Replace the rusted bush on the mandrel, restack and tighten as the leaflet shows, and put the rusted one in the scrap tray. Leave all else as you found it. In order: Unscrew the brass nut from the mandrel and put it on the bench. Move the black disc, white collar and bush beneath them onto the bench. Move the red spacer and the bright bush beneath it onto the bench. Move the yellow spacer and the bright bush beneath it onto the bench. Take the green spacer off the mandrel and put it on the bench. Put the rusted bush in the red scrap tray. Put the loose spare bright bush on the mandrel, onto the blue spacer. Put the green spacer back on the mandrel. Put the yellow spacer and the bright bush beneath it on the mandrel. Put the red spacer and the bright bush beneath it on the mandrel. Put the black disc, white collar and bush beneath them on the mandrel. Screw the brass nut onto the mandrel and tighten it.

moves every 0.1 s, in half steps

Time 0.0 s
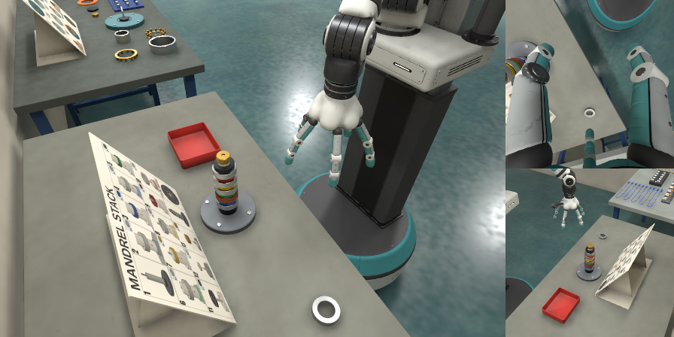C543 R540622393500600500555500417158t500410647i585472647m553573647r447573647l415472647e577493461

R502498502
Ri502499499l498499499
Ri510497495l490497495
R499498504i519494489l481494489
Ri518494489l482494489
Ri516495489l484495489
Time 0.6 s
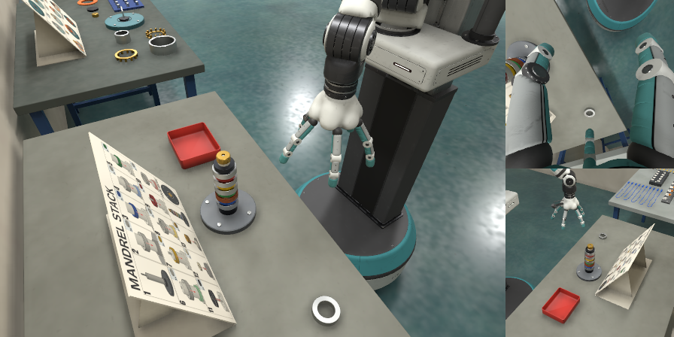C543 R540622393500600500555500417158t500410647i600467639m553573647r447573647l400467639e577493461

Ri513496490l487496490
hold
hold
R497498504
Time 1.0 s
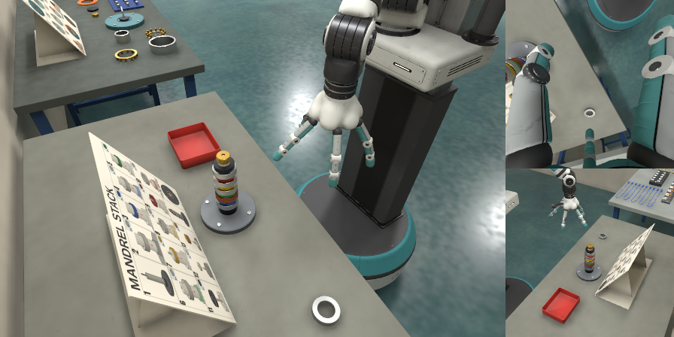C543 R540622393500600500555500417158t500410647i613463629m553573647r447573647l387463629e577493461

R481496505500508500500t500504500m498497500r502497500
R460496507500516500500t500507500m496494500r504494500
R437494511500524500500t500510500m494492500r506492500
R418492514500532500500t500511500m494491500r506491500
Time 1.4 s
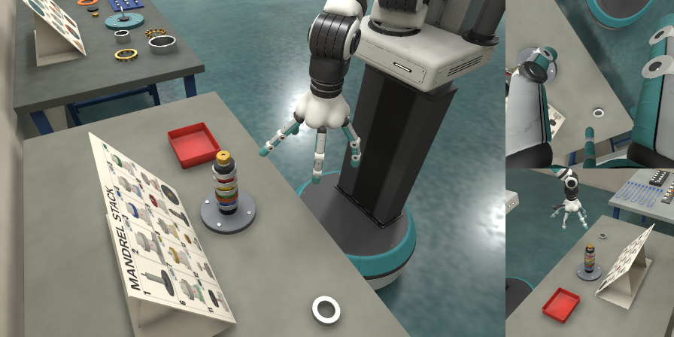C543 R531622394500600500545500411150t500417647i613463629m549567647r451567647l387463629e573494460

R410492516500534500500t500509500m494491500r506491500
R410492516500534502500t500507500m493491500r507491500
R410490514500536502500t500505500m493491500r507491500
R408490514500536502500t500505500m493491500r507491500
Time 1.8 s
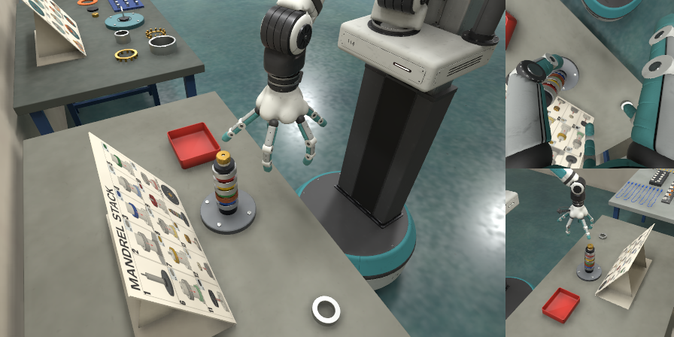C543 R513620397500600500523500403128t500427647i613463629m542558647r458558647l387463629e564498460

R408492516500536500500t500506500m493491500r506491500
R410492516500534500500t500507500m493491500r507491500
R410492514500534502500t500508500m493491500r507491500
R416492513500532502500t500509500m493491500r507491500
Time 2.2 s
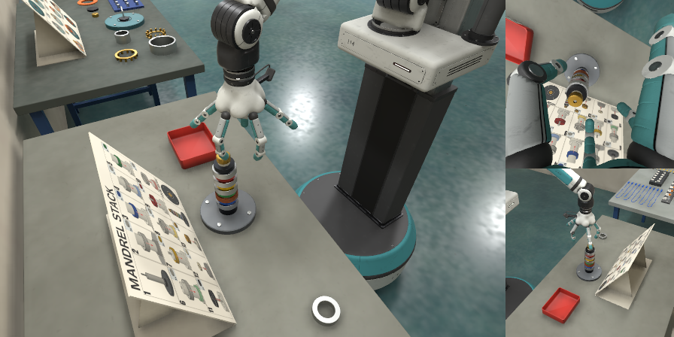C543 R490619400501600500493500400103t500435647i613463629m533546647r467546647l387463629e554504459

R435494513500526502500t500509500m493490500r507491500
R456494508500518502500t500508500m493490500r507490500
R479496504t500508500m493490500r507490500
Rt500509500m497495500r503495500
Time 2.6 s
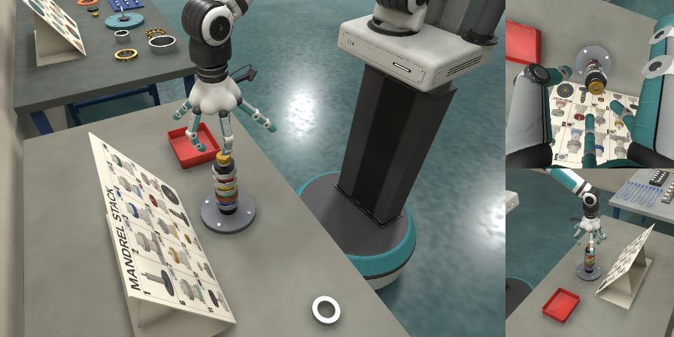C543 R479618401500600500479500402078t500445647i613463629m525535647r474535647l387463629e549508459

R501498504t500511500m497495500r503495500
Rt500511500r502497500
Rt500512500
Rt500509497i498501502m494493497r506492497l502501502
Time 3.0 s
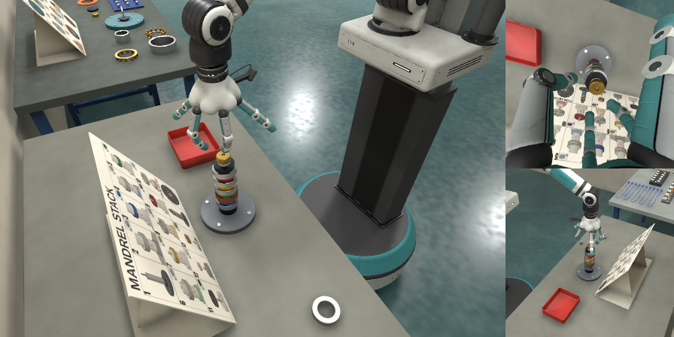C543 R479618401500600500479500402062t500458647i613463629m522531647r477531647l387463629e549508459

R501496504t500502500i499500500m499499500r501499500l501500500
Rt500501500i499500500l501500500
Ri501500499m502503501r498503501l499500499
hold
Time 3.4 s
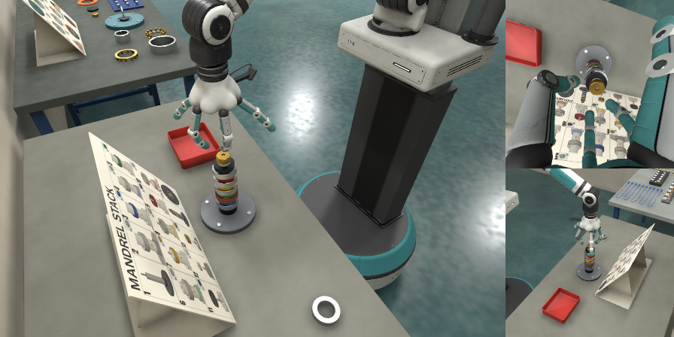C543 R480618402500600500479500402057t500462647i612464629m521529647r479529647l388464629e549508459

hold
R503514494500516500500
R507526485500536500500
R504522489498562500500
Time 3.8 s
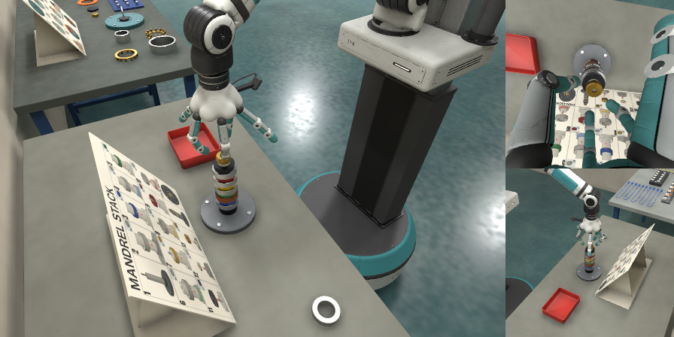C543 R480622399500600501460500408058t500463647i613464629m522530647r478530647l387464629e549509458

R502508498498586500500
R501500504500596500500
R501500504500598500500
R502500502500598500500
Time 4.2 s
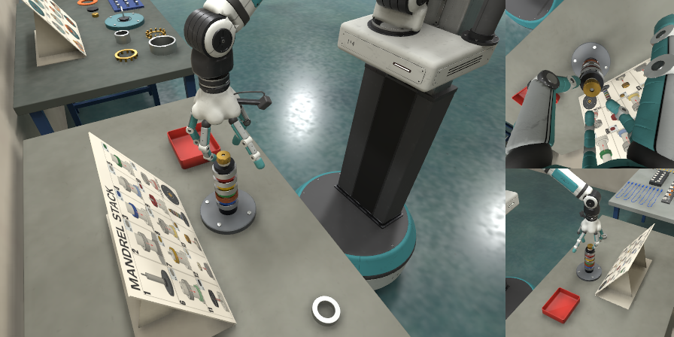C543 R480622399500600500413500450058t500463647i613464629m522530647r478530647l387464629e548510457

R502502502500596500500
R500502502500596500500
R500500502500598500500
R501500504500598500500
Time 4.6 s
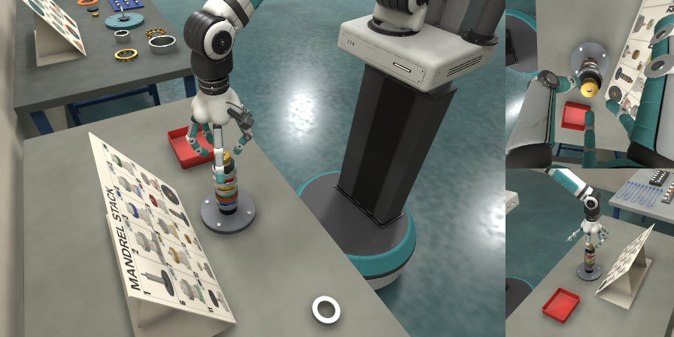C543 R480623399500600500405500532058t500463647i613464629m522530647r478530647l387464629e548510457

R501500504500596502500
R502500502500596502500
R502502502500598500500
R500502502500598500500
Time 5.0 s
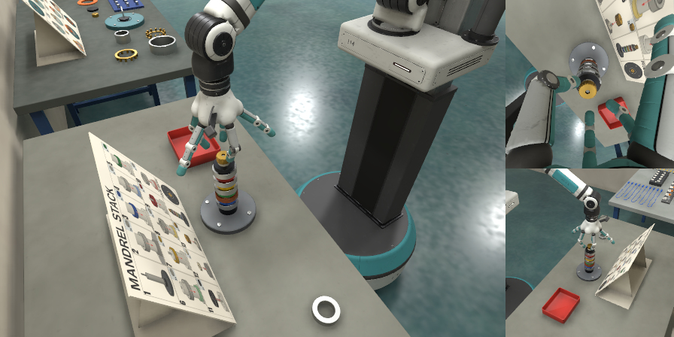C543 R480624399500600501452500588058t500463647i613464629m522530647r478530647l387464629e548511457

R500502502500596500500
R501500504500596500500
R501500504500590502500
R502498502500556502500
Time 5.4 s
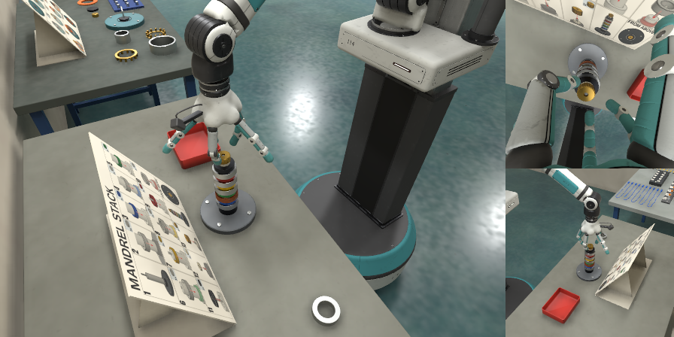C543 R480624399500600501518499598058t500463647i613464629m522530647r478530647l387464629e548511457

hold
R500498502498502500500
hold
R499498504500500500500
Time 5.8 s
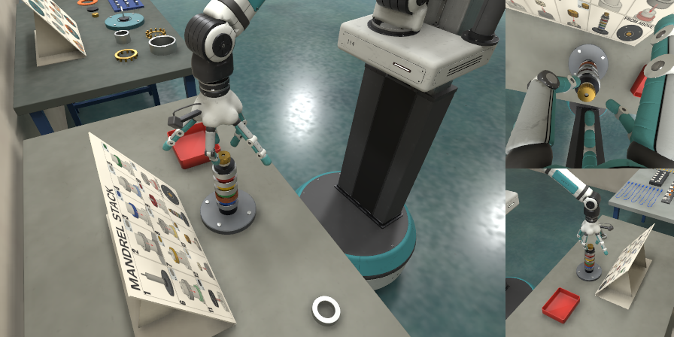C543 R480624399500600500522500598058t500463647i613464629m522530647r478530647l387464629e548511457

hold
R502500502t500502500m499498500r501498500
R504508501t500505500m497496500r503496500
R506514499t500508500m495493500r505493500
R506516499t500510500m494491500r507491500
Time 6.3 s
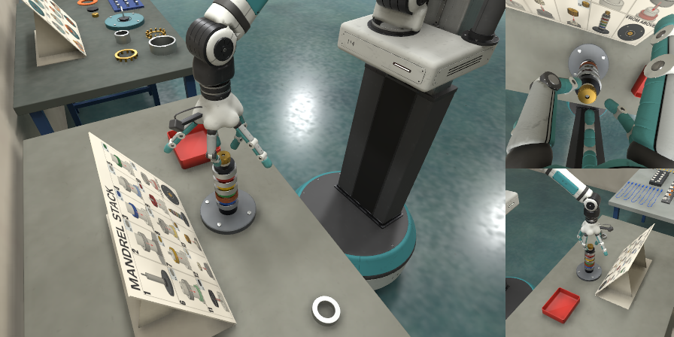C543 R481626399500600500522500598050t500467647i613464629m519527647r480527647l387464629e547512456

R506514501t500511500m493490500r507490500
R504508503t500512500m493490500r507490500
R502502502t500503499m498497499r502497499
Rt500511494i496501504m494492495r506492495l504501504
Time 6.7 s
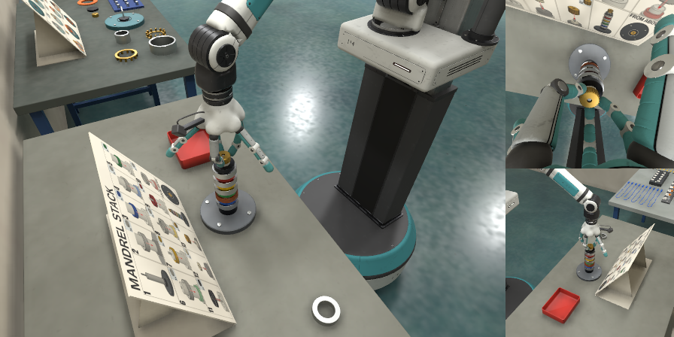C543 R481629398500600500522500598028t500478647i613464629m513517647r487517647l387464629e547512455

Rt500519488i494502505m490486490r510486490l506501505
Rt500525484m487482487r513482487
Rt500523486i494502505l506502505
Ri494502505r513483488l506502505
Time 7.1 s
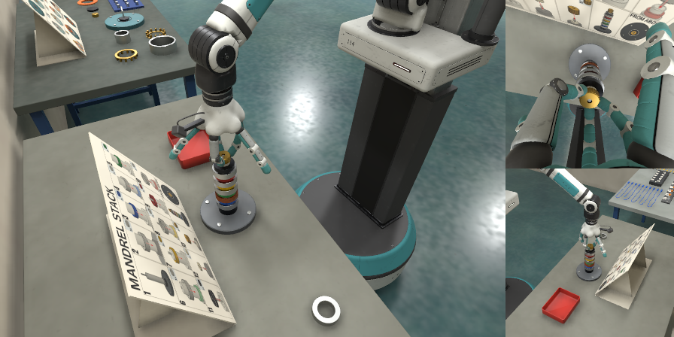C543 R481629398500600500522500598024t500480645i607466634m512516645r488516645l393465634e547512455

R501496504500492500500i494502505l506502505
R501496504500456500500t500523486i494502504l506502504
R501496504500418500500i493502504m488484489r513484488l506502504
R502496502500400500500i493502504l506502504
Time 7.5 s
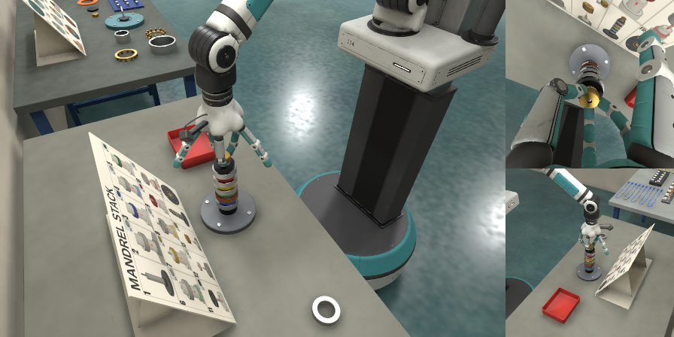C543 R481629398500600500490500599024t500480645i599468640m511516645r488515645l400467640e547512455

R502496502500396500500i493502504l506502504
R501496504500396500500i493502504l505502503
R501496504500398500500
R501496504500398500500
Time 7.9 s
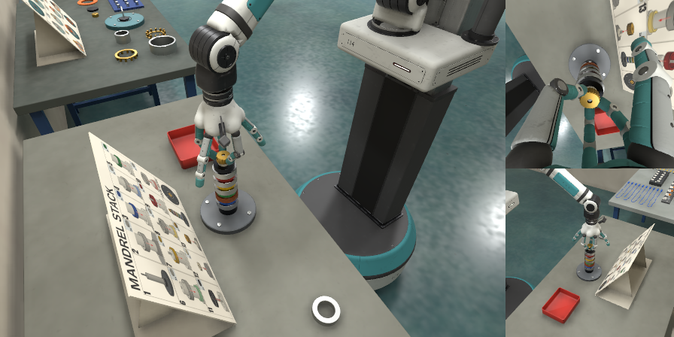C543 R481629398499600500422499563024t500480645i592470644m512516645r488516645l406470643e547512455

R501496504500396498500i497501501m488483488l502500501
R501496504500398498500
R501496504498398500500
R501496504498398500500
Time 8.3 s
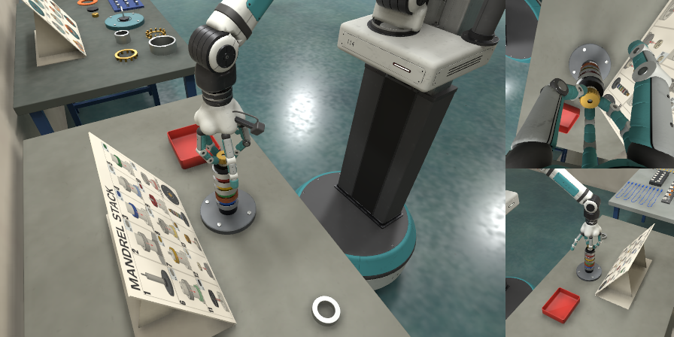C543 R481629398500600500401500489024t500480645i589471645m512516646r488516645l408470644e547512455

R503496505500398500500
R504496503500398500500
R501496504500398500500
R501496504502398500500
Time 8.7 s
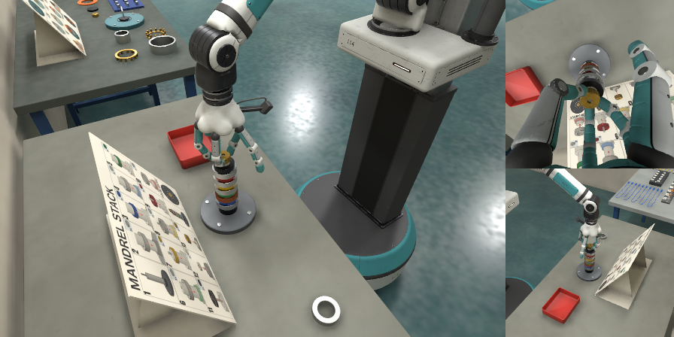C543 R481629398500600499430499429024t500481645i589471645m512517646r488516646l408470644e547512456

R501496504502404500500
R501496504500440498500
hold
hold
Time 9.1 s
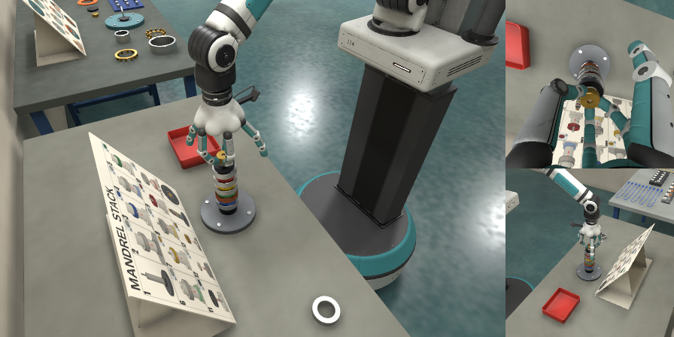C543 R481629398500600500479500402024t500481645i589471645m512517646r488516646l408470644e547512455

hold
R503494505t500511494m493491494r507491494
Rt500500499m500499500r500499500
Rt500499500m501500500r500501500
Rm501500500
Rt500499500m500500499r500500499
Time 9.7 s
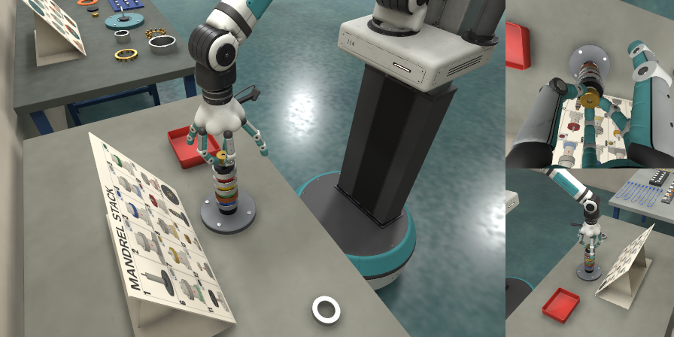C543 R482628398500600500479500402029t500479645i589471645m513518646r486519647l408470644e547512456

R496498499m500500499
R480500484t500495500i502499499m503504499r498503499l499500499
R465500471t500494501i512496494m504505500r497504500l489497493
R465500467t500496500i516495491l484495490
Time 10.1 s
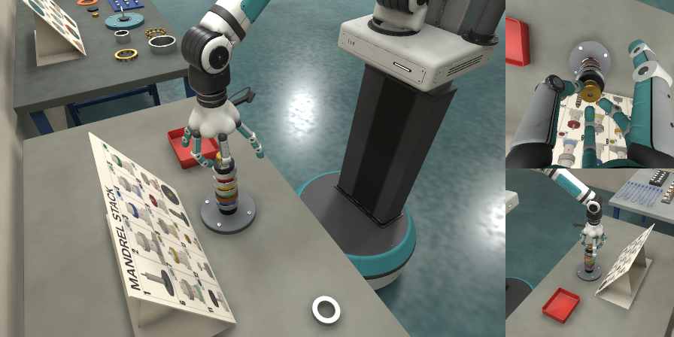C543 R478628395501600500478500402038t500470647i592470644m515521645r485521646l407469643e545516453

R479500470t500500499i515495490r498503501l485495489
R497498471i511496491m501501501l488496491
R511496474t500503499i509497492l493498494
R522496480i507498494l495499496
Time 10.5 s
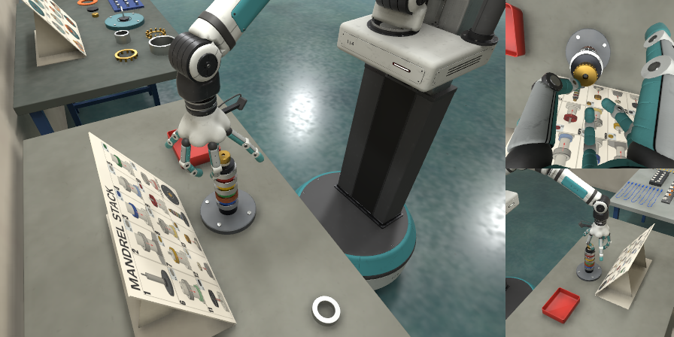C543 R474629389500600500479500402044t500467647i608465633m517524646r483523647l390464631e543521450

R529498483t500504499i504499497
R528498491i502499498
R514500501500502500500i502500499l499500499
Rt500495502i501500499
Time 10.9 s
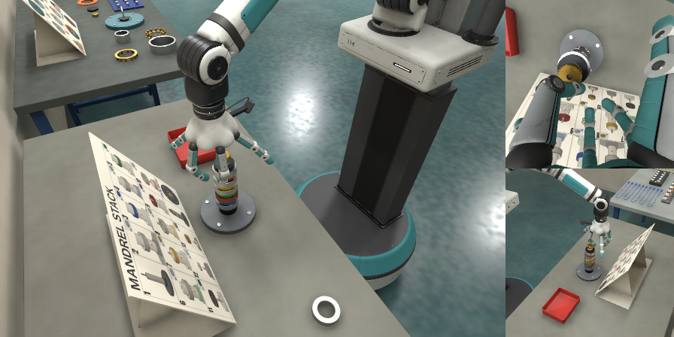C543 R478628386500600500480500402039t500475644i612463629m517524647r483523647l388464630e545520449

Rt500494503
R505500507t500493503
R519500507t500491503
R533502510t500490503
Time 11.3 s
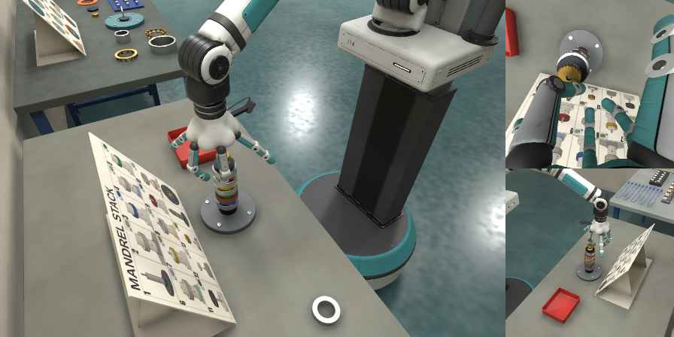C543 R480628386500600500479500402039t500476645i613464629m517524647r483523647l387464629e546519449

R535502521t500489504
R525502531t500488504
R505502538t500488504
R485500536t500491503
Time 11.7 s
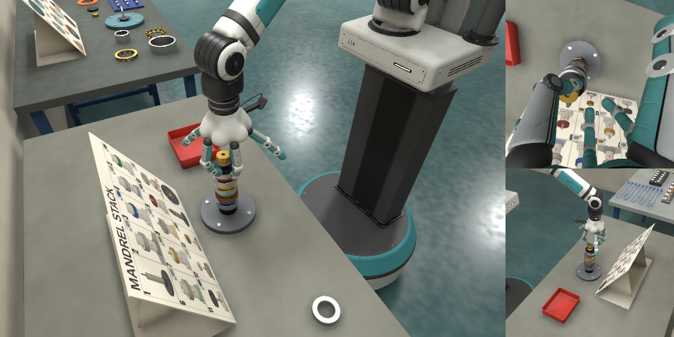C543 R485628391500600500479500402044t500467648i613464629m517524647r483523647l387464629e548514452

R471498527t500495501
R463496516t500499500
R465498502t500504499
R469498490t500507498
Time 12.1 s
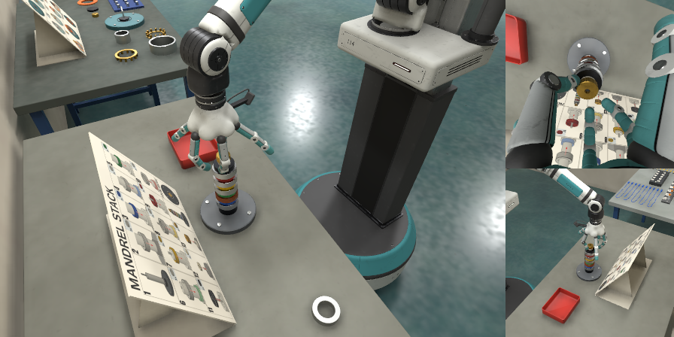C543 R477628394500600500479500402048t500462649i613464629m517524647r483523647l387464629e545516453

R481498480t500508498
R497498473t500508498
R515498472t500507498
R531496475t500507498
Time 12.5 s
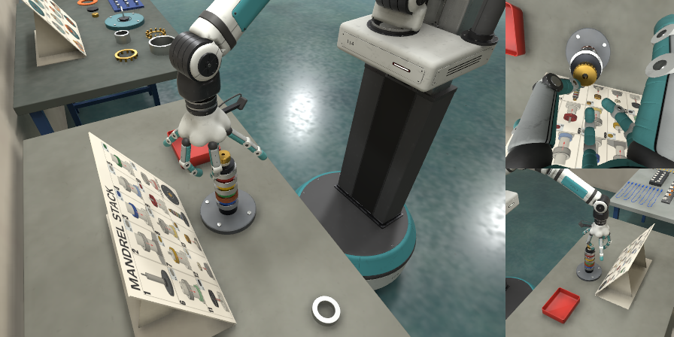C543 R474628389500600500479500402044t500468647i613464629m517524647r483523647l387464629e543520450

R547498486t500506498
R553498501
R539500519t500496502
R523500529t500493502
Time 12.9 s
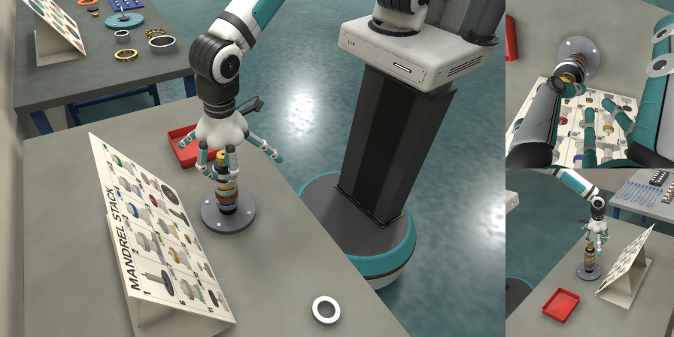C543 R484628388500600500479500402038t500476645i613464629m517524647r483523647l387464629e548516450

R502500533t500494502
R488500534t500492502
R473498528t500493503
R456498518t500494502
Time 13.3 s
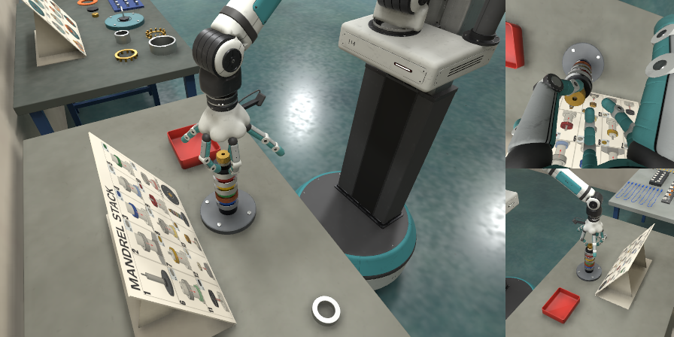C543 R484628393500600500478500402042t500470646i613464629m517524647r483523647l387464629e547514453

R455498502
R466498488t500504499
R482496478t500506499
R497498473t500506499
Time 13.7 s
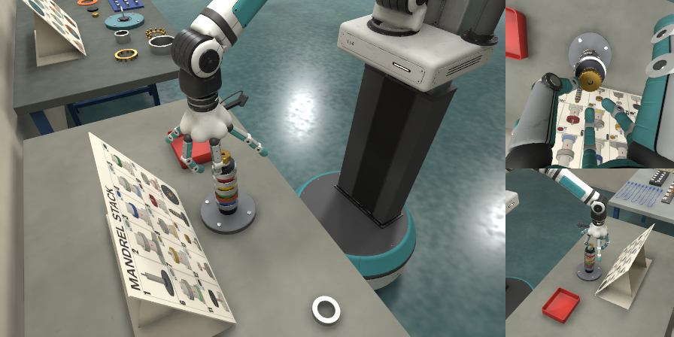C543 R475628392500600500479500402046t500465648i613464629m517524647r483523647l387464629e543519452

R515496472t500506498
R531498475t500507498
R547498486t500505498
R555496500
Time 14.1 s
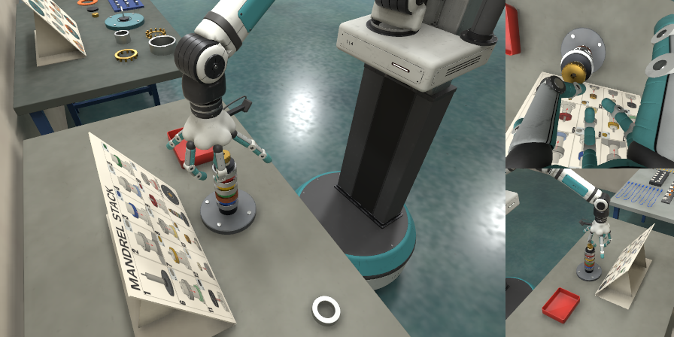C543 R479628386500600500480500402038t500477644i613464629m517524647r483523647l387464629e546519450

R540500517t500495502
R521502528t500493502
R502500533
R488498534t500494502
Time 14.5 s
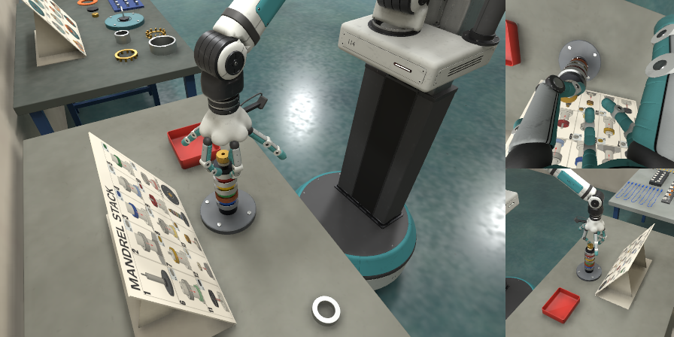C543 R485628391500600500479500402040t500474645i613464629m517524647r483523647l387464629e549514452

R472498530t500495502
R458498519t500496502
R455498500t500501500
R466498488t500504499
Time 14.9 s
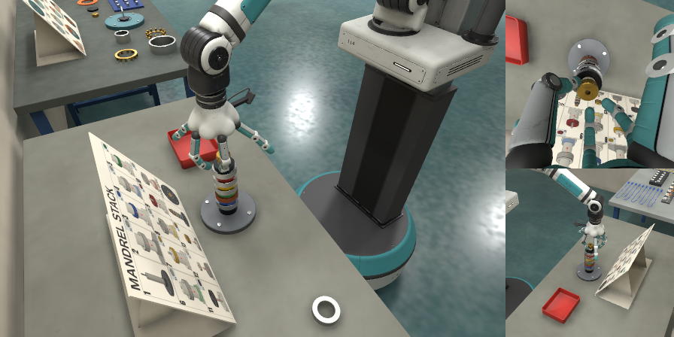C543 R477628394500600500478500402046t500464649i613464629m517524647r483523647l387464629e545516453

R482496476t500506498
R497496471t500507498
R515496472t500507498
R531498477t500507498
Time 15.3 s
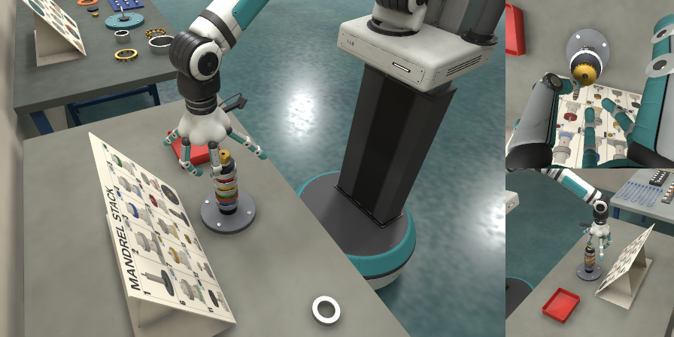C543 R474628389500600500479500402043t500469647i613464629m517524647r483523647l387464629e544520451

R547498486t500506498
R553496499t500499500
R540500517t500495502
R521500528t500493503
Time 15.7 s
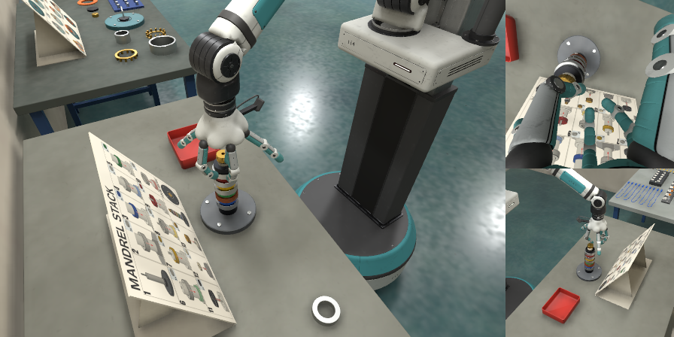C543 R483627387500600500479500402038t500476644i613464629m517524647r483523647l387464629e548516450

R502498533
R486498534t500494502
R471498527t500494502
R458498517t500496501
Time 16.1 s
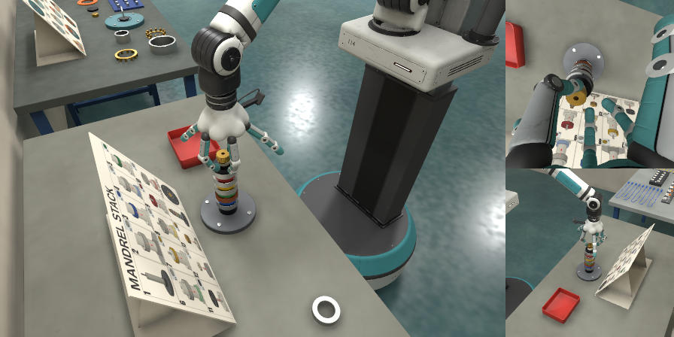C543 R483628394500600500478500402044t500467648i613464629m517524647r483523647l387464629e547514453

R455498500t500501500
R466498488t500505499
R482496476t500506498
R497496471t500508498
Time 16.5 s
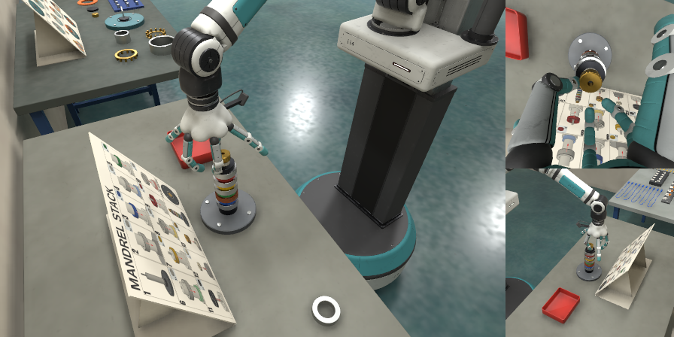C543 R475628392500600500479500402046t500465648i613464629m517524647r483523647l387464629e544519452

R516496470t500508498
R529498477
R548498484t500505498
R553496499
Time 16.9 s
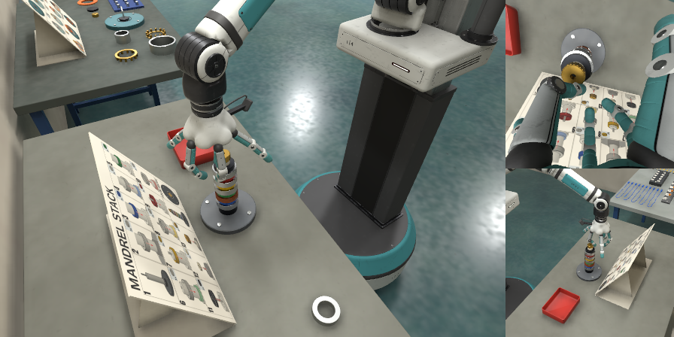C543 R479627386500600500480500402037t500478644i613464629m517524647r483523647l387464629e546518450

R538500517t500495502
R519500528t500493502
R502498533t500495502
R488498534t500493502
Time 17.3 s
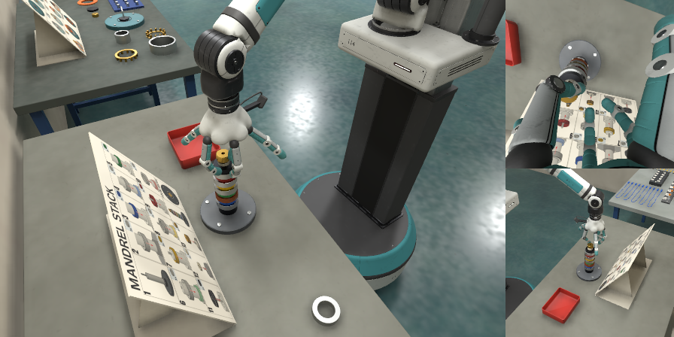C543 R485627391500600500479500402039t500475645i613464629m517524647r483523647l387464629e549514452

R471498527t500494502
R456498518t500494502
R453498502
R464498487t500505499
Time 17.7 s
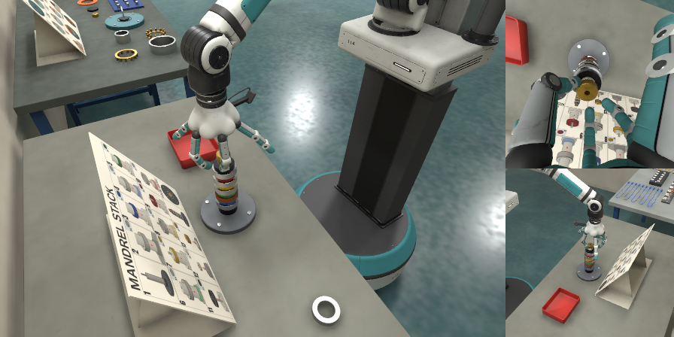C543 R478628395500600500478500402046t500464648i613464629m517524647r483523647l387464629e545516453

R480496476t500506499
R497496471t500507499
R515494472t500506498
R533496477t500507498
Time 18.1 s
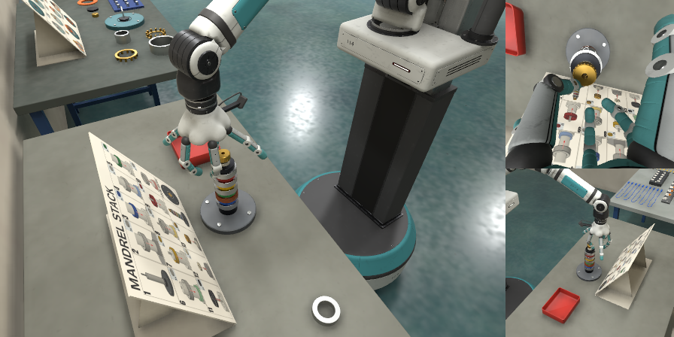C543 R475627389500600500479500402043t500470648i613464629m517524647r483523647l387464629e544520451

R545498486
R546498502t500498501
R533498518t500496502
R519498528t500495501
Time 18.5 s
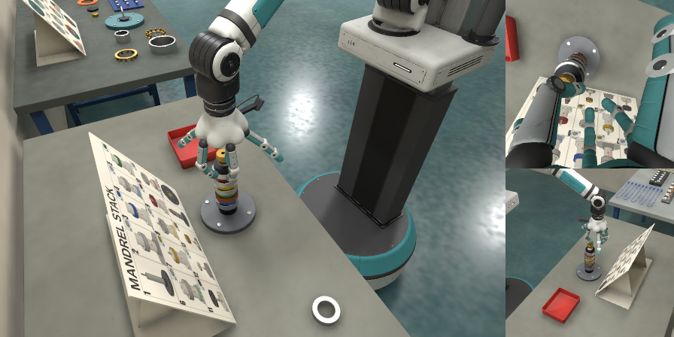C543 R484627388500600500479500402039t500476645i613464629m517524647r483523647l387464629e548515451

R502500533t500495501
R490498535t500495501
R481496539
R478494543t500498501
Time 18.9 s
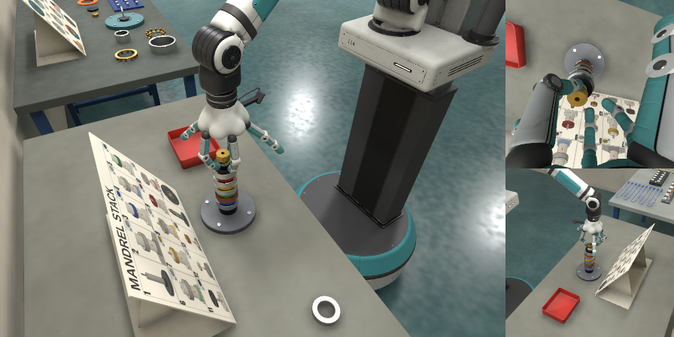C543 R483627395500600500478500402043t500469647i613464629m517524647r483523647l387464629e548513454

R491496529t500501500
hold
R502496502t500502499
hold
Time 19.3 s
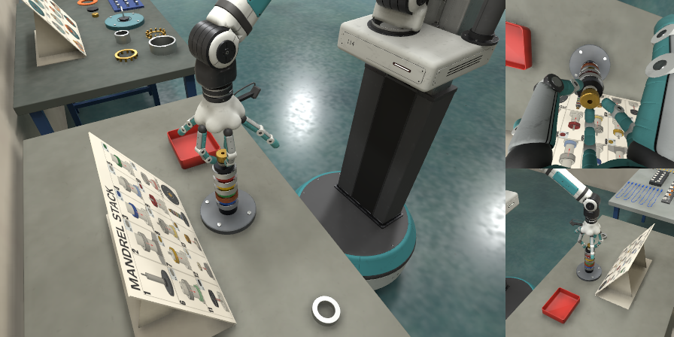C543 R482627398500600500479500402043t500470647i613464629m517524647r483523647l387464629e548511456

hold
hold
R502500502t500503500m498497500r502497500
Rt500506500m496494500r504494500
Rt500509500m494492500r506492500
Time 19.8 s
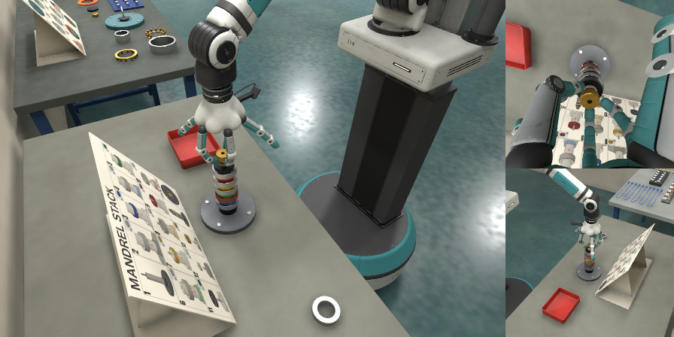C543 R482627398500600500479500402037t500473646i613464629m516522647r484521647l387464629e548512456

Rt500504500m497495500r503496500
Rt500504500m497495499r500500499
Rt500502499m498497498r503497498
Rt500508496i498500502m495493496r506492496l504501504
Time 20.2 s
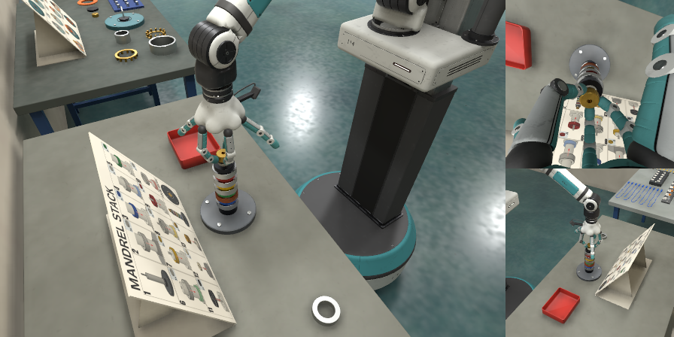C543 R482627398500600500479500402028t500479646i613464629m512517647r486519647l387464629e548512456

Rt500511494i495501504m493491494r508489494l506502505
Rt500510495i494502505
R501494504i494502505r507490495l506502505
R502476502500502500500i494502505r507491495l506502505
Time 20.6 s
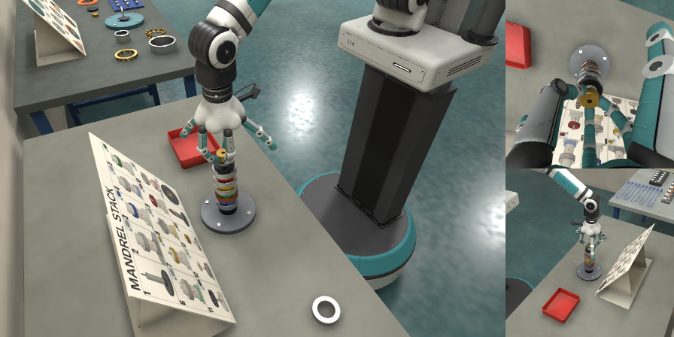C543 R482627398500600500478500402026t500480646i607465634m512516646r487517647l394466635e548511456

R506458499500506500500t500511494i494502505m493491494r508490494l506502505
R518454489500516500500t500509495i494502504m493492495r507491495l506502504
R530464479500528500500i494502504l507502504
R535480474500534500500t500511494i494502504m492492495r508490494l506502504
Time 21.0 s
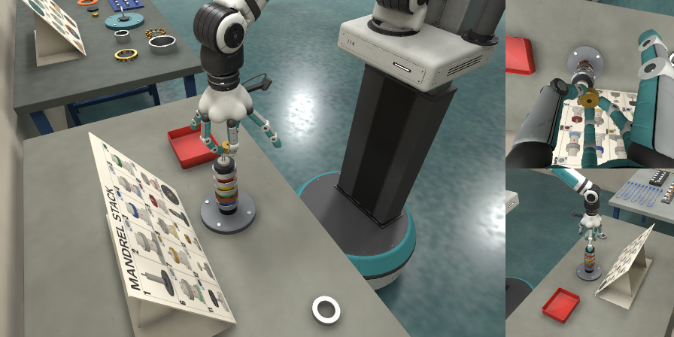C543 R486618395500600500463500407025t500479646i600468639m512516646r487517647l402468640e552508456

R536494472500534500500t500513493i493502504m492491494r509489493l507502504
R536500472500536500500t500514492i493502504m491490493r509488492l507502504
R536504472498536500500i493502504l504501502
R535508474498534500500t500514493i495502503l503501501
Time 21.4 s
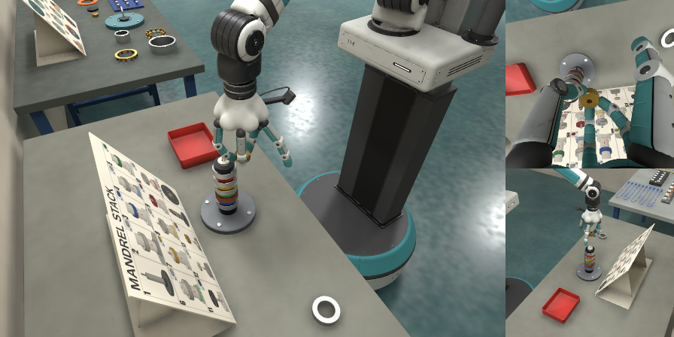C543 R494619388500600500439500420025t500480645i592470644m512516646r487517646l408470644e555507454

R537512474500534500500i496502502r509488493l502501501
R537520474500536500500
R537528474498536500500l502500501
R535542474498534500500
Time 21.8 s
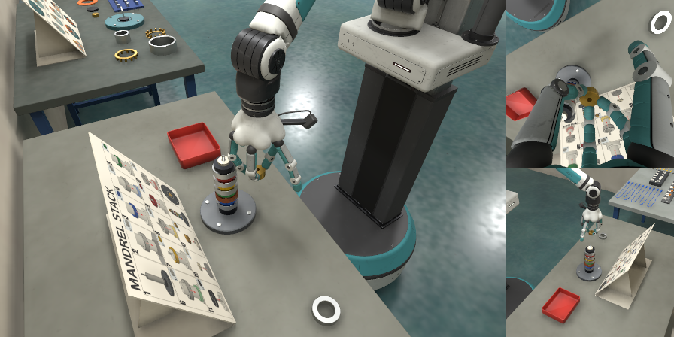C543 R502625381500600500420500440013t500486643i589471645m509512643r491512644l410471645e557509450

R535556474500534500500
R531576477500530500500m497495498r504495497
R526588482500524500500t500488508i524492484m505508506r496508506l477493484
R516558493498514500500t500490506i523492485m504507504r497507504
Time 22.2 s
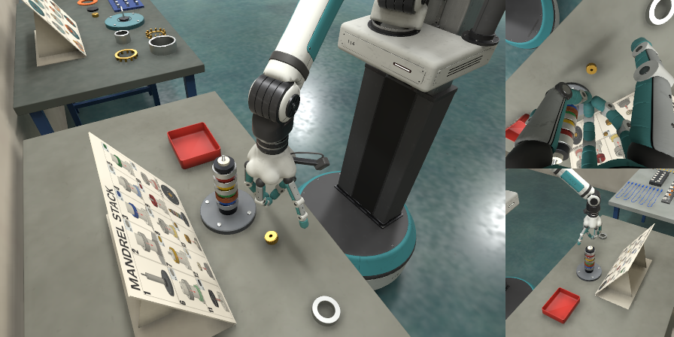C543 R508642376500600501409500458008t500488643i599468640m508509643r492509644l401468640e556517442

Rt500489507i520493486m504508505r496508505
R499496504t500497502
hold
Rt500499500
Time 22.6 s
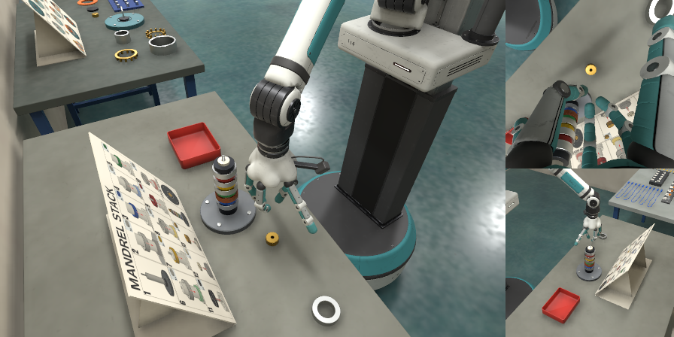C543 R508643376500600500409500458020t500482647i612464630m511515647r489515647l388464630e556518442

R500486502t500496500m503504500r497504500
R499468504t500492500m505506500r495507500
R494448509500502500500t500490500m506509500r494509500
R485432518t500489500m507510500r493510500
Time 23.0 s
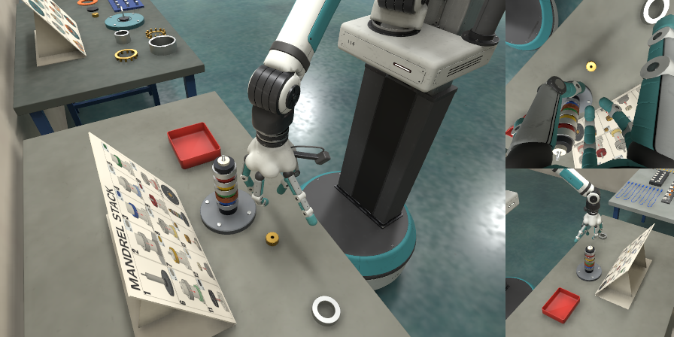C543 R507635377500600500409500459037t500473646i612464630m515521646r485521647l388464629e557514444

R468430529500504500500t500488500m507510500r493510500
R454438541500506500500t500488500m507510500r493510500
R445448547500506500500t500488500m507510500r493510500
R440456550500506500500
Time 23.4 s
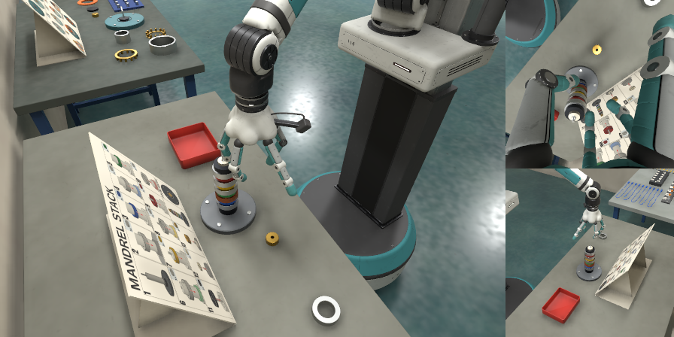C543 R497622385500600499407500463065t500459647i612463630m523532646r477532647l388464629e556508451

R437466554500508500500r496505500
R435478557500508500500m502502500r498502500
R444504551502506500500
R459536537502504500500
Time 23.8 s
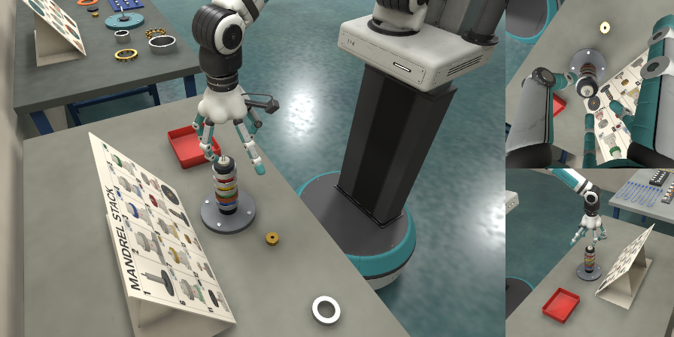C543 R483621397500600500405500468072t500456647i612463630m526535646r474535647l388464629e551508456

R476562522
R492572511500502500500
R499562504
R502542502
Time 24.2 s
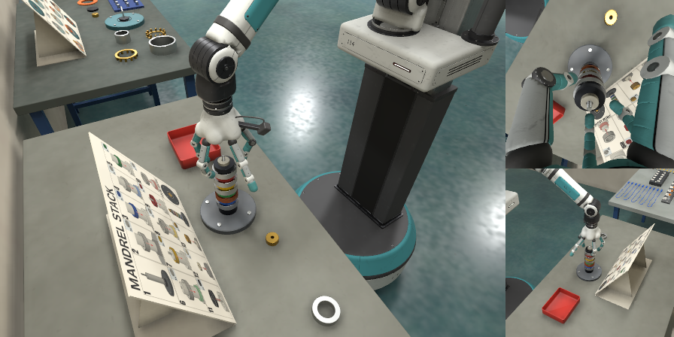C543 R481635398501600500405501469072t500456647i612463630m526535646r474535647l388464629e546515454

R502522502
hold
hold
R502498502t500501500
R502500502t500504500m498497500r503497500
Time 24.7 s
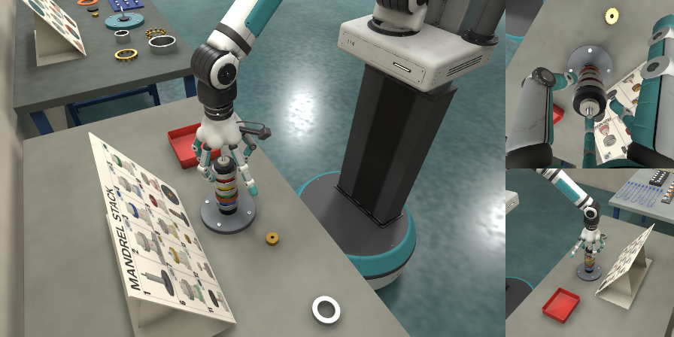C543 R481637398500600500405500469071t500457647i612463630m526535646r474535647l388464629e545516453

Rt500507500m495494500r505494500
Rt500510500m494492500r506491500
Rt500502500m499499500r500499500
Rt500505499i499500500m497496499r503496499l501500501
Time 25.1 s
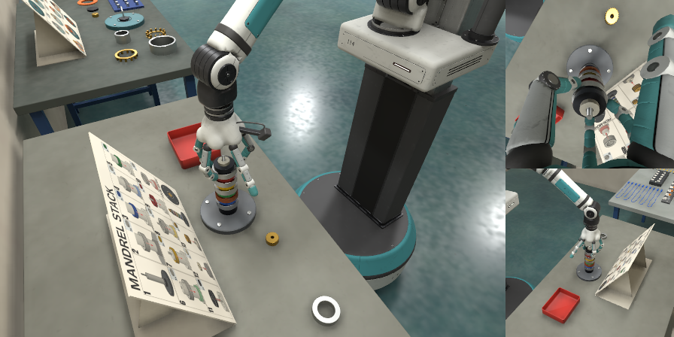C543 R481637398500600500405500469058t500464647i612463630m522530646r478530647l388464629e545516453

Rt500510496i497501503m495493497r506492497l504501504
Rt500517493i494502505m491488495r510487494l506502505
Ri494502505l506502505
R499494504i494502505m492490496r509488495l506502505
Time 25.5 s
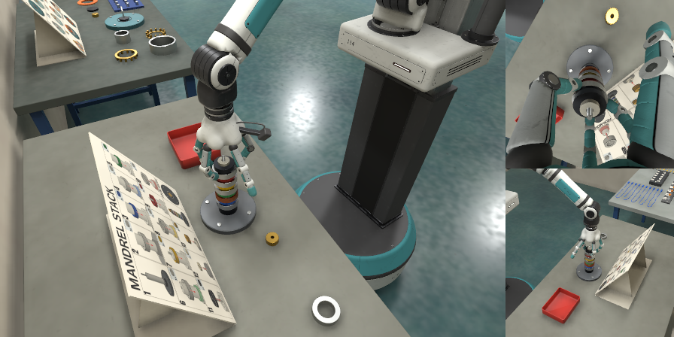C543 R481637398500600500405500469052t500467645i607465635m520527646r480528646l393465634e545516453

R501476504i494502505l506502505
R502452502i494502504l506502504
R502428502i494502504r508488495l506502504
R503418509i494502504l506502504
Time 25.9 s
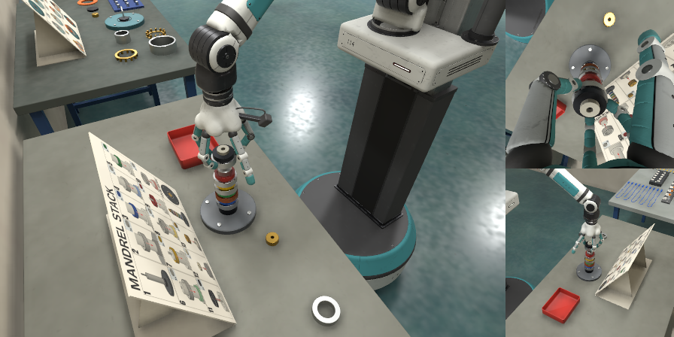C543 R482626398500600500405500469052t500467645i600467639m520527646r479528646l400468639e547512455

R508432534i493502504m492490495l507502504
R516460560
R519502575i495502503l506502503
R520540581500500500500i496502502l505502503
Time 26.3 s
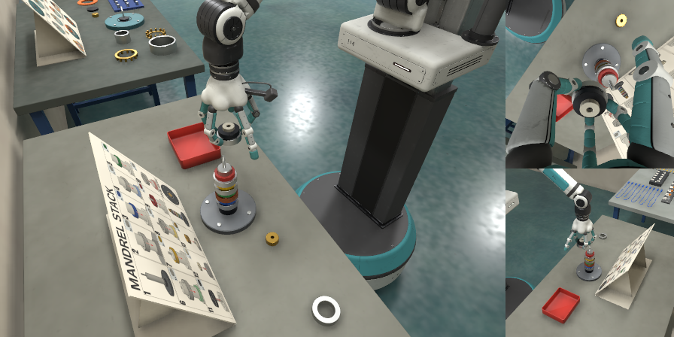C543 R485623411500600500405500469052t500467645i594469643m520527646r479528646l407470643e552503463

R519566575
R517576564
R516582556i497501501l502501501
R515584553
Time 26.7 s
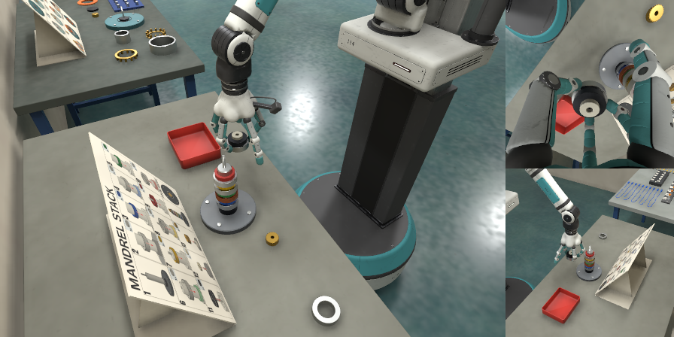C543 R489641425500600500405500469052t500467645i590471645m520527646r479528646l410471645e549505465

R515586551
R515586551
R514588545
R510588536
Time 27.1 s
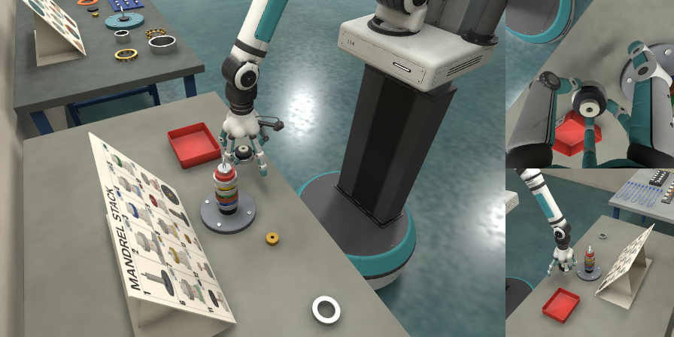C543 R492661435500600500405500469052t500467645i589472645m520527646r479528646l411471645e541512464

R506580521
R504564511
R503542505
R502522502
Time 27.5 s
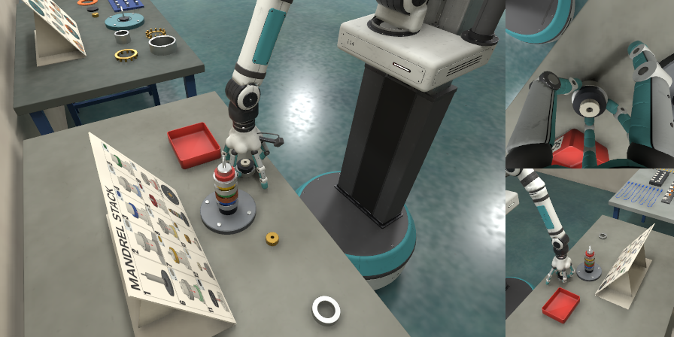C543 R492675437500600500405500469052t500467645i589472645m520527646r479528646l411471645e534522462

R500508502
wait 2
Rt500507498m497495498r505494498
Rt500499500m500499500r500499500
Rm500501500r500501500
R502494502m500501500r499501500
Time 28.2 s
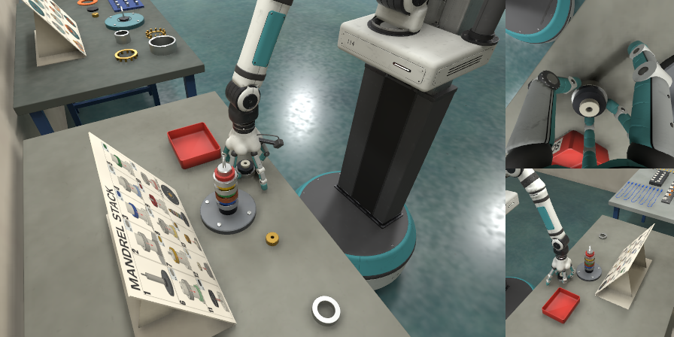C543 R492675437500600500405500469055t500464646i589472645m520528646r478529647l411471645e534523461

R502478502t500500499m500501500
R500454498t500499500m501501500r499501500
R497430491t500495500i502499499m503504500r497504500l498499499
R495412481t500493501i512496494m505506500r496506500l488496493
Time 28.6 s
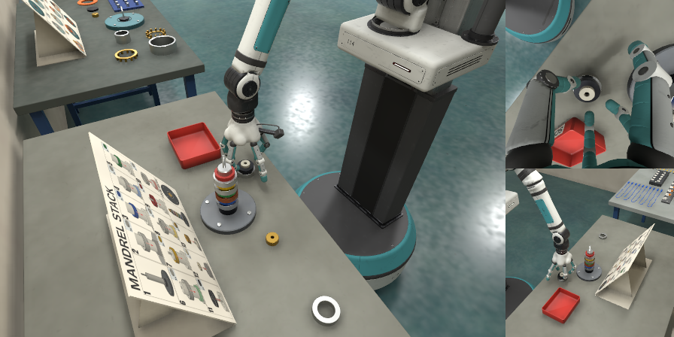C543 R491664435500600500405500469060t500462646i589471645m522530646r477531647l410471645e538516463

R493406470t500493501i516495491l485495491
R489408459l485495490
R488408455i512496491l488496491
R488408455t500499500i510496492m501501501l490497492
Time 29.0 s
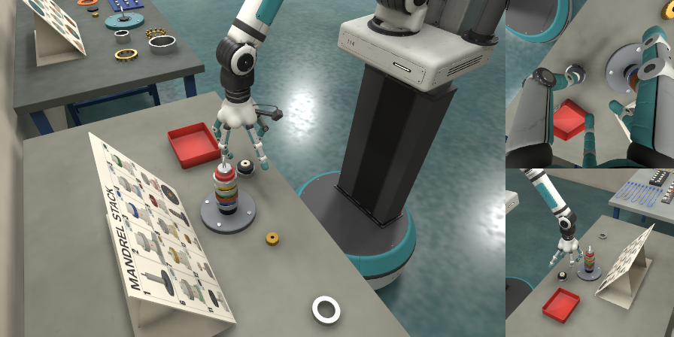C543 R489643426500600500405500469071t500457647i606466635m525535646r474535647l393466634e546507465

R488410455i508497493
R486414453l496498496
R484418444l498499498
R481426436i503499497
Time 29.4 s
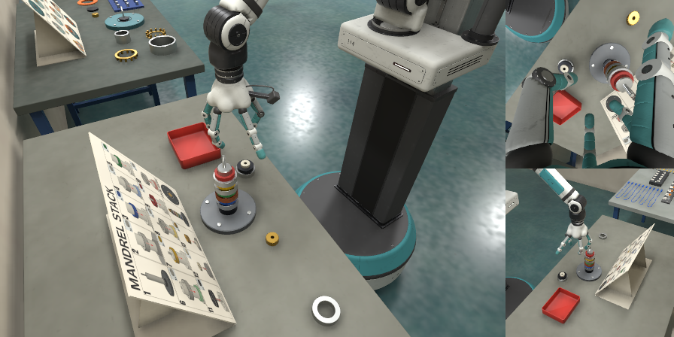C543 R486626415500600500405500469072t500456646i610464632m526535647r474535647l388464630e552503465

R479446425
R478472421i504499496
R484524440
R493572470
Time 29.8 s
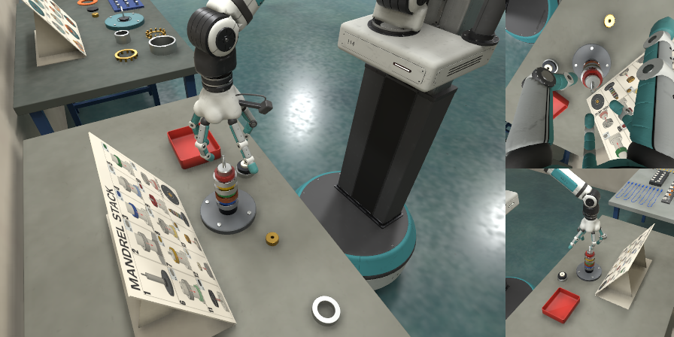C543 R482624399500600501405501469072t500456646i611464631m526535647r474535647l387463629e549509457

R497592491i503499497
R500590502
R501570504
R501546504
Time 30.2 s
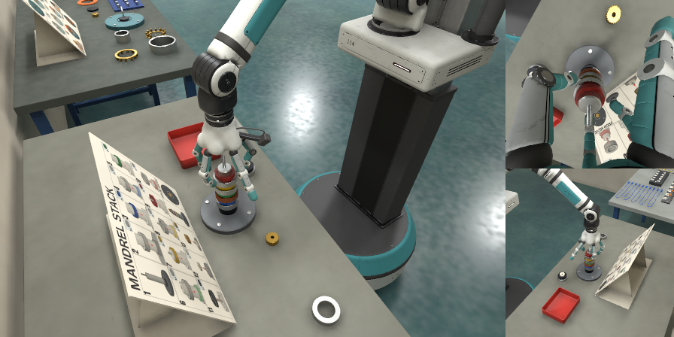C543 R481642398500600500405500469072t500456646i611464630m526535647r474535647l387463629e544518452

R501522504
R501506504
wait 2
Rt500503500i501499499m497497500r502497500
R500500502t500507500m495494500r504494500
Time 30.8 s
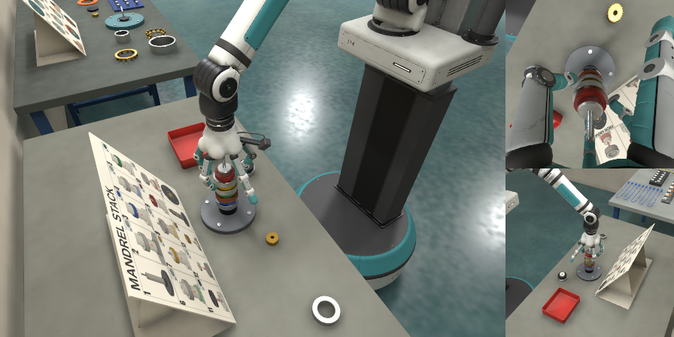C543 R481644398500600500405500469071t500457646i612464630m526535647r474535647l387463629e543520452

Rt500510500m494491500r506492500
Rt500505500i501500499m499499499r503497500
Rt500505499i500501500m497495499r503496499l501500501
Rt500510496i497501503m494491496r506492496l505502504
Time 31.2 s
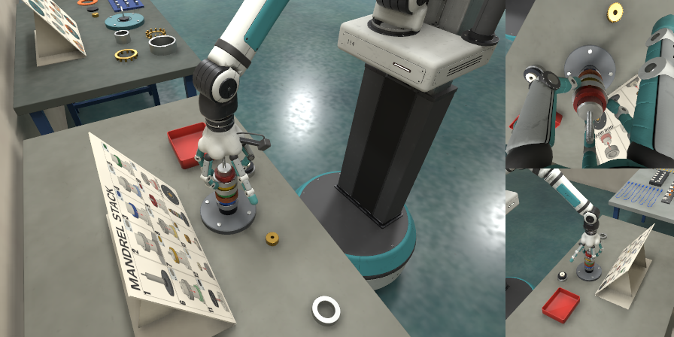C543 R481644398500600500405500469056t500465646i612464630m521530646r478529647l388463629e543520452

Rt500516494i495502505m490487495r509488495l506502505
Rt500515494i493502505m491488495r509488495l506502505
R502496502t500515494i493502506l506502505
R502494502i494502505l506502505
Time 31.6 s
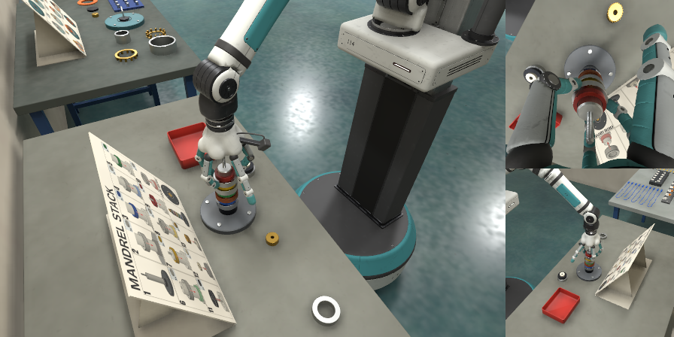C543 R481644398500600500405500469052t500466646i604466636m520527646r479528646l394466635e543520452

R502476502i494502504l506502504
R502454502l506502504
R502434502i498501501l506502504
R502418502l507502504
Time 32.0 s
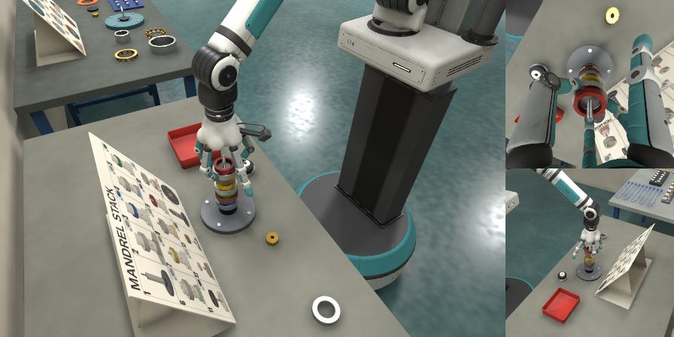C543 R481636398500600500405500469052t500467646i595469643m520527646r479528646l401468640e545515454

R502412502m492488495l507502504
R508418501500504500500l507502504
R533446496500514500500l506502503
R563478491500524500500
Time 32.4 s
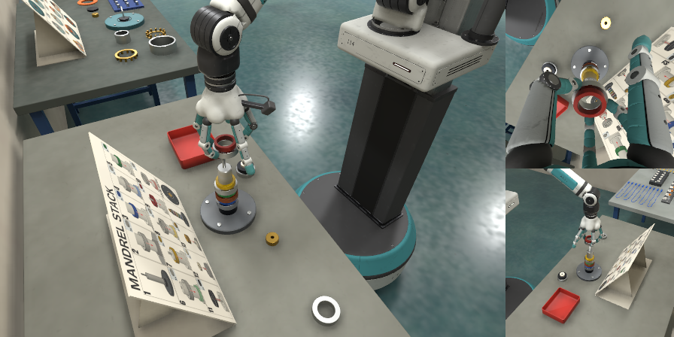C543 R485620397500600500404500473052t500467646i595469643m520527646r479528646l409470644e551507457

R575516487500528500500
R575546487500528500500
R565568489500526500500
R556578492500524498500
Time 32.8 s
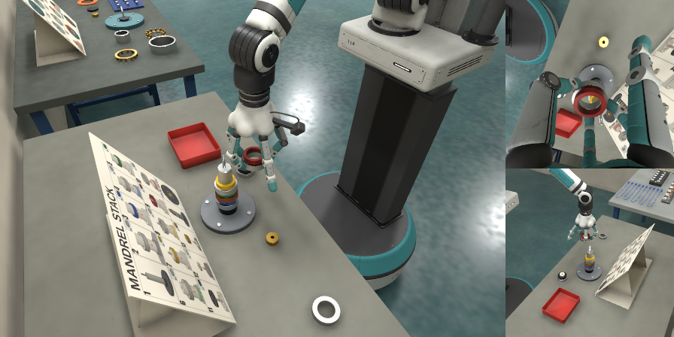C543 R501629394499600500400499494052t500467646i595469643m520527646r479528646l411471645e557506454

R550582493498520498500
R546584494498518500500
R545586496500516500500
R544586494500516500500
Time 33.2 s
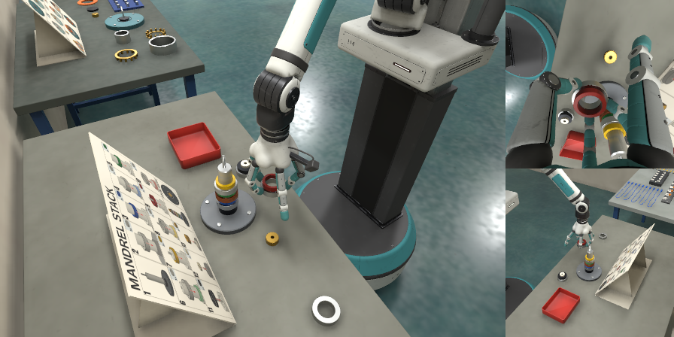C543 R511649392500600501400500509052t500467646i595469643m520527646r479528646l411471645e556513447

R538588495498514500500
R529588497498510502500
R518578501498506502500
R510562502500504500500
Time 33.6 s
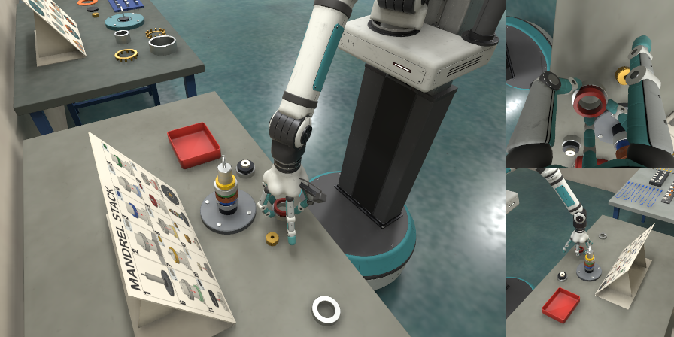C543 R518669391500600500401500517052t500467646i595469643m520527646r479528646l411471645e553523439

R502540502
R500522502
hold
R502498502
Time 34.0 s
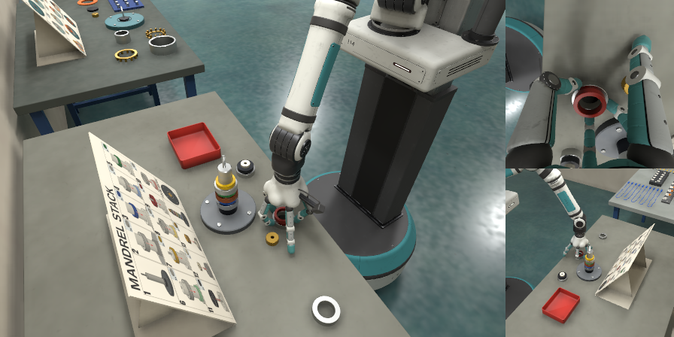C543 R518675391500600500402500518052t500467646i595469643m520527646r479528646l411471645e552528437

hold
hold
R500498502t500511496i504499498m493491496r506492497
Rt500504499i501500499m498497499r502497499
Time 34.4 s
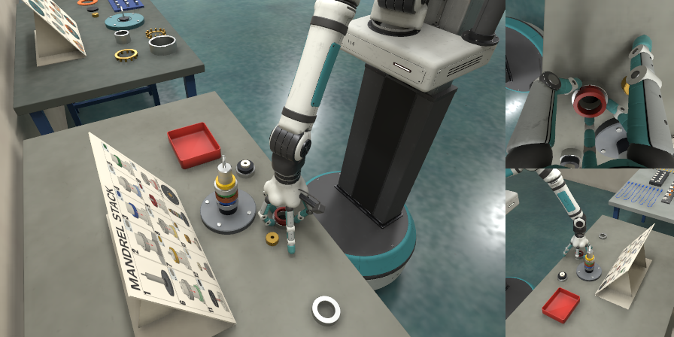C543 R518675391500600500402500518052t500466646i596469642m520527646r479528646l411471645e552528437

R500496502t500499500i499500500m500501500r500501500
R500494502i499500501
R502478502t500499500i497501502m501501500r500501500
R501456504r499501500
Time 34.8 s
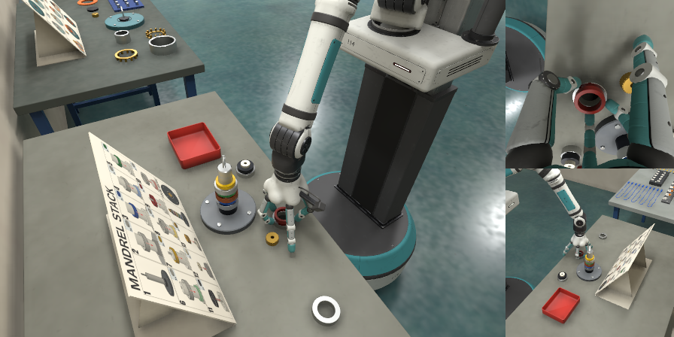C543 R518672391500600500402500518055t500465646i595469643m521529646r479529646l411471645e552527437

R499430504t500497500i502499499m502503500r498502500l496499498
R497410504498498500500t500493500i511496492m504506500r496505500l486496492
R489402504500496500500t500492500i513496491m505506500r496506500l484495491
R479404506500492500500i508497494l485495490
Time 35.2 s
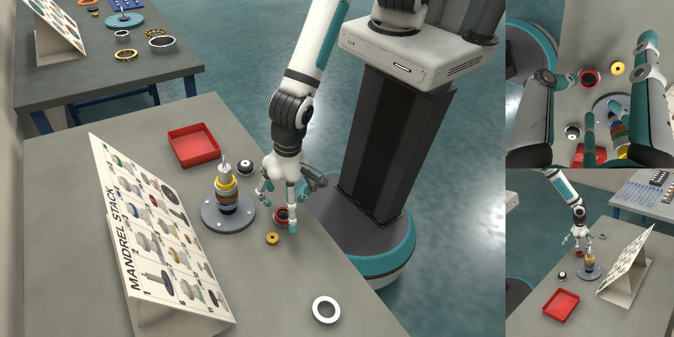C543 R516653391499600500401499516068t500458646i602467638m525534646r475534647l398467638e556515444

R466410508500486500500i511496491l489496491
R455412510500482498500i507498494l492497493
R449414513502480498500m500501500l494498495
R445416514502478500500i504499496
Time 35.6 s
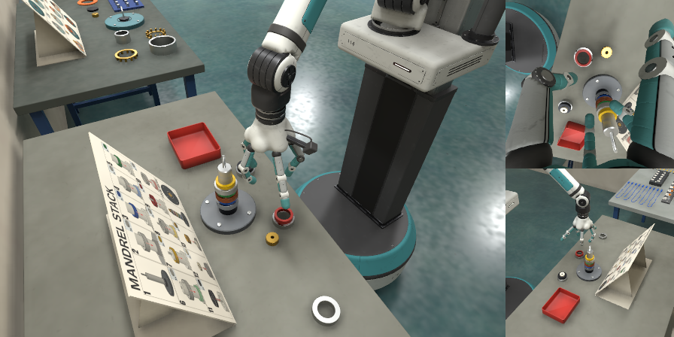C543 R506634393500600500400500501072t500456646i610464632m526535647r474536647l388464630e558507452

R441422514500476500500
R434428515500474500500
R426440517500472500500
R423462519500470500500
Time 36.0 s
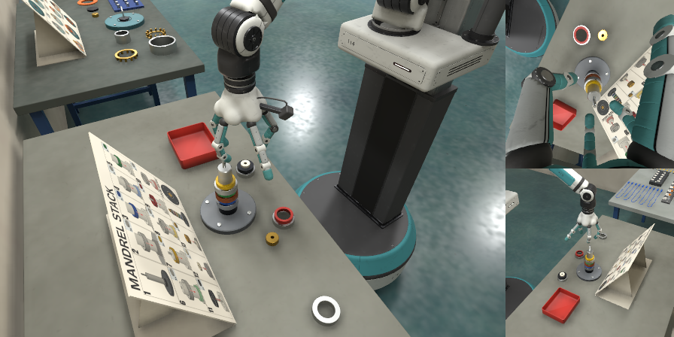C543 R490620396500600499402500480072t500456646i612464629m526536647r474536647l388463629e555505457

R434504517500474500500
R451544513500480502500
R474576508
R491590504500498502500
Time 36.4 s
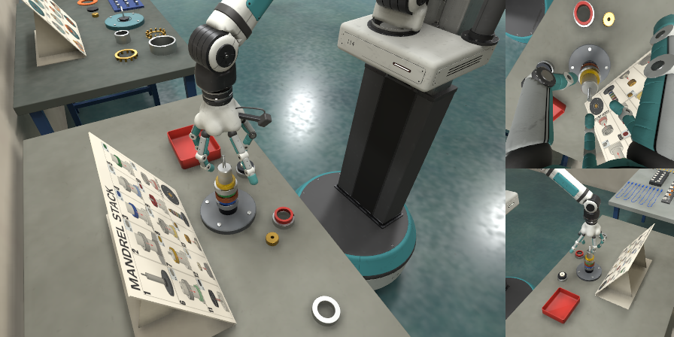C543 R481631398500600500405500469072t500456646i613464629m526536647r474536647l388463629e547512455

R502594502
R502588502
R502568502
R501544504
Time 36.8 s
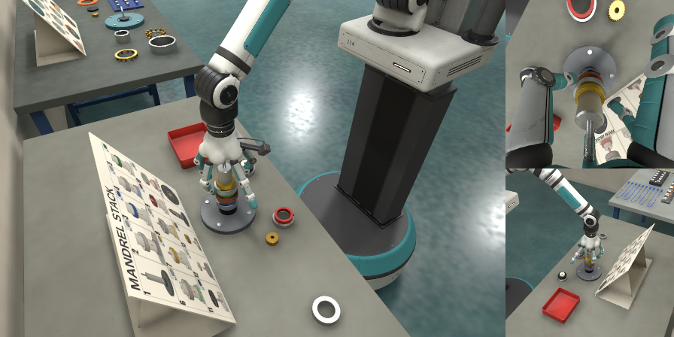C543 R481649398500600500405500469072t500456646i613464629m526536647r474536647l388463630e542522451

R502520502
hold
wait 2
Rt500501500m499499500r501499500
R499500504t500505500m497496500r503496500
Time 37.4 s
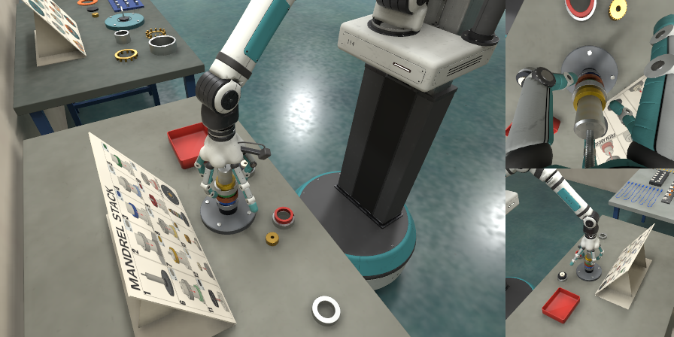C543 R481651398500600500405499469071t500457646i613464629m525535647r474535647l388463630e541523450

Rt500508500m495493500r505493500
R502498502t500510500m494491500r507491500
Rt500502500m499498500r501498500
Rt500507498i497501503m496494498r504494498l503501503
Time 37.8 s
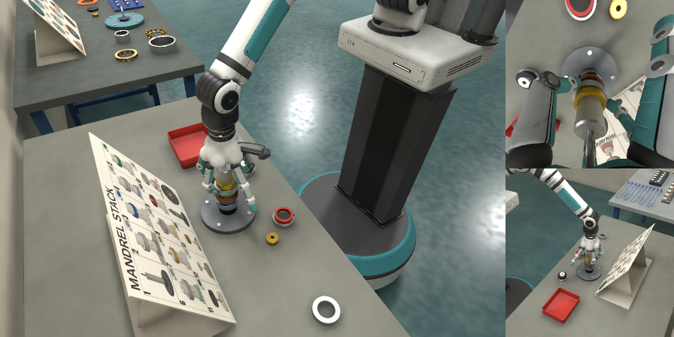C543 R481651398499600500405499469055t500465647i613464629m521529647r479529647l388463630e541523450

Rt500512495i494502505m494491496r507491495l506502505
Rt500516494m491488495r509488495
Ri494502505l506502505
R500494502i494502505r509488495l506502505
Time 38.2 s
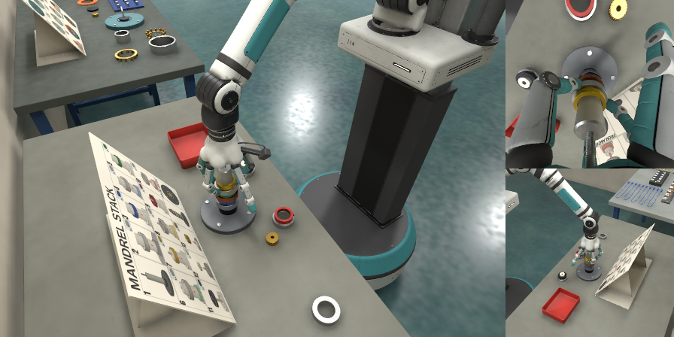C543 R481651398500600500405500469052t500467646i606466635m520527646r479528646l394465635e541523450

R500474502t500514494i494502505l506502505
R499450504i494502504l506502504
R501428504i494502504l505502504
R502414502i493502504l504501503
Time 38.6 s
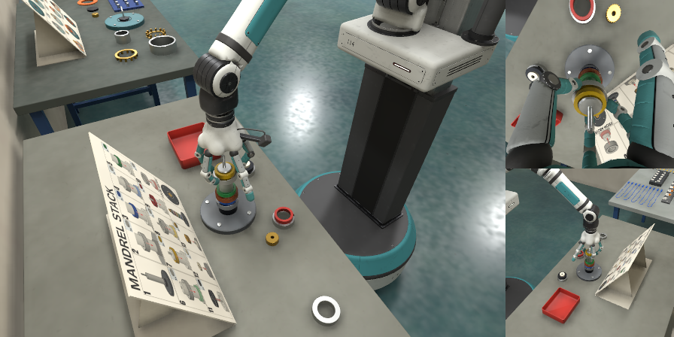C543 R481639398499600499405499469052t500467646i599468640m520527646r480528646l400468640e544518452

R500408502i493502504l504501503
R502410500500500498500i493502504l501500500
R510416490500504498500i494502503l499500499
R519430473500508500500
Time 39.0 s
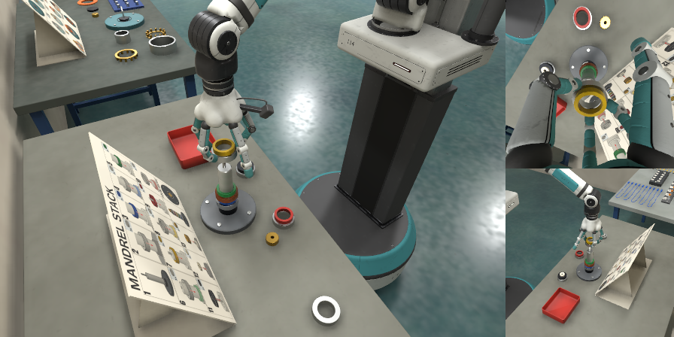C543 R483621396500600499404500471052t500467646i591470644m520527646r480528646l405469643e549510456

R536472449500516500500
R549514430500522500500
R552544424500524500500
R547558429500522500500
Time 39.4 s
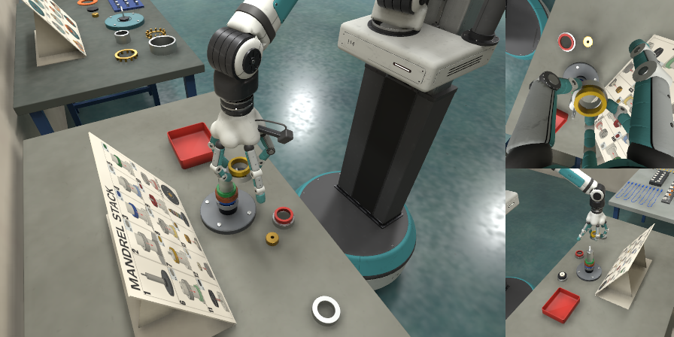C543 R493626380500600500401500487052t500467646i590471645m520527646r480528646l405469643e553513449

R544566437500520500500
R543570441498520500500
R543572443498518500500
R541574444498518500500
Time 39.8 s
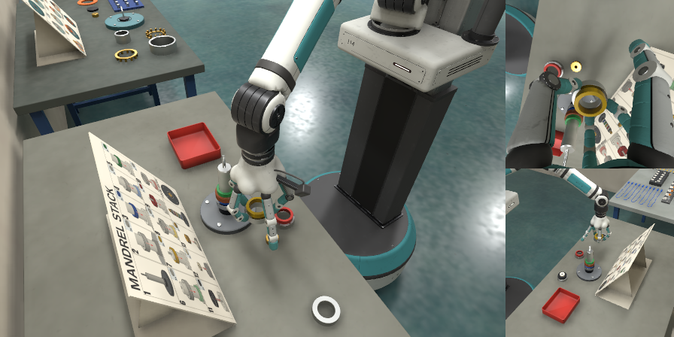C543 R502642366500600501400500502052t500467646i590471645m520527646r480528646l405469643e553524438

R541574444498518500500
R539576444498518500500
R536580449498516502500
R532582457500514502500
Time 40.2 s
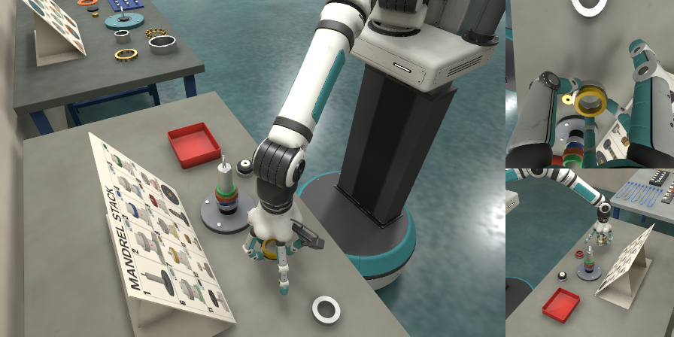C543 R510661354500600500401500515052t500467646i590471645m520527646r480528646l405469643e555540429

R521578473500508500500
R510568490498504500500
R502546500
R500524502
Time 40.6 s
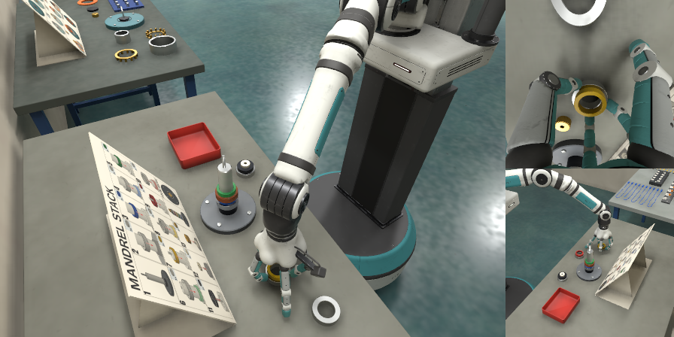C543 R512674351500600500402500518052t500467646i590471645m520527646r480528646l405469643e555553424

R500508502
hold
R501498504
hold
Rt500511496i499500500m494492497r507492497l496499498
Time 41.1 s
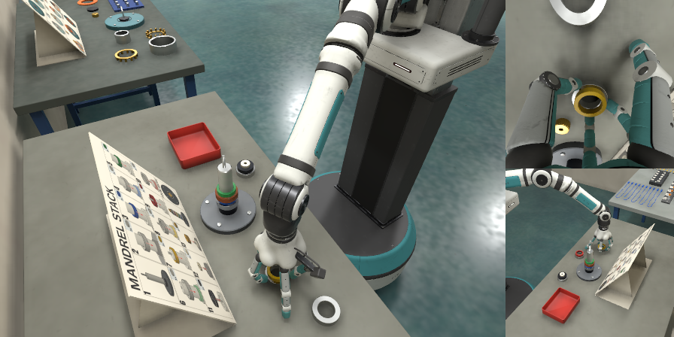C543 R512675351500600500402500518052t500467646i590471645m520527646r480528646l405469643e555554424

Rt500504499m498497499r502497499l499500499
Rt500499500i501500500m500501500r499500500l501500500
Ri501500500r499500500l501500501
R502494502t500499500m500501500r499501500l503501502
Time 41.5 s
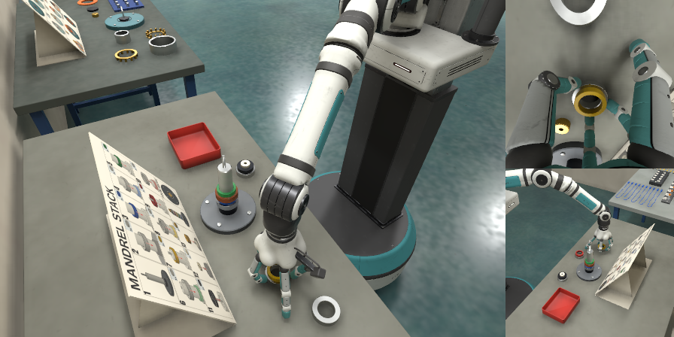C543 R512675351500600500402500518055t500465646i591471645m521529646r479529646l405469643e555554424

R501476504m500501500
R499454506500498500500t500497500i504499498m502503500r498503500l498499499
R493430515500496502500t500493500i510497494m505506500r496505500l491497494
R491416529501492504500t500489500i514495491m506508500r494508500
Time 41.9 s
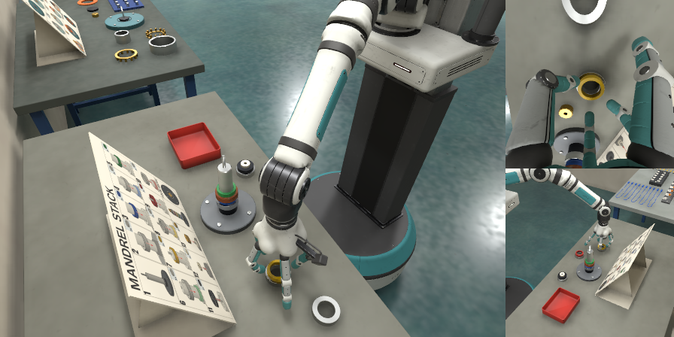C543 R511664353499600500401499516064t500460646i596469642m523532646r476532647l402468641e555546426

R484412544501488506500t500487500i515495490m507510500r493510500l488496491
R480416555501486508500t500487500i513496491m507510500r493510500l492498494
R477418561501484508500t500488500i508497493m508510500r493510500l495498496
R477420561503484509500t500489500i505498495m507510500r493510500l496499496
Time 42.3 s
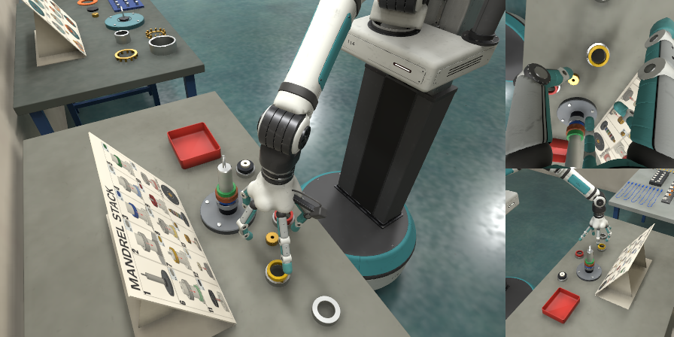C543 R507645365493600499400493504093t500445646i610464632m532544647r468543647l393465635e557526435

R477420561503484509500l496499496
R477420561501482508500i504499496l495498495
R476422565501482508500i504499496l495498495
R476426567501482508500m501501500
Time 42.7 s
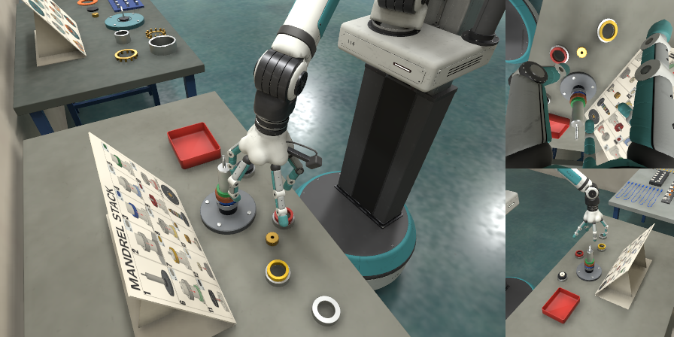C543 R501628379486599498401486491105t500440646i609465633m535549646r464549647l389464630e560510446

R473430570500482510500
R470438576500480512500
R469456584498478512500
R469480584498478512500
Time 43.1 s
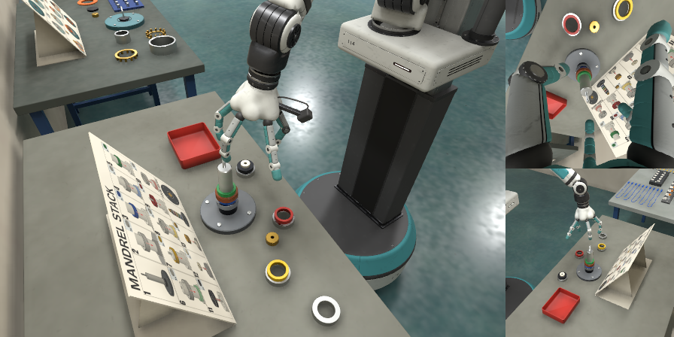C543 R494617396478597493406477475105t500439646i609465633m536549646r464549647l388463629e564498460

R477526561499484508500
R488572530499492504500
R496596511
R501598506
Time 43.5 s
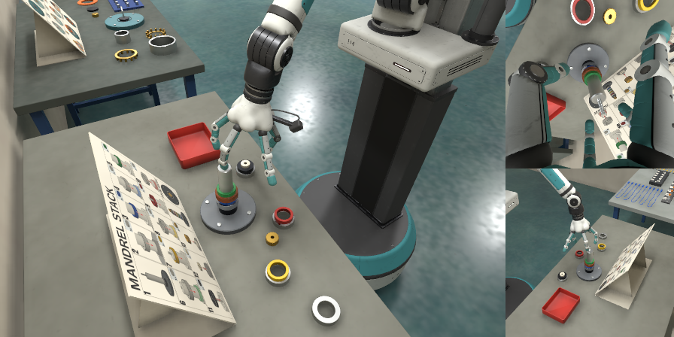C543 R492633401476597492408475470105t500439646i608465633m536549646r464549647l388463629e559500460

R501594504
R502588502
R502568502
R501546504
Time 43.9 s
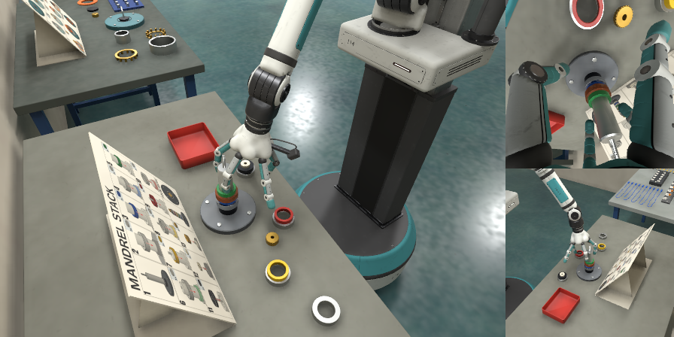C543 R492651401476597492408474470105t500439646i608465633m536549646r464549647l388463629e552510453

R501520504
R502504502
hold
R500498502500498500500
hold
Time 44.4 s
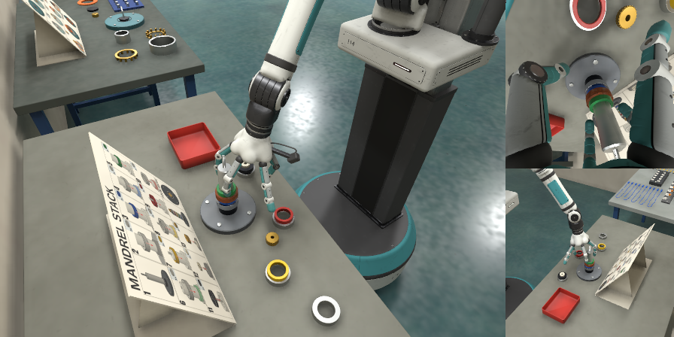C543 R492653402476597492408474470105t500439646i608465633m536549646r464549647l388463629e551512452

hold
R502508502t500502500m499498500r501499500
R502518502t500506500m497496500r503496500
R502520502t500509500m495493500r505493500
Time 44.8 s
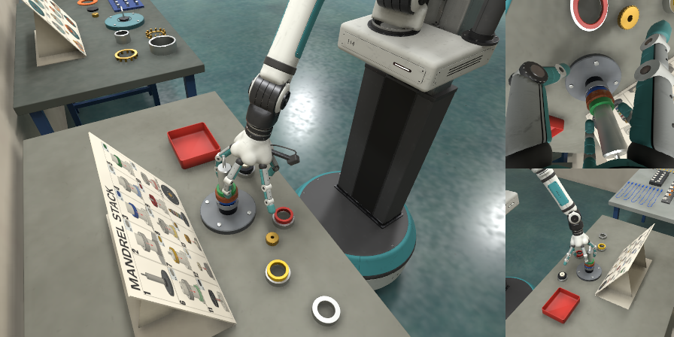C543 R492654402476597492408474469104t500440646i608465633m535549646r464549647l388463629e550513451

R499516504t500505500m497496500r503496500
R499508504t500505500m497496500r503496500
Rt500500501m500499500r501500500
R502498502t500504500i503499497m498497500r502497500l501500501
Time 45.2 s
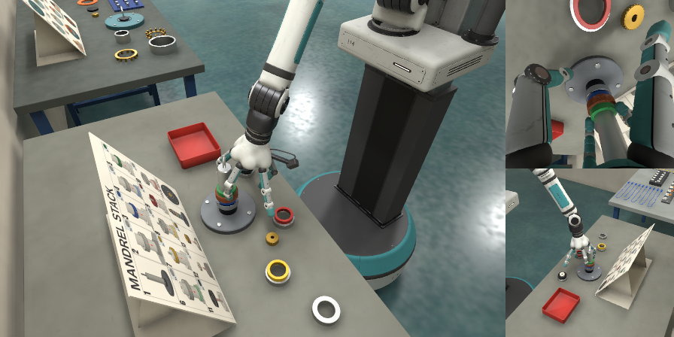C543 R492658402476597492408474469090t500448646i608465633m532543647r468543647l388463629e549515450

Rt500507499i500500499m496494499r504494499l503501503
Rt500509498i497501503m495493499r505493499l506502505
Rt500508499i495501504m494493499r506493499l506502505
Rt500496501i508497493m499501500r501500500l497499498
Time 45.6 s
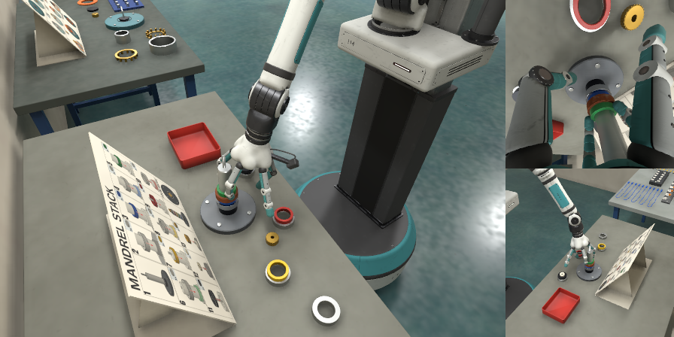C543 R492658402476597492408474469080t500455645i605466636m530539646r470540646l391464632e549515450

Rt500498502i508497493
Rt500501501
R498498502l499500499
R496496501t500505500
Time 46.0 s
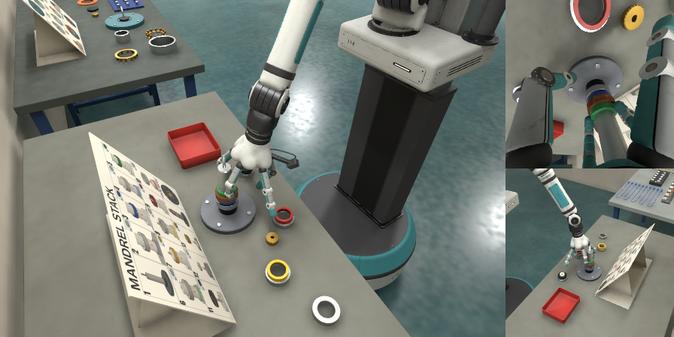C543 R492658402476597492408474469081t500456647i612463630m531540646r469540646l388463630e549515450

R496496501t500505500m499501500r501501500
R494496499t500505500
R492496499t500502499i499500500m497498500r503498500l499500499
R494496501t500504498i497501503m496496499r505496499l501500501
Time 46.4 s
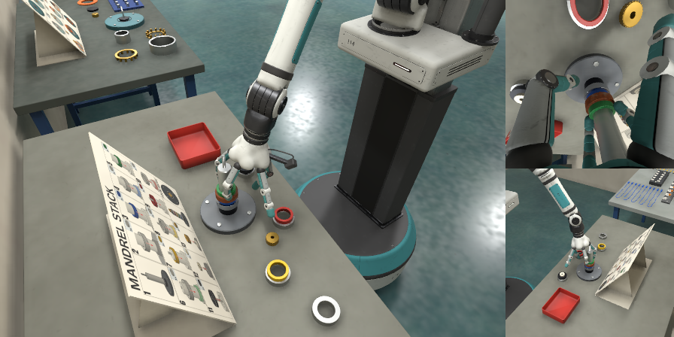C543 R491657401476597492408474469078t500461647i613463629m531541646r469540646l389464631e549515450

R496496501t500505498i494502505m494494499r506494499l505502504
Ri494502505m495495499l507502505
R500494502t500505499i494502505m494495499r506495499l507502506
R500476502500500498500i494502505l506502505
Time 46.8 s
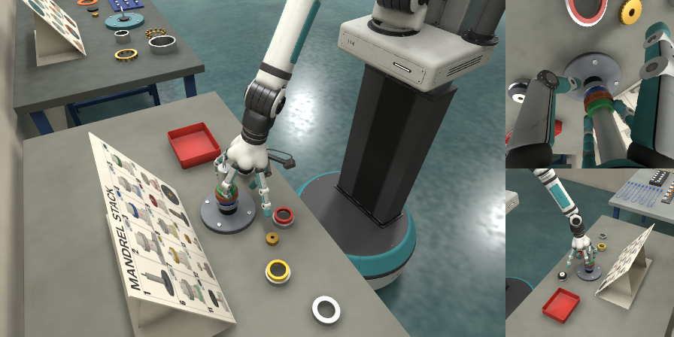C543 R490657401476597492408474469069t500466645i606465635m530536646r470536646l396466636e549515450

R500458502503502494500i494502505l506502504
R497446504507502485500i494502504
R495442503509500473500i494502504l502501501
R498436502510500469500l504501502
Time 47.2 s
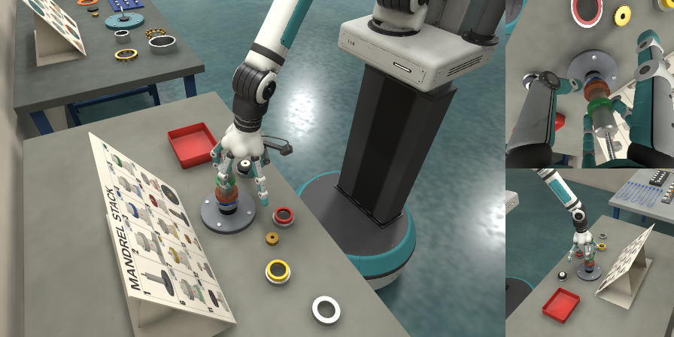C543 R489646401487599496406486469066t500468644i599467640m531535646r471534646l402468641e550512453

R500430500507500473500i495502503l506502503
R500422500505500485500
R502416502i496502502l505502503
R506416499500500498500i497501502l504502502
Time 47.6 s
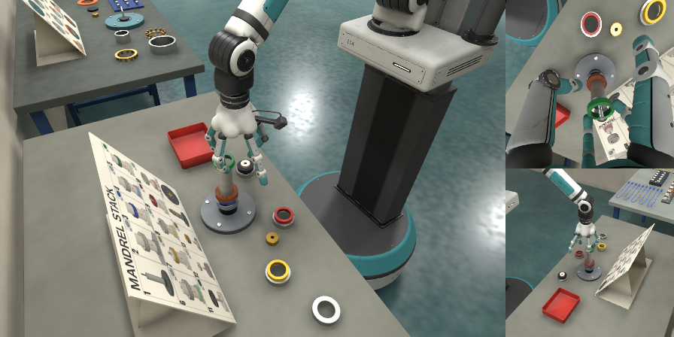C543 R489630401499600500405499469066t500468644i595469643m530535646r471534646l407470643e551507457

R514422492i497501502
R538458470i497501501
R564496451i499500500
R571526442
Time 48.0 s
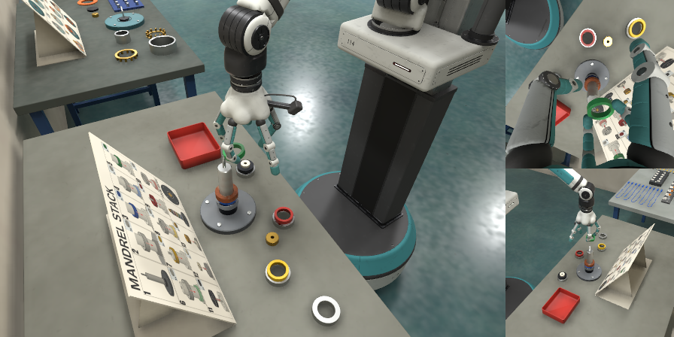C543 R496620396500600500405500469066t500468644i591470645m530535646r471534646l411471645e557503457

R569544445i498501501
R566556451
R563560454
R561564456
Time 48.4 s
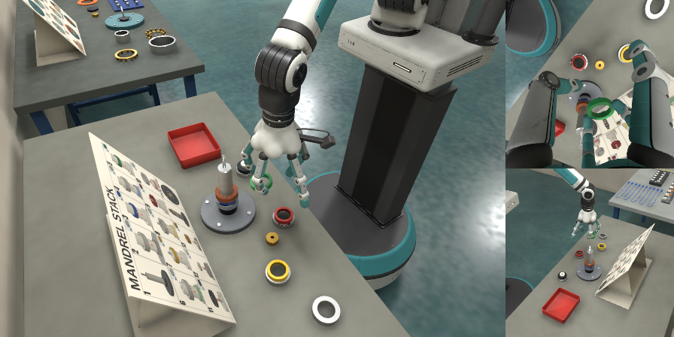C543 R512632382500600501405500469066t500468644i590471645m530535646r471534646l411471645e561508448

R559566456
R559566456
R559566456
R559566456
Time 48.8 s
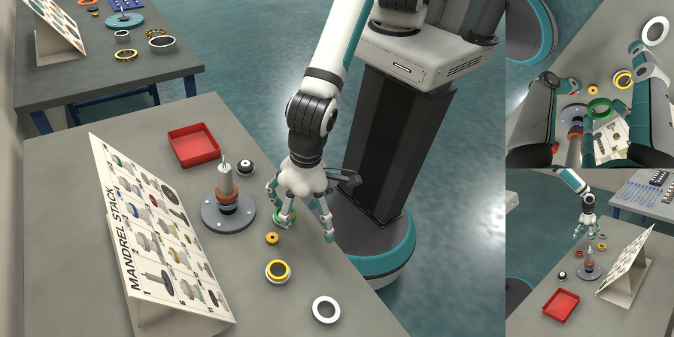C543 R525648371500600501405500469066t500468644i589471645m530535646r471534646l411471645e563517437

R557568455
R551574463
R542578471
R526574482
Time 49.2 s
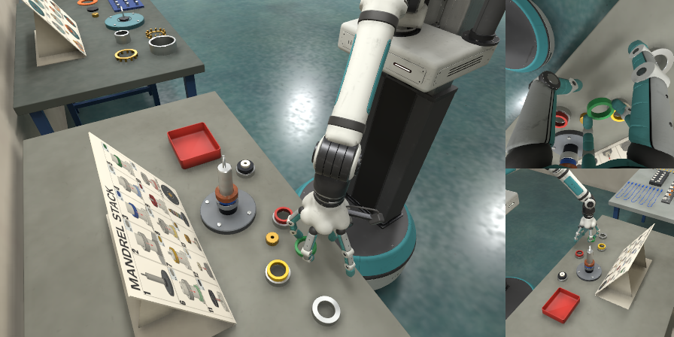C543 R536665362500600501405500469066t500468644i589471645m530535646r471534646l411471645e566529428

R512564492
R504544499
R502524502
R501508504
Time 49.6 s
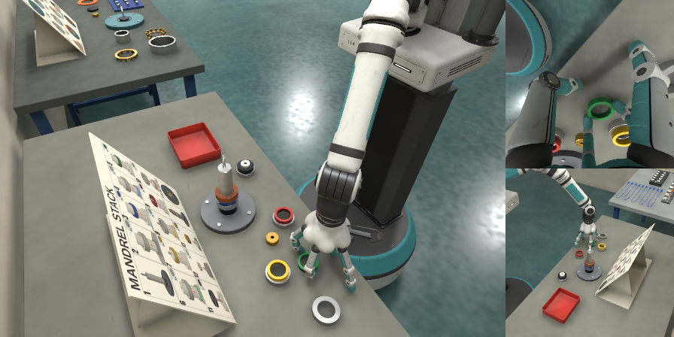C543 R538676361500600500405500469066t500468644i589471645m530535646r471534646l411471645e565537424

hold
hold
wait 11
Rt500490504i504498498m499504502r501505502l496498498
Rt500466507i513495492m508517504r488522504l486495492
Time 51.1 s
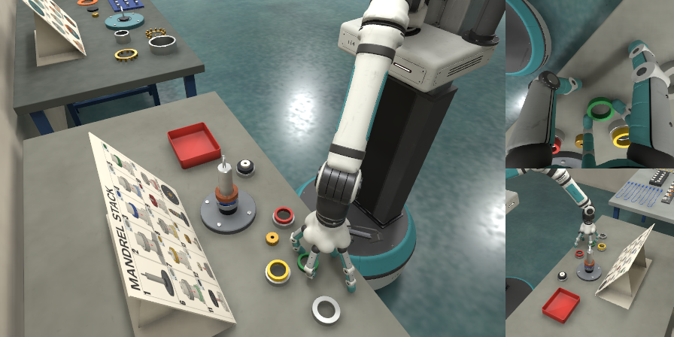C543 R538676361500600500405500469071t500464646i591471645m531536646r470535647l409471644e565537424

Rt500451504i516494490m518531502r479534502l484494490
Rt500454499i519494486m521533499r481531500
Rt500464493i514496490r484525495l488496490
Rt500485496m508513497r489517494l491497492
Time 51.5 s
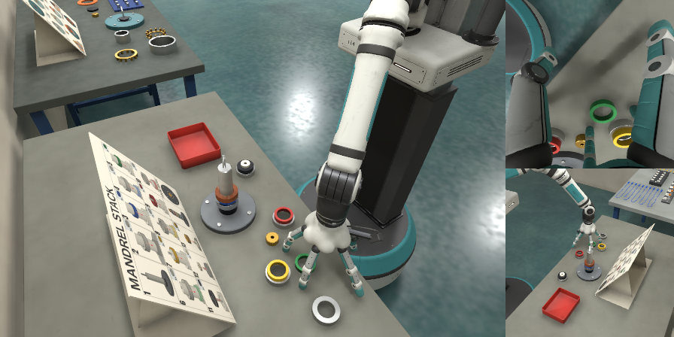C543 R538676361500600500405500469158t500411647i610464631m551569647r449570647l393465633e565537424

Rm504507498r490514494l493498494
Rt500501501m502503499r498503499
Rt500500501r502496502
R500496502t500504500m499498500r505493503
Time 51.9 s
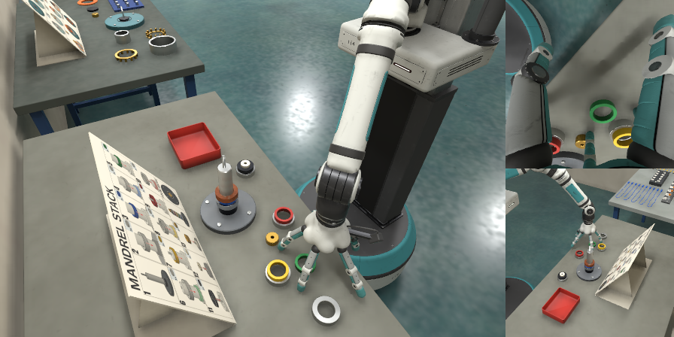C543 R538676361500600500405500469158t500409647i612464629m553573646r445576645l387463629e565537424

R500480502t500509500m497495500r505492502
R497456504t500512500m495493501r506492501
R489432514500500502500t500511500m494492500r506491500
R477414524499500504500t500509500m494492500r506491500
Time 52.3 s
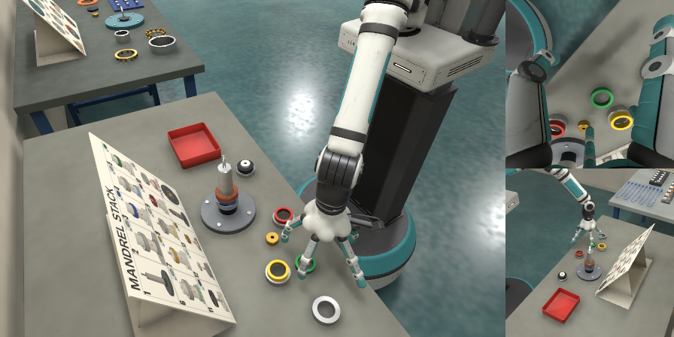C543 R536665363499600500405499469143t500422647i612464629m547565647r453565647l387463629e566531427

R463410536497500506500t500506500m493491500r506491500
R451414546497500508500t500504500m493491500r507491500
R448420552499500508500t500504500m497496500r503497500
R448422552498500510500t500505500m497496500r503497500
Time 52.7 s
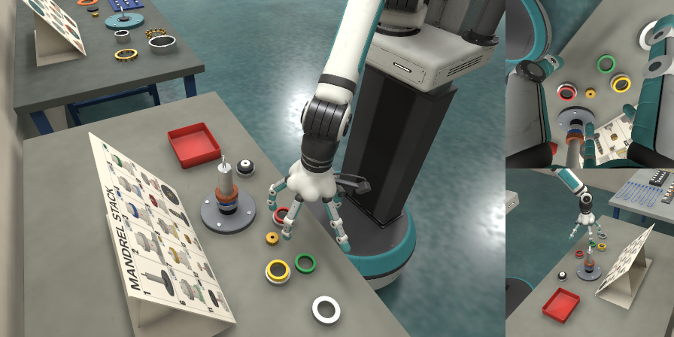C543 R525647372493600497405493469125t500429647i612464629m541557647r459557647l387463629e565515438

R448420552498500510500t500497500m499499500r501499500
R446420551499500508500t500500501i497501502m496495500r503495500l503501503
R446422551499500508500t500499500i500500499m499499500r500499500l500500501
R444424553498500510500t500505500r501498500
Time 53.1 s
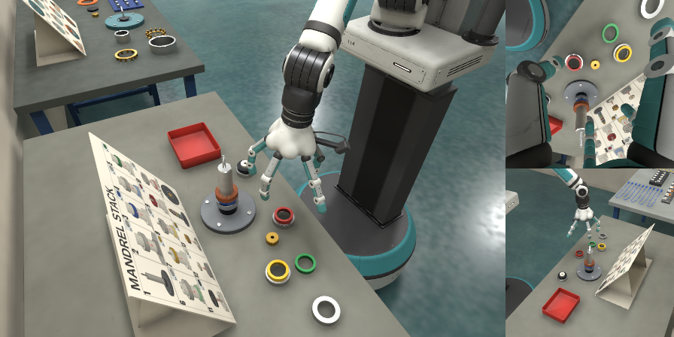C543 R513629384487599495406486469121t500429647i611464631m539554647r460554647l388464630e566503450

R441428556498500510500t500503499i502499498m499499500r501499500
R438436560498500510500t500506500i501500500m497496500r503496500l502501501
R434452563498500512500t500501500i501500500m501500500r500500499l499500499
R431472567496500511500t500501500m501501500r499501500l497499497
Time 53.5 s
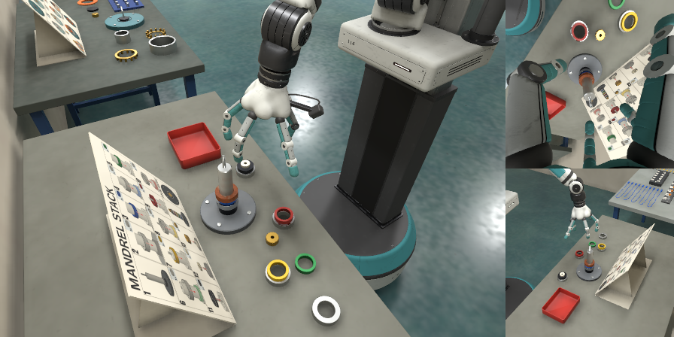C543 R499617397479597492408477469115t500433647i613464629m538552647r462553647l391465633e566496462

R446518551496500509500l496499496
R473570528r499501500
R490600510l497499497
R499606504l498499498
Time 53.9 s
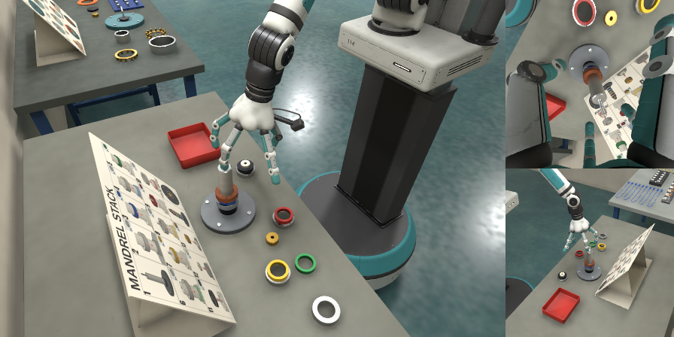C543 R492633402476597492408475469118t500433647i613464629m539554647r461554647l390465632e560500460

R502602502500502502500
R504598503l497499497
R502578502
R502554502l497499497
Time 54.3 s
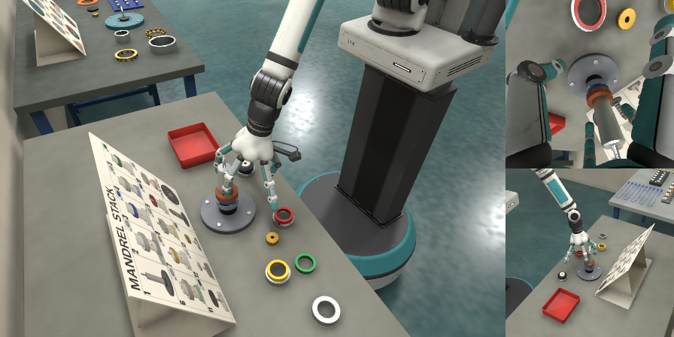C543 R492653402476597492408474470117t500433647i613464629m539554647r461554646l389464631e552511452

R501528504
R501508504
hold
hold
R500510502t500503500m498498500r502498500l498499498
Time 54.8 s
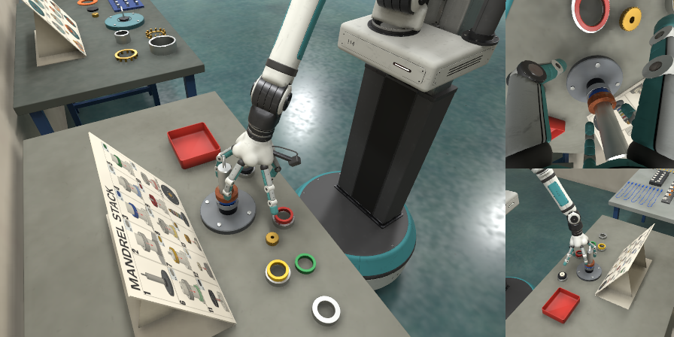C543 R493656402475597492408474470117t500433647i613464629m539554647r461554646l389464631e551513451

R500522502t500505500m497496500r503496500
R502524502r503496500
R502520502m497496500r503496500
R502512502t500502500m497496500r503496500
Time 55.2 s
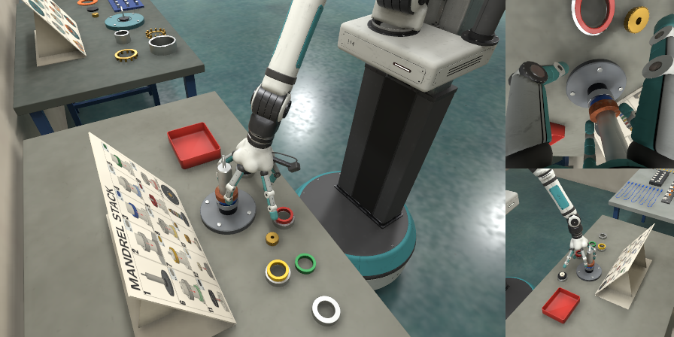C543 R493661402475597492408474470108t500438647i613464629m537550647r463550646l388463630e549516449

Rm497496500r503496500
Rt500502500
Rt500503500r501500500
Rt500504500r500501500
Rt500502500i499500501r502498500
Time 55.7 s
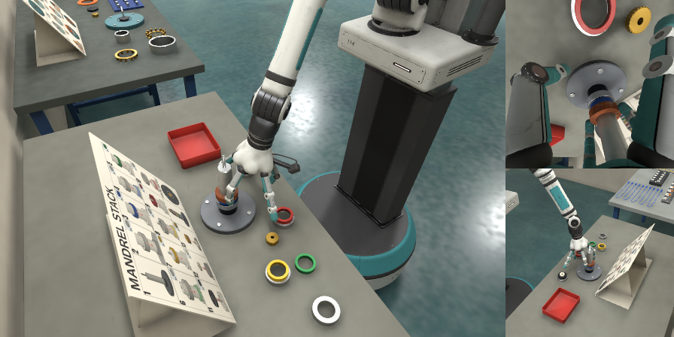C543 R493661402475597492408474470103t500442647i613464629m535548647r464549646l388463630e549517449

Rt500504500i495501504m496496500r504495500l503501502
R500498502t500506499i494502505m495494499r505493499l506502506
R498496502i494502505m495494499l508503507
R498496502t500508499i494502505m493492499r507491499l507502506
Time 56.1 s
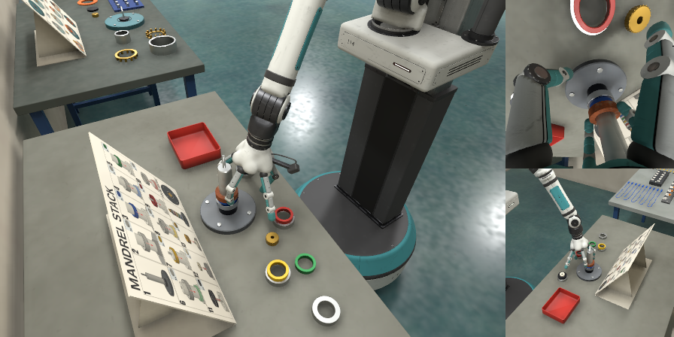C543 R492661402475597492408474470094t500447646i607465634m535544646r465545646l394466636e549517449

R498496502t500507499i494502505m492492499r508491499l506502504
R496496501t500506499i494502505m492492499
R496496501t500505499i494502504m491492499r509492499l503501502
Rt500504500i494502504m490493499r510493499
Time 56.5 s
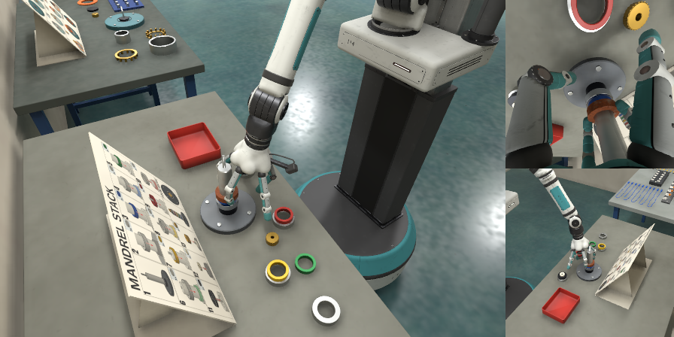C543 R491661401475597492408474470084t500455645i600468640m534539646r466540646l403468642e548517449

R498498502t500504500m490493499r510493499
Ri495502503
R501494504i495501503
R501478504i496501502
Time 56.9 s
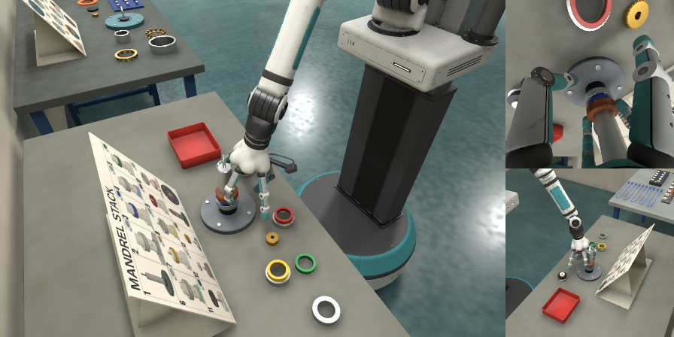C543 R491660401475597492408474470080t500458645i594469643m534538647r466538646l403469642e548517449

R499456504500500498500i497501501
R498436502504500491500l497499498
R498428502507500481500i498501501
R498430502509500473500i497501501
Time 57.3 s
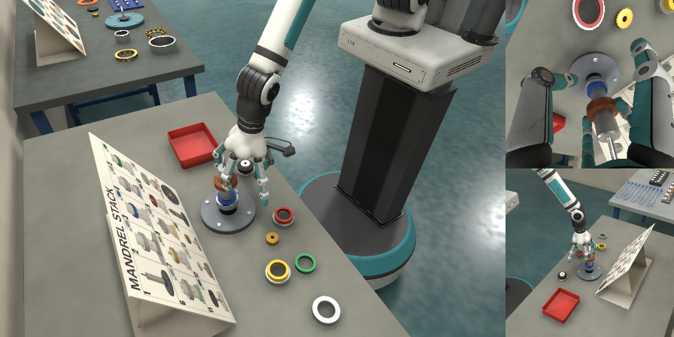C543 R491647401485599496406485469079t500458645i592470644m534537647r467537646l402468642e550512453

R498434502510500469500
R500426500506500477500
R500416502502500488500
R502412502
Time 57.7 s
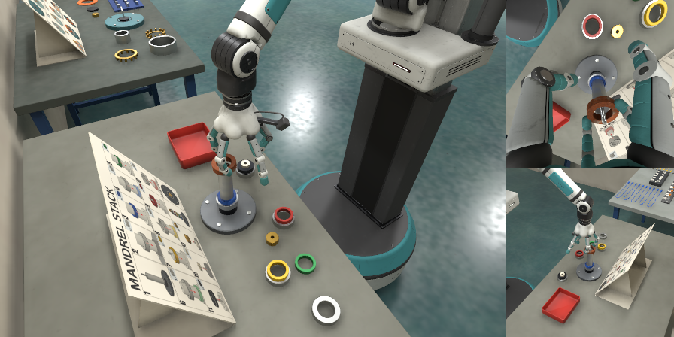C543 R491631401500600499405500469078t500458645i589471645m534536647r466536646l402468641e551508456

R499416508
R488434530502498500500
R476458555502496500500
R468488576500496500500
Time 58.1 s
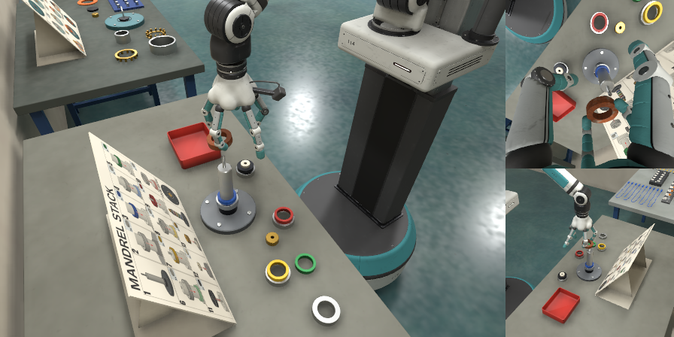C543 R487619409500600500406500467078t500458645i589471645m534536647r466536646l402468641e554502463

R466514587500494500500
R465530591500494500500
R466536589500494500500
R464540585500494502500
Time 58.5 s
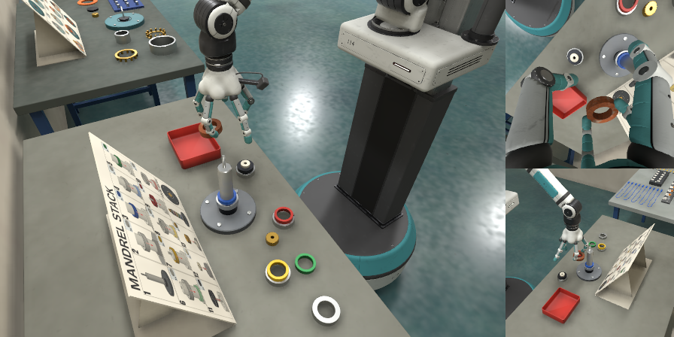C543 R480625426501600500407501463078t500458645i589471645m534536647r466536646l402468641e550502470

R467544583500496502500
R467546583500496502500
R469546584500494500500
R467546583502494500500
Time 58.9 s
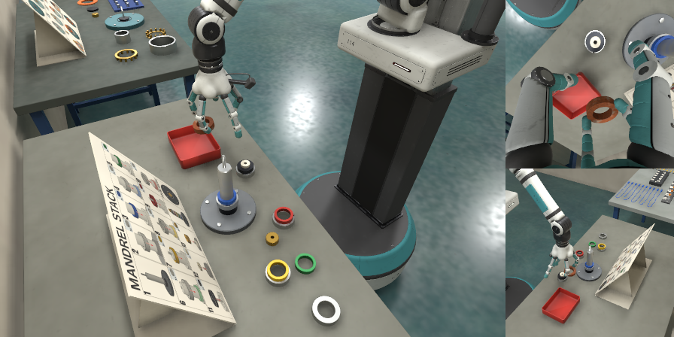C543 R472637447501600500409501458078t500458645i589471645m534536647r466536646l402468641e542505475

R467546583502494502500
R469548582500494502500
R470550578500496502500
R474562564
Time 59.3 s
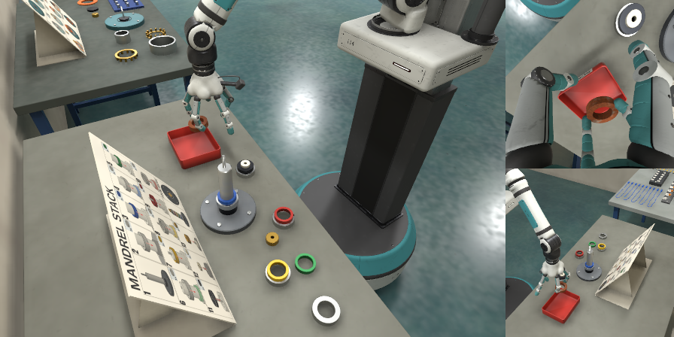C543 R465649464500600500411500455078t500458645i589471645m534536647r466536646l402468641e534512482

R484570546500498502500
R493560525
R498542510
R502520502
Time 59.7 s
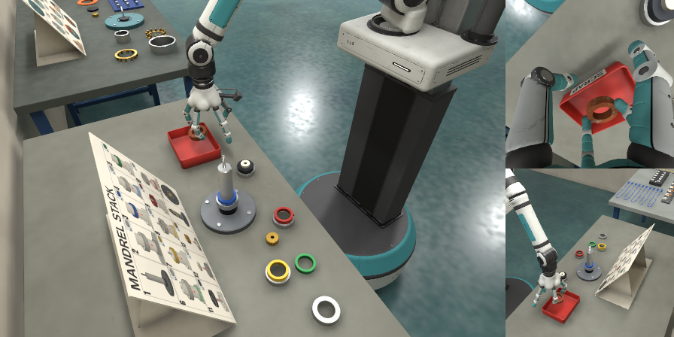C543 R463662469500600500411500454078t500458645i589471645m534536647r466536646l402468641e527520484

R502504500
hold
hold
hold
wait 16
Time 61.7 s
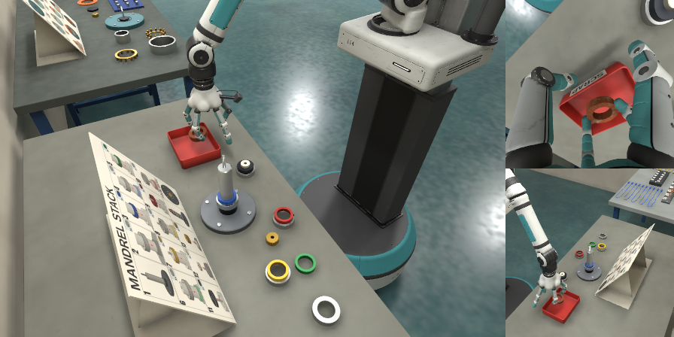C543 R463662469500600500411500454078t500458645i589471645m534536647r466536646l402468641e526521484

R502516502500500500500
R502534502
R501544504500502500500
R499544504
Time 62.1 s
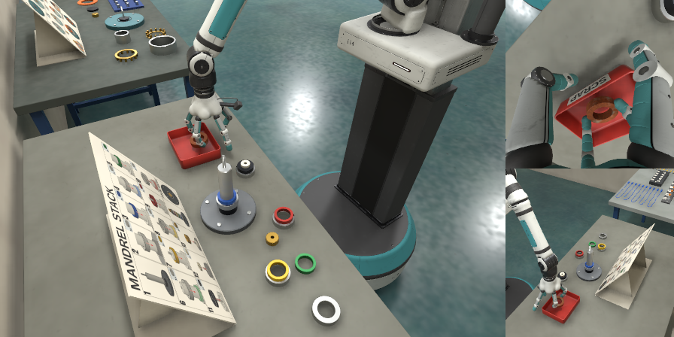C543 R463670469501600500411500455078t500458645i589471645m534536647r466536646l402468641e523525483

R502534502500502502500
R502518500
R502506500
R502502500500500500500
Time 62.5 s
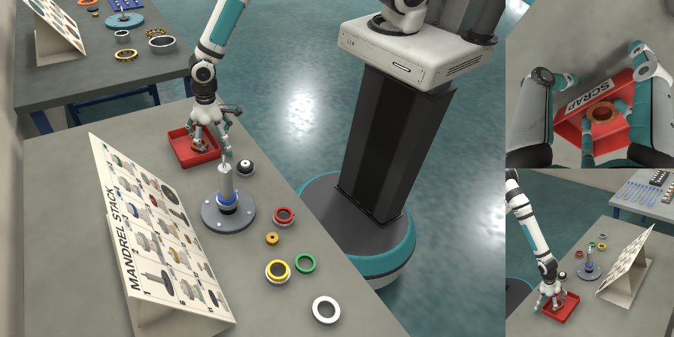C543 R463674470500600500410500456077t500458645i589471645m534535646r466536646l402468641e522529483

hold
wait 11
Rt500497501i502499499m493500500r508500500l497499498
Rt500481505i509497495m500510502r501509502l496499497
Rt500461504i515495491m514527503r486526503l490497492
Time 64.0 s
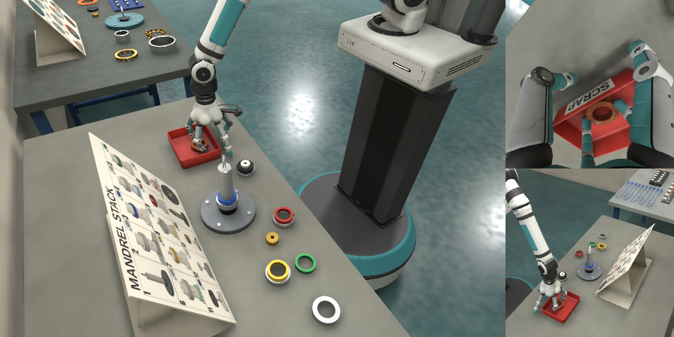C543 R463674469500600500410500456079t500457646i590471644m534535646r466536646l401468641e522529483

Rt500459501i519494488m518531501r482531501l492497493
Rt500470497i516495488m516528498r484528498l492497493
Rt500487497i511496492r490519496
Rt500495498m504509498r496510497
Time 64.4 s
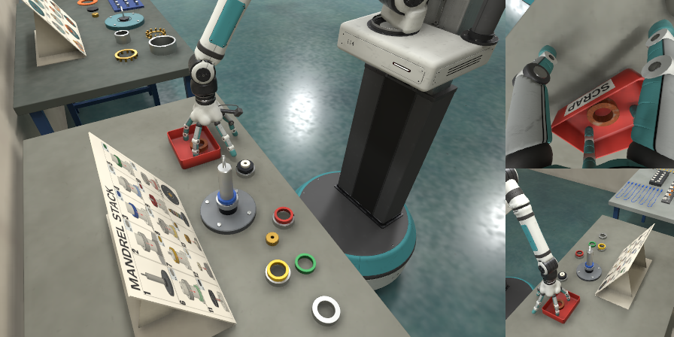C543 R463674469500600500410500456158t500412648i610464631m551569648r449570648l397466637e521529483

R502496502t500497499r498504499l495499496
Rt500497499
Rr500499500l495498496
R502488500t500507500m498497500r502496500l492497493
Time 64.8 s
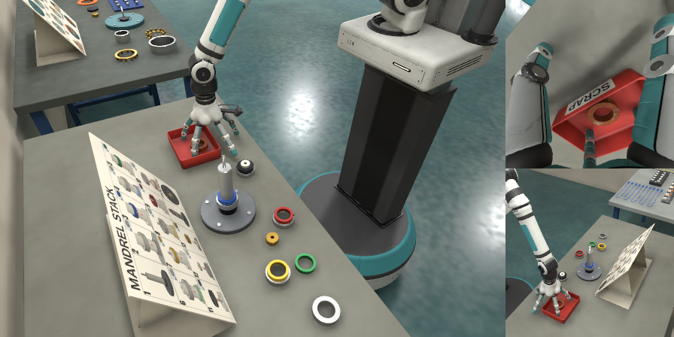C543 R463674470500600500410500456158t500409646i613463629m553573647r447574646l394466636e522529483

R502466500t500511500m496494500r504494500
R507440495t500513500m494492500r506492500
R515416486t500510500m494492500r506492500
R529412473t500507500m494492500r506492500
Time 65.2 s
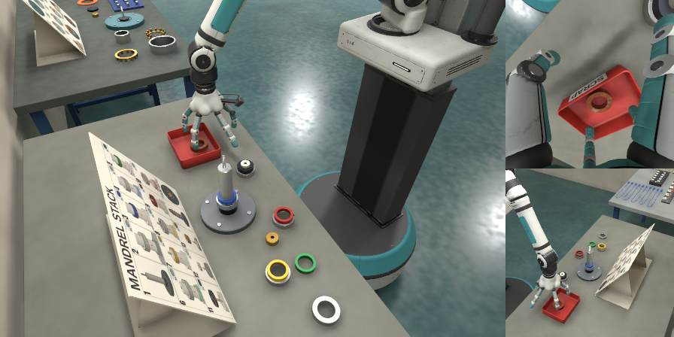C543 R464662468500600500410500456143t500422647i613463629m547565647r453565647l388463630e527520483

R547424456t500498501m499500500r501499500
R562444440t500500501i497501503m498498501r502497501l502501501
R572468430500502498500t500496500i500501500m499499500r501499500l500500499
R576486426t500502499i501500500r502497499l499500499
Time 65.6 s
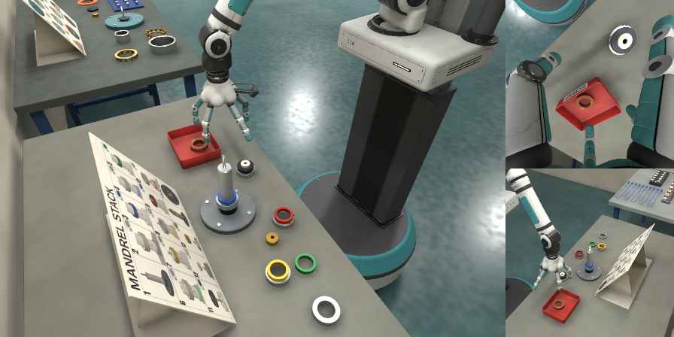C543 R477650455500600500410500456136t500423648i611464630m544562648r456561647l389464631e538508478

R577494424500502500500t500504499m499498499r502498499
R576498426t500503500m501500500r501500500
R578498427t500506501i498501502m498497501r502497501l503501503
R577498424t500501500i500500499m499499500r500500501l500500501
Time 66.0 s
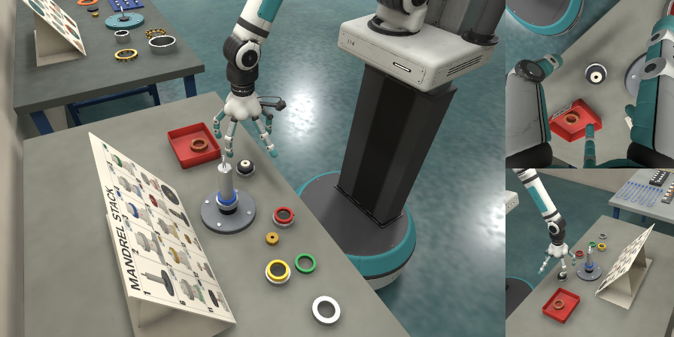C543 R494649438499600501410500457132t500426647i612464630m544560647r457559647l387463629e546505469

R575498422498502498500m499499500r501498500
R571500421t500503500i500499500m498497500r503496500l502501502
R567500419t500499499i503499497m501501499r499501499l500500499
R566498416498500500500t500499500i502499498
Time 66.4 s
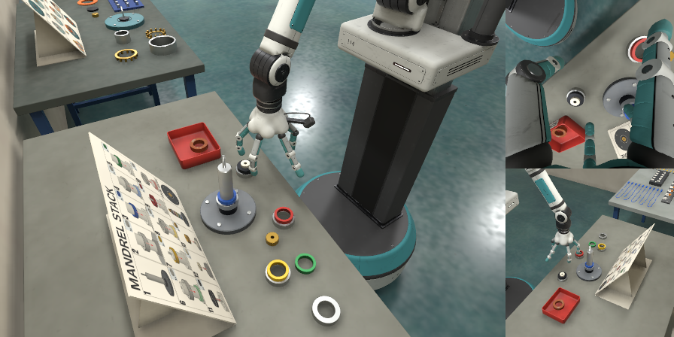C543 R510649420500600501409500458125t500429647i609464632m542558647r459556647l390464632e554504460

R562498416498502500500i504499496l497499497
R558498413m500501500
R555498410
R551498408
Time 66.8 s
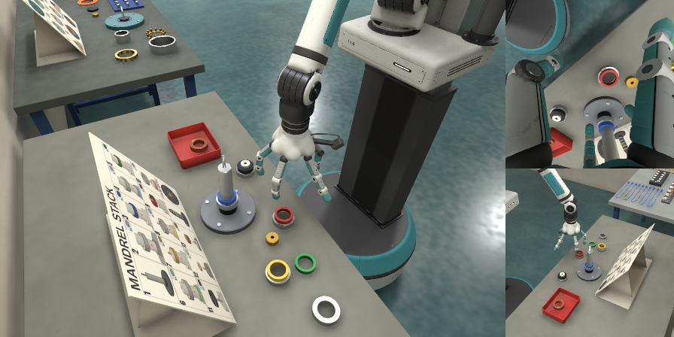C543 R523649400500600500409500459131t500427647i610464632m543560647r457559646l389464631e561506450

R547498407498502500500l497499497
R546498405
R542498404
R540498404
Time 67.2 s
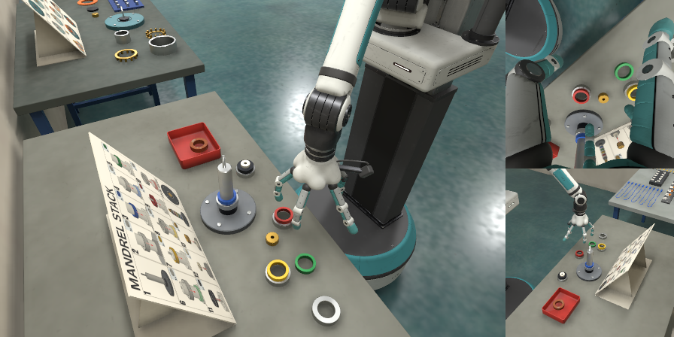C543 R533649378499600500408500460131t500426647i610464632m543559647r457559646l389464631e566512440

R538498403498502500500
R538498403
R538500403
R538508403
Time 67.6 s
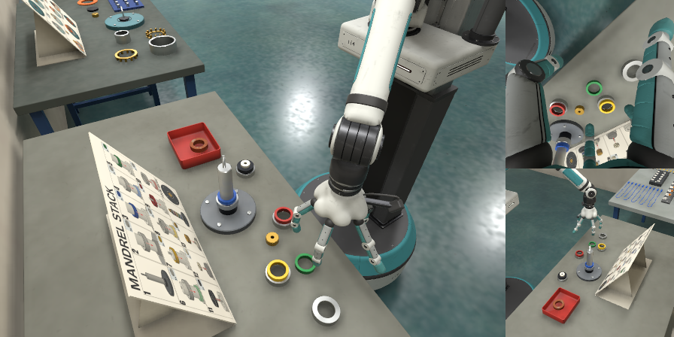C543 R541650356500600500408500461131t500427647i610464632m543559647r457559646l389464631e571523430

R535522407500502500500
R531544418
R523568439
R515574464
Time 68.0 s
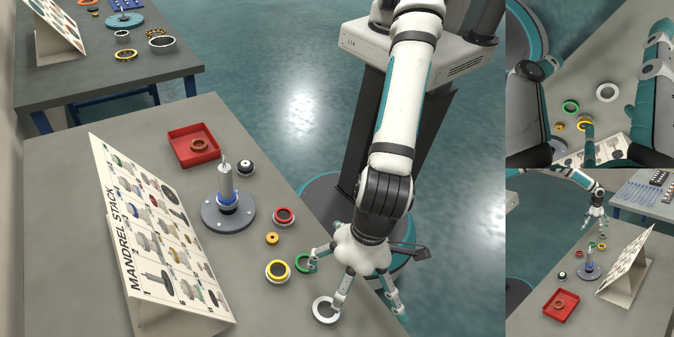C543 R548660337500600501407500462131t500427647i610464632m543559647r457559646l389464631e574542419

R507562485496500499500
R503540496
R500516502
hold
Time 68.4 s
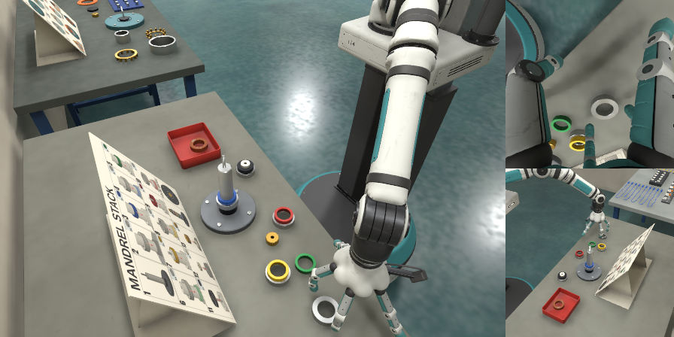C543 R549669335500600500407500462131t500427647i610464632m543559647r457559646l389464631e573551417

hold
hold
hold
R496508501t500503500i503499497m499498500r502497500l498499498
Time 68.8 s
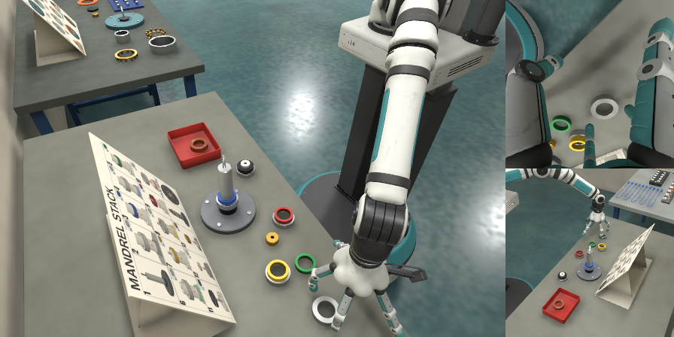C543 R549670335500600500407500462131t500427647i610464632m543559647r457559646l389464631e573550417

R492520501t500507500m497495500r504494500
R494524501t500510500m495492500r506491501
R500522502t500510500m493491500r507490501l499500499
R502512502t500507500m493491500r503496500
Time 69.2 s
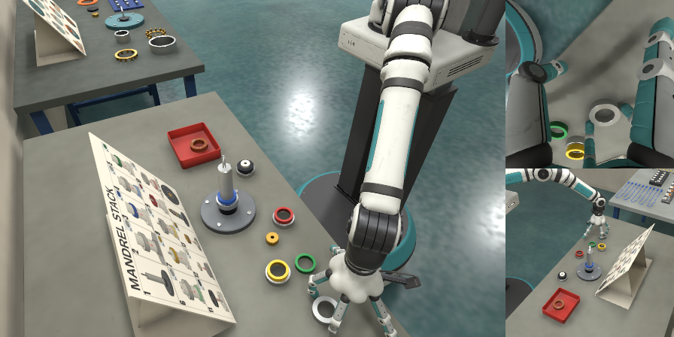C543 R547675334500600500407500462110t500437647i611464631m537551647r463550647l388463630e573555416

Rt500505500m497496500r503497500
R500496502t500504500m497496500r503497500
Rt500494500i502499498m499499500r501499500
Rt500497500i500500499m497496500r503496500l501500500
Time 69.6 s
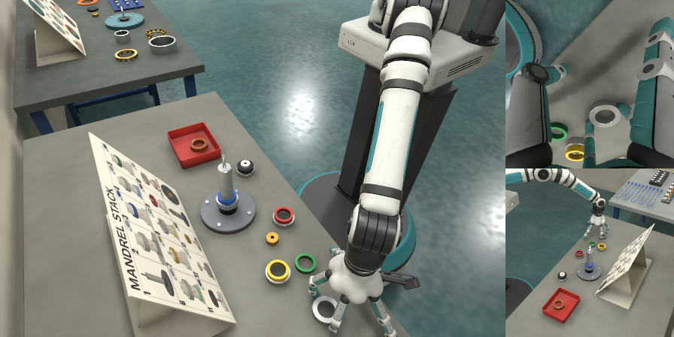C543 R547675334500600500407500462105t500438647i611464631m535548647r464548647l389464631e573556416

Rt500501500i497501503m495494500r505494500l504501503
Ri494502505l506502505
Rt500508499i493502505m493492499r507492499l506502505
Ri494502505m494494499r506494499l503501503
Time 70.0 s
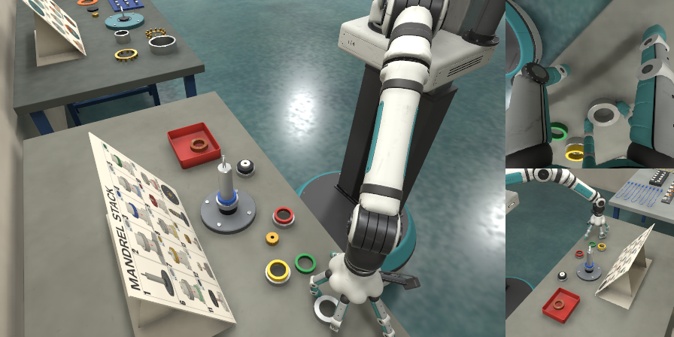C543 R547675334500600500407500462096t500443647i604466637m534543647r465543647l398467639e573556416

Rt500505500i494502504m493494499r507494499l502501501
R500496502t500507500i494502504m491493499r509493499l502500501
Ri496502503m490493499r510493499l503501502
Rt500506499i495502503m490493499r510492499l505502503
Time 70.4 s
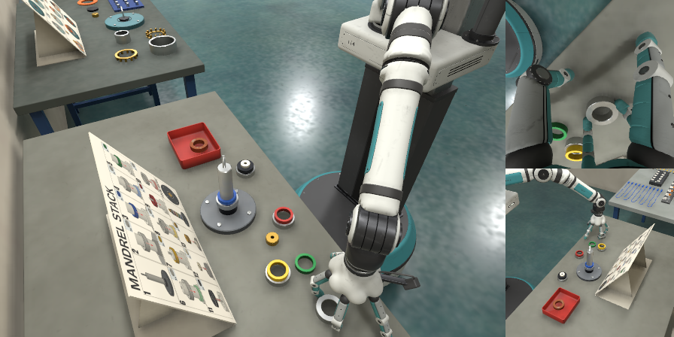C543 R547675334500600500407500462086t500450646i598468641m534538647r466539647l401468640e573556416

Rt500505499m489494498r511493498
Ri498501501l503501502
Ri498501501l503501502
R500486502i498501501l503501501
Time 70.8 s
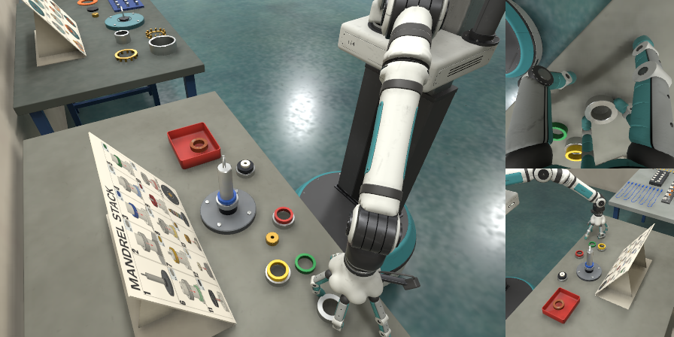C543 R547675334500600500407500462081t500454645i595470643m534535646r466536646l405469643e573556416

R499466504i497501501l501500501
R492444513l501500500
R479424529i497500501r511496499l502500501
R464418544500502500500i497501501l499500499
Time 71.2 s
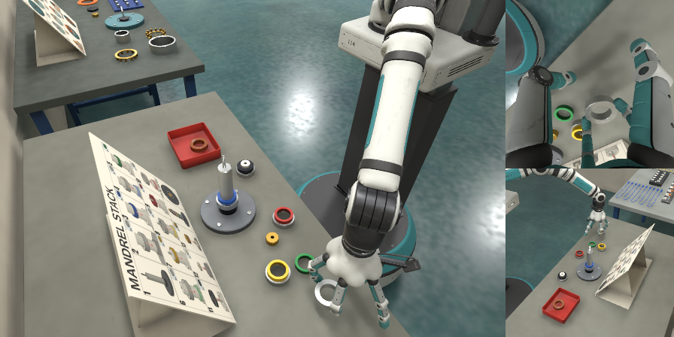C543 R545665337500600500407500462080t500454645i592471644m534535646r466536646l407470644e572546419

R453426559l501500500
R447436568502502500500
R443440569l502501501
R443440569500502500500l503501501
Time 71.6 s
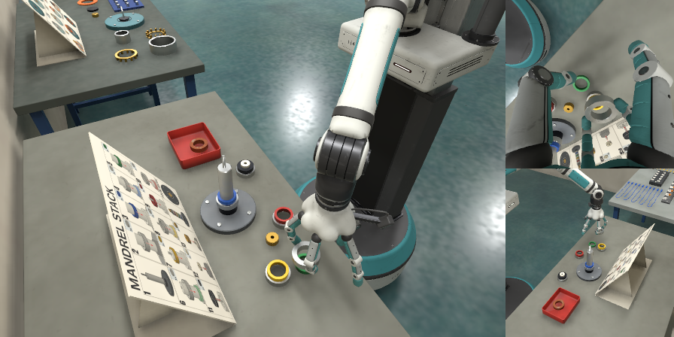C543 R532649352500600500407500463080t500454645i589471645m534535646r466536647l408470644e567529428

R445440569500502500500
R445440569502502500500
R443440569502502500500
R443440569
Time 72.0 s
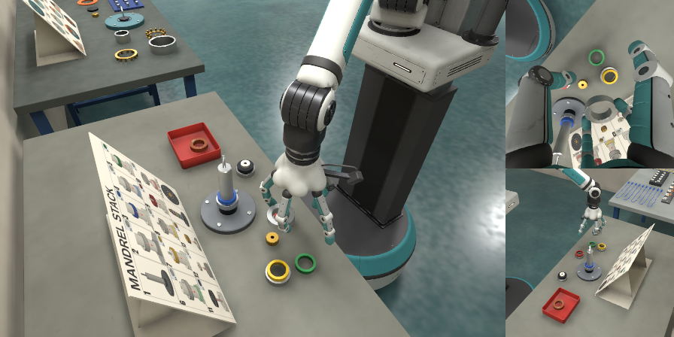C543 R519636367500600500406500465080t500454645i589471645m534535646r466536647l411471645e563516438

R445440569500502500500
R444442571
R443444571502502502500
R441448571502504502500
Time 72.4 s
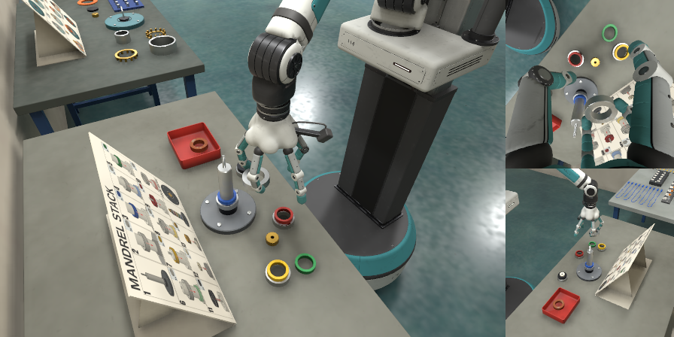C543 R506624383500600500406500466080t500454645i589471645m534535646r466536647l411471645e560507449

R440452575
R439464576
R440482575500502500500
R451502560
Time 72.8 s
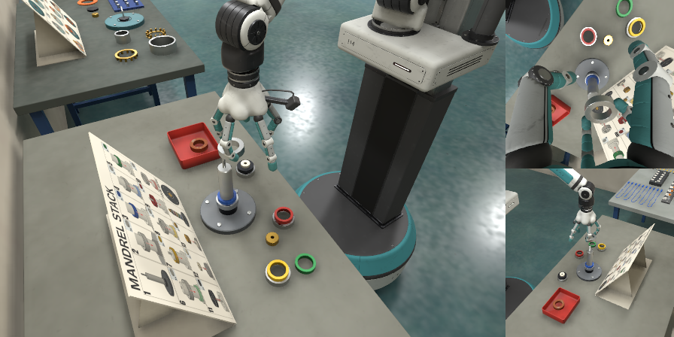C543 R493619399500600499405500468080t500454645i589471645m534535646r466536647l411471645e557503459

R473524536
R492528513
R499514504
hold
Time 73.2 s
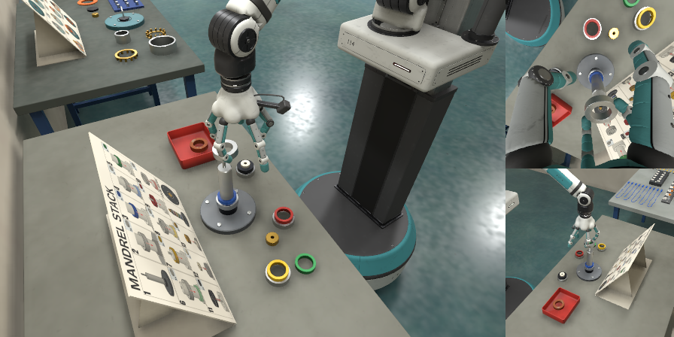C543 R491623401500600500405500468080t500454645i589471645m534535646r466536647l411471645e554504459

hold
hold
hold
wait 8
R496518499
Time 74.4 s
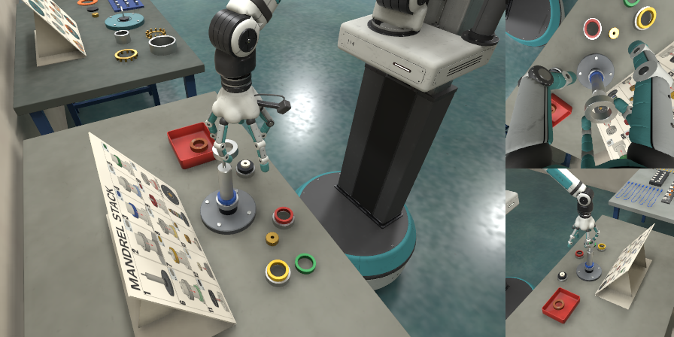C543 R491623401500600500405500468080t500454645i589471645m534535646r466536647l411471645e554504459

R490538498
R492548499
R498550502
R501546504500502502500
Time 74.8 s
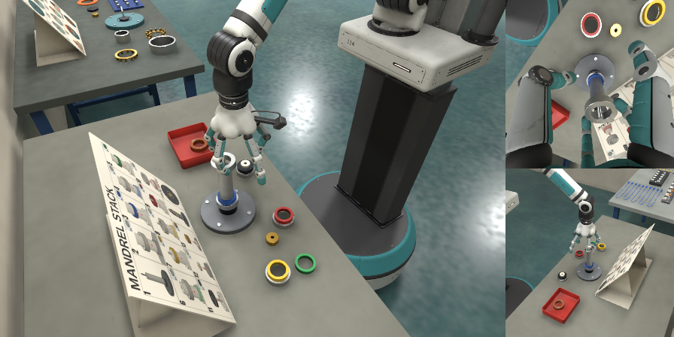C543 R489634400500600500405500468080t500454645i589471645m534535646r466536647l411471645e550510456

R501542504499502506500
R504542503495500515500m490497499
R504542503492500523500
R503544505491500529500
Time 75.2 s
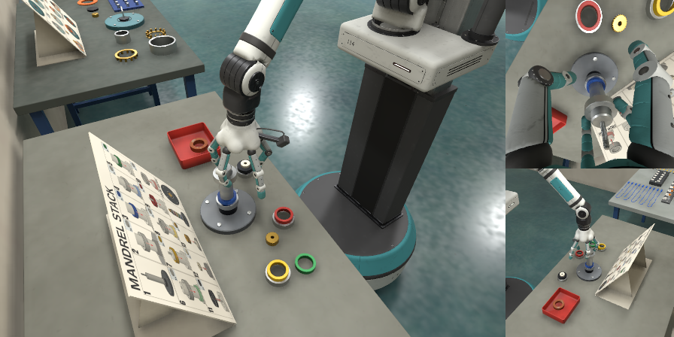C543 R489644401490600497405490469079t500454645i589471645m534534646r466535647l411471645e550512453

R503548507488500532500
R506556503489500526500
R506560503493500517500
R504550503
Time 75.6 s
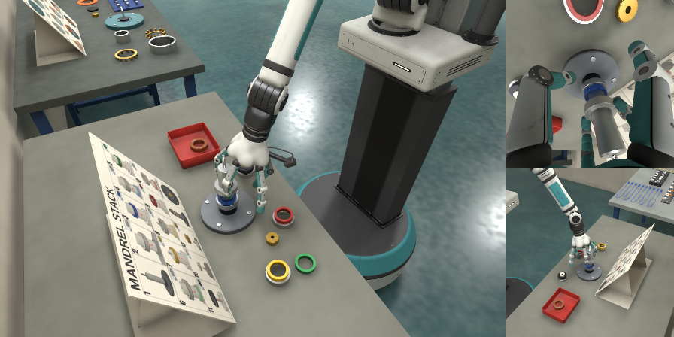C543 R489657401472596491409471470079t500454645i589471645m534534646r466535647l411471645e550515450

R504532503
R502512502500500502500
R501502504
hold
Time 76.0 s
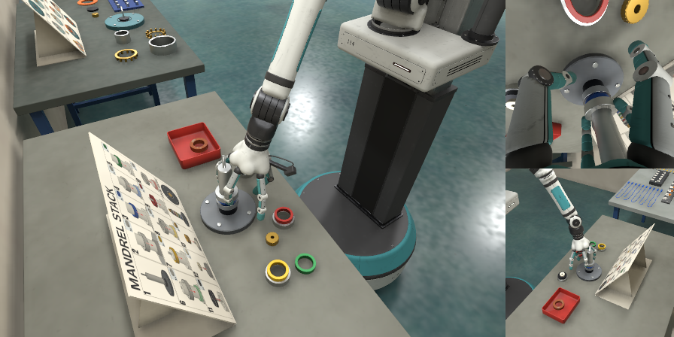C543 R489661401471595490409469471079t500454645i589471645m533534646r465536647l411471645e548517448

hold
hold
hold
hold
hold
R502498502
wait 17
Rm492497499r509495498
Rt500495502i503499499m494502501r507500500l497499499
Rt500478505i512496493m503513504r494514504l489496494
Rt500464503i516494490m515528503r486529502l482494489
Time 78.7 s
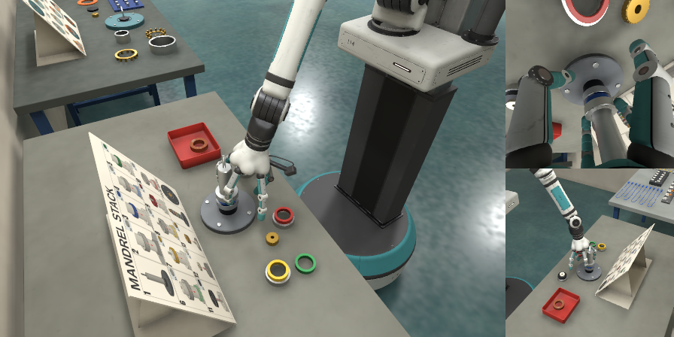C543 R490661401471595491410469470087t500448648i592470644m534536647r465538648l407470644e548517448

Rt500463499i517494489m517530500r481532499l483495488
Ri514495489m514525497r487526496l488496491
Ri509497492m507515497r493514497l492497493
Rm504510498
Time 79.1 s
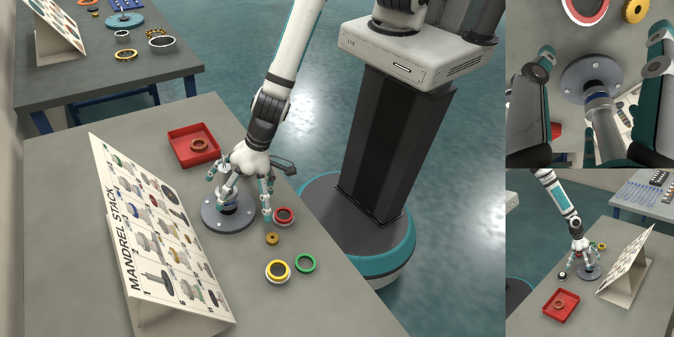C543 R490661401471595491410469470158t500412647i610464631m550568648r448571647l390464631e548517448

Rt500498500
Ri501500500l499500499
Ri501500500
R502484502t500507500m498497500r502497500
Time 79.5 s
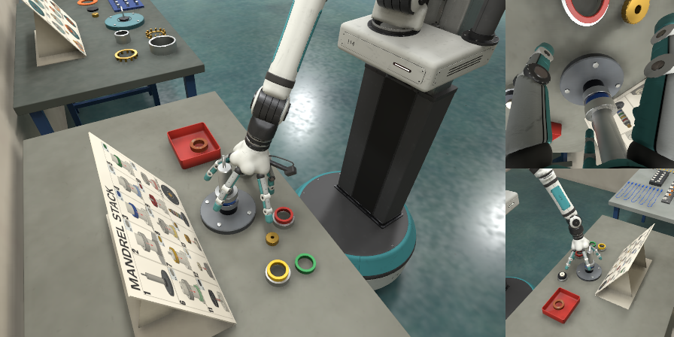C543 R490661401471595491410469470158t500410647i613463629m553573647r447573647l388463630e548517448

R502464502t500511500m496494500r504494500
R500440502t500511499m494491500r506492500
R500416502t500509499m494491499r506491499
R500402502t500507499m494491499r506492499
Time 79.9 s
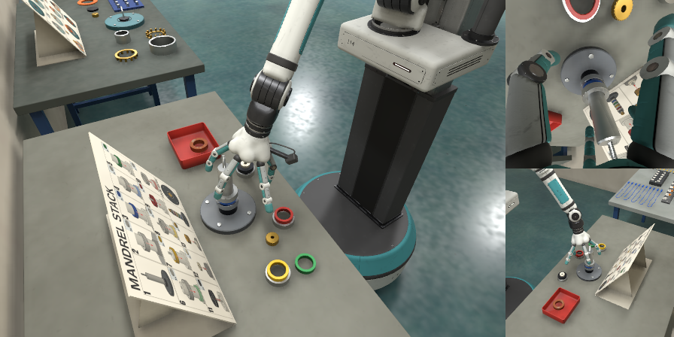C543 R490649401471595490410469470142t500422647i613463629m547564647r453564647l387463629e553510453

R501400504t500506500m494491500r506492500
R500398502t500505500m497496500r503496500
R500398502t500505500m497496500r503496500
R511410494500498498500t500502500m499499500r501500500
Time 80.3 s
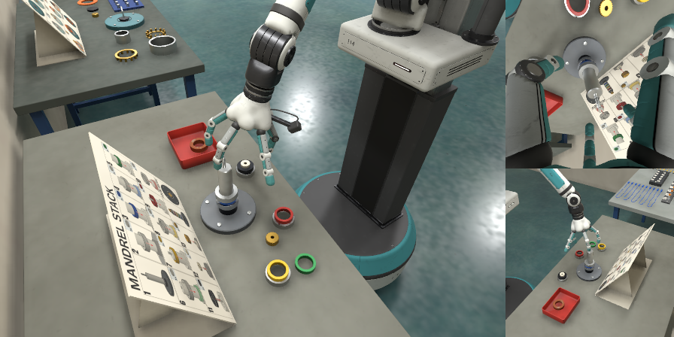C543 R490629401471595490410469470126t500428647i613463629m542557647r458558647l387463629e561499461

R530426479503498494500t500499500i499500501m497496500r503496500l502501501
R549462462504498491500t500497500i499500500m499499500r501499500l499500500
R561504452504498489500t500501500m499498500r502497500
R568534449504498489500m499499500
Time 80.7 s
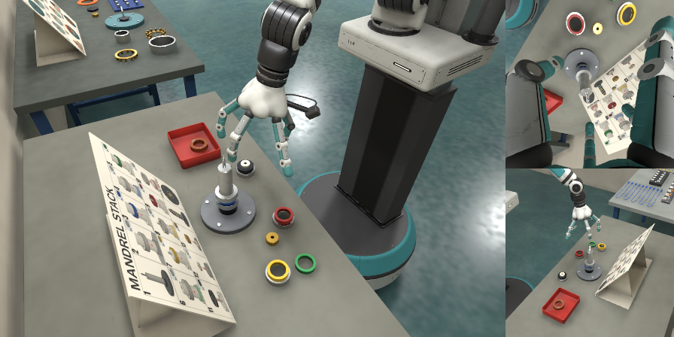C543 R500618393477597492409475468122t500428647i610464631m540555646r460555647l388464629e566496461

R568548449504498489500t500506500i501500499m497496500r503496500l502500502
R565556453504498489500t500502500i504499496m499500500r500499500l500500501
R561560454502498488500t500502500m499499500r501499500
R559564456502496488500i502499498m501502500r499501500
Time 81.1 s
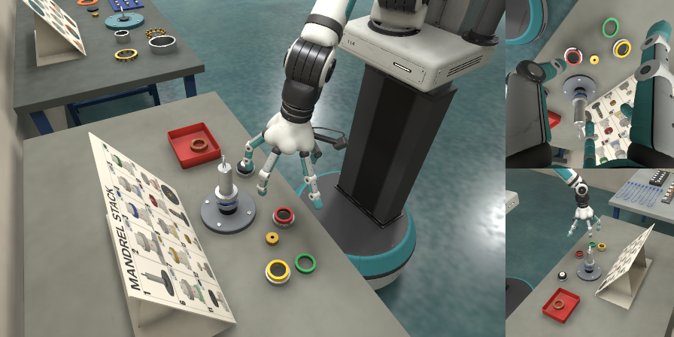C543 R514631381485599495407484466116t500432647i609465633m538553646r462553647l387463629e566503450

R558566458502496490500i502499498
R558566460502498490500l499500498
R558564458502498490500
R556564457504496491500i504499496
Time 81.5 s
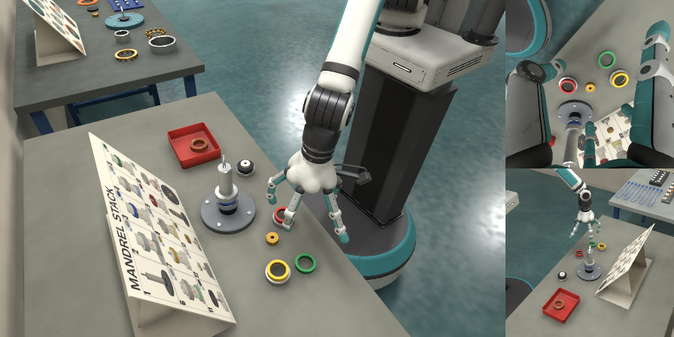C543 R527646371493600498407492464117t500433647i608465633m539554646r461554647l390464632e567513439

R556566459504498491500l496499496
R549572466502498490500l496499496
R537580474
R521572485499500496500i506498494l496498496
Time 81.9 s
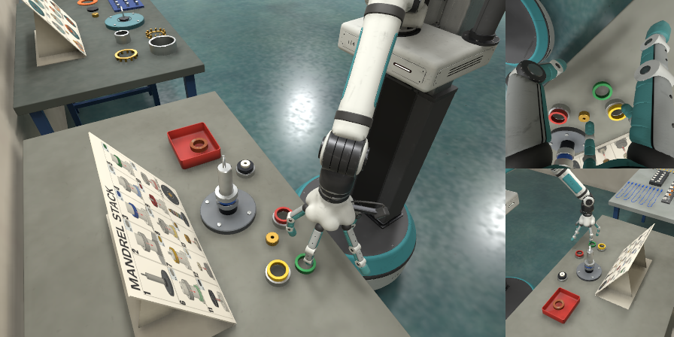C543 R538663363499600500407499462117t500433647i608465633m539554646r461554647l390465632e567527428

R509552496
R502528502
Ri504499496l498499498
R500498502i504499496
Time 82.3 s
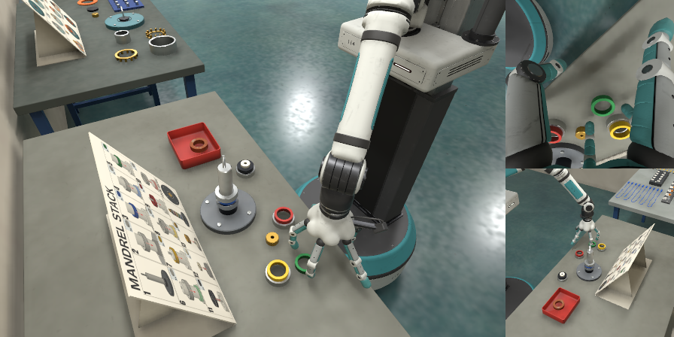C543 R539671362500600500407500462117t500433647i610464632m539554646r461554647l388463630e567532426

hold
R500498502
hold
R500500502t500502500i502499498m499498500r501498500
R500508502t500506500m497495500r503495500
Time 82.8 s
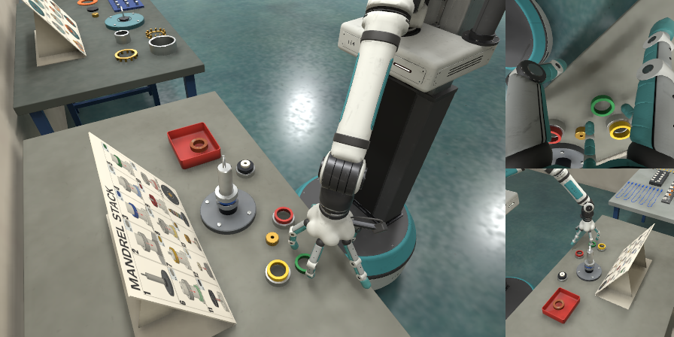C543 R539671362500600500407500462116t500434647i610464631m539554646r461553647l387463629e567533426

R500516502500498500500t500509500m495492500r505493500
R500520502t500511500m493491500r507491500
R499518504m493490500r507491500
Rt500505500m497496500r503496500
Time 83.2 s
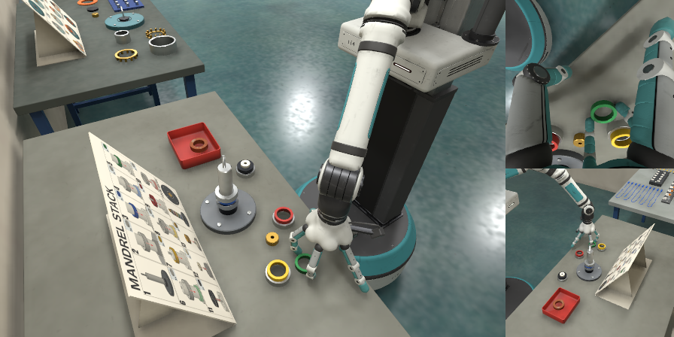C543 R539675362500600500408500462092t500445647i611464631m532543646r468544647l387463629e566536424

R500500502t500504500m497496500r503496500
Rt500504500
Rt500502500l501500501
Rt500504499i499500501m497496499r503496499l503501503
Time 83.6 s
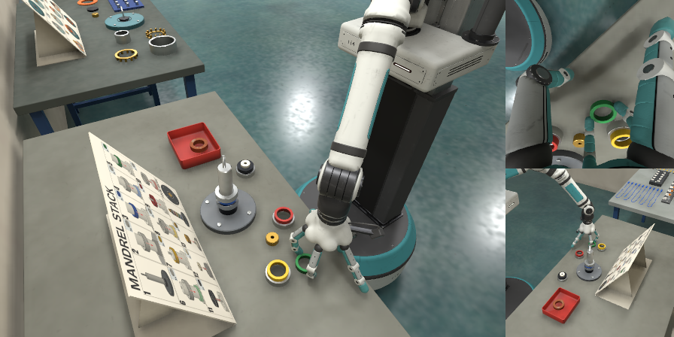C543 R539675362500600500408500462087t500449647i611464631m531542647r469542647l387463629e566536424

Rt500506499i495501504m495494499r505494499l507502506
Rt500503499i493502506m497497499r503497499l507503507
R500496502t500503499i493502506m496497499r504497499l507503506
Ri494502505l506502505
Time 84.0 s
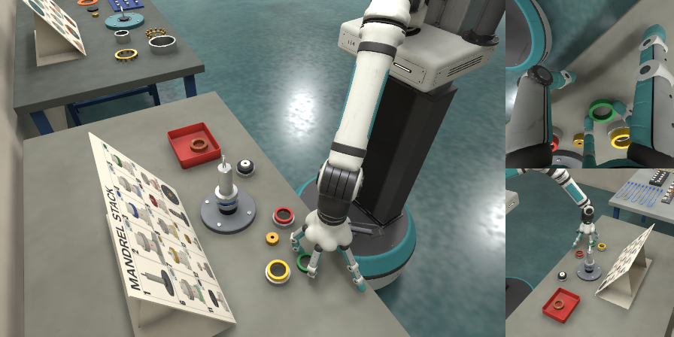C543 R539675362500600500408500462080t500453645i604466637m530538646r470538646l395466637e566536424

Rt500507499m493494499r507494499l506502504
R500498502i497501502l503501502
hold
Ri499501501l504501502
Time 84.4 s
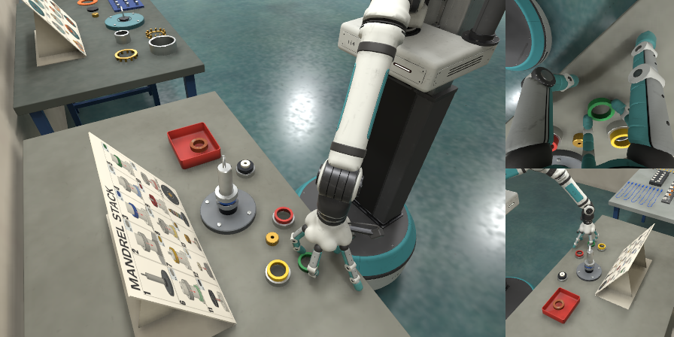C543 R539675362500600500408500462071t500459645i598468641m530534646r470534646l400468640e566536424

Rl504501503
R500492502l504501503
R499472504l504501502
R495448507l499500499
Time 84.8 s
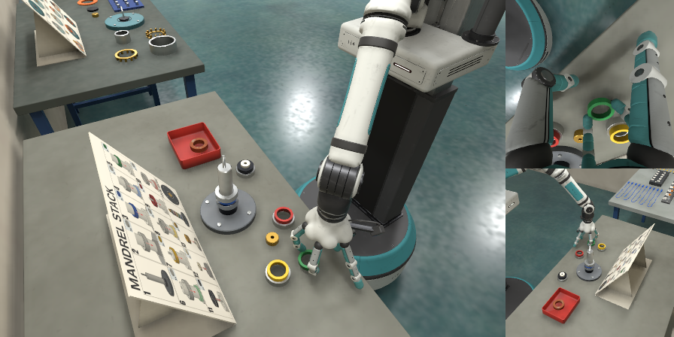C543 R538673362500600500408500462071t500460645i600468640m530534646r470534646l404469643e566534425

R481424517500502500500l497499498
R468412529l501500500
R454412539500502500500l502501501
R443418547l502501501
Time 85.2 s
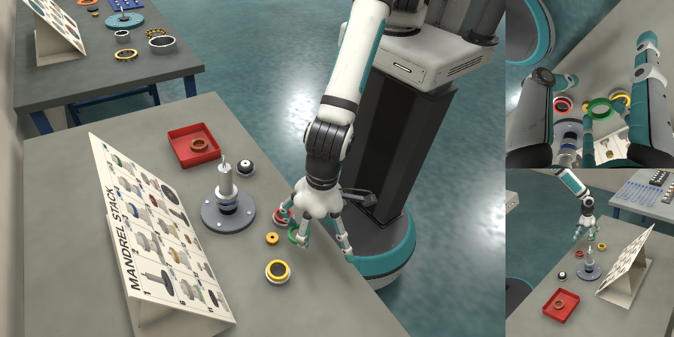C543 R530653369500600500407500463071t500460645i600468640m530534646r470534646l405469643e565521433

R440422550500502500500l502501501
R440422550l503501501
R440422550502504500500
R440422550l503501501
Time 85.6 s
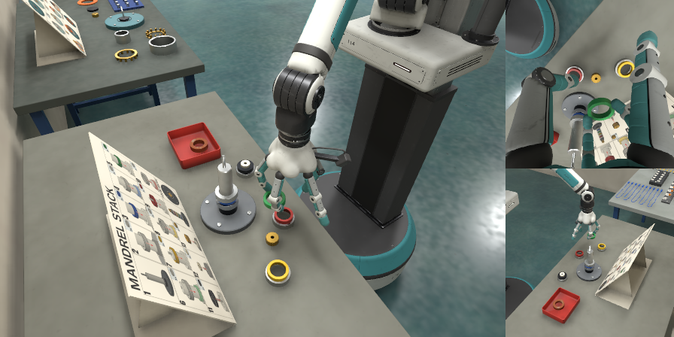C543 R516636379500600500406500465071t500460645i600468640m530534646r470534646l408470644e562511444

R438424550l503501501
R436428551500502500500
R433434555500504500500
R429444558
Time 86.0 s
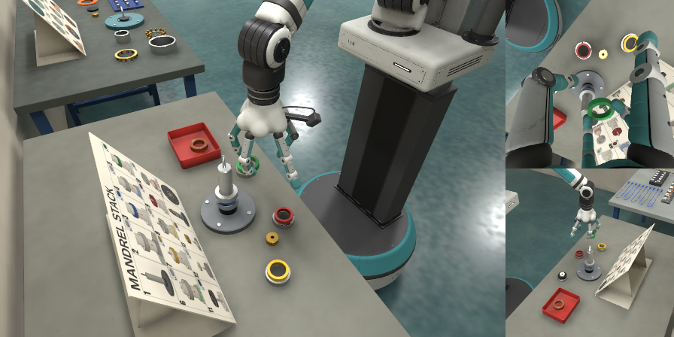C543 R502621391500600499406500467071t500460645i600468640m530534646r470534646l411471645e559504454

R426466562502504500500
R431488557
R457516537
R483530517
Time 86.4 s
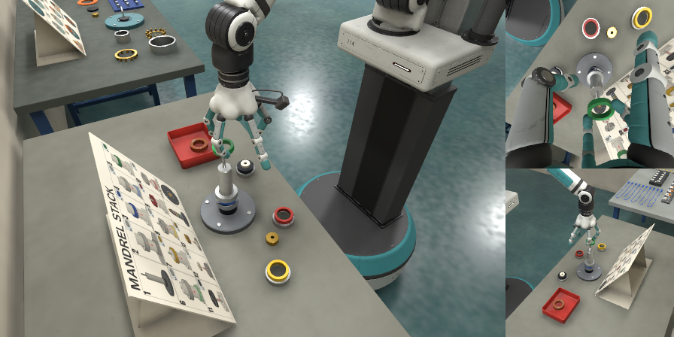C543 R490620400500600500405500468071t500460645i600468640m530534646r470534646l411471645e554504459

R499522506
R502506502
hold
hold
hold
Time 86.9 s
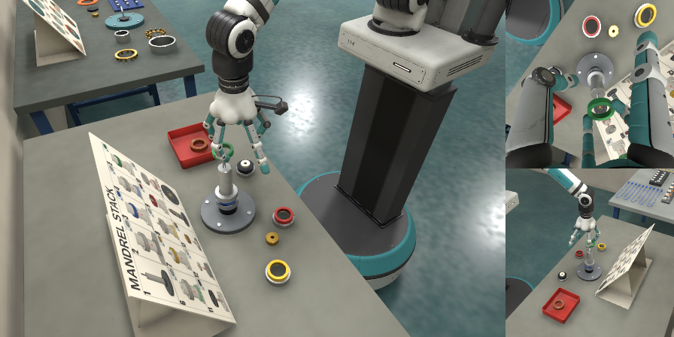C543 R489623401500600500405500468071t500460645i600468640m530534646r470534646l411471645e553505458

hold
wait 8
R500516502
R500536502
R500546502
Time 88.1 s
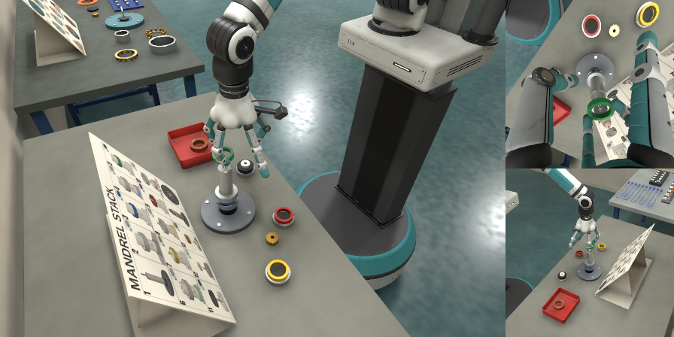C543 R489627401500600500405500468071t500460645i600468640m530534646r470534646l411471645e552507457

R500548502
R502544502
R501540504498500502500
R503538505497500508500
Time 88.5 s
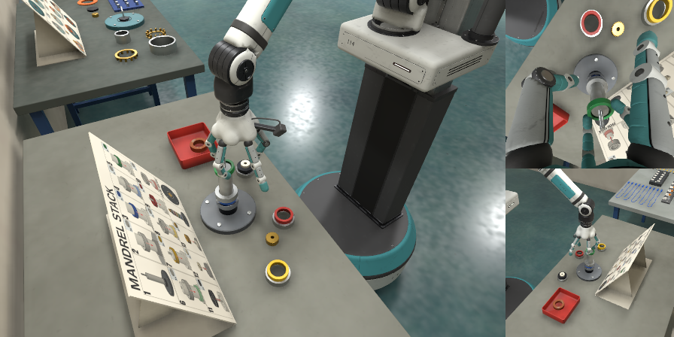C543 R489638401500600500405500468070t500460645i600468640m529533646r470534646l411471645e549512455

R504538503495500515500
R504544503492500523500
R503548505491500529500
R503548505491500525500
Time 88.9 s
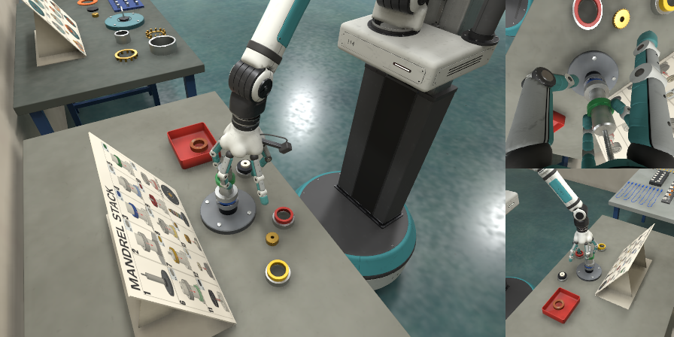C543 R489648401484599495407483469070t500460645i600468640m529533646r470533646l411471645e550512453

R504544503493500519500
R504536503
R502524502497500504500
R501510504
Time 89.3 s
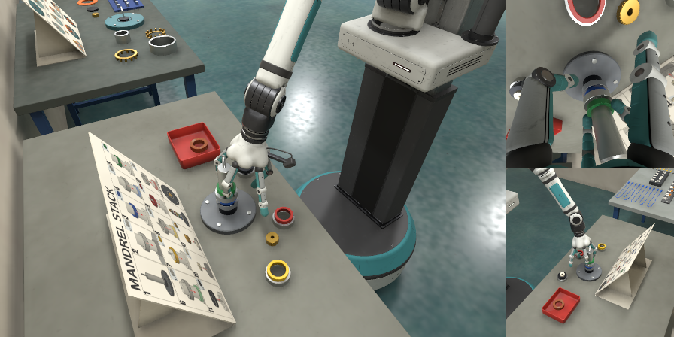C543 R489656401475597492408474469070t500460645i600468640m529533646r470534646l411471645e549515450

R501502504
hold
hold
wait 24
Rt500495502i501499499m497502501r503501501l498499499
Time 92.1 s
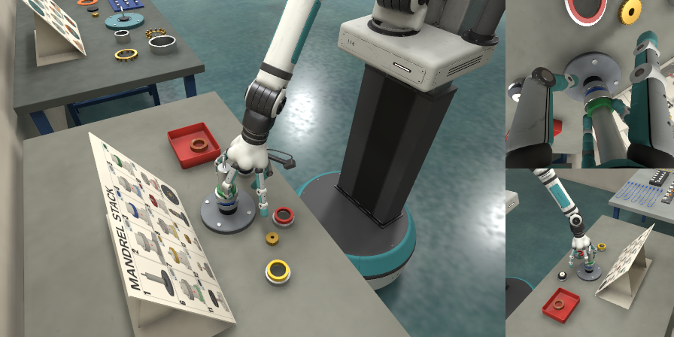C543 R490657401475597492408474469071t500460645i600468640m529533646r470534646l411471645e549515450

Rt500477506i504498497m505512503r496512503l490497495
Rt500459504i510496491m519532503r481532503l482494490
Rt500458500i510497492m521534501r479534501l483495489
Rt500473497m519529497r481528497l488496491
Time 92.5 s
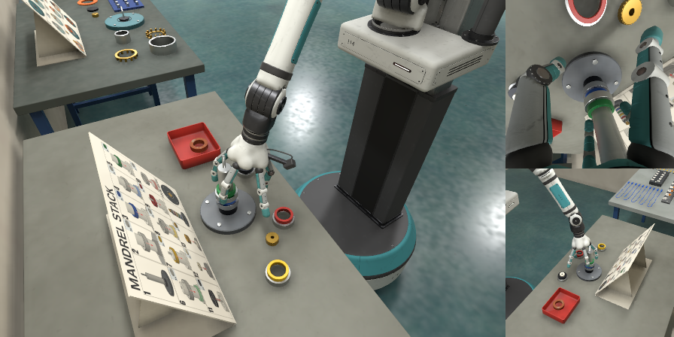C543 R490657401475597492408474469133t500423650i605466636m544558650r456559650l396466637e549515450

Rt500488497r491514496l491497492
Rt500495499m504506498
Rt500497499i504499497
Rt500497499
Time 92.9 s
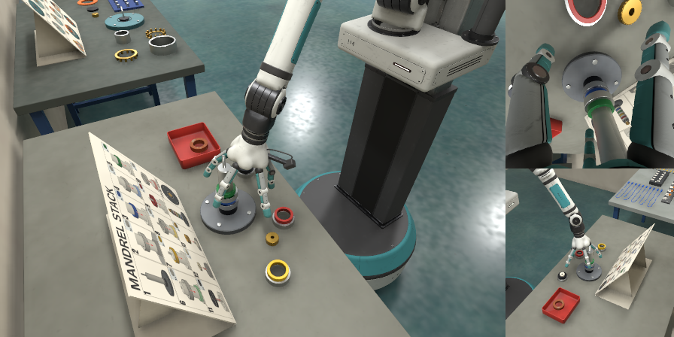C543 R490657401475597492408474469158t500410647i608465633m553573647r447572647l388464630e549515450

Ri504499496
R500486502t500505500i503499497m498497500r502497500
R500464502t500509500m496494500r504494500
R502436502t500512500m494492500r506492500
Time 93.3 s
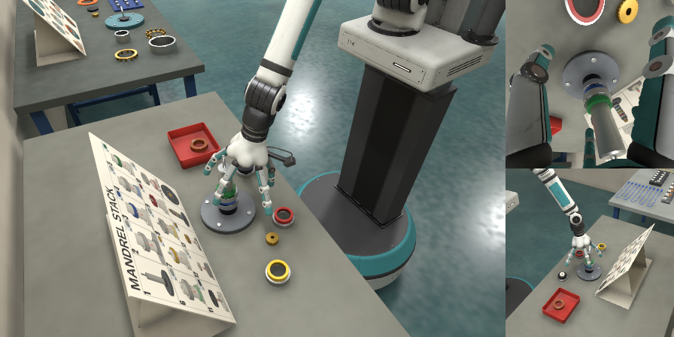C543 R489654401475596492409474469156t500414647i612464630m551570647r449569647l388464629e550513451

R502410502t500511500m494492500r506492500
R501394504t500508500m493492500r507492500
R500390502t500506500m493492500r507491500
R502392498500502498500t500505500m494492500r507491500
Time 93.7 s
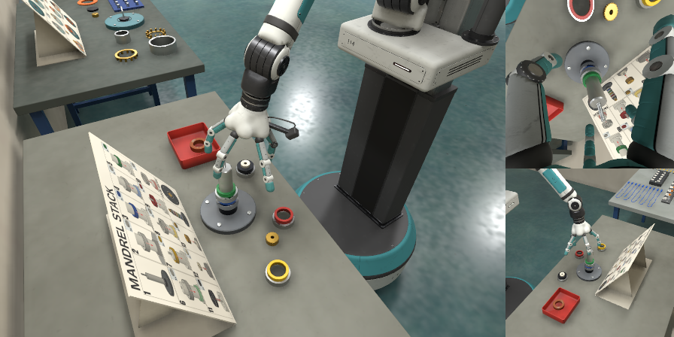C543 R490632401475596491409473469132t500426647i612464629m543560647r457559647l388464629e558502459

R506396489501504496500t500505500m494491500r506491500
R516426466503510494500t500506500m494491500r506491500
R530478434504520491500t500507500m494491500r507491500
R538524413504524487500t500508500m494491500r507491500
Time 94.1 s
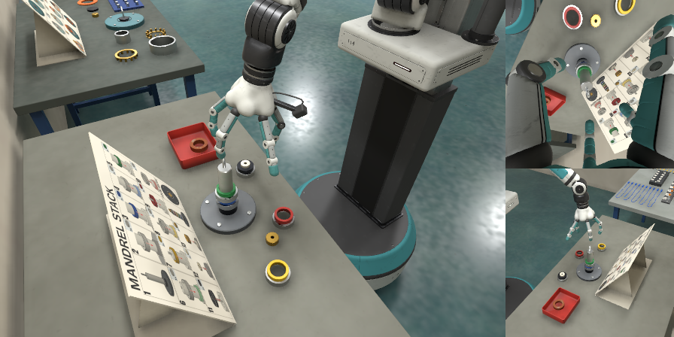C543 R494617393479598495405478477110t500433647i612464629m536550647r464549647l387463629e563499459

R538548413502524486500t500508500m494492500r503496500
R537560421500522488500t500508500m497496500r503496500
R535566429500522490500t500508500m498497500
R534570433500520490500t500508500
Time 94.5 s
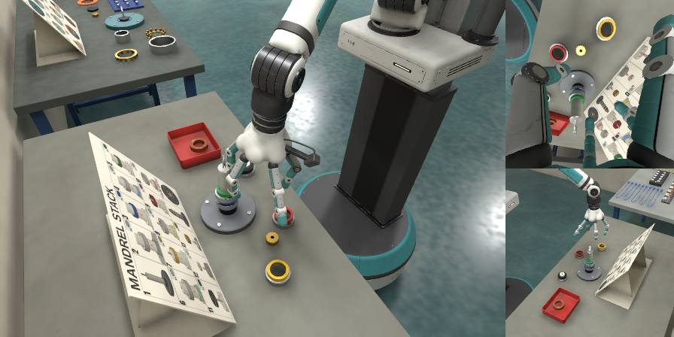C543 R502630374488599500401488495094t500442647i612464629m531543647r469543647l387463629e559512444

R532572433498518489500t500501499i499500501m497496499r503496499l501500501
R532574433498520489500t500501500i500500499m499500500r500499500l499500500
R530574434498520489500t500501500m500500499
R527578442497516491500t500503500i501500499m501501500
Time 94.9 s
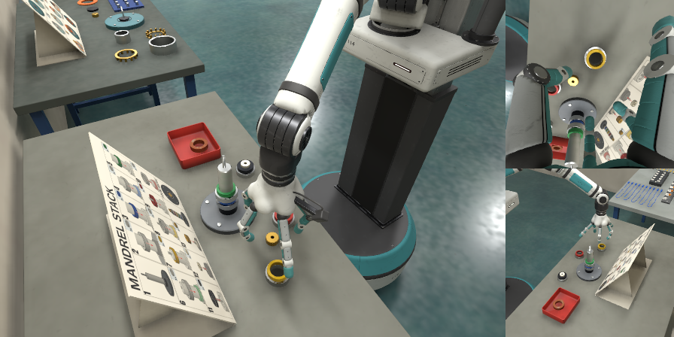C543 R508645360495600501400495508088t500445646i612464630m530541647r470541646l387463629e557530432

R522586455497512493500
R515580472497508495500i500500501
R506560491i500500501
R500534500
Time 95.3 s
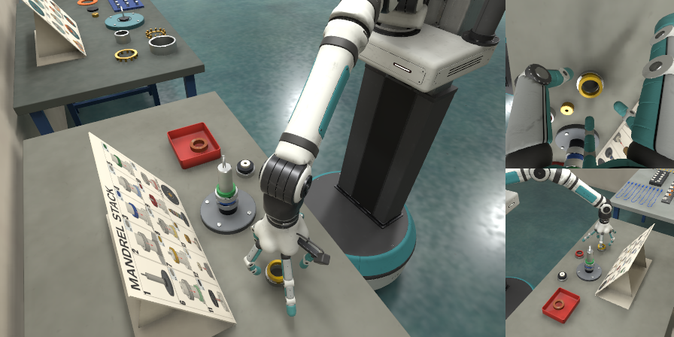C543 R512664351500600501401500516088t500448646i613464629m531542647r469542647l387463629e556546426

R500512502
hold
R502498502
Ri502499498
R502506502t500503500m498497500r502497500
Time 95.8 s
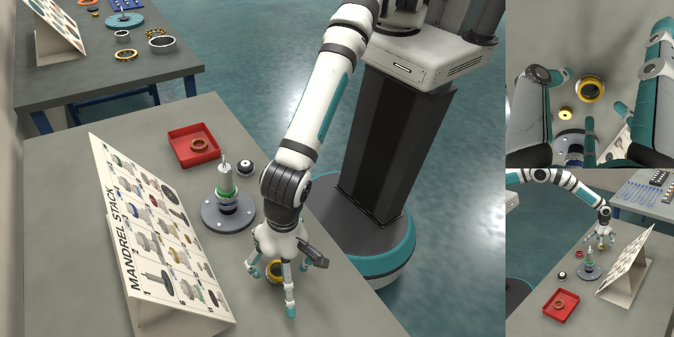C543 R512666351500600500401500516088t500448646i611464631m531542647r469542647l387463629e555548425

R500524502500502500500t500507500i501499498m496495500r505494500
R500536502t500510500m494492500r506492500
R501538504t500511500m493491500r507491500
R501524504t500511500m493490500r507490500
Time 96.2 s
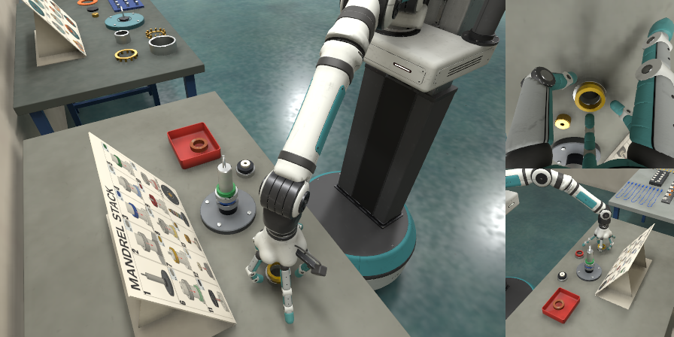C543 R512673351500600501401500517070t500457646i609464632m526535647r475535647l387463629e555553424

R501510504t500511500m493490500r507490500
Rt500502499m499498499r502497499l501500501
Rt500507498i502500498m496495498r504494498l503501503
Rt500512495i499500501m493491496r507490495l506502505
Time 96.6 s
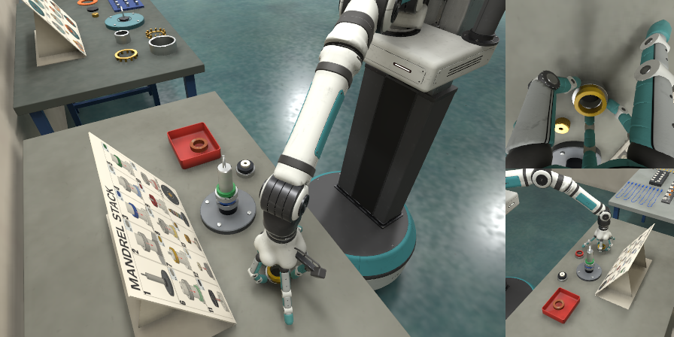C543 R512675351500600500401500517055t500464646i608465633m521529646r479528647l387464629e555554424

Rt500516494i497501503m491489495r509488494l507502506
Ri495502504l506502505
R502496502t500515494i495502504m492489495r509488494l506502505
R502484502i496502503l506502505
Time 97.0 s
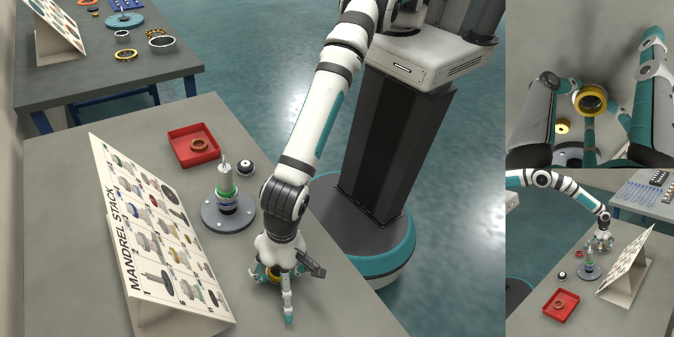C543 R512675351500600500401500517052t500466646i603466637m520527646r480527646l395466636e555554424

R499464504i496501503l506502504
R494438511498496500500r509488495l505502504
R486416524498494500500i497501502l503501502
R477408537500490500500i499500501l504501502
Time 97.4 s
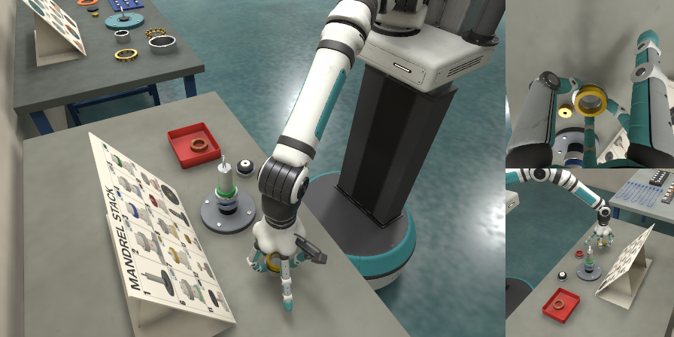C543 R511663353500600499401500515052t500466646i600468640m520527646r480527646l400468640e555543427

R469412549502486500500l501500500
R465416557500484500500
R463418558500484500500
R463418558502482500500
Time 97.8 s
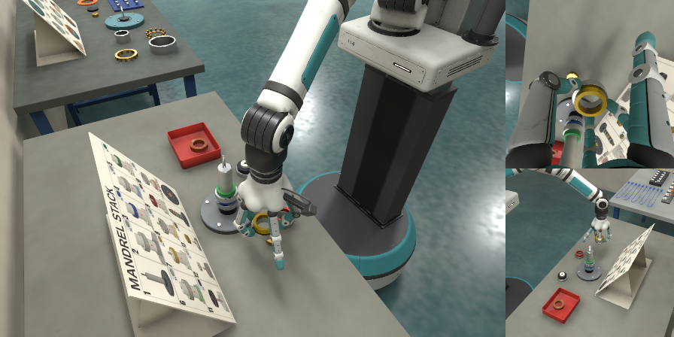C543 R505647363500600499400500505051t500466646i599468641m520527646r480527646l406469644e554527436

R463420560502482498500
R460420562500482498500
R458422562500482500500
R458428566500482500500
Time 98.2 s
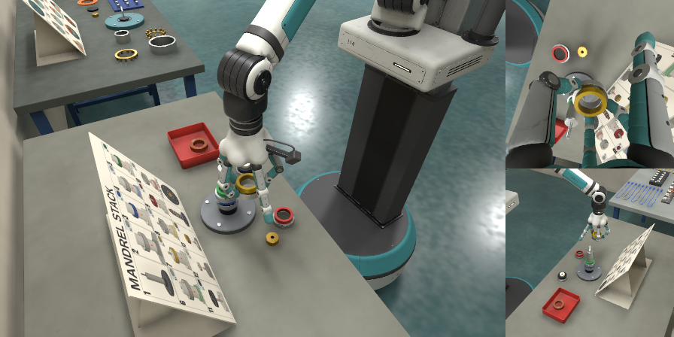C543 R496630376500600499400500490051t500466646i598468641m520527646r480527646l406469644e553515446

R457436571502480500500
R454452575502478500500
R450474576500478500500
R460500562500484500500
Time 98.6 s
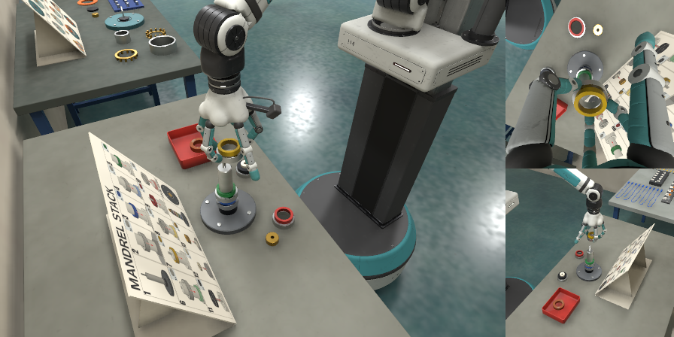C543 R484618394500600499404500473051t500466646i598468641m520527646r480527646l406469644e551509456

R479524535500492500500
R494528513502496500500
hold
R502498500
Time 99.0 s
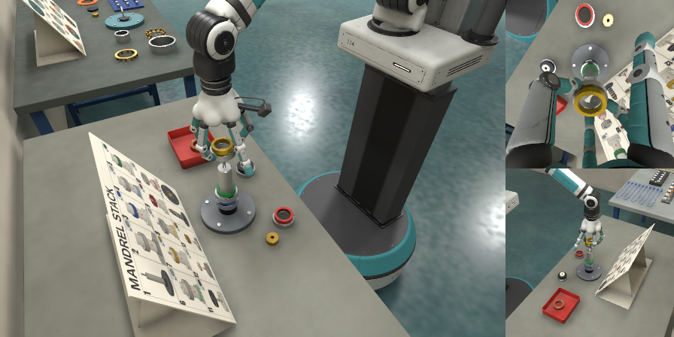C543 R481623398500600500405500468051t500466646i598468641m520527646r480527646l406469644e549510457

hold
hold
R501516504
R501534504
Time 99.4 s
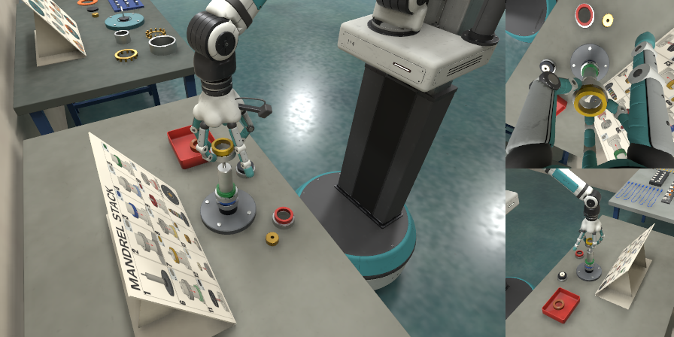C543 R481624398500600500405500468051t500466646i598468641m520527646r480527646l406469644e548511456

R499546504
R499546504
R501544504
R502538502
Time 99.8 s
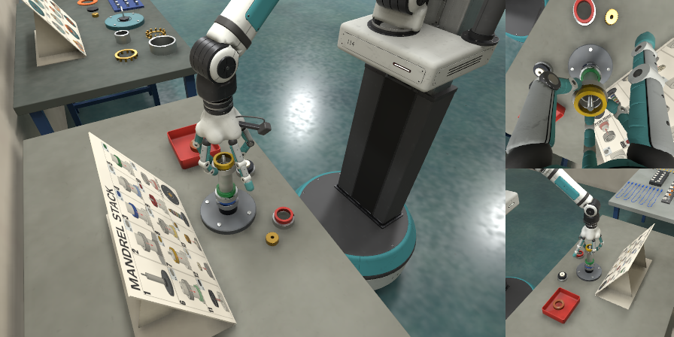C543 R481635398500600500405500469051t500466646i598468641m520527646r480527646l406469644e545515454

R502540502
R502544502
R502548502
R502546502
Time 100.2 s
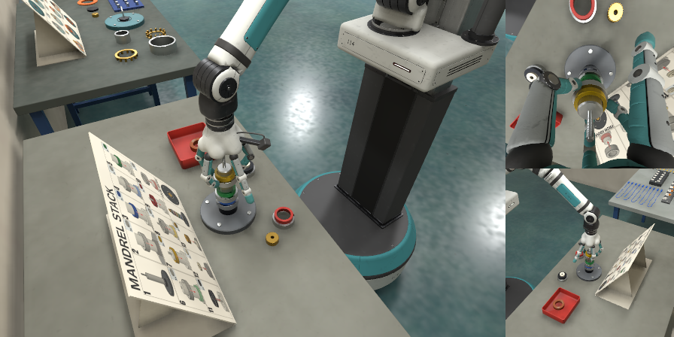C543 R481646398500600500405500469051t500467646i598468641m520527646r480527646l406469644e543521451

R501534504
R501518504
R502506502
hold
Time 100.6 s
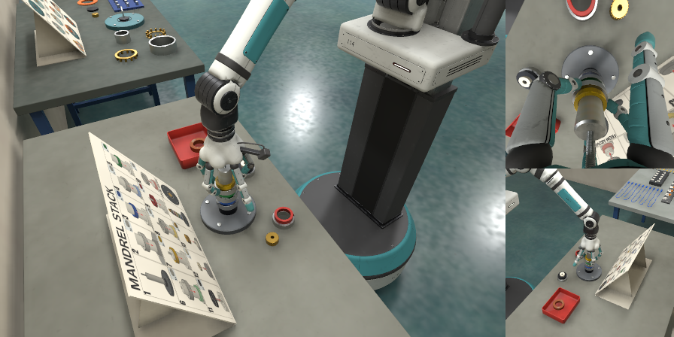C543 R481651398500600500405500469051t500467646i598468641m520527646r480527646l406469644e541523450

hold
Rt500507497m496494498r505494497l497499498
Rt500499500i501500500m500499500r500499500l499500500
Rm500501500r500501500
R501494504m501501500r500501500
R501476504t500499500r500501500
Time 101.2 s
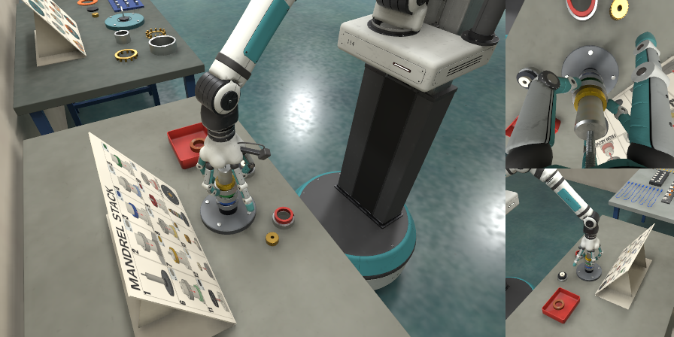C543 R481651398500600500405500468055t500465646i598468641m520529646r479529647l406470644e541523450

R500452502m501500500r499501500
R500424502t500495500i504499497m503504500r496504500l495498497
R502406502t500491501i509497493m505507501r494507500l490497493
R502398502t500488501i510497492m507510501r493509500l488496491
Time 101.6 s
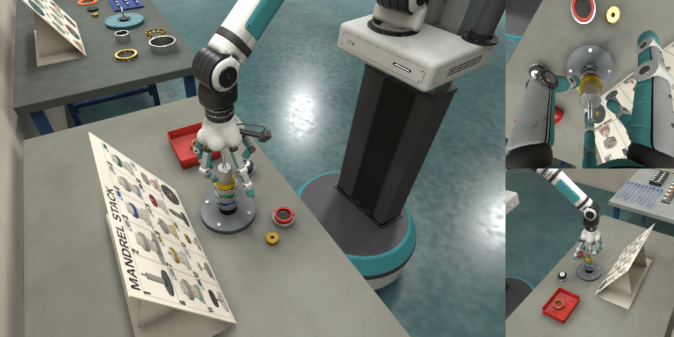C543 R481639398500600500405500468060t500462646i600468640m522531646r477531647l403469642e545515454

R506400501500502500500t500487501i510497492m507510500r493510500l493497494
R529420497500512500500i507498494l493497494
R559450490500524498500l492497493
R580488486500530498500l493498494
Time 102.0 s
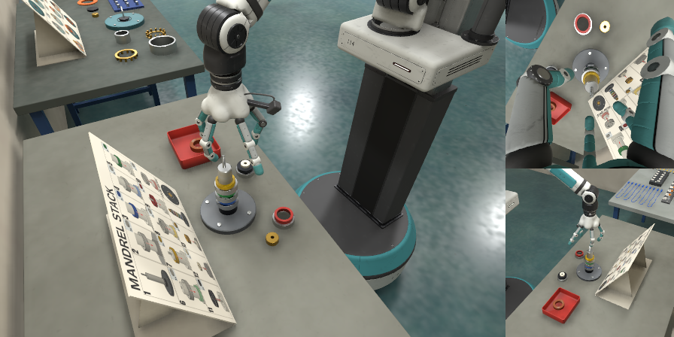C543 R488619397500600500403500478087t500448647i611464631m530541647r470541647l392464633e553506458

R586520485500532500500
R582548486500530500500i501499499
R571566488500528500500
R559580490498524500500
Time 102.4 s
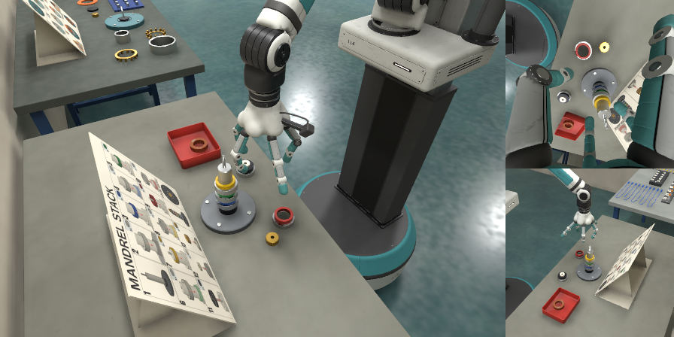C543 R504626394500600500400500498088t500448647i613463629m530542646r469542647l388463630e559504454

R548588492498518500500
R541592495500514498500
R535594496500512500500
R527594499498510500500
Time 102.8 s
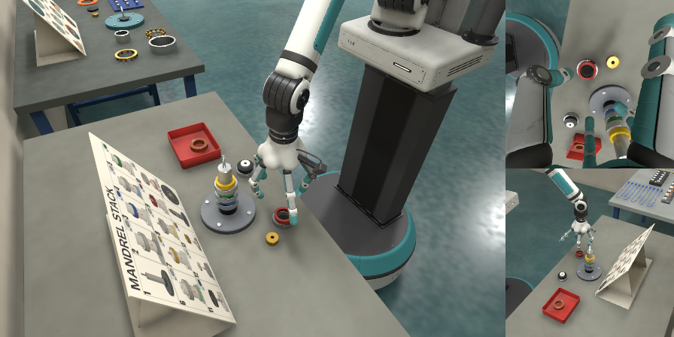C543 R515649391500600501401500513088t500448647i613463629m530542646r469542647l388463629e557512446

R520590500498508500500
R512570500
R504546503
R499522504
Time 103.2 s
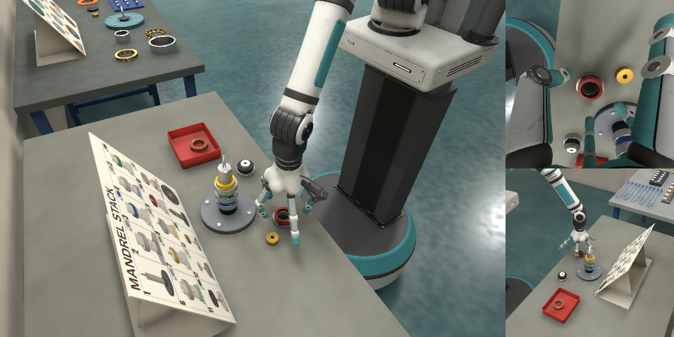C543 R518666391500600500401500517088t500448647i613463629m530542646r469542647l388463629e554521440

hold
R502498502
hold
R502500502t500502500m499499500r501499500
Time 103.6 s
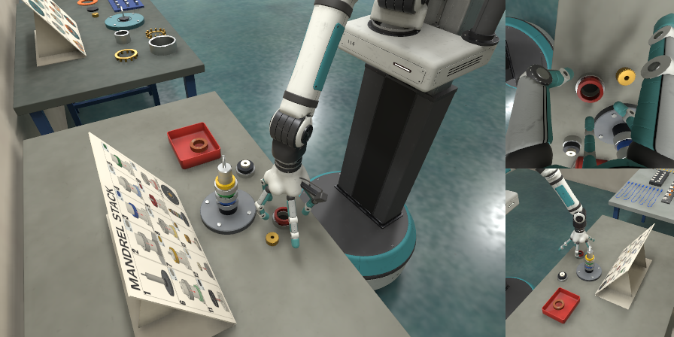C543 R518667391500600500401500517088t500448647i613463629m530542646r469542647l388463629e554522440

R502514502t500506500m497496500r503496500
R502530502t500509500m495493500r505493500
R500538500t500511500m494491500r507491500
R500534500t500511500m493490500r508490500
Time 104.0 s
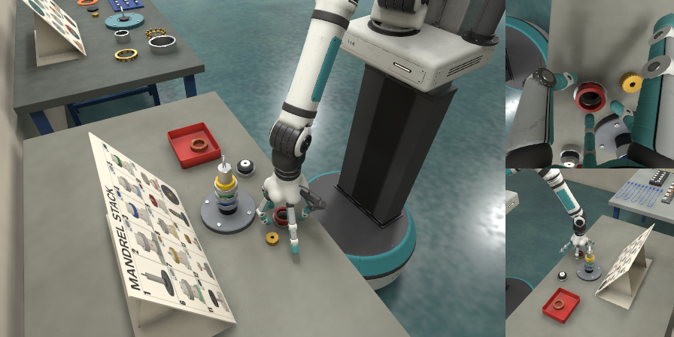C543 R518674390500600500401500517070t500458647i613463629m525535647r474535647l388463629e552526438

R502518502t500512500m493490500r508490500
Rt500506500m494492500r504494500
Rt500506500m497496500r503495500
R500498502t500504498r502497498
R500498502t500511496i497501502m496494497r506493497l504501503
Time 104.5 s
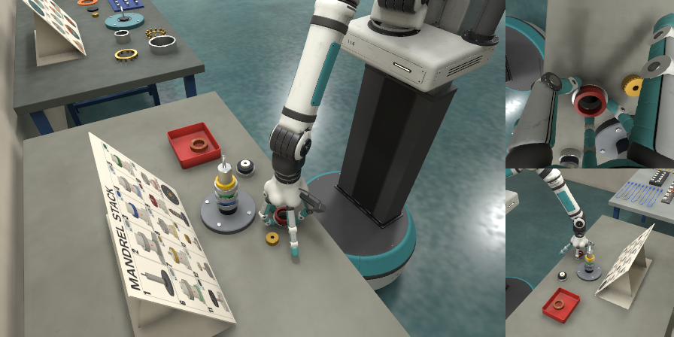C543 R518675391500600500401500517054t500466647i613463629m521528647r479528647l388463629e552528437

Rt500516493i494502505m492490495r509489495l506502505
Rt500517492i494502505m491488494r510487494l506502505
R500494502t500517493i494502505m491488494l506502505
R500474502i494502505l506502505
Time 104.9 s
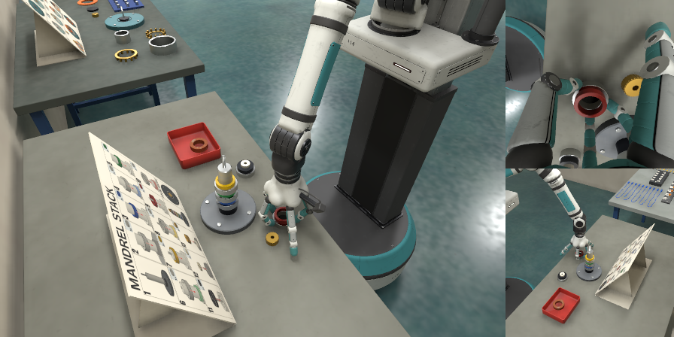C543 R518675391500600500401500517052t500468646i606465635m520528646r480528647l395466635e552528437

R497450504i494502505r510487494l506502504
R491424504500496500500i494502504l506502504
R481406507500492500500i494502504l506502504
R470400509500488500500i494502504l507502504
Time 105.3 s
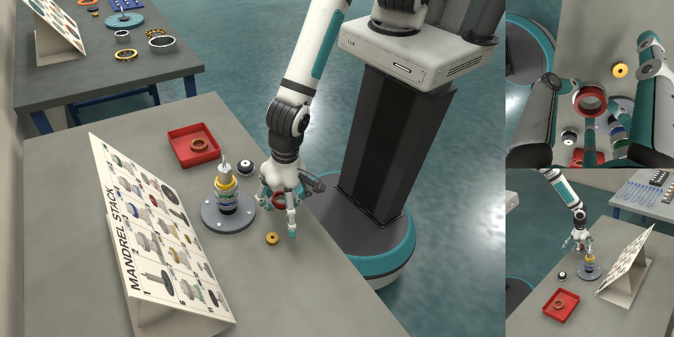C543 R515658391500600500401500513052t500467646i599468640m520528646r480528647l401468640e555518442

R460402509500486500500i494502504l507502504
R455402510500484500500i494502504l507502504
R455402510500482500500i496502502l506502503
R453404512500482500500
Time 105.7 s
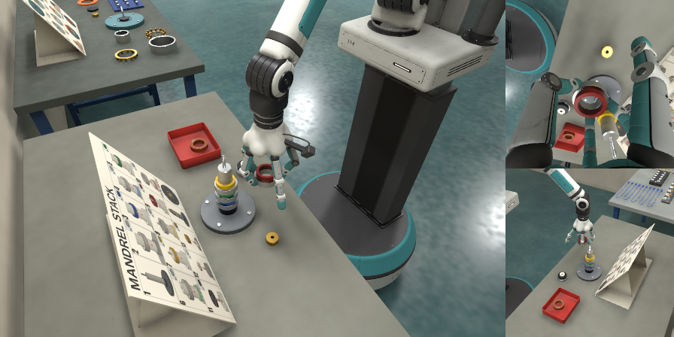C543 R505636393500600499400500499052t500468646i593470644m520528646r480528647l409470644e556508451

R449408513500480500500
R440414516500478500500i498501501
R432426516502474500500
R422454516502470500500i497501501
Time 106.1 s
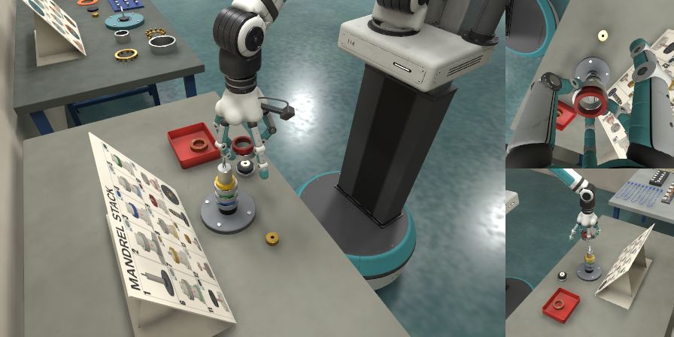C543 R493621396500600500401500484052t500468646i591471644m520528646r480528647l411471645e555505457

R423484519500470500500
R449512513500480500500
R479526506500492500500
R497520504
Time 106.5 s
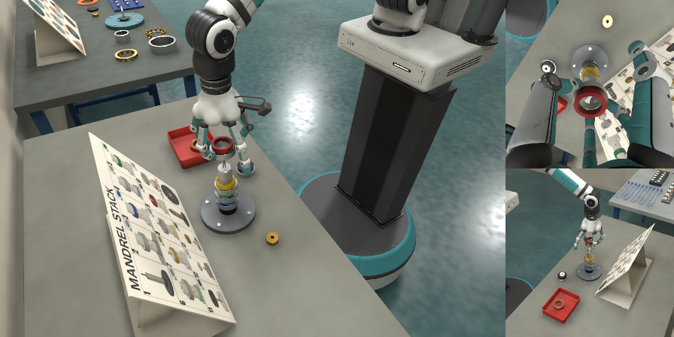C543 R481623398501600500405501469052t500468646i589471645m520528646r480528647l411471645e549510457

hold
hold
hold
R500516502
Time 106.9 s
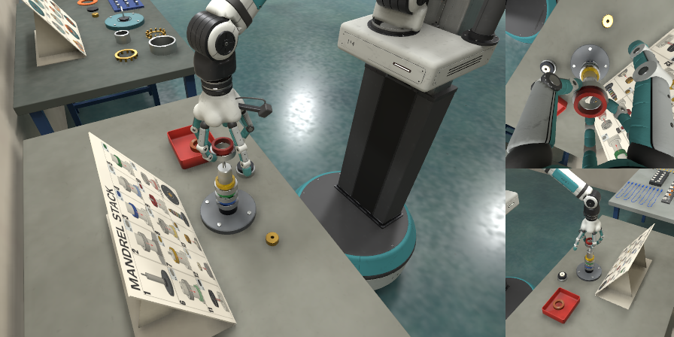C543 R482623398500600500405500469052t500468646i589471645m520528646r480528647l411471645e549510457

R500534502
R499546504
R501548504
R502544502
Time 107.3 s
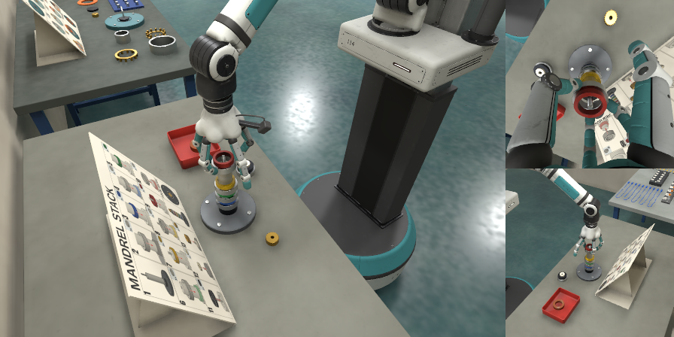C543 R481634398500600500405500469052t500468646i589471645m520528646r480528647l411471645e546514454

R502536502
R502534502
R502534502
R502528502
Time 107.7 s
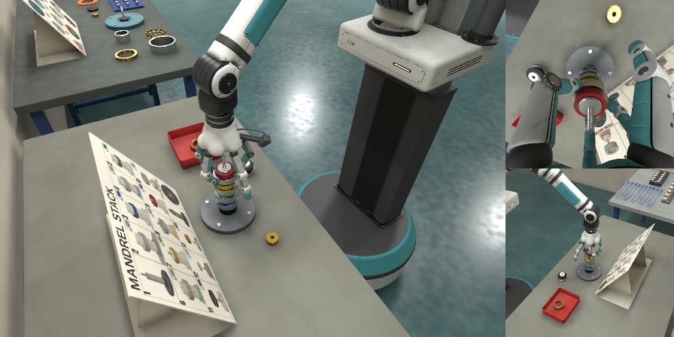C543 R481643398500600500405500469052t500468646i589471645m520528646r480528647l411471645e544519452

R502516502
R502506502
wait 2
Rt500508497m496493497r505493497
Rt500499500m500499500r500499500
Rm500501500r500501500
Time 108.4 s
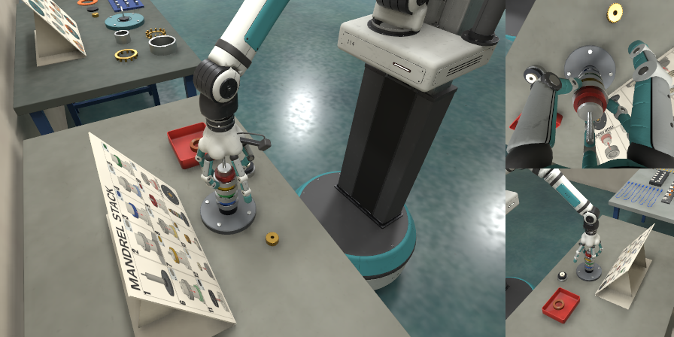C543 R482644398500600500405500469054t500466647i589471645m520528647r479529647l411471645e543520452

R500494502m500501500r500501500
R499476504t500500499m501501500r500501500
R499452504t500499500r500501500
R501424504t500495500i502499499m503503500r497503500l498500499
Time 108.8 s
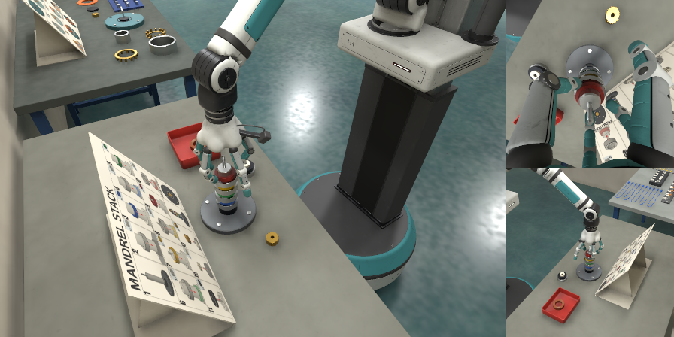C543 R481637398500600500405500469056t500465646i589471645m521530647r479530647l411471645e544517453

R503406505t500491501i511496494m505506500r495506500l489496494
R505404517t500489500i516495491m507509500r494508500l484495491
R508418534500504500500t500488500m507510500r493509500
R515464562500506500500t500488500i512496491m507510500r493509500l488496491
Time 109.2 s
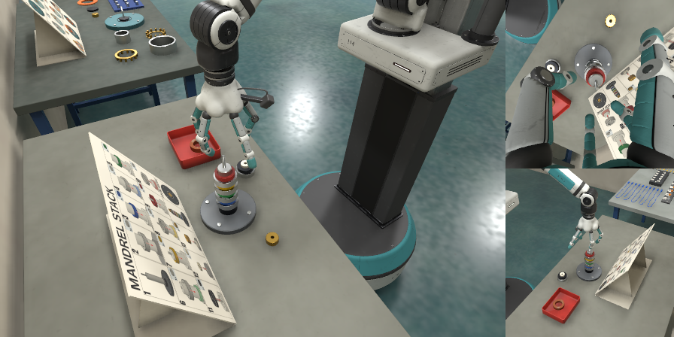C543 R483619403499600499404499471079t500452647i604467637m528539647r472539647l396466637e551507459

R522514583500508500500i509497492m505506500l491497493
R523550587500510500500i507497494l493498494
R520566579500508500500i505498496
R520576571502506498500m500501500l498499498
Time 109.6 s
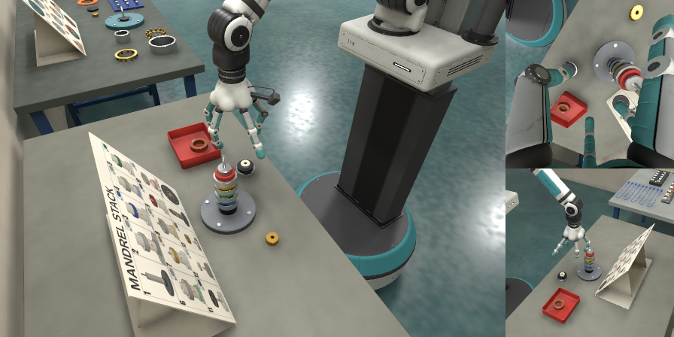C543 R488631421500600499403500476092t500446647i613463629m532543647r468543647l388464630e552502466

R519580564502506500500
R518584560500506500500
R514584557500506500500
R512588545500506500500
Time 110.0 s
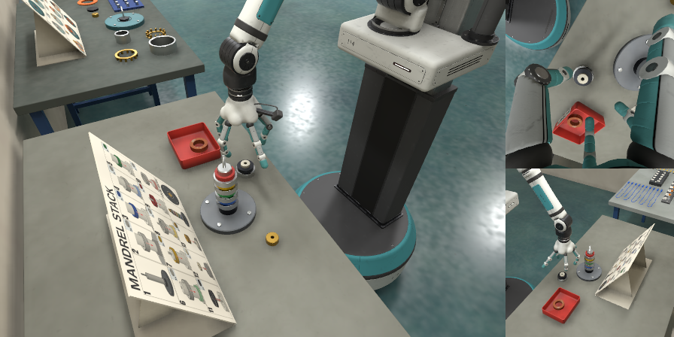C543 R491650434500600500402500481092t500446647i613463629m531544647r468543647l388463629e546506467

R510588532
R507570519
R503548509
R502522502
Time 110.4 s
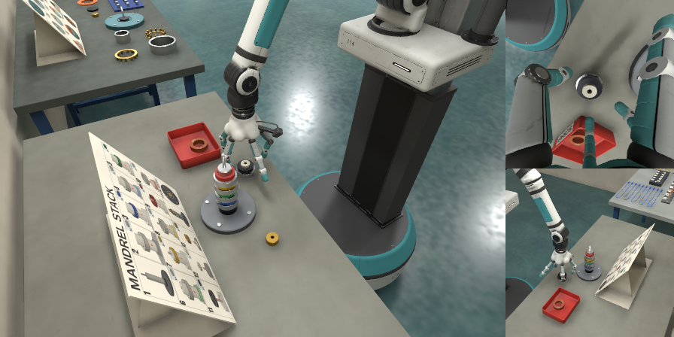C543 R492664437500600500402500482092t500446647i613463629m531544647r468543647l388463629e539514464

R502504502
hold
R500498502
hold
hold
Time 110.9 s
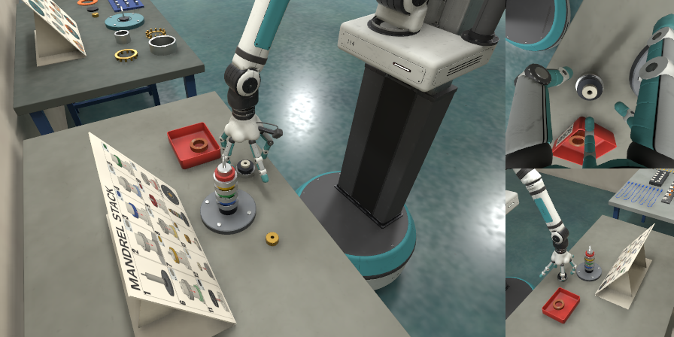C543 R492664437500600500402500482092t500446647i613463629m531544647r468543647l388463629e538515464

R502512502t500504500m498497500r502497500
R502524502t500507500m496494500r504494500
R500532502t500510500m494492500r506491500
R500536502t500511500m493490500r507490500
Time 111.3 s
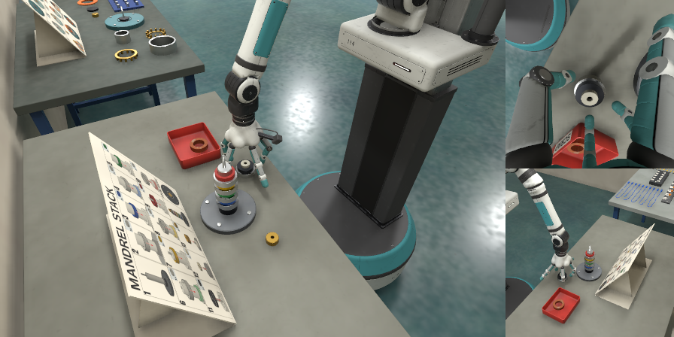C543 R492670437500600500402500482077t500454647i613463629m527538647r472537647l388463629e536518463

R502534502t500512500m493490500r508490500
R502526502t500512500m493490500r508490500
R502512502t500502499m499498499r502498499
Rt500508497i499501501m496494498r505494497l502501502
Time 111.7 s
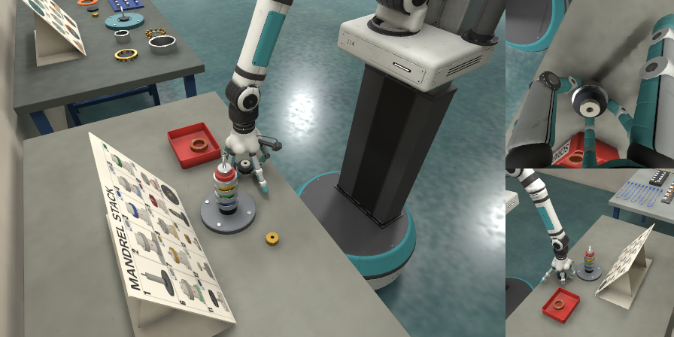C543 R492675437500600500402500482057t500464647i613463629m522530647r479529647l388463629e534523461

Rt500513495i496501504m493491496r507490495l505502505
Rt500518494i493502506m490487495r510487495l506502505
Rm491488495r509487495l506502505
Rt500515494i494502505l506502505
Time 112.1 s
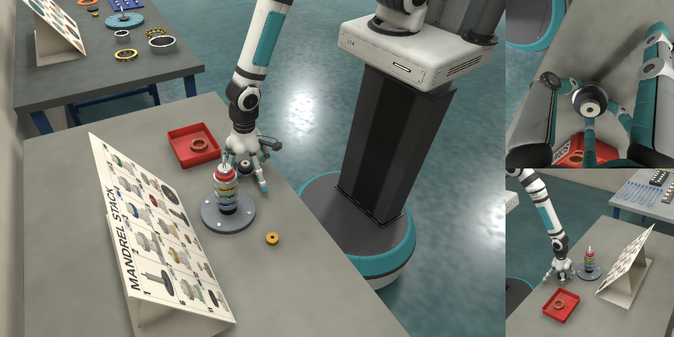C543 R492675437500600500402500482052t500467646i606465635m521528646r480528646l394465635e534523461

Ri494502505l506502505
R500494502i494502505l506502505
R500476500i494502504
R500452498i497501502
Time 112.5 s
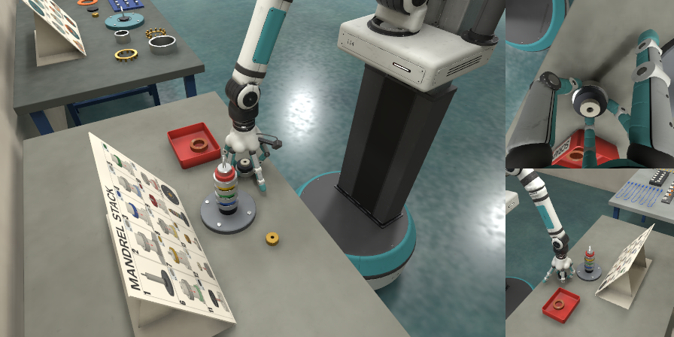C543 R492672437500600500402500482052t500467646i599467640m521528646r480528646l400467640e534521462

R498424489
R493402481500498500500i497501502
R492396468500496500500
R489402457500496500500
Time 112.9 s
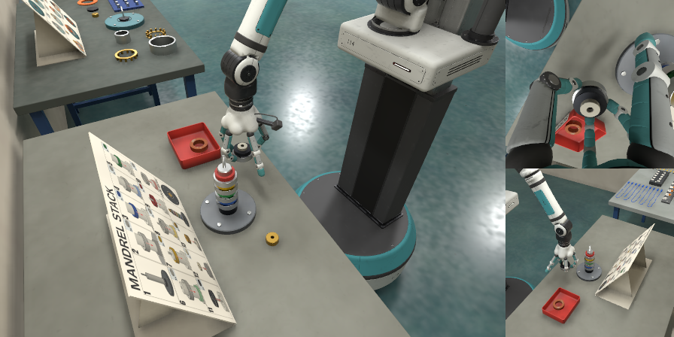C543 R491652431500600500402500480052t500467646i597468642m520528646r480528646l400467640e543510465

R488404453500496500500
R486404453500494500500
R487404451500494500500
R485408449500494500500
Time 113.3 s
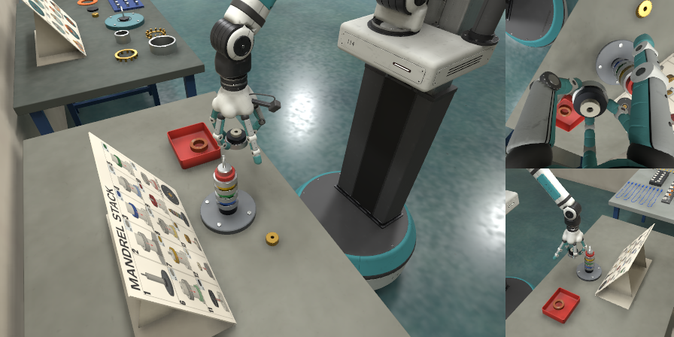C543 R487632419499600500403499476052t500467646i596468642m520528646r480528646l400467640e550503465

R482416440500494498500
R479426433498494498500m491489495r510489494
R479452423498492500500
R479478423500492500500
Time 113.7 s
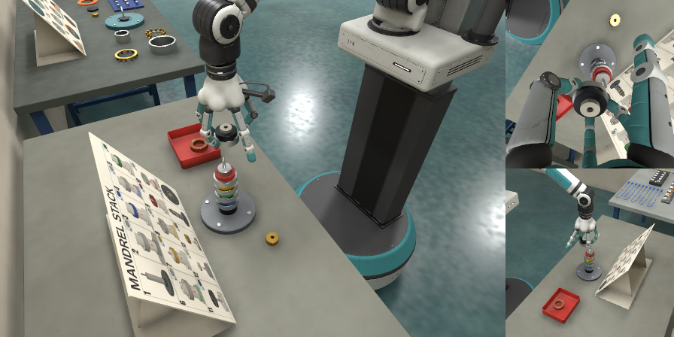C543 R483619406500600500404500471052t500467646i596469642m521528646r480528646l400467640e552505461

R487510447500494500500
R494528479
R498520500
hold
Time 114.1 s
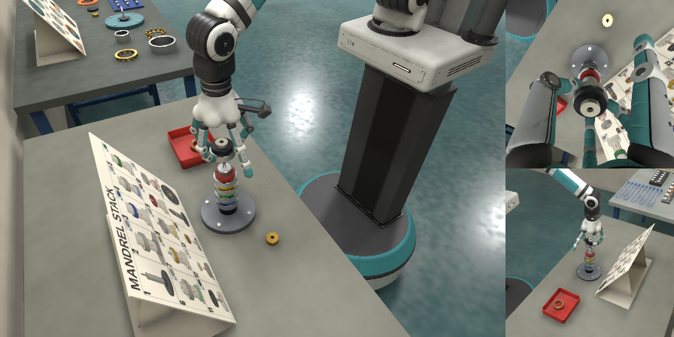C543 R481623398500600500405500469052t500467646i596469642m521528646r480528646l400467640e549510456

hold
R502496502
R502500502
R502514502
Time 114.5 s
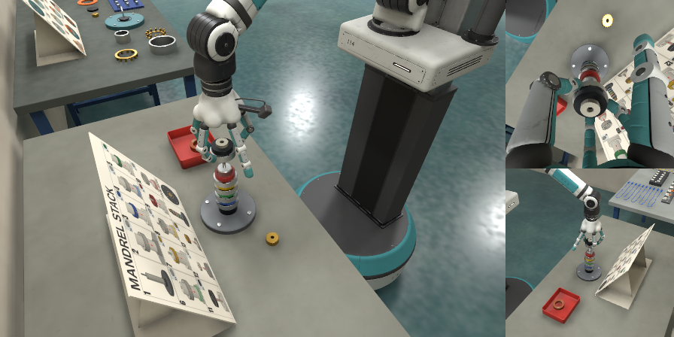C543 R481624398500600500405500469052t500467646i596469642m521528646r480528646l400467640e549510456

R501530504
R501534504
R500530502
R500528502
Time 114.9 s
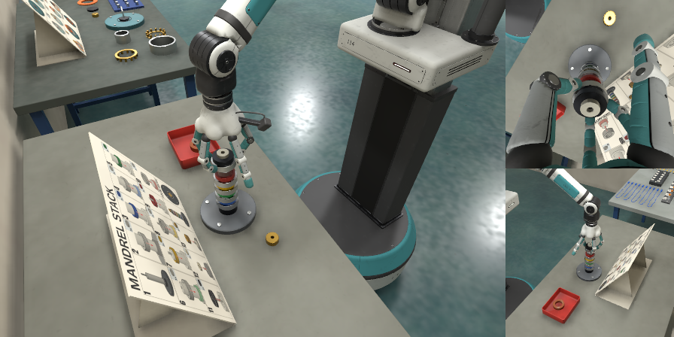C543 R481632398500600500405500469052t500467646i596469642m521528646r480528646l400467640e546513455

R501526504
R501522504
R502518502
R502508502
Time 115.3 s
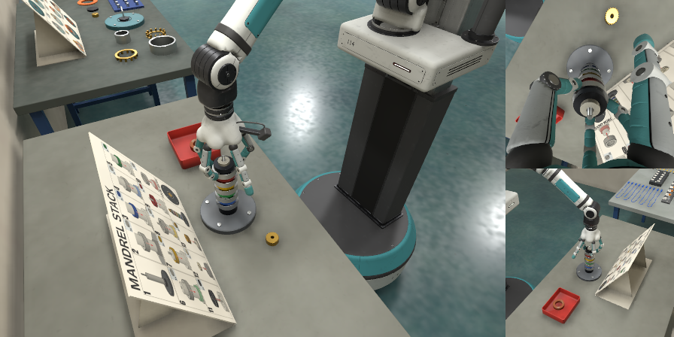C543 R481637398500600500405500469052t500467646i596469642m521528646r480528646l400467640e545516453

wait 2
R500500502t500511495m492492496r507491496
Rt500504499m497497499r502497499
R502498502t500499500m500501500r500501500
R502494502m501501500r500501500
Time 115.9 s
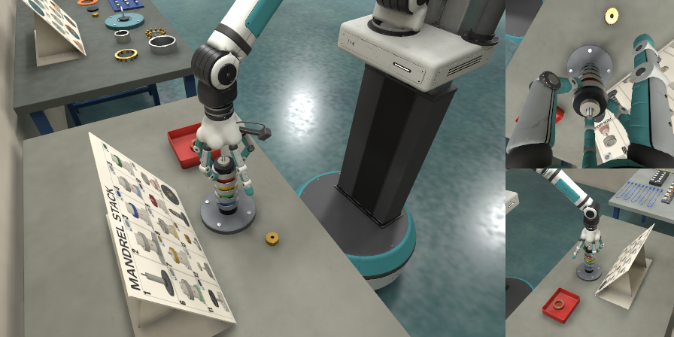C543 R481637398500600500405500469055t500465646i596469642m521529646r479529646l400467640e545516453

R501478504t500499500r500501500
R502454502m501501500
R502424502t500497500m502502500r499502500
R511410498500496500500t500493500i508498494m504506500r496505500l494498495
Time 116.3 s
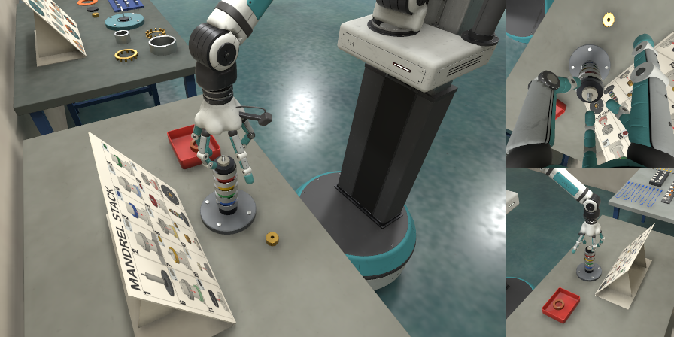C543 R482625398500600500405500469058t500463646i596469642m523531646r479530646l400467640e548512456

R540432483500490500500t500490500i512496491m506508500r494508500l491497493
R569470468500484500500t500488500i513496490m507510500r492510500l493498495
R582508460500480500500t500489500i510497492m506508500r493509500l494498495
R580536460500480500500i506498494l496499496
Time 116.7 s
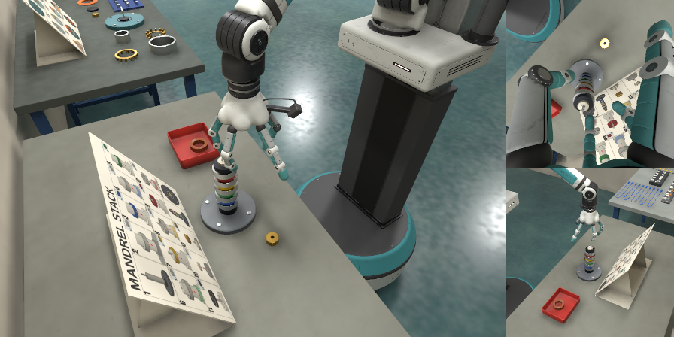C543 R497622390499600500410499457084t500450646i609464632m530540646r471540647l393465635e556506455

R571560464500484500500i504499496l494498495
R562574471500486500500l494498495
R551584479500488498500
R542590483498490498500
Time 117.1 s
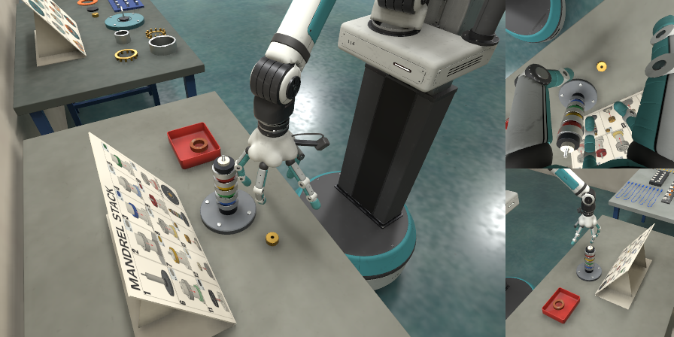C543 R509639384500600501415500448088t500448646i612464629m531542646r470542647l388463630e558511447

R538592482498490500500
R537592484498492500500
R528594489498494500500
R519590493498496502500
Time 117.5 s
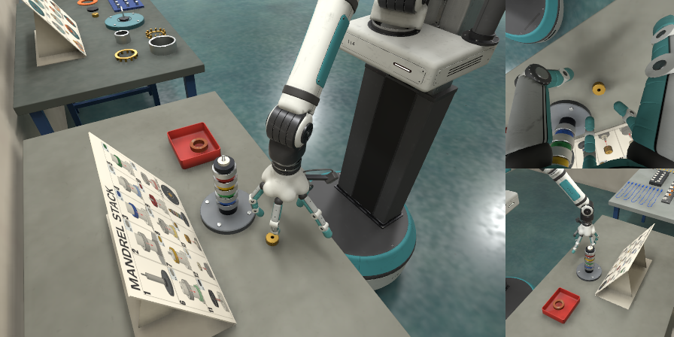C543 R516661380500600500418500443088t500448646i612464629m531542646r470542647l388464630e556522438

R511572498
R504548501500498500500
R502522502
hold
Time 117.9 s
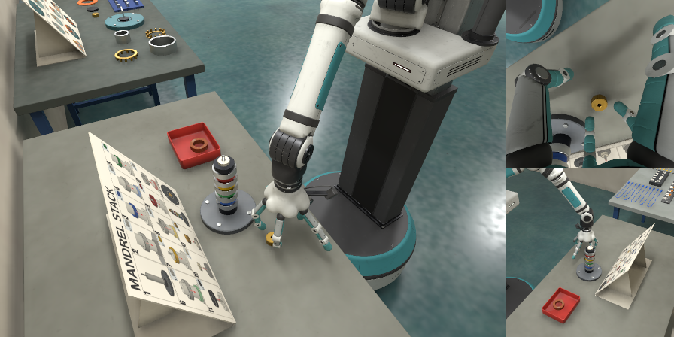C543 R517670379500600500419500442088t500448646i612464629m531542646r470542647l388464630e554529434

hold
hold
R499510504t500501500m499499500r501499500
R499522504t500505500m497496500r503496500
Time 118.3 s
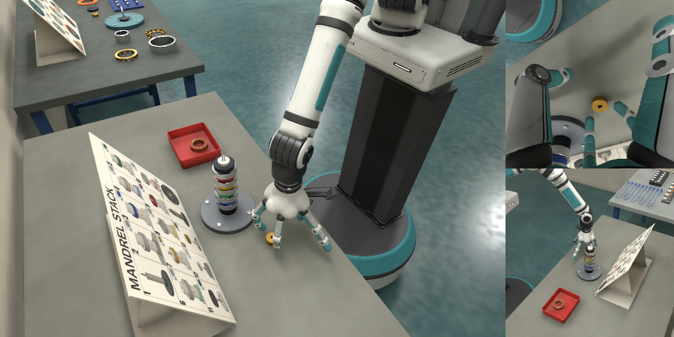C543 R517672380500600500419500442087t500448646i612464629m530541646r470542647l388464630e554530434

R499524504t500508500m495493500r505493500
R500520502t500511500m493491500r506491500
R500510502t500511500m493491500r507490500
Rt500508500r505494500
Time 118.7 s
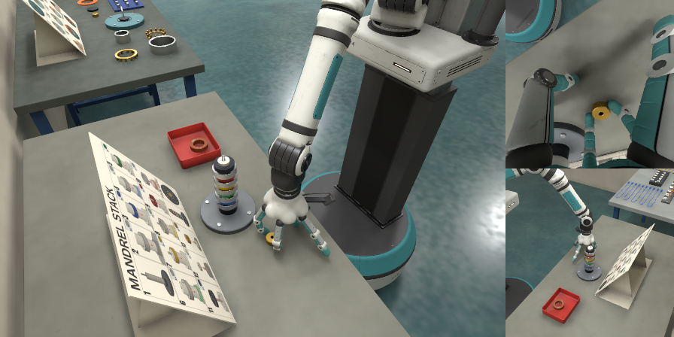C543 R517675380500600500419500442064t500460646i612464629m523532646r476532647l388464630e553533433

Rt500503499i499500501m498498499r502497499
R501498504t500507498i497501503m496495498r504495498l503501502
Rt500507498i494502505m496494498r505494498l506502505
Ri494502505l508503507
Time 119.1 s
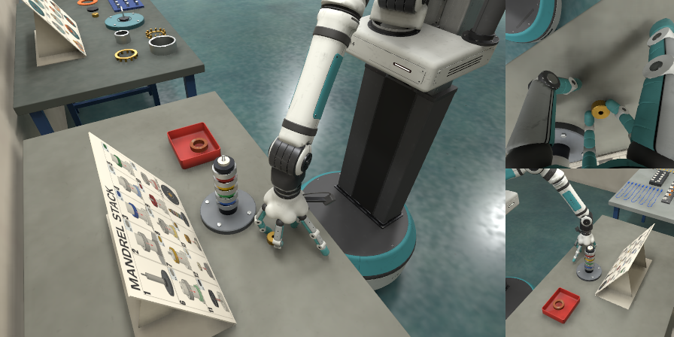C543 R517676380500600500419500442052t500468645i609465633m522528645r479528646l394466636e553533433

Rt500504499i494502505m496496499r504495499l506502505
Rt500503499i494502505m495496499r504496499l503501503
Rt500503500i494502504r505497499
Ri494502504r505497499l502501501
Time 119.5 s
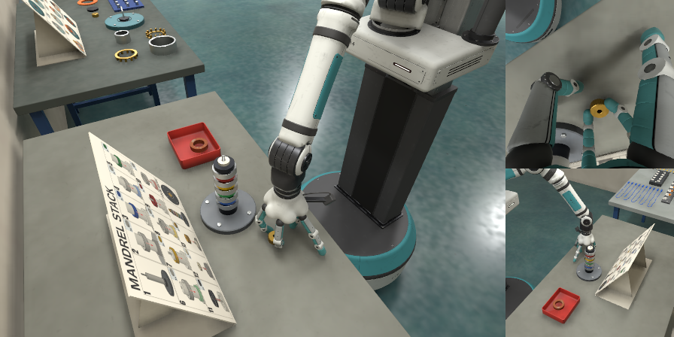C543 R517676380500600500419500442046t500472644i602467638m521525645r479524645l399467639e553533433

Rt500502500i494502504m495497499l503501502
R500494500t500494502i510497492m499503501r501504501l488496490
R501480496498498500500i511496492m498504501
R499468492498494500500t500494502i511496491m498505501r502505501l488496490
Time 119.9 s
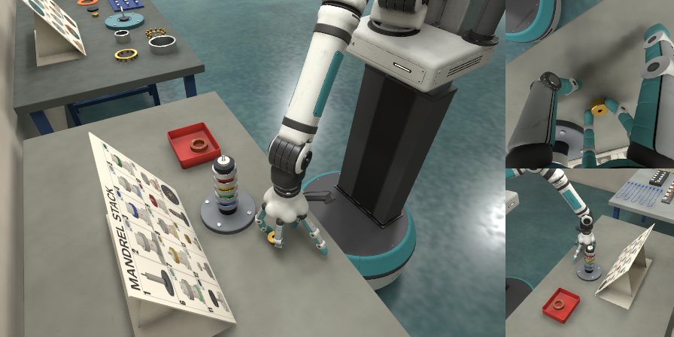C543 R517673379500600499419500441052t500467646i608465633m522527647r478527647l391465632e553532433

R497466481500484500500t500498501i506498495m497503501r502503501
R495472471500474500500i504499497r503502501
R494482468500468500500m500499500r501499500
R493486470500466500500r500498499
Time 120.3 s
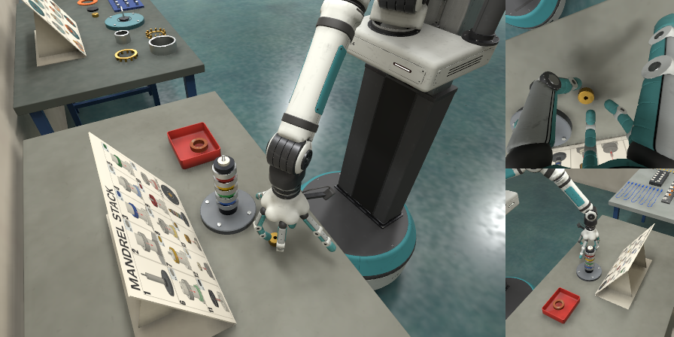C543 R516668372500600500433500426053t500466646i613463629m519529647r481529647l388464630e554532433

R495490473500464500500m501498499
R494492475500464500500
R491494480502466498500
R491496484504466499500
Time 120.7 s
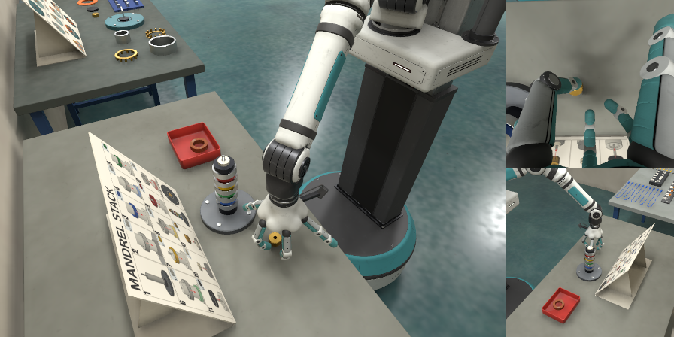C543 R514667367501600501453501412052t500466646i613463629m520527646r480527646l388463629e554536431

R492496488504464499500
R493496493505464497500
R491494496507466497500
R492496499508466499500
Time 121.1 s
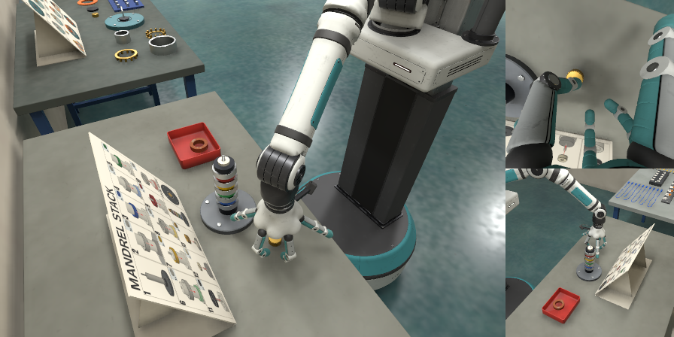C543 R512666365502600507482507402052t500466646i613463629m520527646r480527646l388463629e554540429

R494496499510466500500
R494496501510466500500
R494496501512466500500
R494494499512468500500
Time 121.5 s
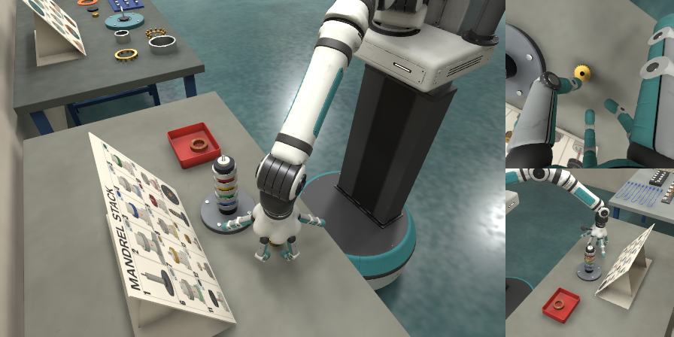C543 R510666365499599516508516402052t500466646i613463629m520527646r480527646l388463629e554545427

R494494499514468502500
R494494499515468505500
R496496497515468505500
R497494495515468505500
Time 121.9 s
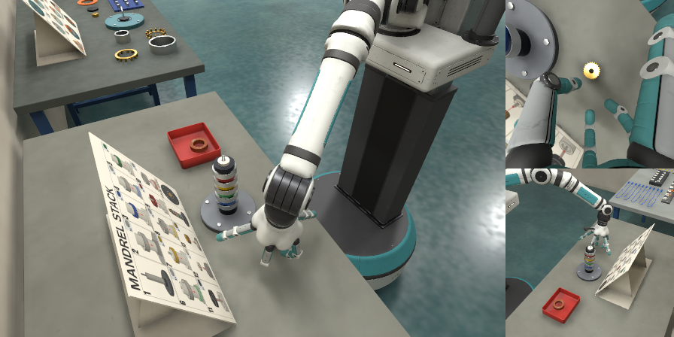C543 R509665364491596526531527409052t500466646i613463629m520527646r480527646l388463629e556550424

R496494497517470507500
R496494497517470509500
R501496496517470509500
R501494496516470511500
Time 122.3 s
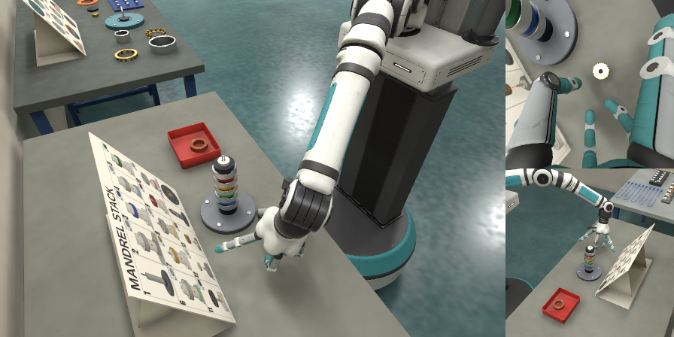C543 R508664363478591535549541423052t500466646i613463629m520527646r480527646l388463629e560556421

R500496498514470511500
R501494496514470513500
R501496496514470513500
R503496496514470513500
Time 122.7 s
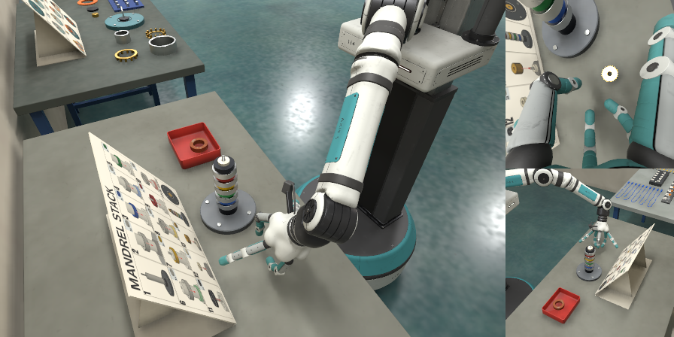C543 R508664361464586537560552439052t500466646i613463629m520527646r480527646l388463629e564557419

R502496498512468514500
R505496497511468516500
R505494497511470518500
R505496497511472518500
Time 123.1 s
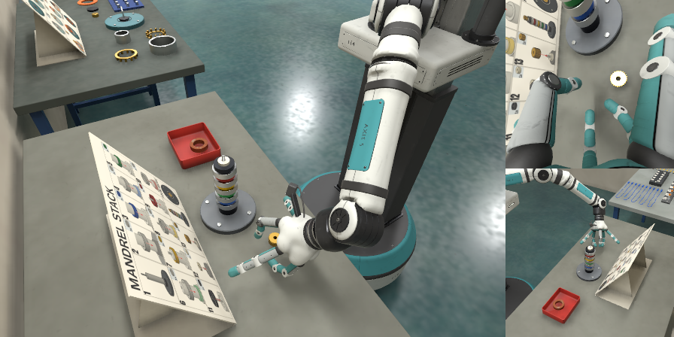C543 R508663360444575534565566462052t500466646i613463629m520527646r480527646l388463629e569555417

R504496499509472520500
R506498501509472520500
R506496501508472522500
R506498499508474524500
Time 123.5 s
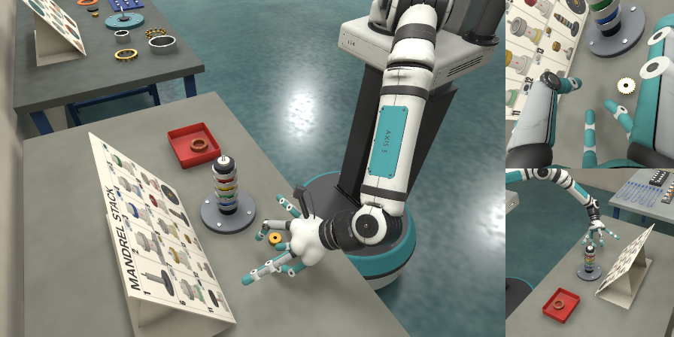C543 R508662359426563524560578480052t500466646i613463629m520527646r480527646l388463629e574553416

R508500499508476526500
R510502502506476525500
R510504502505476527500
R508508501503480529500
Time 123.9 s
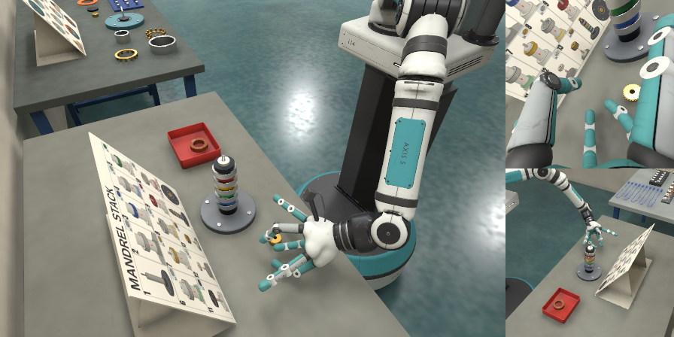C543 R510663358412546513545589494052t500466646i613463629m520528646r480527646l388463629e579555415

R508510501502482525500
R508512503502484521500
R505512505501490516500
R503512505500494510500
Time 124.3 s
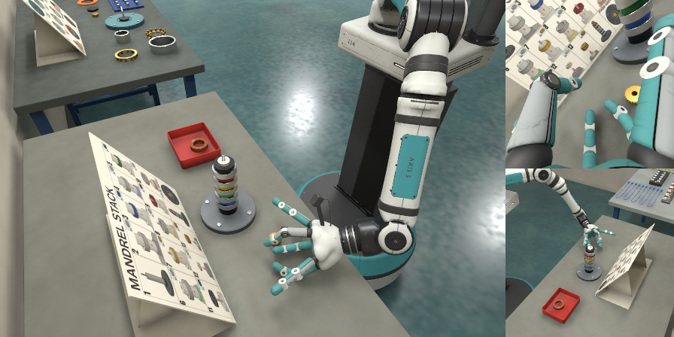C543 R511666358405532504532595499052t500466646i613463629m520528646r480527646l388463629e581561413

R502506502499496504500
hold
hold
R500494502t500499500m500501500r499501500
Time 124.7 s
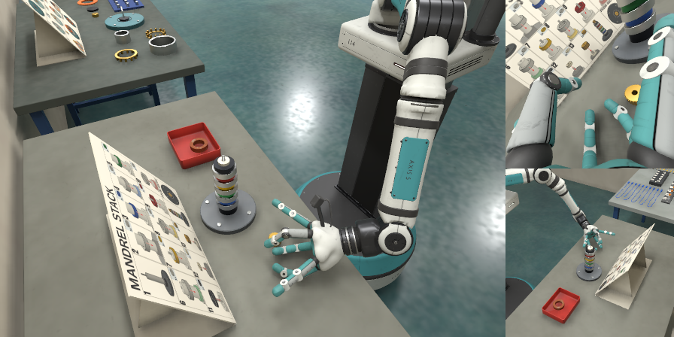C543 R511666358405532503532595499052t500466646i613463629m520528646r480527646l388463629e581562413

R498484502499500496500t500496500m503504500r497504500
R495474503500502488500t500492500m505506500r495506500
R493472505500506478500t500490500m506508500r494508500
R491474504497510471500t500489500m507509500r493509500
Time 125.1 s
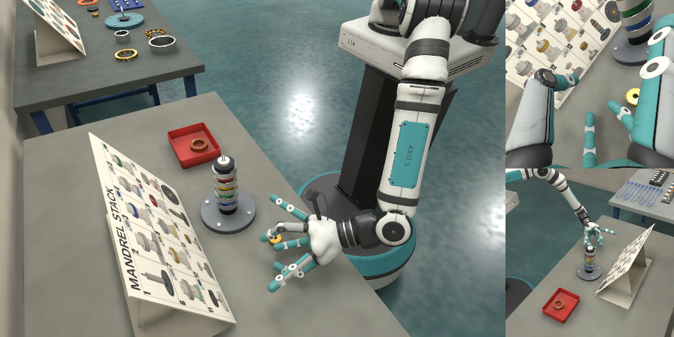C543 R510662358410543505543590498068t500457646i613463629m525534646r475534646l388463629e580555414

R489478504497514469500t500492500r495507500
R489484506497516469500
R490488508495520469500
R492490513495522471500
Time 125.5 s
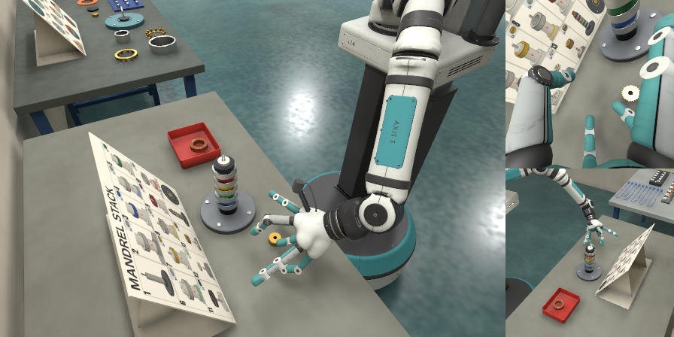C543 R508660360424563515562578488081t500451647i613463629m529539646r472539646l388463629e575546417

R493494515495524473500
R493498515492526474500
R493500517490526476500
R494500521490524476500
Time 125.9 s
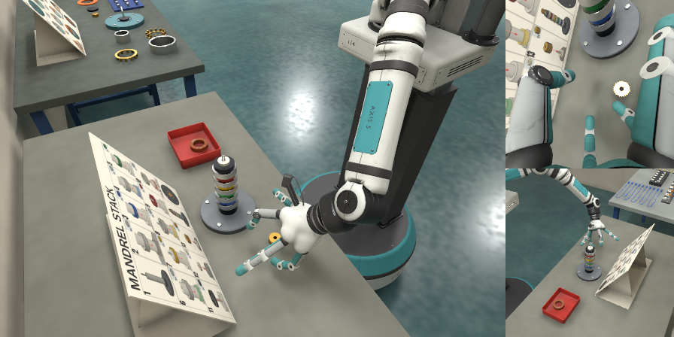C543 R507660363441577524571564471082t500451647i613463629m529539646r471539646l388463629e570544420

R496500522490524476500
R496502524490526478500
R495502526488526477500
R495502528486526477500
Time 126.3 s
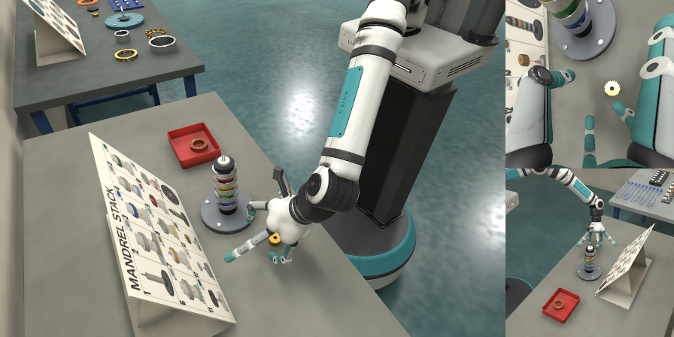C543 R506662368460588526573548452082t500451647i613463629m529539646r471539646l388463629e565541423

R497502528485526479500
R499502526484524479500
R499502526484524479500
R499504528483526481500
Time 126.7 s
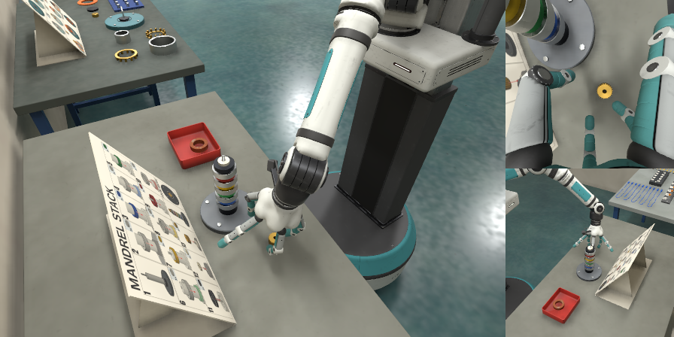C543 R506663373479596521568529433082t500451647i613463629m529539646r471539646l388463629e558537427

R501504529481526482500
R503504529480526484500
R503504527482526485500
R504508525484528487500
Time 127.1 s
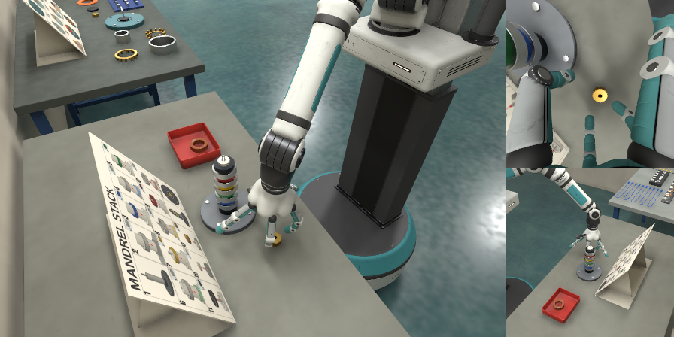C543 R507665379494599510555512418082t500451647i613463629m529539646r471539646l388463629e554532433

R506512521484528489500
R506514521485526491500
R505516517489522494500
R504516513494514497500
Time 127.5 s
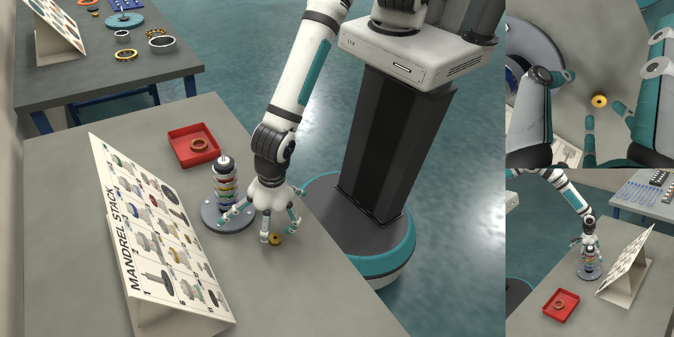C543 R508669382500600501539501408082t500451647i613463629m529539646r471539646l388463629e550530436

R503510509498506500500
R501500504498502500500
hold
hold
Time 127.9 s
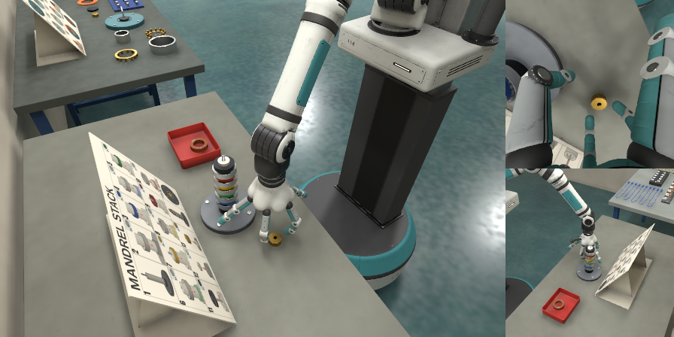C543 R509669382500600500538500407082t500451647i613463629m529539646r471539646l388463629e550531437

R500510502t500502500m499499500r501499500
R500522502t500505500m497496500r503496500
R500526502t500508500m495493500r505493500
R500522502t500510500m493491500r506491500
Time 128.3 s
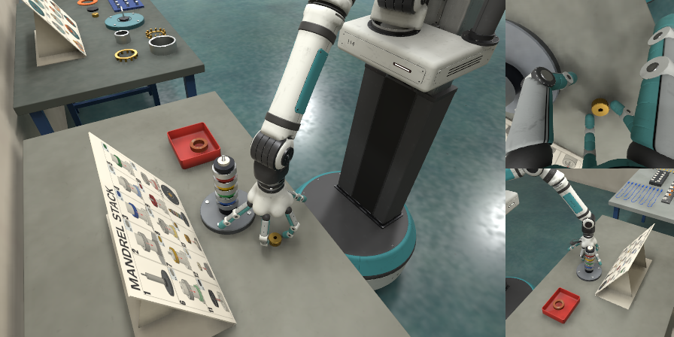C543 R508674382500600500538500407074t500455647i613463629m527536646r474536646l388463629e549534435

Rt500501500m499499500r501499500
Rt500505499i498500501m498497499r502497499l502501502
Rt500502500i500499500m499499500r501499500l500500499
R502498502t500505500i500500499m497497500r503496500
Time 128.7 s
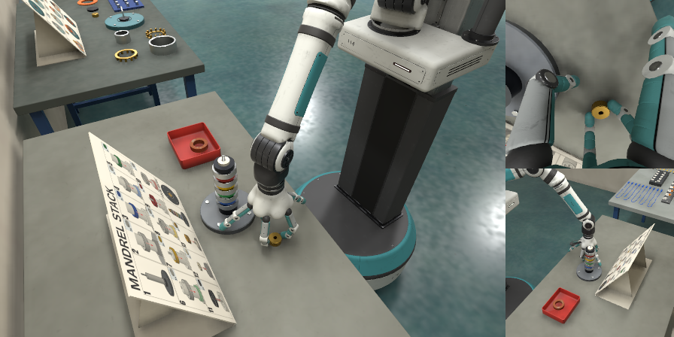C543 R508675382500600500538500407062t500462646i612463630m523532646r477532646l389464630e549535435

Rt500504501m498497501l499499499
Rt500500501m500500501r500500501
R500498502t500503499i499500501m498498499r502498499l500500501
Rt500508497i498501502m495494498r505494498l506502505
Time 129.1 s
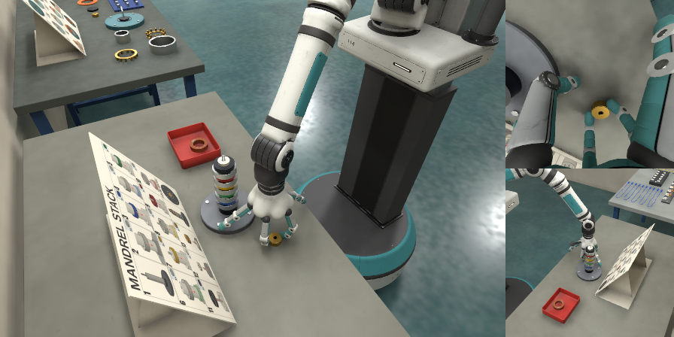C543 R509675382500600500538500407058t500464647i612464629m523530647r477530647l387463629e549535435

Rt500510496i495502504m494493497r506493497
R502498500t500507498i494502505m495494498r505494498l506502505
Rt500504499i494502505m495496498r505496498l506502505
Ri494502504m495497499r505497499l506502505
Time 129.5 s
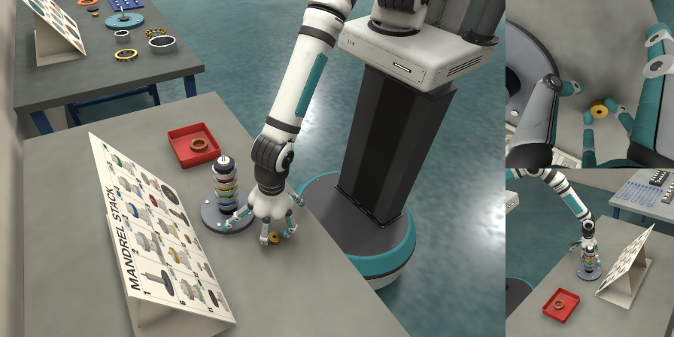C543 R509675382500600500538500407045t500473644i607466634m521525645r479525645l393465634e549535435

Ri494502504m495497499r505497499l506502505
Rt500501500i494502504m494497499r506497499l506502505
Rt500502500i496501503l506502505
R502492502i496501503m494497498r506497498
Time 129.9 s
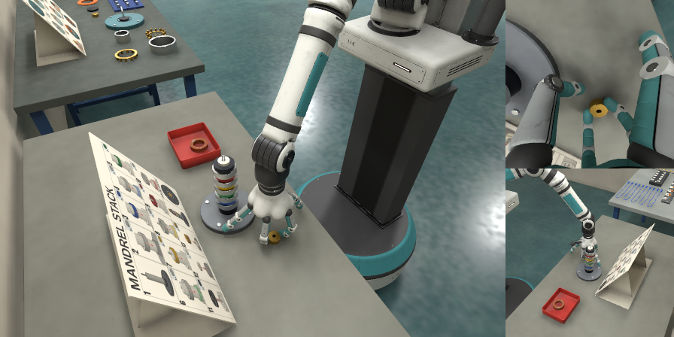C543 R509675382500600500538500408043t500475644i600468638m521523646r479523646l395465636e549535435

R502486500i496501503
R502484498t500501500i495502503m493497498r507497498
R502486500t500501500i495502503
R500490500i495502503
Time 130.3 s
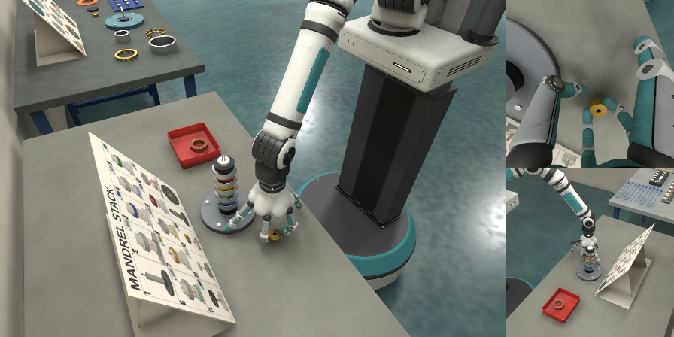C543 R509673381500600500538500408040t500477643i595470642m521522645r479522645l400467640e550533435

Rt500501500i496501503
Rt500501500i496501502m493497499r507497499
Ri496501502
R502494502t500501500m493497498
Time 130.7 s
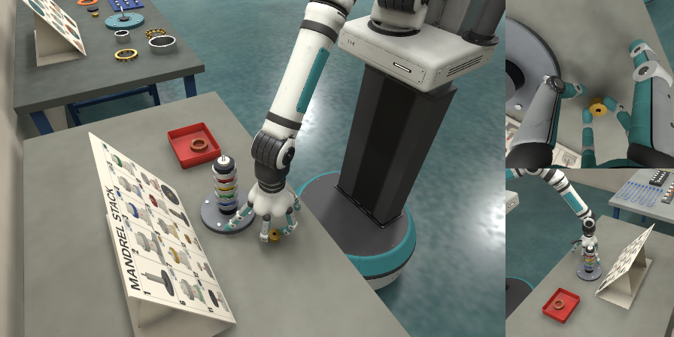C543 R509672381500600500538500407039t500478643i590471645m521521646r479521646l400467640e550533435

R501484496500498500500t500502500m492497498r508497498
R500474488502494500500m492497498
R498472475506486503500m492497498r508497498
R498478467511480506500t500493503i524492484m496501500r503502500l487496489
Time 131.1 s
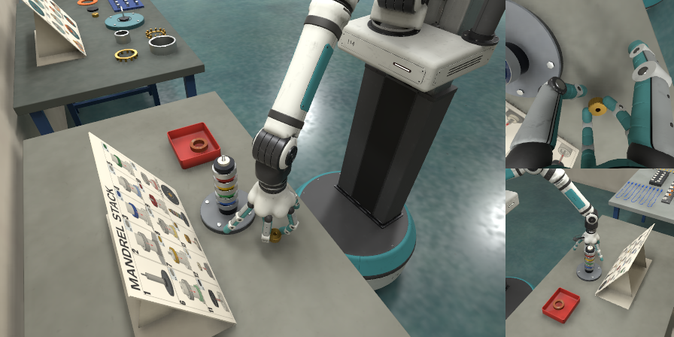C543 R509668377499600503545504411036t500480643i589471645m521520646r479520646l400467640e551533435

R496486465515476509500
R498490467516476511500m495502501r504502501
R499492469518476513500m494501500r506501500
R501492472520476516500m493501500r507501500
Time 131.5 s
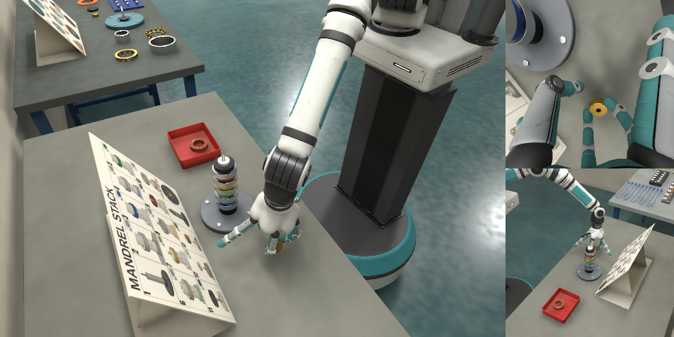C543 R508666370488598516560520422045t500473646i613463629m521524648r479523648l390464632e555539429

R501492474520476516500m492500498r509500498l497499497
R500492476517476517500m491499498r510500498l497499497
R502494480517476517500m490499497
R503494482515476519500m489498497r511498497
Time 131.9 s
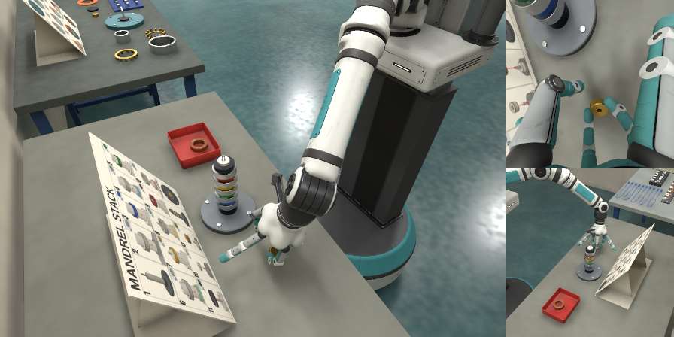C543 R507665364472593526569538438045t500472646i613463629m521524648r479525648l389464631e560546423

R504494487515476519500r511498497
R504494489515476521500m488497496r512497496
R504496491515476521500m487497496r513497496
R505496493513476521500m486497496
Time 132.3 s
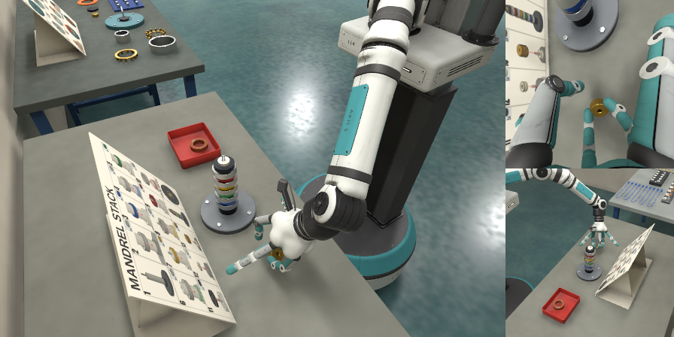C543 R507664361454584529572555457040t500472646i613463629m515523646r485523646l389464631e566550420

R507496495510476522500m486497496r514497496
R506496499510476522500m501499500r499499500
R506496499510476524500m507500502r493500502
R506496499510476524500m508501502r492501502
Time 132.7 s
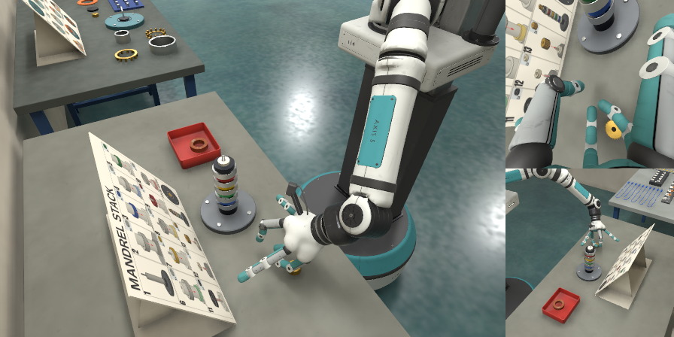C543 R508663360435572525567570475036t500472646i613463629m512521645r487522645l389464631e571550418

R508498499508476524500
R508500501506478523500m503501501
R508502501506478525500
R508504501505478527500
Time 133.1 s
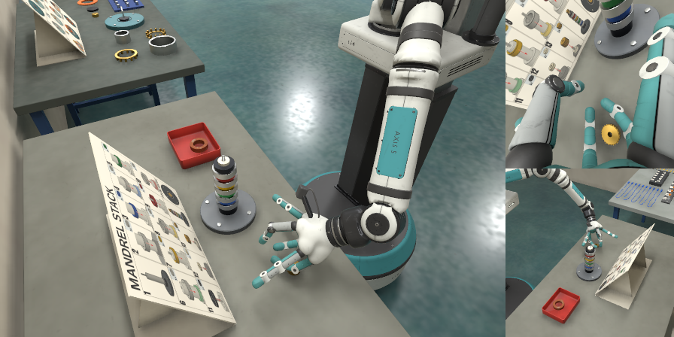C543 R509664359419557515556582490039t500472646i613463629m516522647r484523646l389464630e576551416

R510506502503480527500
R508510503503482529500
R508512503501484527500
R508512503500488522500
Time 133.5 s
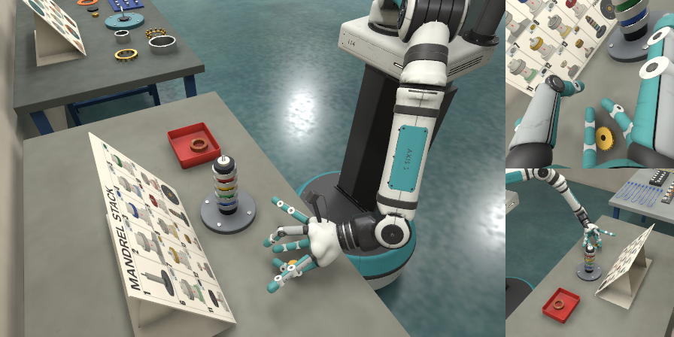C543 R510666359408539505539592498039t500472646i613463629m516522647r484523646l389464630e580557414

R506512503501492516500
R504512503500496510500
R501510504501500506500
Rr499507502
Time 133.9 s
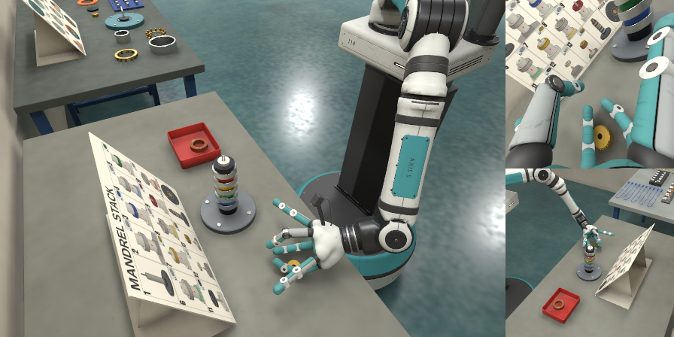C543 R511667359406533502533594498036t500472646i613463629m516522647r484516644l389464630e581561413

Rr499510503
Rr498511503
Rr498513503
R497502506502500500500t500499500m501501500r497515503
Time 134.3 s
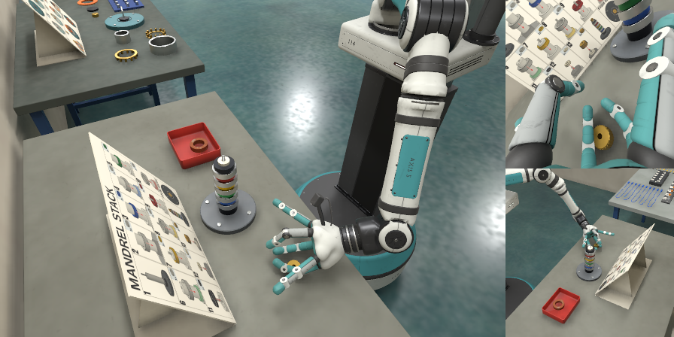C543 R511667359406533502533594498036t500472646i613463629m516522647r484516645l389464630e581561413

R497490506502500498500t500495500m503504500r495519503
R497476504503500494500t500492500m505507500r493523502
R500474502503502482500t500492500r492521501
R502476502501502474500r495509500
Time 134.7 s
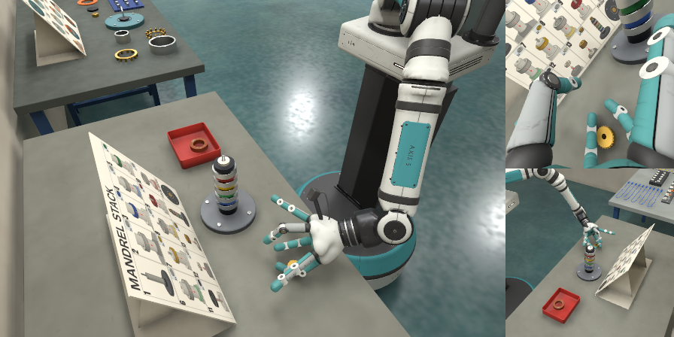C543 R511663359410543503543590499061t500464646i613463629m521528647r477539648l388464630e580554414

R504482503500500467500r499496499
R506490501498500465500m501501500r502490499
R506492499498500465500
R509492497500498465500
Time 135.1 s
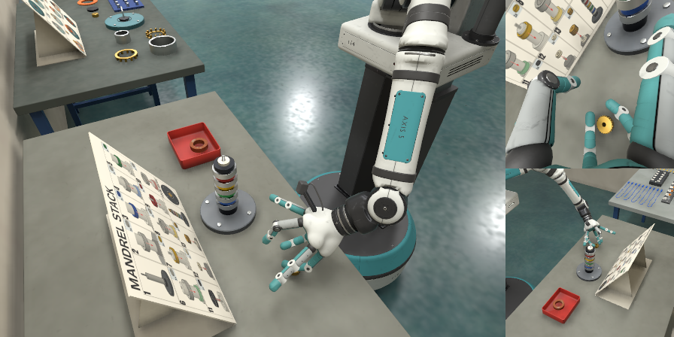C543 R513662358423564502564577499059t500463646i613463629m522530647r478532647l388464630e577543418

R510492500500498464500
R513494498500496464500
R513496496500494465500
R513498496500492465500
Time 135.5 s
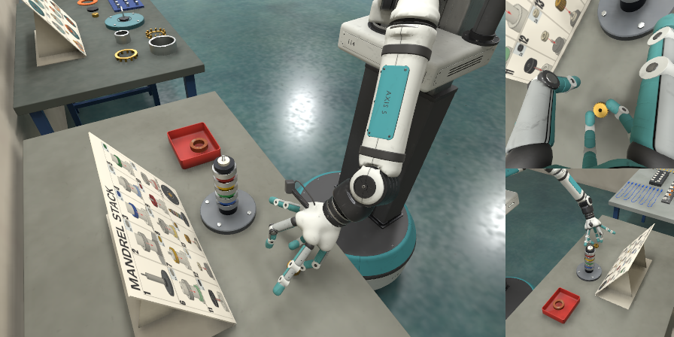C543 R516662357443582500582557502058t500463646i613463629m522530647r478531647l388464630e574535422

R513500498500492465500
R513504498500492465500
R513508496502492466500
R511510496502492466500
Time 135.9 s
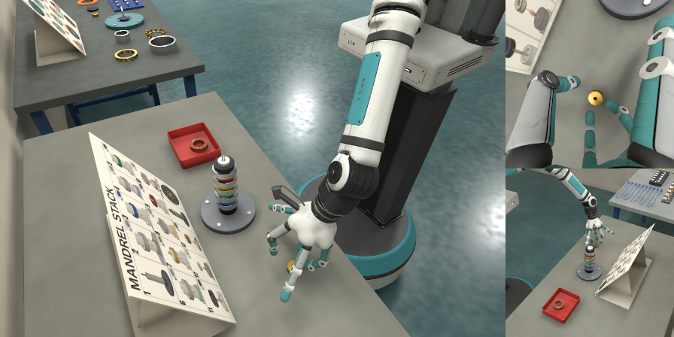C543 R519664356466594498594534508058t500463646i613463629m522530647r478531647l388464630e569533425

R509512497502492466500
R506514499504492466500
R506514499504492466500
R504514499503492470500
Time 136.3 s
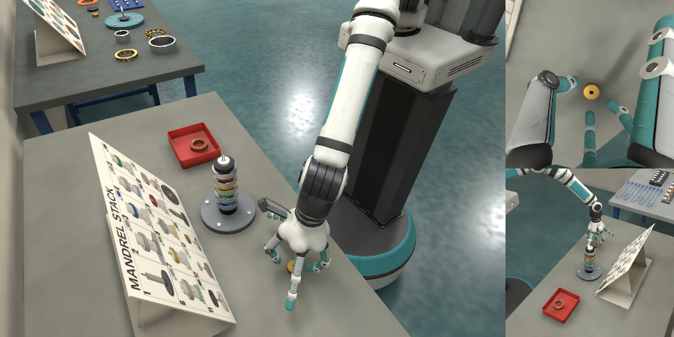C543 R521668355490600499599510514058t500463646i613463629m522530647r478531647l388464630e563538425

R502512500502494476500
R502510502501498484500
R502504502
R502500502500500498500
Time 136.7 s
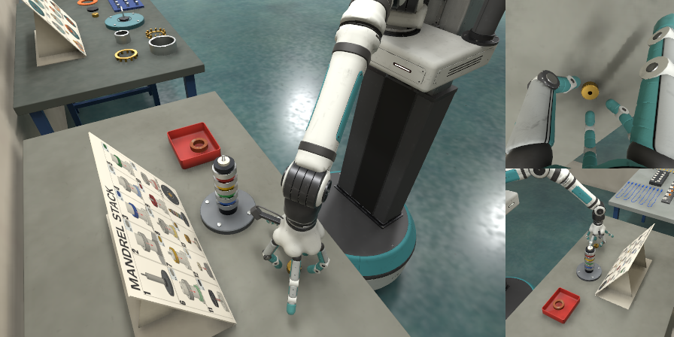C543 R522670355500600500599500516058t500463646i613463629m522530647r478531647l388464630e559543425

hold
hold
R501510504t500501500m499498500r501498500l499500499
R501520504t500505500m497496500r503496500
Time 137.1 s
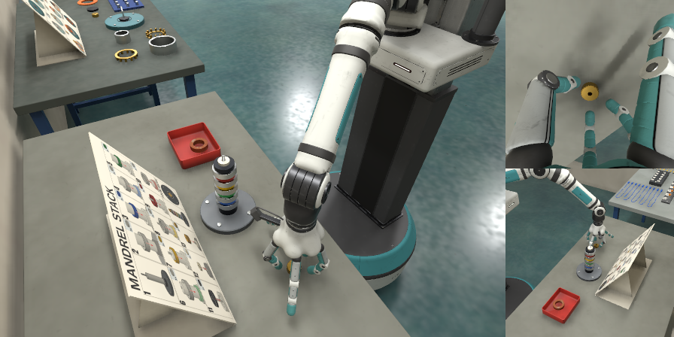C543 R522672355500600501599500516057t500464646i613463629m522529647r479530647l389464631e559544425

R499524504t500508500m495493500r505493500
R499520504t500511500m493491500r506491500
R501512504t500511500m493490500r507490500
Rt500512500m493490500r507490500
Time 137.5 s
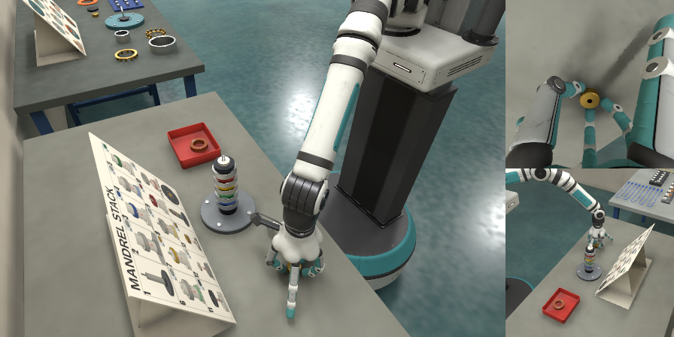C543 R522676355500600501599500516034t500476647i613463629m515520647r485521647l390464631e558547424

Rt500504498i499500500m497496498r502496498
Rt500509496i497501503m494492496r505493496l501500500
Rt500513492i494502505m492490493r507490493l504501503
Ri494502505r507491495l506502505
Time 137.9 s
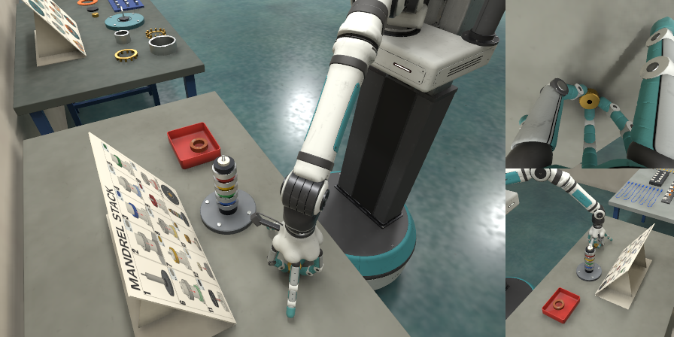C543 R522676355500600501599500516026t500480645i611464631m512517646r487517646l393465634e558547424

Ri494502505l505502504
R500492502i494502505m493490494l503501502
R500476502t500512494i494502505r507491495l502501501
R500454502i494502504
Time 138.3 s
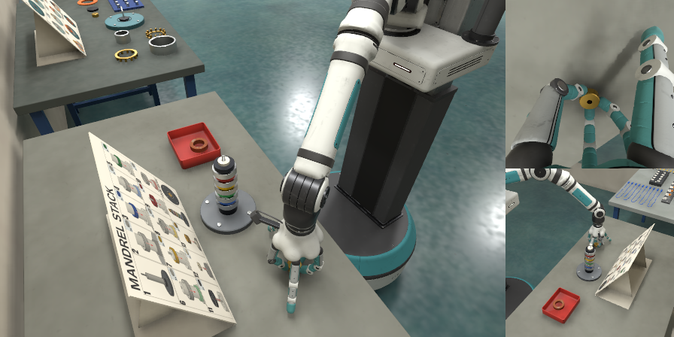C543 R522673355500600500599500516025t500480645i602467638m512516646r487517646l403469642e559546424

R499428504t500513493i494502504r508491494
R499408506m492489493l497499498
R492400513500498500500i494502503
R482402523
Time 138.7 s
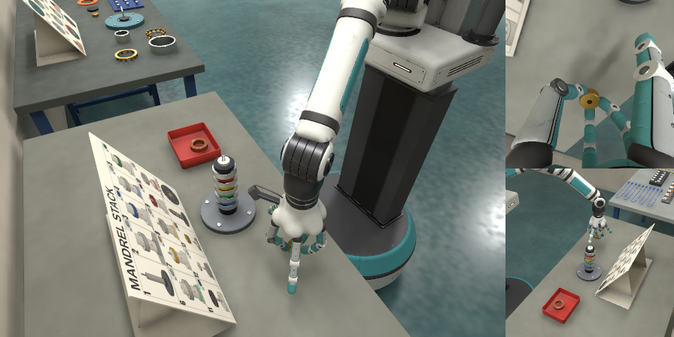C543 R520653357500600500599500517025t500480645i596469642m512516646r488517646l403469642e560532429

R469410535500496500500
R460416544i495502502
R457418549500496498500
R454420551500496498500
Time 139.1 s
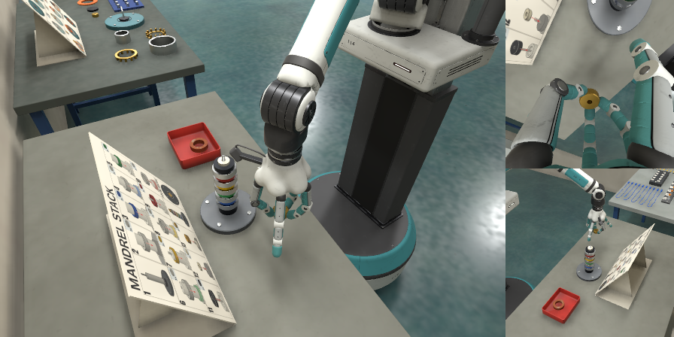C543 R512635366500600500598500519025t500480645i590471644m512516646r488517646l403469642e559519438

R452426554502496500500
R449434558502494500500
R444444563500494500500
R439452566500494500500
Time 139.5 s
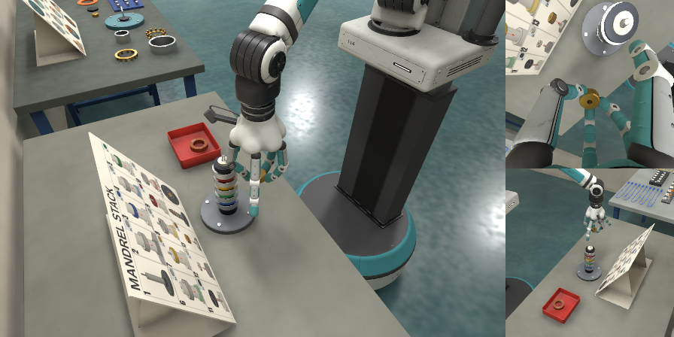C543 R499622379500600500597500523025t500480645i590471644m512516646r488517646l403469642e557511447

R436466572500494500500
R434478573500494500500
R434492571502494500500
R442508565502496500500
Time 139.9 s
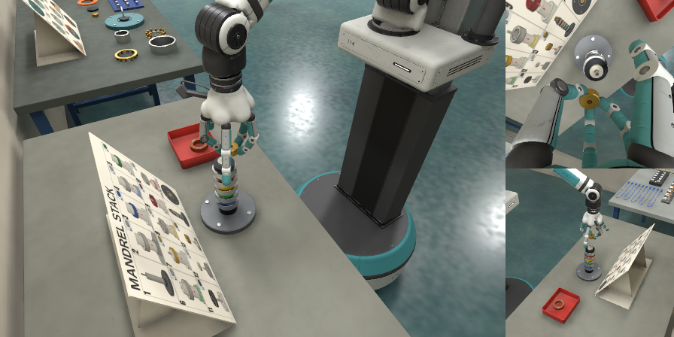C543 R485618394500600500596500528025t500480645i590471644m512516646r488517646l402469642e552508455

R464524542500498500500
R484528521
R497518508
hold
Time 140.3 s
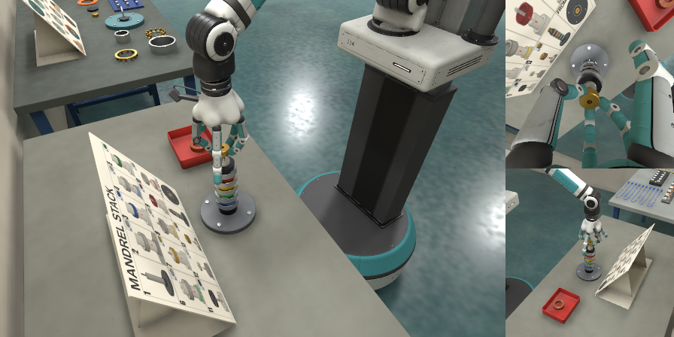C543 R481624398501600500596499528025t500480645i590471644m512516646r488517646l402469642e548510456

R502498502
hold
hold
R499502504
R499506504500498502500
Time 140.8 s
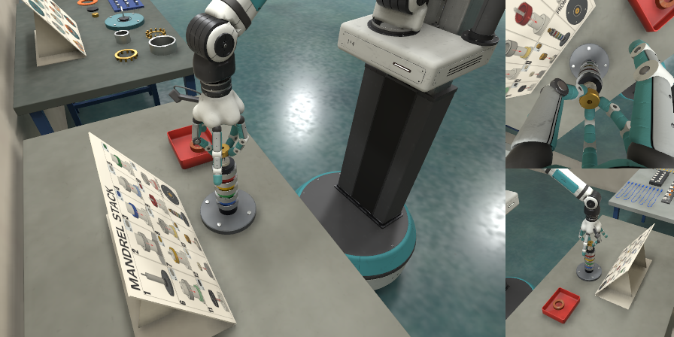C543 R481624398500600500596500529025t500480645i590471644m512516646r488517646l402469642e548511456

R499506504
R502506502500500500500
R502506502
R500506502
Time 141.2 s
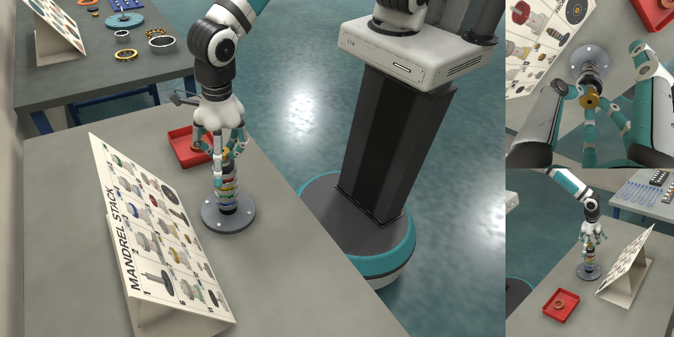C543 R481626398500600500596500529025t500480645i590471644m512516646r488517646l402469642e548511456

R499506504
R501506504500508500500
R502502502500542500500
R500500502500580500500
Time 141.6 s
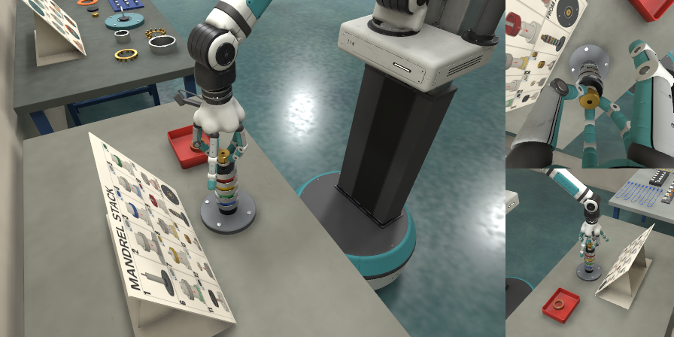C543 R481628398500600500600500507025t500480645i590471644m513516646r488517646l402469642e547512455

R499498504500598500500
R499498504500602500500
R499498504500600502500
R499496504500598502500
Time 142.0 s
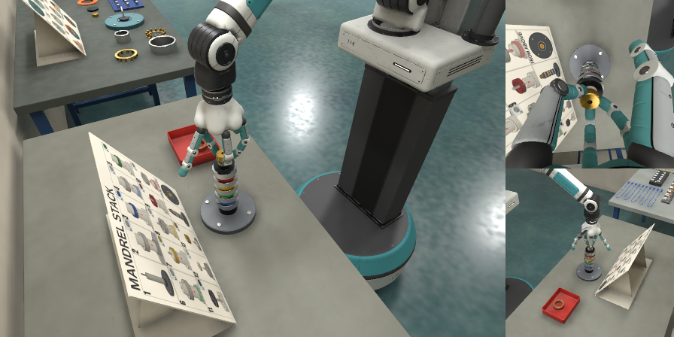C543 R481628398500600500576500436025t500480645i590471644m513516646r488517646l402469642e547512455

R499496504500570500500
R499498504500530500500
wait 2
R499496504t500508496m494493496r504493497l499499499
Rt500502499m498498499r501498499l499500500
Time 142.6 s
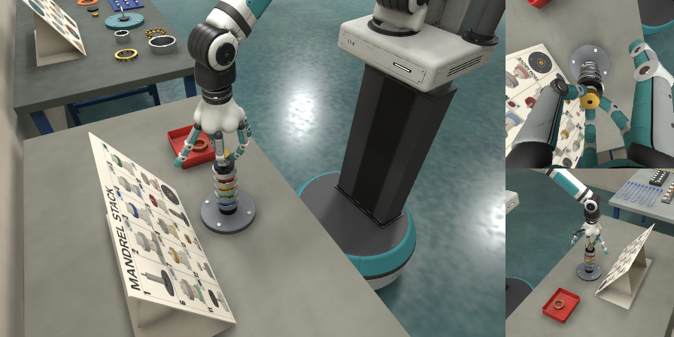C543 R481628398500600500560500420025t500480645i590471644m513517646r488518646l403468642e547512455

Rt500499500m500501500r500501500
hold
Rt500499500m500500499r500500499
R506498501m500500499r499500499l501500501
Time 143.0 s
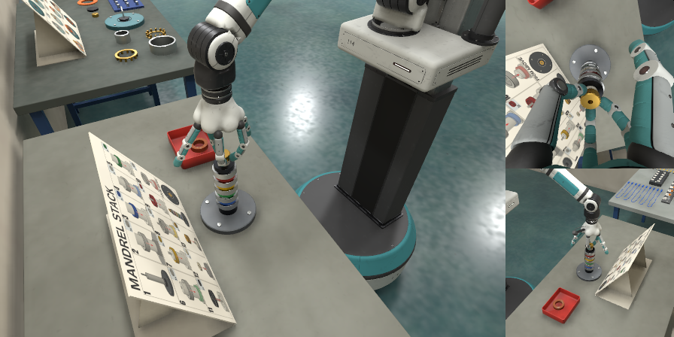C543 R481628398500600500560500420029t500479645i590471644m514518646r488519646l402469641e547512456

R527498495t500496500i502500499m502503499r497502499l500500501
R549498488t500494500i510497495m503505500r496504500l494498495
R550498483t500495500i513496493l489496492
R536498478i516494490m502503501r498503501l491497493
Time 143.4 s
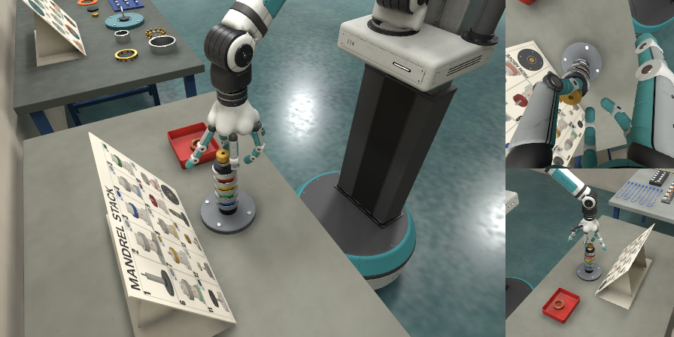C543 R490628396500600501560501420043t500468647i599468640m517522646r484523646l398467639e551509455

R515498472t500502499i514495490r499501501
R498498467i510496492l491497492
R482498466t500504498i506498495
R463496469i503499497
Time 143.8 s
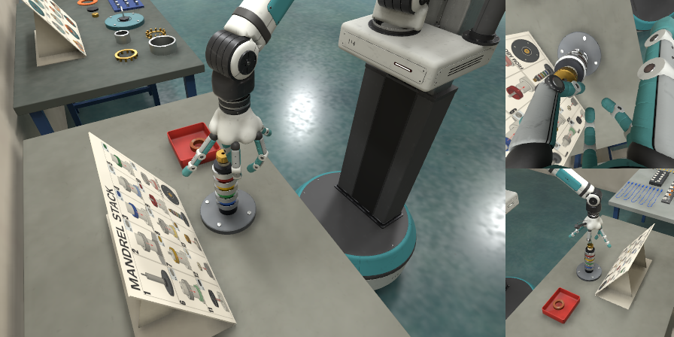C543 R489627388500600501559501420039t500475644i611464631m517523647r483523647l392465633e551512451

R459500489t500497501l494498494
R462500505498498500500t500495502l496499496
R474500522t500494503
R486500532t500493504i503499497l496499496
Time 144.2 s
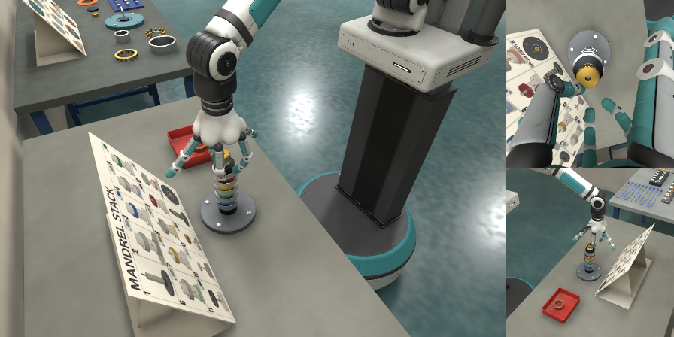C543 R482627389500600500560500420039t500475644i611464631m517523647r483523647l391465633e547516451

R505500540t500492504l496498496
R521500540t500492503
R540504536
R543498518t500502499
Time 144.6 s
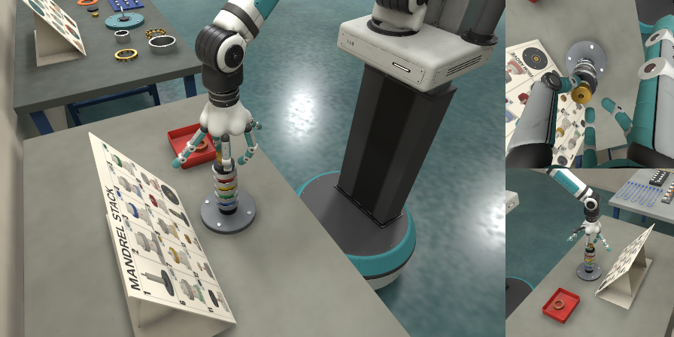C543 R486628396500600500560500420047t500463649i612463630m517523647r483523647l389464631e549511455

R537498499t500505499
R527500485t500507498
R512500476t500506498i501500499
R497498469t500507498
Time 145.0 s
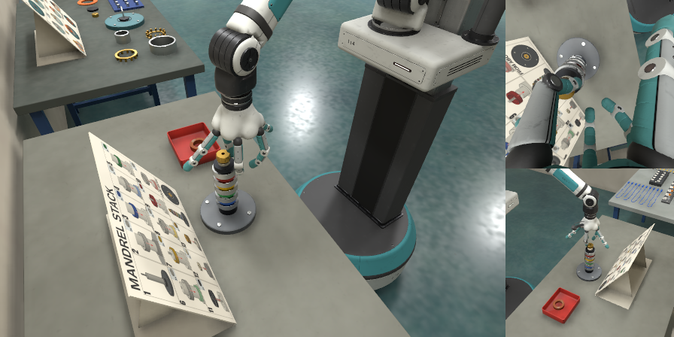C543 R491628393500600501560500420044t500468647i612464630m517523647r483523647l389464631e552510453

R479496468t500507498
R463496471
R461500489
R462500505t500496502
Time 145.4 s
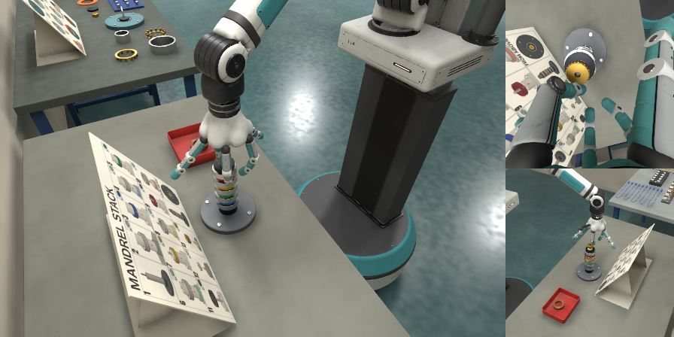C543 R484628387500600500560500420038t500477645i611464631m517523647r483523647l389463630e549515450

R474500522t500494502
R488498532t500493502
R505498540t500492503
R521500542t500492503
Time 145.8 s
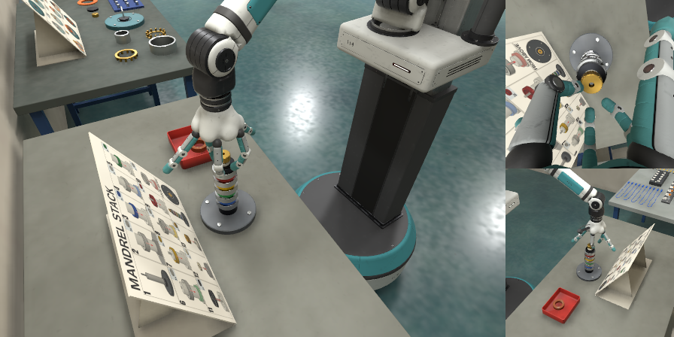C543 R481627391499600499561500421041t500472646i611464631m517523647r483523647l389463630e547514453

R540502540t500494502
R545498520
R537498499t500504499
R527500485t500506498
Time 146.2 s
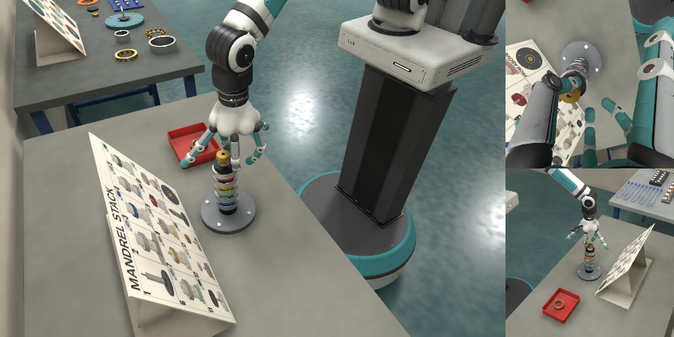C543 R490628395500600500560500420046t500465648i611464631m517523647r483523647l389463630e551509455

R512500476t500506498
R498498467t500507498
R479498468t500506498
R465496471t500503499
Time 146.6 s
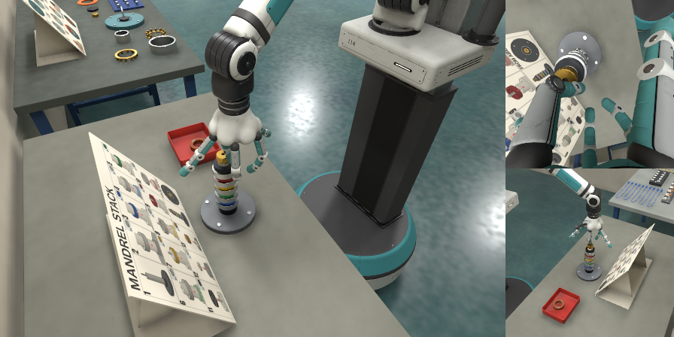C543 R489628388500600500560500420038t500476645i611464631m517523647r483523647l389463630e551513451

R461500491
R462500507t500496502
R474500522t500495502
R488498532t500493503
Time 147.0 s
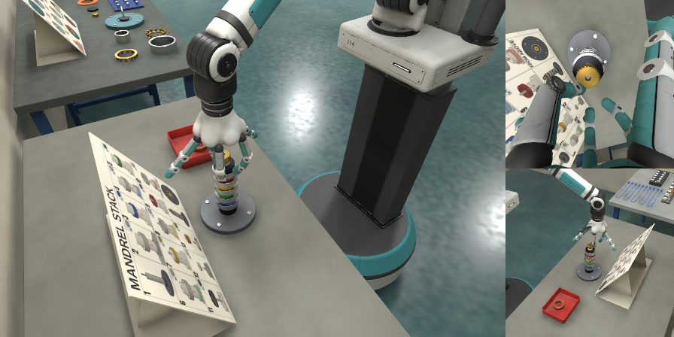C543 R482628388500600500560500420038t500477645i611464631m517523647r483523647l388463630e547516451

R505498540t500492503
R519500542t500492503
R539502542t500493502
R547498523t500501499
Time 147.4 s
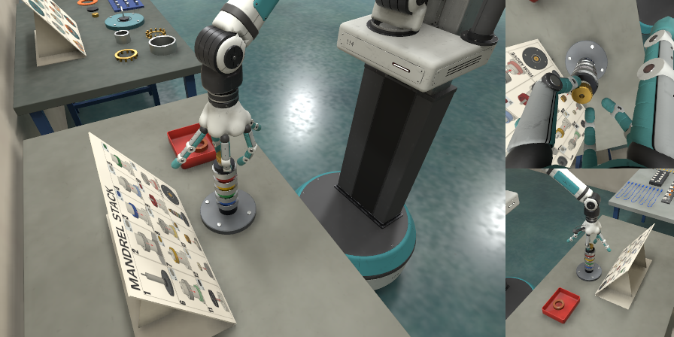C543 R486628396500600500560500420047t500464649i611464631m517523647r483523647l388463630e549511455

R539498499t500504498
R527502485t500506498
R511500475t500506498
R497498469t500507498
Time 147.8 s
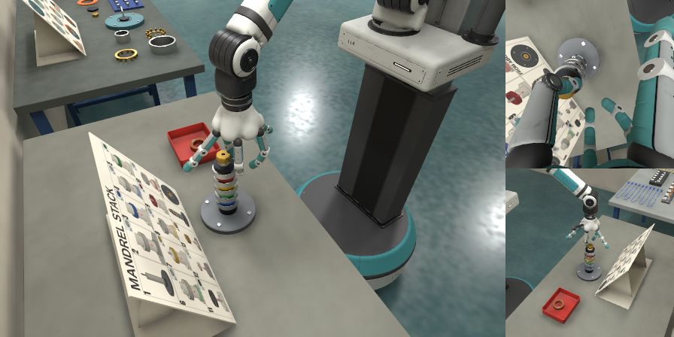C543 R491628393500600501560500420043t500468647i611464631m517523647r483523647l388463630e552510453

R481498468t500506498
R465496471t500503499
R459500491t500498501
R462500507t500496502
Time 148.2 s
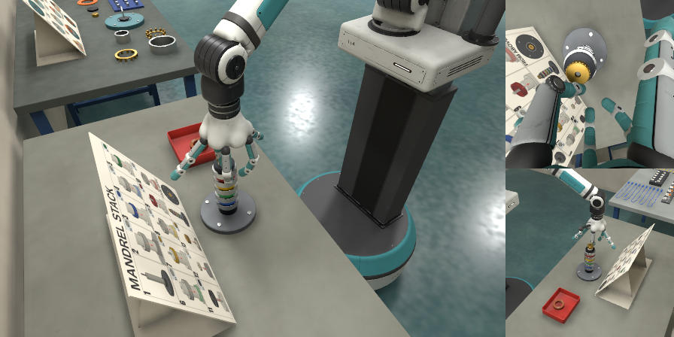C543 R484628387500600500560500420038t500476644i611464631m517523647r483523647l388463630e549516450

R474498522t500494503
R488498532t500493503
R505498540t500492503
R519500542t500493503
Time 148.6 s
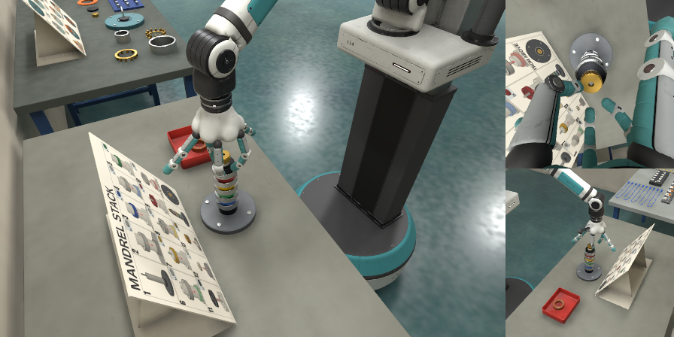C543 R481628391499600499561500421041t500472646i611464631m517523647r483523647l388463630e547515452

R540502540t500495502
R545498522
R538498501t500505498i502499498
R527500485t500506498
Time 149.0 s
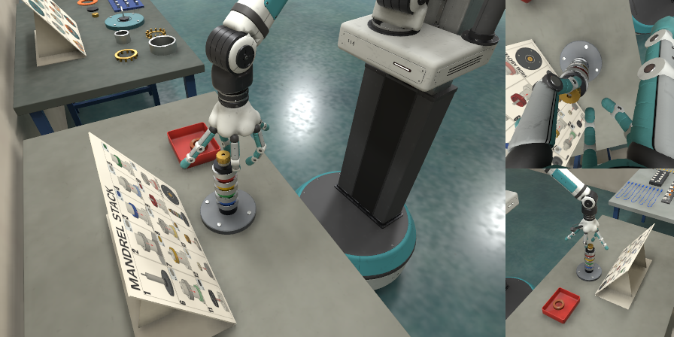C543 R490628395500600500560500420045t500466648i612464630m517523647r483523647l388463630e551510455

R512500476t500506498
R499498469t500506498
R485498469t500506498
R474496473t500503499
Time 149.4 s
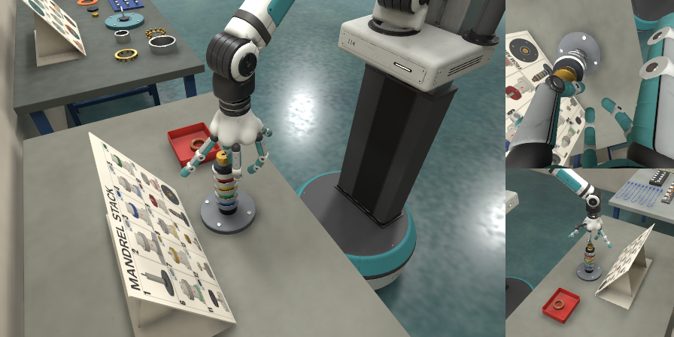C543 R490628388500600500560500420039t500475645i613463629m517523647r483523647l388463630e551512451

R466500488
R459500501t500497501
R463498516t500496501
R468498529t500494502
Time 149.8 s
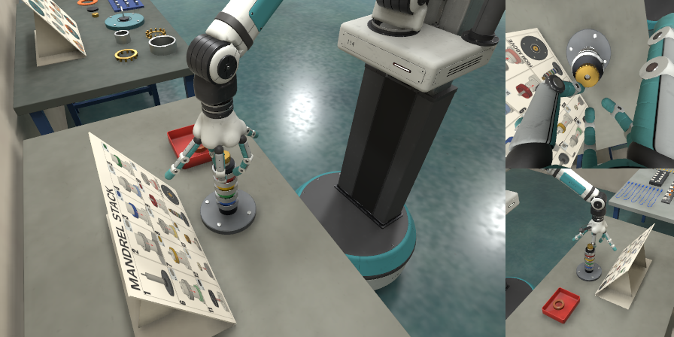C543 R482629388500600500560500420040t500474645i613463629m517523647r483523647l388463630e547517450

R480498533t500495502
R492498533
R513496527t500499500
R529498521t500501500
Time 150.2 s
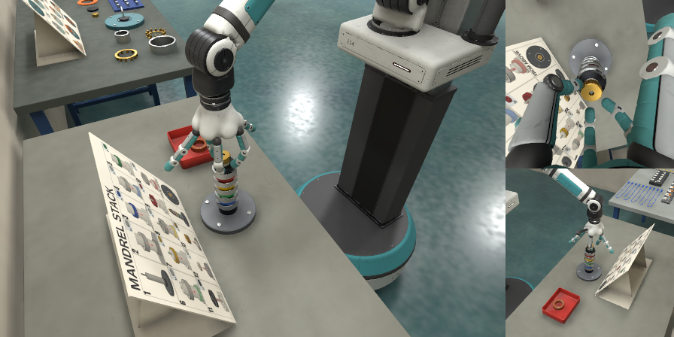C543 R481629395500600500560500420043t500469647i613463629m517523647r483523647l388463630e547514453

R522498512
Rt500504499
hold
Rt500506498
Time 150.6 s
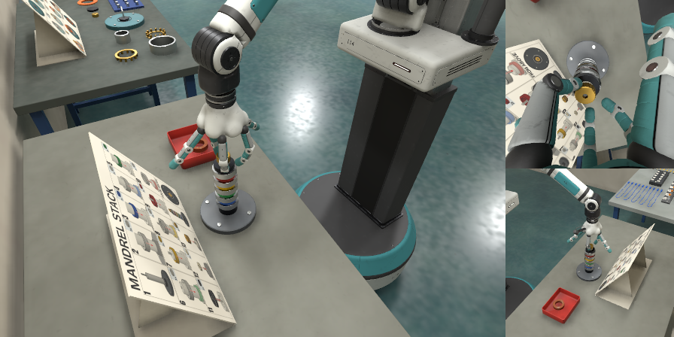C543 R483629396500600500560500420044t500467648i613463629m517523647r483523647l388463630e548512454

R506498501t500507498
R522498504t500507497
R537500507t500508497
R541498497t500509497
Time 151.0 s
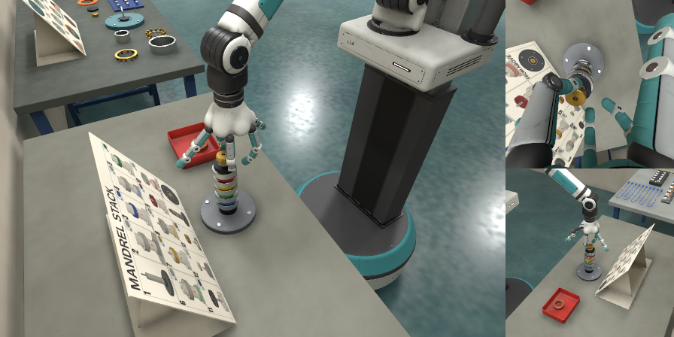C543 R488629397500600500560500420043t500468647i613463629m517523647r483523647l388463630e550510455

R535498484t500510497
R523498474
R511498472t500501499
R489498472t500496501
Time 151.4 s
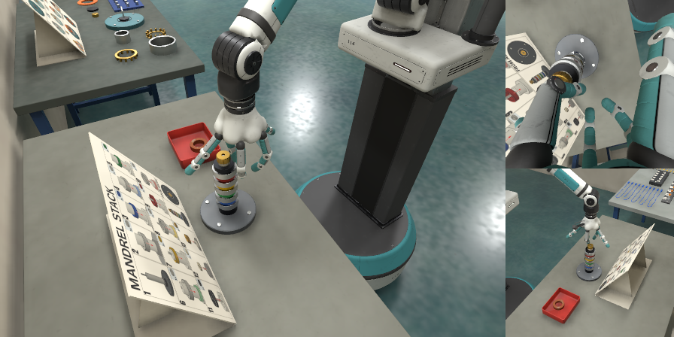C543 R492629390500600500560500420038t500476645i613463629m517523647r483523647l388463630e552510452

R470498476t500495502
R460498485t500496502
R456500498t500495502
R459502515t500493502
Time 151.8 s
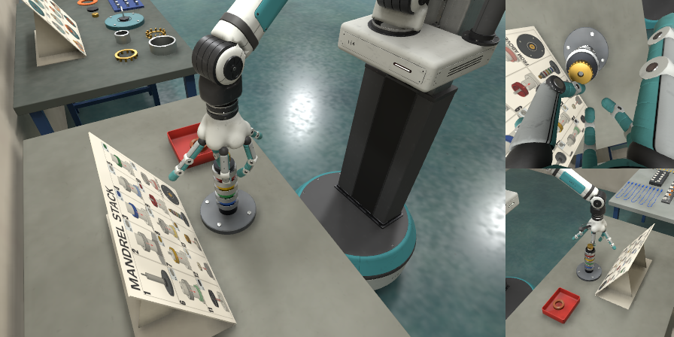C543 R483629387500600500560500420039t500475645i613463629m517523647r483523647l388463630e548516450

R466500528t500493502
R479498535
R491496537t500498501
R505496538t500501500
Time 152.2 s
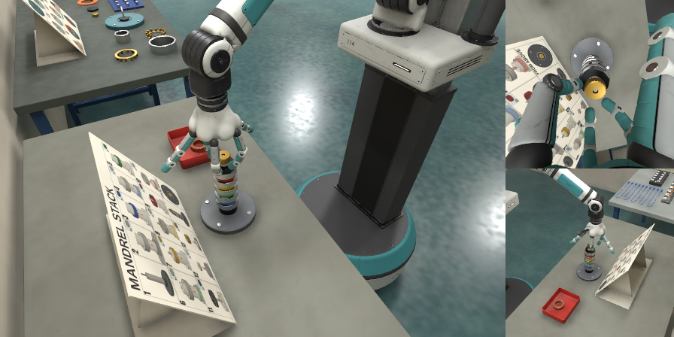C543 R479629394500600500560500420043t500469647i613463629m517523647r483523647l388463630e546516453

R516496537t500502500
R511496526
hold
hold
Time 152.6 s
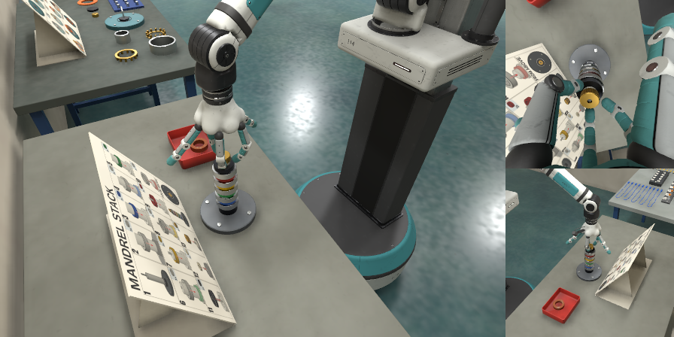C543 R481628398500600500560500420042t500470647i613463629m517523647r483523647l388463630e547512455

hold
Rt500503499m499499500r501499500l499500499
R502500502t500506499m497496500r503496500
Rt500510500m495493500r505493500
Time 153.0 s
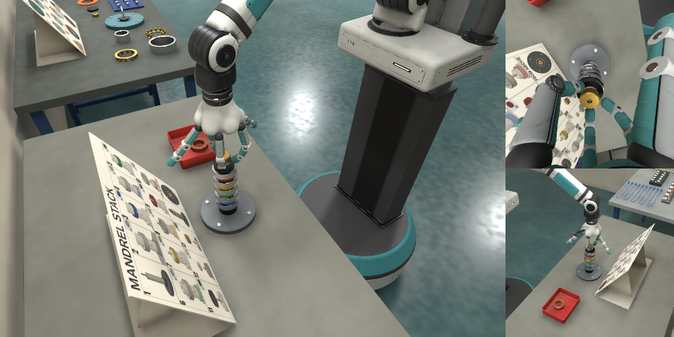C543 R481629398500600500560500420037t500474646i613463629m516521647r485521647l389464631e547512455

Rm495494500
Rt500508496i499501501m495493496r505493496l499500499
Rt500519488i496501503m489486490r510485490l501500501
Rt500529478i494502506m484478482r516477482l504501503
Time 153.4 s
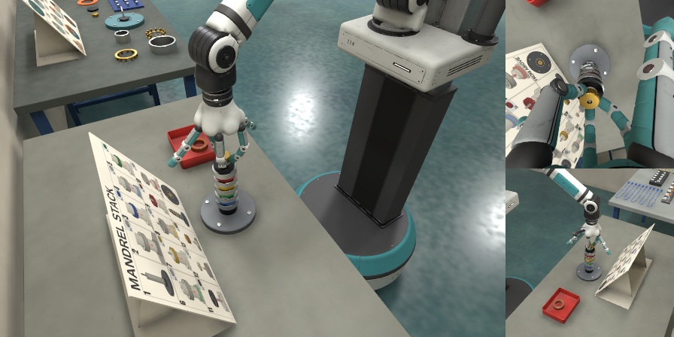C543 R481629398500600500560500420025t500480646i609464633m512516645r488517646l391464632e547513455

R501496504500506500500t500530477i493502506m484478482r517476481l506502505
R502494502500540500500t500530478i494502505m484478483l507502505
R500494502500576500500t500525483i494502505m487482487r514479485l506502505
R502494502500592500500t500522486i495502504m488484489r512481487l506502504
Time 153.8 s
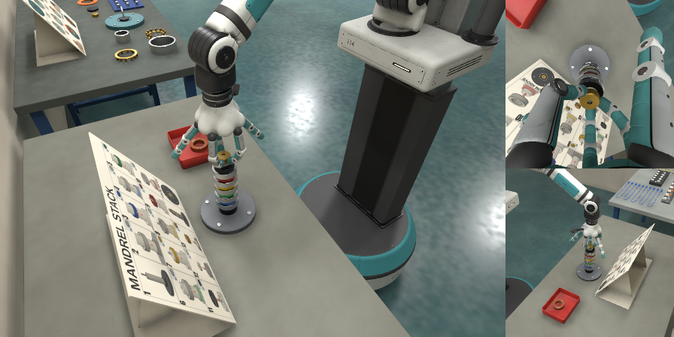C543 R481629398500600500525500403024t500480645i602467638m512516645r489518645l397466638e547513455

R502494502500596500500t500525483m486482486r513478485l506502504
R501494504500596500500t500528480m484480483r515476482l504501503
R501494504500594500500t500529479m483479483r515475481l504502503
R502494502500594500500r515474481
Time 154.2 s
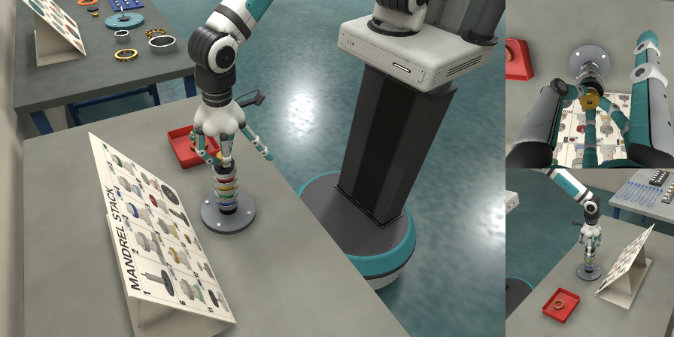C543 R481629398500600500462500407024t500481645i600468640m513515645r489518645l402468641e547512455

R502494502500596500500l500500499
R502494502500596500500m482479482l499499499
R502494502500594500500r514474481l499500499
R502494502500594500500l503501502
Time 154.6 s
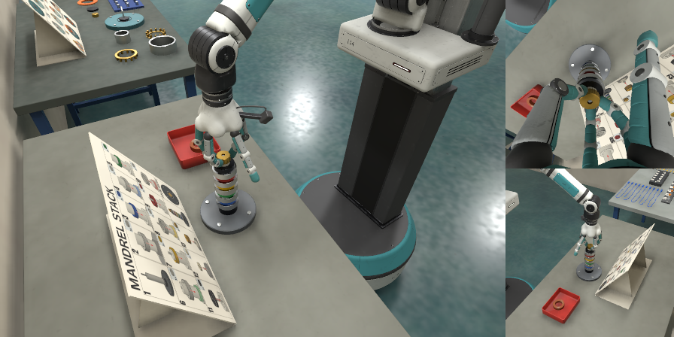C543 R481629398500600500407500464024t500481645i600468640m513515645r489518645l403468641e547512455

R502494502500596500500
R502494502500596500500m480480482
R502494502500594500500
R502494502500586500500
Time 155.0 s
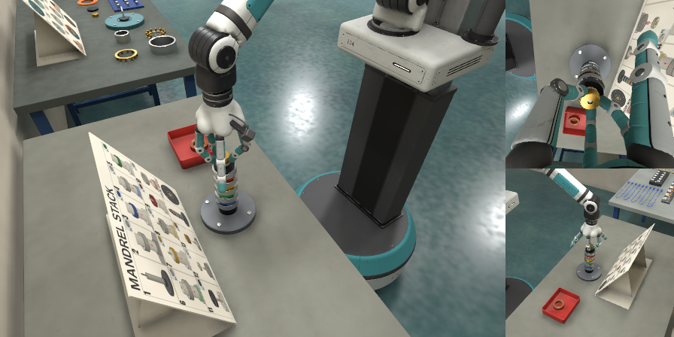C543 R481629398500600500406500534024t500481644i600468640m514514645r490518645l406470644e547512455

R500494502500578500500m478481482r512473481
R499494504500576500500
R499494504500574500500
R501494504500574502500
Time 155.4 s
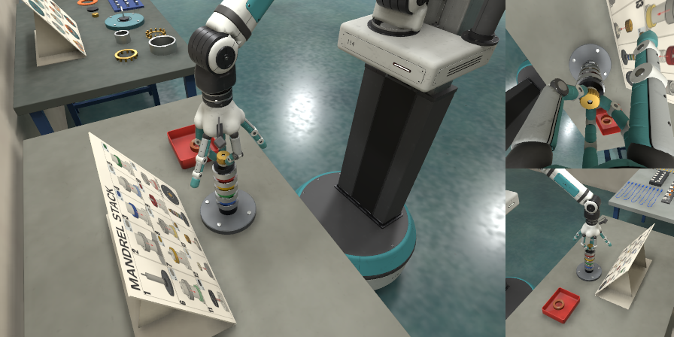C543 R481629398500600500439500579024t500481645i600468640m514514645r490518645l406470644e547513455

R501494504500570502500m477482482
R502494502498544500500
hold
R499494504t501528480m475483481
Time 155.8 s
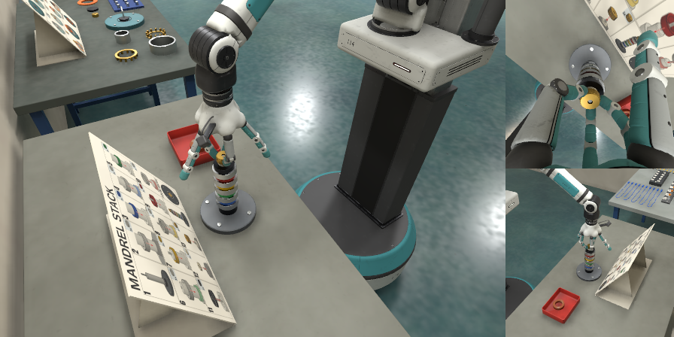C543 R481629398500600500462500592024t500481645i600468640m515514645r490517645l406470644e547512455

hold
R499494504500502500500
hold
Rt500515491m489490492r507486492
Rt500501500m500499500r501500500
R502492502t500499500m500501500r500501500
Rm500501500
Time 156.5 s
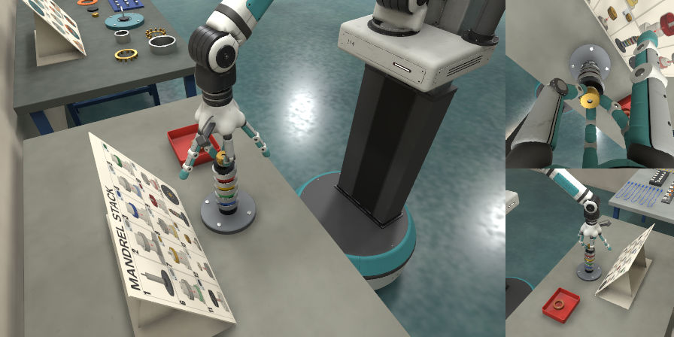C543 R481629398500600500462500593027t500479646i600468640m516514646r489519646l406470644e547512455

R502486502t500500499m499501499r499500499
R501468504t500500499m500501499r499500499
R501440504t500496499i501500499m502504499r497504499l499500499
R501416504t500490501i506498495m504509501r494507501l490497493
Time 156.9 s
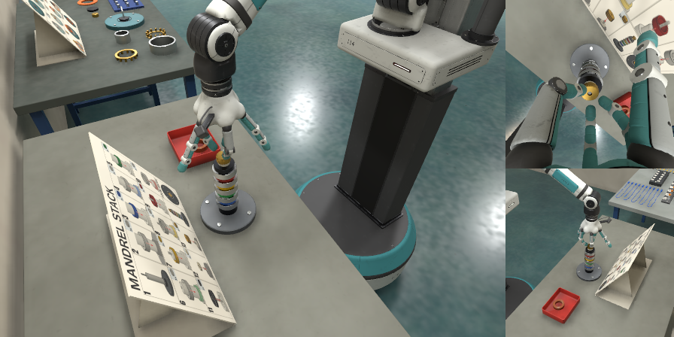C543 R481622398500600500462500593029t500478645i600468640m516516645r488519645l406470644e549509457

R502404502t500486501i505498496m506512501r491510501l489496493
R500402502t500486502i512496490m506513502r491510502l487496491
R500416502t500486501m507512501r491510501l489496491
R500438502t500487501i508497493m507512501r492510501l494498495
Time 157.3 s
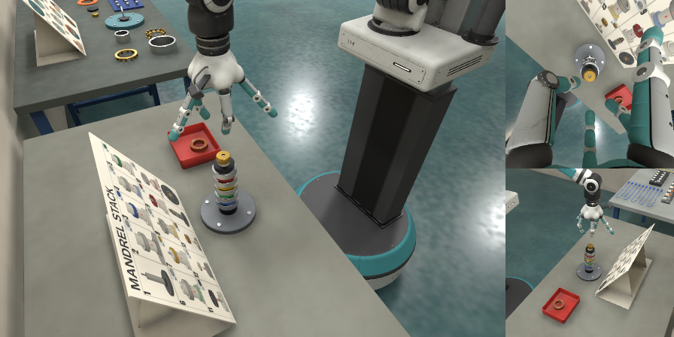C543 R481602398500600500462500593059t500462646i605466636m522529647r478530647l394465635e554503461

R500462502t500488500m507511500r492510500
R501484504t500488500m507511500r492510500l496499497
Rt500489500m507510500r492510500l496499496
Rt500492500m506508500r494508500
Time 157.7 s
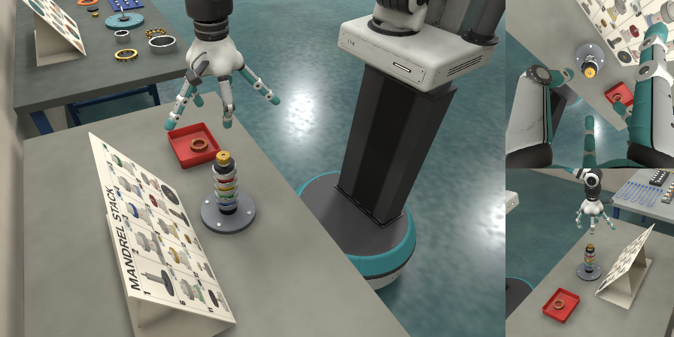C543 R481597398500600500462500593089t500447647i607465635m530542647r469542647l390464632e555502462

Rl496499497
Rt500498500
hold
Rl499499499
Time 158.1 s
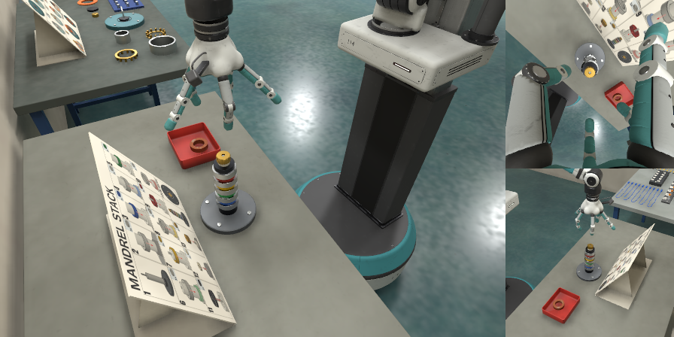C543 R481597398500600500462500593099t500442647i607465635m534547647r466546647l388464629e555502462

hold
hold
hold
hold
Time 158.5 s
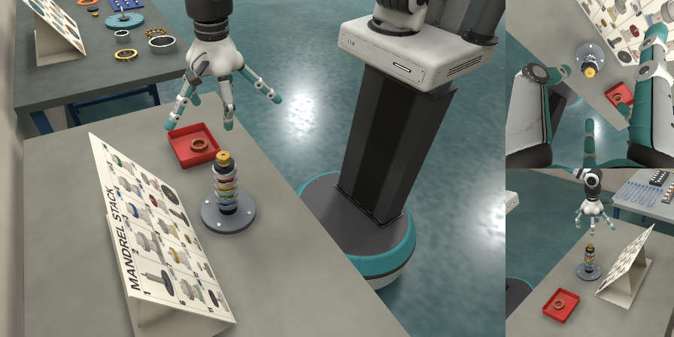C543 R481597398500600500462500593100t500442647i607465635m534547647r466547647l387463629e555502462

hold
hold
hold
hold
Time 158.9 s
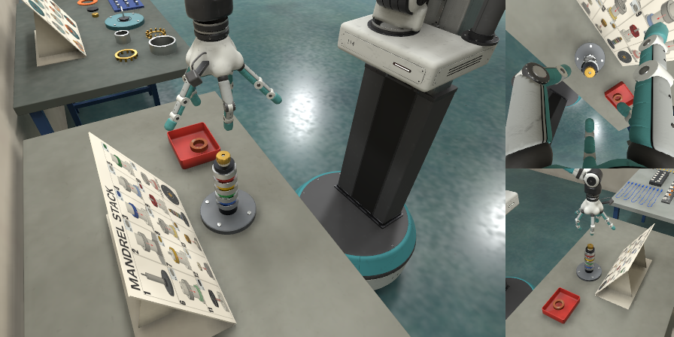C543 R481597398500600500462500593100t500442647i607465635m534547647r466547647l387463629e555502462

hold
hold
hold
hold
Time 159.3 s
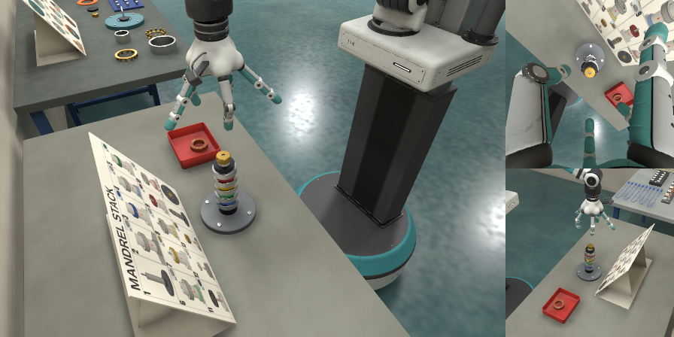C543 R481597398500600500462500593100t500442647i607465635m534547647r466547647l387463629e555502462

done
